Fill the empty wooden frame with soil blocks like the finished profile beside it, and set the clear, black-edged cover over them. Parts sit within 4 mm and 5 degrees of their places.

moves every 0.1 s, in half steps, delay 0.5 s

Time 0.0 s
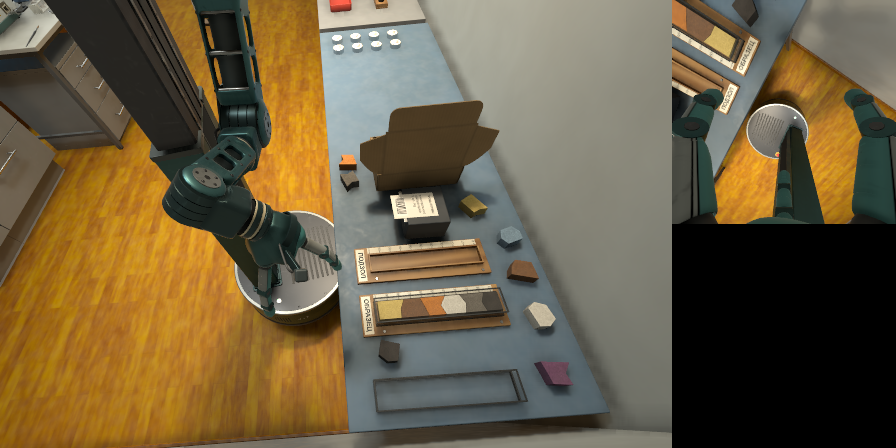C558 R472630309509599492401509492148t500416653i573542653m427542653e449597375

hold
B496500496
B486500486
B471501473
B457502460
B446502450
R486498498 B440503445
B437503441
B439503442
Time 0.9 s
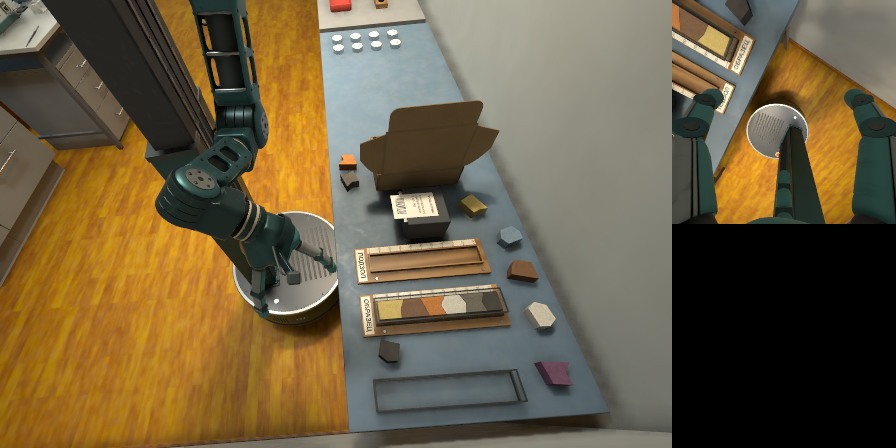C558 R467630308509599491400508495148t500416653i573542653m427542653e447597374

B444503447
R504500502 B452502455
B463502467
B478501480
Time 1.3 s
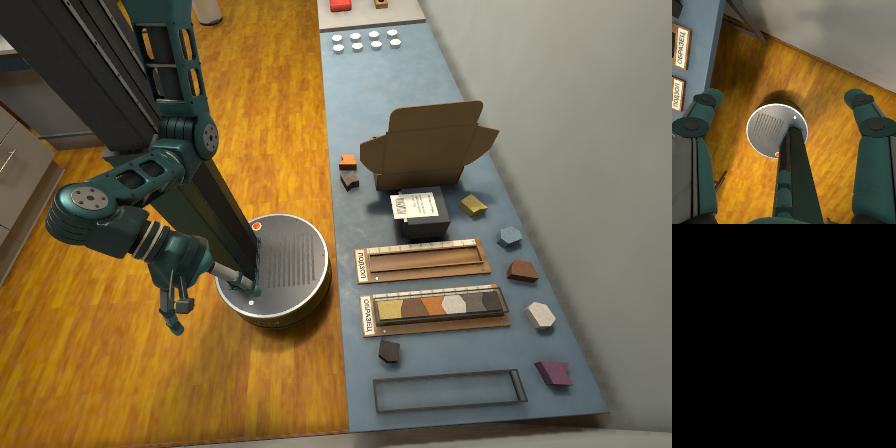C558 R434630301508599491401509507148t500416653i573542653m427542653e422597369

R509500500 B493501491
R513500500 B507500493
B519500483
B530500468
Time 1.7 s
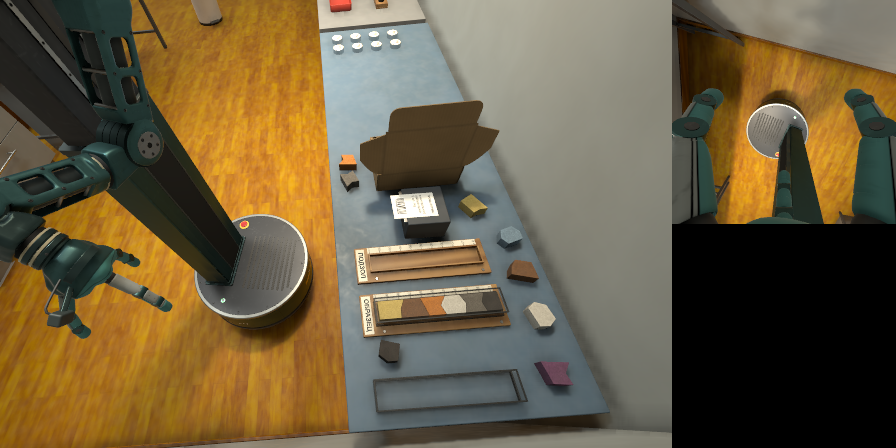C558 R390630298507599489403509524148t500416653i573542653m427542653e393597367

B540499456
R498500499 B550498444
B558497437
B563496432
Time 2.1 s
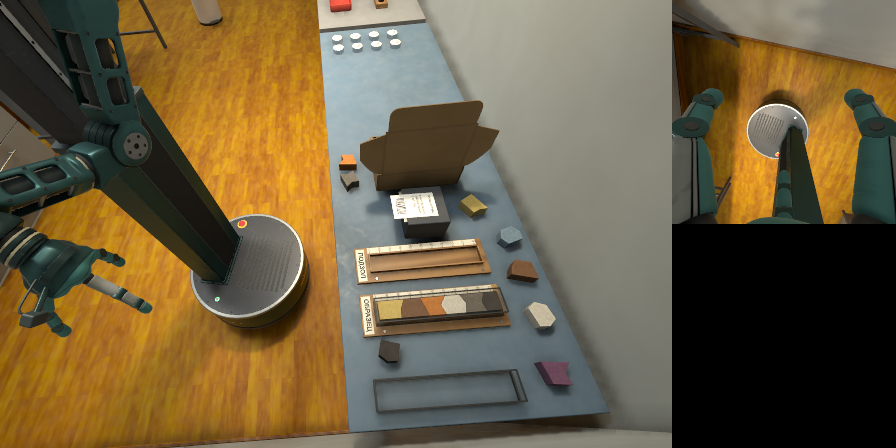C558 R385630298506599489404509527148t500416653i573542653m427542653e386597367

B567496429
B569495428
B570495428
B567495429
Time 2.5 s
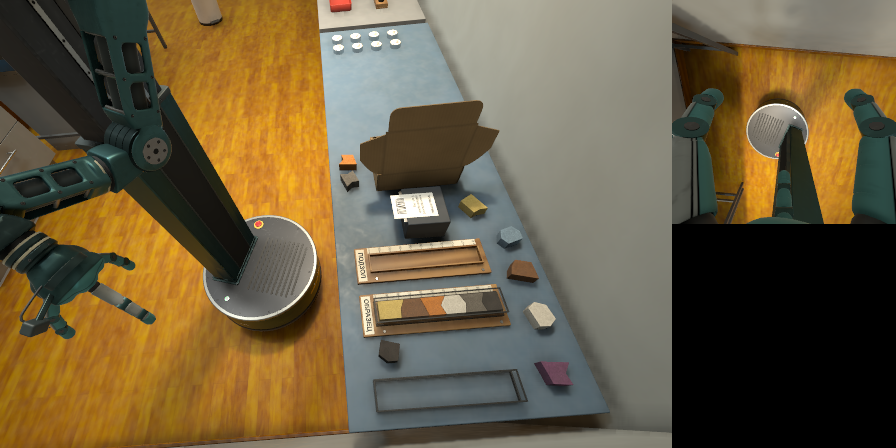C558 R389630295505599488408509539148t500416653i573542653m427542653e398597364

B564496435
B557496442
B550497450
B540498459
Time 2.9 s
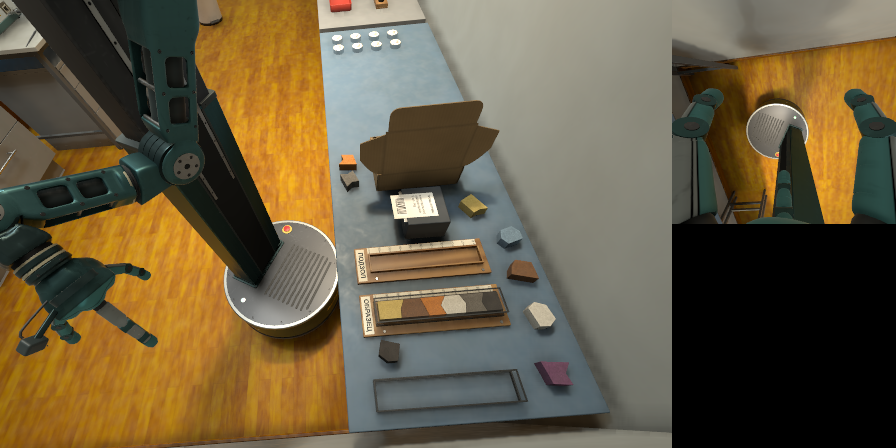C558 R395630289502599488418509557148t500416653i573542653m427542653e417597355

R496500503 B530498471
B518499482
R498500504 B507499494
hold
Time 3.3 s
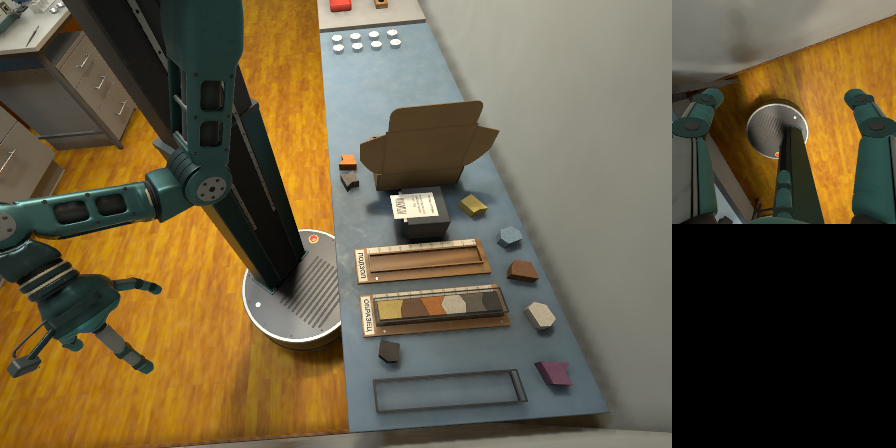C558 R399630282500599488430509571148t500416653i573542653m427542653e433597343

hold
hold
hold
hold
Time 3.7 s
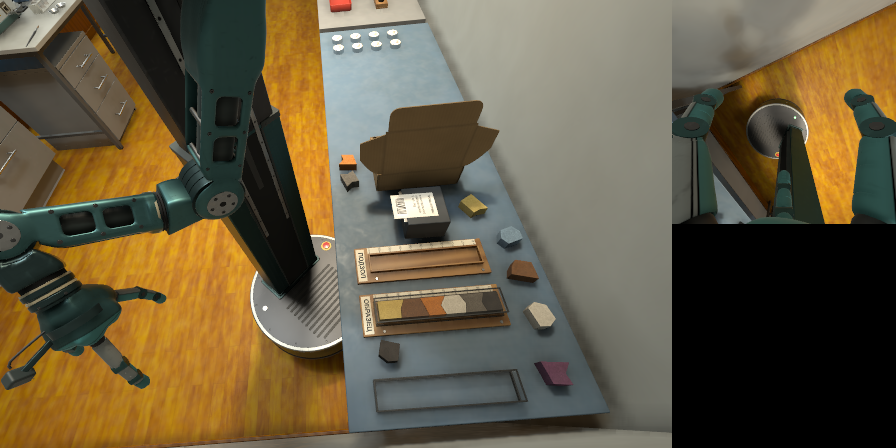C558 R400630279499599488436508576148t500416653i573542653m427542653e440597336

hold
R500500500
hold
hold
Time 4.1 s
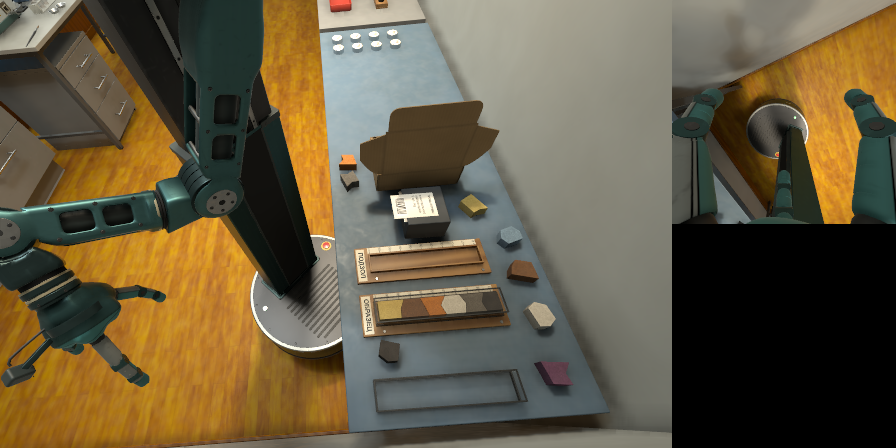C558 R400630279499599487436509576148t500416653i573542653m427542653e440597336

R506500501
R531498504497494501500t500506500i495497500m505497500
R562498509495488502500t500512500i490494500m510494500
R588498515491484505500t500511500i490494500m510494500
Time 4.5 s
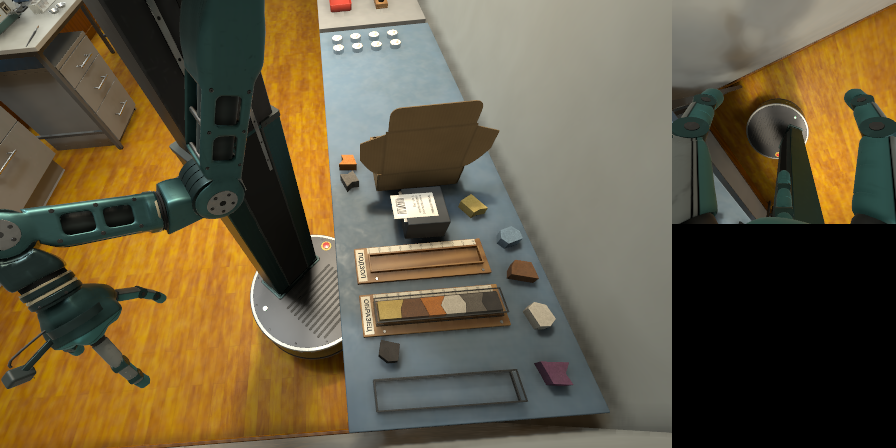C558 R400630279499599488436509576148t500416653i573542653m427542653e440597336

R604498518491482505500t500509500i491495500m509495500
R611496517491482505500t500506500i491495500m509495500
R611496517492480503500t500505500i491495500m509495500
R610496516490480502500t500505500i491495500m509495500
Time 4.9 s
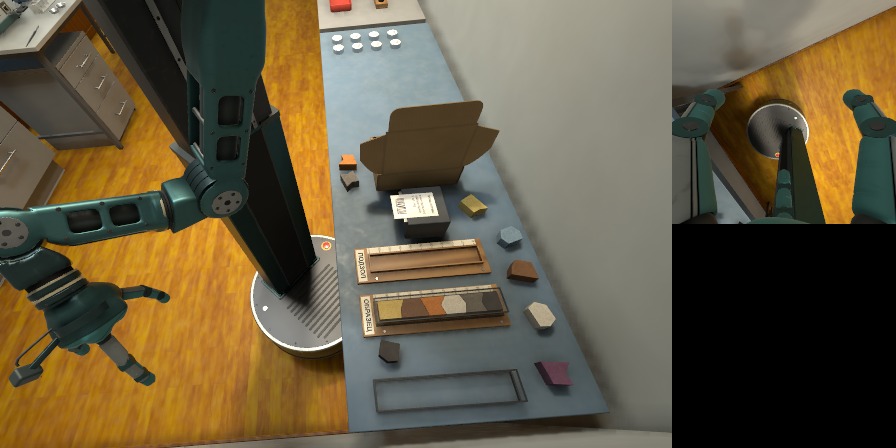C558 R404630279499599486434509574144t500420653i570540653m430540653e442598336

R610496516490480502500t500507500i491495500m509495500
R611496519493480501500t500508500i490495500m509495500
R612496520494478499500t500508500i490494500m510494500
R610496521494478499500t500508500i492495500m509495500
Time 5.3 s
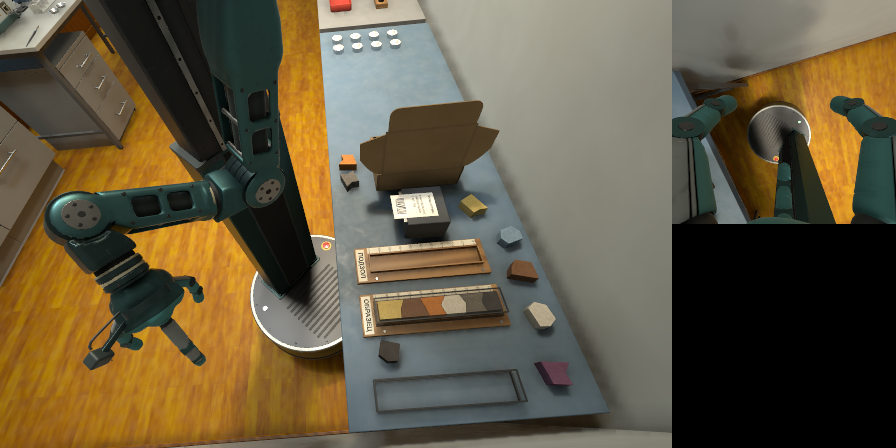C558 R425629283497598480425511565117t500432653i557533653m443533653e456603345

R610496521495478497500t500508500i496498500m504498500
R610496521495476496500t500508500i497498500m503498500
R609494522498476495500t500504500
R609494522501476494500t500505500
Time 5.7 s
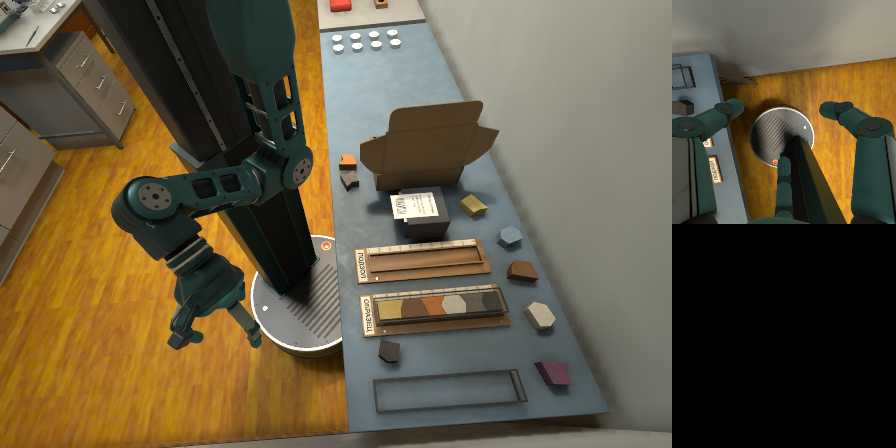C558 R446629285498597474417512554098t500439653i548528653m452528653e469604356

R606496523501476494500t500502499i497498499m503498499
R607498526502474492500t500508499i490494498m510494498
R608500529503476493500t500502500i498499500m502499500
R608502533504476491500i503502500m497502500
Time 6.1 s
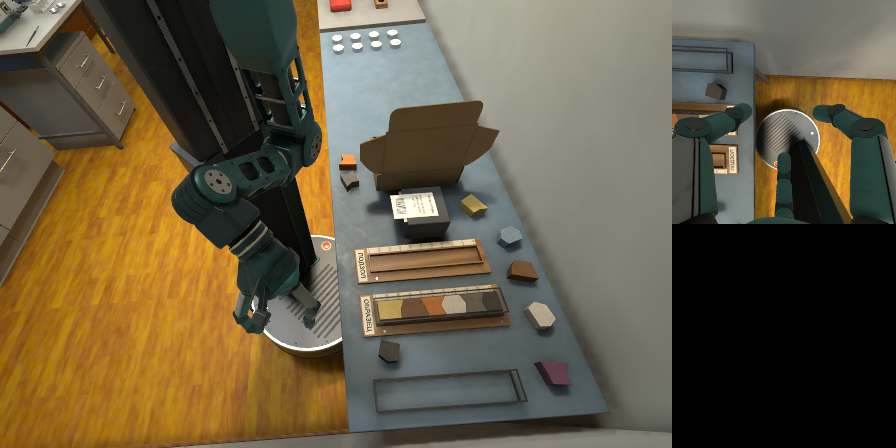C558 R472628290504595471408515537079t500450653i540523653m460523653e474603369

R606504539504476491500
R600506545502478490500
R599510549502480490500
R598512555502480490500
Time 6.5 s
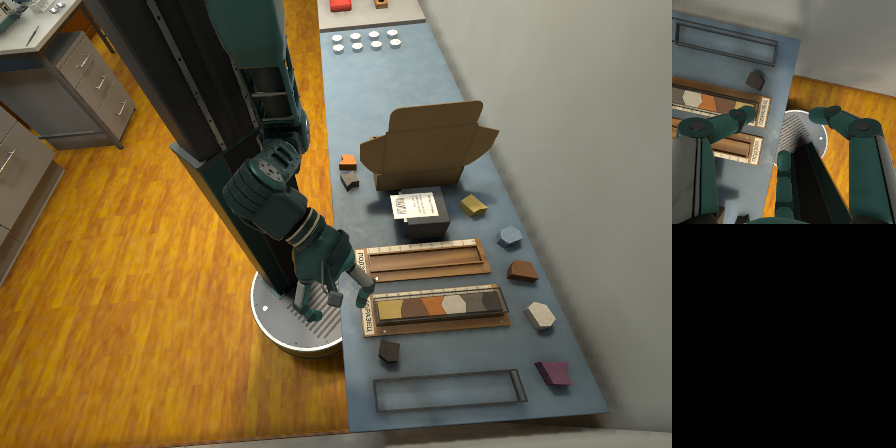C558 R492627295511595472404518523070t500454652i536521652m464521652e469602375

R597512557502480490500
R594516559504480491500
R592518563504480491500
R588518566504482491500
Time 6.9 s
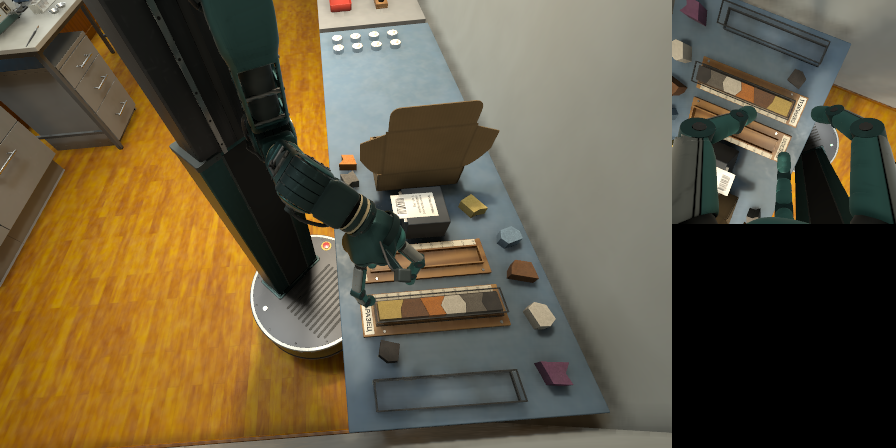C558 R516628304521595477403523505073t500455653i539522652m461522652e461602373

R588518568504482491500
R587518569504482491500
R589518570504482491500
R587520569503482493500
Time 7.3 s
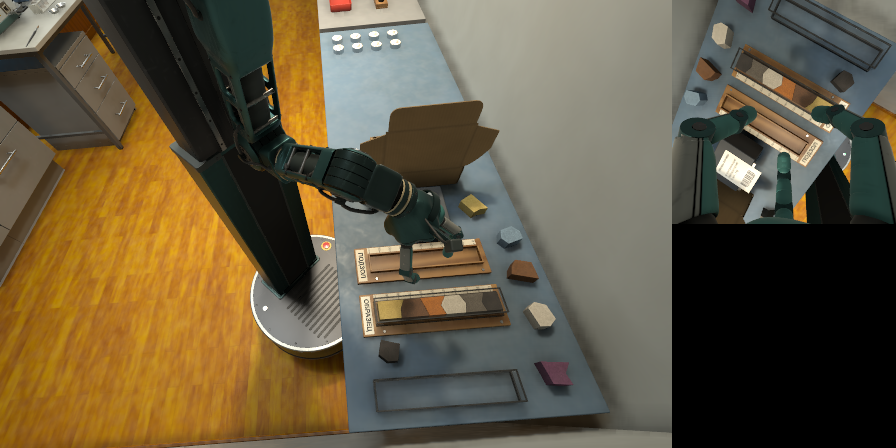C558 R534630315528594482404527494074t500455653i539523652m461523652e457603368

R587522569503482495500
R586522571503484495500
R584522575504484495500
R577526576504482495500
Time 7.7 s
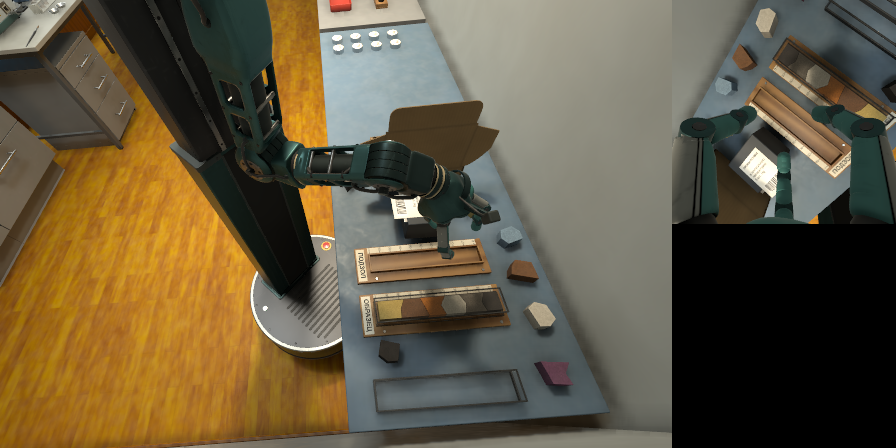C558 R554634331536593489408534481074t500455653i539523652m461523652e459604361

R572532578502480496500
R560542579500480496500
R546548577499478497500
R525550565499480497500
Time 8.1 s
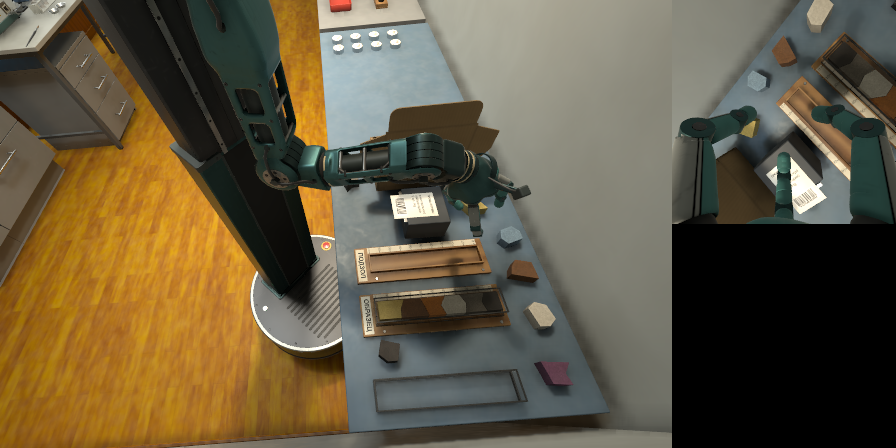C558 R570638344540592494412537471074t500455653i539523652m461523652e468604356

R508546553498480499500
R496540538498484499500
R493530525500488500500
R493518514500494500500
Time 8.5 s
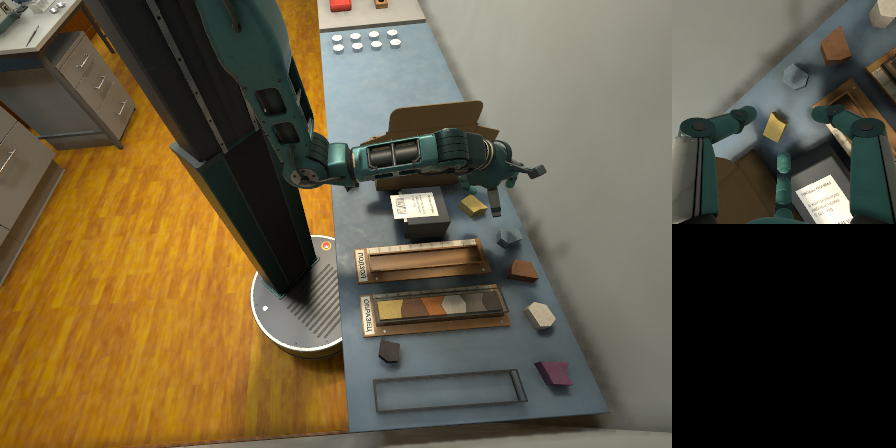C558 R586646363542591502418539458074t500455653i539523652m461523652e480604355

hold
hold
hold
Rt500485500i489494501m511494501
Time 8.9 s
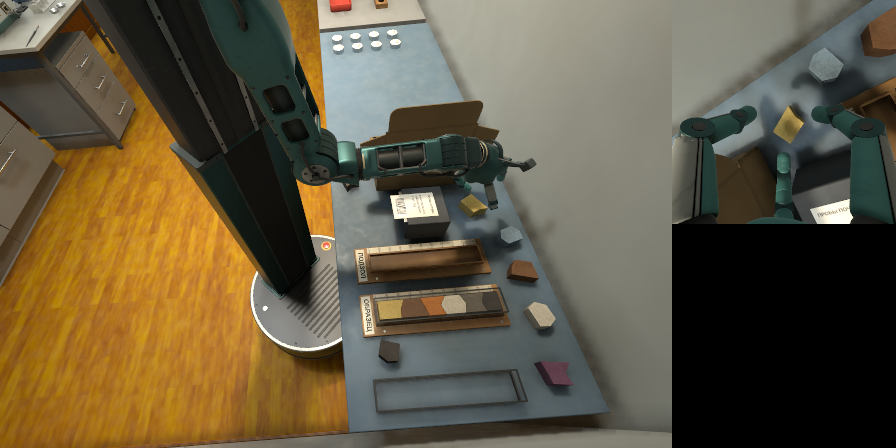C558 R587655373542590505424539447074t500455653i539523652m461523652e484603356

hold
Ri489494500m511494500
Ri491495500m509495500
hold
hold
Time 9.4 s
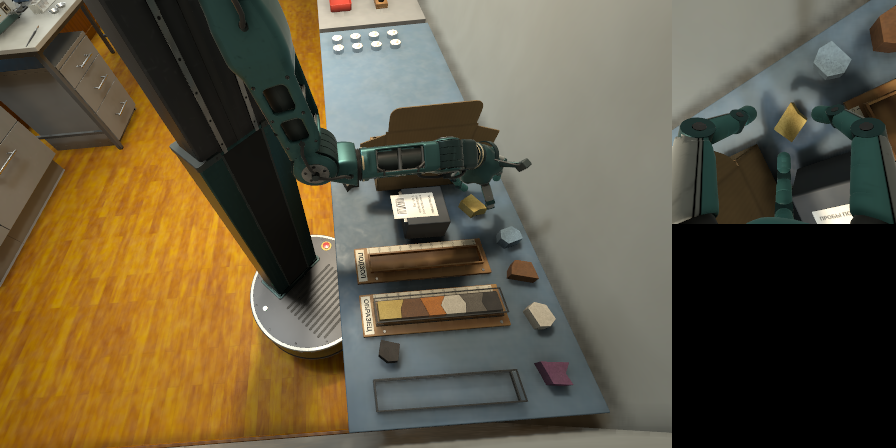C558 R587657374542590506425539446074t500455653i539523652m461523652e484603357

hold
hold
hold
R496512500500498509500
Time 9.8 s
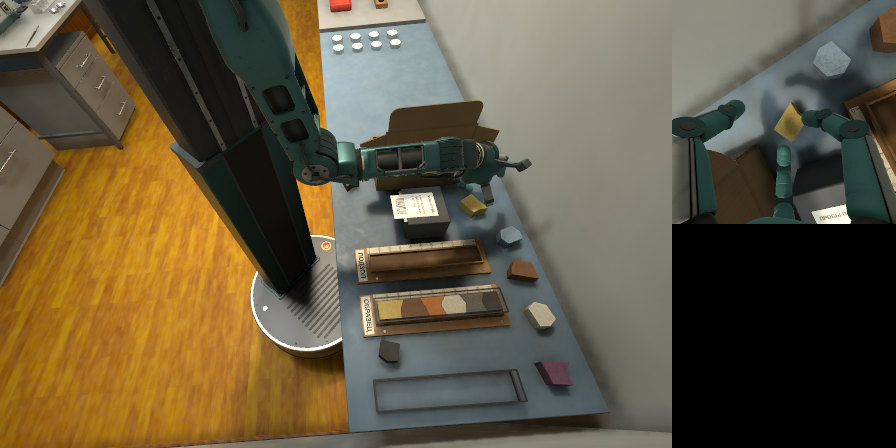C558 R587657374542590506425539446065t500440653i527516653m473516653e484603357

R492522503498496519500
R496524503496496527500
R503518504495498533500
R504510500496500536500
R502508496496502536500
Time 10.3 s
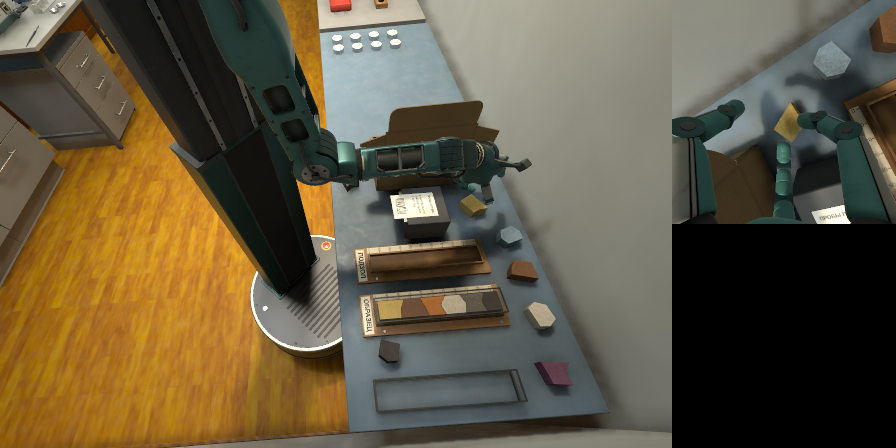C558 R587657374542590506425539446059t500440653i523514653m477514653e484603357

R496514494495502535500
R494524495494502531500
R491540496495502520500
R490552498
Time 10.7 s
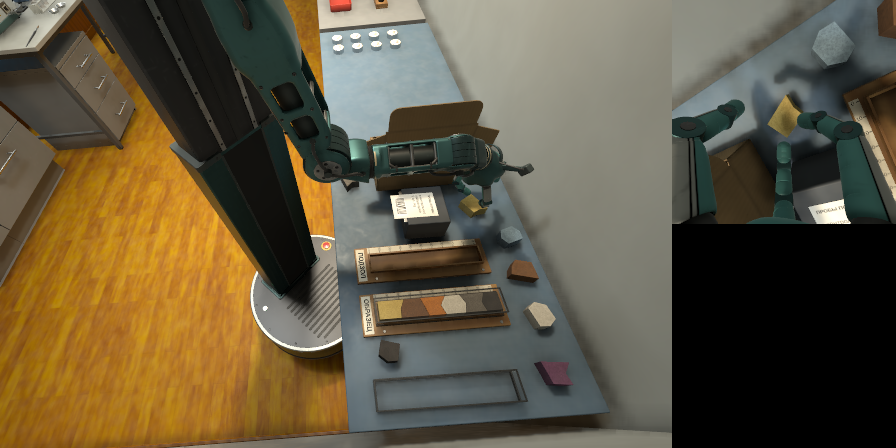C558 R586661375526597505421524444059t500440653i523514653m477514653e492601357

R489550499498500499500
R491536500498500495500
R496520500
hold
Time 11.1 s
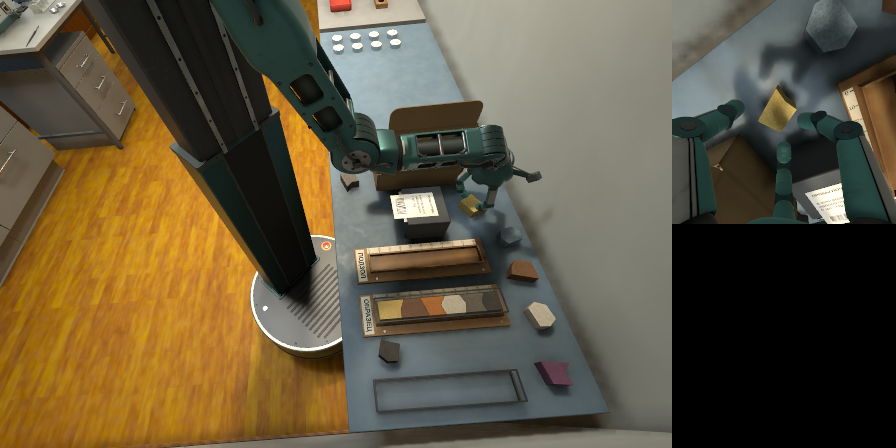C558 R585664374501600502417502444059t500440653i523514653m477514653e504597358

hold
R500500500
Rt500513500i491495500m509495500
Rt500515500
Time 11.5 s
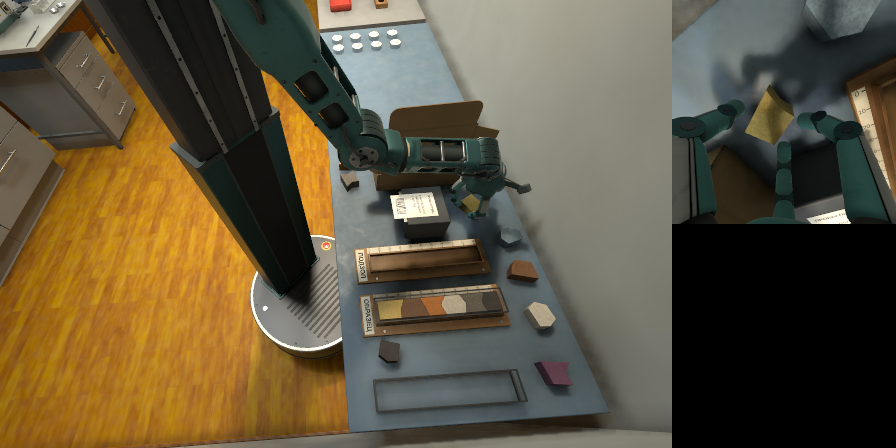C558 R583674373499600500417499445059t500440653i523514653m477514653e506596359

Ri491495500m510495500
Rt500506499i494497499m506497499
Rt500507499i494497499m506497499
Rt500509499i493496498m508496498
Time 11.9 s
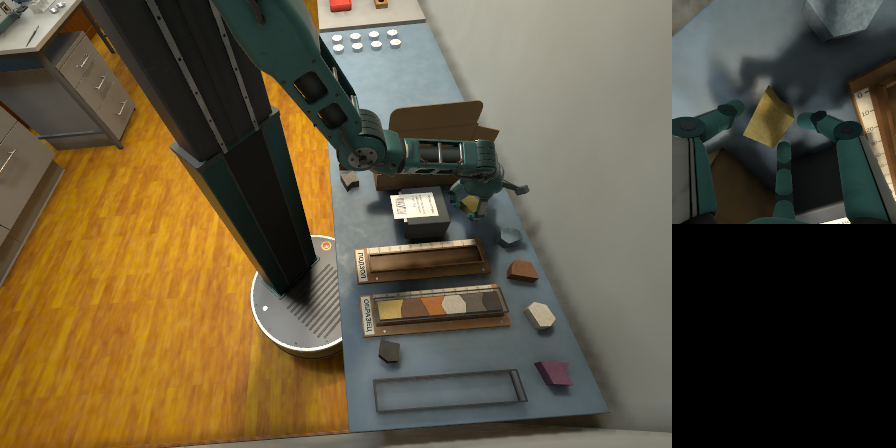C558 R583675373500600500416500445059t500440653i523514653m477514653e505596359

Rt500511499i491495497m509495496
Rt500513498i491495496m510494495
Rt500515498i491495495m509495494
Rt500518497i492495494
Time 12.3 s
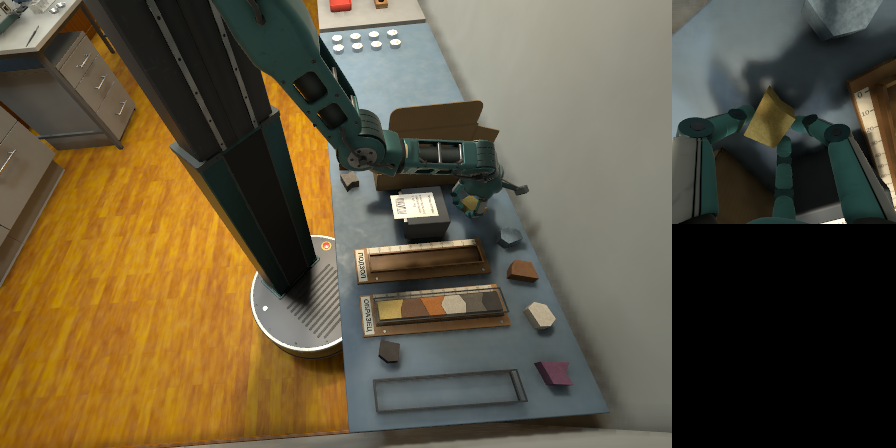C558 R582675373500600500416500445038t500453653i515509653m485509654e505596359

hold
hold
hold
R500494500
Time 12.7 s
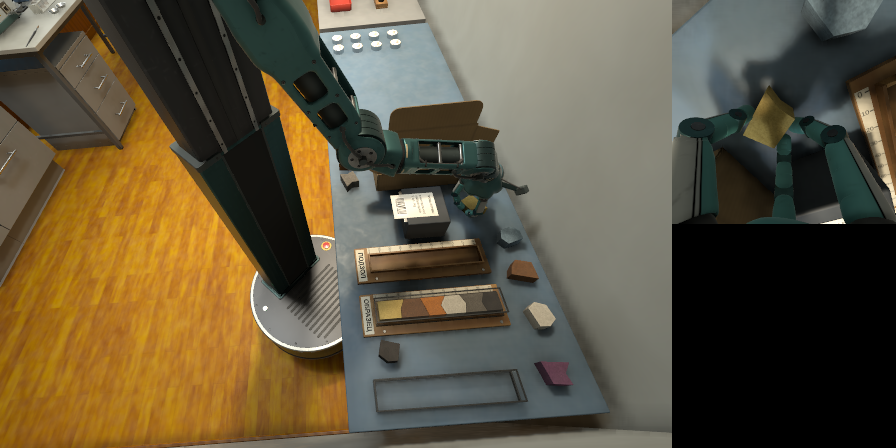C558 R582675373500600500417500445033t500453653i512507653m488507653e505596359

R500482500e498482499
R500464500e500464500
R500454500e500454500
R500454500e498456499
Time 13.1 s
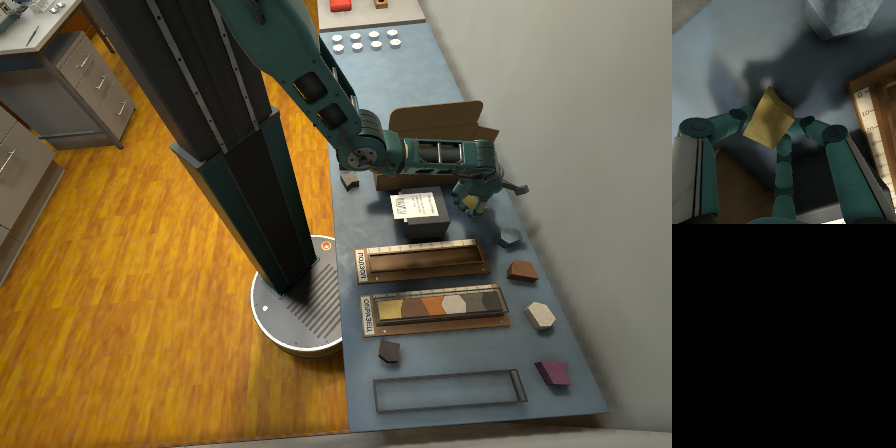C558 R582675373500600500417500445032t500453653i512507652m489507652e505596359

R500462500e500460500
R500478500e500474500
hold
hold
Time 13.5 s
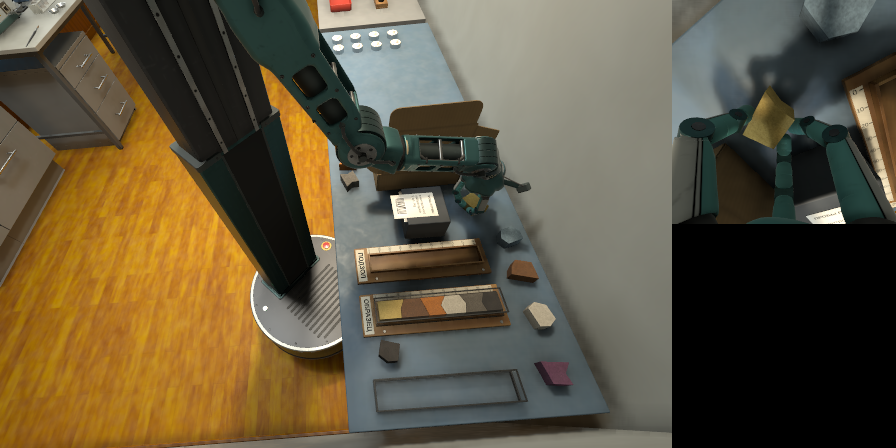C558 R582671373500600500416500445032t500453653i512507652m489507652e505593359

hold
hold
R493472492501494489500
R482446483500488480500
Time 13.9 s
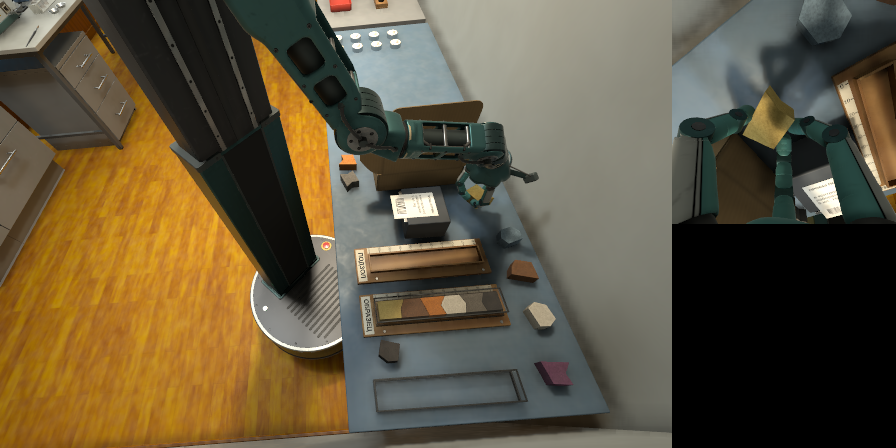C558 R583664373500600500416500445032t500453653i512507652m489507652e505585359

R471438469499482473500
R465444457498480471500
R458454449496478467500
R454462443493476468500
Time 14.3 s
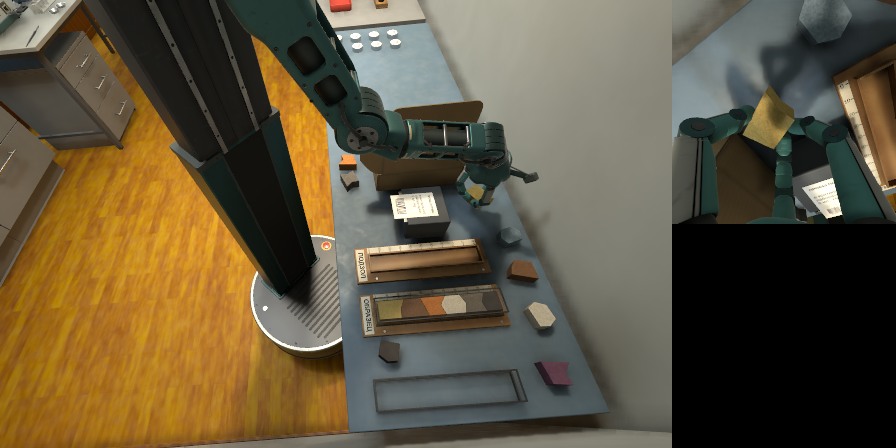C558 R582664373500600500416500445032t500453653i512507652m489507652e505585359

R447466433490474475500
R442464426485472480500
R435460427482468487500
R425460434479466497500
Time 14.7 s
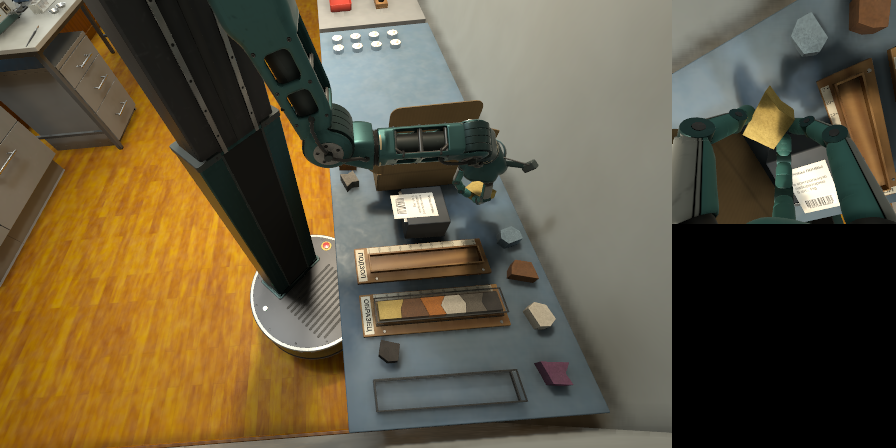C558 R579654369514599500423511437032t500453653i512507652m489507652e489591356

R417462446478468505500
R412466457480468510500
R418472464479470517500
R425480467481472522500
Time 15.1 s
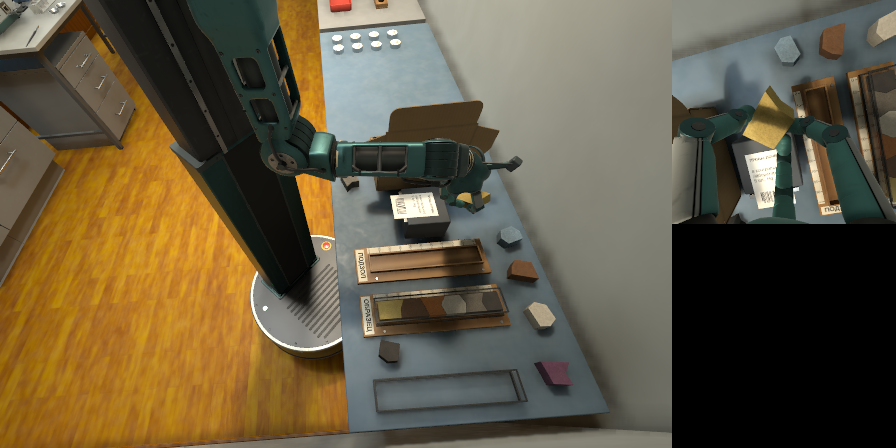C558 R567644354536593499441522422032t500453653i512507652m489507652e472593355

R431498472483474527500
R436518477485476528500
R439548480486478529500
R442574482490478531500
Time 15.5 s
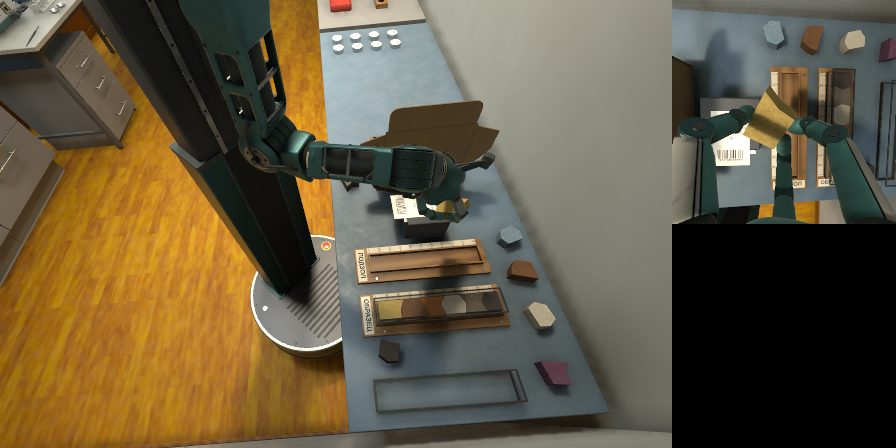C558 R553637344538592495459512409032t500453653i512507652m489507652e463593358

R452592480494480528500
R466596478498482523500
R477590478500486518500
R482576483502488514500
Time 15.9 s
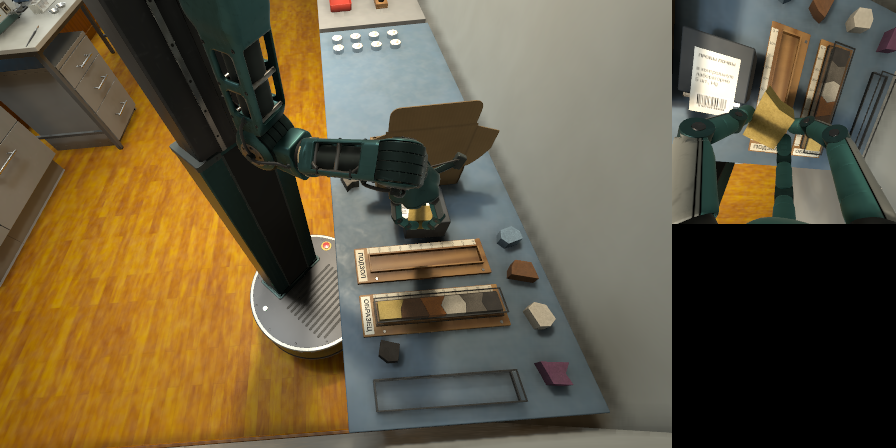C558 R536635337524596489480493402032t500453653i512507652m489507652e463593359

R484558486503490512500
R486542491502492510500
R494522495
hold
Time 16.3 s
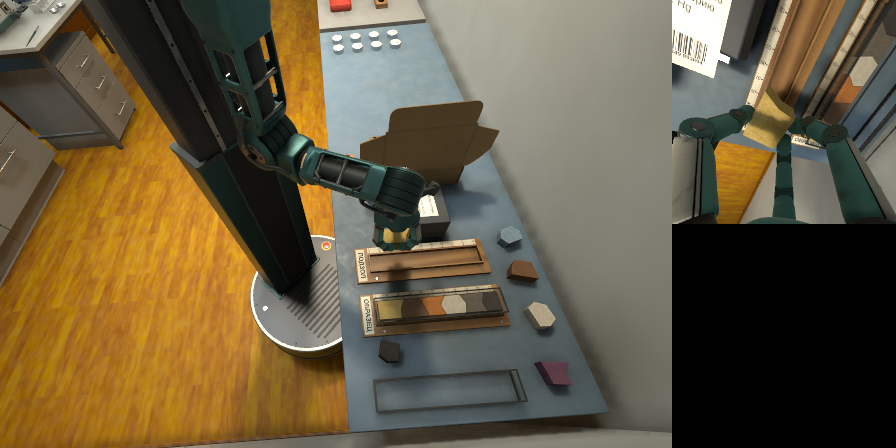C558 R525653333507599486497487401032t500453653i512507652m489507652e464593358

R500498500500500500500
hold
hold
R497502501
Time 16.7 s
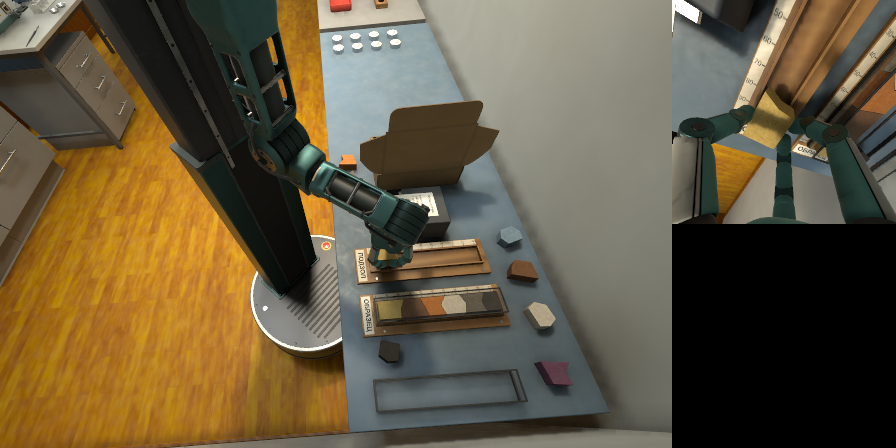C558 R521666330499599488506488401032t500453653i512507652m489507652e469593355

R495506502501500498500
R495508502
R497508501
R499506502503498499500
R500504500506500501500
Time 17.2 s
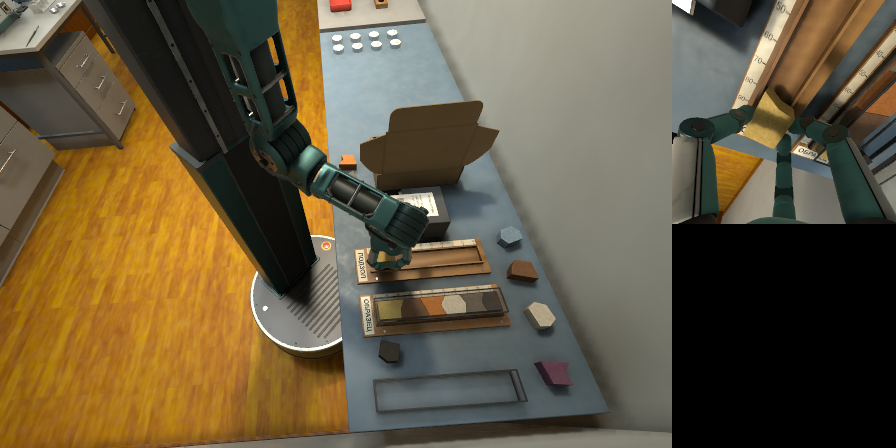C558 R521667330499599488506488401032t500453653i512507652m489507652e470593355

R499504497513500501500
R498506495515500501500
R499508493517500501500
R498510495514500502500
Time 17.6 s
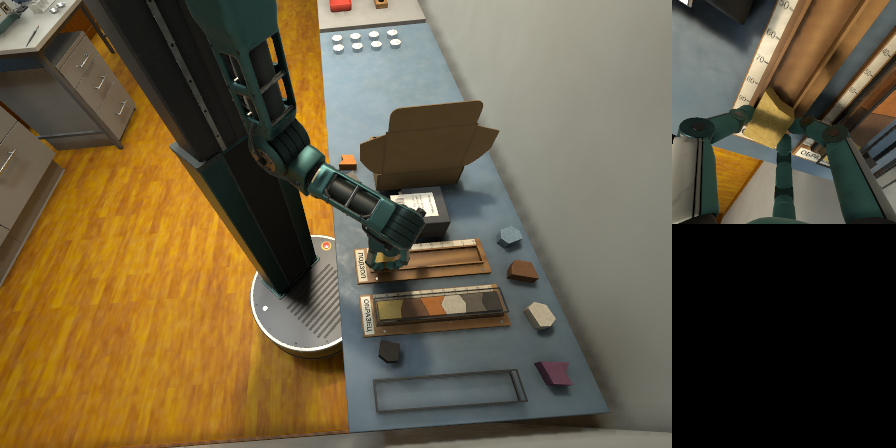C558 R520669330500599489507489401032t500453653i512507652m489507652e469593355

R500508496511500501500
R498508499
R498506499
R496504498
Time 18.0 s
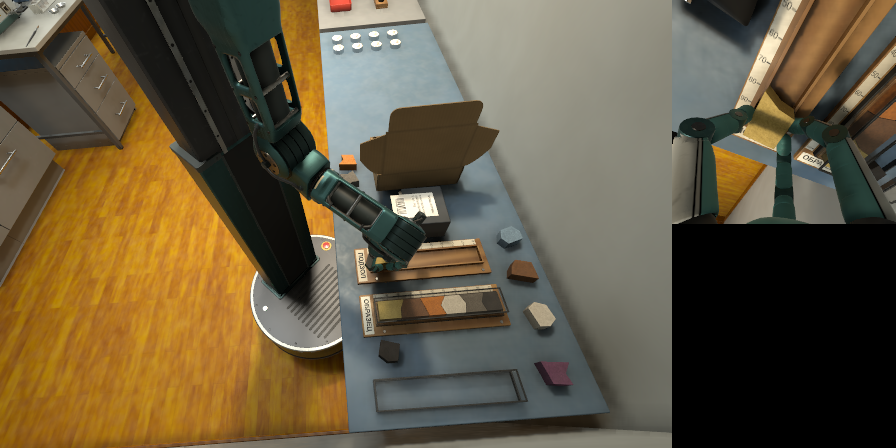C558 R520670330499600498507498400032t500453653i512507652m489507652e472593353

R498502499
R500502500
hold
hold
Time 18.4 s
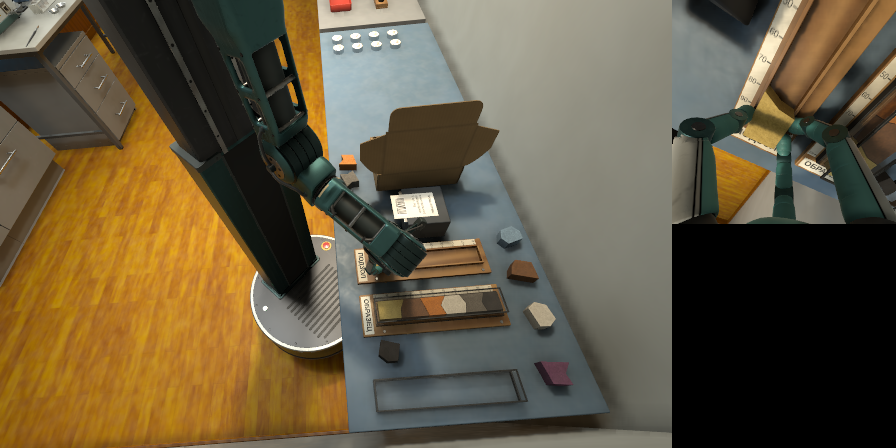C558 R520672329499600504507504400032t500453653i512507652m489507652e475593350

Rt500487500i508505500m492505500
Rt500473498i507504499m493504499
Rt500472497i508504499m492504499
Rt500486498i509505500m491505500
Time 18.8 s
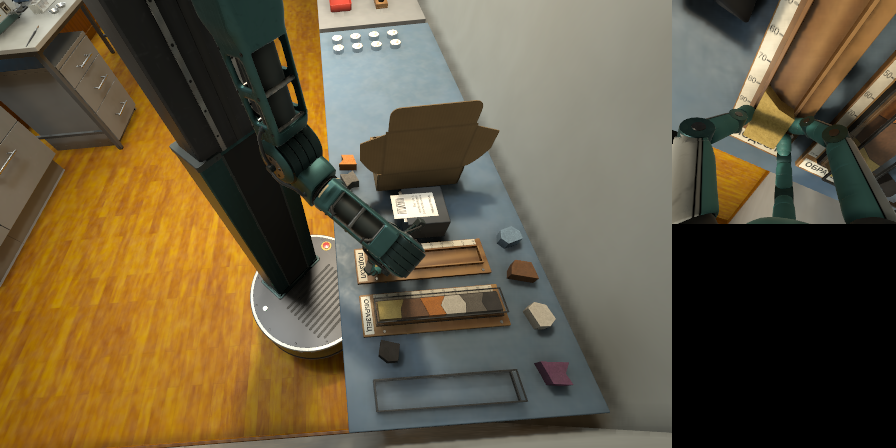C558 R519673329499600504507504400032t500453653i512507652m489507652e475593350

Rt500505500i507504501m493504501
Rt500512502i504502502
Rt500511501m499501501
Rm500500501
hold
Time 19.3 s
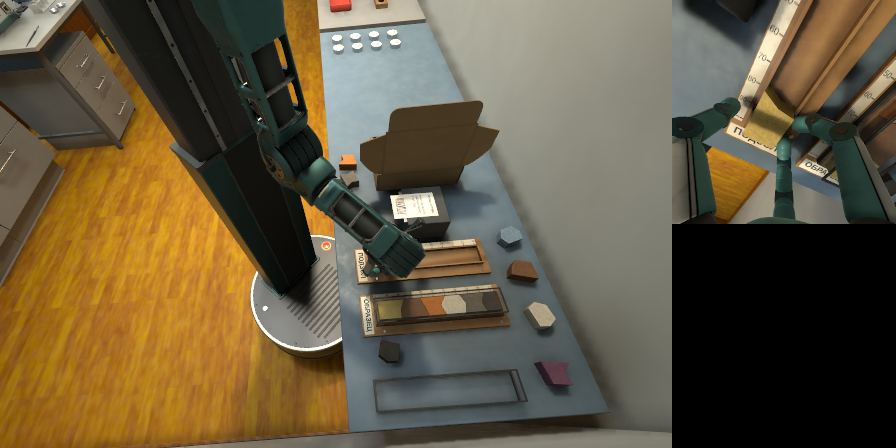C558 R519673329499600504507504400057t500431652i518510651m483510651e475593350

hold
R504480502494494495500
R506460505484486488500
R512444508476480484500
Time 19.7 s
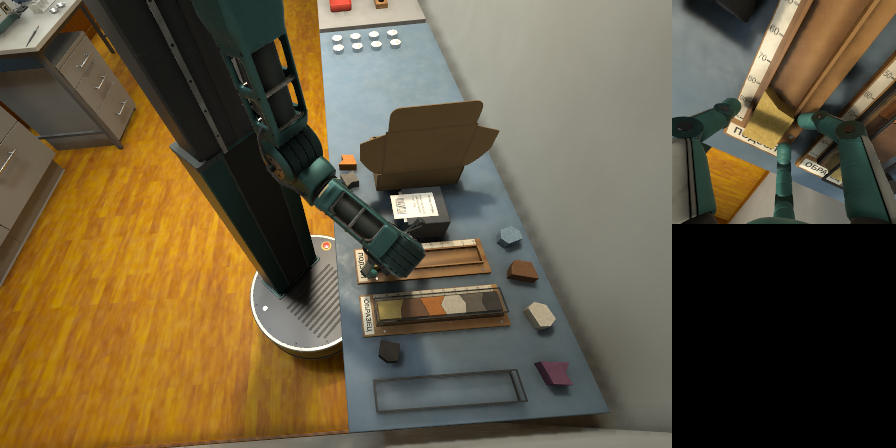C558 R519673329499600504507504400062t500438652i524514652m476514652e475593350

R518440508475474482500
R529444505476466480500
R540456499478460481500
R553472496482456483500
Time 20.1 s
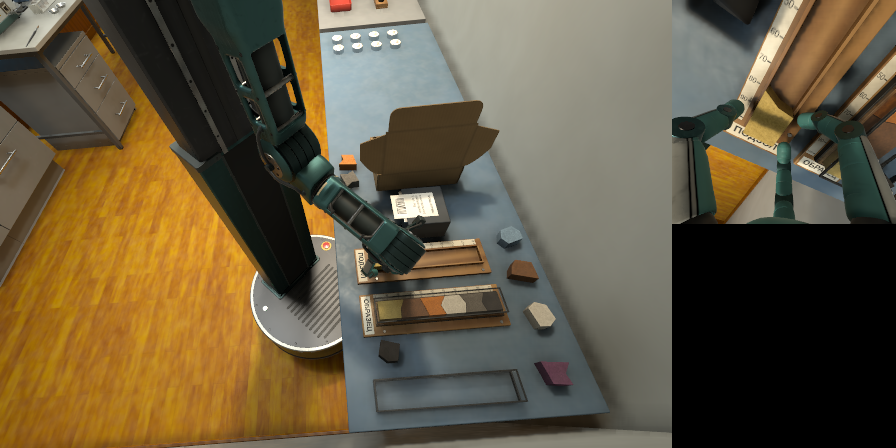C558 R520670329501600501510501400060t500440652i524514652m476514652e474593351

R561482493483452485500
R566492491485446489500
R568498492486444493500
R570500493484444497500
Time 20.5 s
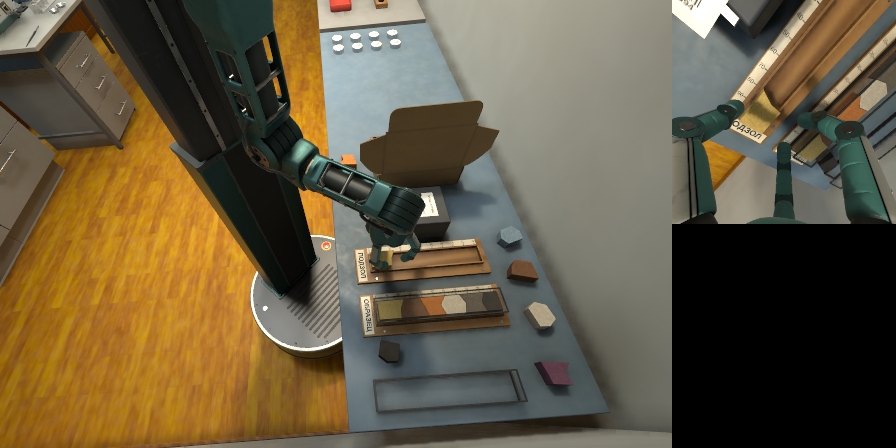C558 R524660330514598486526483405060t500440652i524514652m476514652e466593357

R569498495483444499500
R568494497484444501500
R567490498483444503500
R565484497481446502500
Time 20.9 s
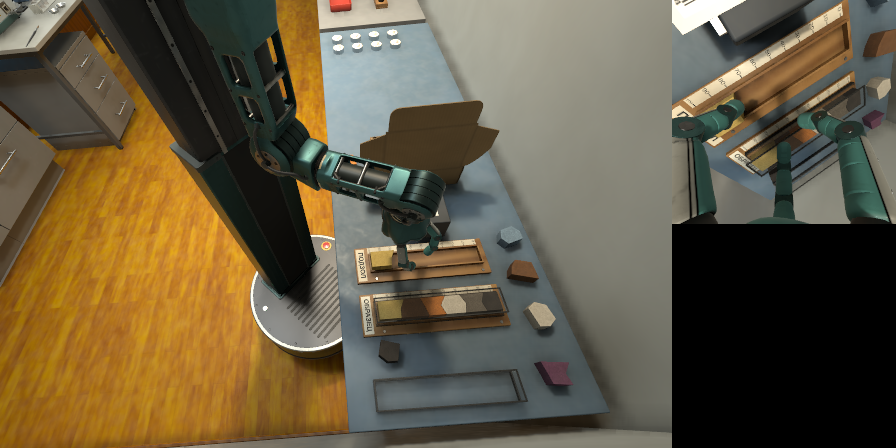C558 R538655328532593482557466425060t500440652i524514652m476514652e470593355

R563480498480448504500
R559476501480448504500
R558474503480448504500
R558472503480448506500
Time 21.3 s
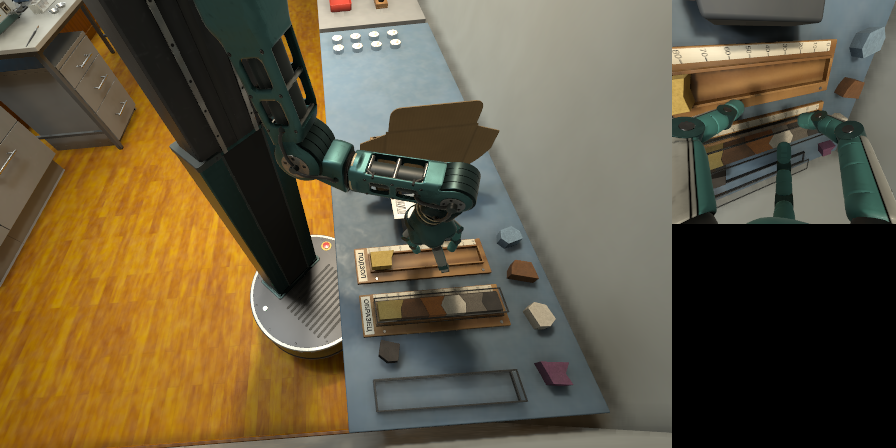C558 R551655327538591485579460454060t500440652i524514652m476514652e481592351

R558470503478448505500
R558468503479450503500
R556466504479450503500
R555464506478450505500
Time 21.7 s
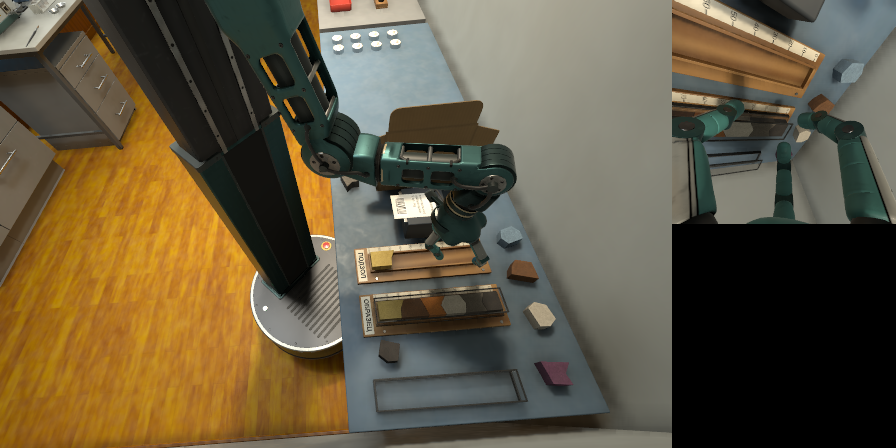C558 R566650327541591488591459498060t500440652i524514652m476514652e493590349

R552464507478450505500
R554466508479448503500
R552466507478448505500
R552462507478450505500
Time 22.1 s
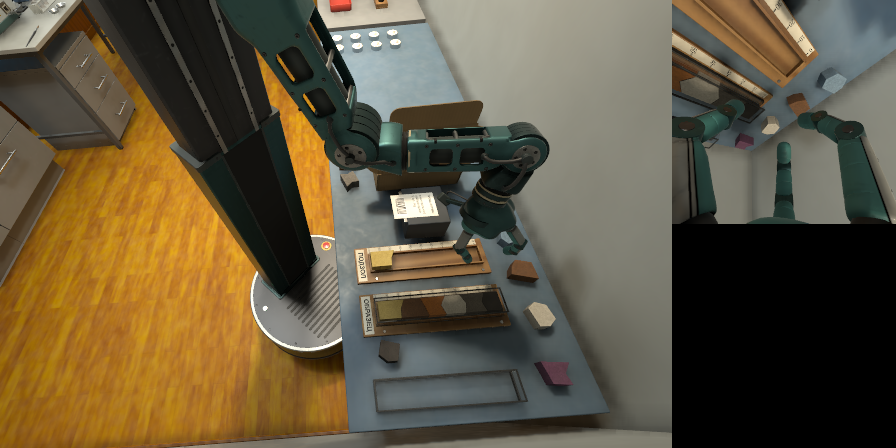C558 R578644328542590490586465537060t500440652i524514652m476514652e503586350

R552462507479450508500
R549466508481452509500
R548466507482456509500
R539472505485464508500
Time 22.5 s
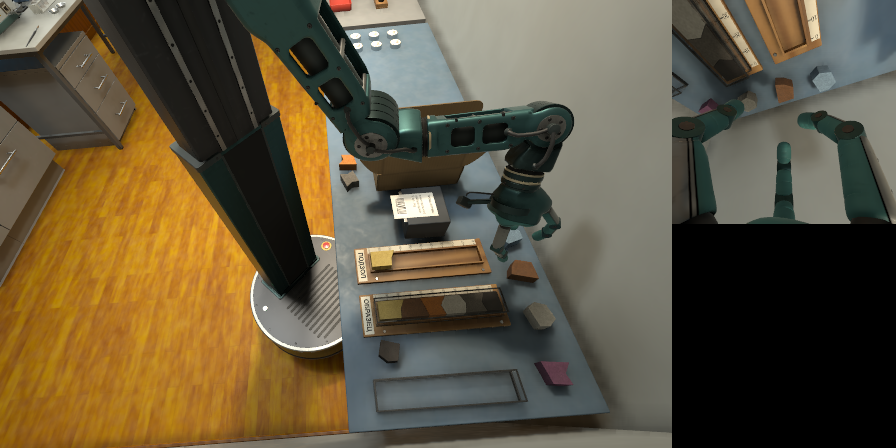C558 R589637329542590491566476571060t500440652i524514652m476514652e510583352

R531478504489470506500
R516488503492482503500
R506494501
hold
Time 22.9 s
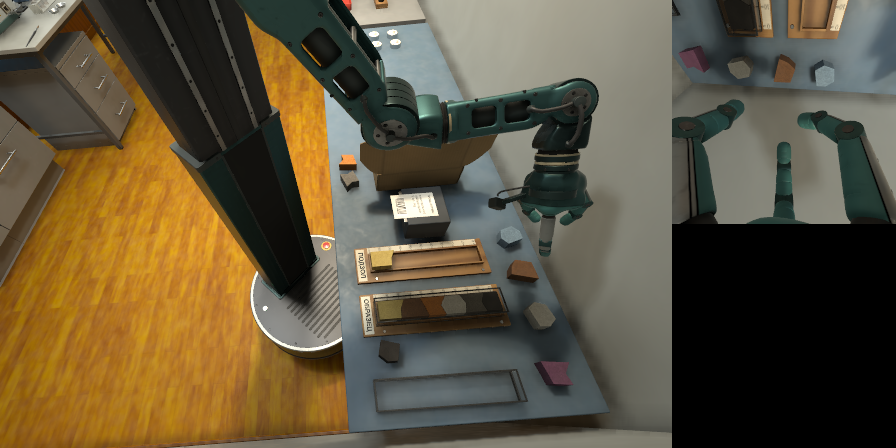C558 R598630330540591492541490590060t500440652i524514652m476514652e517578354

hold
R500504500
R500512500e500512500
R500526500e500528500
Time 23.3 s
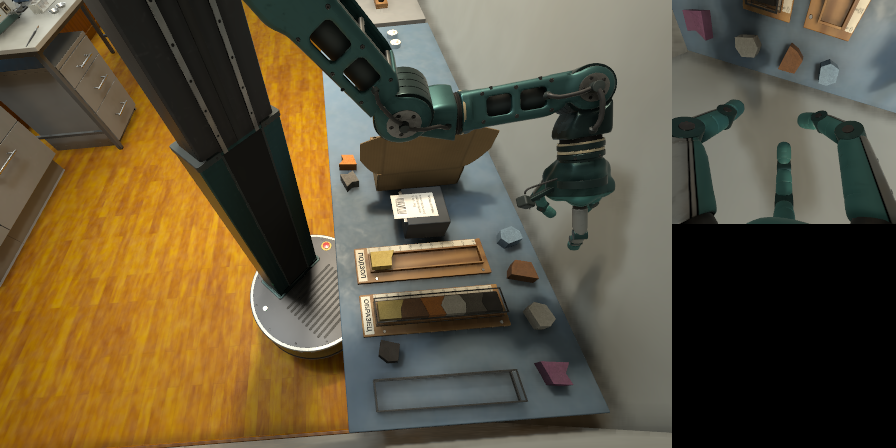C558 R605625331537593492521500598060t500440652i524514652m476514652e522575354

R498540499e500542500
R500552500e500546500
R500558500e500546500
R500552500e500544500
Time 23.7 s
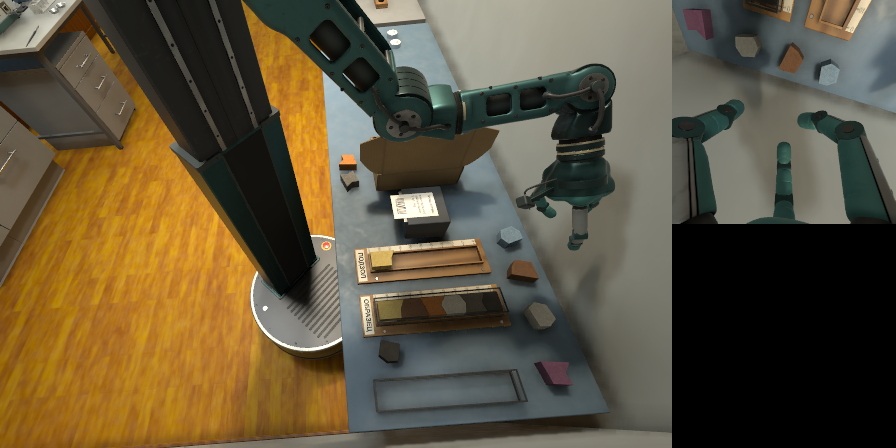C558 R605626331537593492521500598060t500440652i524514652m476514652e522575354

R500542500e500542500
R500540500e500542500
R500540500e500542500
R500540500e500542500
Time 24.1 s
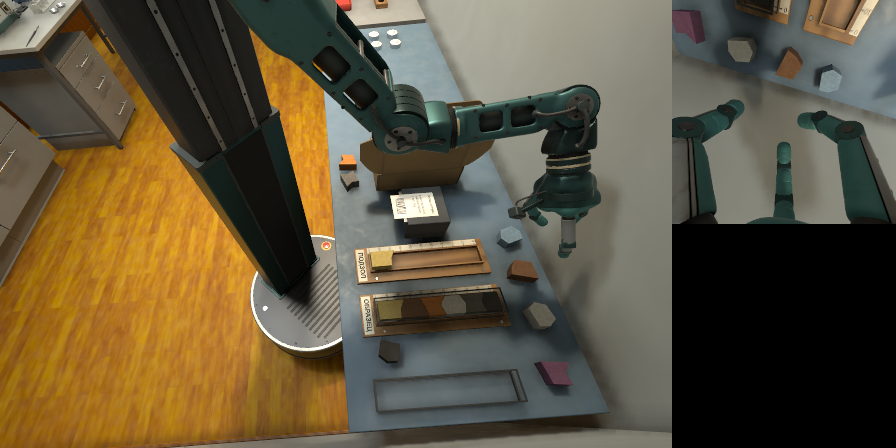C558 R605633331537593492521500598060t500440652i524514652m476514652e522582354

R500542500e500542500
R500540500e500542500
R500540500e500544500
R500538500e500544500
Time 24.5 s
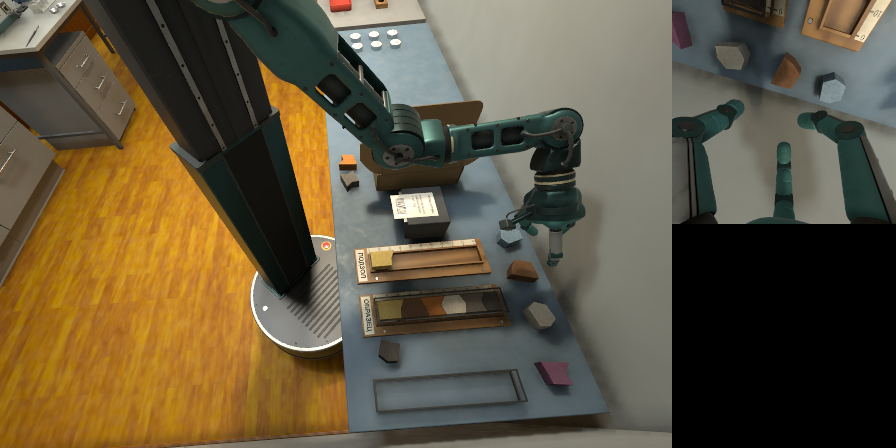C558 R605645331537593492521500598060t500440652i524514652m476514652e521591354

R500532500e500544500
R500520500e500530500
hold
R500500500
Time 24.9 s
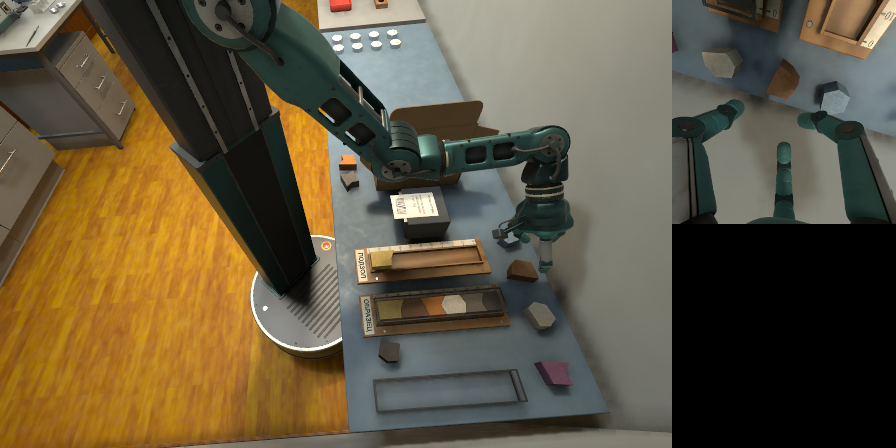C558 R605653331537593492521500598060t500440652i524514652m476514652e522600354

hold
hold
R496526500501500503500
R496550500501502503500
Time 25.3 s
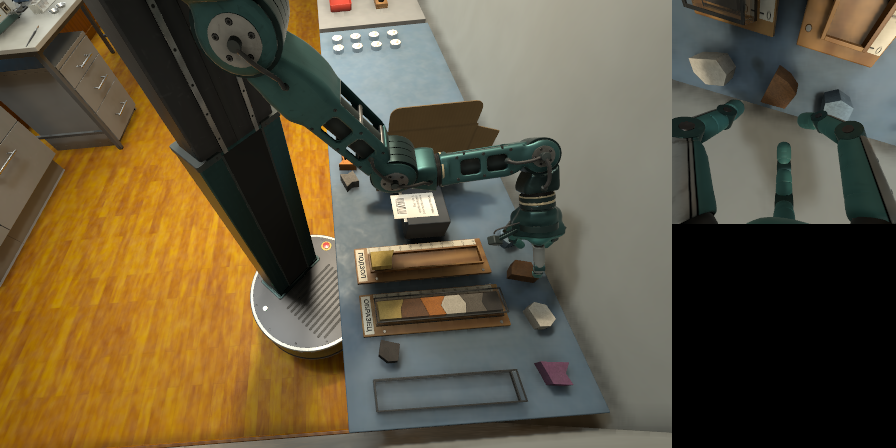C558 R605659331537593492521500598060t500440652i524514652m476514652e522609354

R500562500
R507556499
R507546499499500497500
R505534498
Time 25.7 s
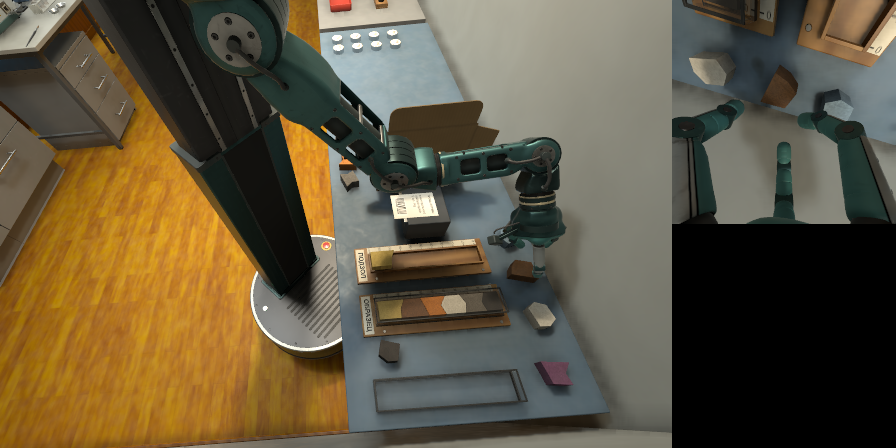C558 R605659331537593492521500598060t500440652i524514652m476514652e522609354

R502520501
R500506500
hold
hold
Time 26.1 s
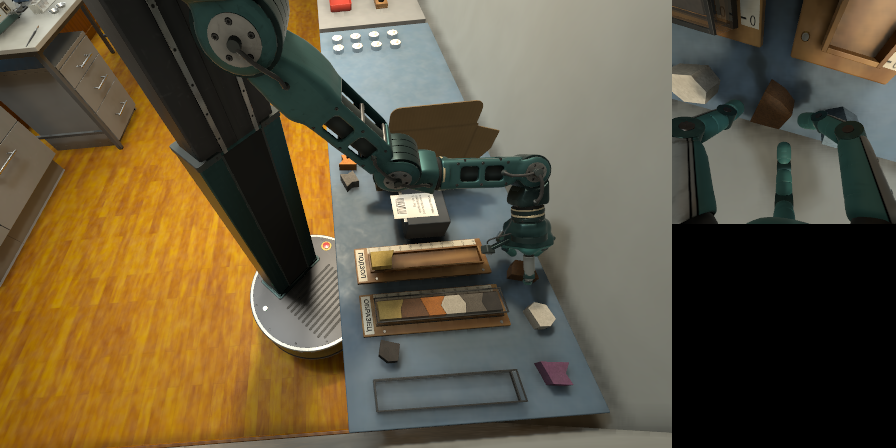C558 R605671331536593492522500598060t500440652i524514652m476514652e523608354

Rt500514500i492495500m509495500
Rt500516500i492495501m508495501
Ri491495500m509495500
Ri493496499m506496499
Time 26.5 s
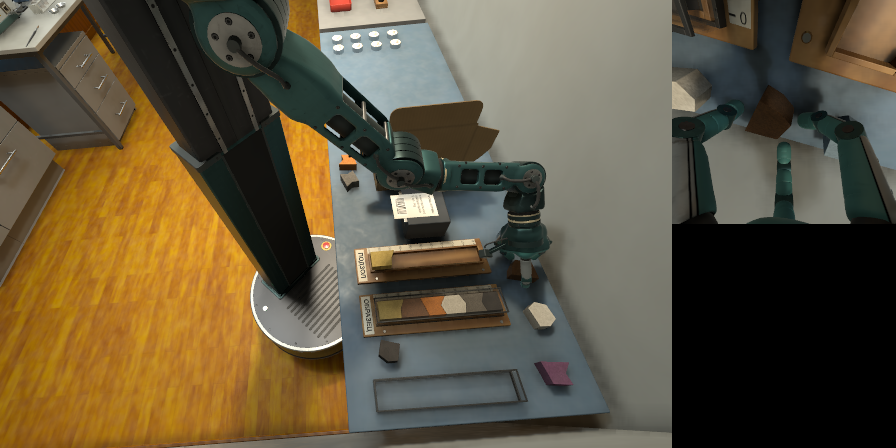C558 R606674331537593492522500598060t500440652i524514652m476514652e524607354

Rt500505500i493496499m506496499
Rt500507500i490494498m509495498
Rt500510500i489494497m510494497
Rt500512499i489494495m511494496
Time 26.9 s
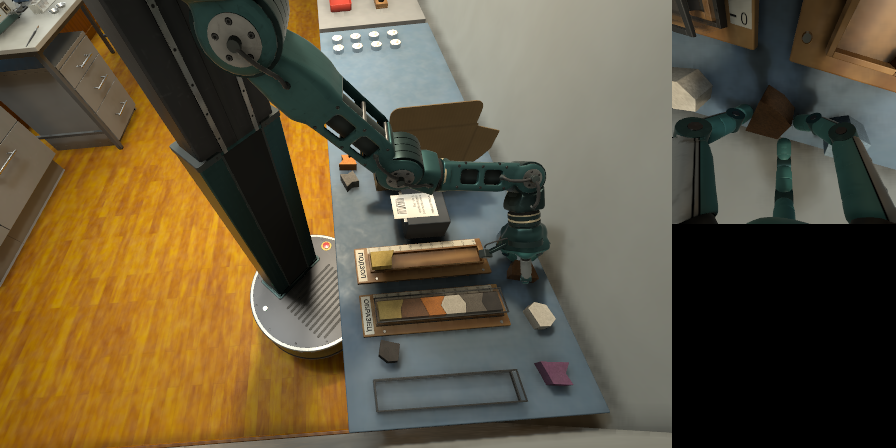C558 R606674331537593492522500598042t500453652i518510653m483510653e524607354

Rt500515498i490494494m510494495
Rt500518496i494497495m508496494
hold
hold
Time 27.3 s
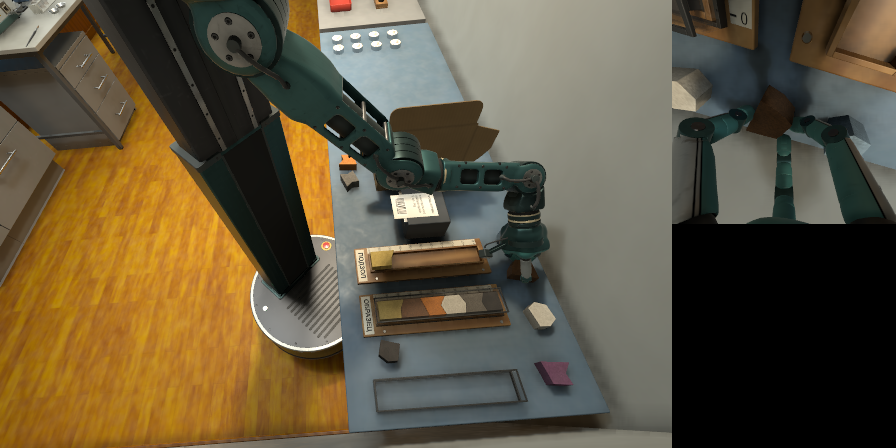C558 R606674331537593492522500598034t500453653i512507654m487507653e524607354

R496470500498494495500
R489438499495486491500
R478414494491478491500
R470410488488472497500
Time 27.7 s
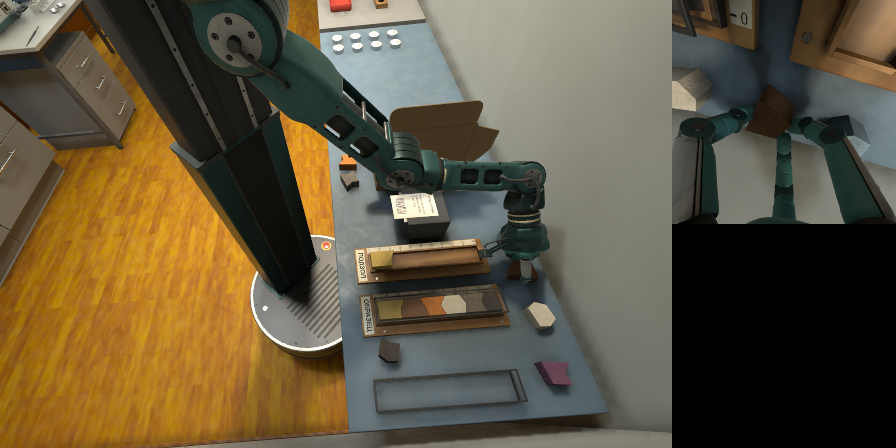C558 R606674331537593492522500598031t500453653i511506652m489506652e524607354

R467426487487468500500
R467448487488468503500
R468472492489472504500
R474486494492476503500
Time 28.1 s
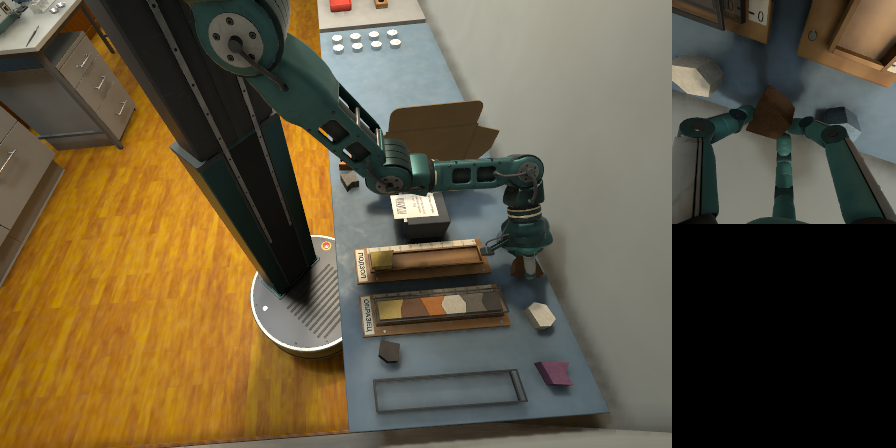C558 R605666331541591492515502599031t500453653i511506652m489506652e519611355

R484494497
hold
hold
hold
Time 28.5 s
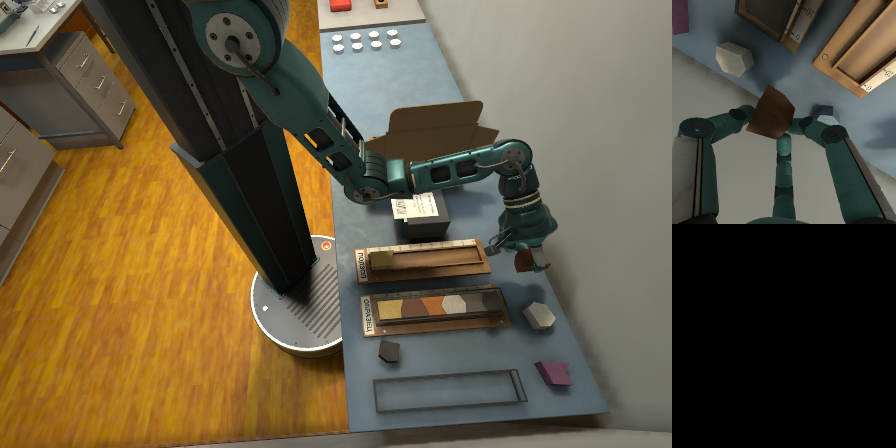C558 R597653328542591493493511599031t500453653i511506652m489506652e509617354

hold
B499500500
B493500495
B482500487
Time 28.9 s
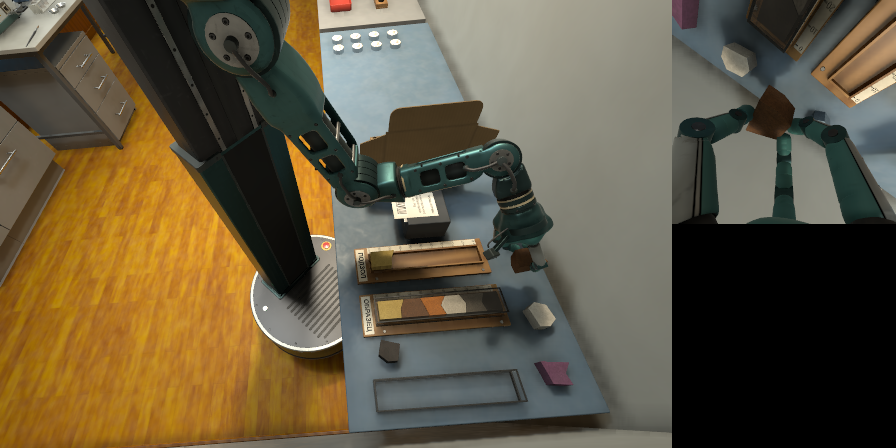C558 R595651328541591494485513598031t500453653i511506652m489506652e505619353

R496498503 B468501473
B455502458
R490494502 B445504449
B438505446
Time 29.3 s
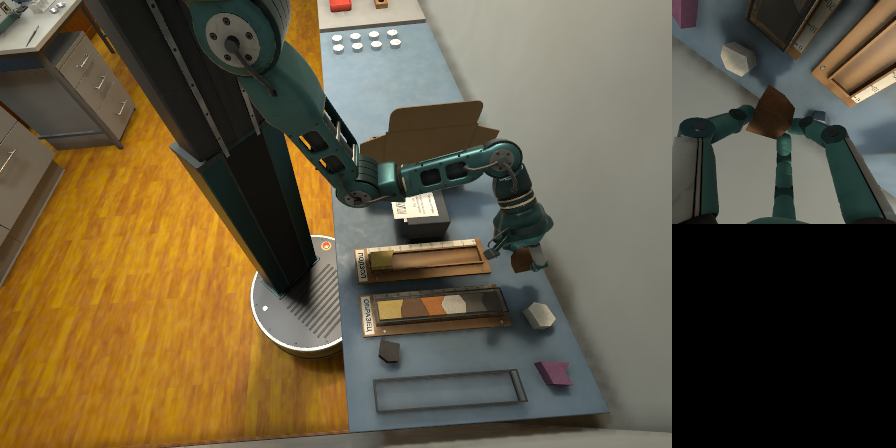C558 R595652328541591494485513598031t500453653i511506652m489506652e505619353

R498498499 B434505445
B434505448
B437505451
B442505456
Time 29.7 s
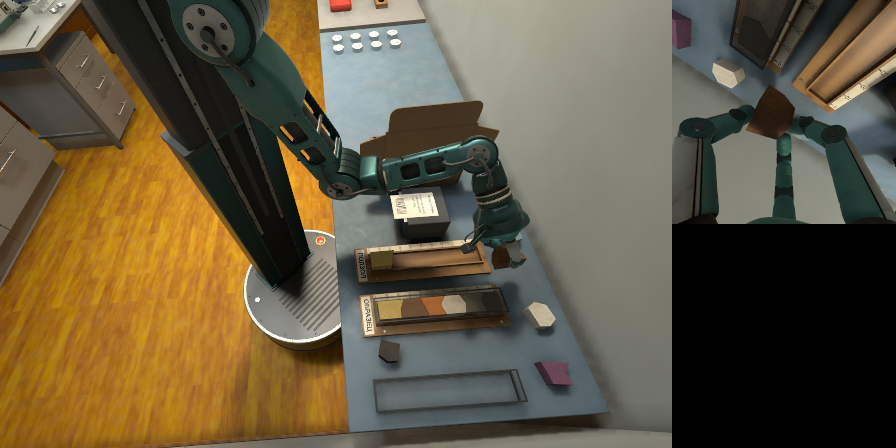C558 R582652331541591492490513599031t500453653i511506652m489506652e495619359

B451505465
B462504474
R504502497 B475503486
R505504498 B488503497
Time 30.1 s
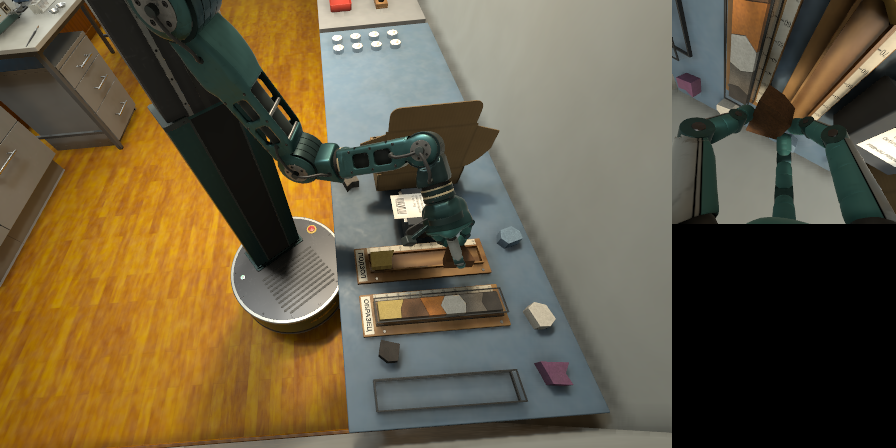C558 R555651332540591486504513599031t500453653i511506652m489506652e475619372

hold
hold
hold
hold
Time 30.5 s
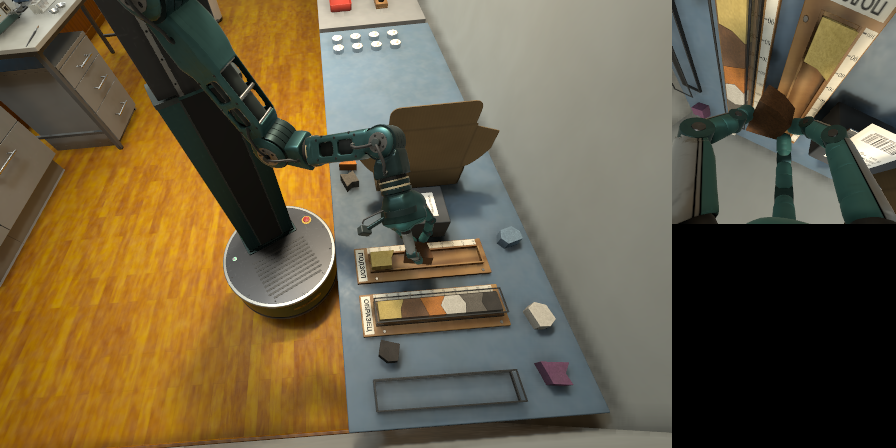C558 R537651335538591482515513598031t500453653i511506652m489506652e459619384

hold
hold
hold
hold
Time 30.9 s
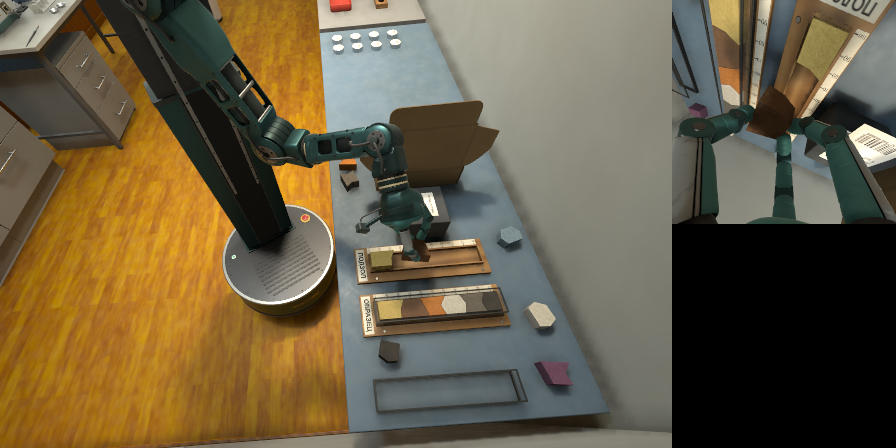C558 R537652336538591483514513598031t500453653i511506652m489506652e458619386

R491502505493494501500 B500500500
R484506510488488501500
R482522516497482501500
R484534515511480501500
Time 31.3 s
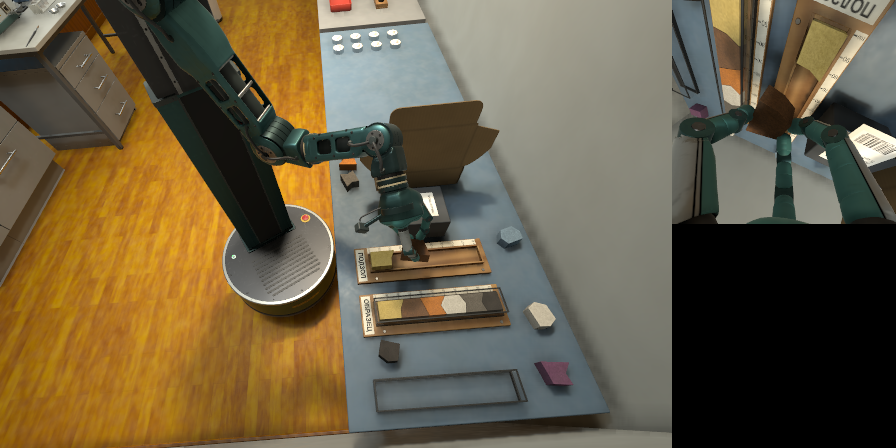C558 R536651336538591482515513598031t500453653i511506652m489506652e458619386

R489542506522484501500
R496538498528490502500
R500534496528494502500
R501530498523496502500
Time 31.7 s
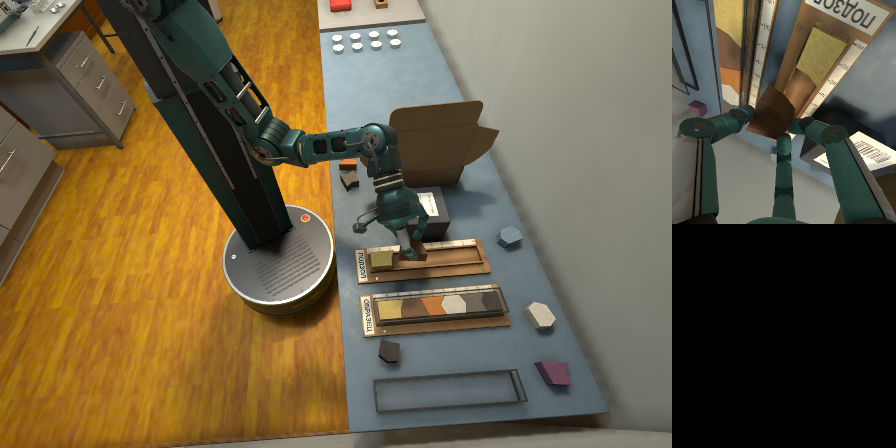C558 R535653337538590480509518598031t500453653i511506652m489506652e455620388

R500526500517498501500
R501522503513500501500
R502512501506500501500
hold
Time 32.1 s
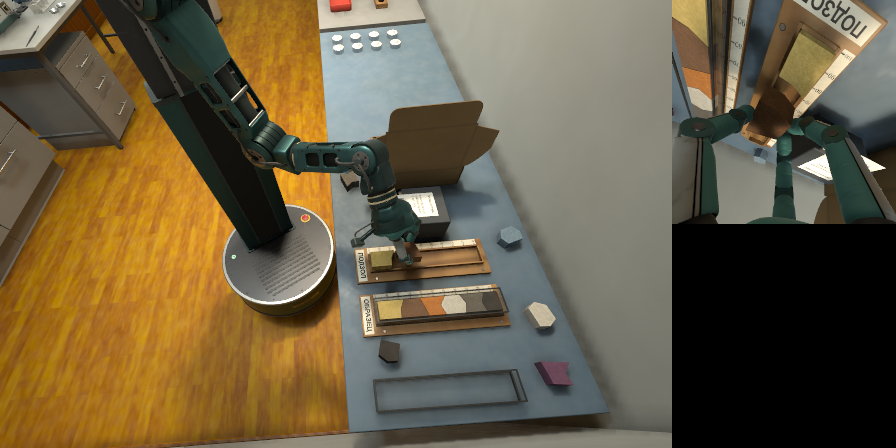C558 R533661339539592499499501600031t500453653i511506652m489506652e452621386

R498500499500500500500
hold
hold
R500498500
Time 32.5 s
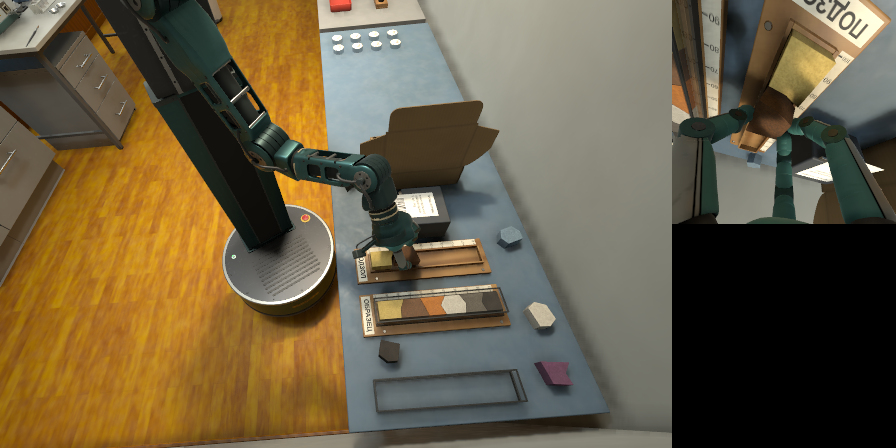C558 R533666339538592510497490599031t500453653i511506652m489506652e454620383

hold
R500502500499498502500
R497506501501498503500
R497510501501498503500
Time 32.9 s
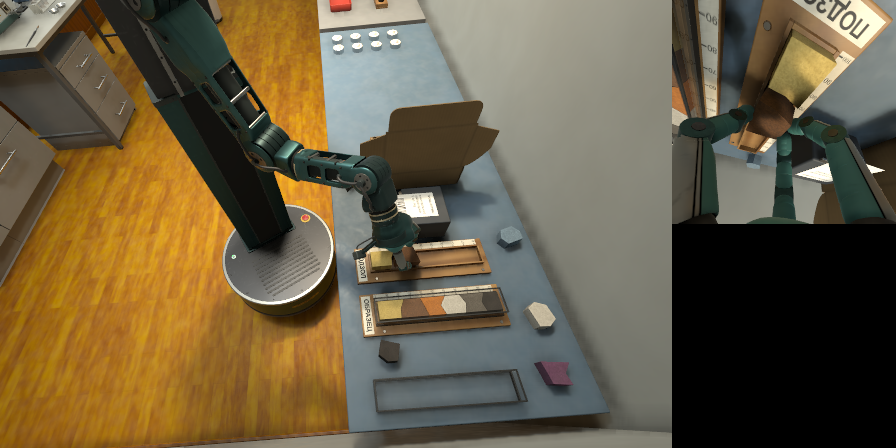C558 R533667339538592511497489599031t500453653i511506652m489506652e454620383

R496508498
R499506497496500500500
R498504499492500498500
R498506504487500499500
R498506504485500499500t500505499i502501502m497502502
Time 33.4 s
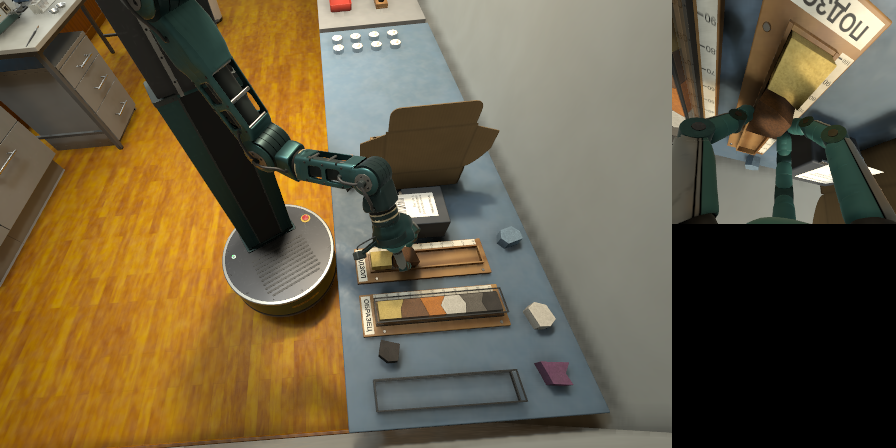C558 R533667340536592512497489599031t500453653i511506652m489506652e454620382

R497508505483500499500t500507498i504502502m496502503
R497510505486500498500t500509497i504503502m495503503
R496510503489500499500t500512497
R497510501t500513496i500500499m500500499
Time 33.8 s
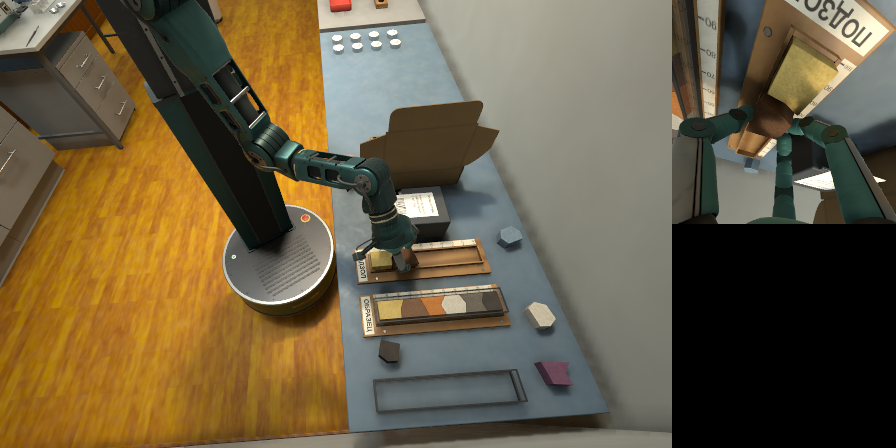C558 R533669339537593509496492600031t500453653i511506652m489506652e453620383

R497506501t500513497i496498497m504498497
R497506501t500499502i495497498
R497508501500500500500
Rt500500503i496498499
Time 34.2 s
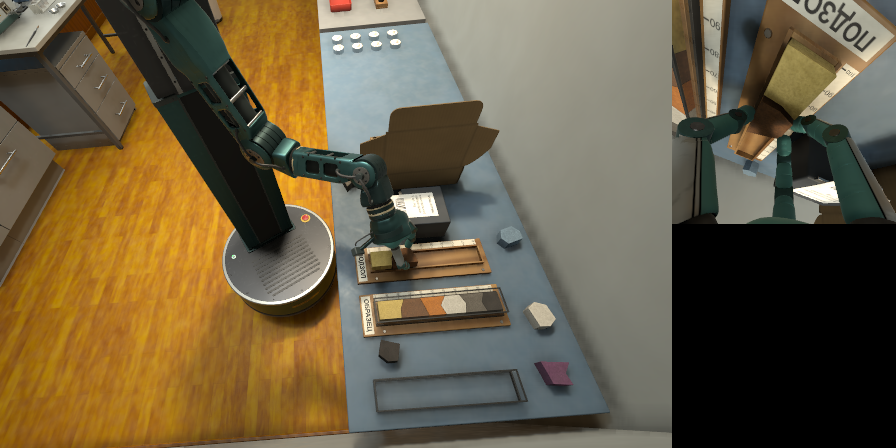C558 R532671340537593499496503600037t500454652i515509654m485509655e451622386

Rt500504502i499500500m501500500
Rt500508500i497498499m502499499
Rt500511497i497498498m503498498
hold
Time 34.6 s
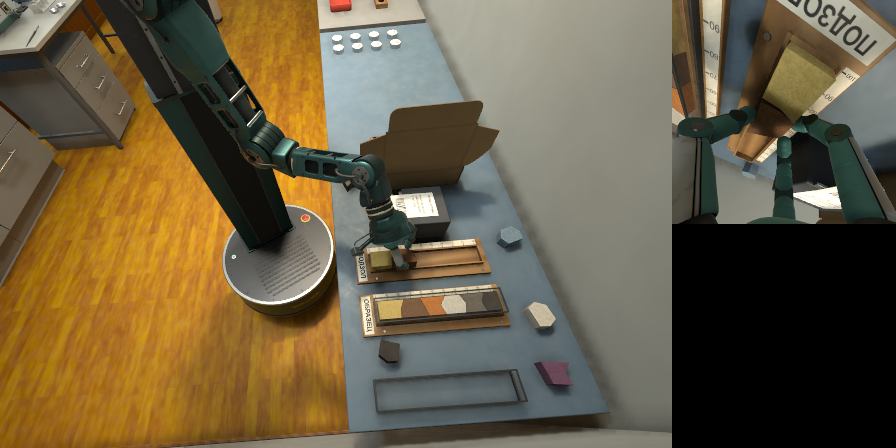C558 R532672340537593497496505600038t500454653i515508653m485509653e450622387

Rt500488499i509505500m491505500
Rt500471498i507504499m493504499
Rt500472497i507504499m493504499
Rt500482497i509505499m492504500
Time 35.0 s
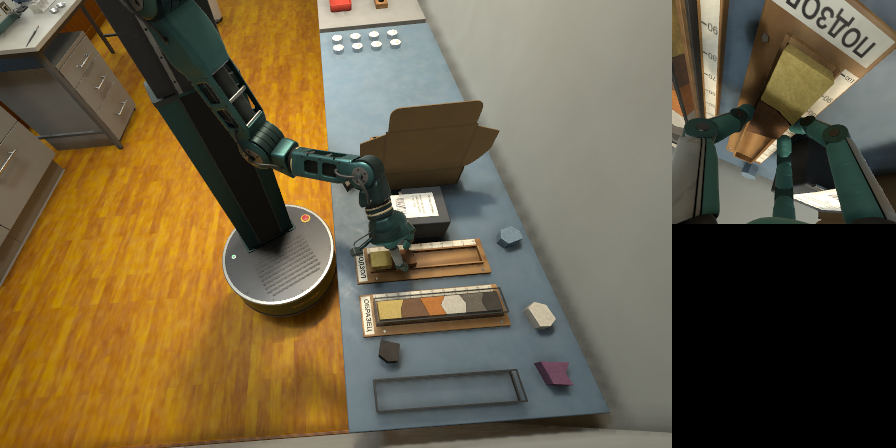C558 R532672340537593497496505600035t500453655i513507653m486508652e449622387

Rt500501500i511507501m495503501
Rt500507502i515509504m498501501
Rt500511502i505503503m500500501
Rt500509501i498499502
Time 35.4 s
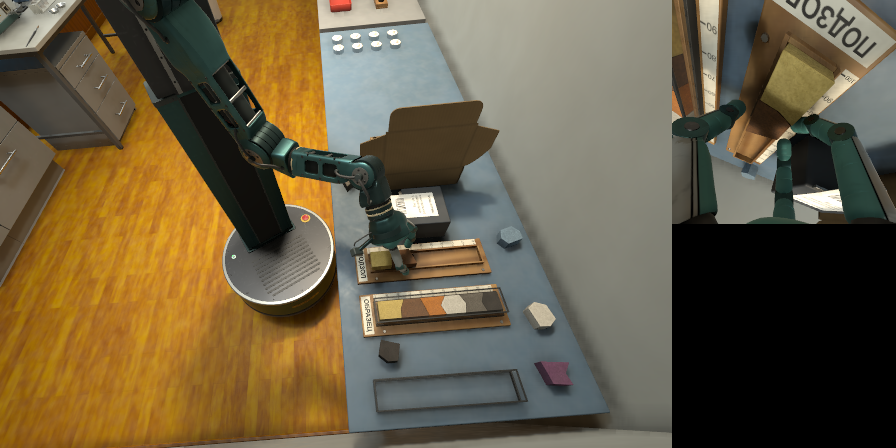C558 R532672340537593497496505600054t500434653i516509650m481511651e450622387

R500500500t500507500i494497500
Rt500505499
hold
hold
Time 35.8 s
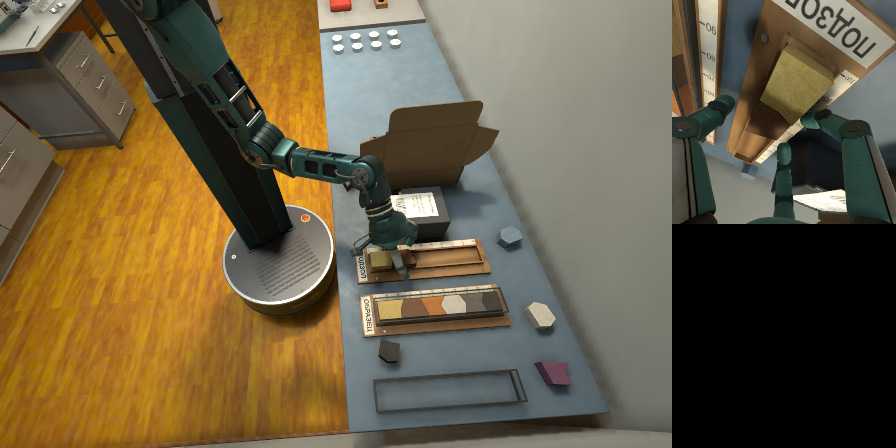C558 R532672340537593497496505600071t500430653i529517652m476514652e450622387

hold
R500496500
R500486500e500486500
R500472500e500472500
R500460500e500460500
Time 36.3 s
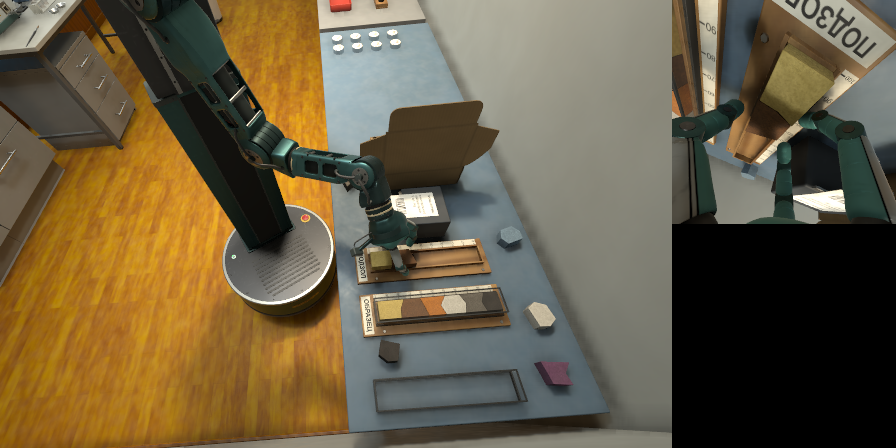C558 R532672340537593497496505600061t500440653i525514653m476514652e449622387

R500450500e500458500
R500448500e500456500
R500452500e500456500
R500456500e500456500
R500458500e500456500
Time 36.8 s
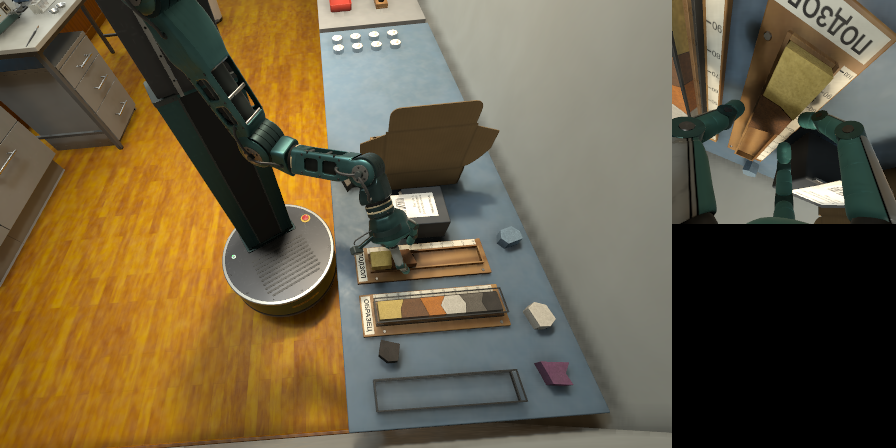C558 R532669340537593497496505600060t500440652i524514653m476514652e449619387

R500456500e500456500
R500456500e500456500
R500456500e500456500
R500456500e500456500
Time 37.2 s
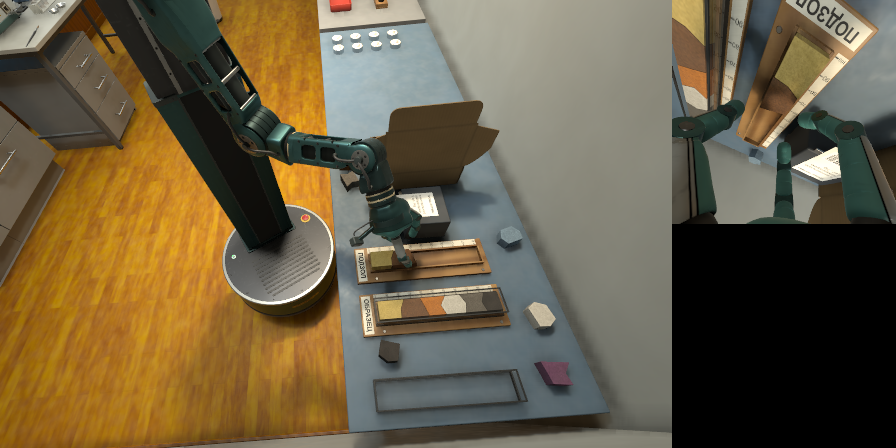C558 R532659340537593497496505600060t500440652i524514653m476514652e450611387

R500456500e500456500
R500460500e500456500
R500470500e500456500
R500484500e500472500
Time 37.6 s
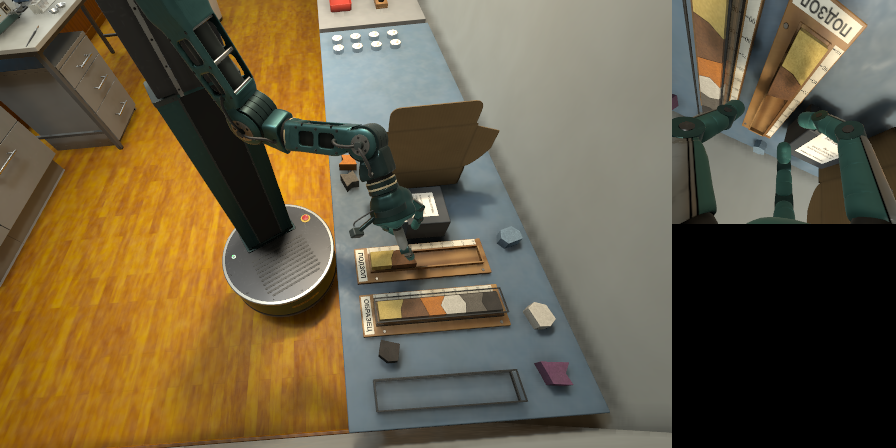C558 R532650340537593497496505600060t500440652i524514653m476514652e450601387

hold
hold
hold
hold
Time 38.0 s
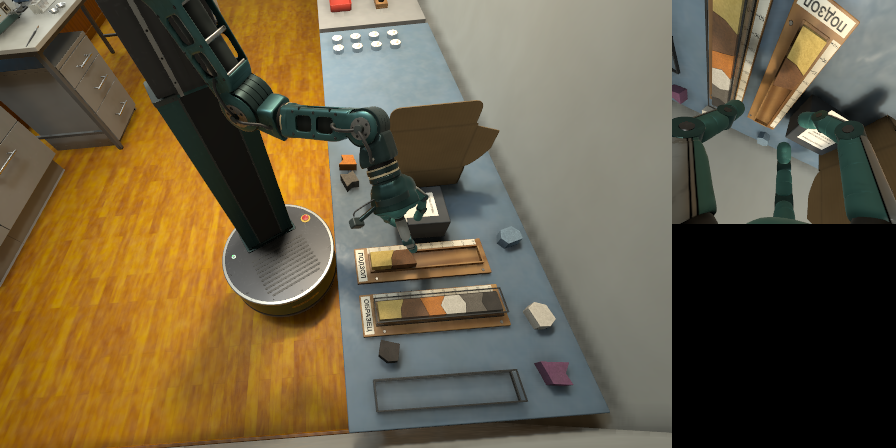C558 R532642340537593497496505600060t500440652i524514653m476514652e450592387

R485482522494498499500
R472464546489498499500
R460452567487496500500
R455446578487492500500
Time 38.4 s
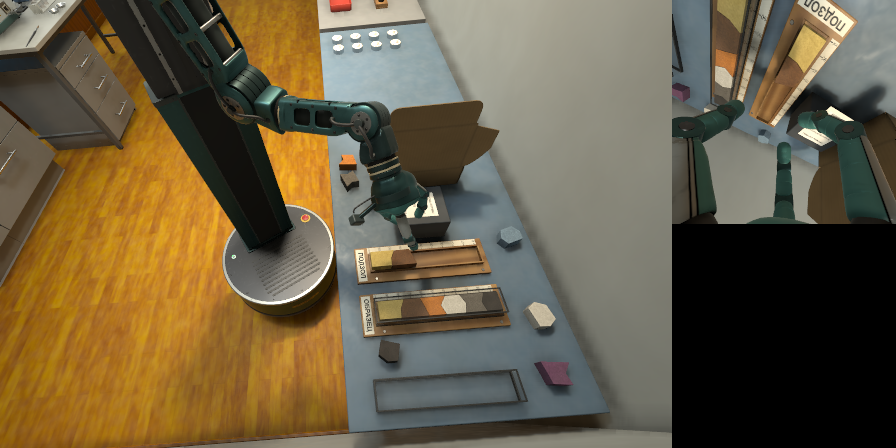C558 R532639340537593497496505600060t500440652i524514653m476514652e450589387

R450444583489490499500
R452442584493490501500
R451442581501490503500
R451442581509488504500
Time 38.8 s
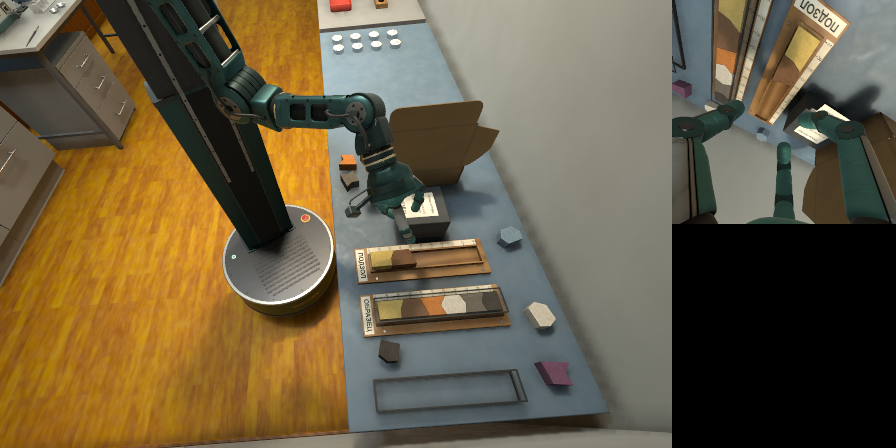C558 R530637343537593495495507600060t500440652i524514653m476514652e445590390

R454444584515484505500
R460448590515482505500
R469462598514486504500
R478476604510492502500
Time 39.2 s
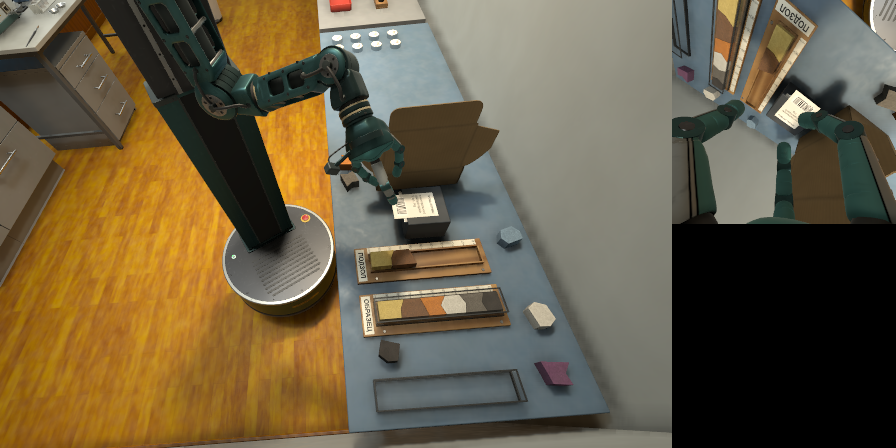C558 R519624361538592488490517598060t500440652i524514653m476514652e433593397

R486488610505498498500
R491500613504502497500
R498516612504504497500
R505534606504506500500
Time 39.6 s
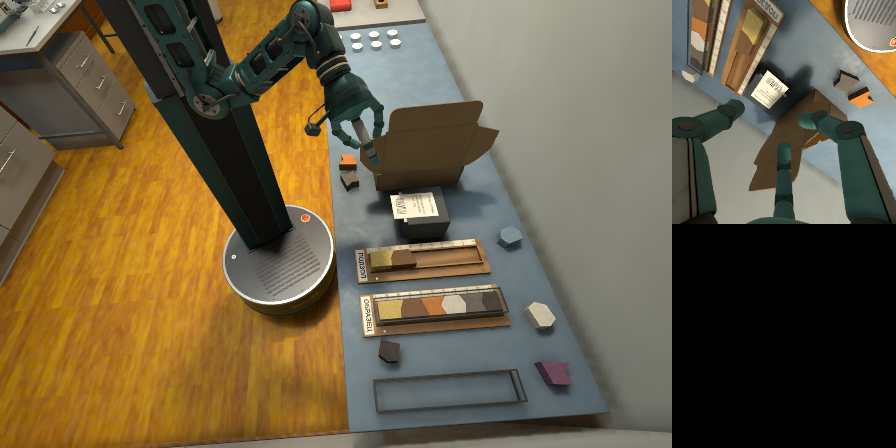C558 R510612379537593499480509597060t500440652i524514653m476514652e428593399

R511556594506506505500
R510574578509508509500
R500590555509510513500
R487602536508512515500
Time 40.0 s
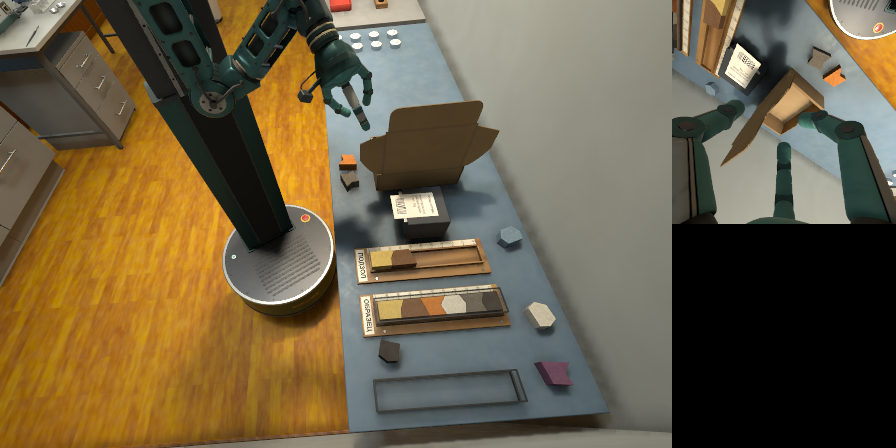C558 R506609401538593503478506597060t500440652i524514653m476514652e428593400

R479606521508514515500
R474606512507514514500
R476604509504514515500
R481600509503514517500
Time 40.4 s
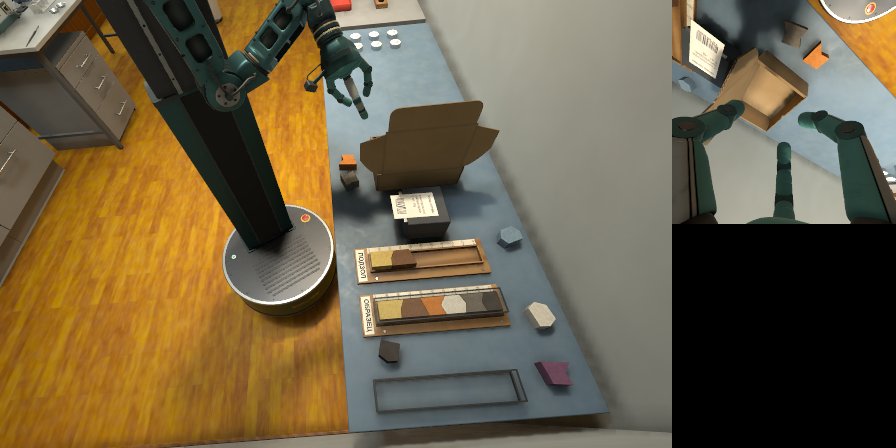C558 R508620421536593504483502598060t500440652i524514653m476514652e432593404

R487586509502512514500
R488572507501510512500
R491554505500508509500
R492540503501506507500
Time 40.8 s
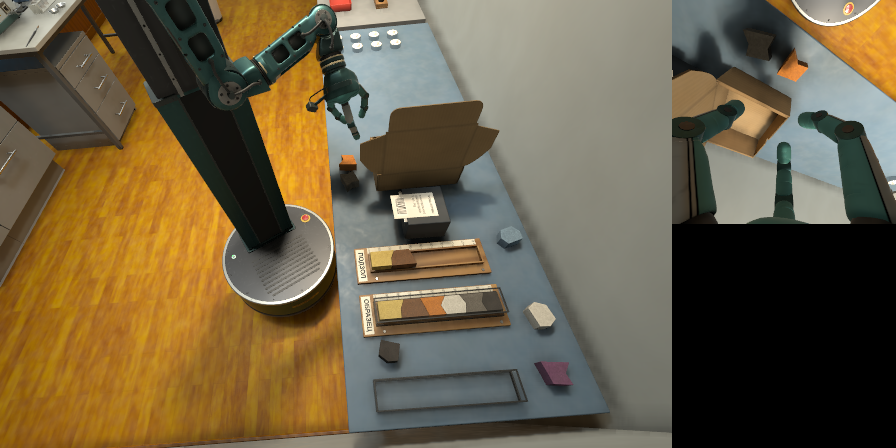C558 R504641427527596506493496600060t500440652i524514653m476514652e433593405

R496522503
hold
hold
hold
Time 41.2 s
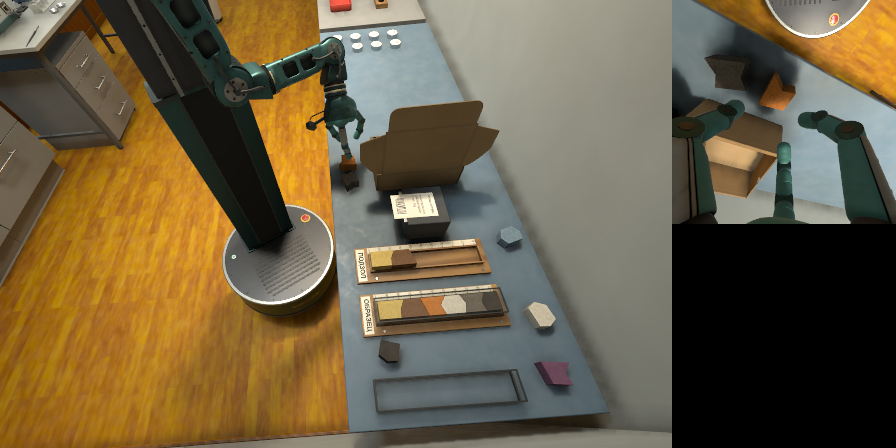C558 R500660428517598506502494600060t500440652i524514653m476514652e436592407

R500494504496496500500
R500492509491494500500
R498512504491498505500
R497536496495502511500
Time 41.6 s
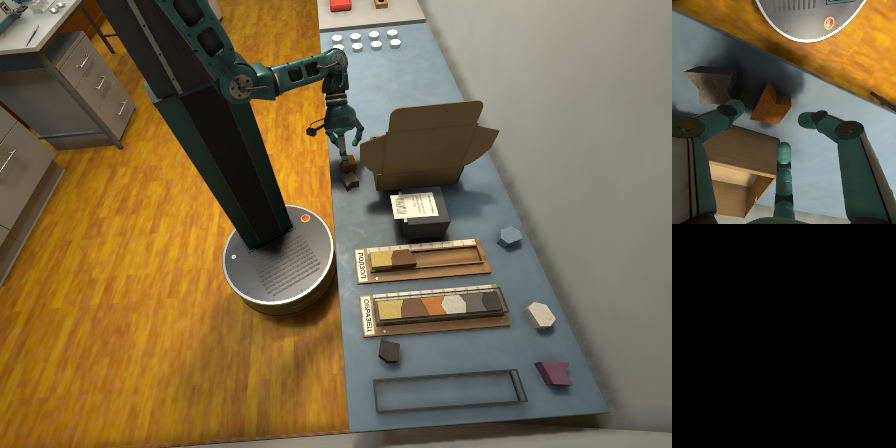C558 R499666429514599506505494600060t500440652i524514653m476514652e438592408

R501542494498502514500
R505532498499504515500
R507524499499504513500
R504518500499502511500
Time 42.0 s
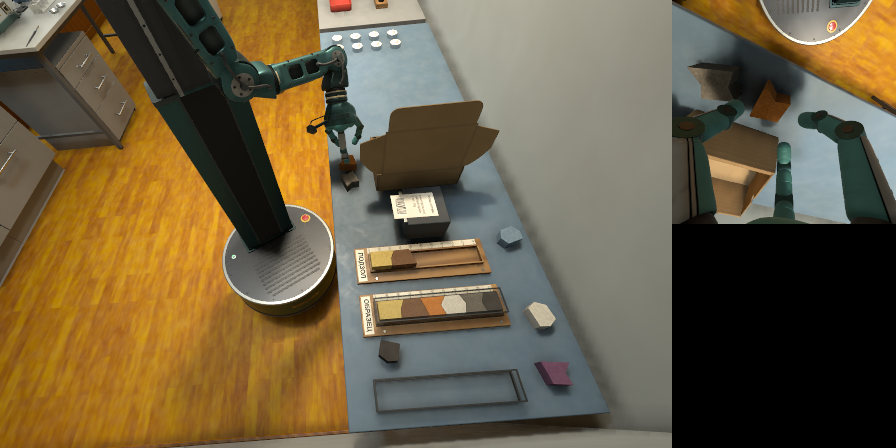C558 R499665430514599502503497600060t500440652i524514653m476514652e439591409

hold
R500502500
hold
hold
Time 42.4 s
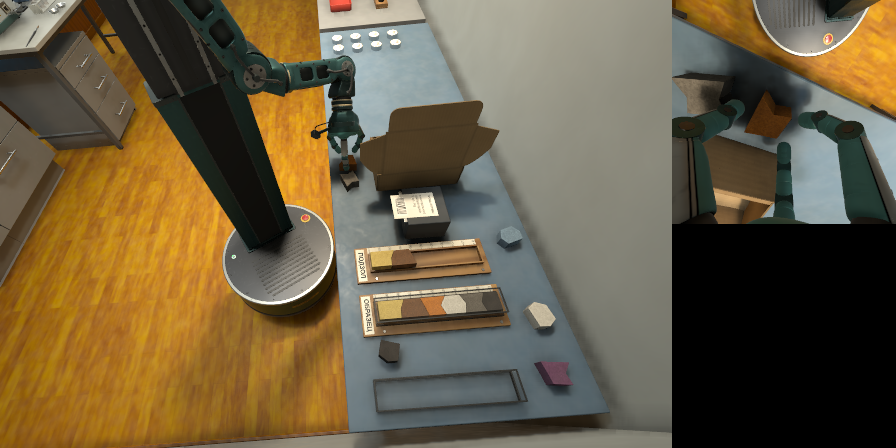C558 R499673429504600500505500600060t500440652i524514653m476514652e446589413

Rt500515500i491495500m508496501
hold
Rt500512500i491495500m509495500
Rt500505500i493496499m507496499
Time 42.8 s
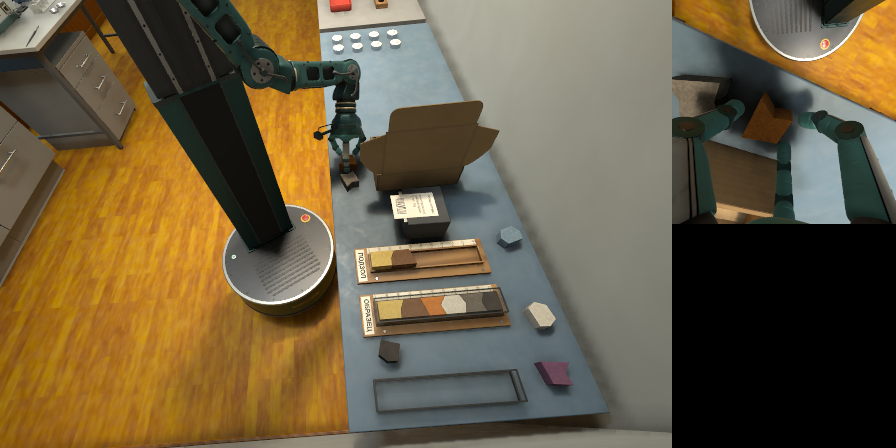C558 R500675429500600500505500600060t500440652i524514653m476514652e450588415

Rt500505500i492495498m507496498
Rt500507500i489494497m509495498
Rt500510500i489493497m511494497
Rt500512498i488493495m510494496
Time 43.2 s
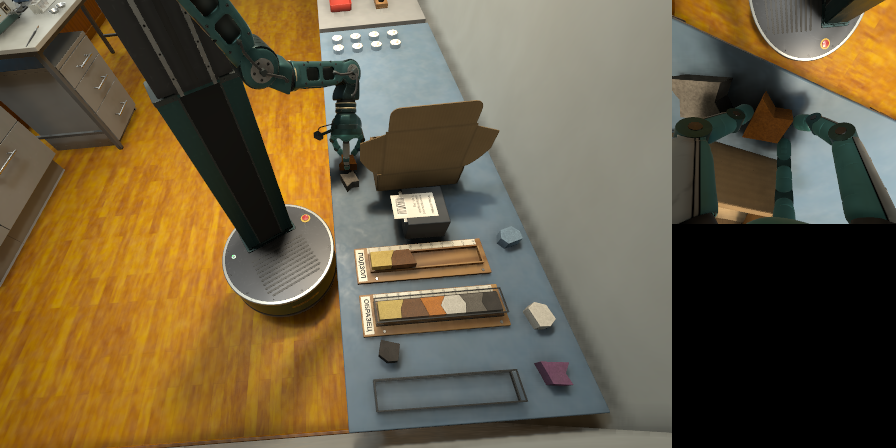C558 R500675429500600500505500600042t500453652i518510653m482510653e450588415

Rt500515497
Rt500518496i492496495m507496495
hold
hold
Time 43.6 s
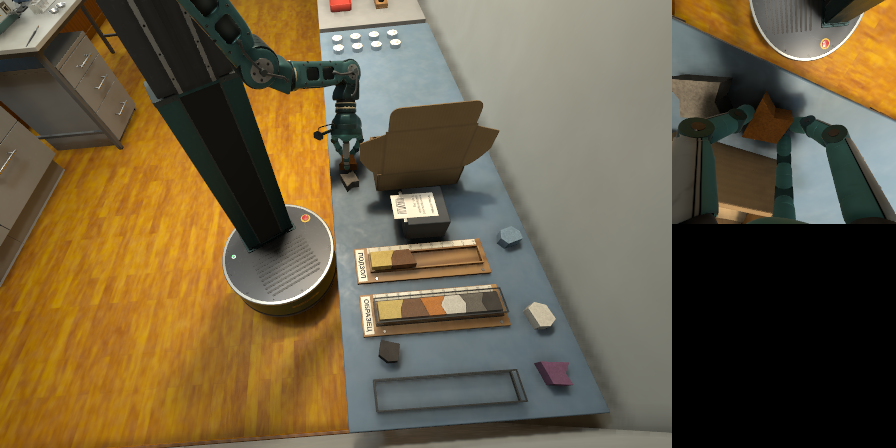C558 R500675429500600500505500600035t500453653i513508653m487508653e450588415

R496490500504514495500
R493482501509528491500
R493474501513538486500
R497472501514544484500
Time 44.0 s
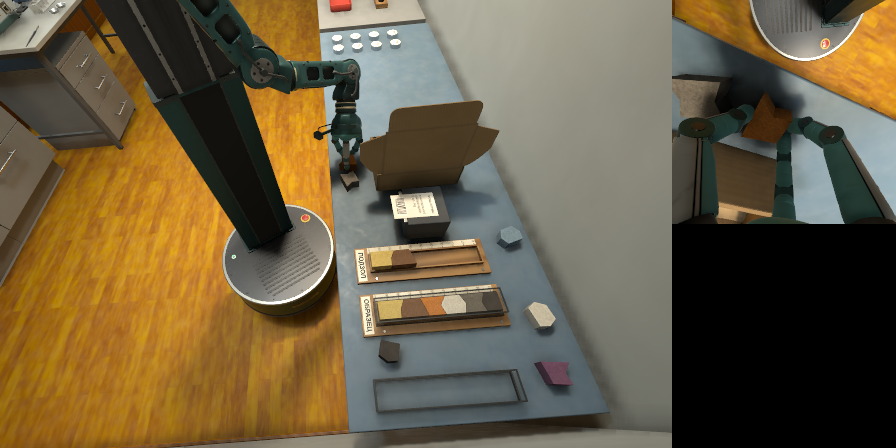C558 R500675429500600500505500600031t500453653i511506653m490506653e450588415

R502472501516550485500
R507474499517552488500
R512476497519552489500
R514476493519552489500
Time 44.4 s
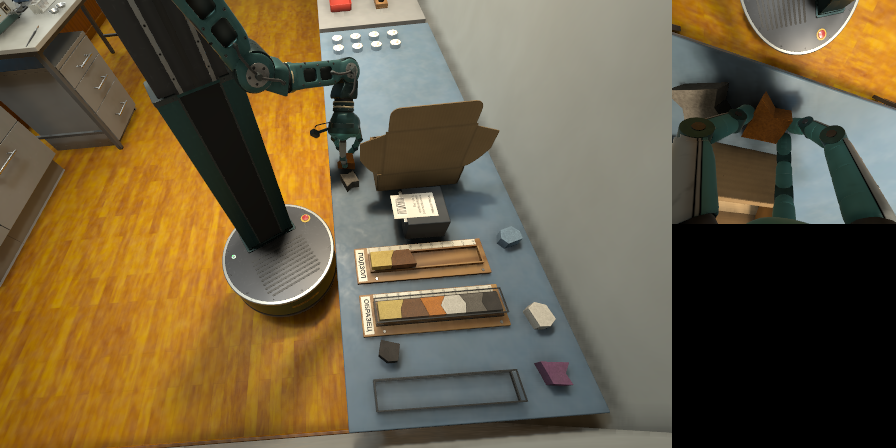C558 R499672429505600504518495598031t500453653i511506653m490506652e448589413

R511474490518552491500
R508474488519552491500
R509472486519552491500
R507472486520550494500
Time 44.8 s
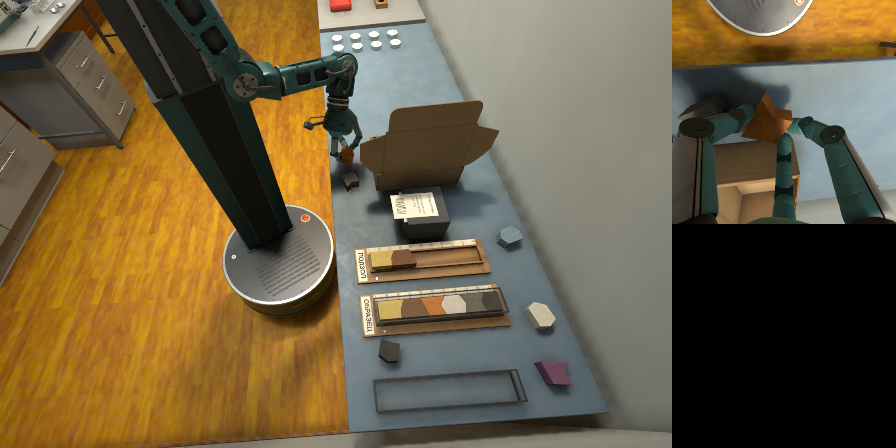C558 R500667430517598510546483587031t500453653i511506653m490506652e442591409

R507468486520550494500
R504466486520552494500
R502464486520552494500
R500462487522550495500
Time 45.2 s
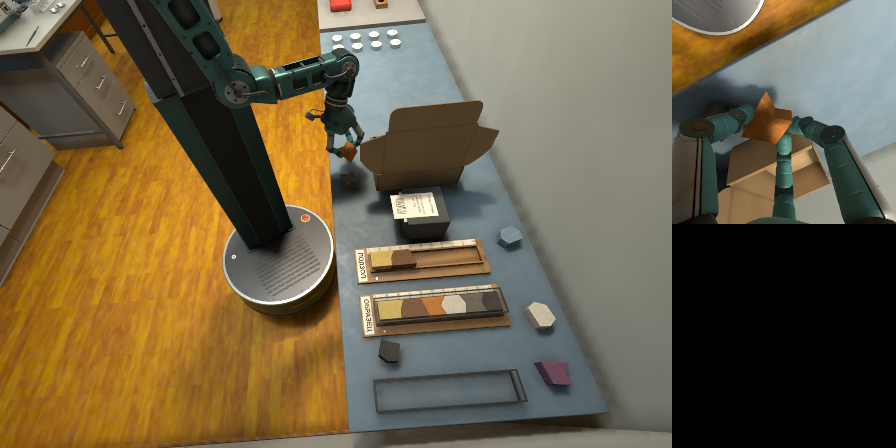C558 R503661428530594515576467556031t500453653i511506653m490506652e439592405

R499458484522550495500
R497454483521550497500
R496450480523550498500
R495446478524548496500
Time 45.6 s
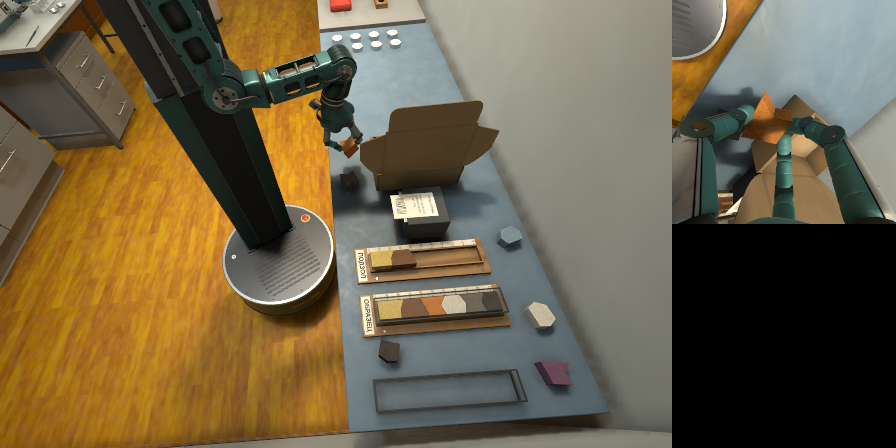C558 R504654425540590515588458520031t500453653i511506653m490506652e434593402

R494444475525546494500
R493440472527544495500
R492436470527544495500
R488434468527544495500
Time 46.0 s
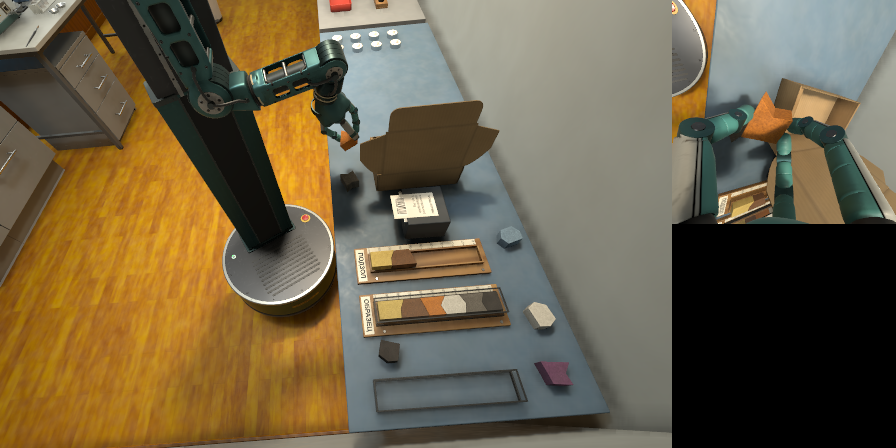C558 R504646422547587513588455485031t500453653i511506653m490506652e428593400

R486432469527544495500
R484430468527542495500
R482432467529542496500
R481438469529540496500
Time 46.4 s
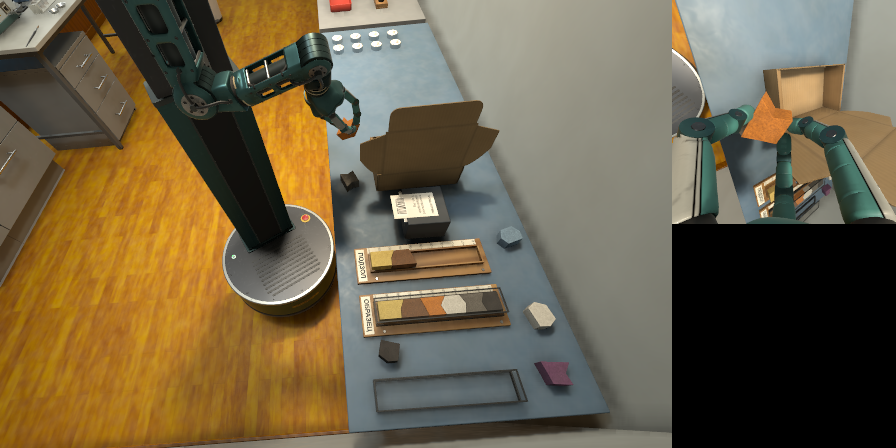C558 R503633416555583512573459445031t500453653i511506653m490506652e421593399

R482448472527538499500
R483458474525534503500
R488472479522528504500
R492484483518522504500
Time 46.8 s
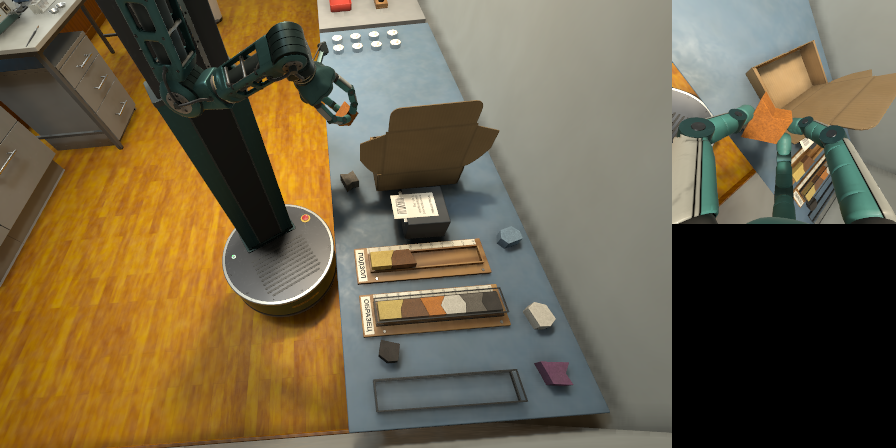C558 R500618409561579509550471418031t500453653i511506653m490506652e414593401

R496492489510514502500
hold
hold
hold
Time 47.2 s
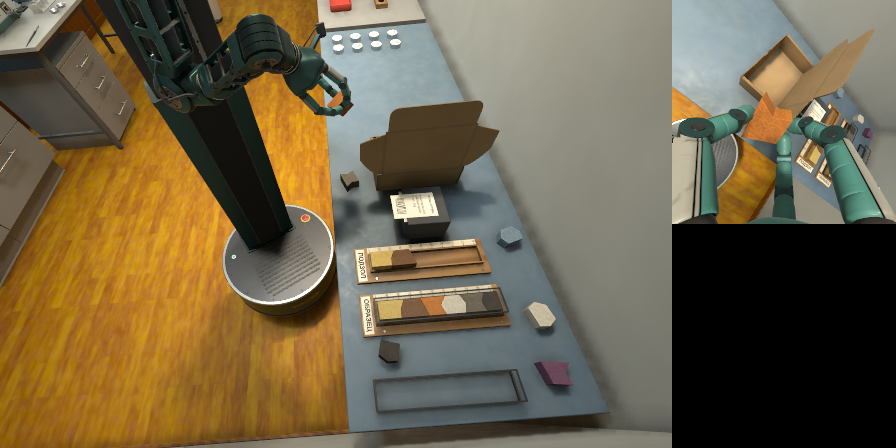C558 R496608403563577508526489404031t500453653i511506653m490506652e411592404

B503500499
B510500498
B522500495
B534500491
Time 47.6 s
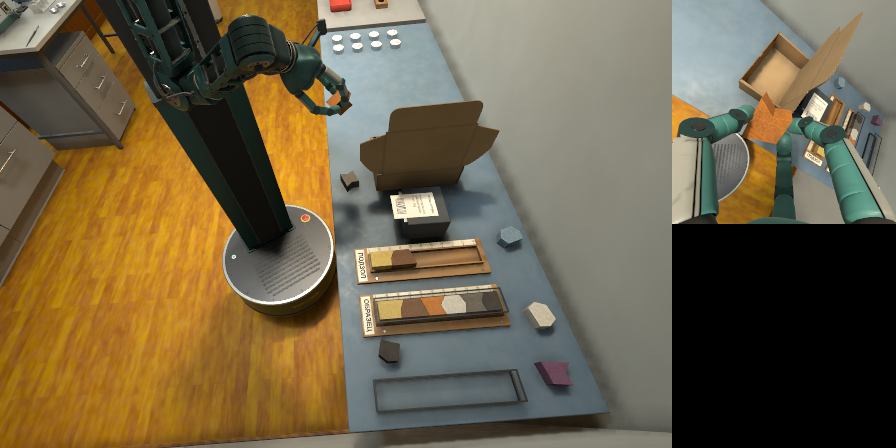C558 R495606402563578508518495402031t500453653i511506653m490506652e411592406

B544499487
R504502491 B553499485
R503502495502500501500 B560499485
B565499485
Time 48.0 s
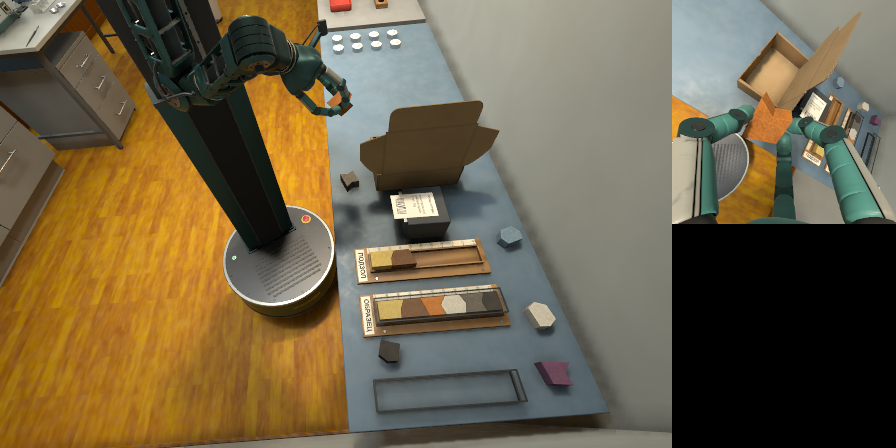C558 R496606401563577507518494402031t500453653i511506653m490506652e411592404

B568499483
B569499482
B567499483
B564499483
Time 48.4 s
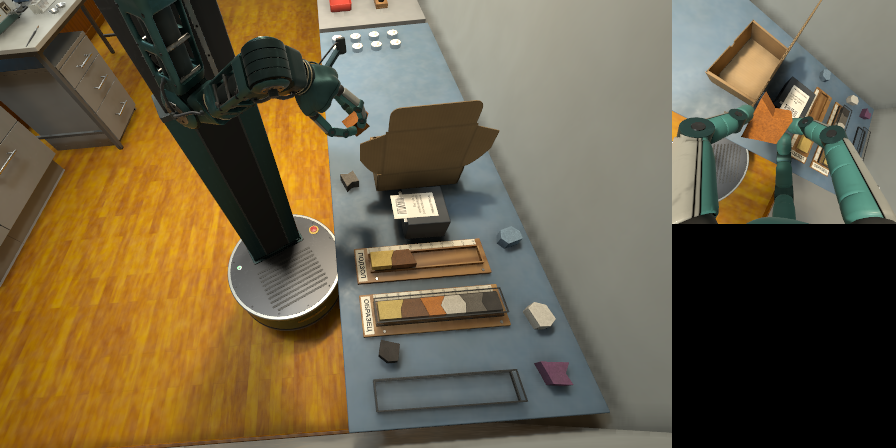C558 R506606380563577505514495401031t500453653i511506653m490506652e419592390

B559499485
B552499487
B543499490
B532500492
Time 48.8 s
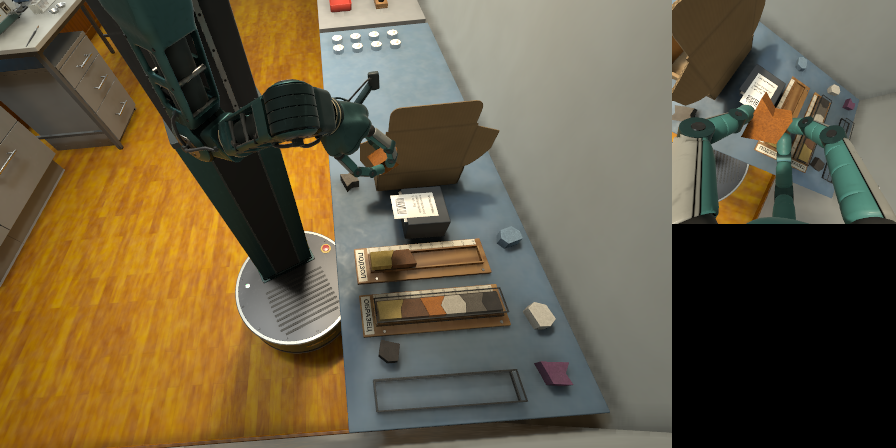C558 R518606351563578502509495401031t500453653i511506653m490506652e432592365

B521500496
B509500498
hold
hold
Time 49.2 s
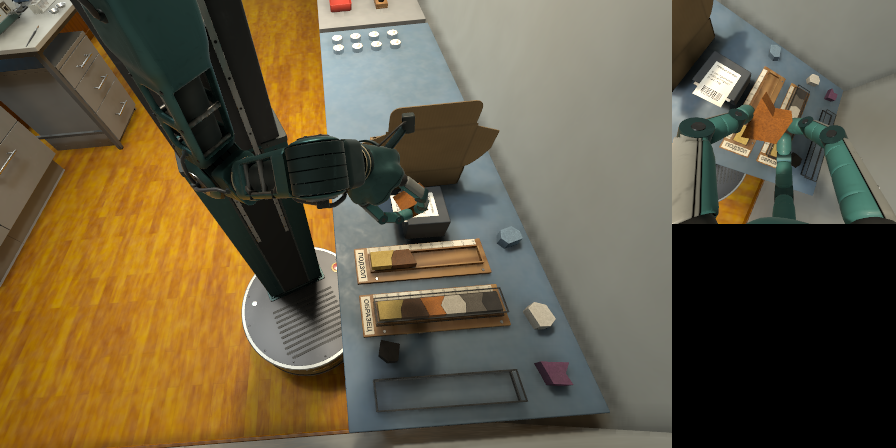C558 R527607325563578500505495400031t500453653i511506653m490506652e443592343

hold
hold
hold
hold
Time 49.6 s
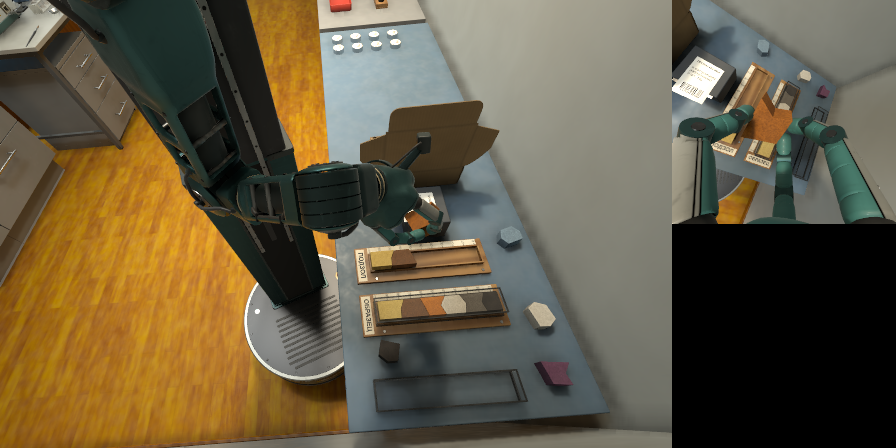C558 R530607317563578499504496400031t500453653i511506653m490506652e446592334

hold
hold
R506514505499502511500
R514532507499502522500
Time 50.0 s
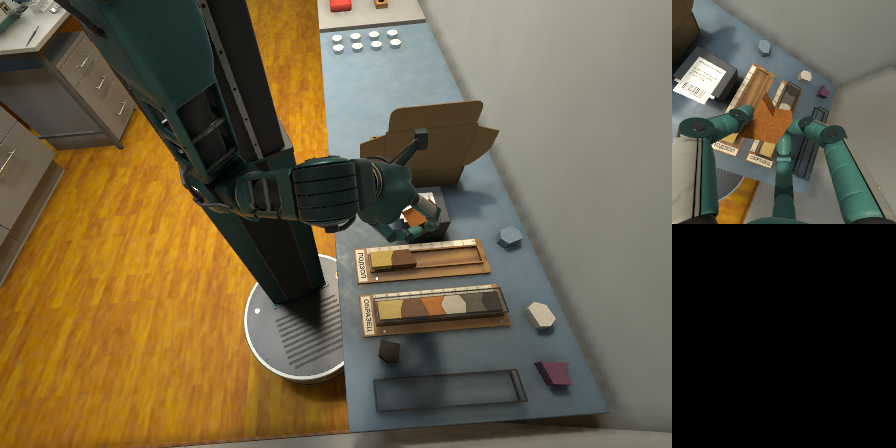C558 R530606318563578499504495400031t500453653i511506653m490506652e446592334

R524552509499502530500
R529570514501502536500
R534590518502500529500
R535602521501498521500
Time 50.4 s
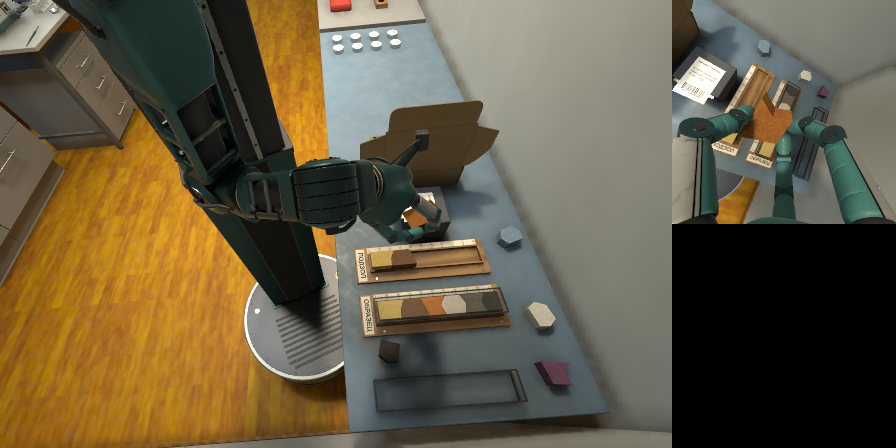C558 R530607318563578499504495400031t500453653i511506653m490506652e446592334

R534608522504496511500
R533604524506496507500
R530600521511496514500
R531594519513496524500
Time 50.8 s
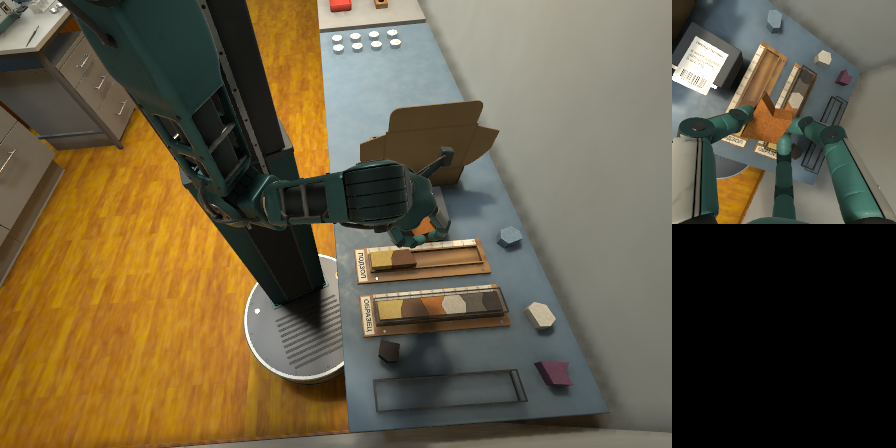C558 R533617320546589497503495400031t500453653i511506653m490506652e453593328

R528582515515496529500
R523572513516496532500
R515562509515496529500
R509554509510496525500
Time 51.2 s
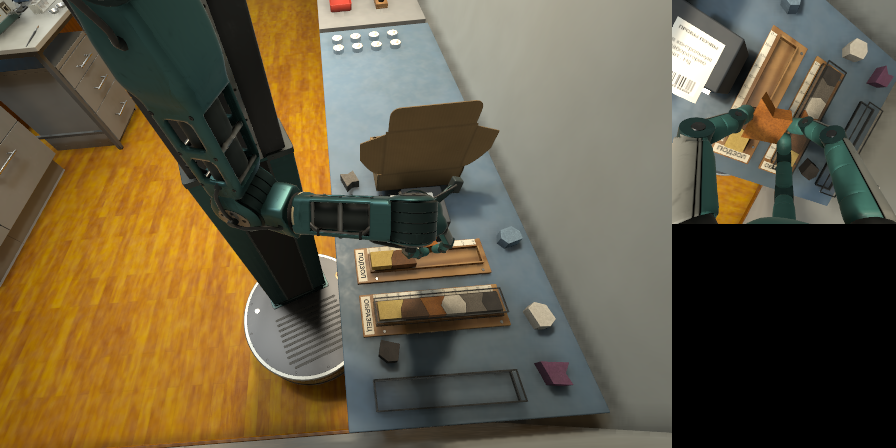C558 R540639325536593500506498400031t500453653i511506653m490506652e458593326

R506544507509496519500
R504534506507498514500
R503518504
R501506503501500503500
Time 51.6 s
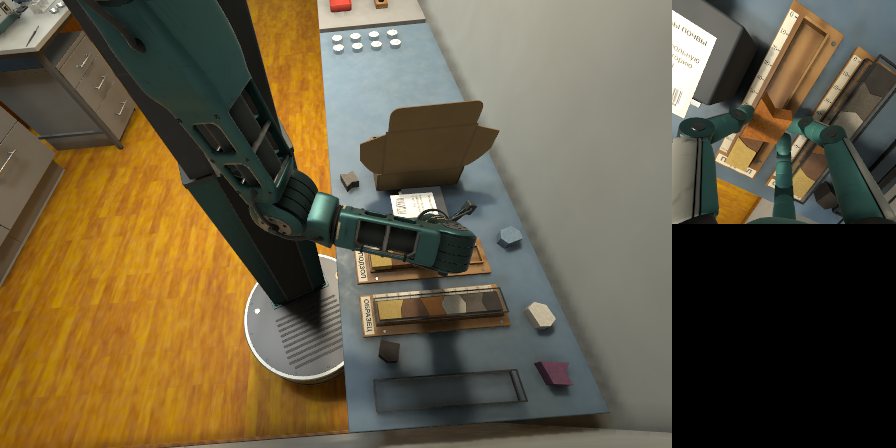C558 R546659329514598512508511401031t500453653i511506653m490506652e474592321

hold
hold
hold
hold
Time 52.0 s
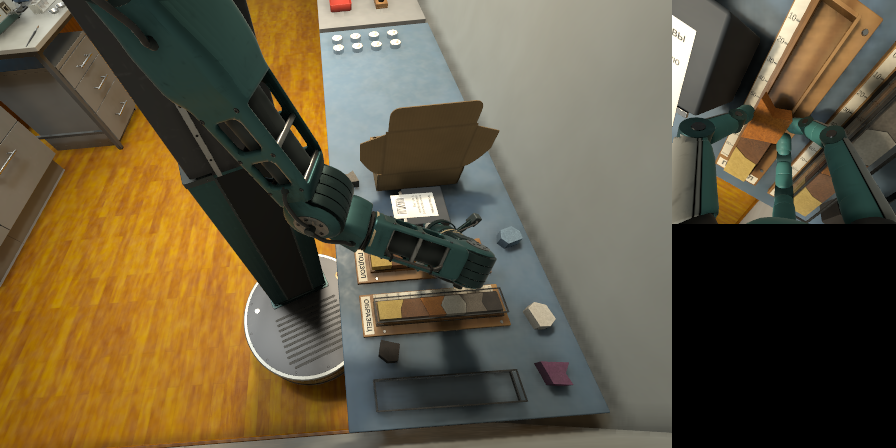C558 R547668330501598518508518402031t500453653i511506653m490506652e489588318

R499504497500498500500
R497508496499498502500
R497510496497498501500
R499508497
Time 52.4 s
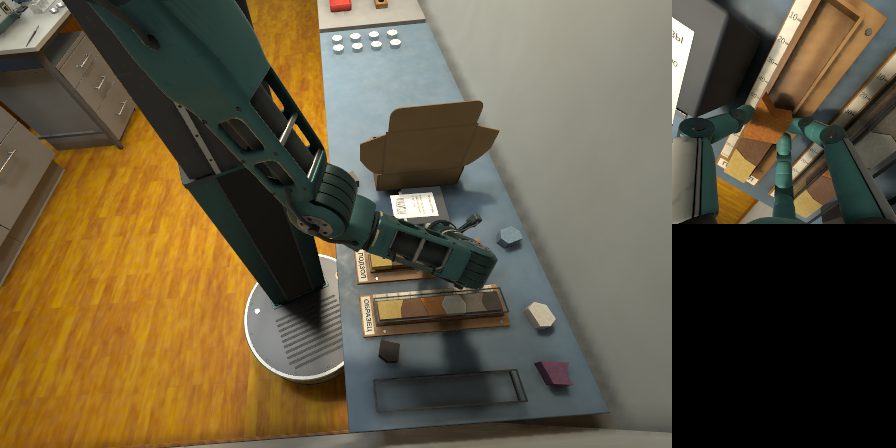C558 R547668330501598518508518402031t500453653i511506653m490506652e490587318

R498504499496500500500
R498500499494500499500
R497500501489500499500
R498502504485500499500
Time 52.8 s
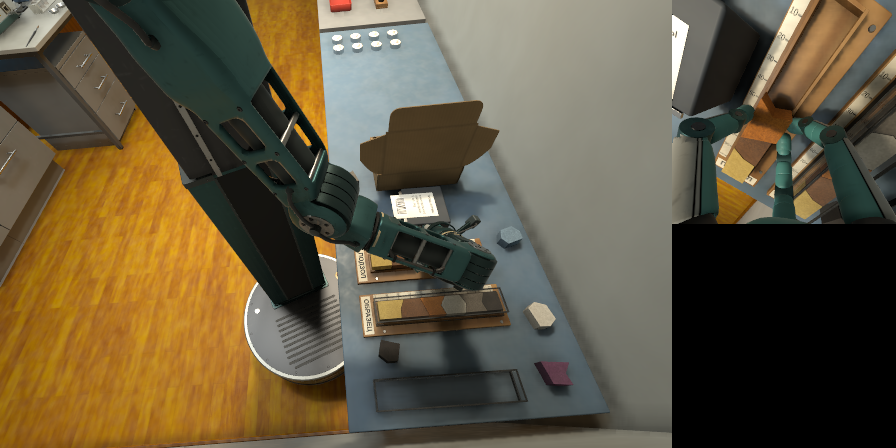C558 R547669330500598517509517402031t500453653i511506653m490506652e491587317

R497504505483500499500
R498504504485500499500
R496506503489500499500
R497506501
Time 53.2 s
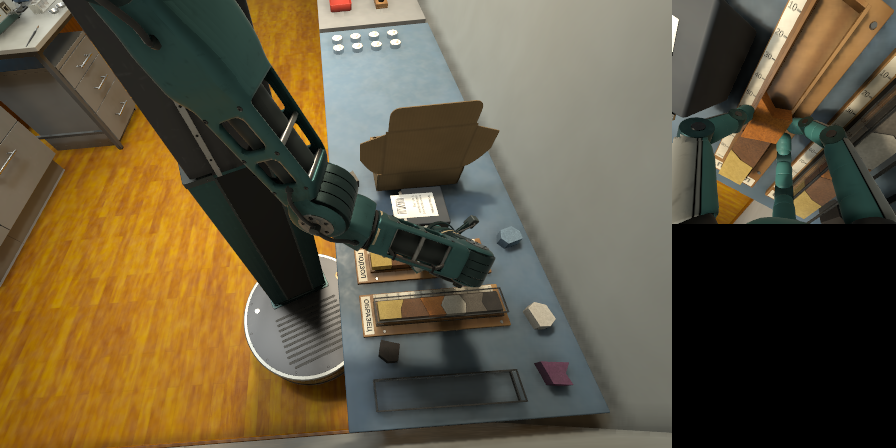C558 R547670330500599515509515401031t500453653i511506653m490506652e490587318

R496506500
R498504499
R498504499
R500502500
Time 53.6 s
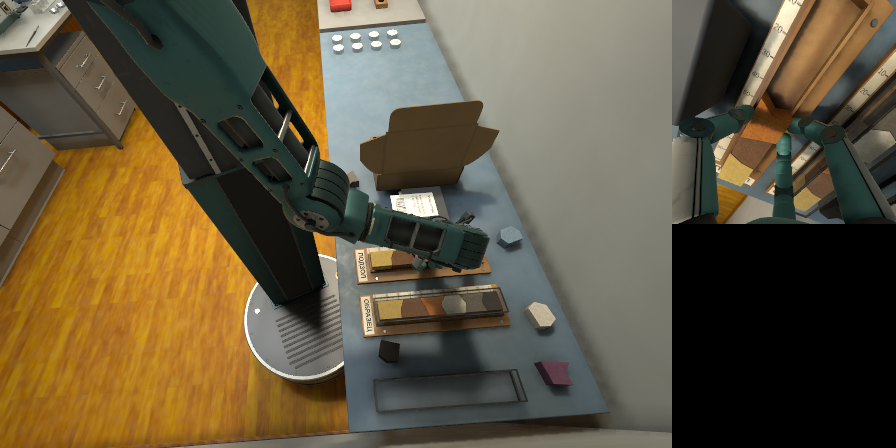C558 R546671331500600503509503400031t500453653i511506653m490506652e488588321

hold
hold
hold
Rt500481499i508504499m492504499
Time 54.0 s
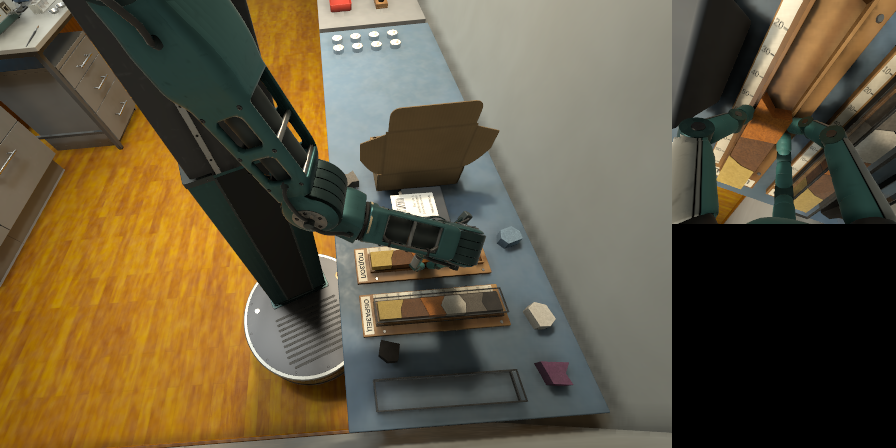C558 R546672331500600502509502400031t500453653i511506653m490506652e487588321

Rt500472497
Rt500472497
R500500500t500491499i509505500m491505500
Rt500508501i507504501m492505501
Rt500513502m494503502
Rt500510501
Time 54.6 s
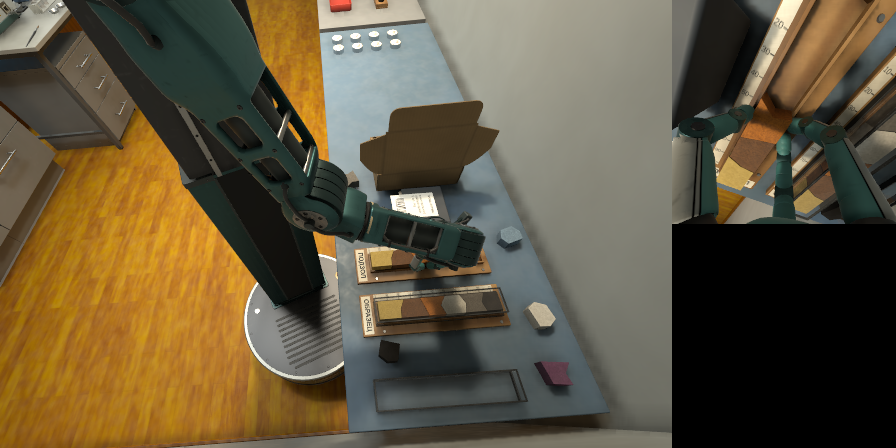C558 R546672331501600502509502400032t500453653i511506653m489506652e487588321

Rt500505500
Rt500503500
Rm501500500
hold
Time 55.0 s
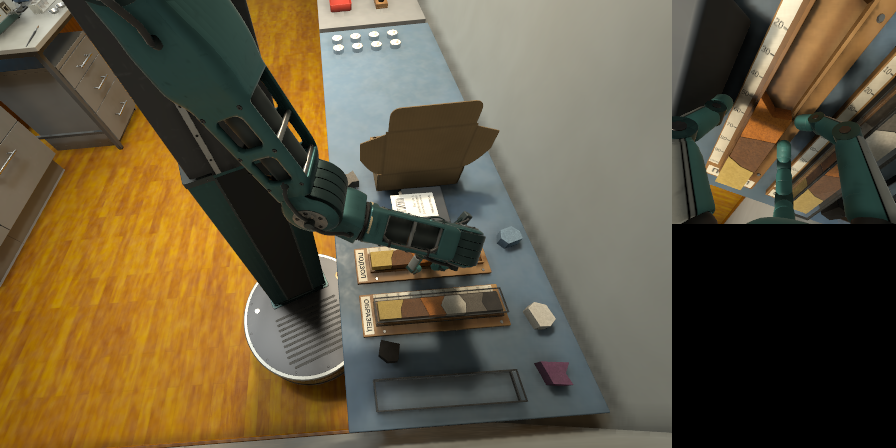C558 R546672331501600502509502400064t500430651i522512652m479512651e487588321

hold
R502472492500500496500
R505442485501504489500
R518422484502510481500
R535414486502516477500
R558418490502522477500
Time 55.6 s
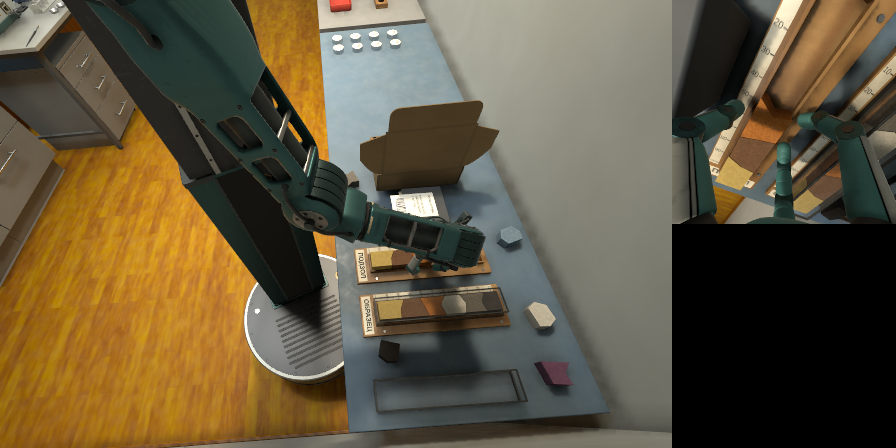C558 R546672331501600502509502400060t500440652i524514653m476514653e487588321

R574426493504528478500
R586434492505534480500
R587436488505540480500
R586438481506544483500
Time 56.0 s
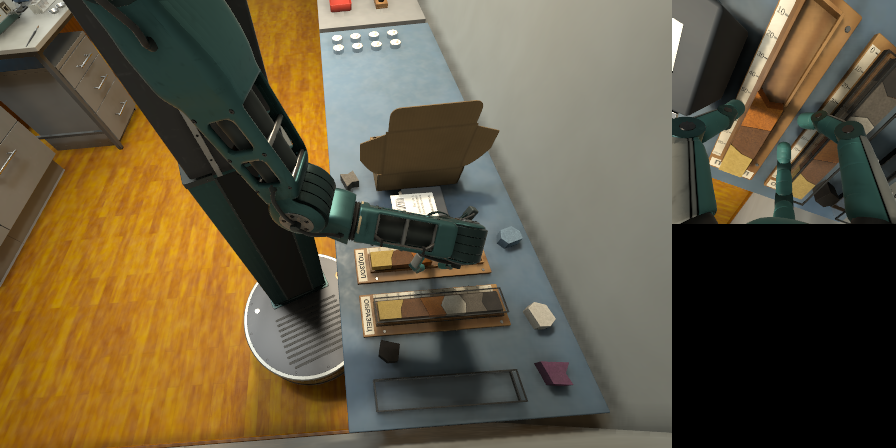C558 R547664329506600502507502400060t500441652i524514653m476514653e481590321

R583438475508548484500
R578438470510550487500
R570440469512552488500
R562444467514552489500
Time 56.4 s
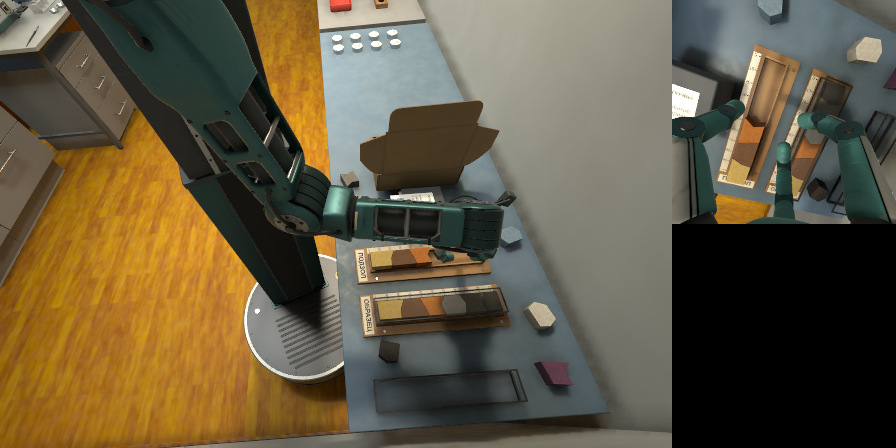C558 R560648326523597502490504401060t500441652i524514653m476514653e481590321

R554448466517552488500
R547454460519552489500
R543456456519550489500
R536462446517546488500
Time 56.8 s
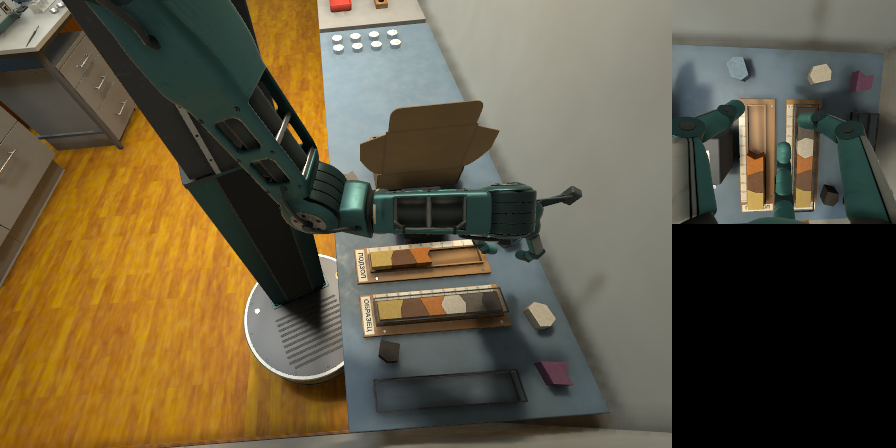C558 R580633321534594496456513411060t500441652i524514653m476514653e488588320

R531466439515542487500
R525474437511534490500
R519480445509524491500
R510488465
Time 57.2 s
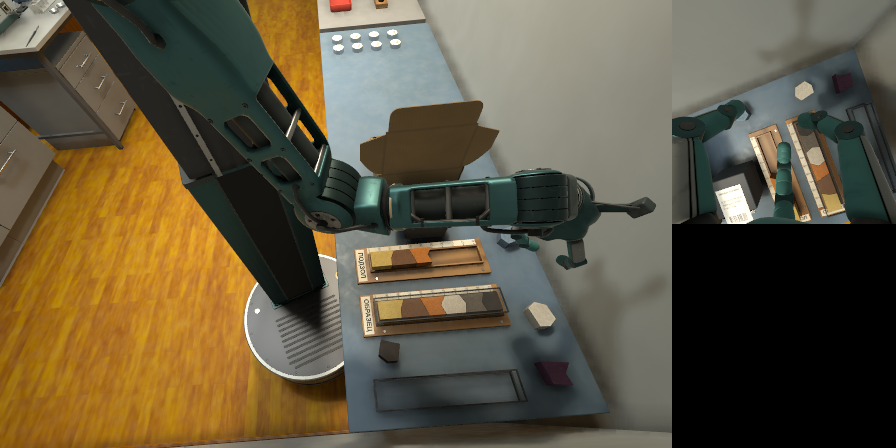C558 R592622313539592494428527436060t500441652i524514653m476514653e493586319

R503494488501504498500
hold
R499500502
hold
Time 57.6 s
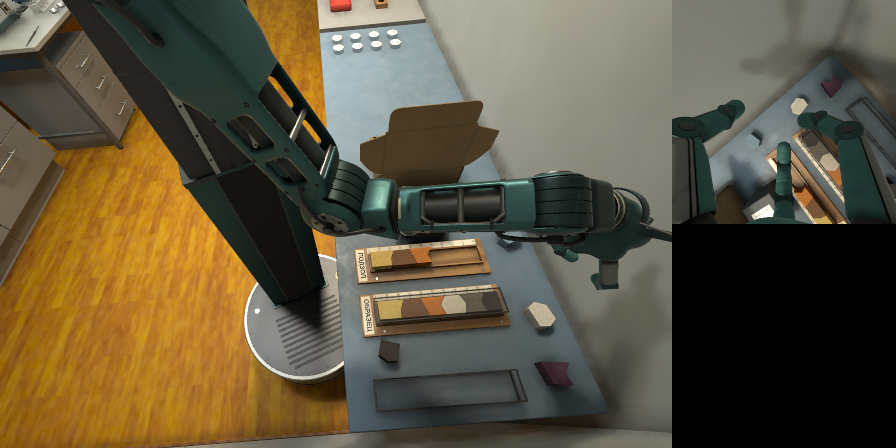C558 R599615302544589491415539464060t500441652i524514653m476514653e496584316

hold
R500504500
R500512500e500512500
R499522502e500524500
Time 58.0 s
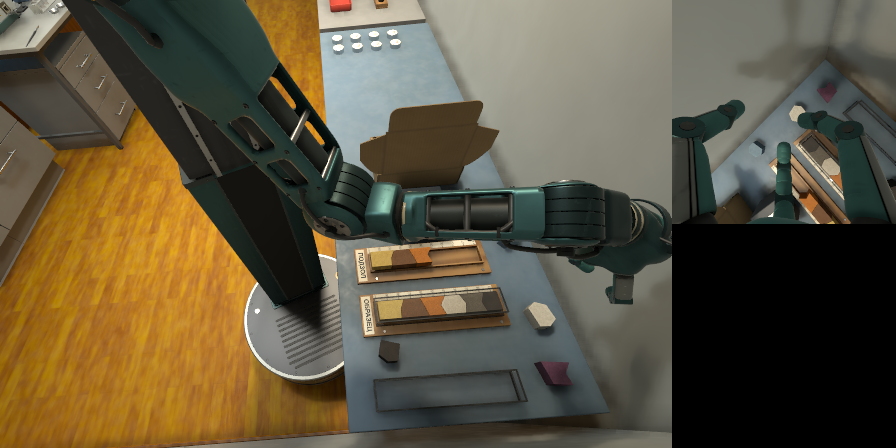C558 R600613297546588491414541469060t500441652i524514653m476514653e497584315

R500534500e500538500
R500544500e498544499
R500554500e497548501
R500556500e497546501
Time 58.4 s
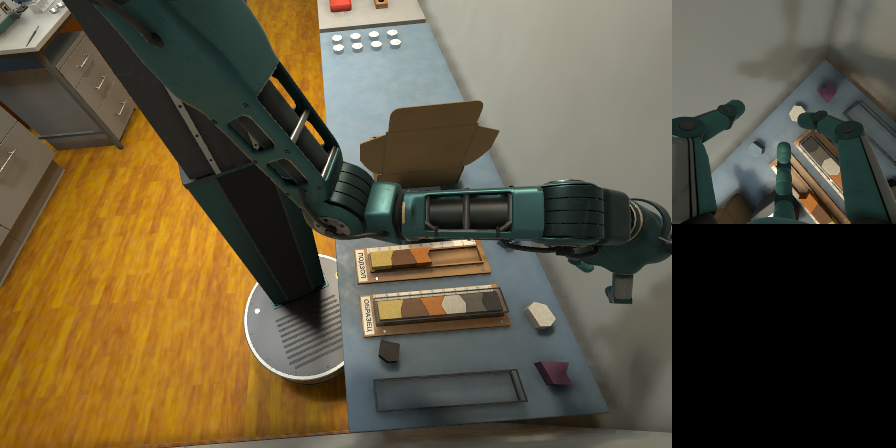C558 R600613297546588491414541469060t500441652i524514653m476514653e496584315

R500550500e497544501
R498544499e498542499
R498538499e500542500
R500540500e500542500
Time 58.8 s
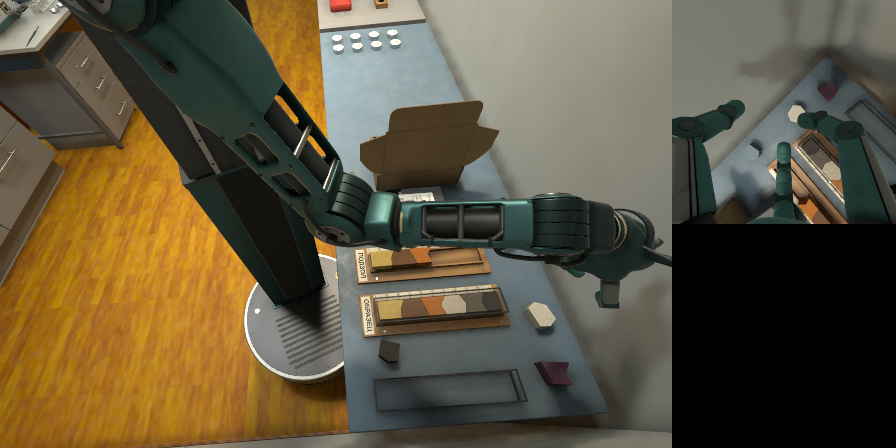C558 R600621297546588491414541469060t500441652i524514653m476514653e496591315

R501542498e500542500
R500540500e500542500
R500540500e500542500
R500540500e500542500
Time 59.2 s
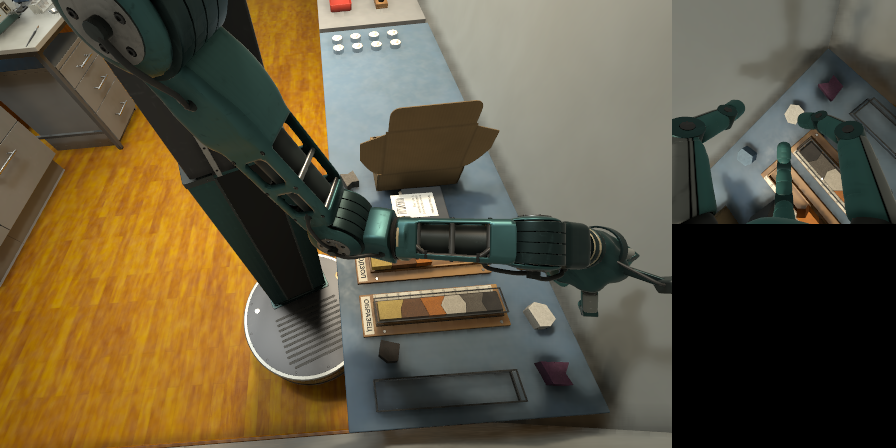C558 R600631297546588491414541469060t500441652i524514653m476514653e496600315

R500544500e500542500
R500542500e500542500
R500542500e500542500
R500540500e500542500
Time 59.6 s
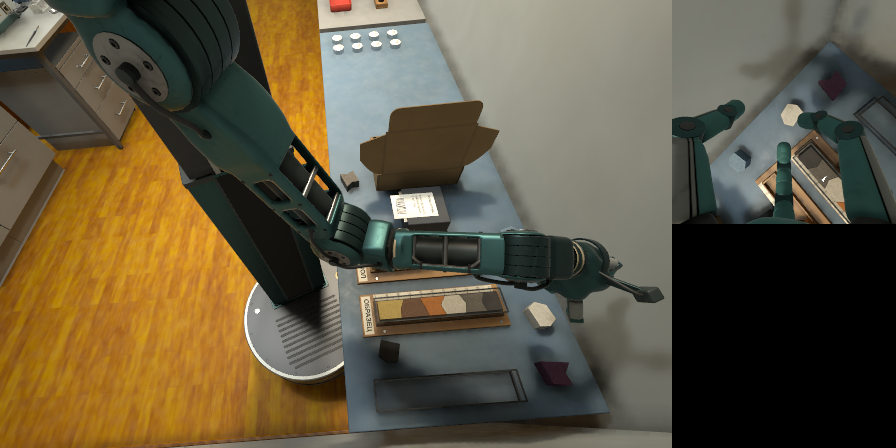C558 R600640297546588491414541469060t500441652i524514653m476514653e496609315

R500540500e500542500
R500534500e500542500
R500524500e503536499
hold
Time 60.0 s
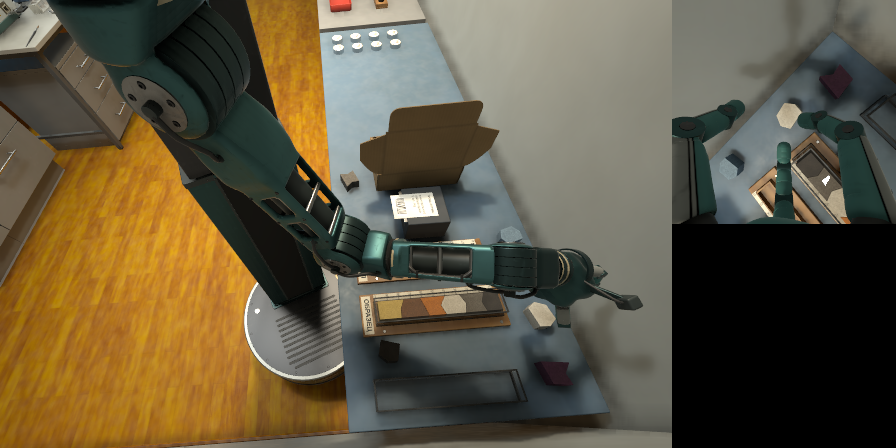C558 R600649297546588491414541469060t500441652i524514653m476514653e496617315

R500502500
hold
hold
hold
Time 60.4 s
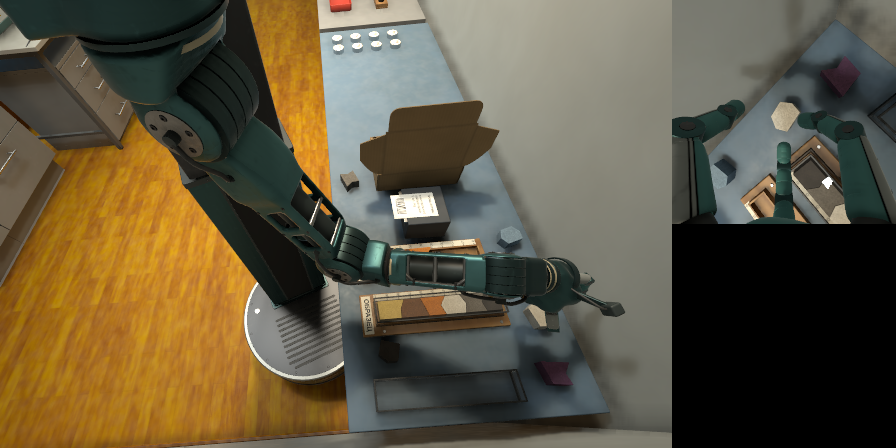C558 R600657297546588491414541469060t500441652i524514653m476514653e496626315

R503512499502500510500
R509522500504500520500
R517522497505498527500
R520518496507498532500
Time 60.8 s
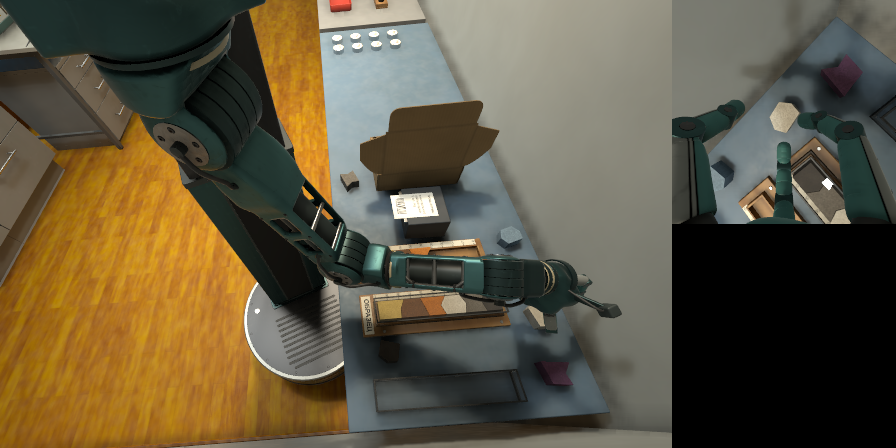C558 R600658297546588490414541469060t500441652i524514653m476514653e497629315

R517508497506500534500
R510504498506500534500
R505506498507500532500
R501514498506502529500
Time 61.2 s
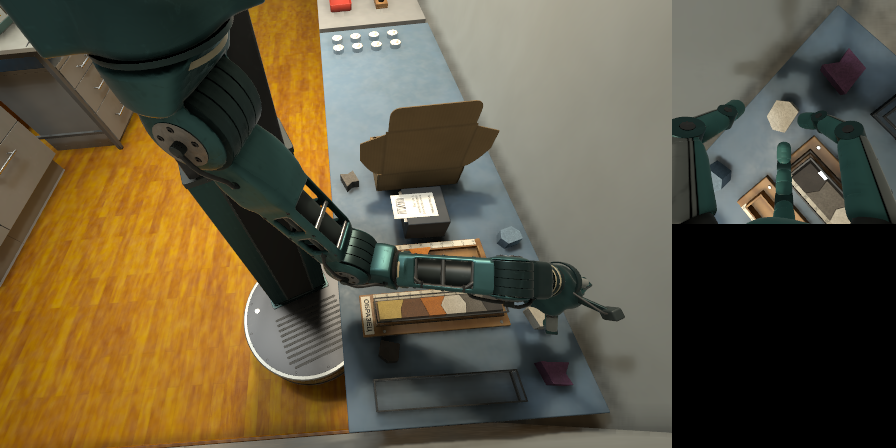C558 R601661297538592492411534470060t500441652i524514653m476514653e500627314

R496534500503502521500
R493550501501500512500
R491550500499500506500
R493538501
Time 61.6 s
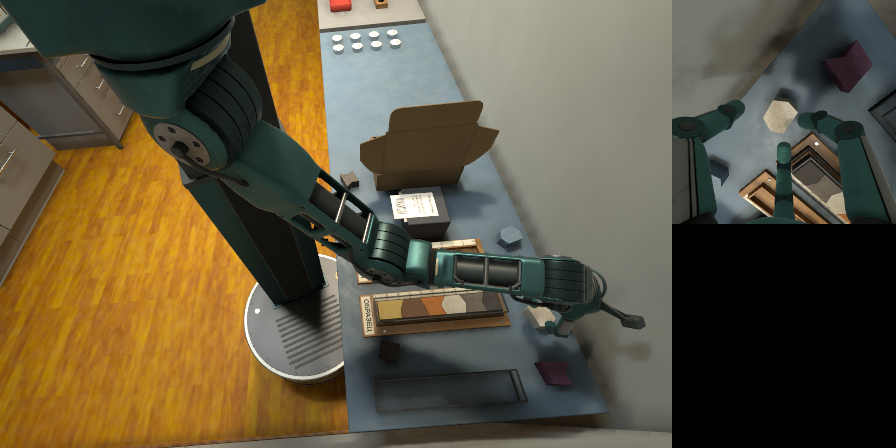C558 R603663297517598497406516470060t500441652i524514653m476514653e513617311

R496522500500500500500
hold
hold
hold
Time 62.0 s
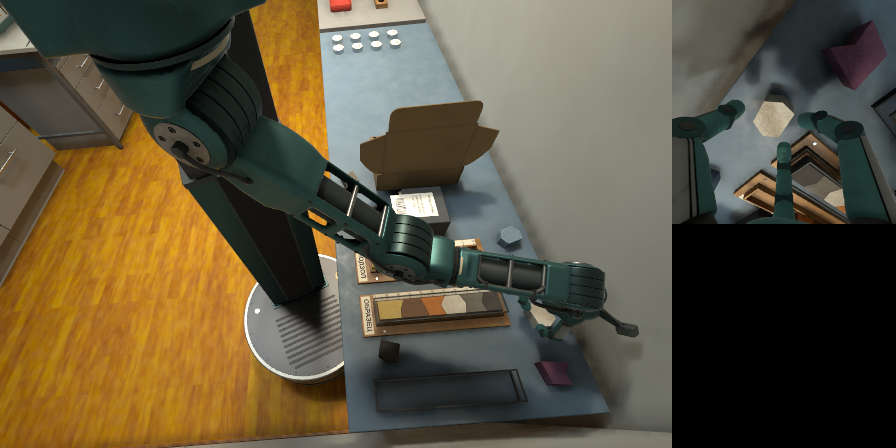C558 R602671296501600500404501471060t500441652i524514653m476514653e521609309

Rt500513500i492495500m508495500
Rt500515500i492495501m508495501
Ri491495500m509495500
Ri493496499m507496499
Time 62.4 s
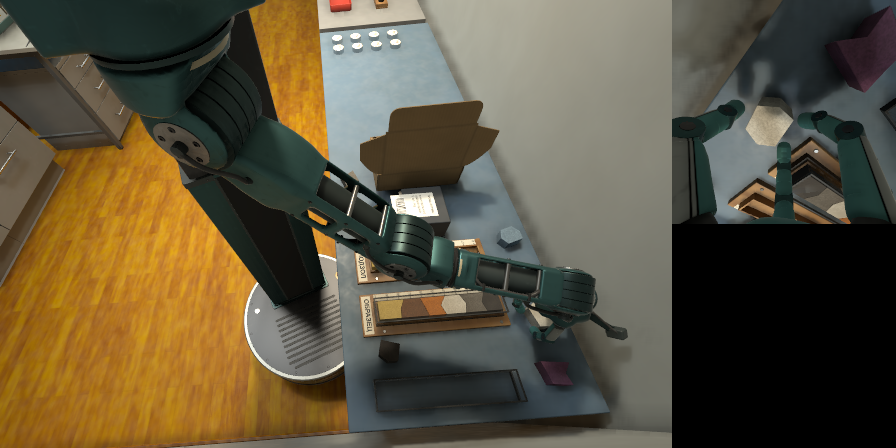C558 R601675296500600500404500471060t500441652i524514653m476514653e521609309

Rt500505500i493496499m507496499
Rt500508499i491495497m509495497
Rt500510499i489494496m510494496
Rt500512498i489494495m511494494
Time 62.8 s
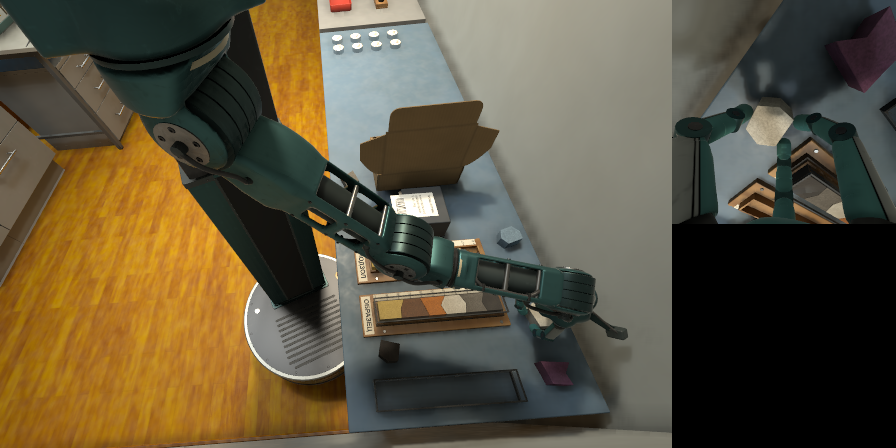C558 R601675296500600500404500471045t500451653i519511653m481511653e521609309

Rt500515498
Rt500517497i492495495m508495494
hold
hold
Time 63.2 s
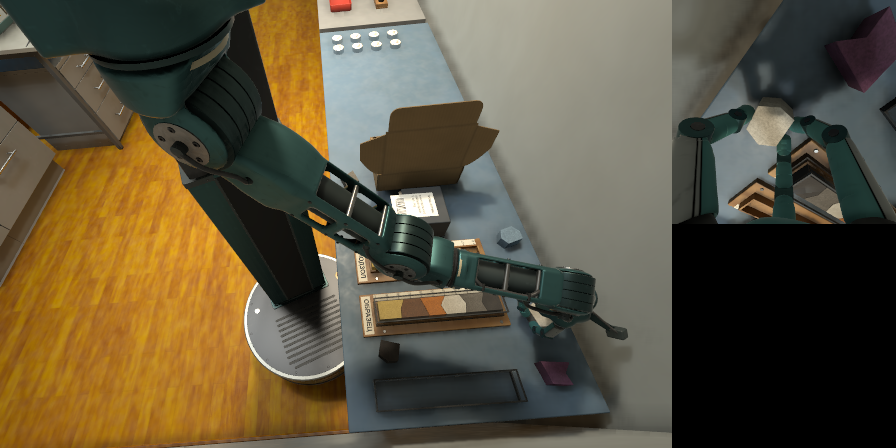C558 R601675296500600500404500471035t500453653i513508653m487508654e521609309

R500498500
R498490499e500490500
R500476500e500476500
R500462500e500462500
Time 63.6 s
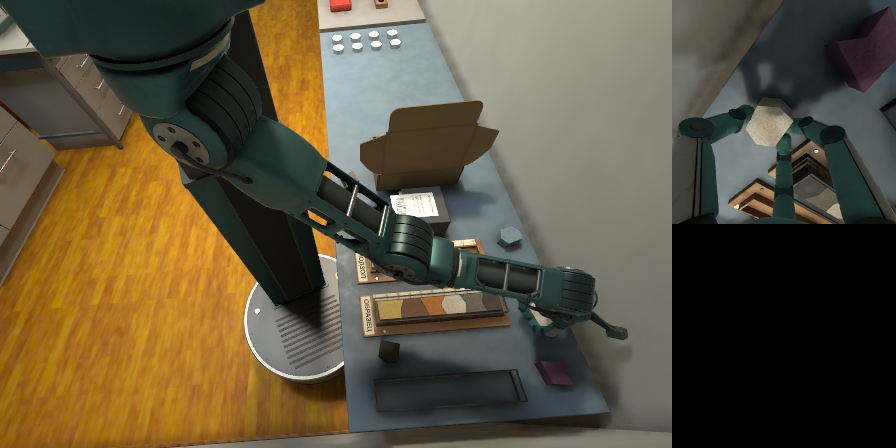C558 R601675296500600500404500471031t500453653i511506653m490506652e521609309

R499454502e500456500
R499446502e500454500
R500444500e500456500
R500448500e500456500
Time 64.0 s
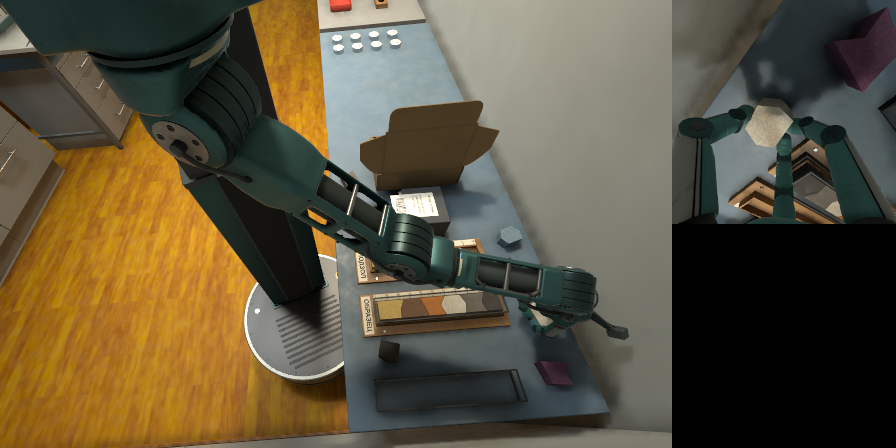C558 R601674296500600500404500471031t500453653i511506652m490506651e521608309

R498452499e500456500
R498454499e500454500
R500454500e501454498
R500454500e503454499
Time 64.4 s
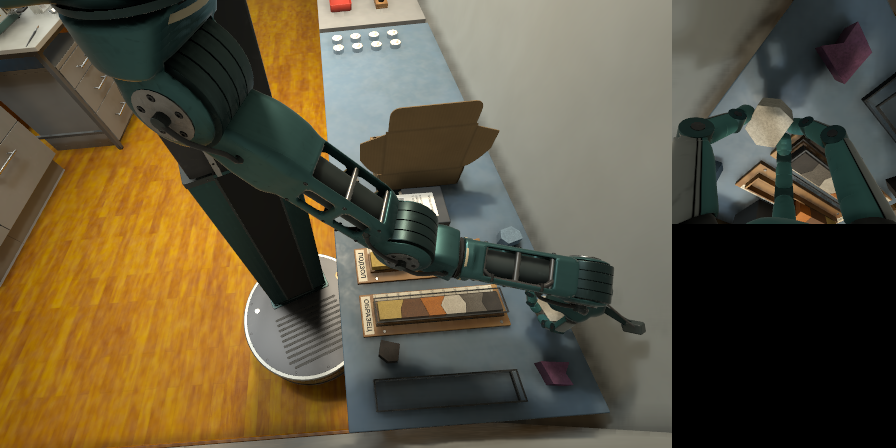C558 R601665297500600500404500471031t500453653i511506652m490506651e521600309

R500456500e503454499
R500454500e500454500
R500452500e500454500
R500452500e500454500
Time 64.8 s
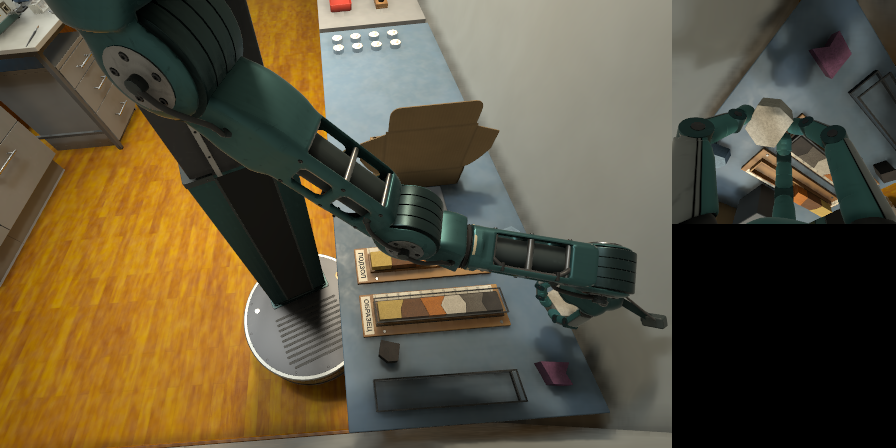C558 R601654296500600500404500471031t500453653i511506652m490506651e521591309

R500454500e500454500
R500456500e500456500
R500458500e500456500
R498464499e500456500
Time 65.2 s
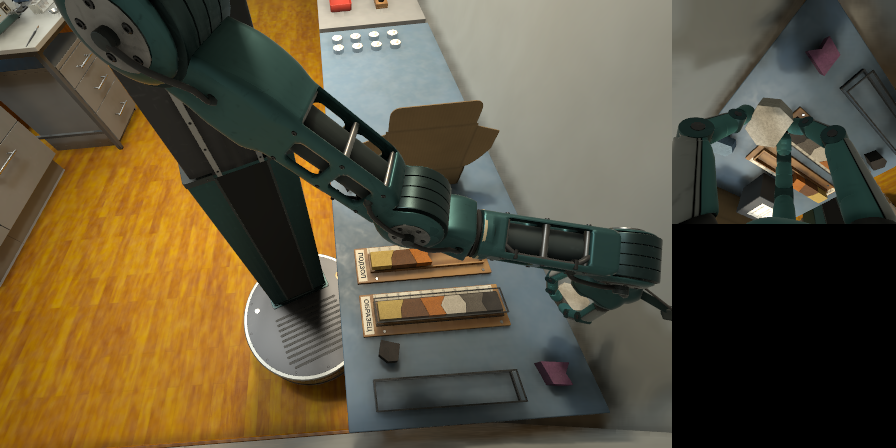C558 R601645296500600500404500471031t500453653i511506652m490506651e521581309

R498474499e503460499
R500488500
hold
hold
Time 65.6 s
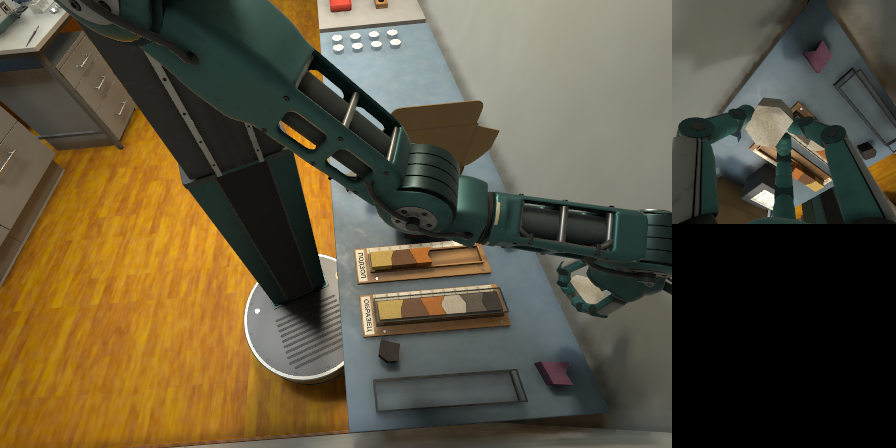C558 R601635296500600500404500471031t500453653i511506652m490506651e521571309

R500496500
hold
hold
R490504507499494493500
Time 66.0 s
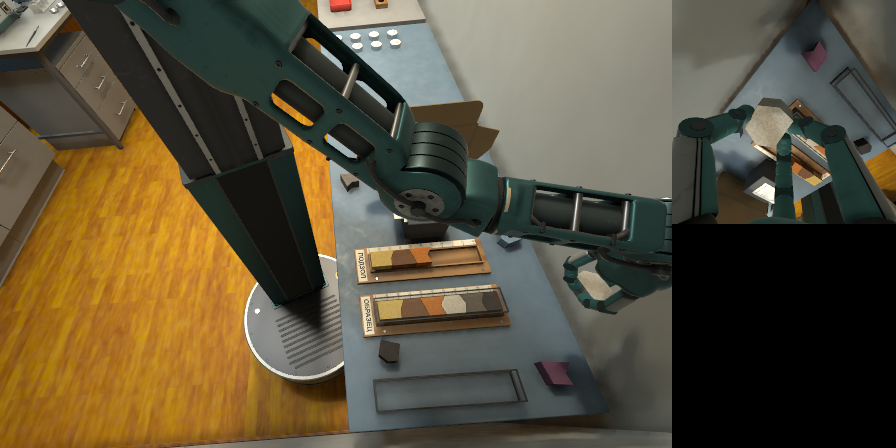C558 R601630296500600500404500471031t500453653i511506652m490506651e521564309

R481510513496486485500
R466518520491478476500
R461518526489472471500
R452520531490470469500
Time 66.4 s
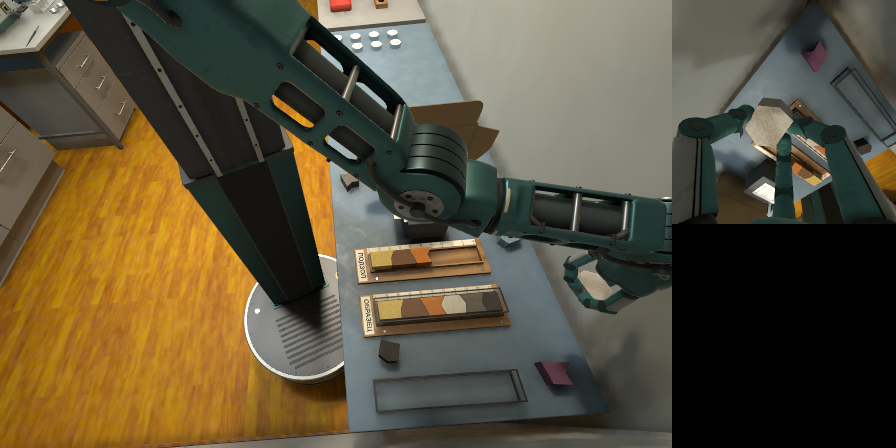C558 R601630296500600500404500471031t500453653i511506652m490506651e521564309

R452520533490468469500
R446524534489464473500
R441528541487460476500
R434530546486454482500
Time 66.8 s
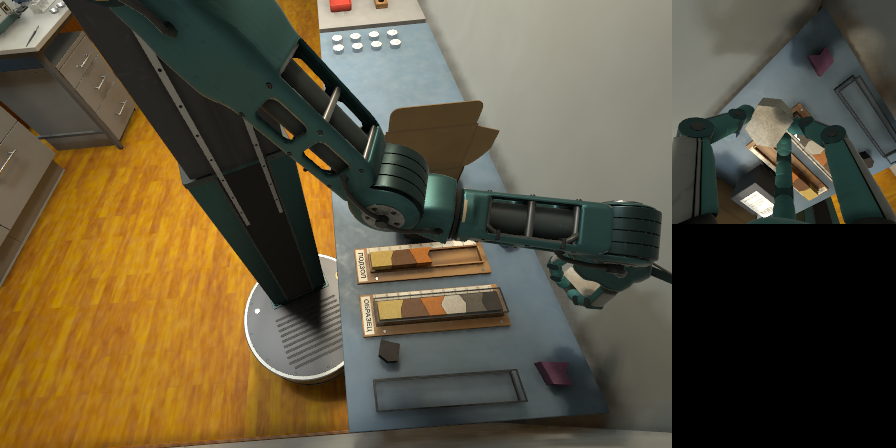C558 R597633299513599496409510460031t500453653i511506652m490506651e512573311

R427534552483448490500
R426536554483446499500
R428538555482446505500
R435536549483448512500
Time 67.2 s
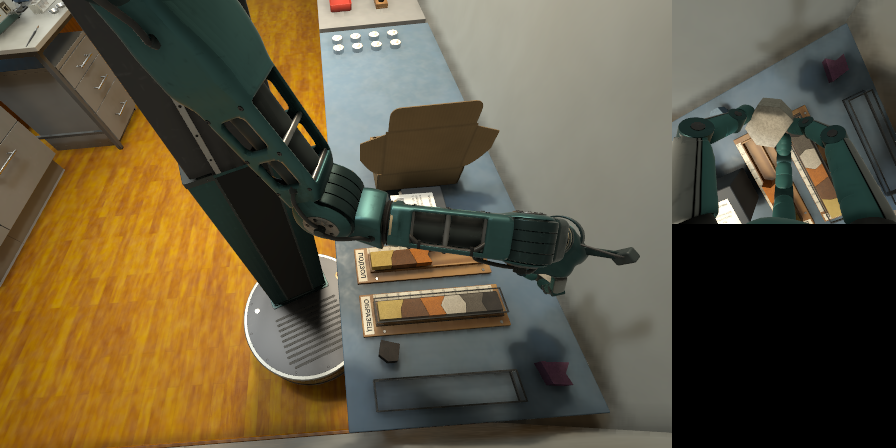C558 R587637307535594494425524438031t500453653i511506652m490506651e493586316

R441536545484452519500
R451534539488458525500
R462536535489464528500
R475540526486470529500
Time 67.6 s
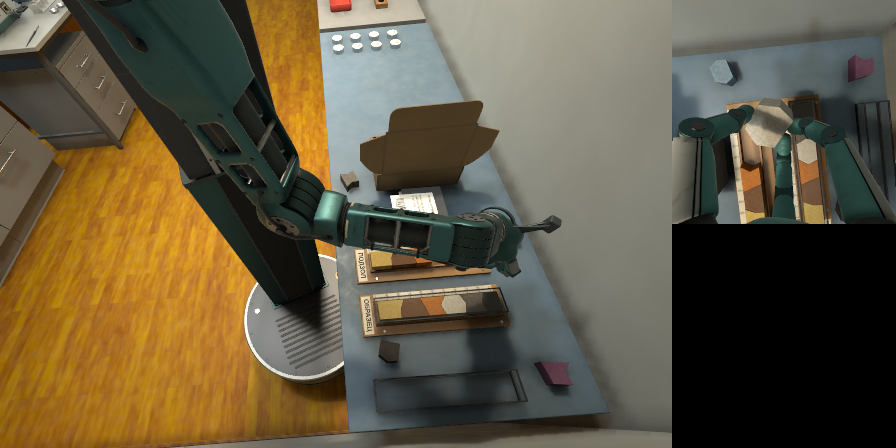C558 R574644316542591497450520416031t500453653i511506652m490506651e478591320

R485546517486474529500
R494546513487480527500
R499542511487484523500
R502534510490488517500
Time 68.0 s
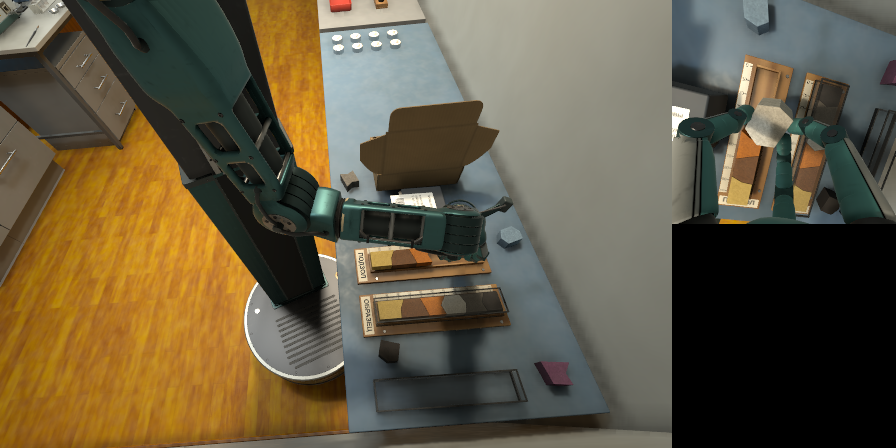C558 R560652327529596499484504401031t500453653i511506652m490506651e475592322

R503526508492492512500
R502514505497496507500
hold
R500500500500500500500
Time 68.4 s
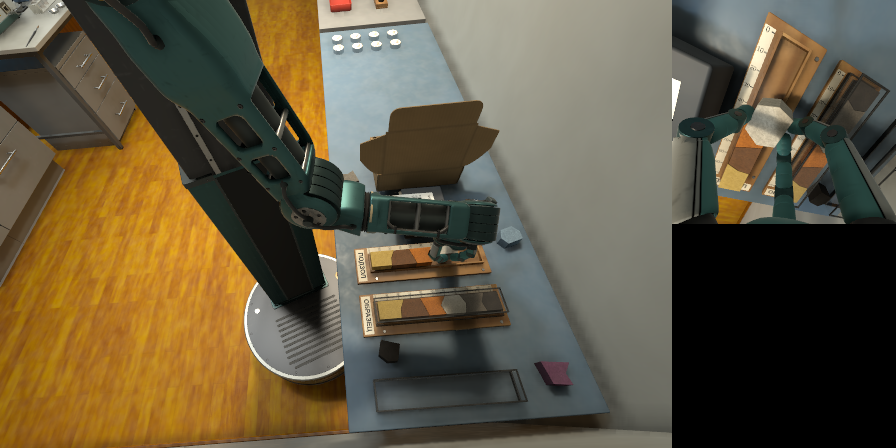C558 R557662331510599493501493400031t500453653i511506652m490506651e486589323

hold
hold
hold
R498504499
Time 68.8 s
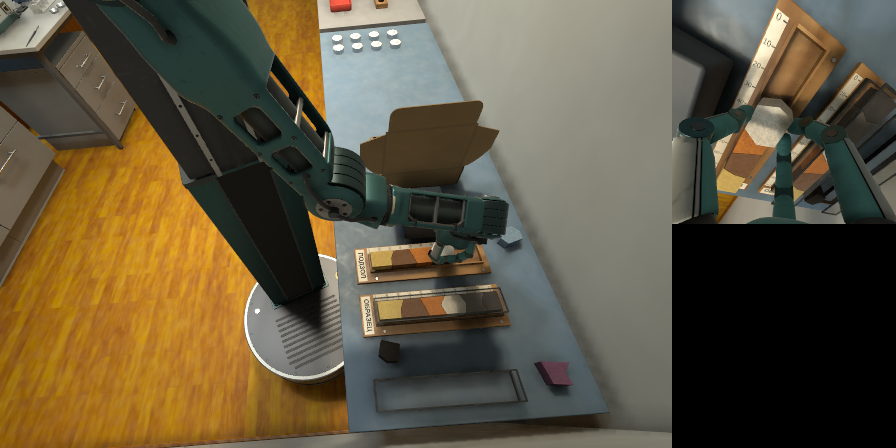C558 R557667332503599489507489401031t500453653i511506652m490506651e495585324

R496510498501500498500
R497512501
R499508502503498499500
R499504502504498500500
R497504501506500501500
R499506497511500501500
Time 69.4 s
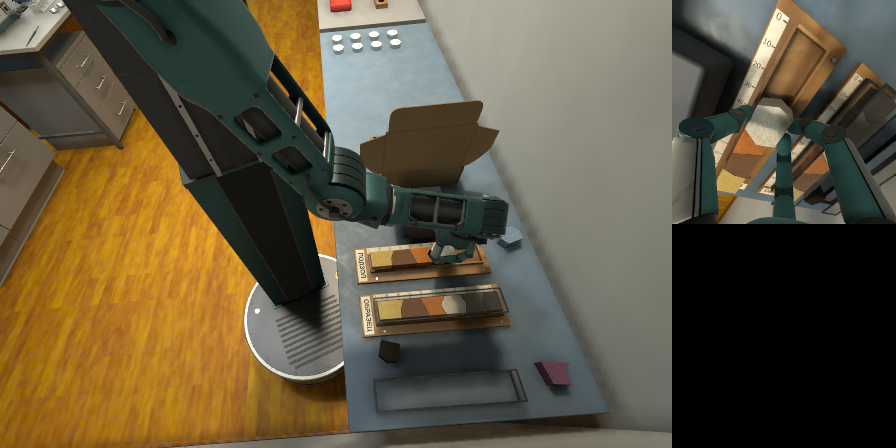C558 R557667332503599489507488401031t500453653i511506652m490506651e495585324

R500506496515500501500
R498508495517500501500
R498510495517500501500
R498508495511500501500
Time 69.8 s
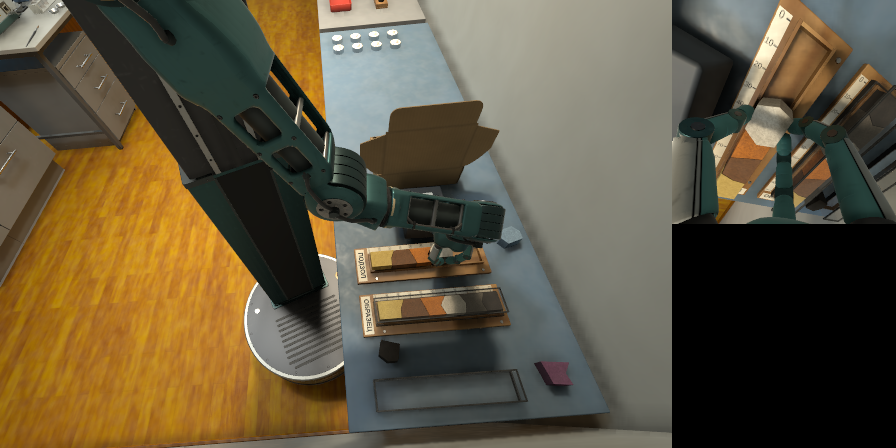C558 R557669332504599490508490401031t500453653i511506652m490506651e495585324

R497508496504500500500
R498506499
R498504499
R498502499
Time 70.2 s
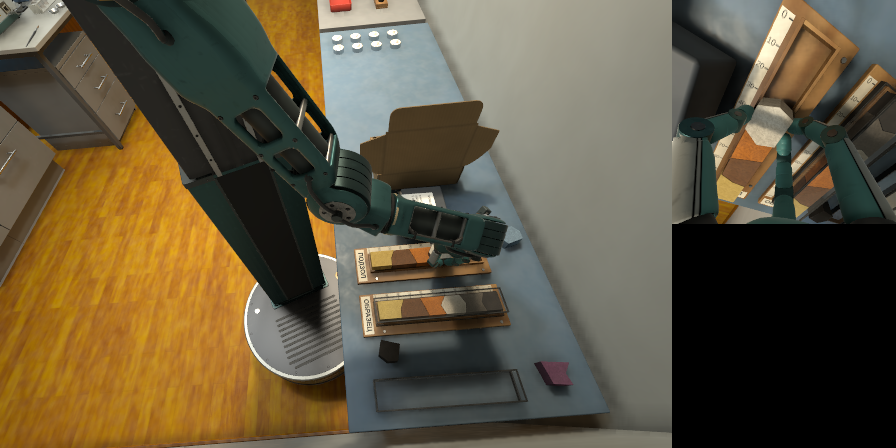C558 R556671332503600500508500400031t500453653i511506652m490506651e497584321

R498502499
hold
hold
Rt500487500i508505500m492505500
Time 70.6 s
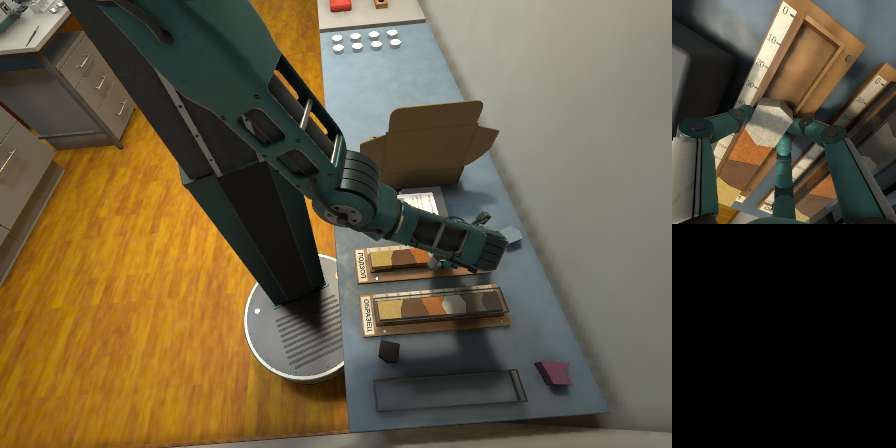C558 R556673331503600505508505400031t500453653i511506652m490506651e499583319

Rt500475498i508504499m493504499
Rt500472497m492504499
Rt500487498i508505499m491505500
Rt500505501i508505501m492505502
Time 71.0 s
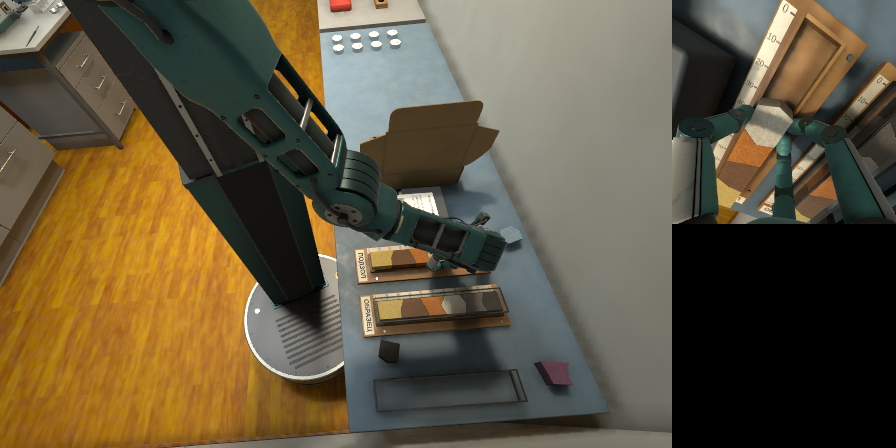C558 R556673331503600505508505400031t500453653i511506652m490506651e499583319

Rt500512501i506503501
Rt500510501
Rt500506500i500500501
Rm500500501
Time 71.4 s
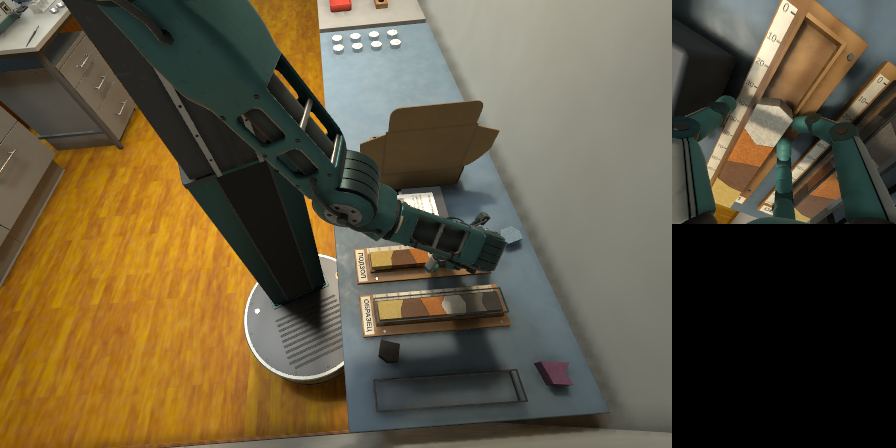C558 R556673331503600505508505400058t500428651i518510651m483510650e499583319

hold
hold
hold
R502470492499498497500
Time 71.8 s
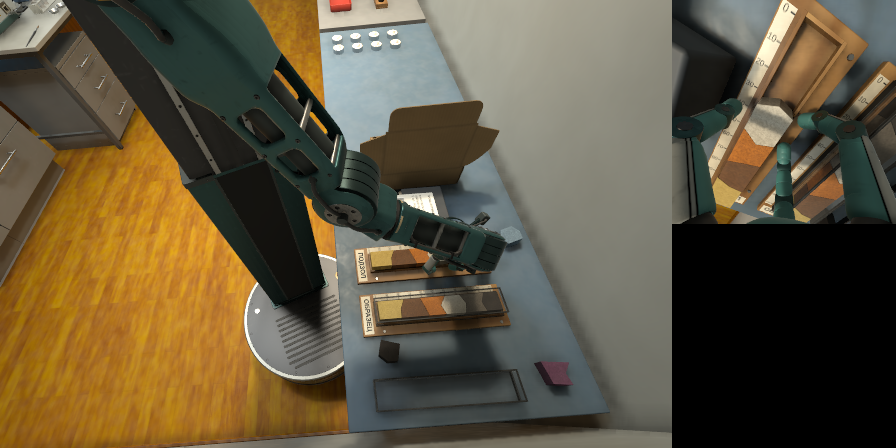C558 R556673331503600505508505400061t500438652i524514652m476514652e499583319

R499438484497494492500
R487416481494484484500
R473414483492474479500
R462432482489464477500
R457458480484458477500
R451482477483452479500
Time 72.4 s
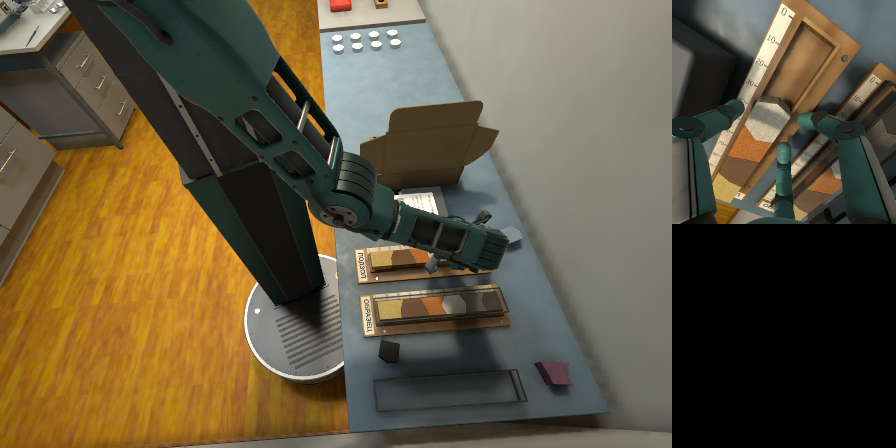C558 R556669330504600504509504400060t500440652i524514652m476514653e498584319

R446496475483450481500
R441504475481450484500
R440508476478450485500
R444510478476450489500
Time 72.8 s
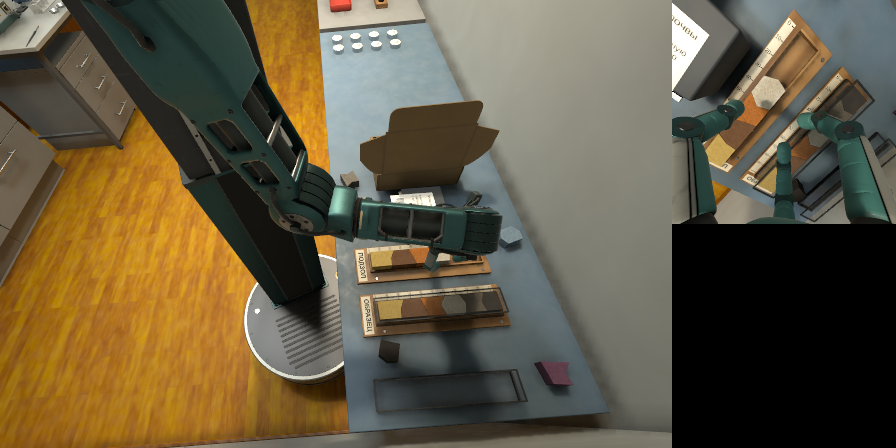C558 R551654326519598500529495404060t500440652i524514653m476514653e482590321

R446512479477448493500
R450510479476448495500
R451506477476448495500
R453502478477448498500
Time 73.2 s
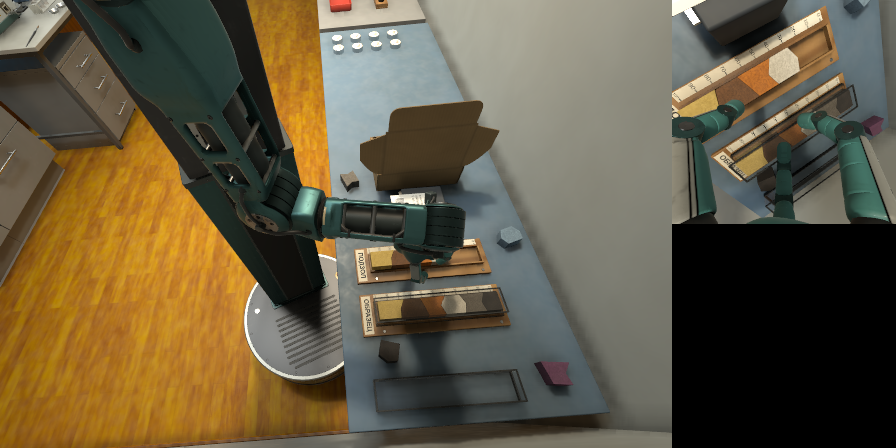C558 R540653321533594497558477422060t500440652i524514652m476514653e468593323

R454500481478446501500
R462498487479448503500
R473496492478452505500
R488496497480458504500
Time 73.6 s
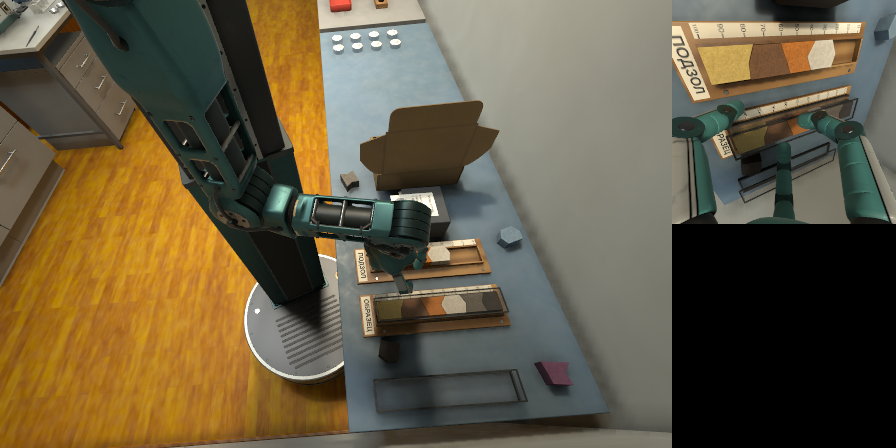C558 R529655316540592495580463454060t500440652i524514652m476514653e457593326

R500498500485466504500
R504498500492480503500
R502498501496492503500
R500500500
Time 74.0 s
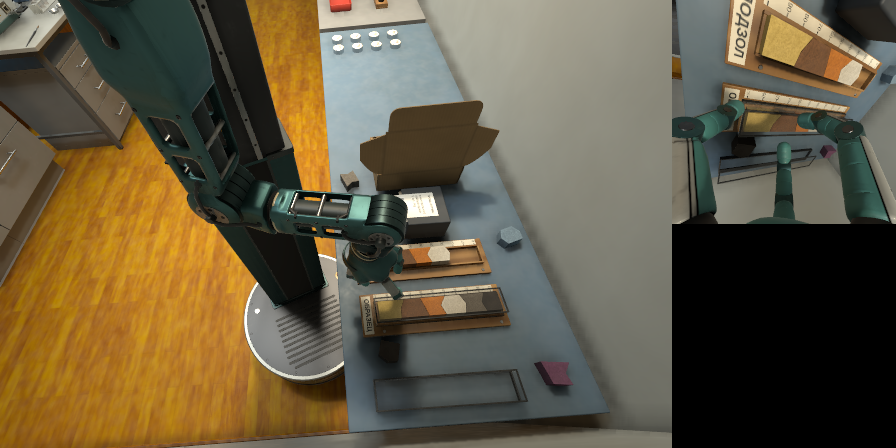C558 R520654313541591496591459493060t500440652i524514652m476514653e449593328

hold
hold
B496500498
B489500496
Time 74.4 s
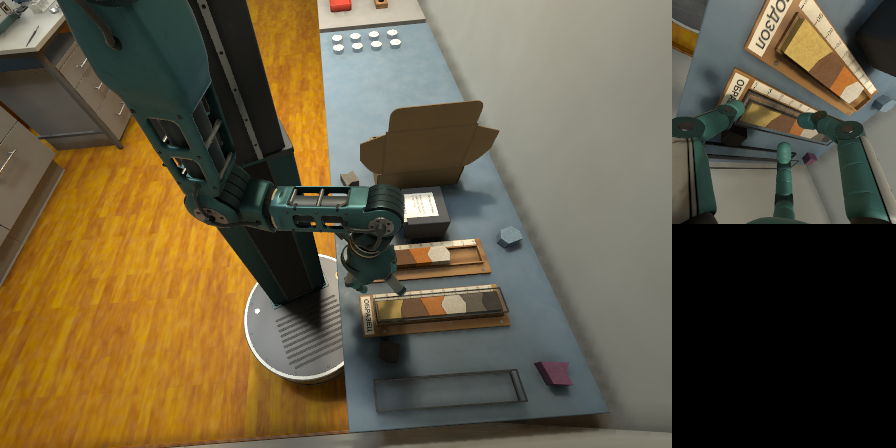C558 R519654312540592496591461516060t500440652i524514652m476514653e447593327

B480500492
B472500489
B463501485
B455501482
B448501480
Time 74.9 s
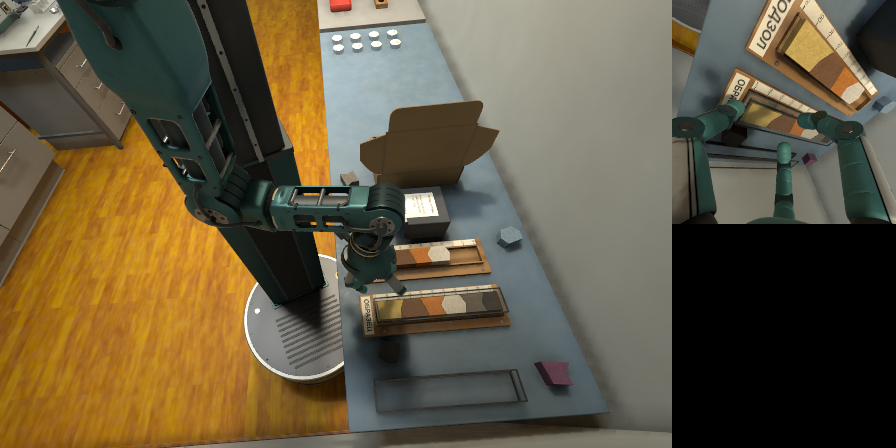C558 R519654313539592496591462516060t500440652i524514652m476514653e447593328

B443501479
B438501476
B433502474
B430502472
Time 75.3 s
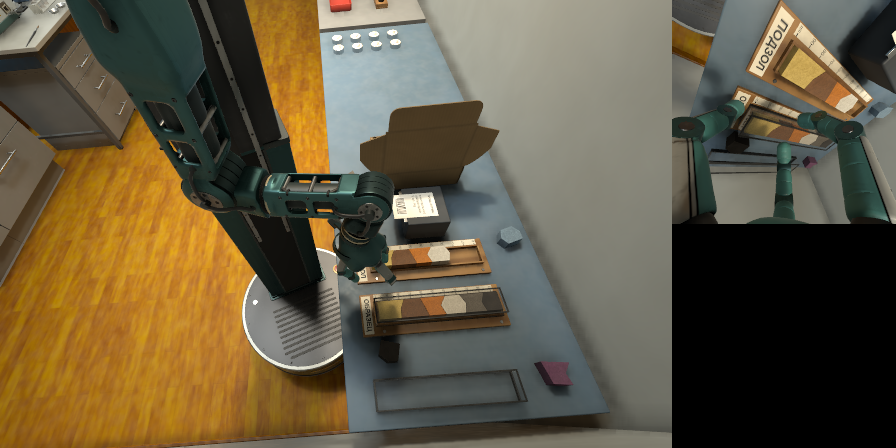C558 R515654319539592495592462513060t500440652i524514652m476514653e443593338

B428502472
B426502472
B426502471
B427502472
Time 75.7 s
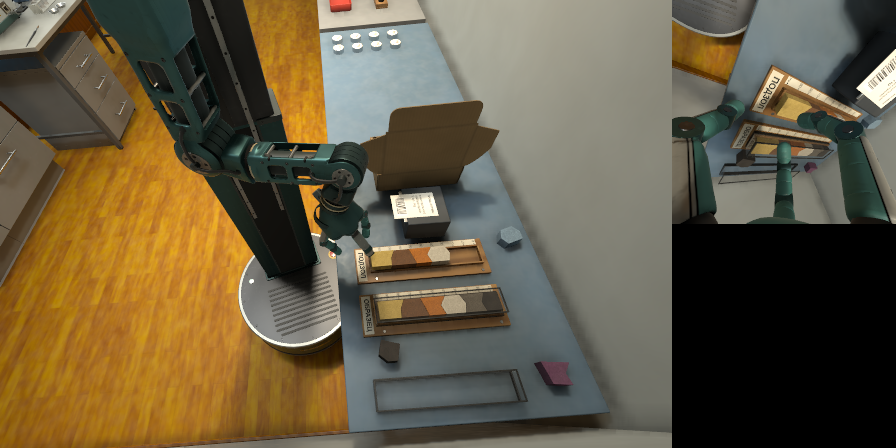C558 R504654338539592492592462507060t500440652i524514652m476514653e434593360

B430502473
B433502474
B437502476
B441501478
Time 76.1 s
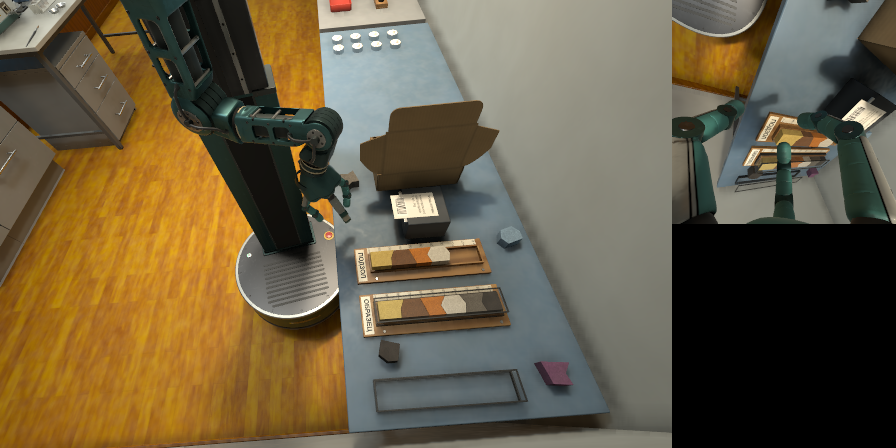C558 R493654362538592489592462499060t500440652i524514652m476514653e425593389

B447501480
B453501482
B461501484
B469501489
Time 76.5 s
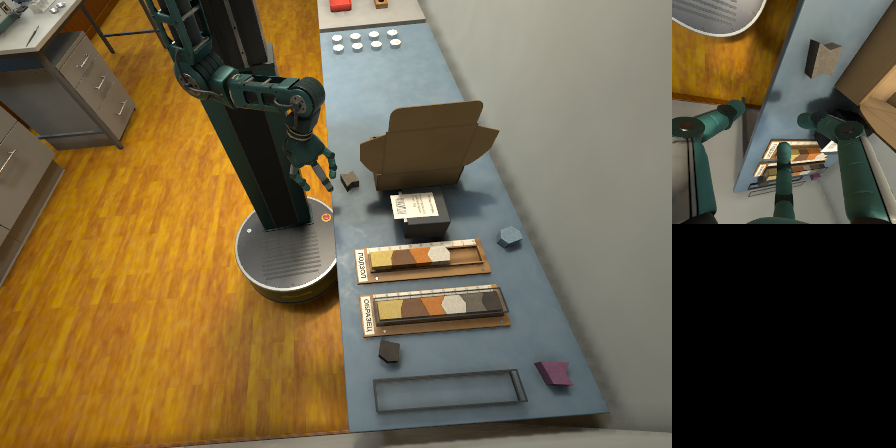C558 R483654387537592486592462492060t500440652i524514652m476514653e418593419

B478501492
B487500496
hold
hold
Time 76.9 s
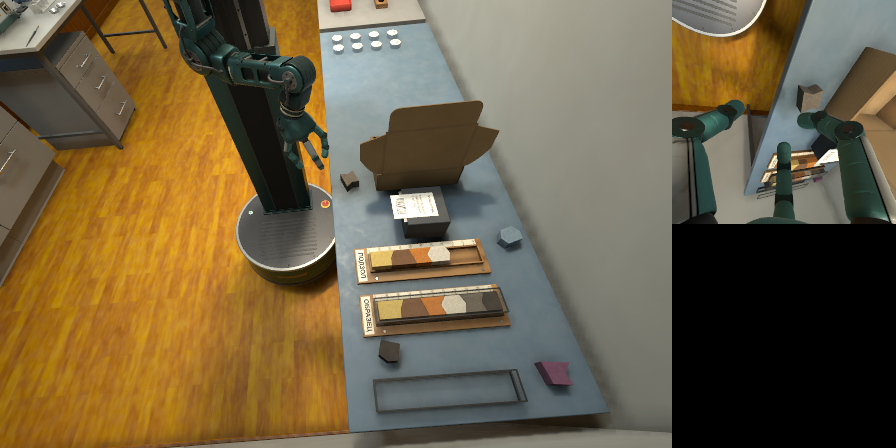C558 R478654406536592483591462486060t500440652i524514652m476514653e414593442

hold
hold
hold
hold
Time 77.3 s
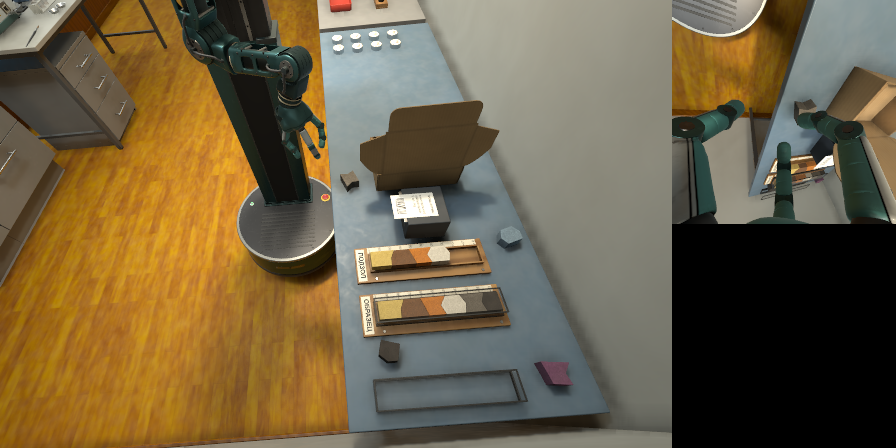C558 R476654415535592482591462484060t500440652i524514652m476514653e413593452

R514504502496492505500 B500500500
R531508499492482507500
R545510499491472509500
R551508500491468509500
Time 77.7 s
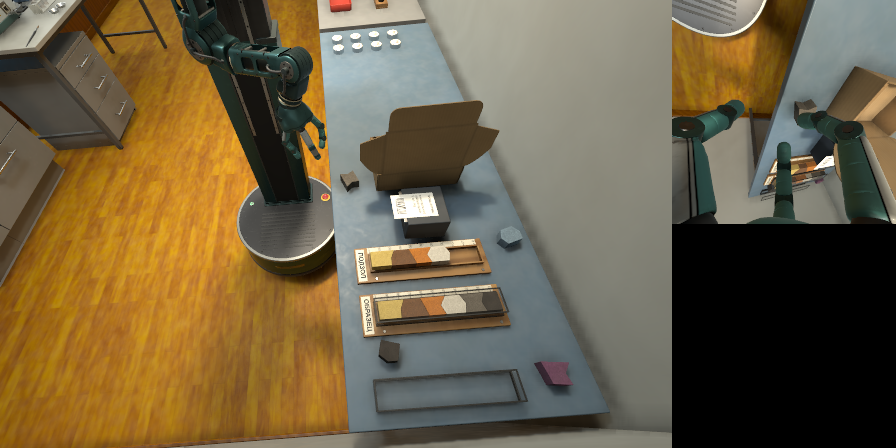C558 R476654414535592483591462484060t500440652i524514652m476514653e413593452

R555506501489464508500
R554506503489464506500
R552506502488464503500
R552504502488464503500
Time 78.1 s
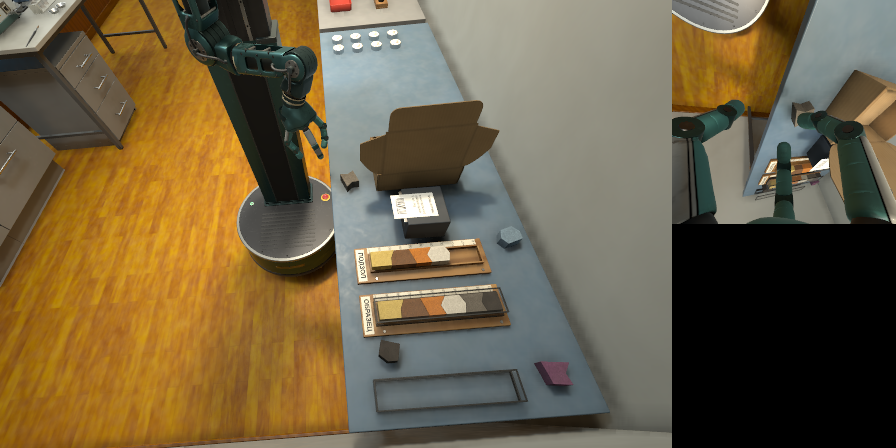C558 R479655414534592482593464490060t500440652i524514652m476514653e416593451

R551502504484468506500
R548502505479474508500
R541504497476484513500
R530506488474496517500
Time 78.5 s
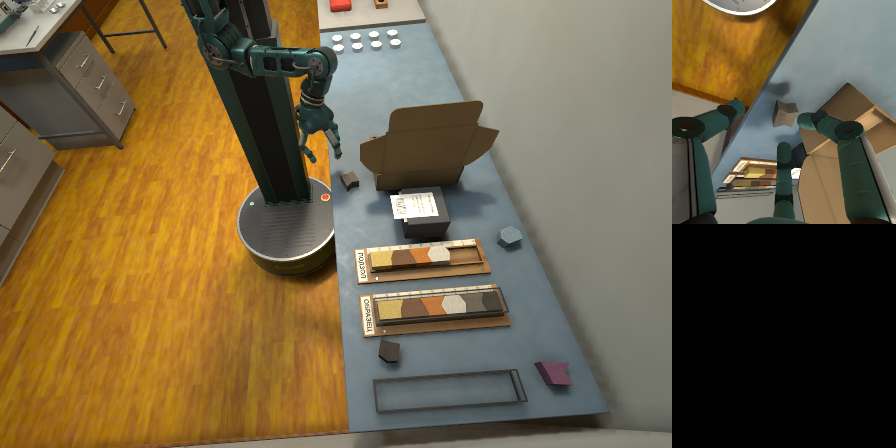C558 R490656414533593484594470516060t500440652i524514652m476514653e425593447

R523516480480504519500
R517528477485508517500
R513532482493510514500
R508530488498510510500
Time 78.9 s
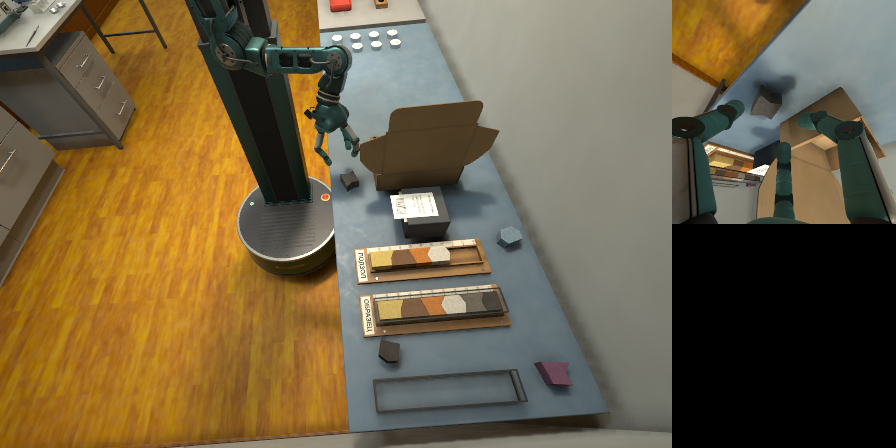C558 R499657415533593482589476538060t500440652i524514652m476514653e432593445

R503518495499506506500
hold
hold
R498500499
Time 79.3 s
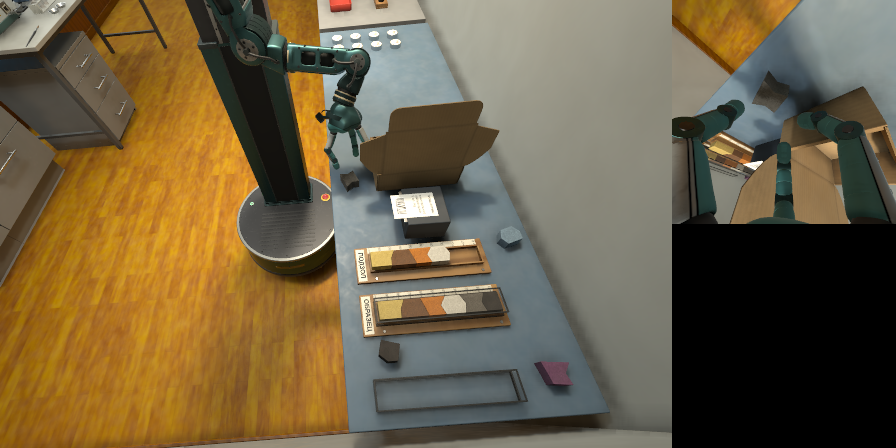C558 R505661411521592467590495542060t500440652i524514652m476514653e446590445

Rt500504500i497498500m503498500
hold
hold
hold
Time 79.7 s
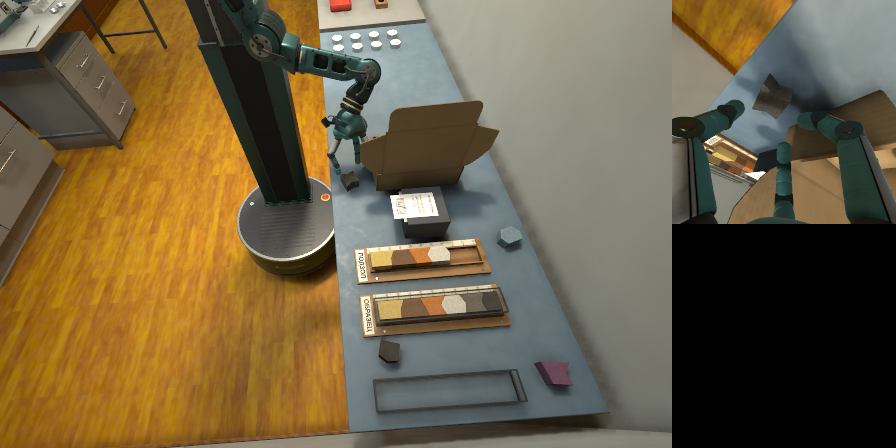C558 R506665409514592465592500538060t500440652i524514652m476514653e453588444

hold
hold
hold
hold
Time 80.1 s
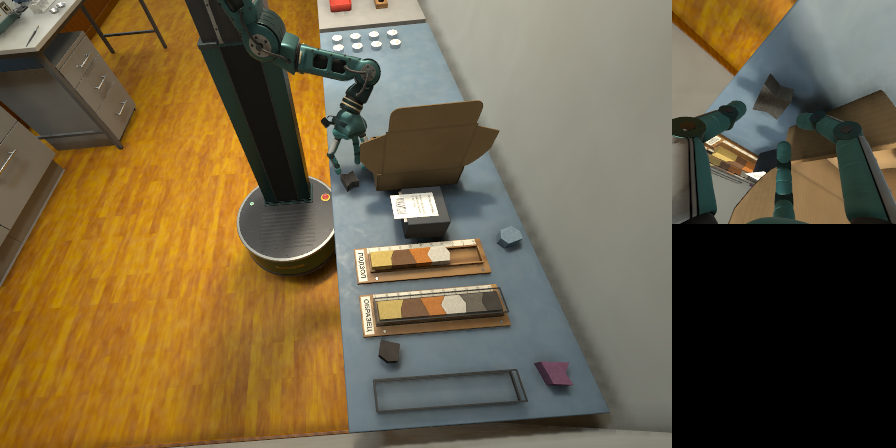C558 R506665409514593465592500538055t500443652i522512653m478513653e453588444

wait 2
R492494503505490503500
R483488503509482504500
R479494503508480502500
R481500502504484497500
R499500502495500496500
R516502499490516498500
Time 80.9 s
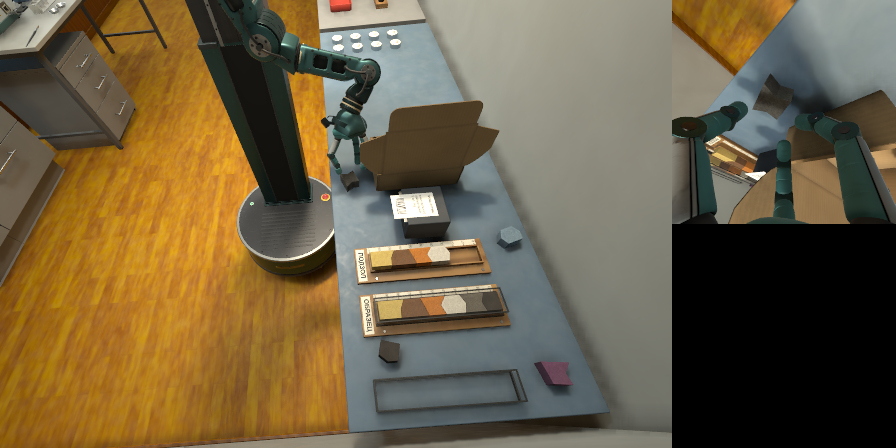C558 R506665409514593465592500538053t500444652i521512652m479512653e453588444

R523524493491520500500
R515550487495514502500
R504554486500508500500
R498542490
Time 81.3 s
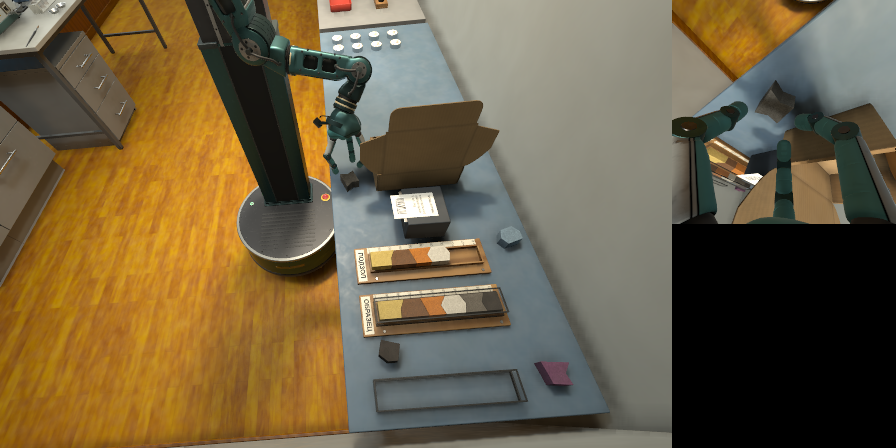C558 R503664410518594472587499550053t500444652i521512652m479512653e445590444

R496524494
hold
hold
hold
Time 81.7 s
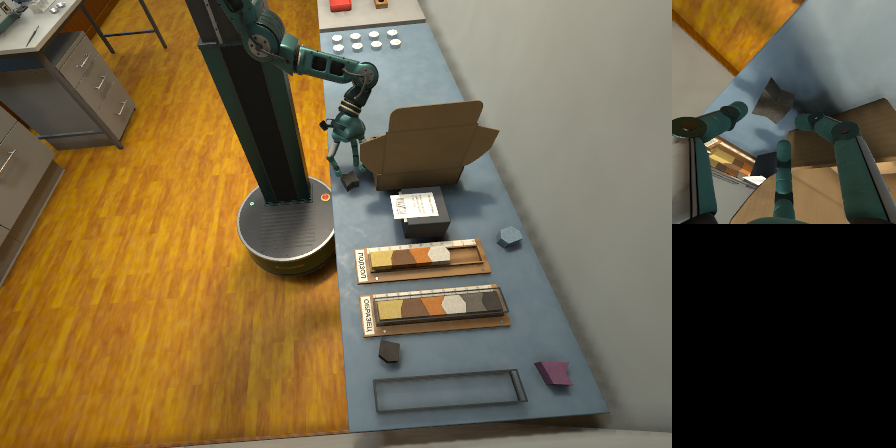C558 R505667409515592465591501541053t500444652i521512652m479512653e454588443

Rt500511500i492495500m509495500
hold
hold
Rt500506500i496498499
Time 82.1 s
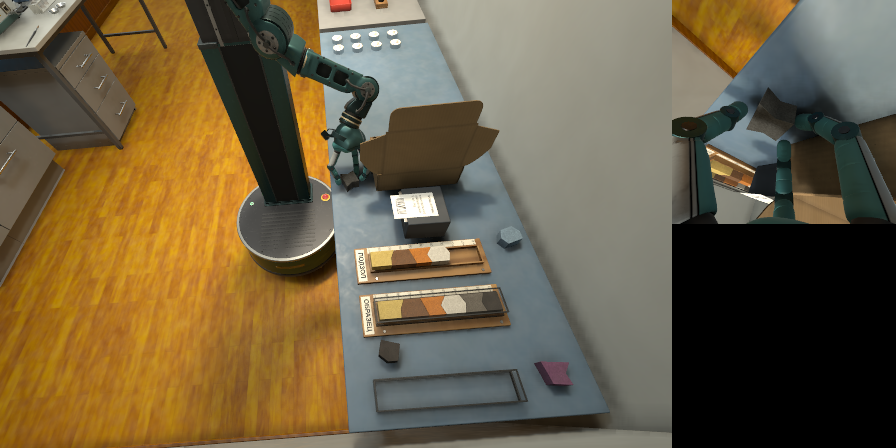C558 R505675407515593465592500539053t500444652i521512652m479512653e458586442

Rt500508501i495497499m504497499
Rt500511500i493496498m506497498
Rt500513499i491495497m507496496
Rt500514497i491495496m508495495
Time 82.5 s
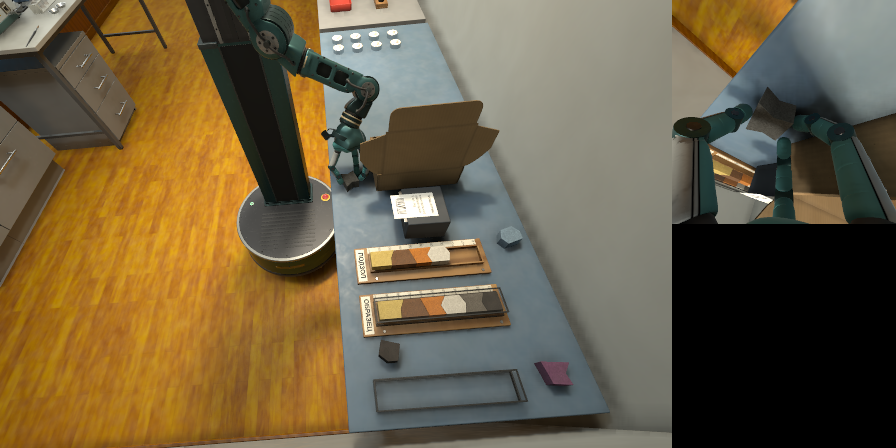C558 R505675407515593465592500539039t500452652i516509653m485509653e458586442

Rt500516496i490494495m509495494
Rt500517495i490494494
hold
hold
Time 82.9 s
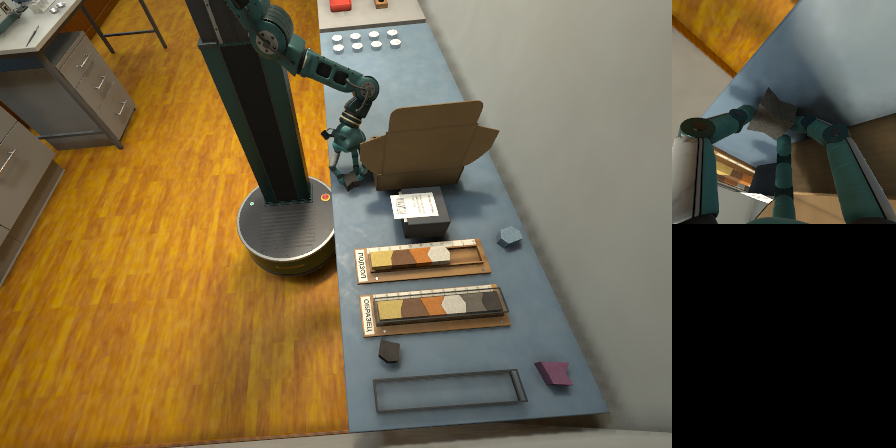C558 R505674407515593465592500539035t500454654i513508654m487508653e458586442

R498470508501500498500
R495438515501498494500
R491414520502500486500
R489404519506504478500
R497416516510512474500
R506438511514520469500
R513462510517526468500
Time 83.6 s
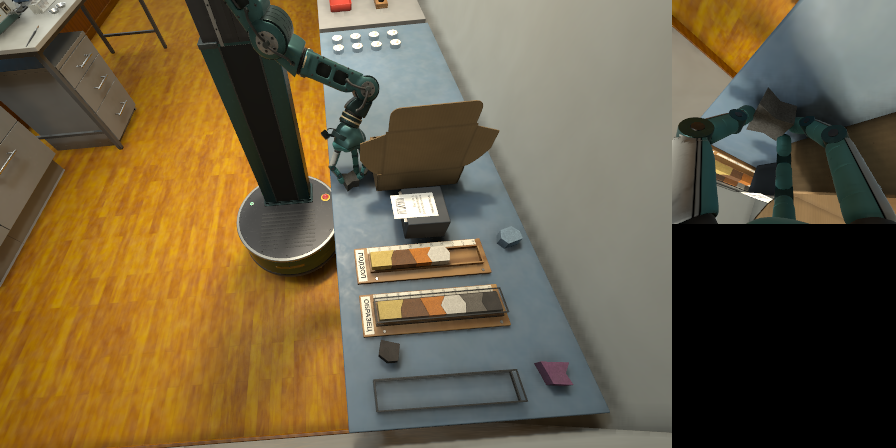C558 R505673408515593465592500539033t500454652i512507653m488507652e456587442

R510478511520528472500
R507488514524530476500
R504492520526532477500
R503494521527534480500
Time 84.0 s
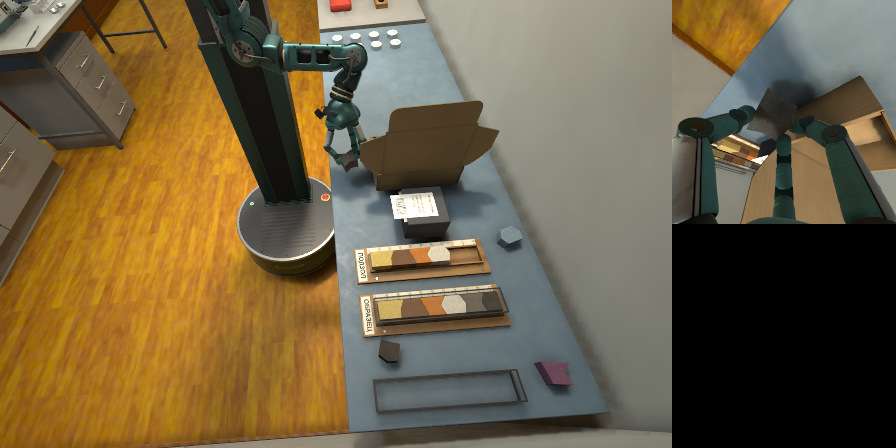C558 R504655412527591468592485536033t500454652i512507653m488507652e440592445

R503494521528534482500
R504492520528536482500
R506488520527538484500
R505482522527538484500
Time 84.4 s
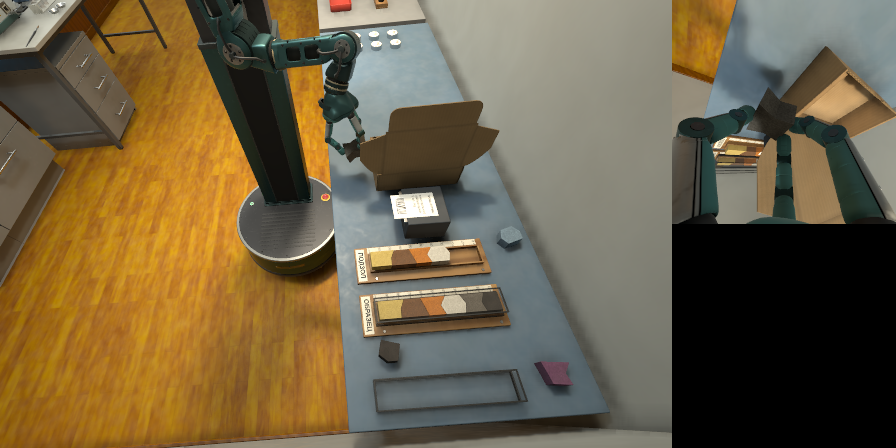C558 R507649414539588475592463513033t500454652i512507653m488507652e435592445

R506476520527540484500
R507468519526542486500
R508462517526542486500
R508456515526542486500
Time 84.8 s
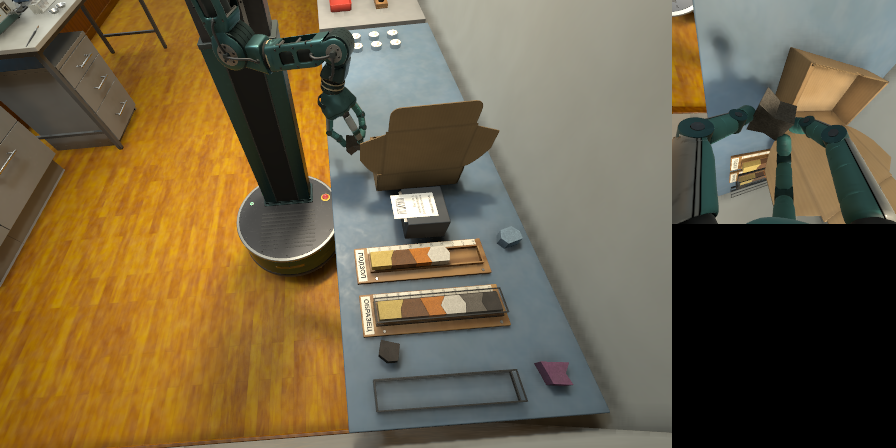C558 R508647419546586481585450482033t500454652i512507653m488507652e433593444

R507450514526542486500
R504444511527542489500
R501438507527542489500
R500430504528540487500
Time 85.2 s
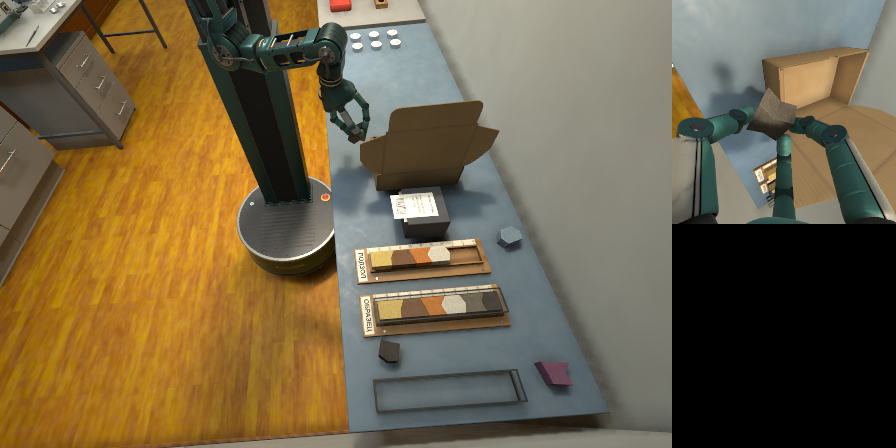C558 R509643423551585483569448449033t500454652i512507653m488507652e430593445

R498426504529538485500
R496422503529536485500
R494418504528536487500
R492414503530536488500
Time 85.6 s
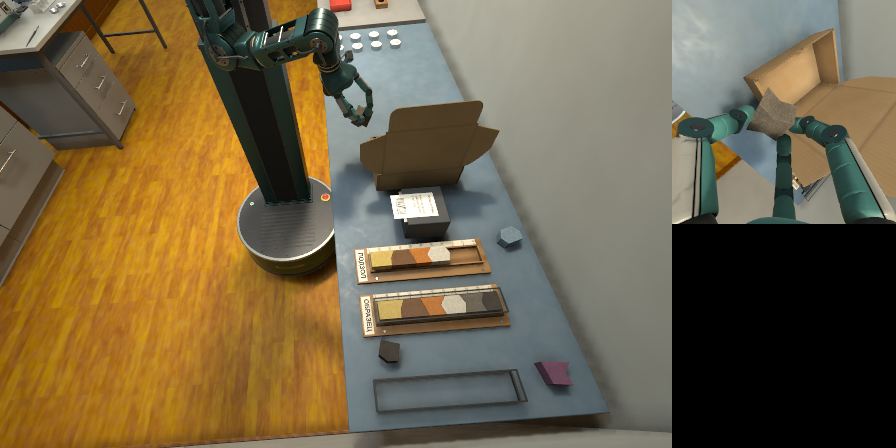C558 R511632426553583483544456422033t500454652i512507653m488507652e428593445

R492412503532536488500
R496416500532534493500
R500424500530530497500
R505440498526526501500
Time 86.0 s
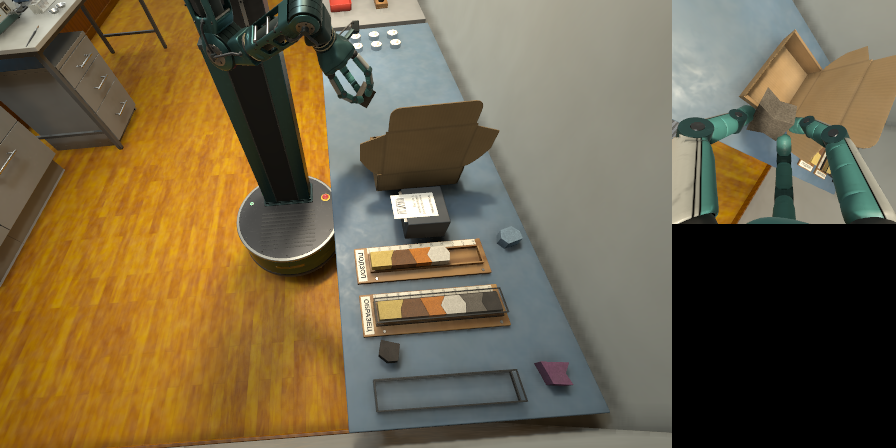C558 R511617427557581485516471406033t500454652i512507653m488507652e427593445

R509454500522522504500
R507472499514512502500
R503490499506504501500
hold
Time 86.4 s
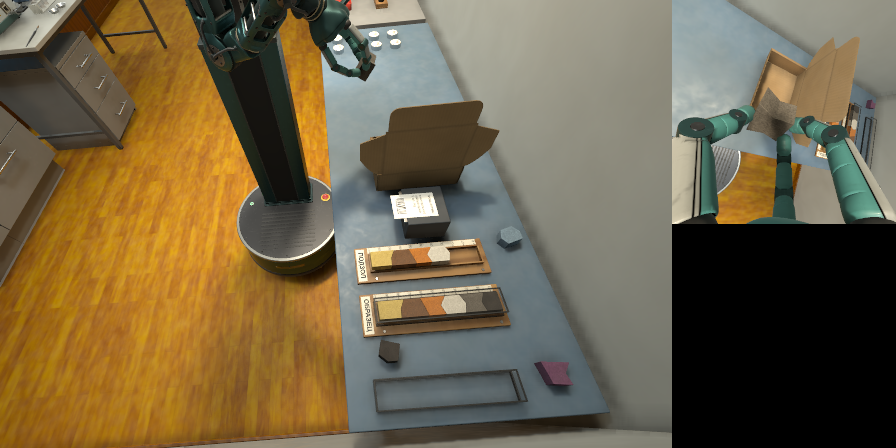C558 R509599428559579487490492401033t500454652i512507653m488507652e429593444

hold
hold
B503500501
B509500503
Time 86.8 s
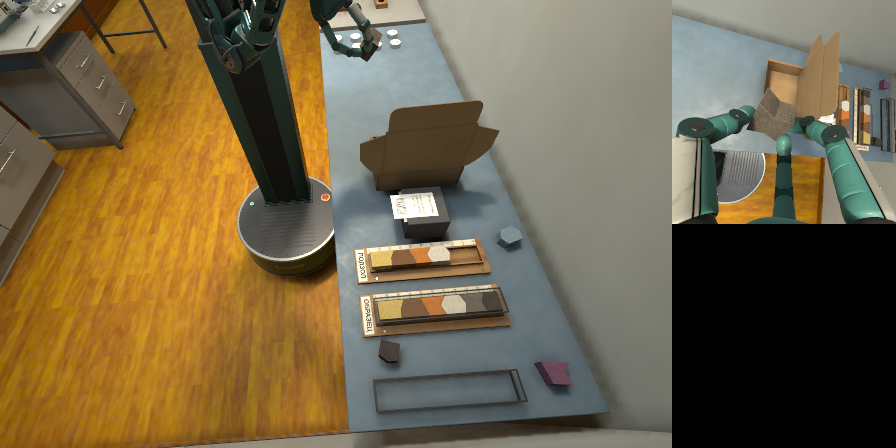C558 R510589428557582491475507403033t500454652i512507653m488507652e436592439

B518500506
R500500496 B526500509
B534500511
B541501514
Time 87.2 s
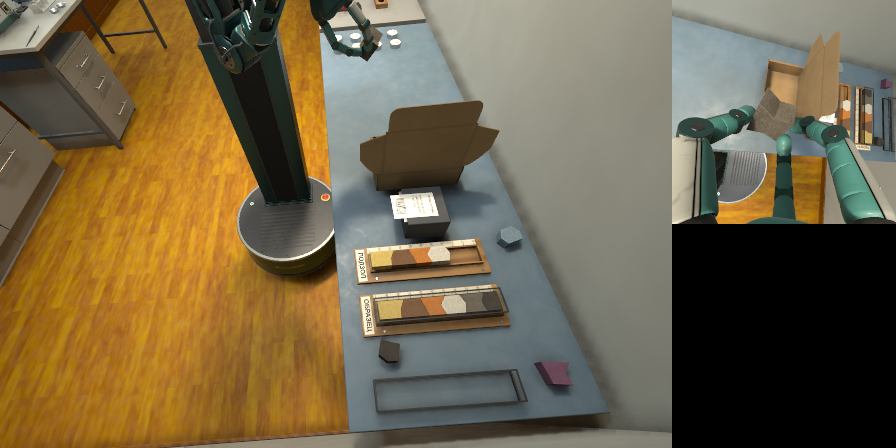C558 R510589428557582492475508404033t500454652i512507653m488507652e436592439

B547501516
B553501517
B559501517
B564501520
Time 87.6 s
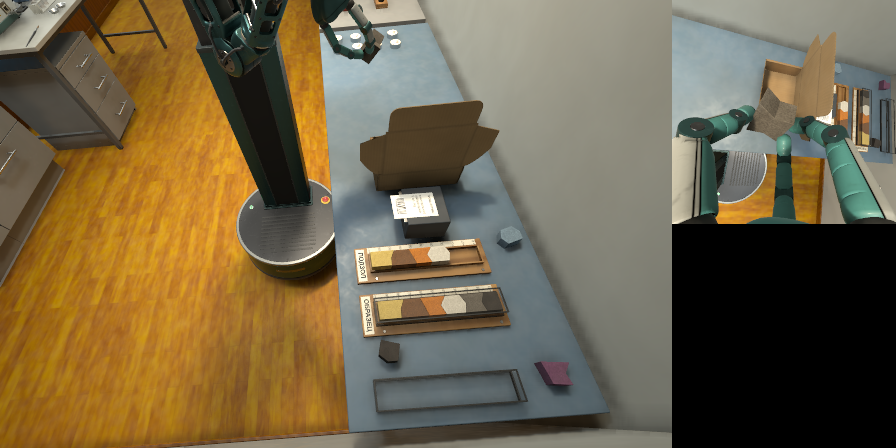C558 R511589425557582492476508403033t500454652i512507653m488507652e437592433

B568501522
R502500496 B571502523
B573502525
B574502523
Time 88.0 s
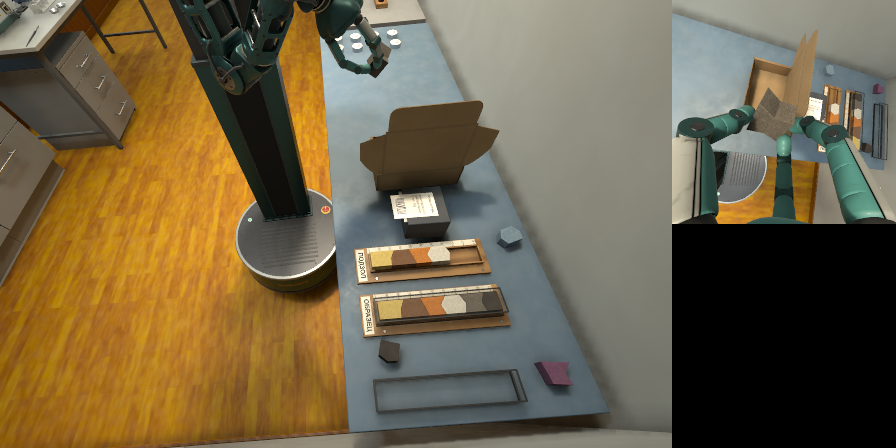C558 R515589408557582495480508402033t500454652i512507653m488507652e440592415

B575502523
B574502523
B572502523
B570501522
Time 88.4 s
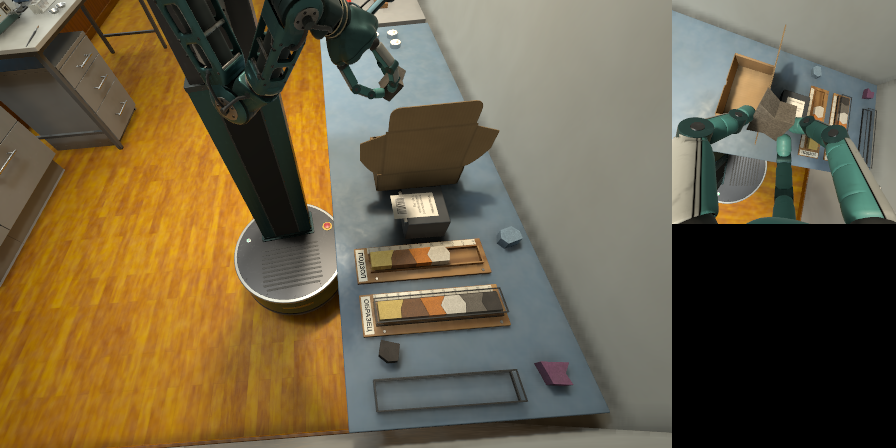C558 R521589386557582499487508401033t500454652i512507653m488507652e445592388

B568501521
B564501520
B558501520
B552501517
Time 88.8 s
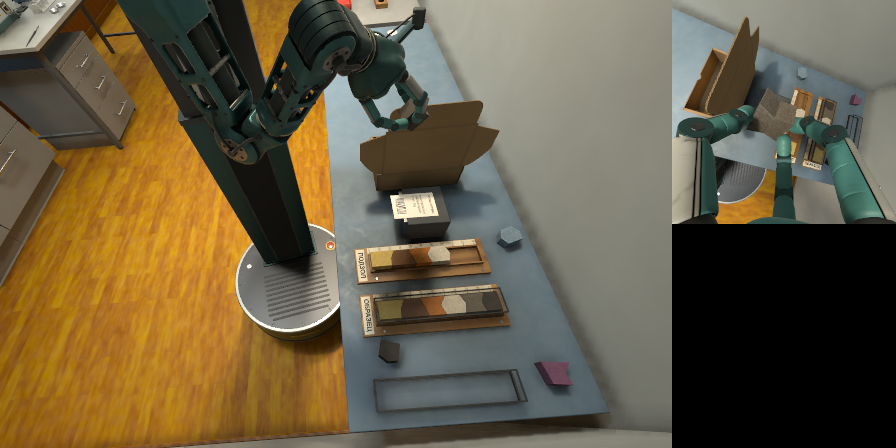C558 R528589365557582502493508401033t500454652i512507653m488507652e454592359

B546501515
B540501513
B533501510
B525500507
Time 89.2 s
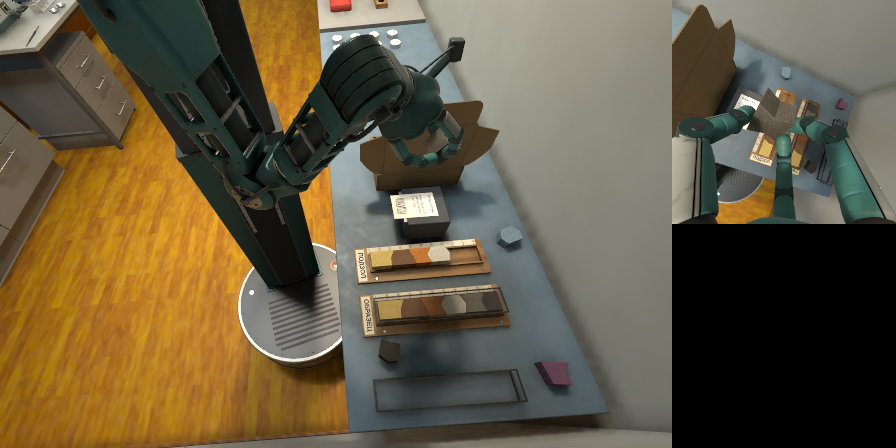C558 R537589343557582506499508400033t500454652i512507653m488507652e463592333

B517500504
B509500503
hold
hold
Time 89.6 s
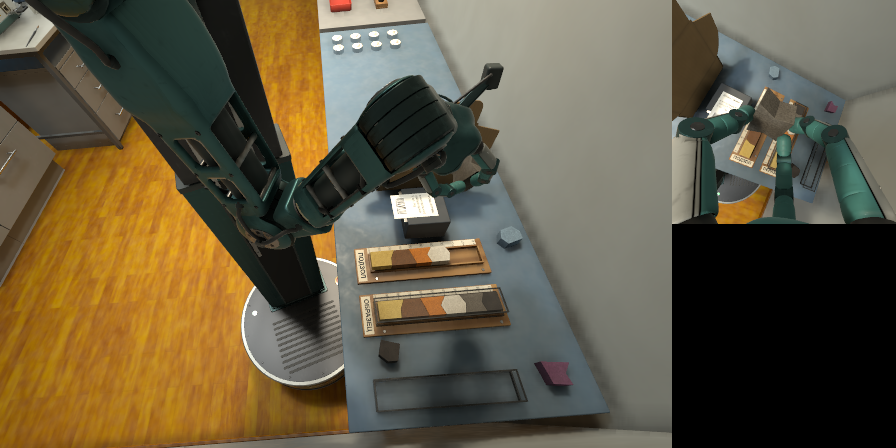C558 R545589326556582509505508400033t500454652i512507653m488507652e471592315

hold
hold
hold
hold
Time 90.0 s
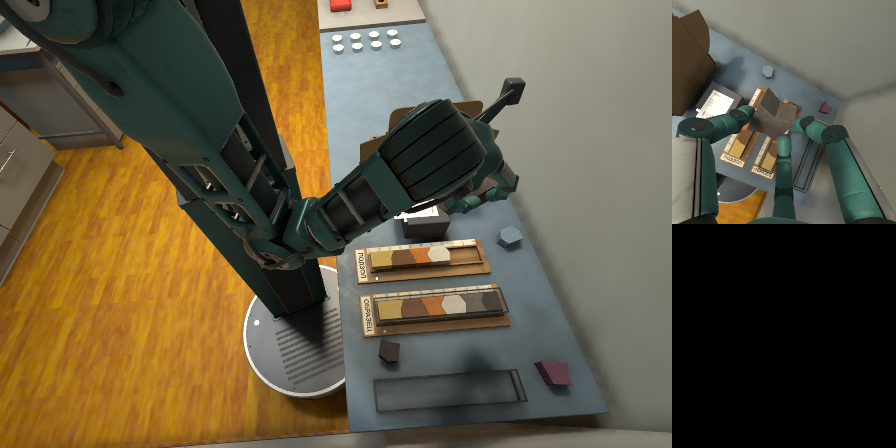C558 R549589320556582510506508401033t500454652i512507653m488507652e474592308

R500502500
R499510502e500512500
R499524502e502526501
R498536499e503538499
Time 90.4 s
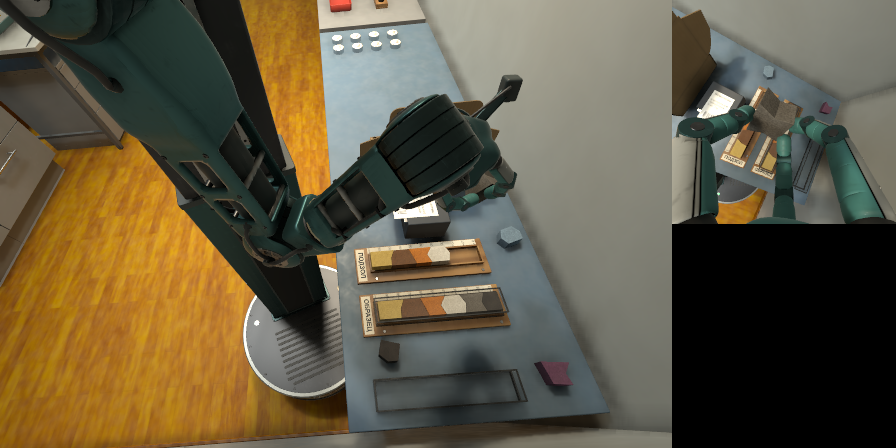C558 R548589321556582510506508400033t500454652i512507653m488507652e474592308

R501544498e498544499
R501554498e490546502
R500554500e490544502
R499546502e496544500
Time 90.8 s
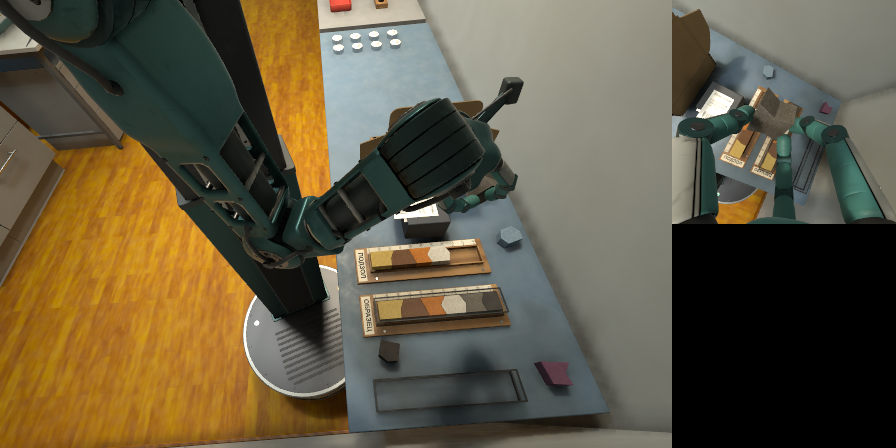C558 R548590321556582510506508401033t500454652i512507653m488507652e474593308

R499540502e500542500
R500538500e503542499
R501540498e503542499
R501542498e500542500
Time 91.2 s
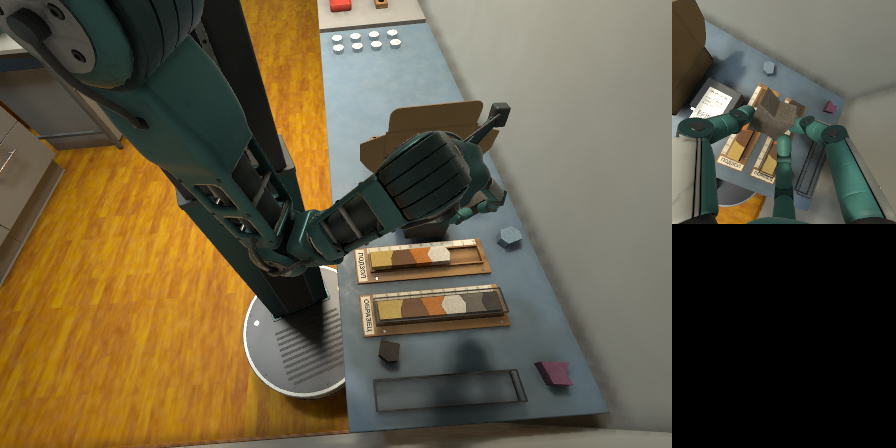C558 R548597321556582510506508401033t500454652i512507653m488507652e473601308

R498540499e500542500
R497540501e500542500
R499540502e503542499
R500542500e500544500
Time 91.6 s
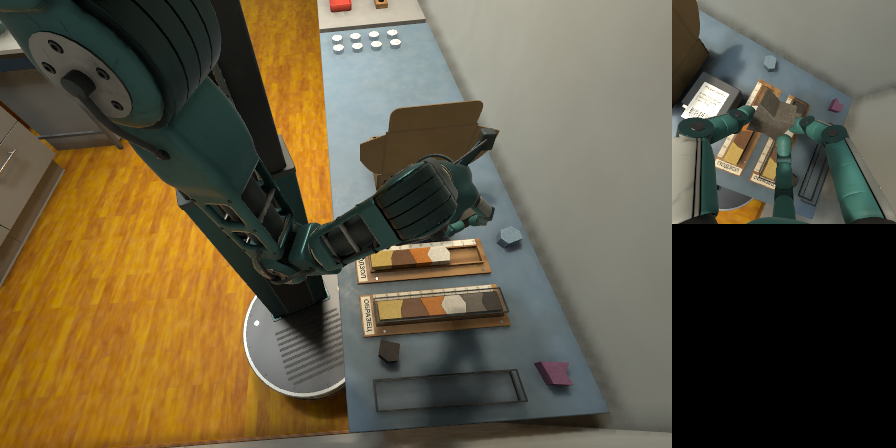C558 R548609321556582510506508401033t500454652i512507653m488507652e472610308

R501544498e500544500
R500542500e503544499
R500542500e502544501
R500540500e503542499
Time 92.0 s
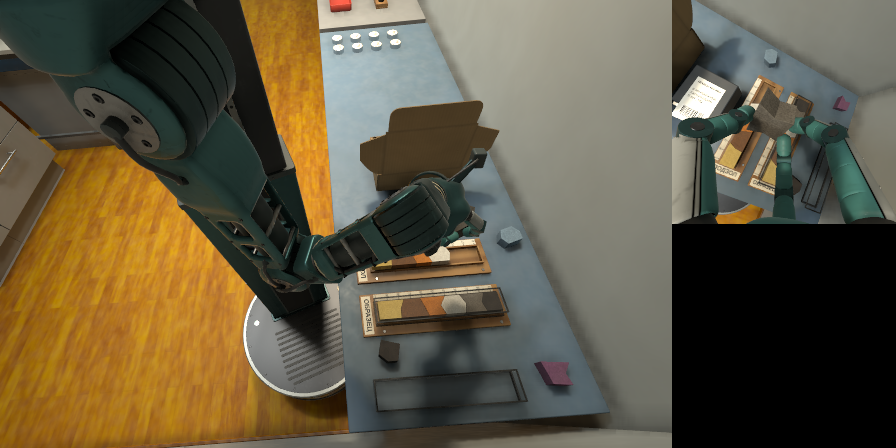C558 R548616321556582510506508401033t500454652i512507653m488507652e472619308

R500534500e507540499
R500522500e511532496
hold
hold
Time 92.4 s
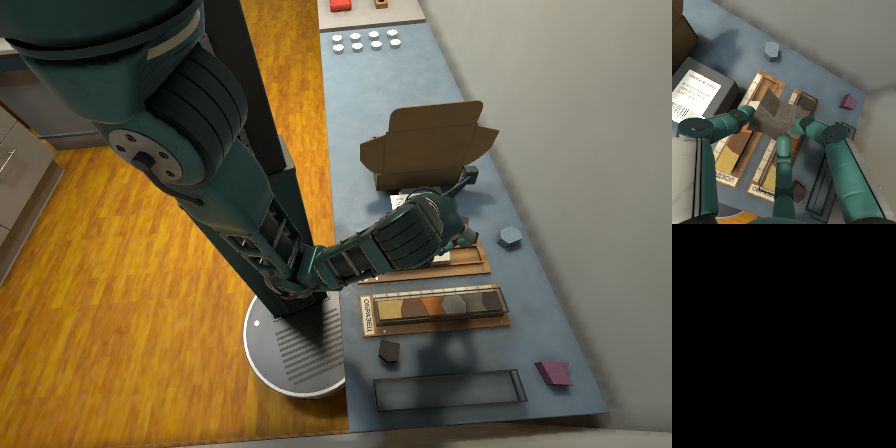C558 R548626321556582510506508401033t500454652i512507653m488507652e473628308

hold
hold
hold
R507510508500504509500
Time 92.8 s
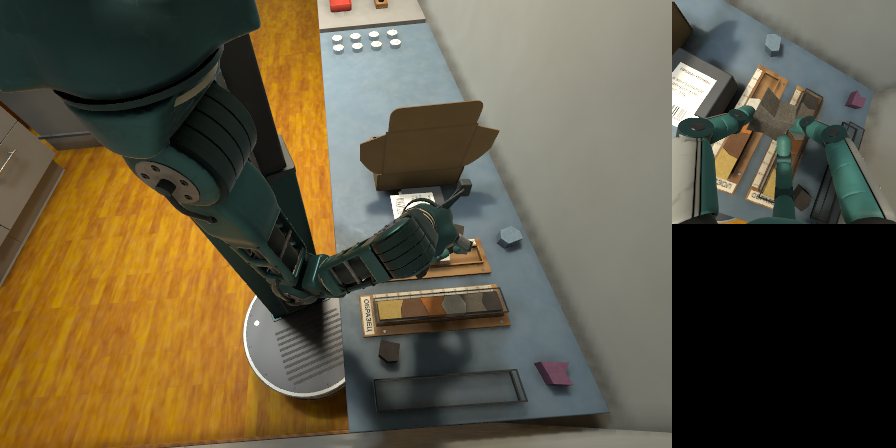C558 R548633321556582510506508401033t500454652i512507653m488507652e474636308

R519520516500508520500
R535530525499512526500
R545540530502514528500
R555550534506514525500
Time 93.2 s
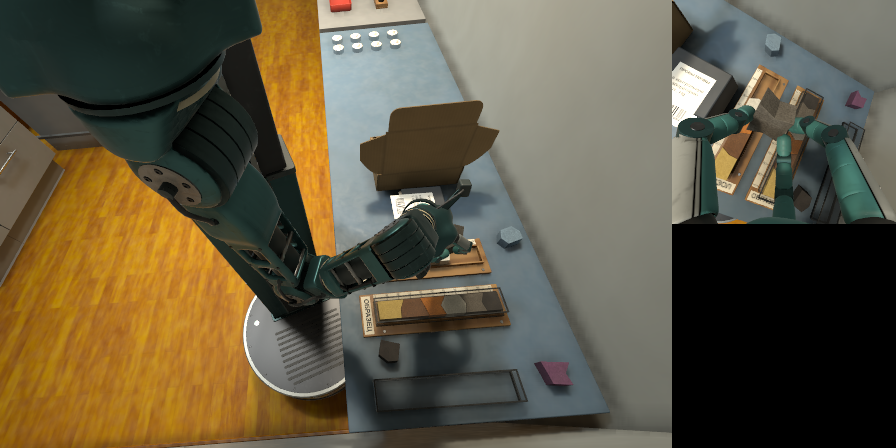C558 R548633321556582510506508401033t500454652i512507653m488507652e474637308

R555552533509512522500
R544538523508506526500
R531520510505500531500
R523516502504496535500
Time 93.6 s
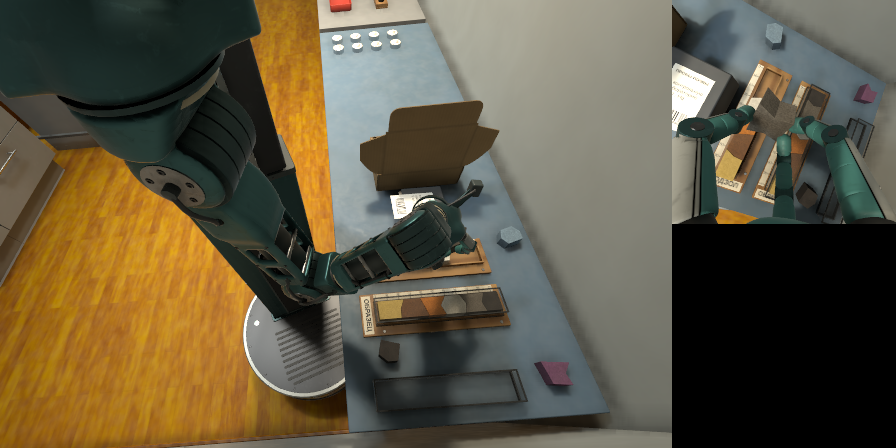C558 R552637324547588507500508400033t500454652i512507653m488507652e480636309

R520522500505496536500
R514528502505494536500
R512534503505494536500
R512538503505492536500
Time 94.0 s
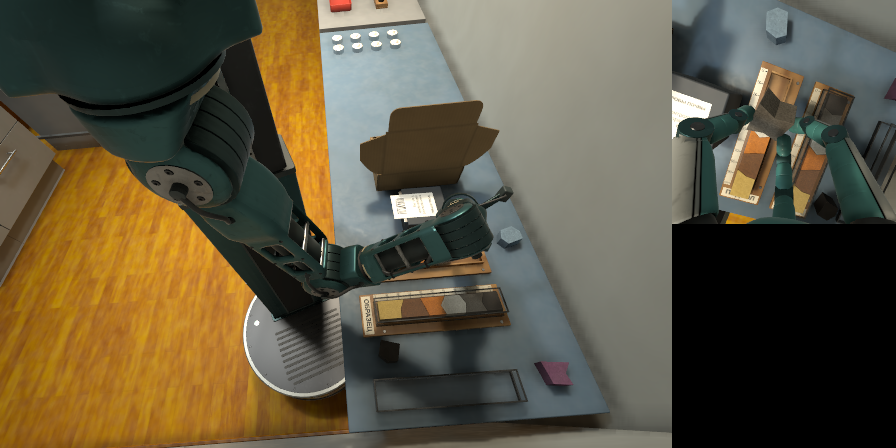C558 R562647330530595508490512401033t500454652i512507653m488507652e489633310

R514542502506492534500
R516542503505488531500
R516542503504486529500
R514536502502484523500
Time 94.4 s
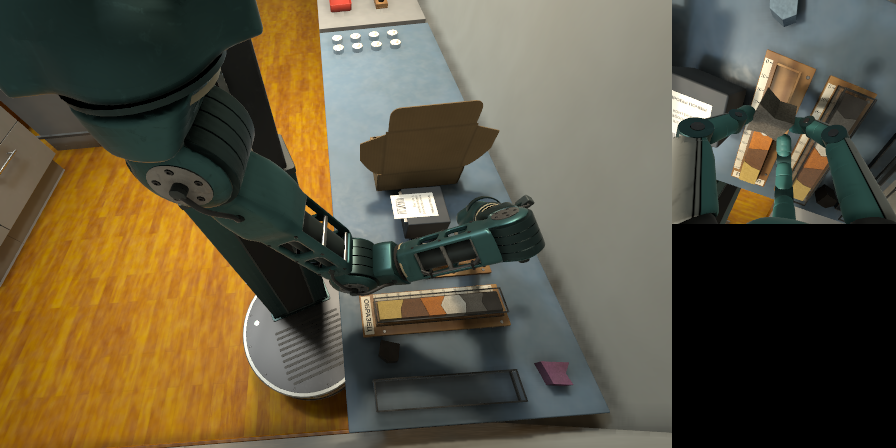C558 R566652331504599512490512401033t500454652i512507653m488507652e502627309

R510530502501484516500
R504520502502484510500
R500514500502486505500
R500506500
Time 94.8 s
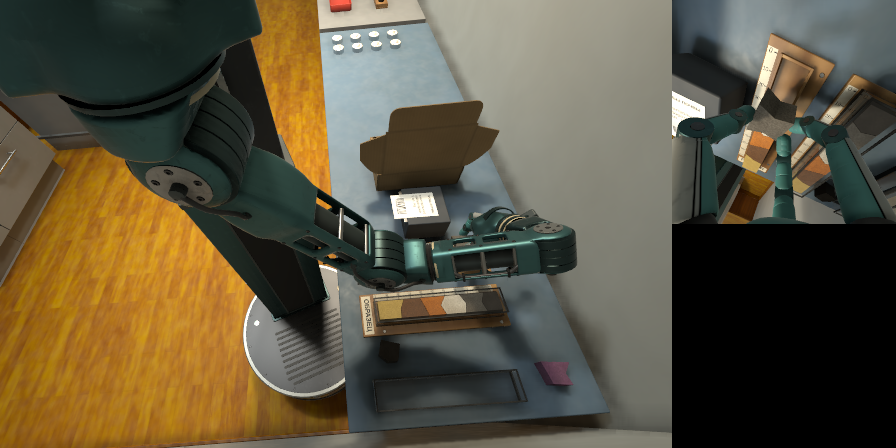C558 R568661331479596515493514401033t500454652i512507653m488507652e514618309

hold
hold
hold
R498504499499500502500
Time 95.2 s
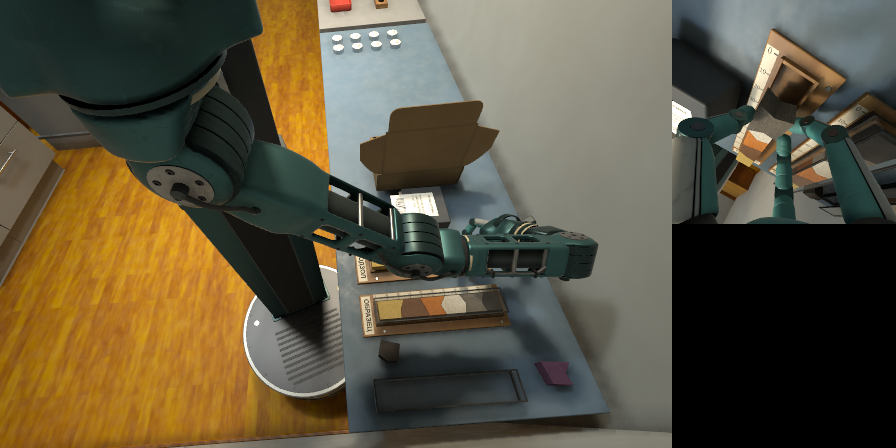C558 R570667332464592514503516401033t500454652i512507653m488507652e525607309

R496510498498500504500
R498510499
R498508499
R499504497498500499500
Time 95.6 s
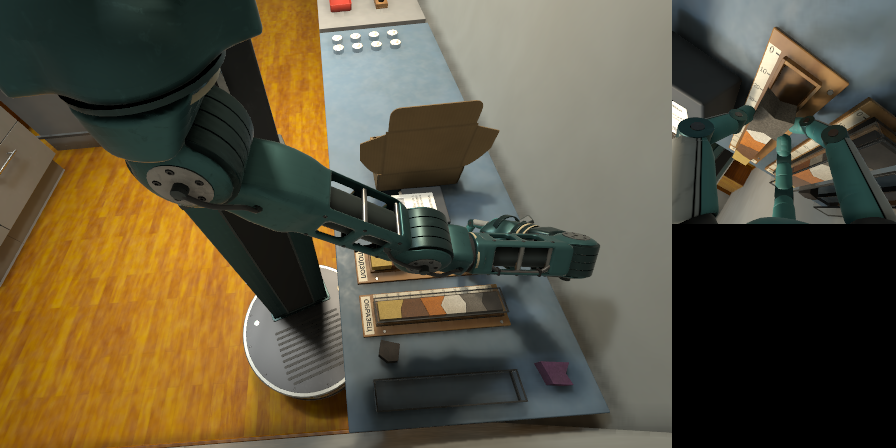C558 R570668332463592513506516401033t500454652i512507653m488507652e527605309

R498502499494500499500
R499500502489500499500
R498500504485500499500
R497502505483500499500
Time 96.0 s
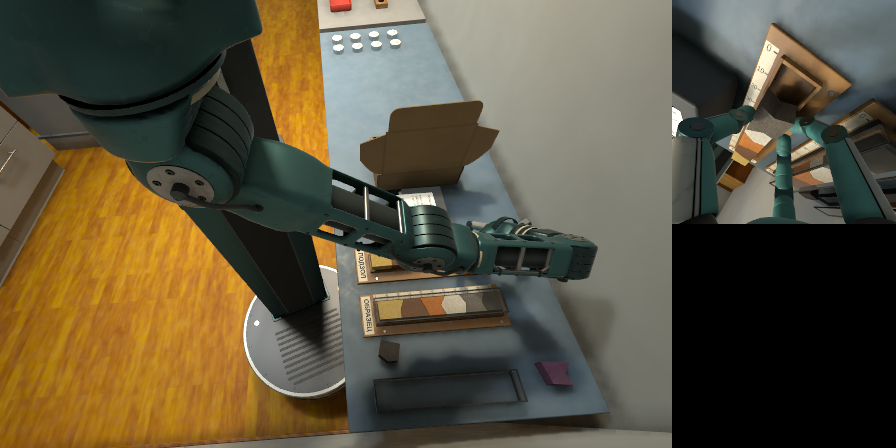C558 R569669332461591512506515401033t500454652i512507653m488507652e528603309

R497504505483500499500
R498506504
R499506502496500500500
R497506501
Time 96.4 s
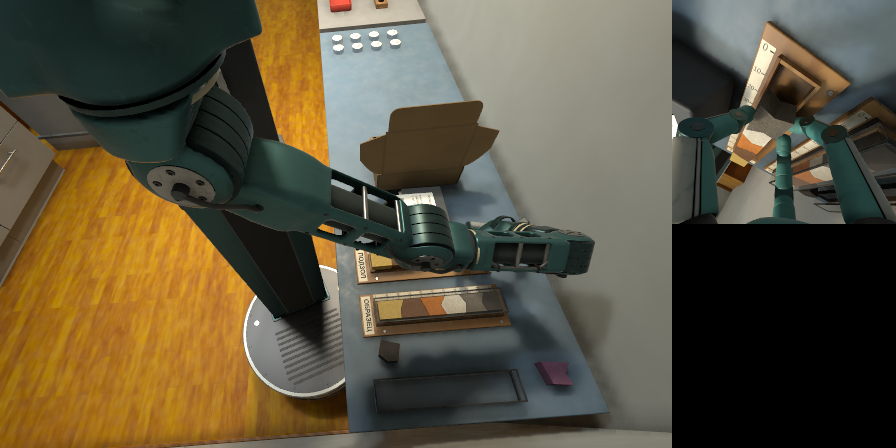C558 R569670331462592508506511401033t500454652i512507653m488507652e528604310

R497504501
R497504501
hold
hold
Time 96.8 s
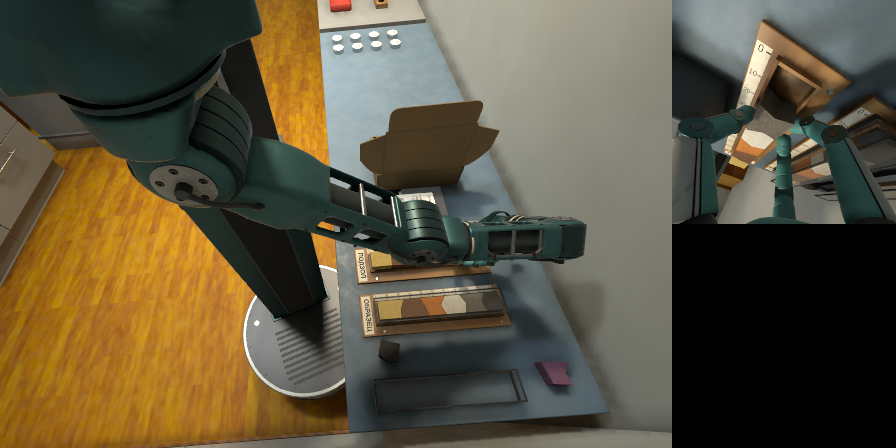C558 R569671332462593498506501400033t500454652i512507653m488507652e526606313

Rt500489500i508505500m491505500
Rt500480499i507504499m493504499
Rt500474498i508504499m493504499
Rt500491499i508505499m493504500
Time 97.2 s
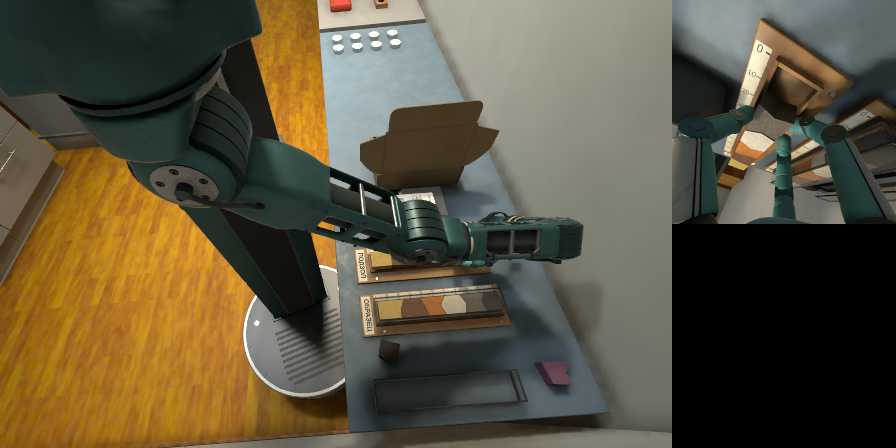C558 R568672332462593498506500400033t500454652i512507653m488507652e526606314

R500502500t500506500i510506500m497502500
Rt500512501i511506502m499501501
Ri504503503
Rt500504501i497498502
Ri494496500m501500501
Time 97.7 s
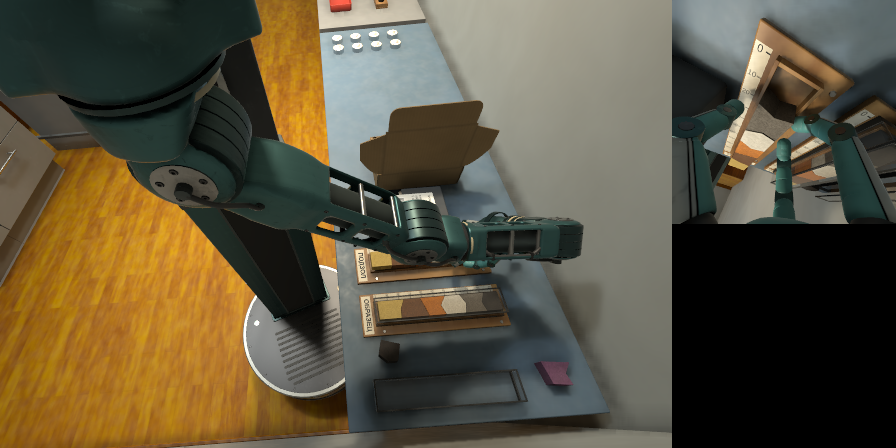C558 R568672332462593498506500400053t500435652i517510651m482510651e526606314

Ri494497499
hold
hold
hold
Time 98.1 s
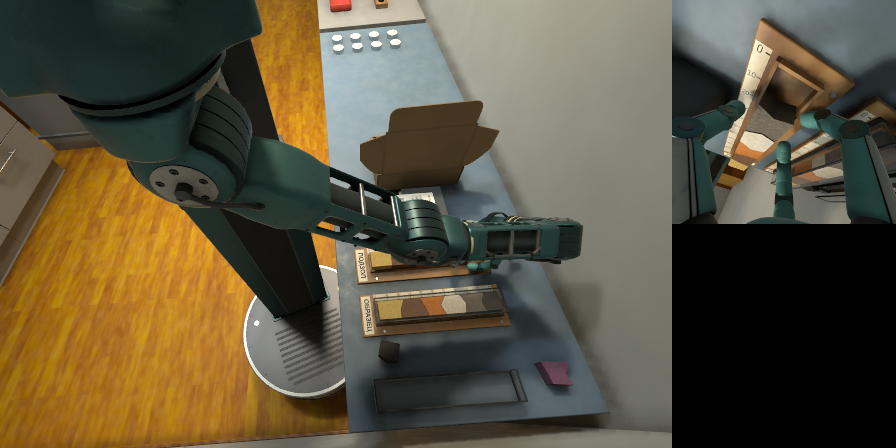C558 R568672332462592498506500400059t500442652i527516652m479512651e526606314

R498492499e498498499
R498480499e498484499
R500466500e498468499
R500454500e498462499
R500448500e496464500
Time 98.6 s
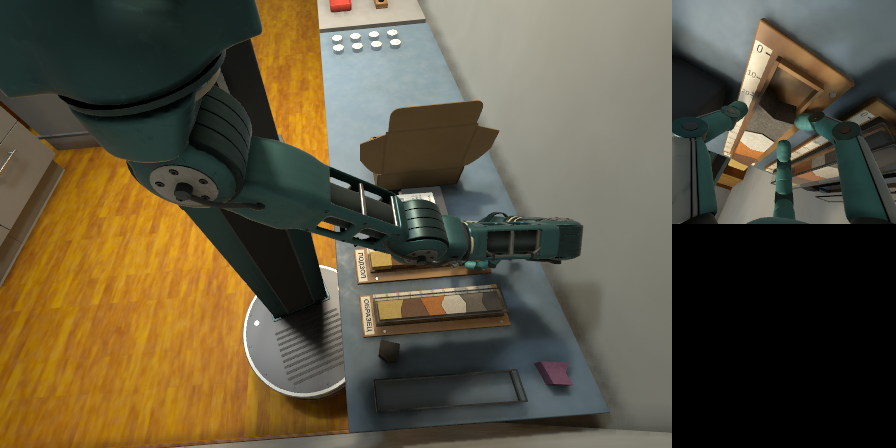C558 R568672332462593498506500400053t500444653i521512652m479512652e526606314

R498454499e496464500
R498458499e498462499
R500462500e500458500
R500462500e500460500
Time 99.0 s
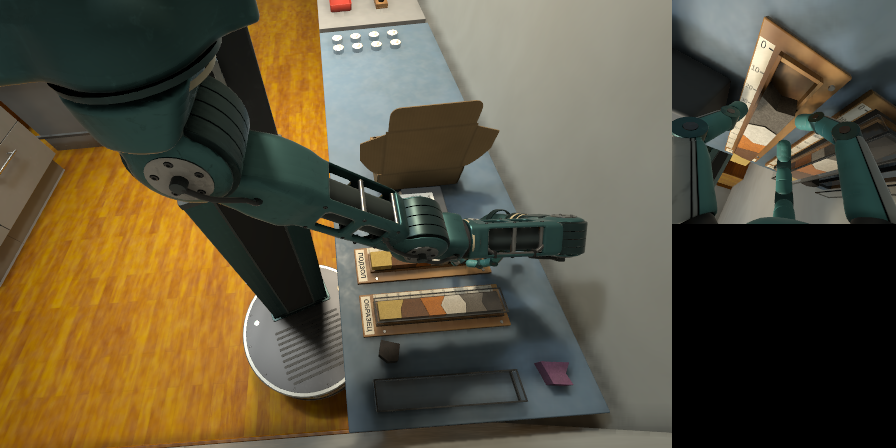C558 R568669332462593498506500400053t500444653i521512652m480512652e526603314

R500464500e500460500
R500462500e498462499
R500460500e498462499
R500462500e498462499
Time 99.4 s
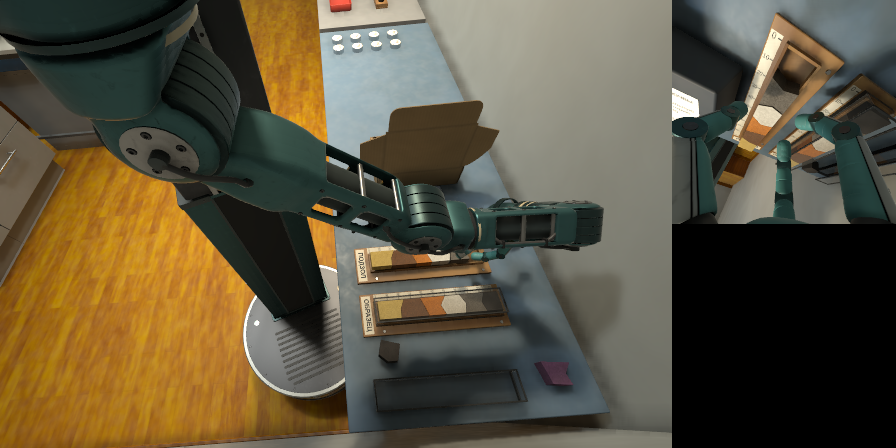C558 R568658332462593498506500400053t500444653i521512652m480512652e526595314

R500464500e498462499
R500466500e500462500
R500464500e500462500
R500470500e500460500
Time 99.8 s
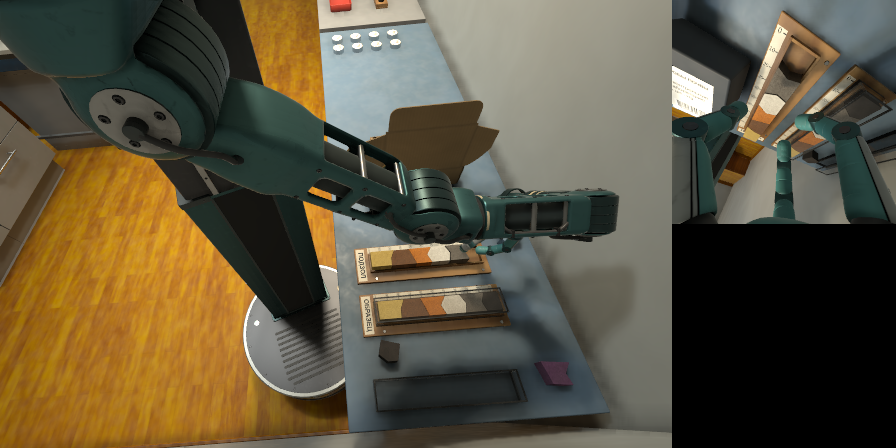C558 R568650332462593498506500400053t500444653i521512652m480512652e526587314

R500482500e500466500
Re500482500
hold
R500500500
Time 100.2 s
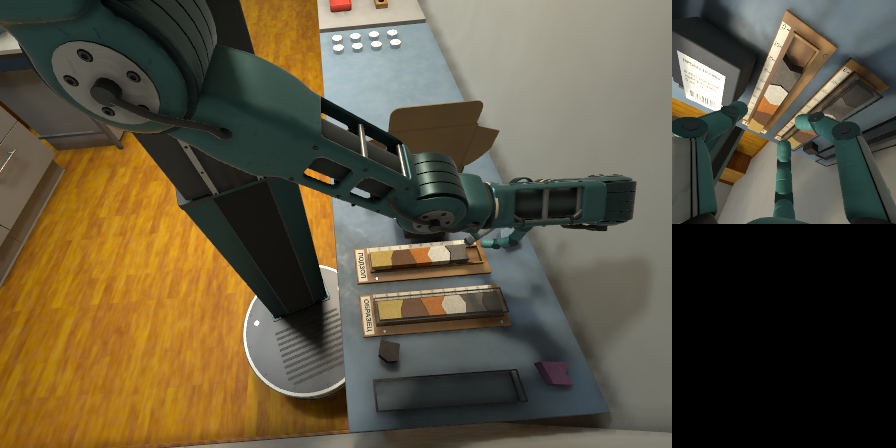C558 R568643332462593498506500400053t500444653i521512652m480512652e526579314

hold
hold
R499500497502502492500
R499504493502502481500
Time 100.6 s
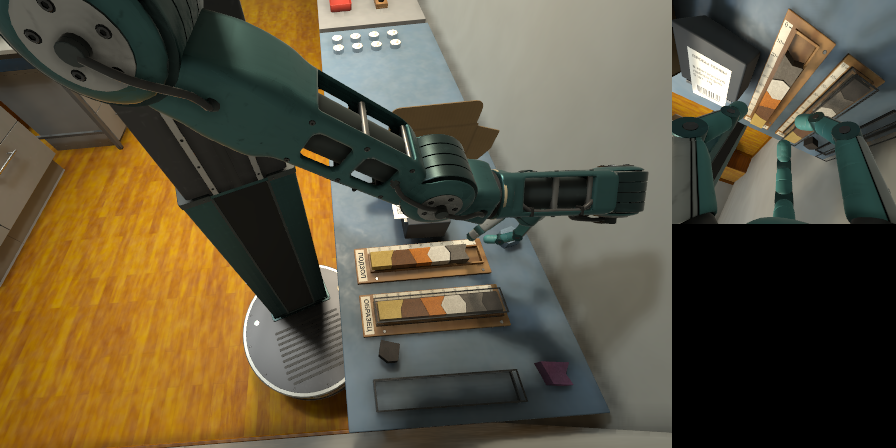C558 R568639332462593498506500400053t500444653i521512652m480512652e526572314

R491508487502502472500
R485508484503504466500
R480508482504506462500
R478508481505506461500
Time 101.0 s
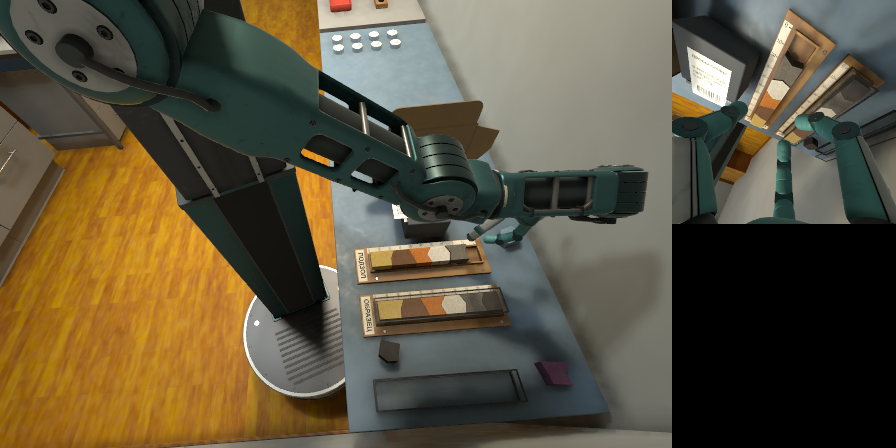C558 R568639332462593498506500400053t500444653i521512652m480512652e526573314

R479508479503506460500
R482508478503508461500
R481508475503510461500
R477508469503510461500
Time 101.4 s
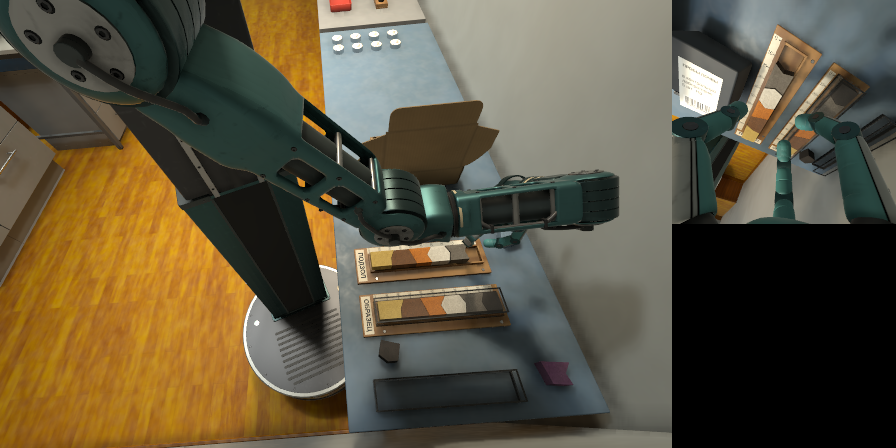C558 R567640330479598500504501400053t500444653i521512652m480512652e514585312

R464508459504514464500
R449512445504522469500
R435516432502528477500
R429516420501534487500
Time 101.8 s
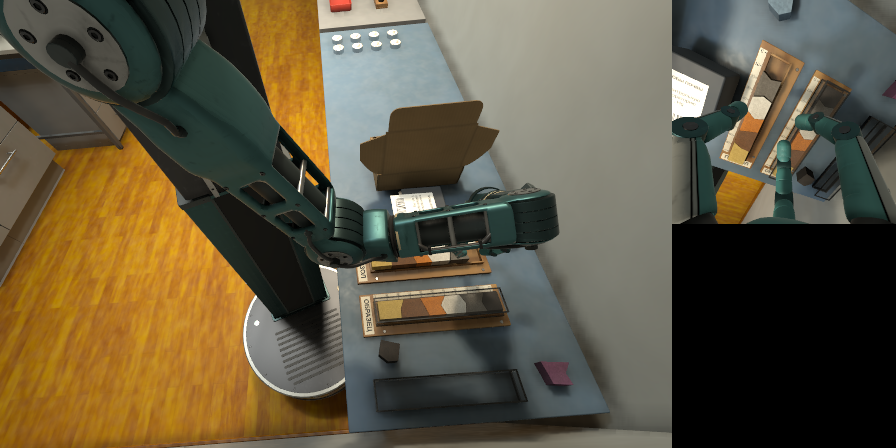C558 R564642326508600503500503400053t500444653i521512652m480512652e494597310

R427516415502536496500
R426520412503538504500
R429520416502538510500
R434520420503536517500
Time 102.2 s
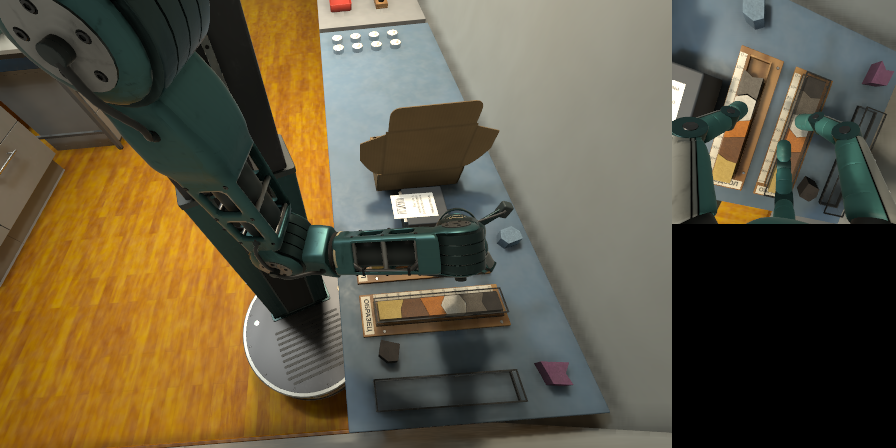C558 R555644316536593502487507401053t500444653i521512652m480512652e472604309

R442526426504532520500
R450534432507530523500
R458544443507526523500
R468552456507520519500
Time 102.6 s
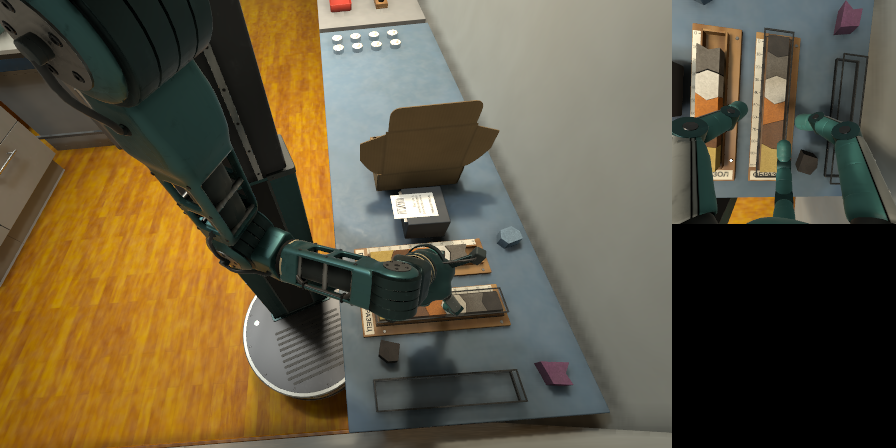C558 R540648298537593495462510408053t500444653i521512652m480512652e455605314

R479554470505516513500
R487546481503512508500
R493530490500506504500
R497512496
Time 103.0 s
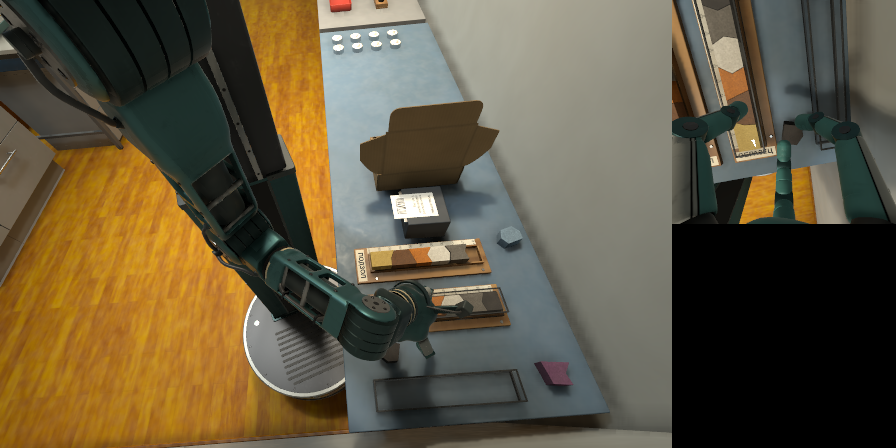C558 R528654283523597492441507419053t500444653i521512652m480512652e453604316

hold
hold
Rt500514500i503502500m489506500
Rt500521500m486508502
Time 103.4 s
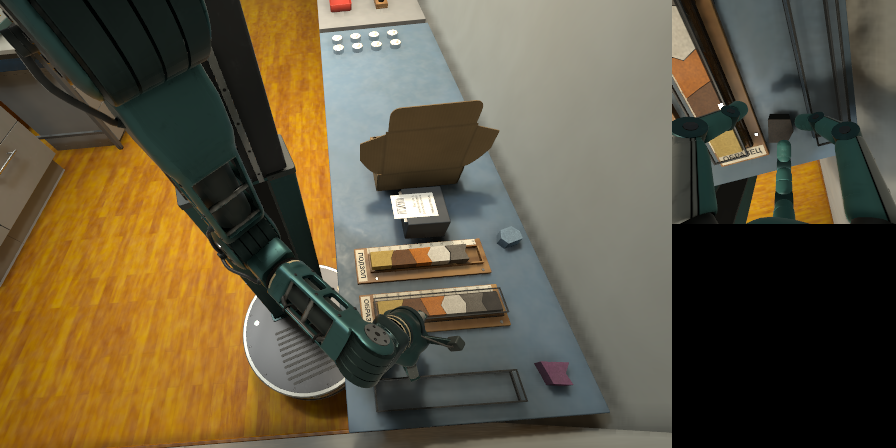C558 R523664278514599494433505426053t500444653i521512652m480512652e456605315

Rt500520500m485508502
Rt500517499m485509501
Rm486508500
Rm487508499
Rt500502500m489506498
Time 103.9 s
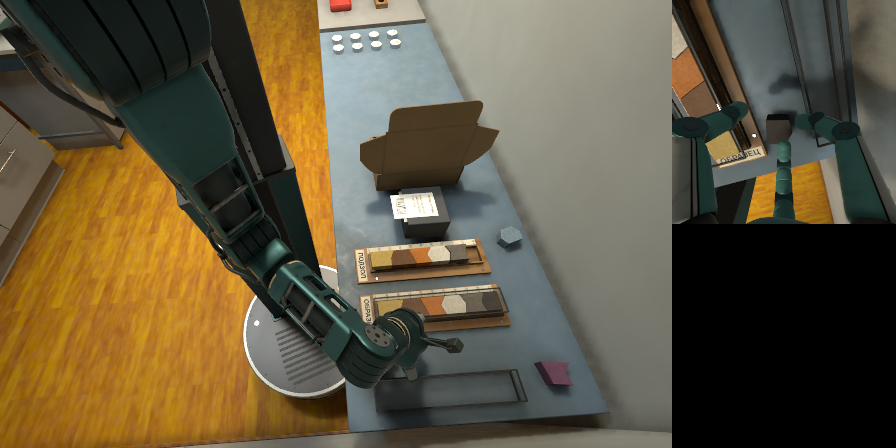C558 R523665277514599493433504426052t500447653i521512652m478513652e456605314

hold
hold
R501492503504500506500
R502486505507500512500
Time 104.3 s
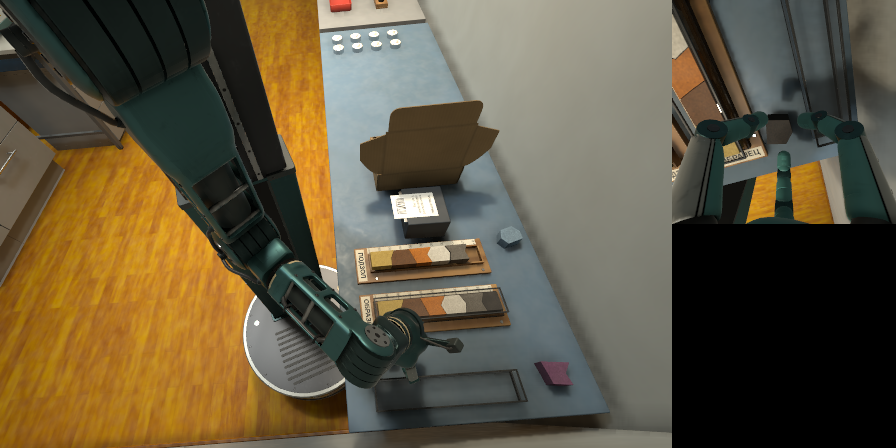C558 R523665277514599493433504426053t500471652i524514652m459524654e456605314

R507500503508500517500
R508524502508502517500
R505542503506502511500
R501548503504500506500
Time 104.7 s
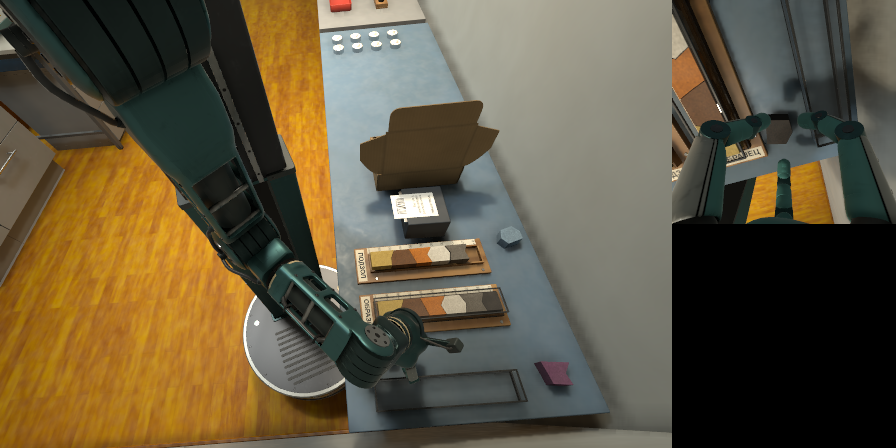C558 R523665277514599493433504426059t500473652i524514652m449530652e456605314

R499542506501498503500
R499530506
R500516504
R500506500
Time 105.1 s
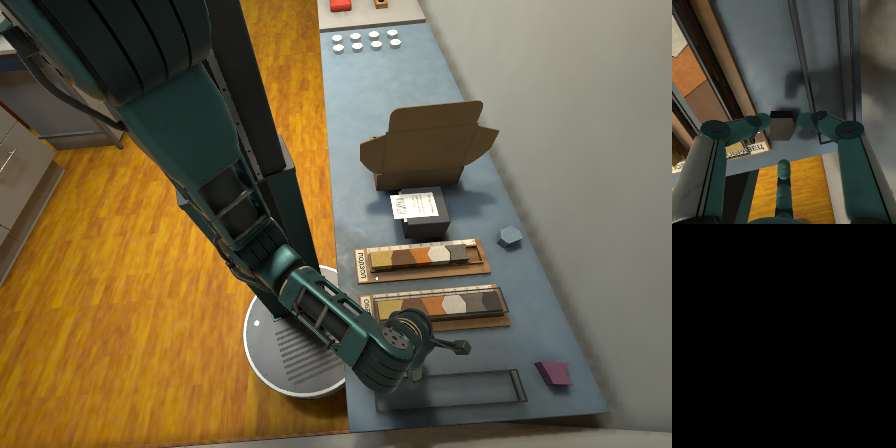C558 R524666278503600498432501427060t500473652i524514652m448530652e461605310

hold
hold
hold
Rt500512500i492496501m512493500
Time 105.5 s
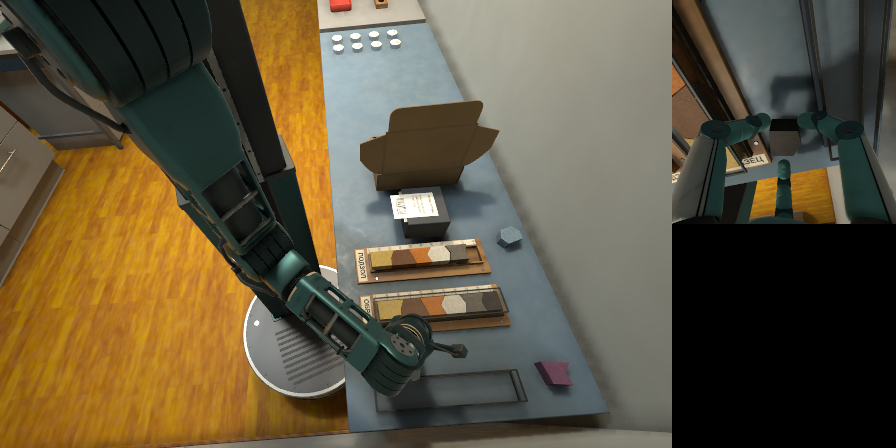C558 R524674279500600500432500426060t500473652i524514652m448530652e463605309

Rt500513500m513492500
Ri491495500
Ri493496499
Rt500504500m506497500
Rt500505499m509495500
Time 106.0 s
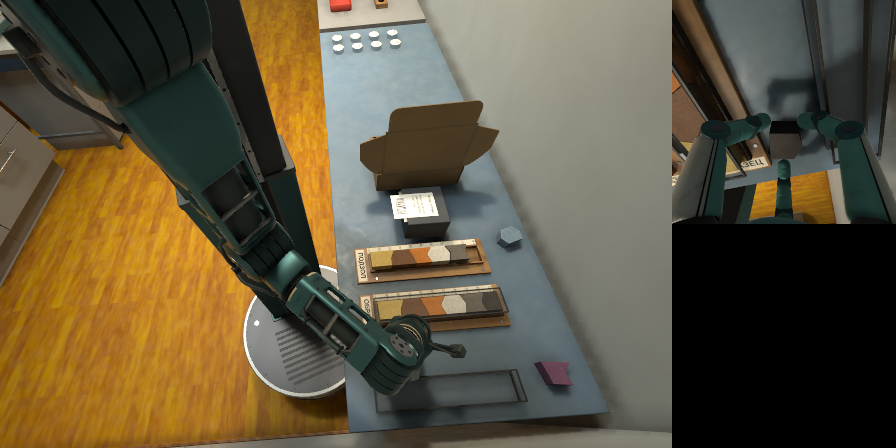C558 R524675279500600500432500426060t500473652i524514652m448530652e463605309

Rt500506499i496498499m512493500
Rt500506498i495497499m514492499
Rt500505497i494497498m515491498
Rt500505496m517490497
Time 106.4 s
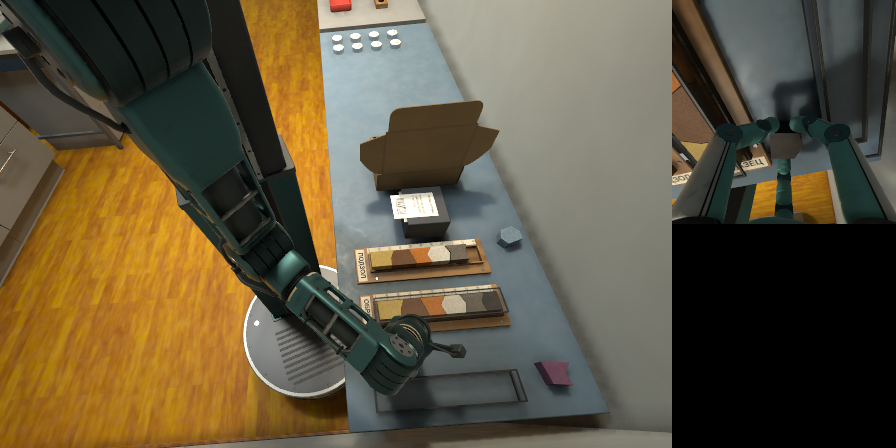C558 R524675279500600500432500426037t500484653i514508653m458524652e463605309

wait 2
R509486500495484496500
R519472498490466493500
R528460502485450491500
R532456508482442492500
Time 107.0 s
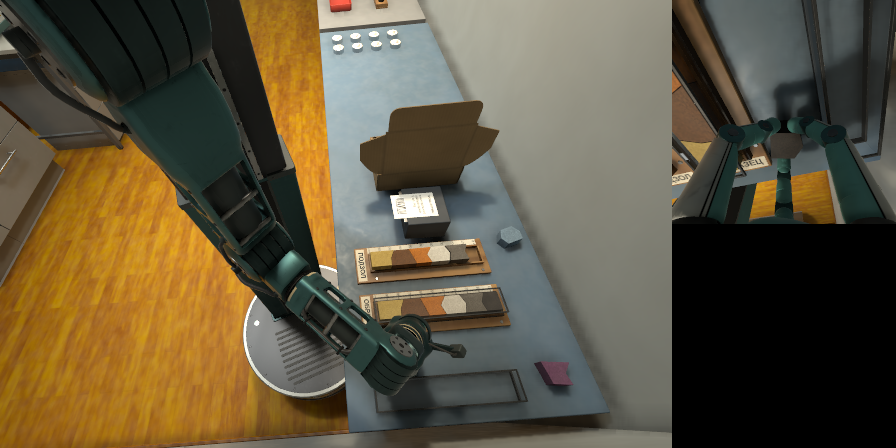C558 R524675279500600500432500426033t500486653i512507653m459523653e463605309

R533458513480438491500
R534464518480438491500
R535470519480438491500
R537474520480438491500
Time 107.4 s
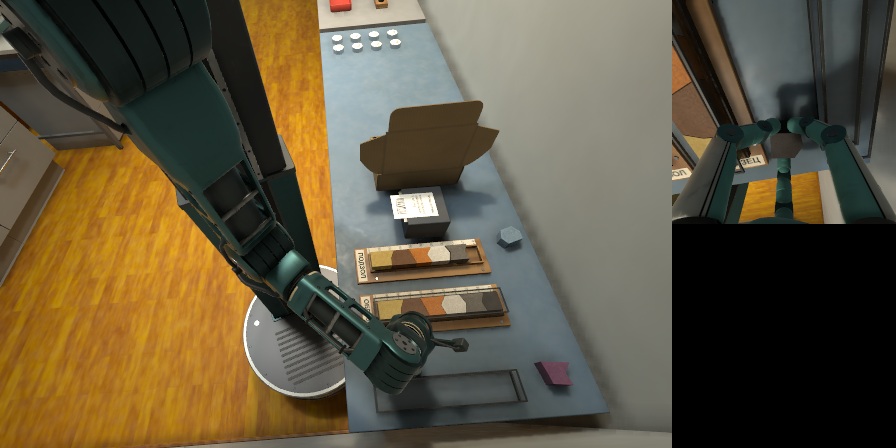C558 R525672279503600496441499419033t500486652i512507653m459523653e463605308

R538482518480438491500
R539488516482436492500
R540492514482436492500
R540494514481436493500
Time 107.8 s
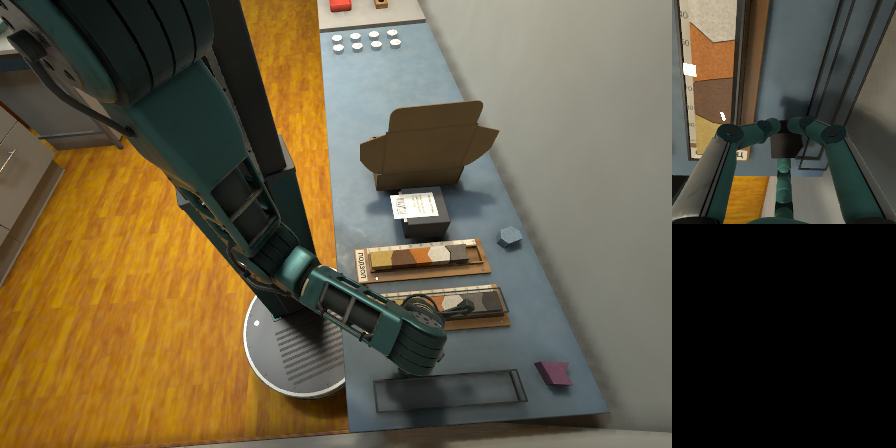C558 R532664281512598487475490404033t500486652i512507653m459523653e466604308

R540498514480438495500
R541500512479438497500
R540500510477438498500
R538500509477438498500
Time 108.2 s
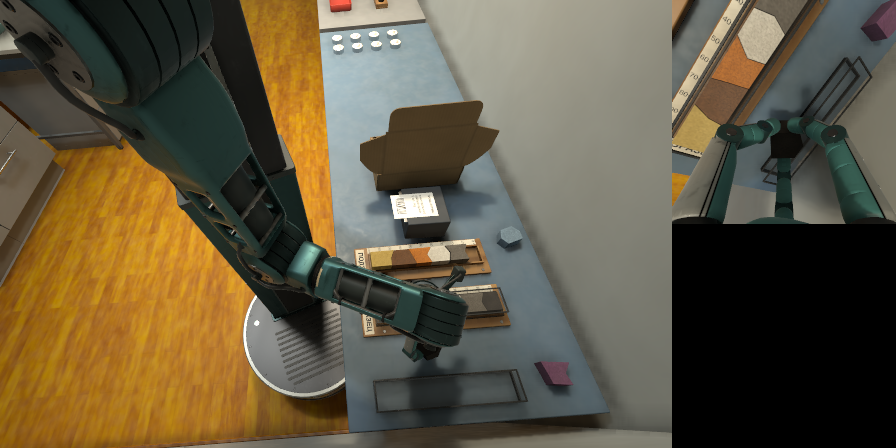C558 R541660285528594481523474406033t500486652i512507653m459523653e469604307

R534500512478438501500
R533498513477438502500
R533494513477438502500
R531492514477440502500
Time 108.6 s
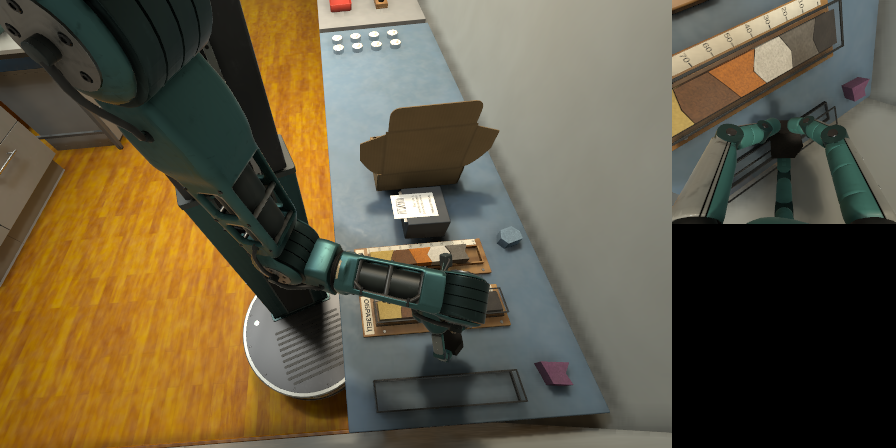C558 R549659287539591483556462426033t500486652i512507653m459523653e475603306

R530490516476440504500
R526490519476438504500
R526488521476438504500
R525488523476438504500
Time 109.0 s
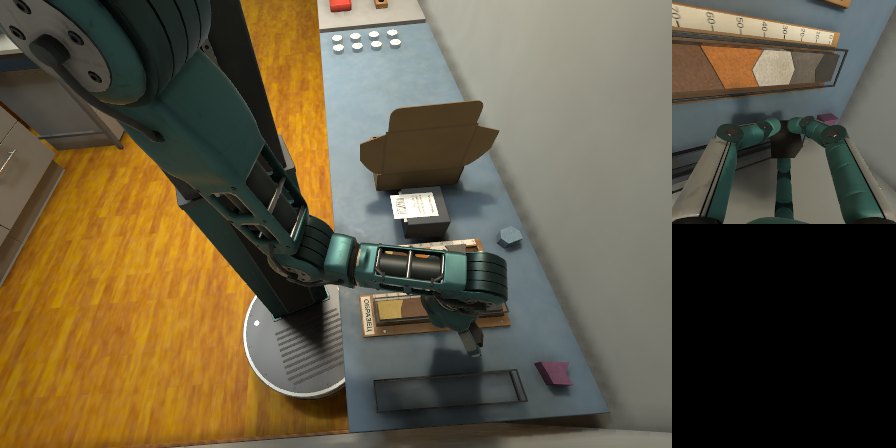C558 R558659290546588488583452471033t500486652i512507653m459523653e481602306

R527488522477438502500
R527490523479438503500
R526492525479436501500
R525494527480436500500
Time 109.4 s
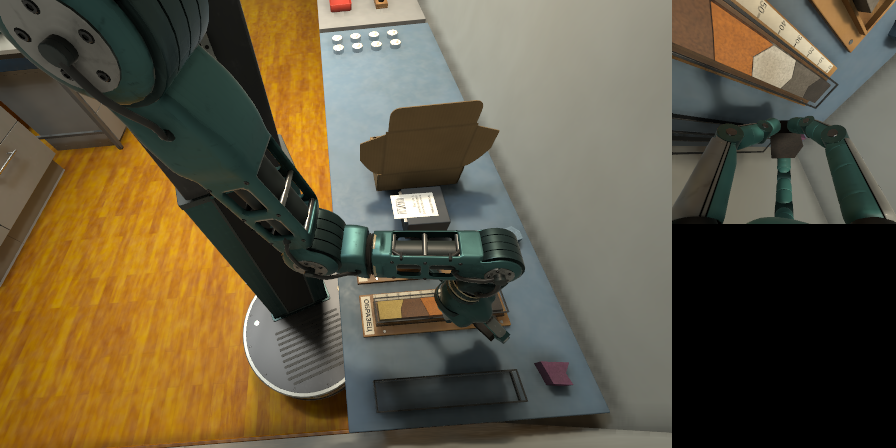C558 R564657293548588494587454517033t500486652i512507653m460523653e486600308

R524496529482436500500
R524498533482434500500
R523498535484432501500
R522500537485432504500
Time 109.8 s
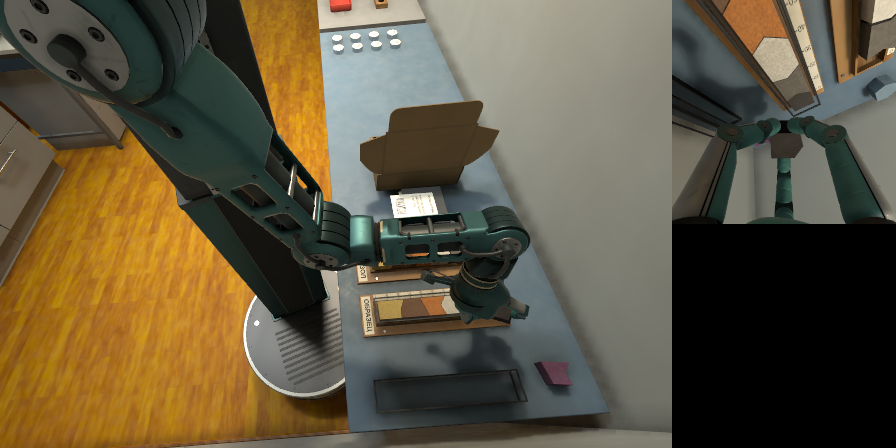C558 R569655297547588500573461556033t500486652i512507653m460523653e489599310

R521500536487432505500
R520502538489432504500
R516508541489430506500
R514512542489432506500
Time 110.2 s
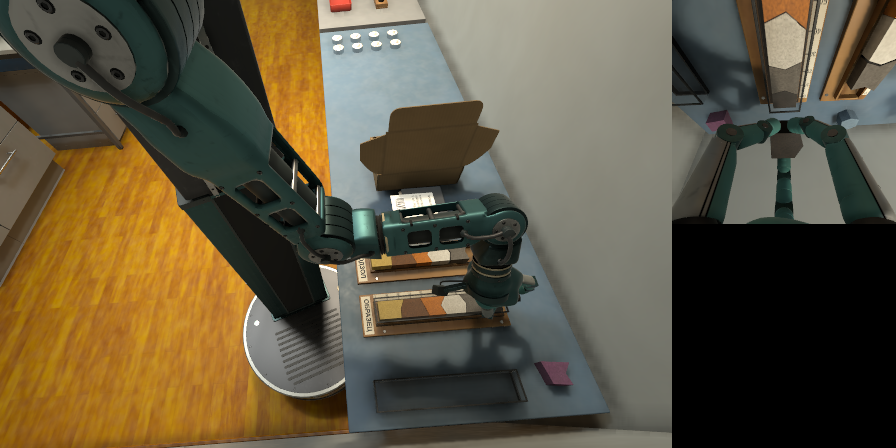C558 R574654303544590509539472588033t500486652i512507653m460523653e490599312

R508518544488432507500
R504526544486432507500
R501532545486436507500
R497536543486440507500
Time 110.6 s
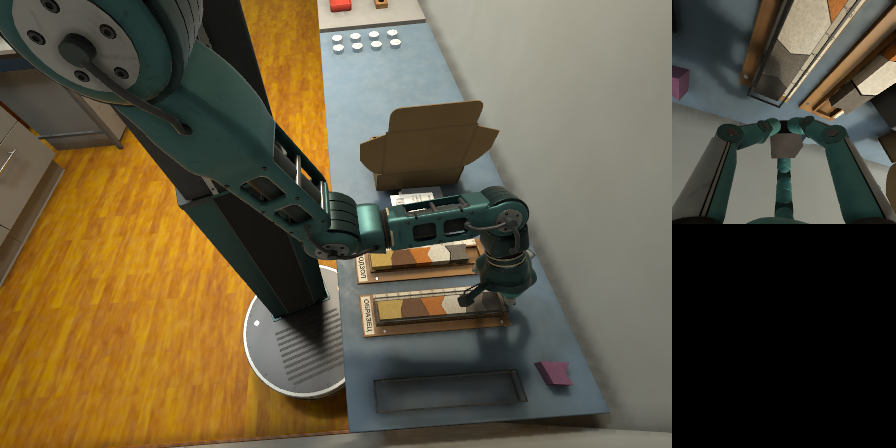C558 R579654311534592519493482598033t500486652i512507653m460523653e492598314

R496532538487446505500
R495528533489456504500
R494522526492466503500
R498516519494476504500
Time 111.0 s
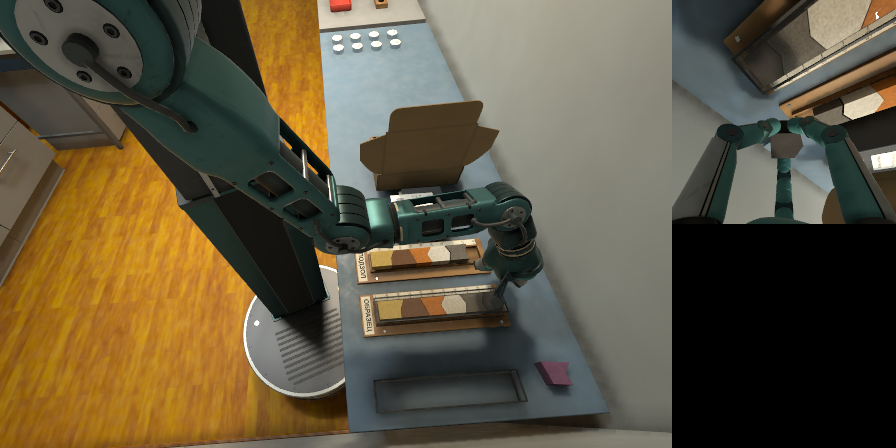C558 R581658322516596523442490581033t500486652i512507653m460523653e496596315

R500508509496486500500
R500502504
R497500501500500500500
hold
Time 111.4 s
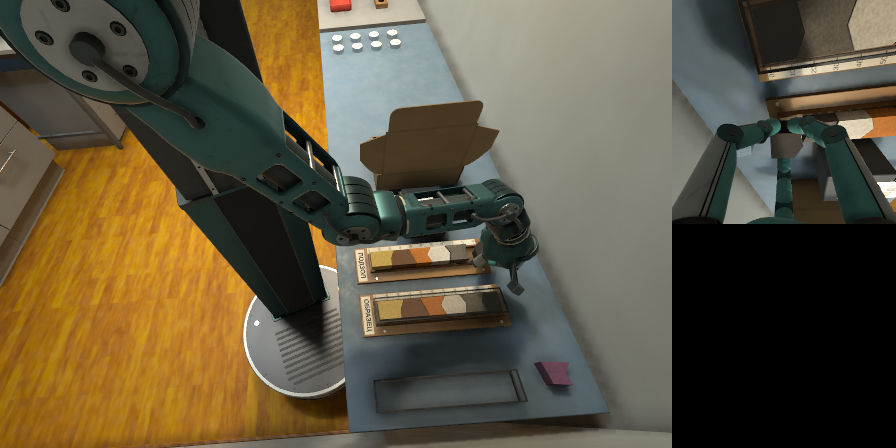C558 R580665329504598518418493556033t500486652i512507653m459523653e499595318

hold
hold
R495502497505500504500
R491504496507498508500
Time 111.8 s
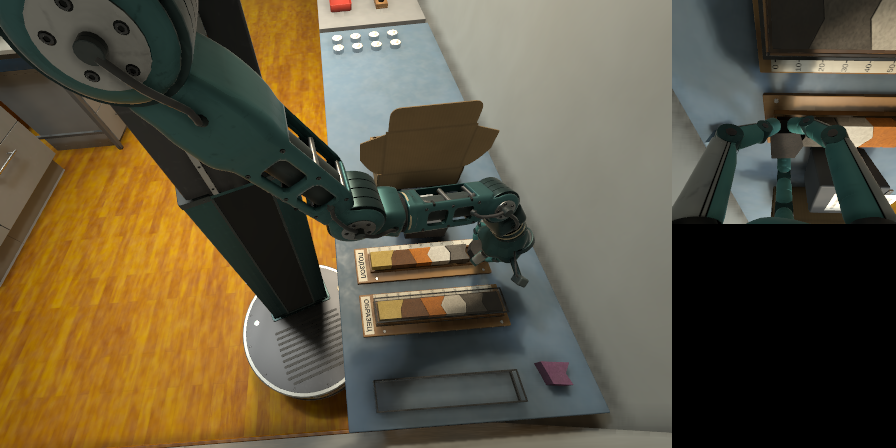C558 R580668332500599514410494543033t500486652i512507653m459523653e501594319

R493506497
R498506499
R499508497
R499506497
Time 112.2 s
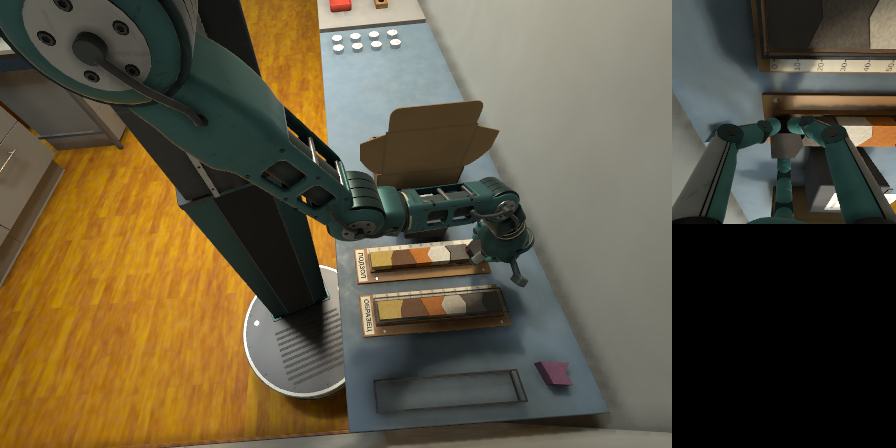C558 R579668332500599515410493544033t500486652i512507653m459523653e501594319

R499504497497502501500
R500502500494500499500
R499500502489500499500
R499500502485500499500
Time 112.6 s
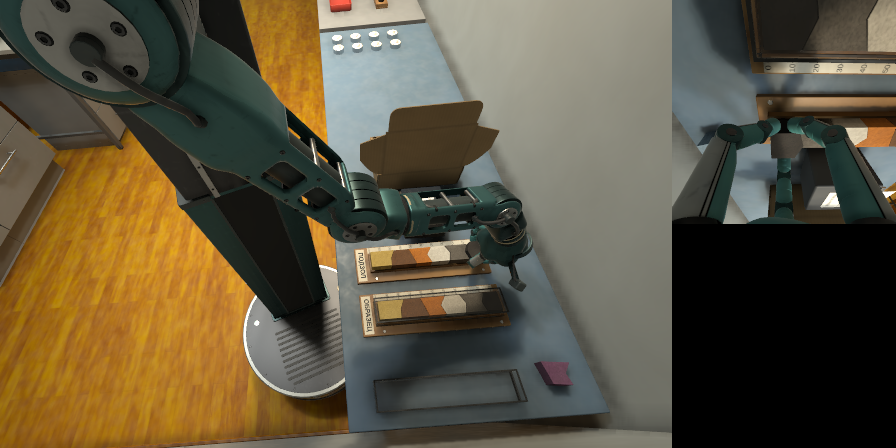C558 R578669332496598518410489543033t500486652i512507653m459523653e501593319

R501502503482500500500
R501504503483500499500
R499506502489500499500
R498508499494500499500
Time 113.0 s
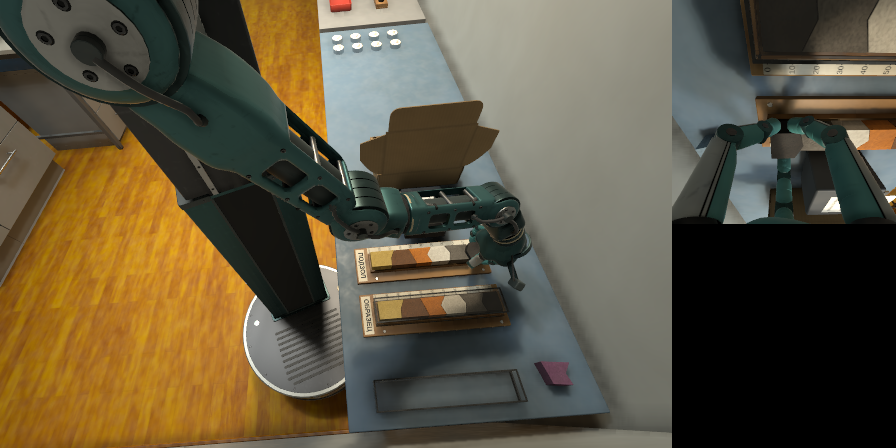C558 R578670332497599515410490543033t500486652i512507653m459523653e502593319

R500508500
R501506498
R501504498
R499504497
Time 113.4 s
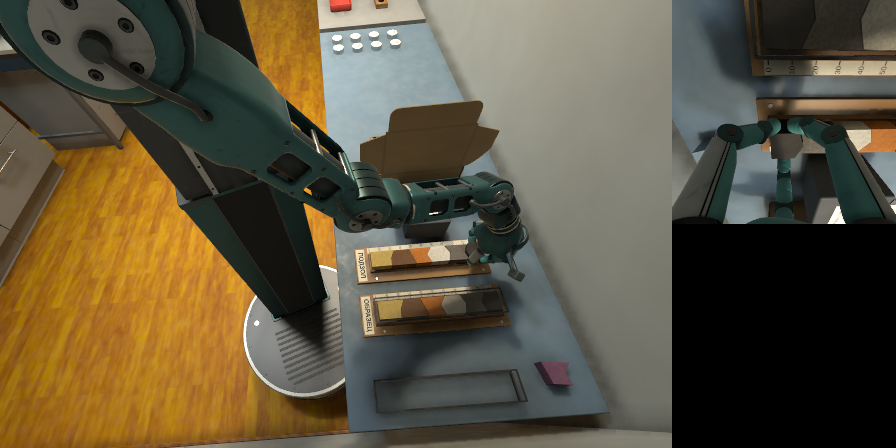C558 R578670332497600504410496544033t500486652i512507653m459524654e503592322

hold
R498502499
hold
hold
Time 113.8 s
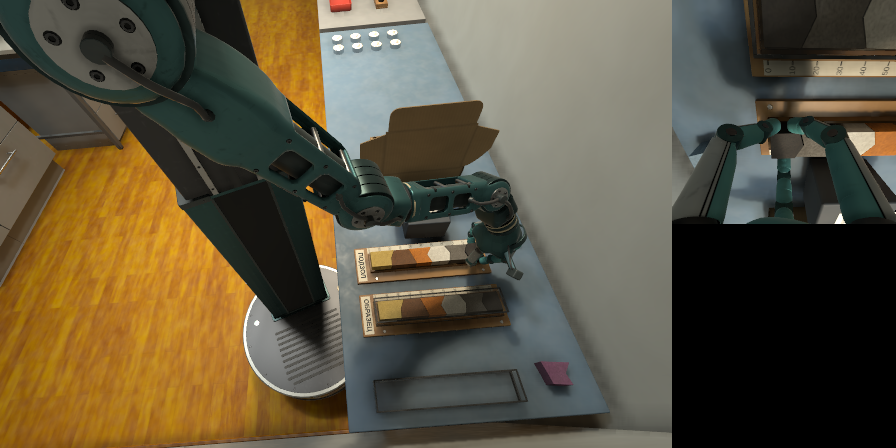C558 R578672333497600502410496544033t500486652i512507653m459524654e504591323

Rt500488499i508504499m485509500
Rt500491497m482510499
Rt500491497m482510499
Rt500492500i509505500m492504498
Rt500495503i506503501m502499499
Rm506497500
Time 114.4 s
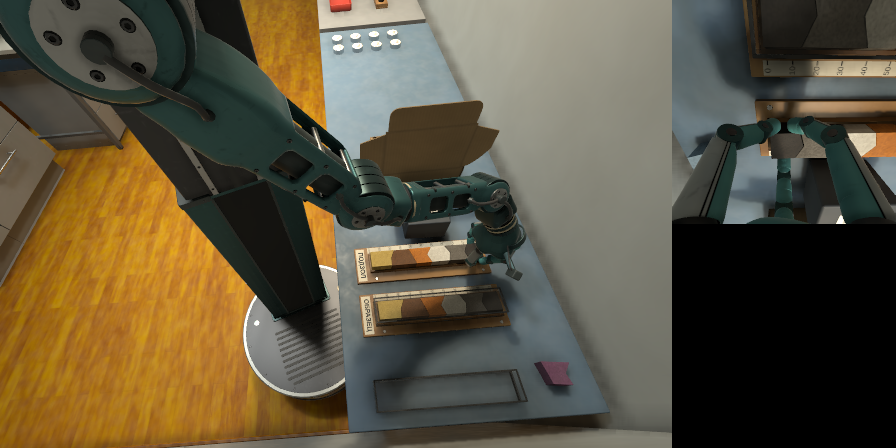C558 R578672333497600502410497544033t500486652i512507653m459523654e504591323

Rt500500502m505497500
hold
hold
hold
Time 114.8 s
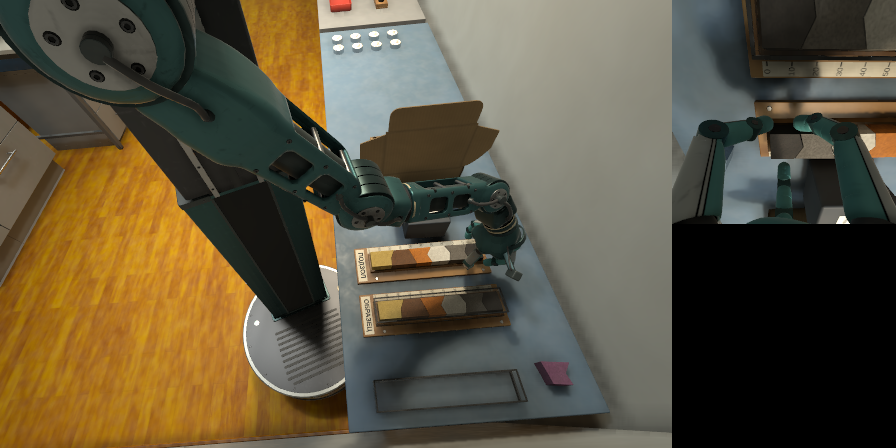C558 R578672332497600502410496544060t500475649i520512652m442533653e504591323

R499480497502504492500t500489500i510506500m519489500
R499460493502510481500t500483500i515508500m514492500
R493446488504514473500t500480500i518510499m505497499
R488442479503518470500t500481500i517510499m492505499
R482444467504520469500t500483500i516509500m487507500
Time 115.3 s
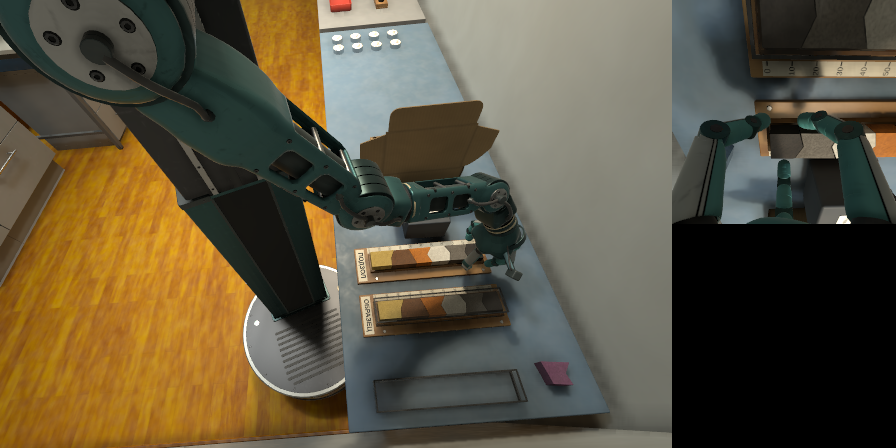C558 R578672332497600502410496544060t500473652i524514653m448530653e504591323

R479450455504520469500
R472462436505524471500
R466472422506528474500
R460482411505530480500
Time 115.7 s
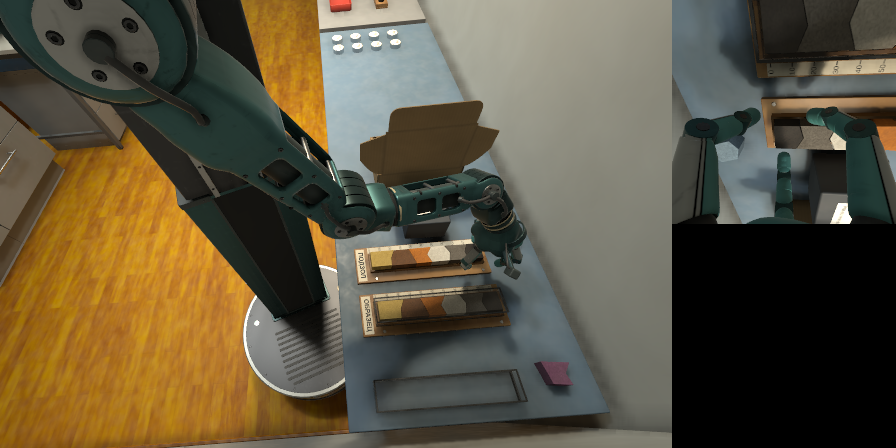C558 R578667332506600503412504548067t500460652i534520653m461523653e495596321

R459488403503534488500
R460492402503536495500
R461496404502538496500
R462500407502538501500
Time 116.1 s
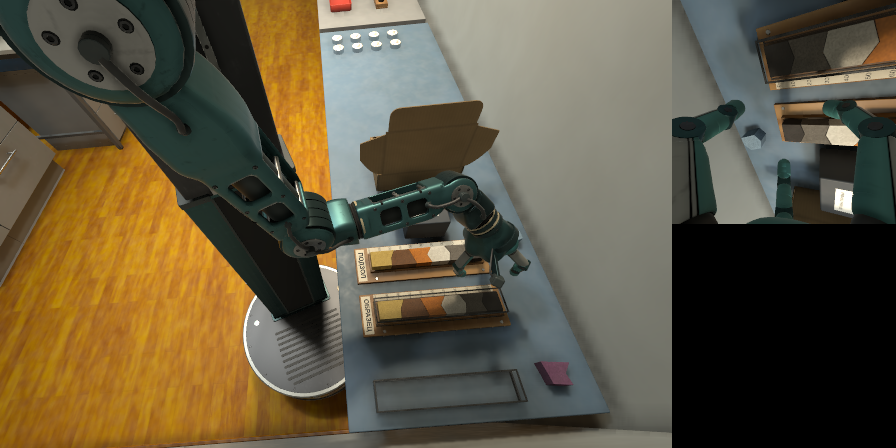C558 R574655322531595503425522562103t500440652i552530653m449530653e479602316

R463500410503538504500
R464500412506536507500
R465502415506536507500
R469510421507534510500
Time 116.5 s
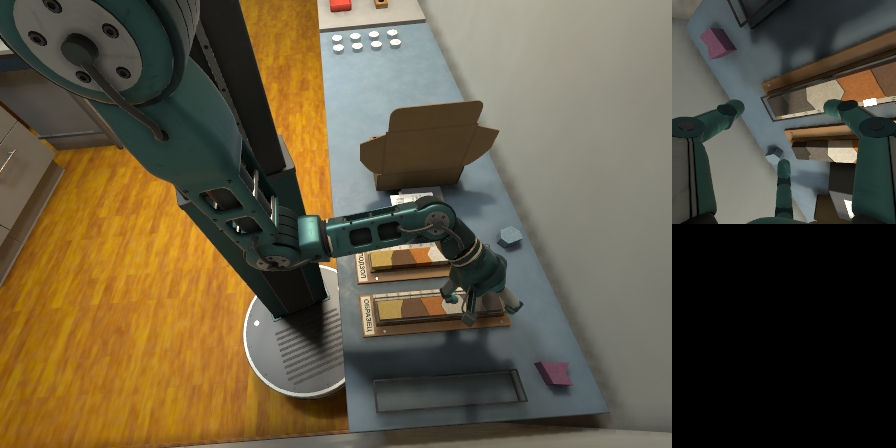C558 R567652305540592499441527576104t500440652i552530653m448530653e467604312

R472518432507532510500
R479528446506528507500
R485534457504524506500
R489536471505518504500
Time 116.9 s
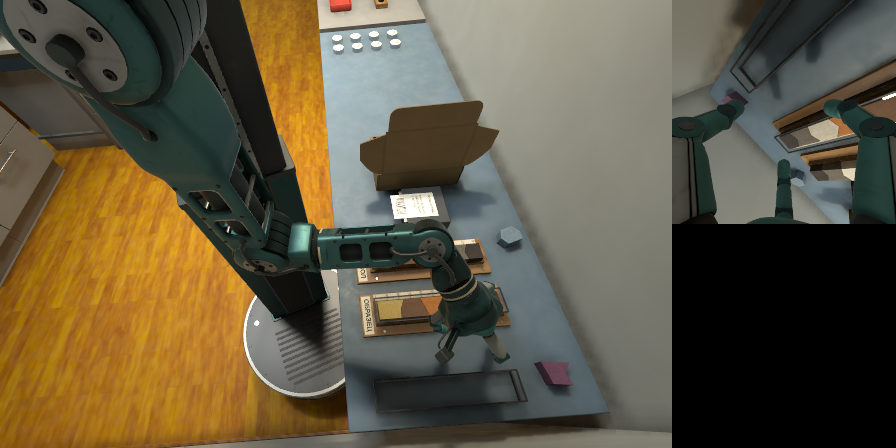C558 R558652284537592490466523591104t500440652i552530653m448530653e465605311

R495530482504512502500
R497518492502508501500
R499506497
hold
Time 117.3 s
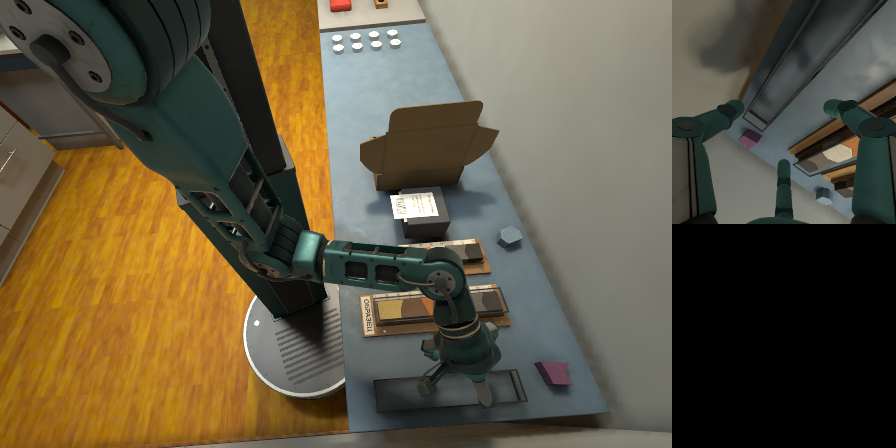C558 R552655269529595488487517598104t500440652i552530653m448530653e468604309

hold
R504476515502500510500
R506452529507500519500
R508434544512500526500
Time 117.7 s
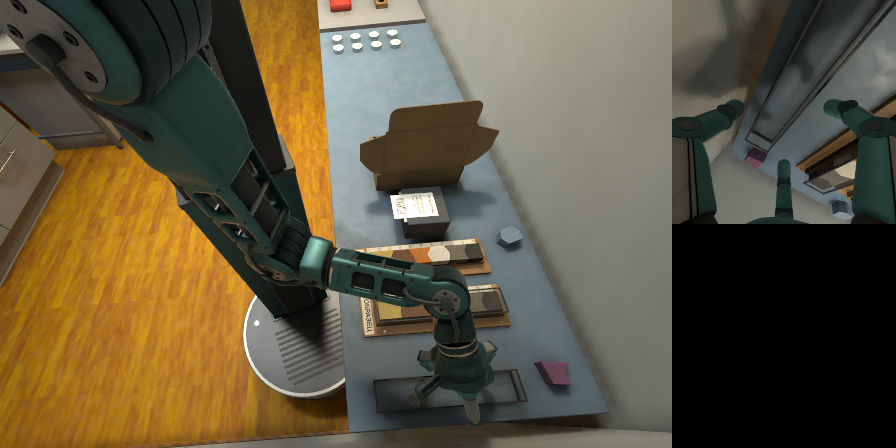C558 R550661264526596487497514599104t500440652i552530653m448530653e471604308

R506440549517500530500
R500486529514498526500
R496544498510498520500
R497580474507500512500
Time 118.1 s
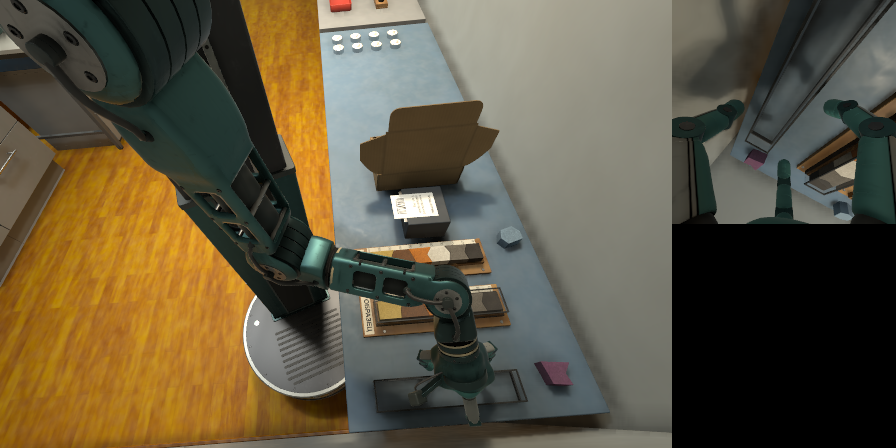C558 R550660265524596488497514599104t500440652i552530653m448530653e472604308

R502586463
R502578463
R500566471
R499550478
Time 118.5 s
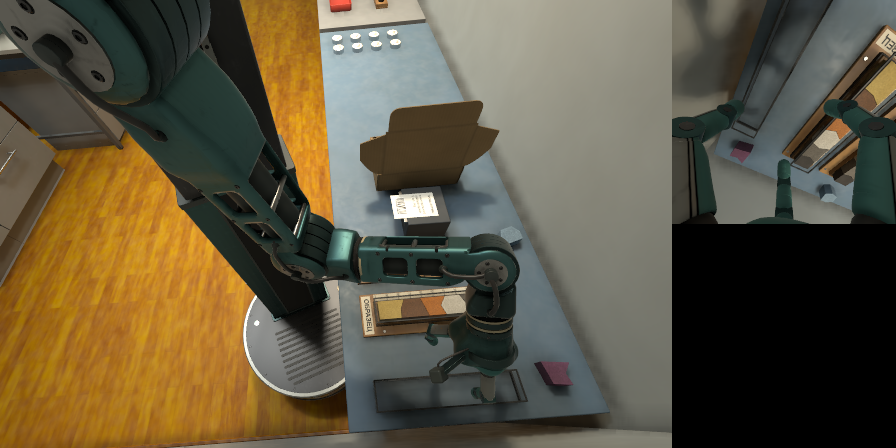C558 R551650274506600496495504600104t500440652i552530653m448530653e482601307

R497538483
R498520490500500500500
hold
hold
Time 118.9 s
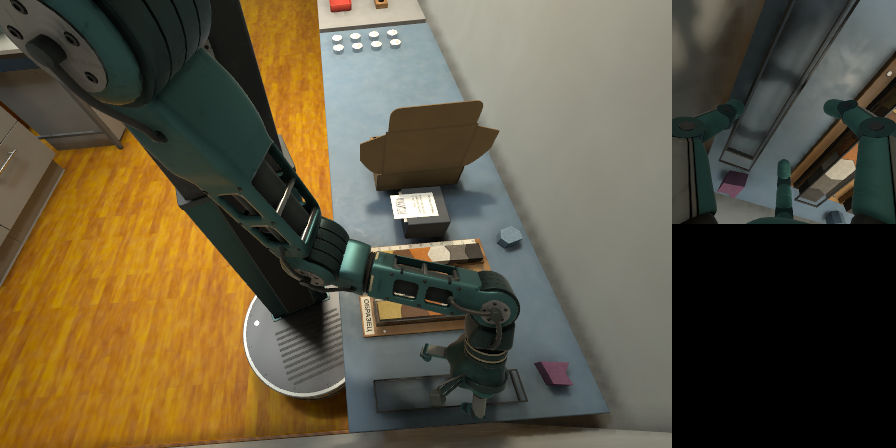C558 R550667268500600500495500600104t500440652i552530653m448530653e487600304

R499500502
hold
hold
Rt500514500i488493500m512493500
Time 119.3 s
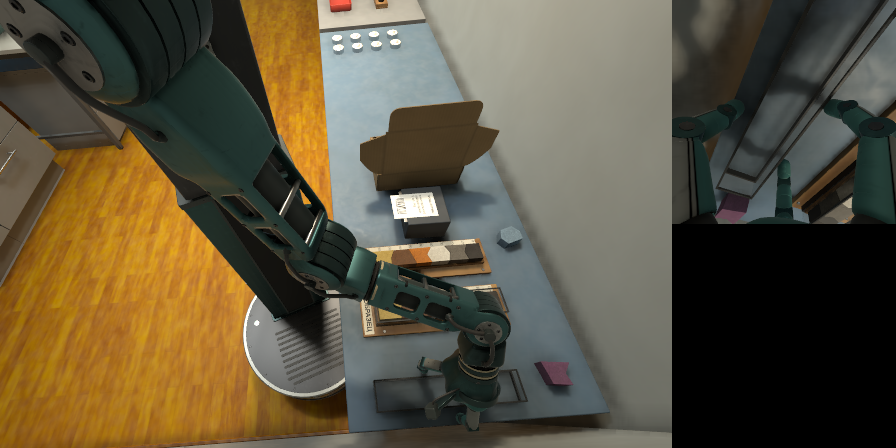C558 R550675264500600500495500600104t500440652i552530653m448530653e489599302

hold
hold
hold
Rt500506499i497498499m504497499
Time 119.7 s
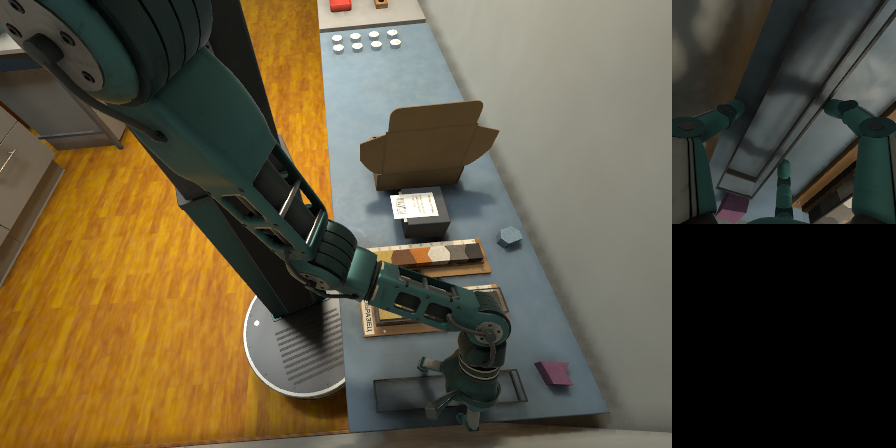C558 R550675264500600500495500600104t500440652i552530653m448530653e489599302

Rt500509499i496497499m506497499
Rt500510498i495497498m507496499
Rt500511498i494497498m508495499
Rt500512498i493496498m509495499
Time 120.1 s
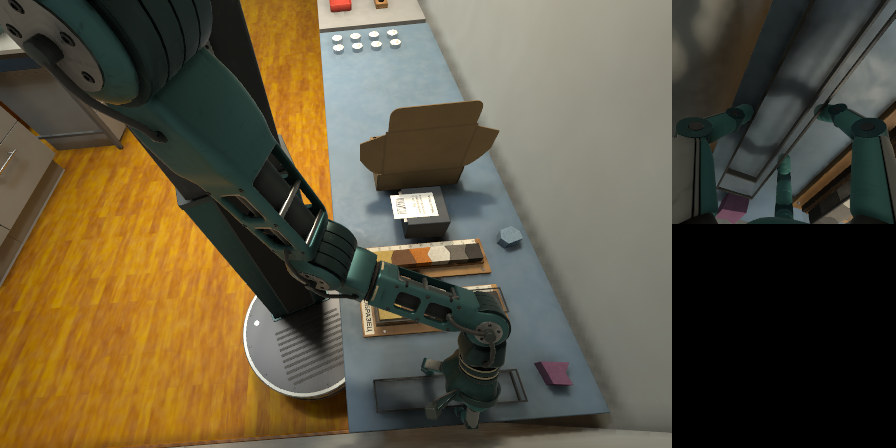C558 R550675264500600500495500600080t500451653i542524653m458524653e489599302

Rt500512499i493496499m510494499
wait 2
R498470508492500498500
R500436518485498495500
R505408527483498490500
R512398536486498487500
R531400543492496483500
R550410548499496479500
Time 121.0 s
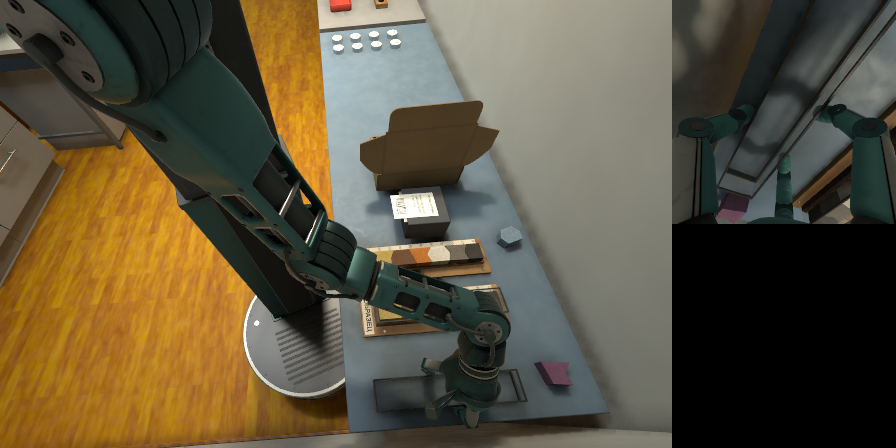C558 R550675264500600500495500600077t500453653i540523652m460523653e489599302

R564426557506498478500
R565440568511498476500
R558460584515502478500
R544478600515506483500
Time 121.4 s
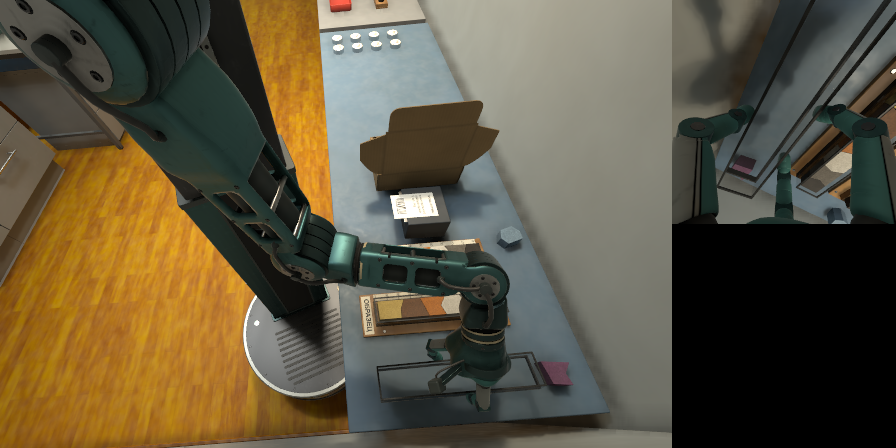C558 R551659269507599489494511599077t500453653i540523652m460523653e482602307

R522492610514506489500
R502502614512504497500
R483512611512502503500
R469522605511502510500
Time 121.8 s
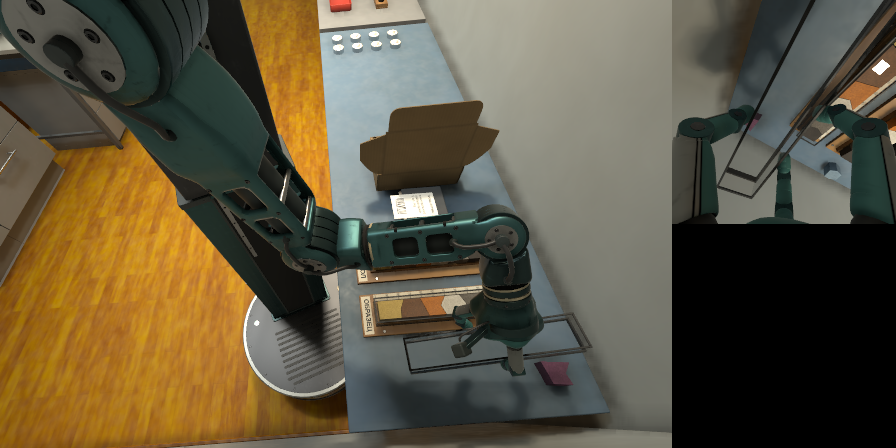C558 R565642283525597493494509599077t500453653i540523652m460523653e485601309

R454532598510500516500
R445536594510496520500
R439540582509494524500
R438544570507494528500
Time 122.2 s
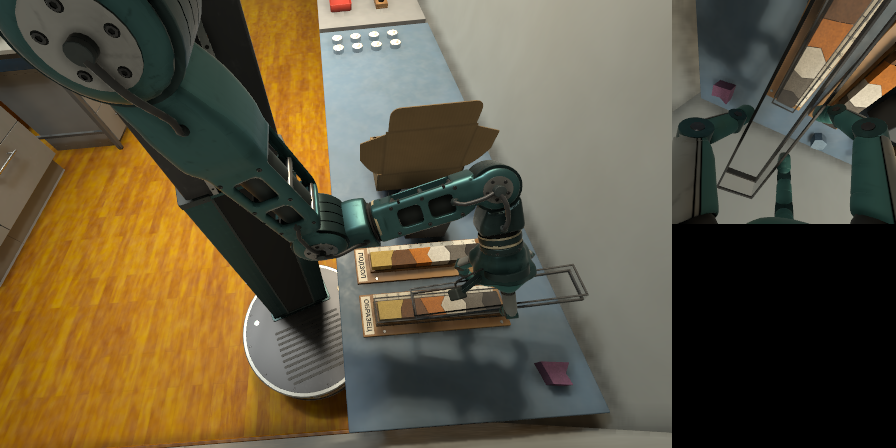C558 R569640306531595501499500600077t500453653i540523652m460523653e487600314

R447550552505494527500
R457552535504494524500
R475548519504494520500
R490538511503496512500
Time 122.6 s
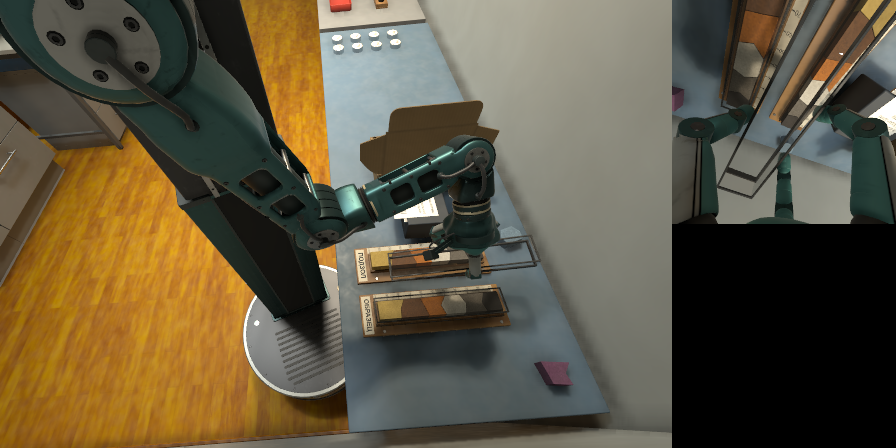C558 R561646324522597506499494600077t500453653i540523652m460523653e486600320

R500520504
hold
hold
hold
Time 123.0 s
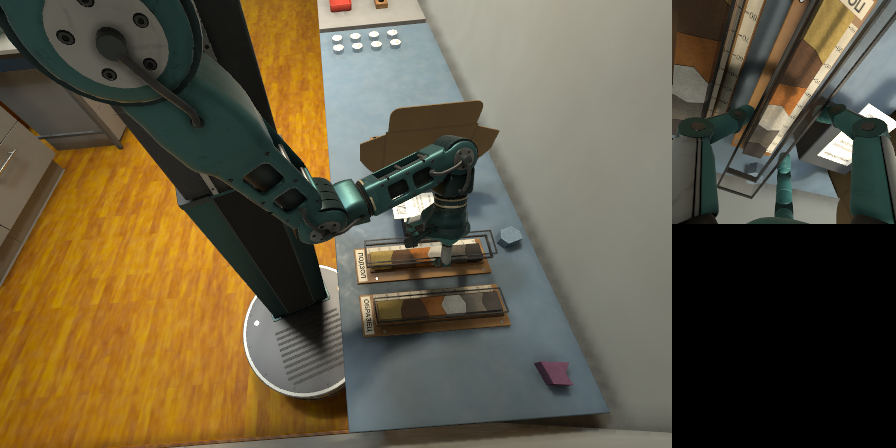C558 R548658337502599511496489599077t500453653i540523652m460523653e485600322

R498500499
hold
hold
hold
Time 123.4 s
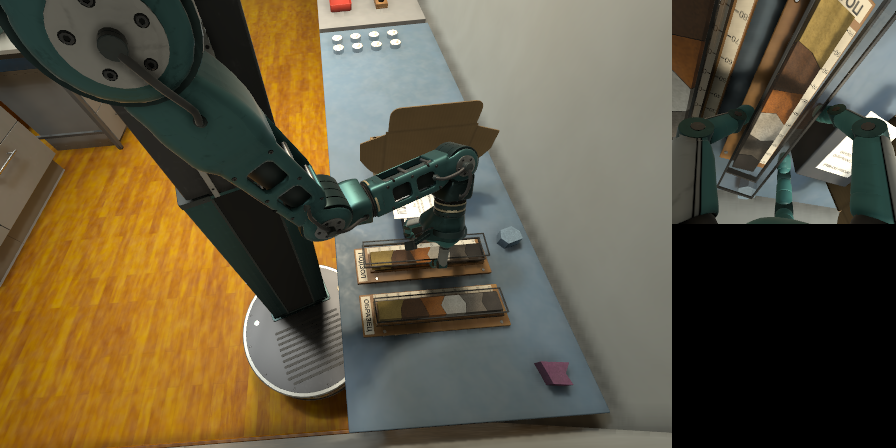C558 R548662338498599512495488599077t500453653i540523652m460523653e487599323

R500508500498498499500
R500518500
R500524500
R500524500
R500522500
R500518500
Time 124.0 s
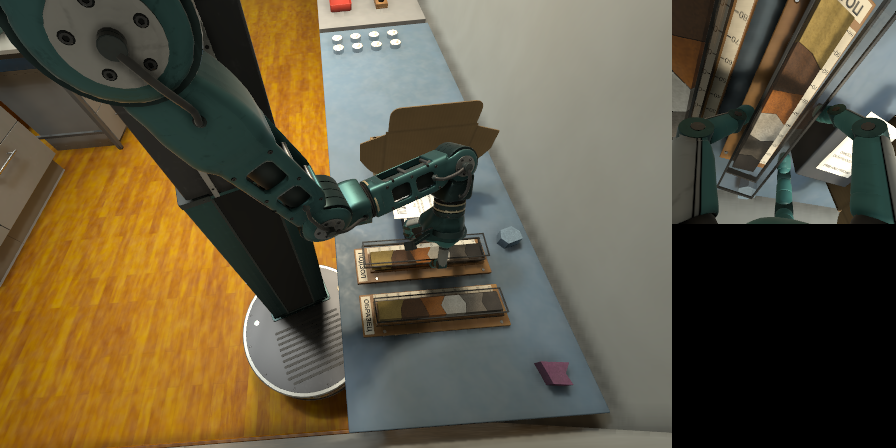C558 R548662338498599512495488599077t500453653i540523652m460523653e487599323

R498514499499500502500t500502499i502501501m499501500
R496512500t500503499i504502502
R496510500500500500500t500505499i505503503m497502501
R498508499t500508499i505503502
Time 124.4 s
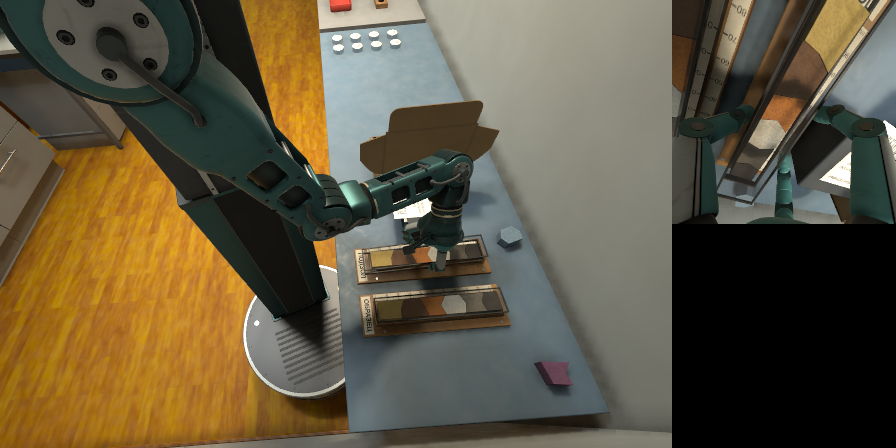C558 R548667338498599511494489599076t500452653i539522652m460523652e487599323

R498506499501502498500t500509499i502501501m500500501
R497504501499502497500t500510499i497498498m502499500
R498504504
R499502506496500500500
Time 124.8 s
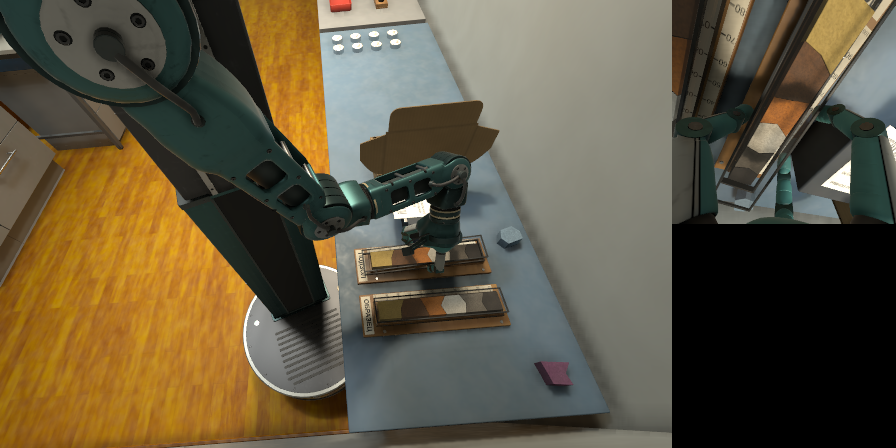C558 R547669338498599511494489599079t500451652i541524653m459524652e488599324

R499504506491500500500t500500501i494496498m505497498
R499506506489500499500i491495498m508496498
R499506506487500499500i489494498m509495497
R500508504489502499500t500503500i489494499m509495498
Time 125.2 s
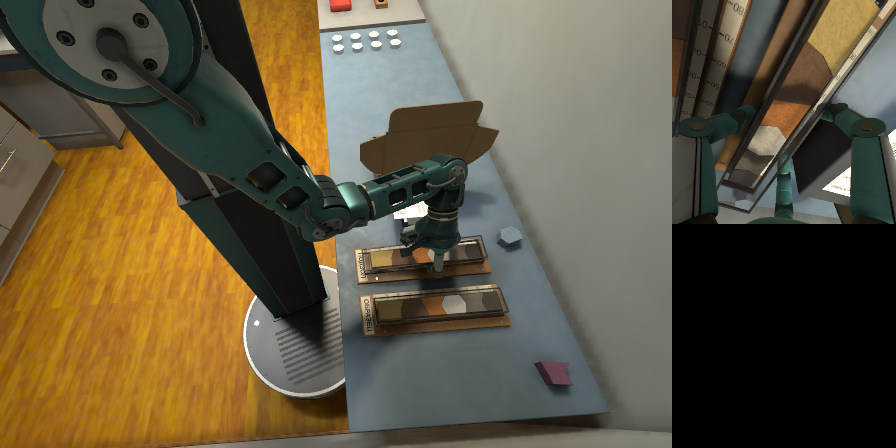C558 R547669338500599510494490599081t500454652i544525654m457525653e487599323

R499510502494502499500t500506499i491495500m506496499
R501510498496500500500t500510498i494497501m503498502
R502510496
R500512496
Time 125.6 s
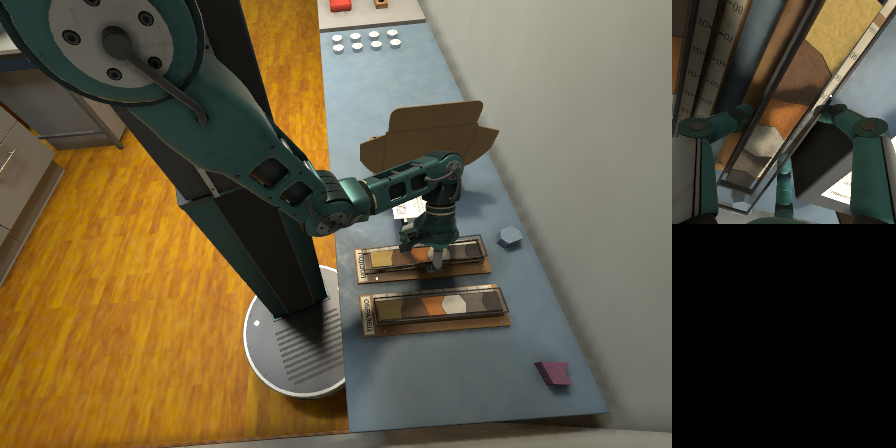C558 R547670339500600505494495600079t500451653i541524652m459523652e488599325

Rt500506500i507504500m493504501
R499512497t500508500i510506500m490506500
Rt500511500i513507499m488507499
Rt500512499m492505498
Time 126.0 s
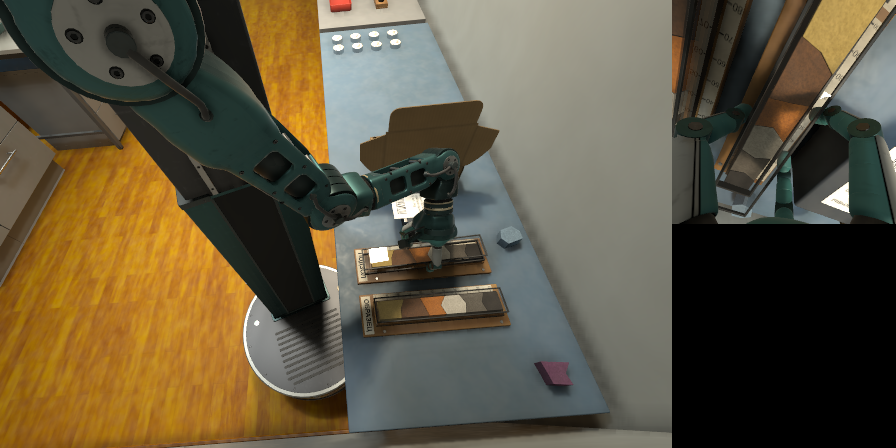C558 R547671339501600498494502600072t500450653i536521652m464521652e489598328

Rt500511499i502501499m499501498
Rt500508498i494497500m505497499
Rt500488500i504503500m494504500
Rt500472498i509505500m490506500
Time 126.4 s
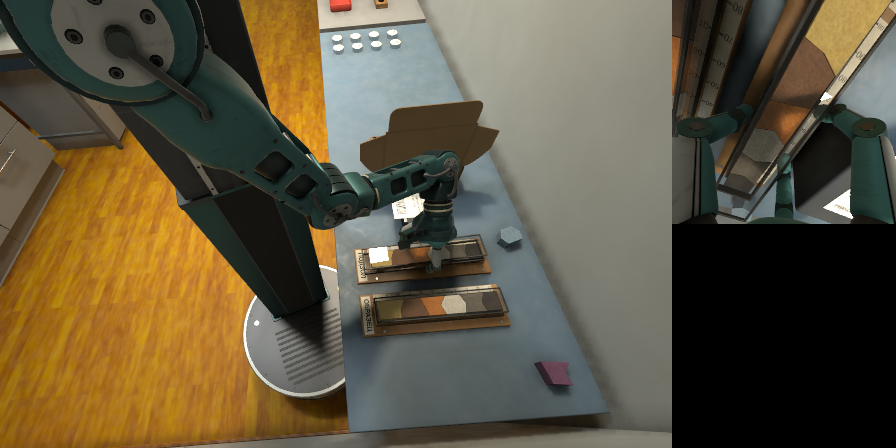C558 R547673339501600498494502600082t500453653i543525653m457525653e490597328

Rt500473498i512507500m488507500
Ri504502500m496502500
Rt500502500i498499500m502499500
Rt500508501m504497500
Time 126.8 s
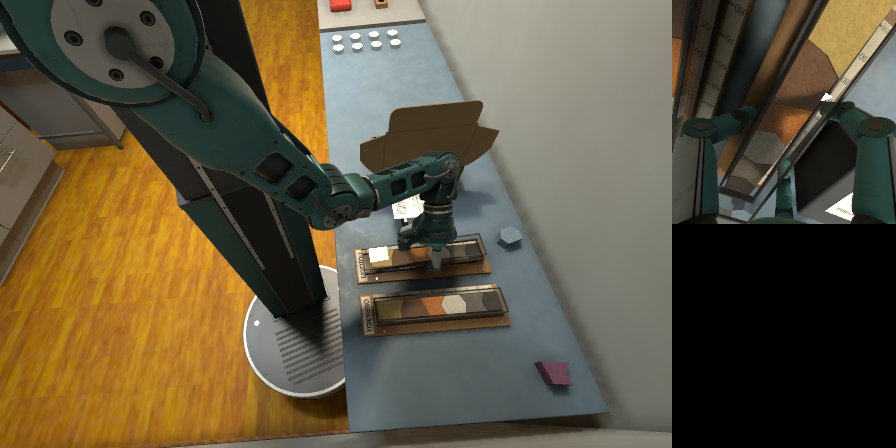C558 R547673339501600498494502600086t500456653i547527652m452528651e490597328

Rt500509502m503498501
Rt500505501m502499501
hold
hold
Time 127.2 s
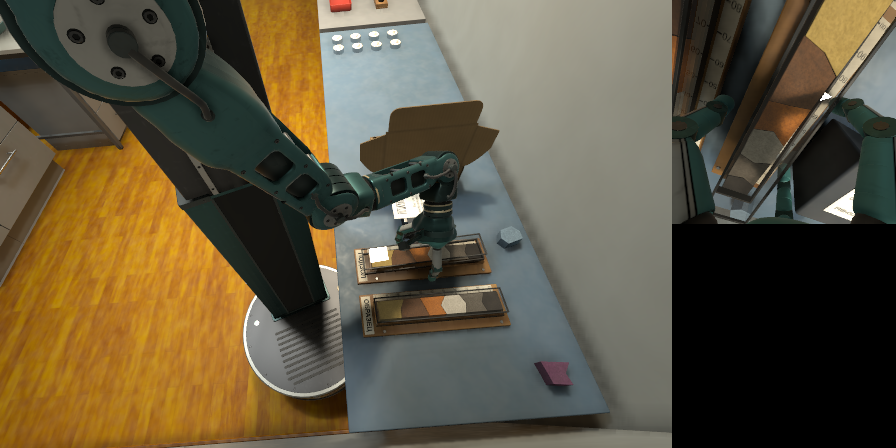C558 R547673339501600498494502600120t500429651i557533652m442533652e490597328

hold
R500472500
R500446500
R500432500
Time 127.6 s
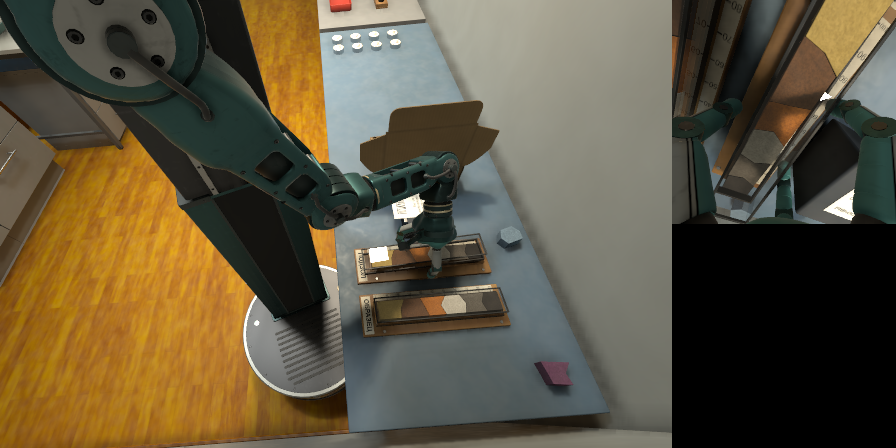C558 R547673339501600498494502600108t500438653i554531652m446531652e490597328

R498436499
R498448499
R500462500
R500478500
hold
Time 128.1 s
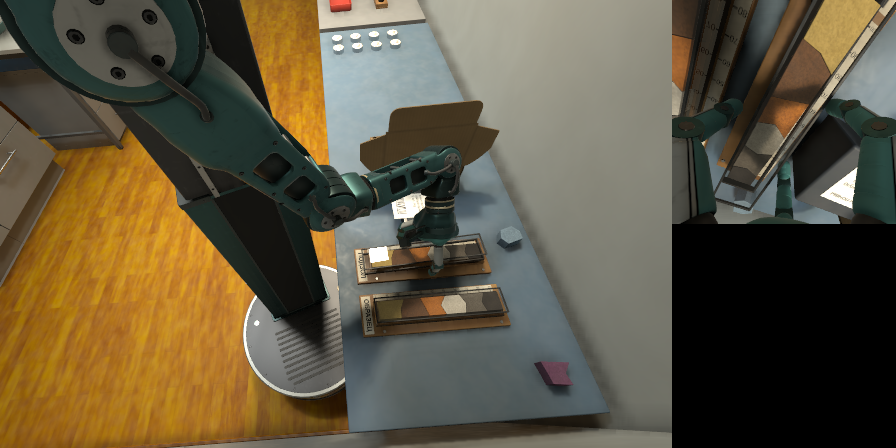C558 R547669339501600498494502600107t500438653i554531652m446531652e488598327

R500500500
hold
R500502500
R496514500502500496500
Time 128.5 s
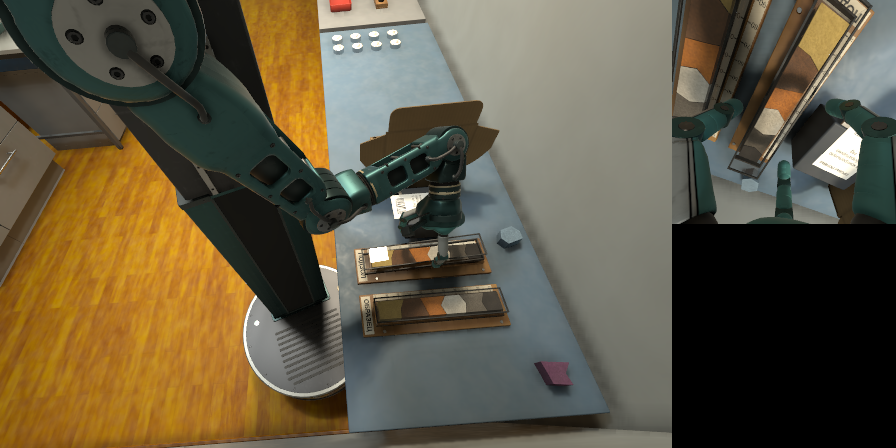C558 R547657339501600498494502600107t500438653i554531652m446531652e487599326

R491528500503500495500
R487538500502500492500
R487542500502500492500
R487540499502500492500
R489534499502500492500
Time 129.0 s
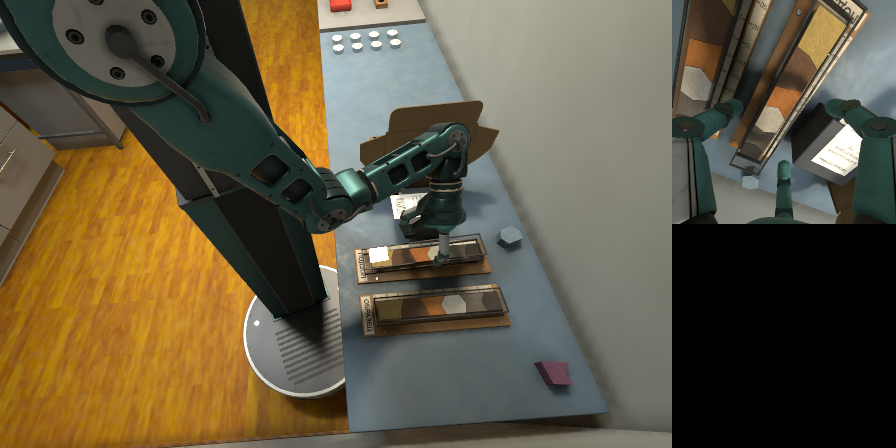C558 R547656339501600498494502600107t500438653i554531652m446531652e487599327

R491526500503500495500
R494518499502500496500
R496510498
hold
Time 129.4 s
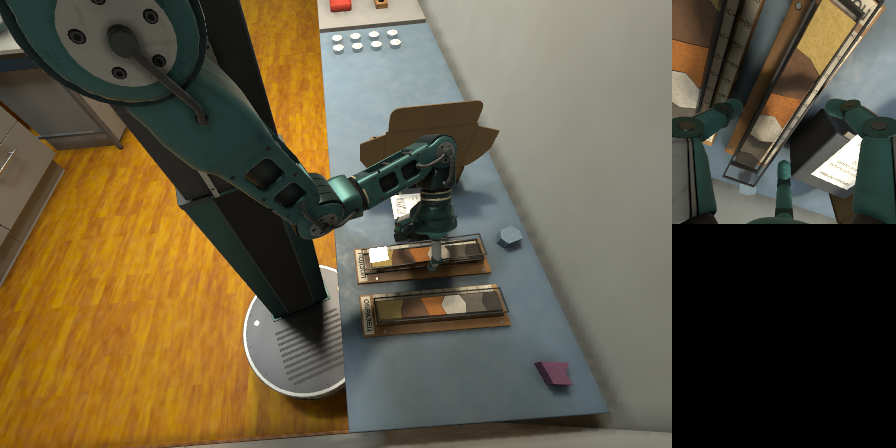C558 R545663339506600500494501600107t500438653i554531652m446531652e483600325

hold
Rt500510500i491495500m508495500
Rt500515500i486492500m513492500
Rt500513500
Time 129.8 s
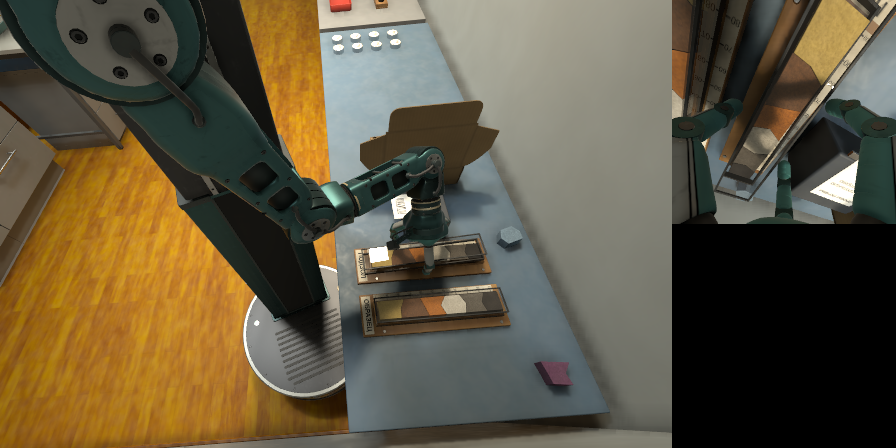C558 R543669339510600501494500600107t500438653i554531652m446531652e480601324

hold
Rt500504500m504498500
Rt500507499i496498501m505497500
Rt500509498i495497501m506496500
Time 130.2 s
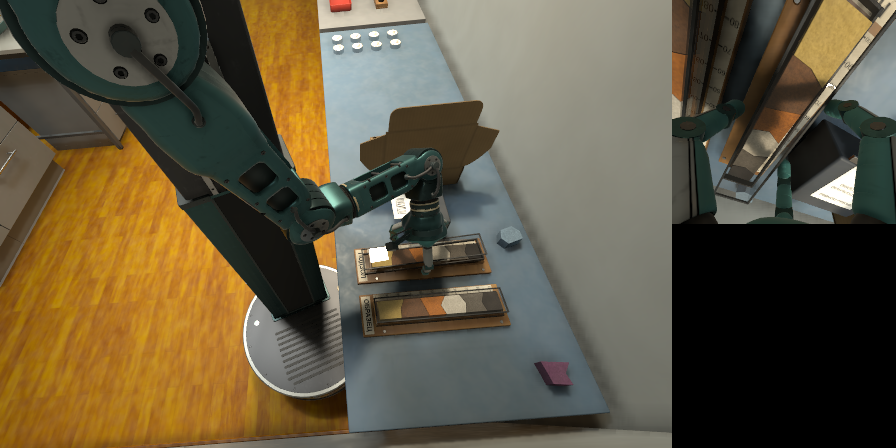C558 R543669339510599501494500600097t500444653i549528652m450529653e480601323

Rt500511497i494496501m507496499
Rt500511497i493496499m508495498
Rt500512498i492496499m509495498
Ri492495497
hold
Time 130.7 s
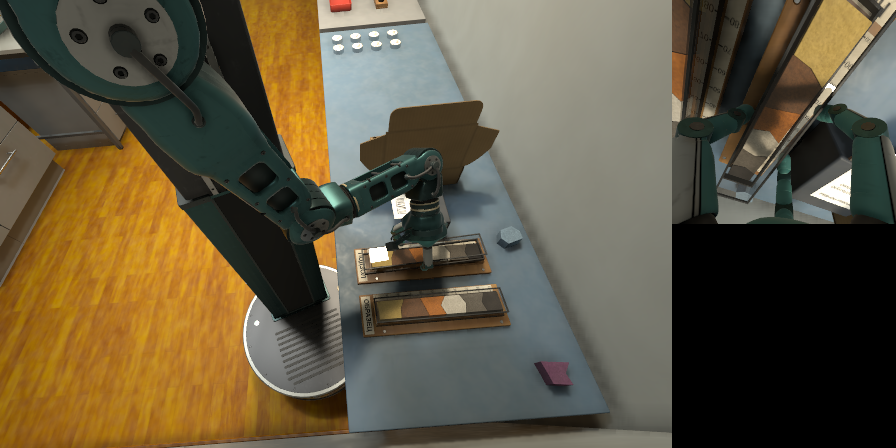C558 R543669339510599501494500600079t500452653i541524653m459524653e480601323

hold
R500498500501500498500
R503494499
R507494499
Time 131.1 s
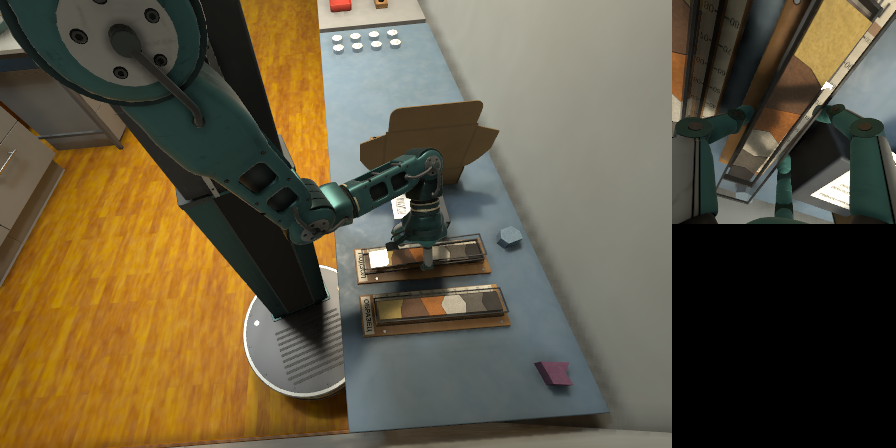C558 R543669339510600501494500600077t500453652i540523653m460523652e480601323

R513496501
R513500501
R512500499502500501500
R509500500
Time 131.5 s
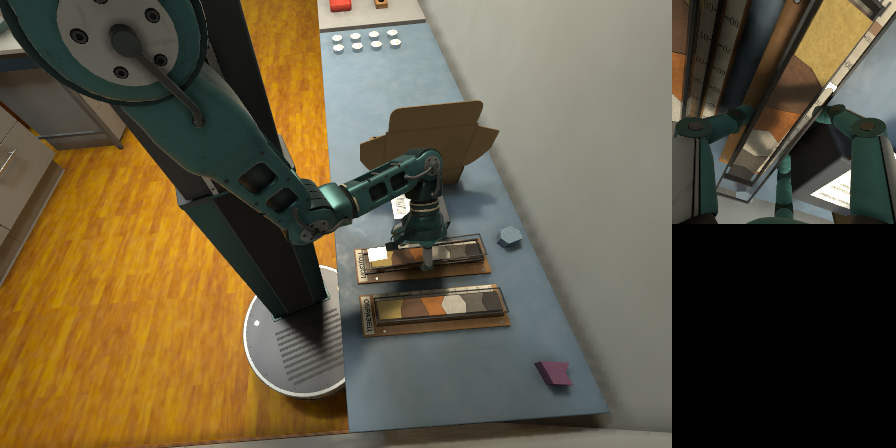C558 R543669339511599501494499600076t500453652i540523652m460523652e480601323

R506502501501500503500
R504506502500500504500
R504506500499500506500
R504506500499500506500
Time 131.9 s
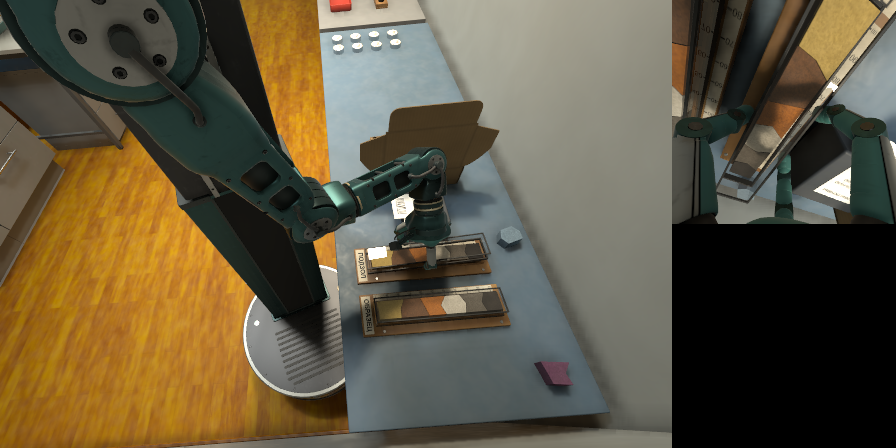C558 R545668339511599501494499600076t500453652i540523652m460523652e481601324

R504506502499500506500
R502506501
R503506499498500504500
R503504499500500504500
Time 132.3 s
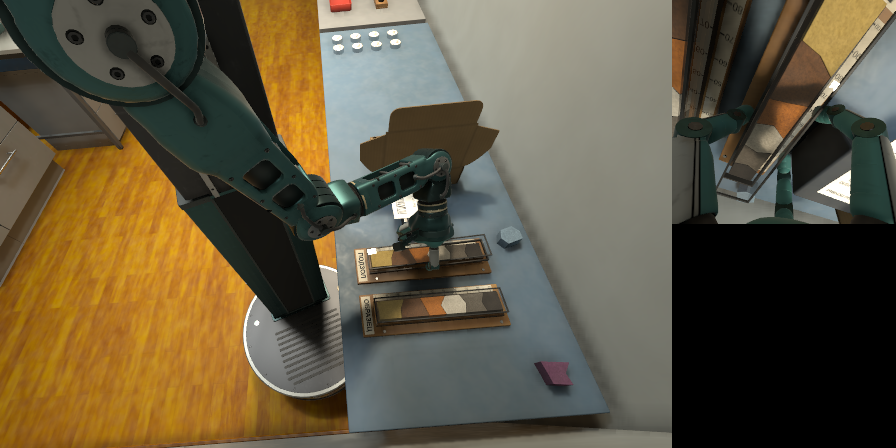C558 R546669339509600502494498600076t500452652i539523652m460523652e483600325

R502504501500500504500
R500504500500500504500
R500506500
hold
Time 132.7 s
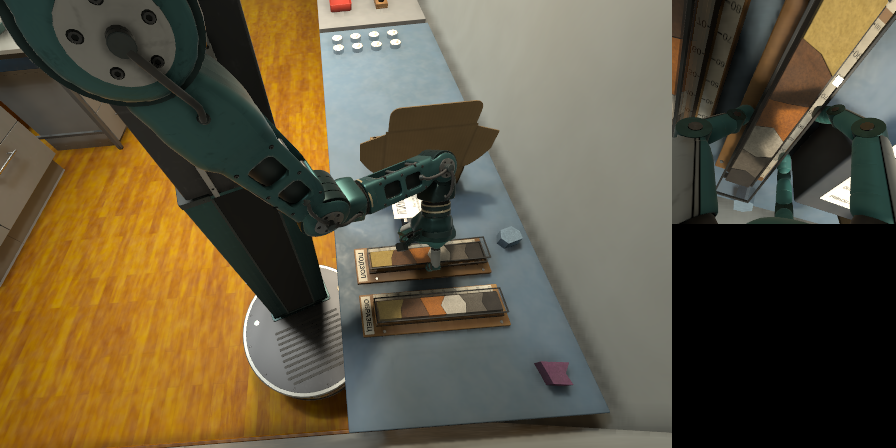C558 R547671339504600502494499600076t500452652i539523652m460523652e486599326

R500504500
hold
hold
Rt500487500i510506500m490506500
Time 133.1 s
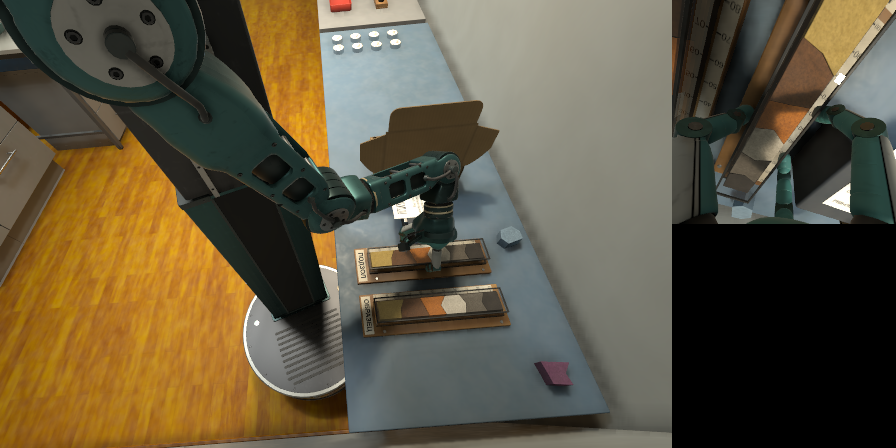C558 R547672339501600502494499600076t500452652i539523652m460523652e489598327

Rt500475499i518510500m482510500
Rt500474497m482510499
Rt500489499i513507499m487507499
R498500499t500505501i502501500m498501500
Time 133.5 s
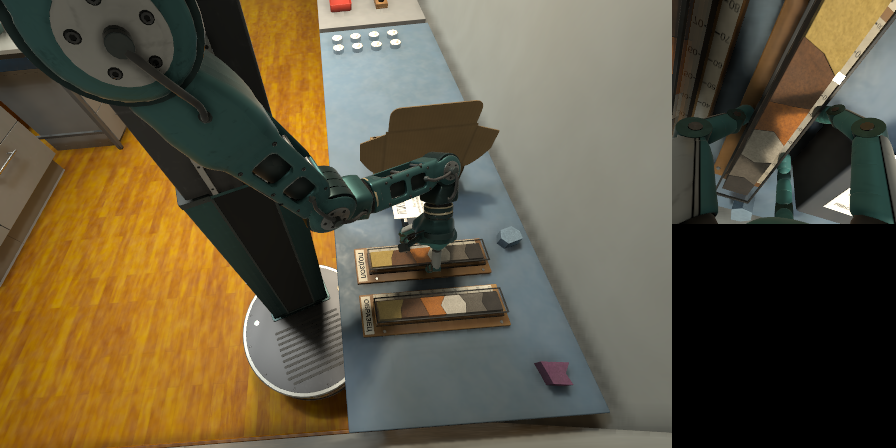C558 R547673339501600501494499600076t500452652i539523652m460523652e489598327

Rt500510502i498499500m503498500
Ri496498501m505497501
hold
hold
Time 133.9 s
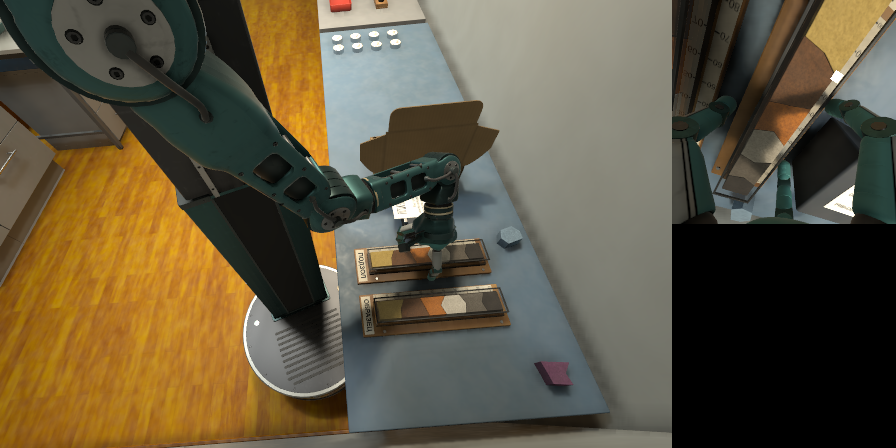C558 R547673339501600501494499600116t500428650i555532652m444532652e489598327

R500474500t500501500
R499446497
R499426488502500492500
R497420474501500483500
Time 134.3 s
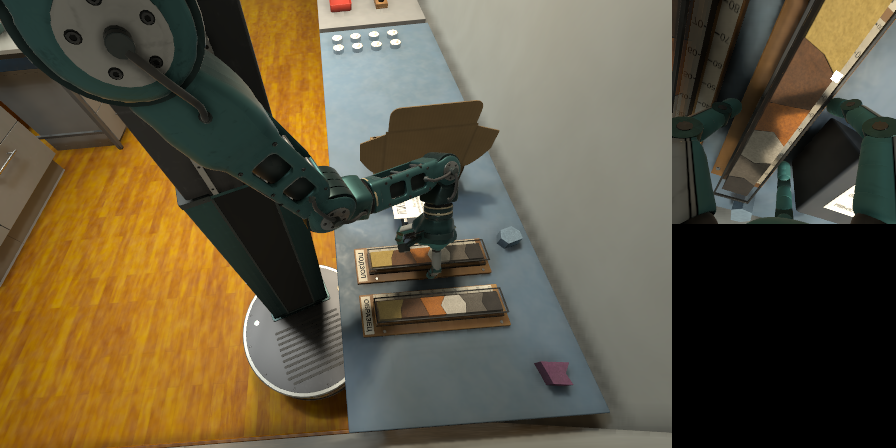C558 R547673339501600502494498600109t500437652i554531652m446531652e489598327

R496424461504500473500
R495434454504500469500
R493444453504500469500
R496446456503500470500
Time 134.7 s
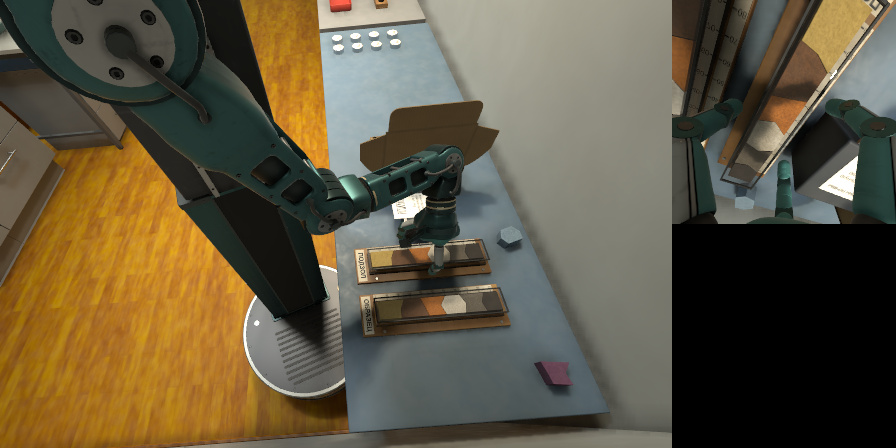C558 R547666339501600502494498600107t500438652i554531653m447531653e488599326

R496450465503500475500
R498452472503500479500
R500458482502500486500
R501468489
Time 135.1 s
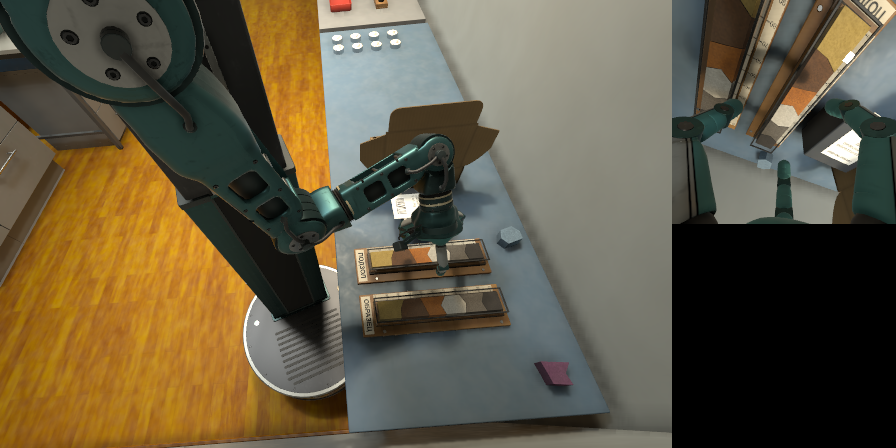C558 R547651331520598504494497600107t500438652i554531653m447531653e476603320

R500482496499500497500
hold
hold
hold
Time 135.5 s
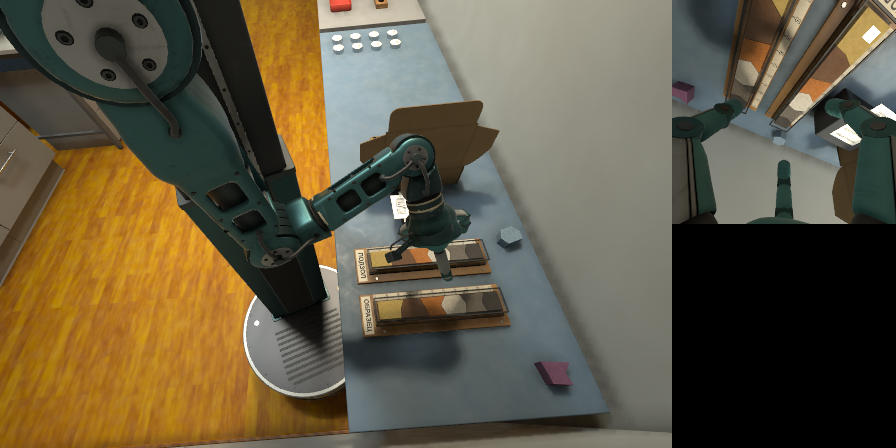C558 R546640324537593507493496600107t500438652i554531653m447531653e466604314

R500500500
hold
hold
hold
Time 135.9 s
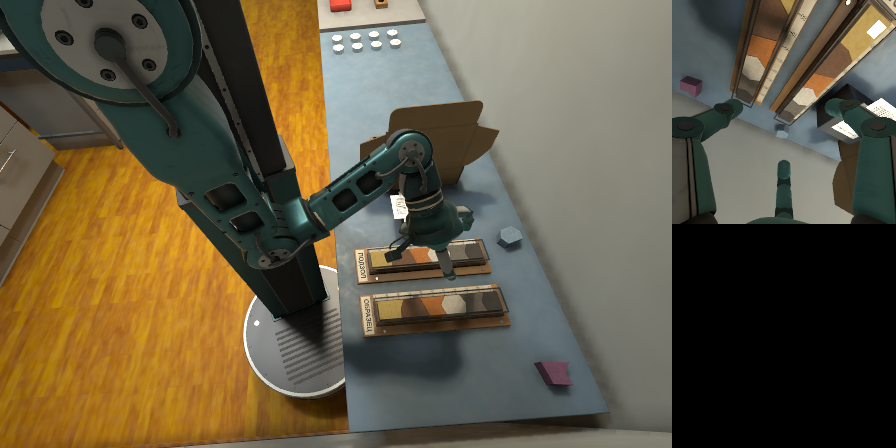C558 R547637323539592506493496600107t500438652i554531653m447531653e465604314

hold
hold
hold
hold
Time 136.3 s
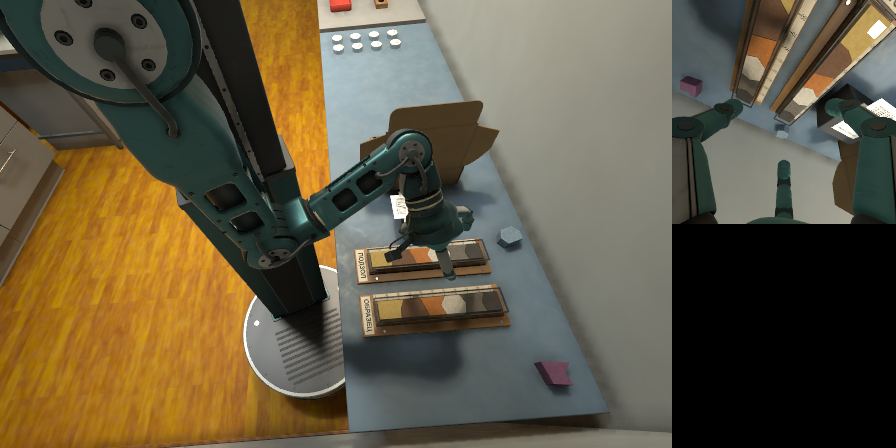C558 R547637323539592506493496600107t500438652i554531653m447531653e465604314

hold
hold
hold
hold
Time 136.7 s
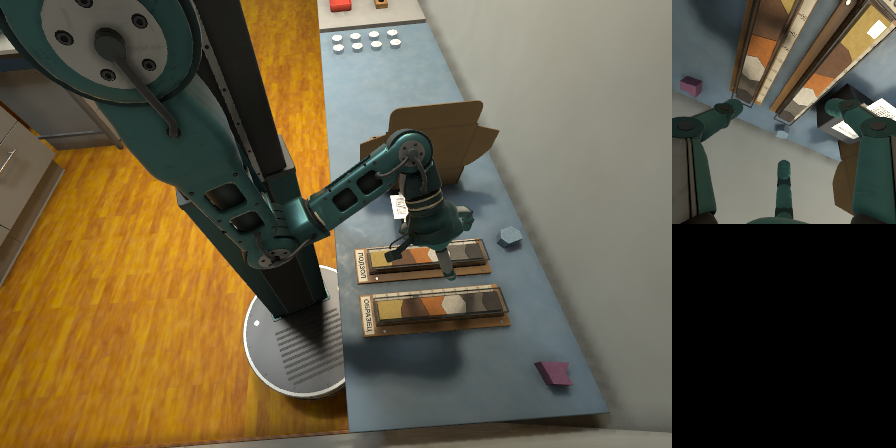C558 R547637323538592506493496600107t500438652i554531653m447531653e465604314

done
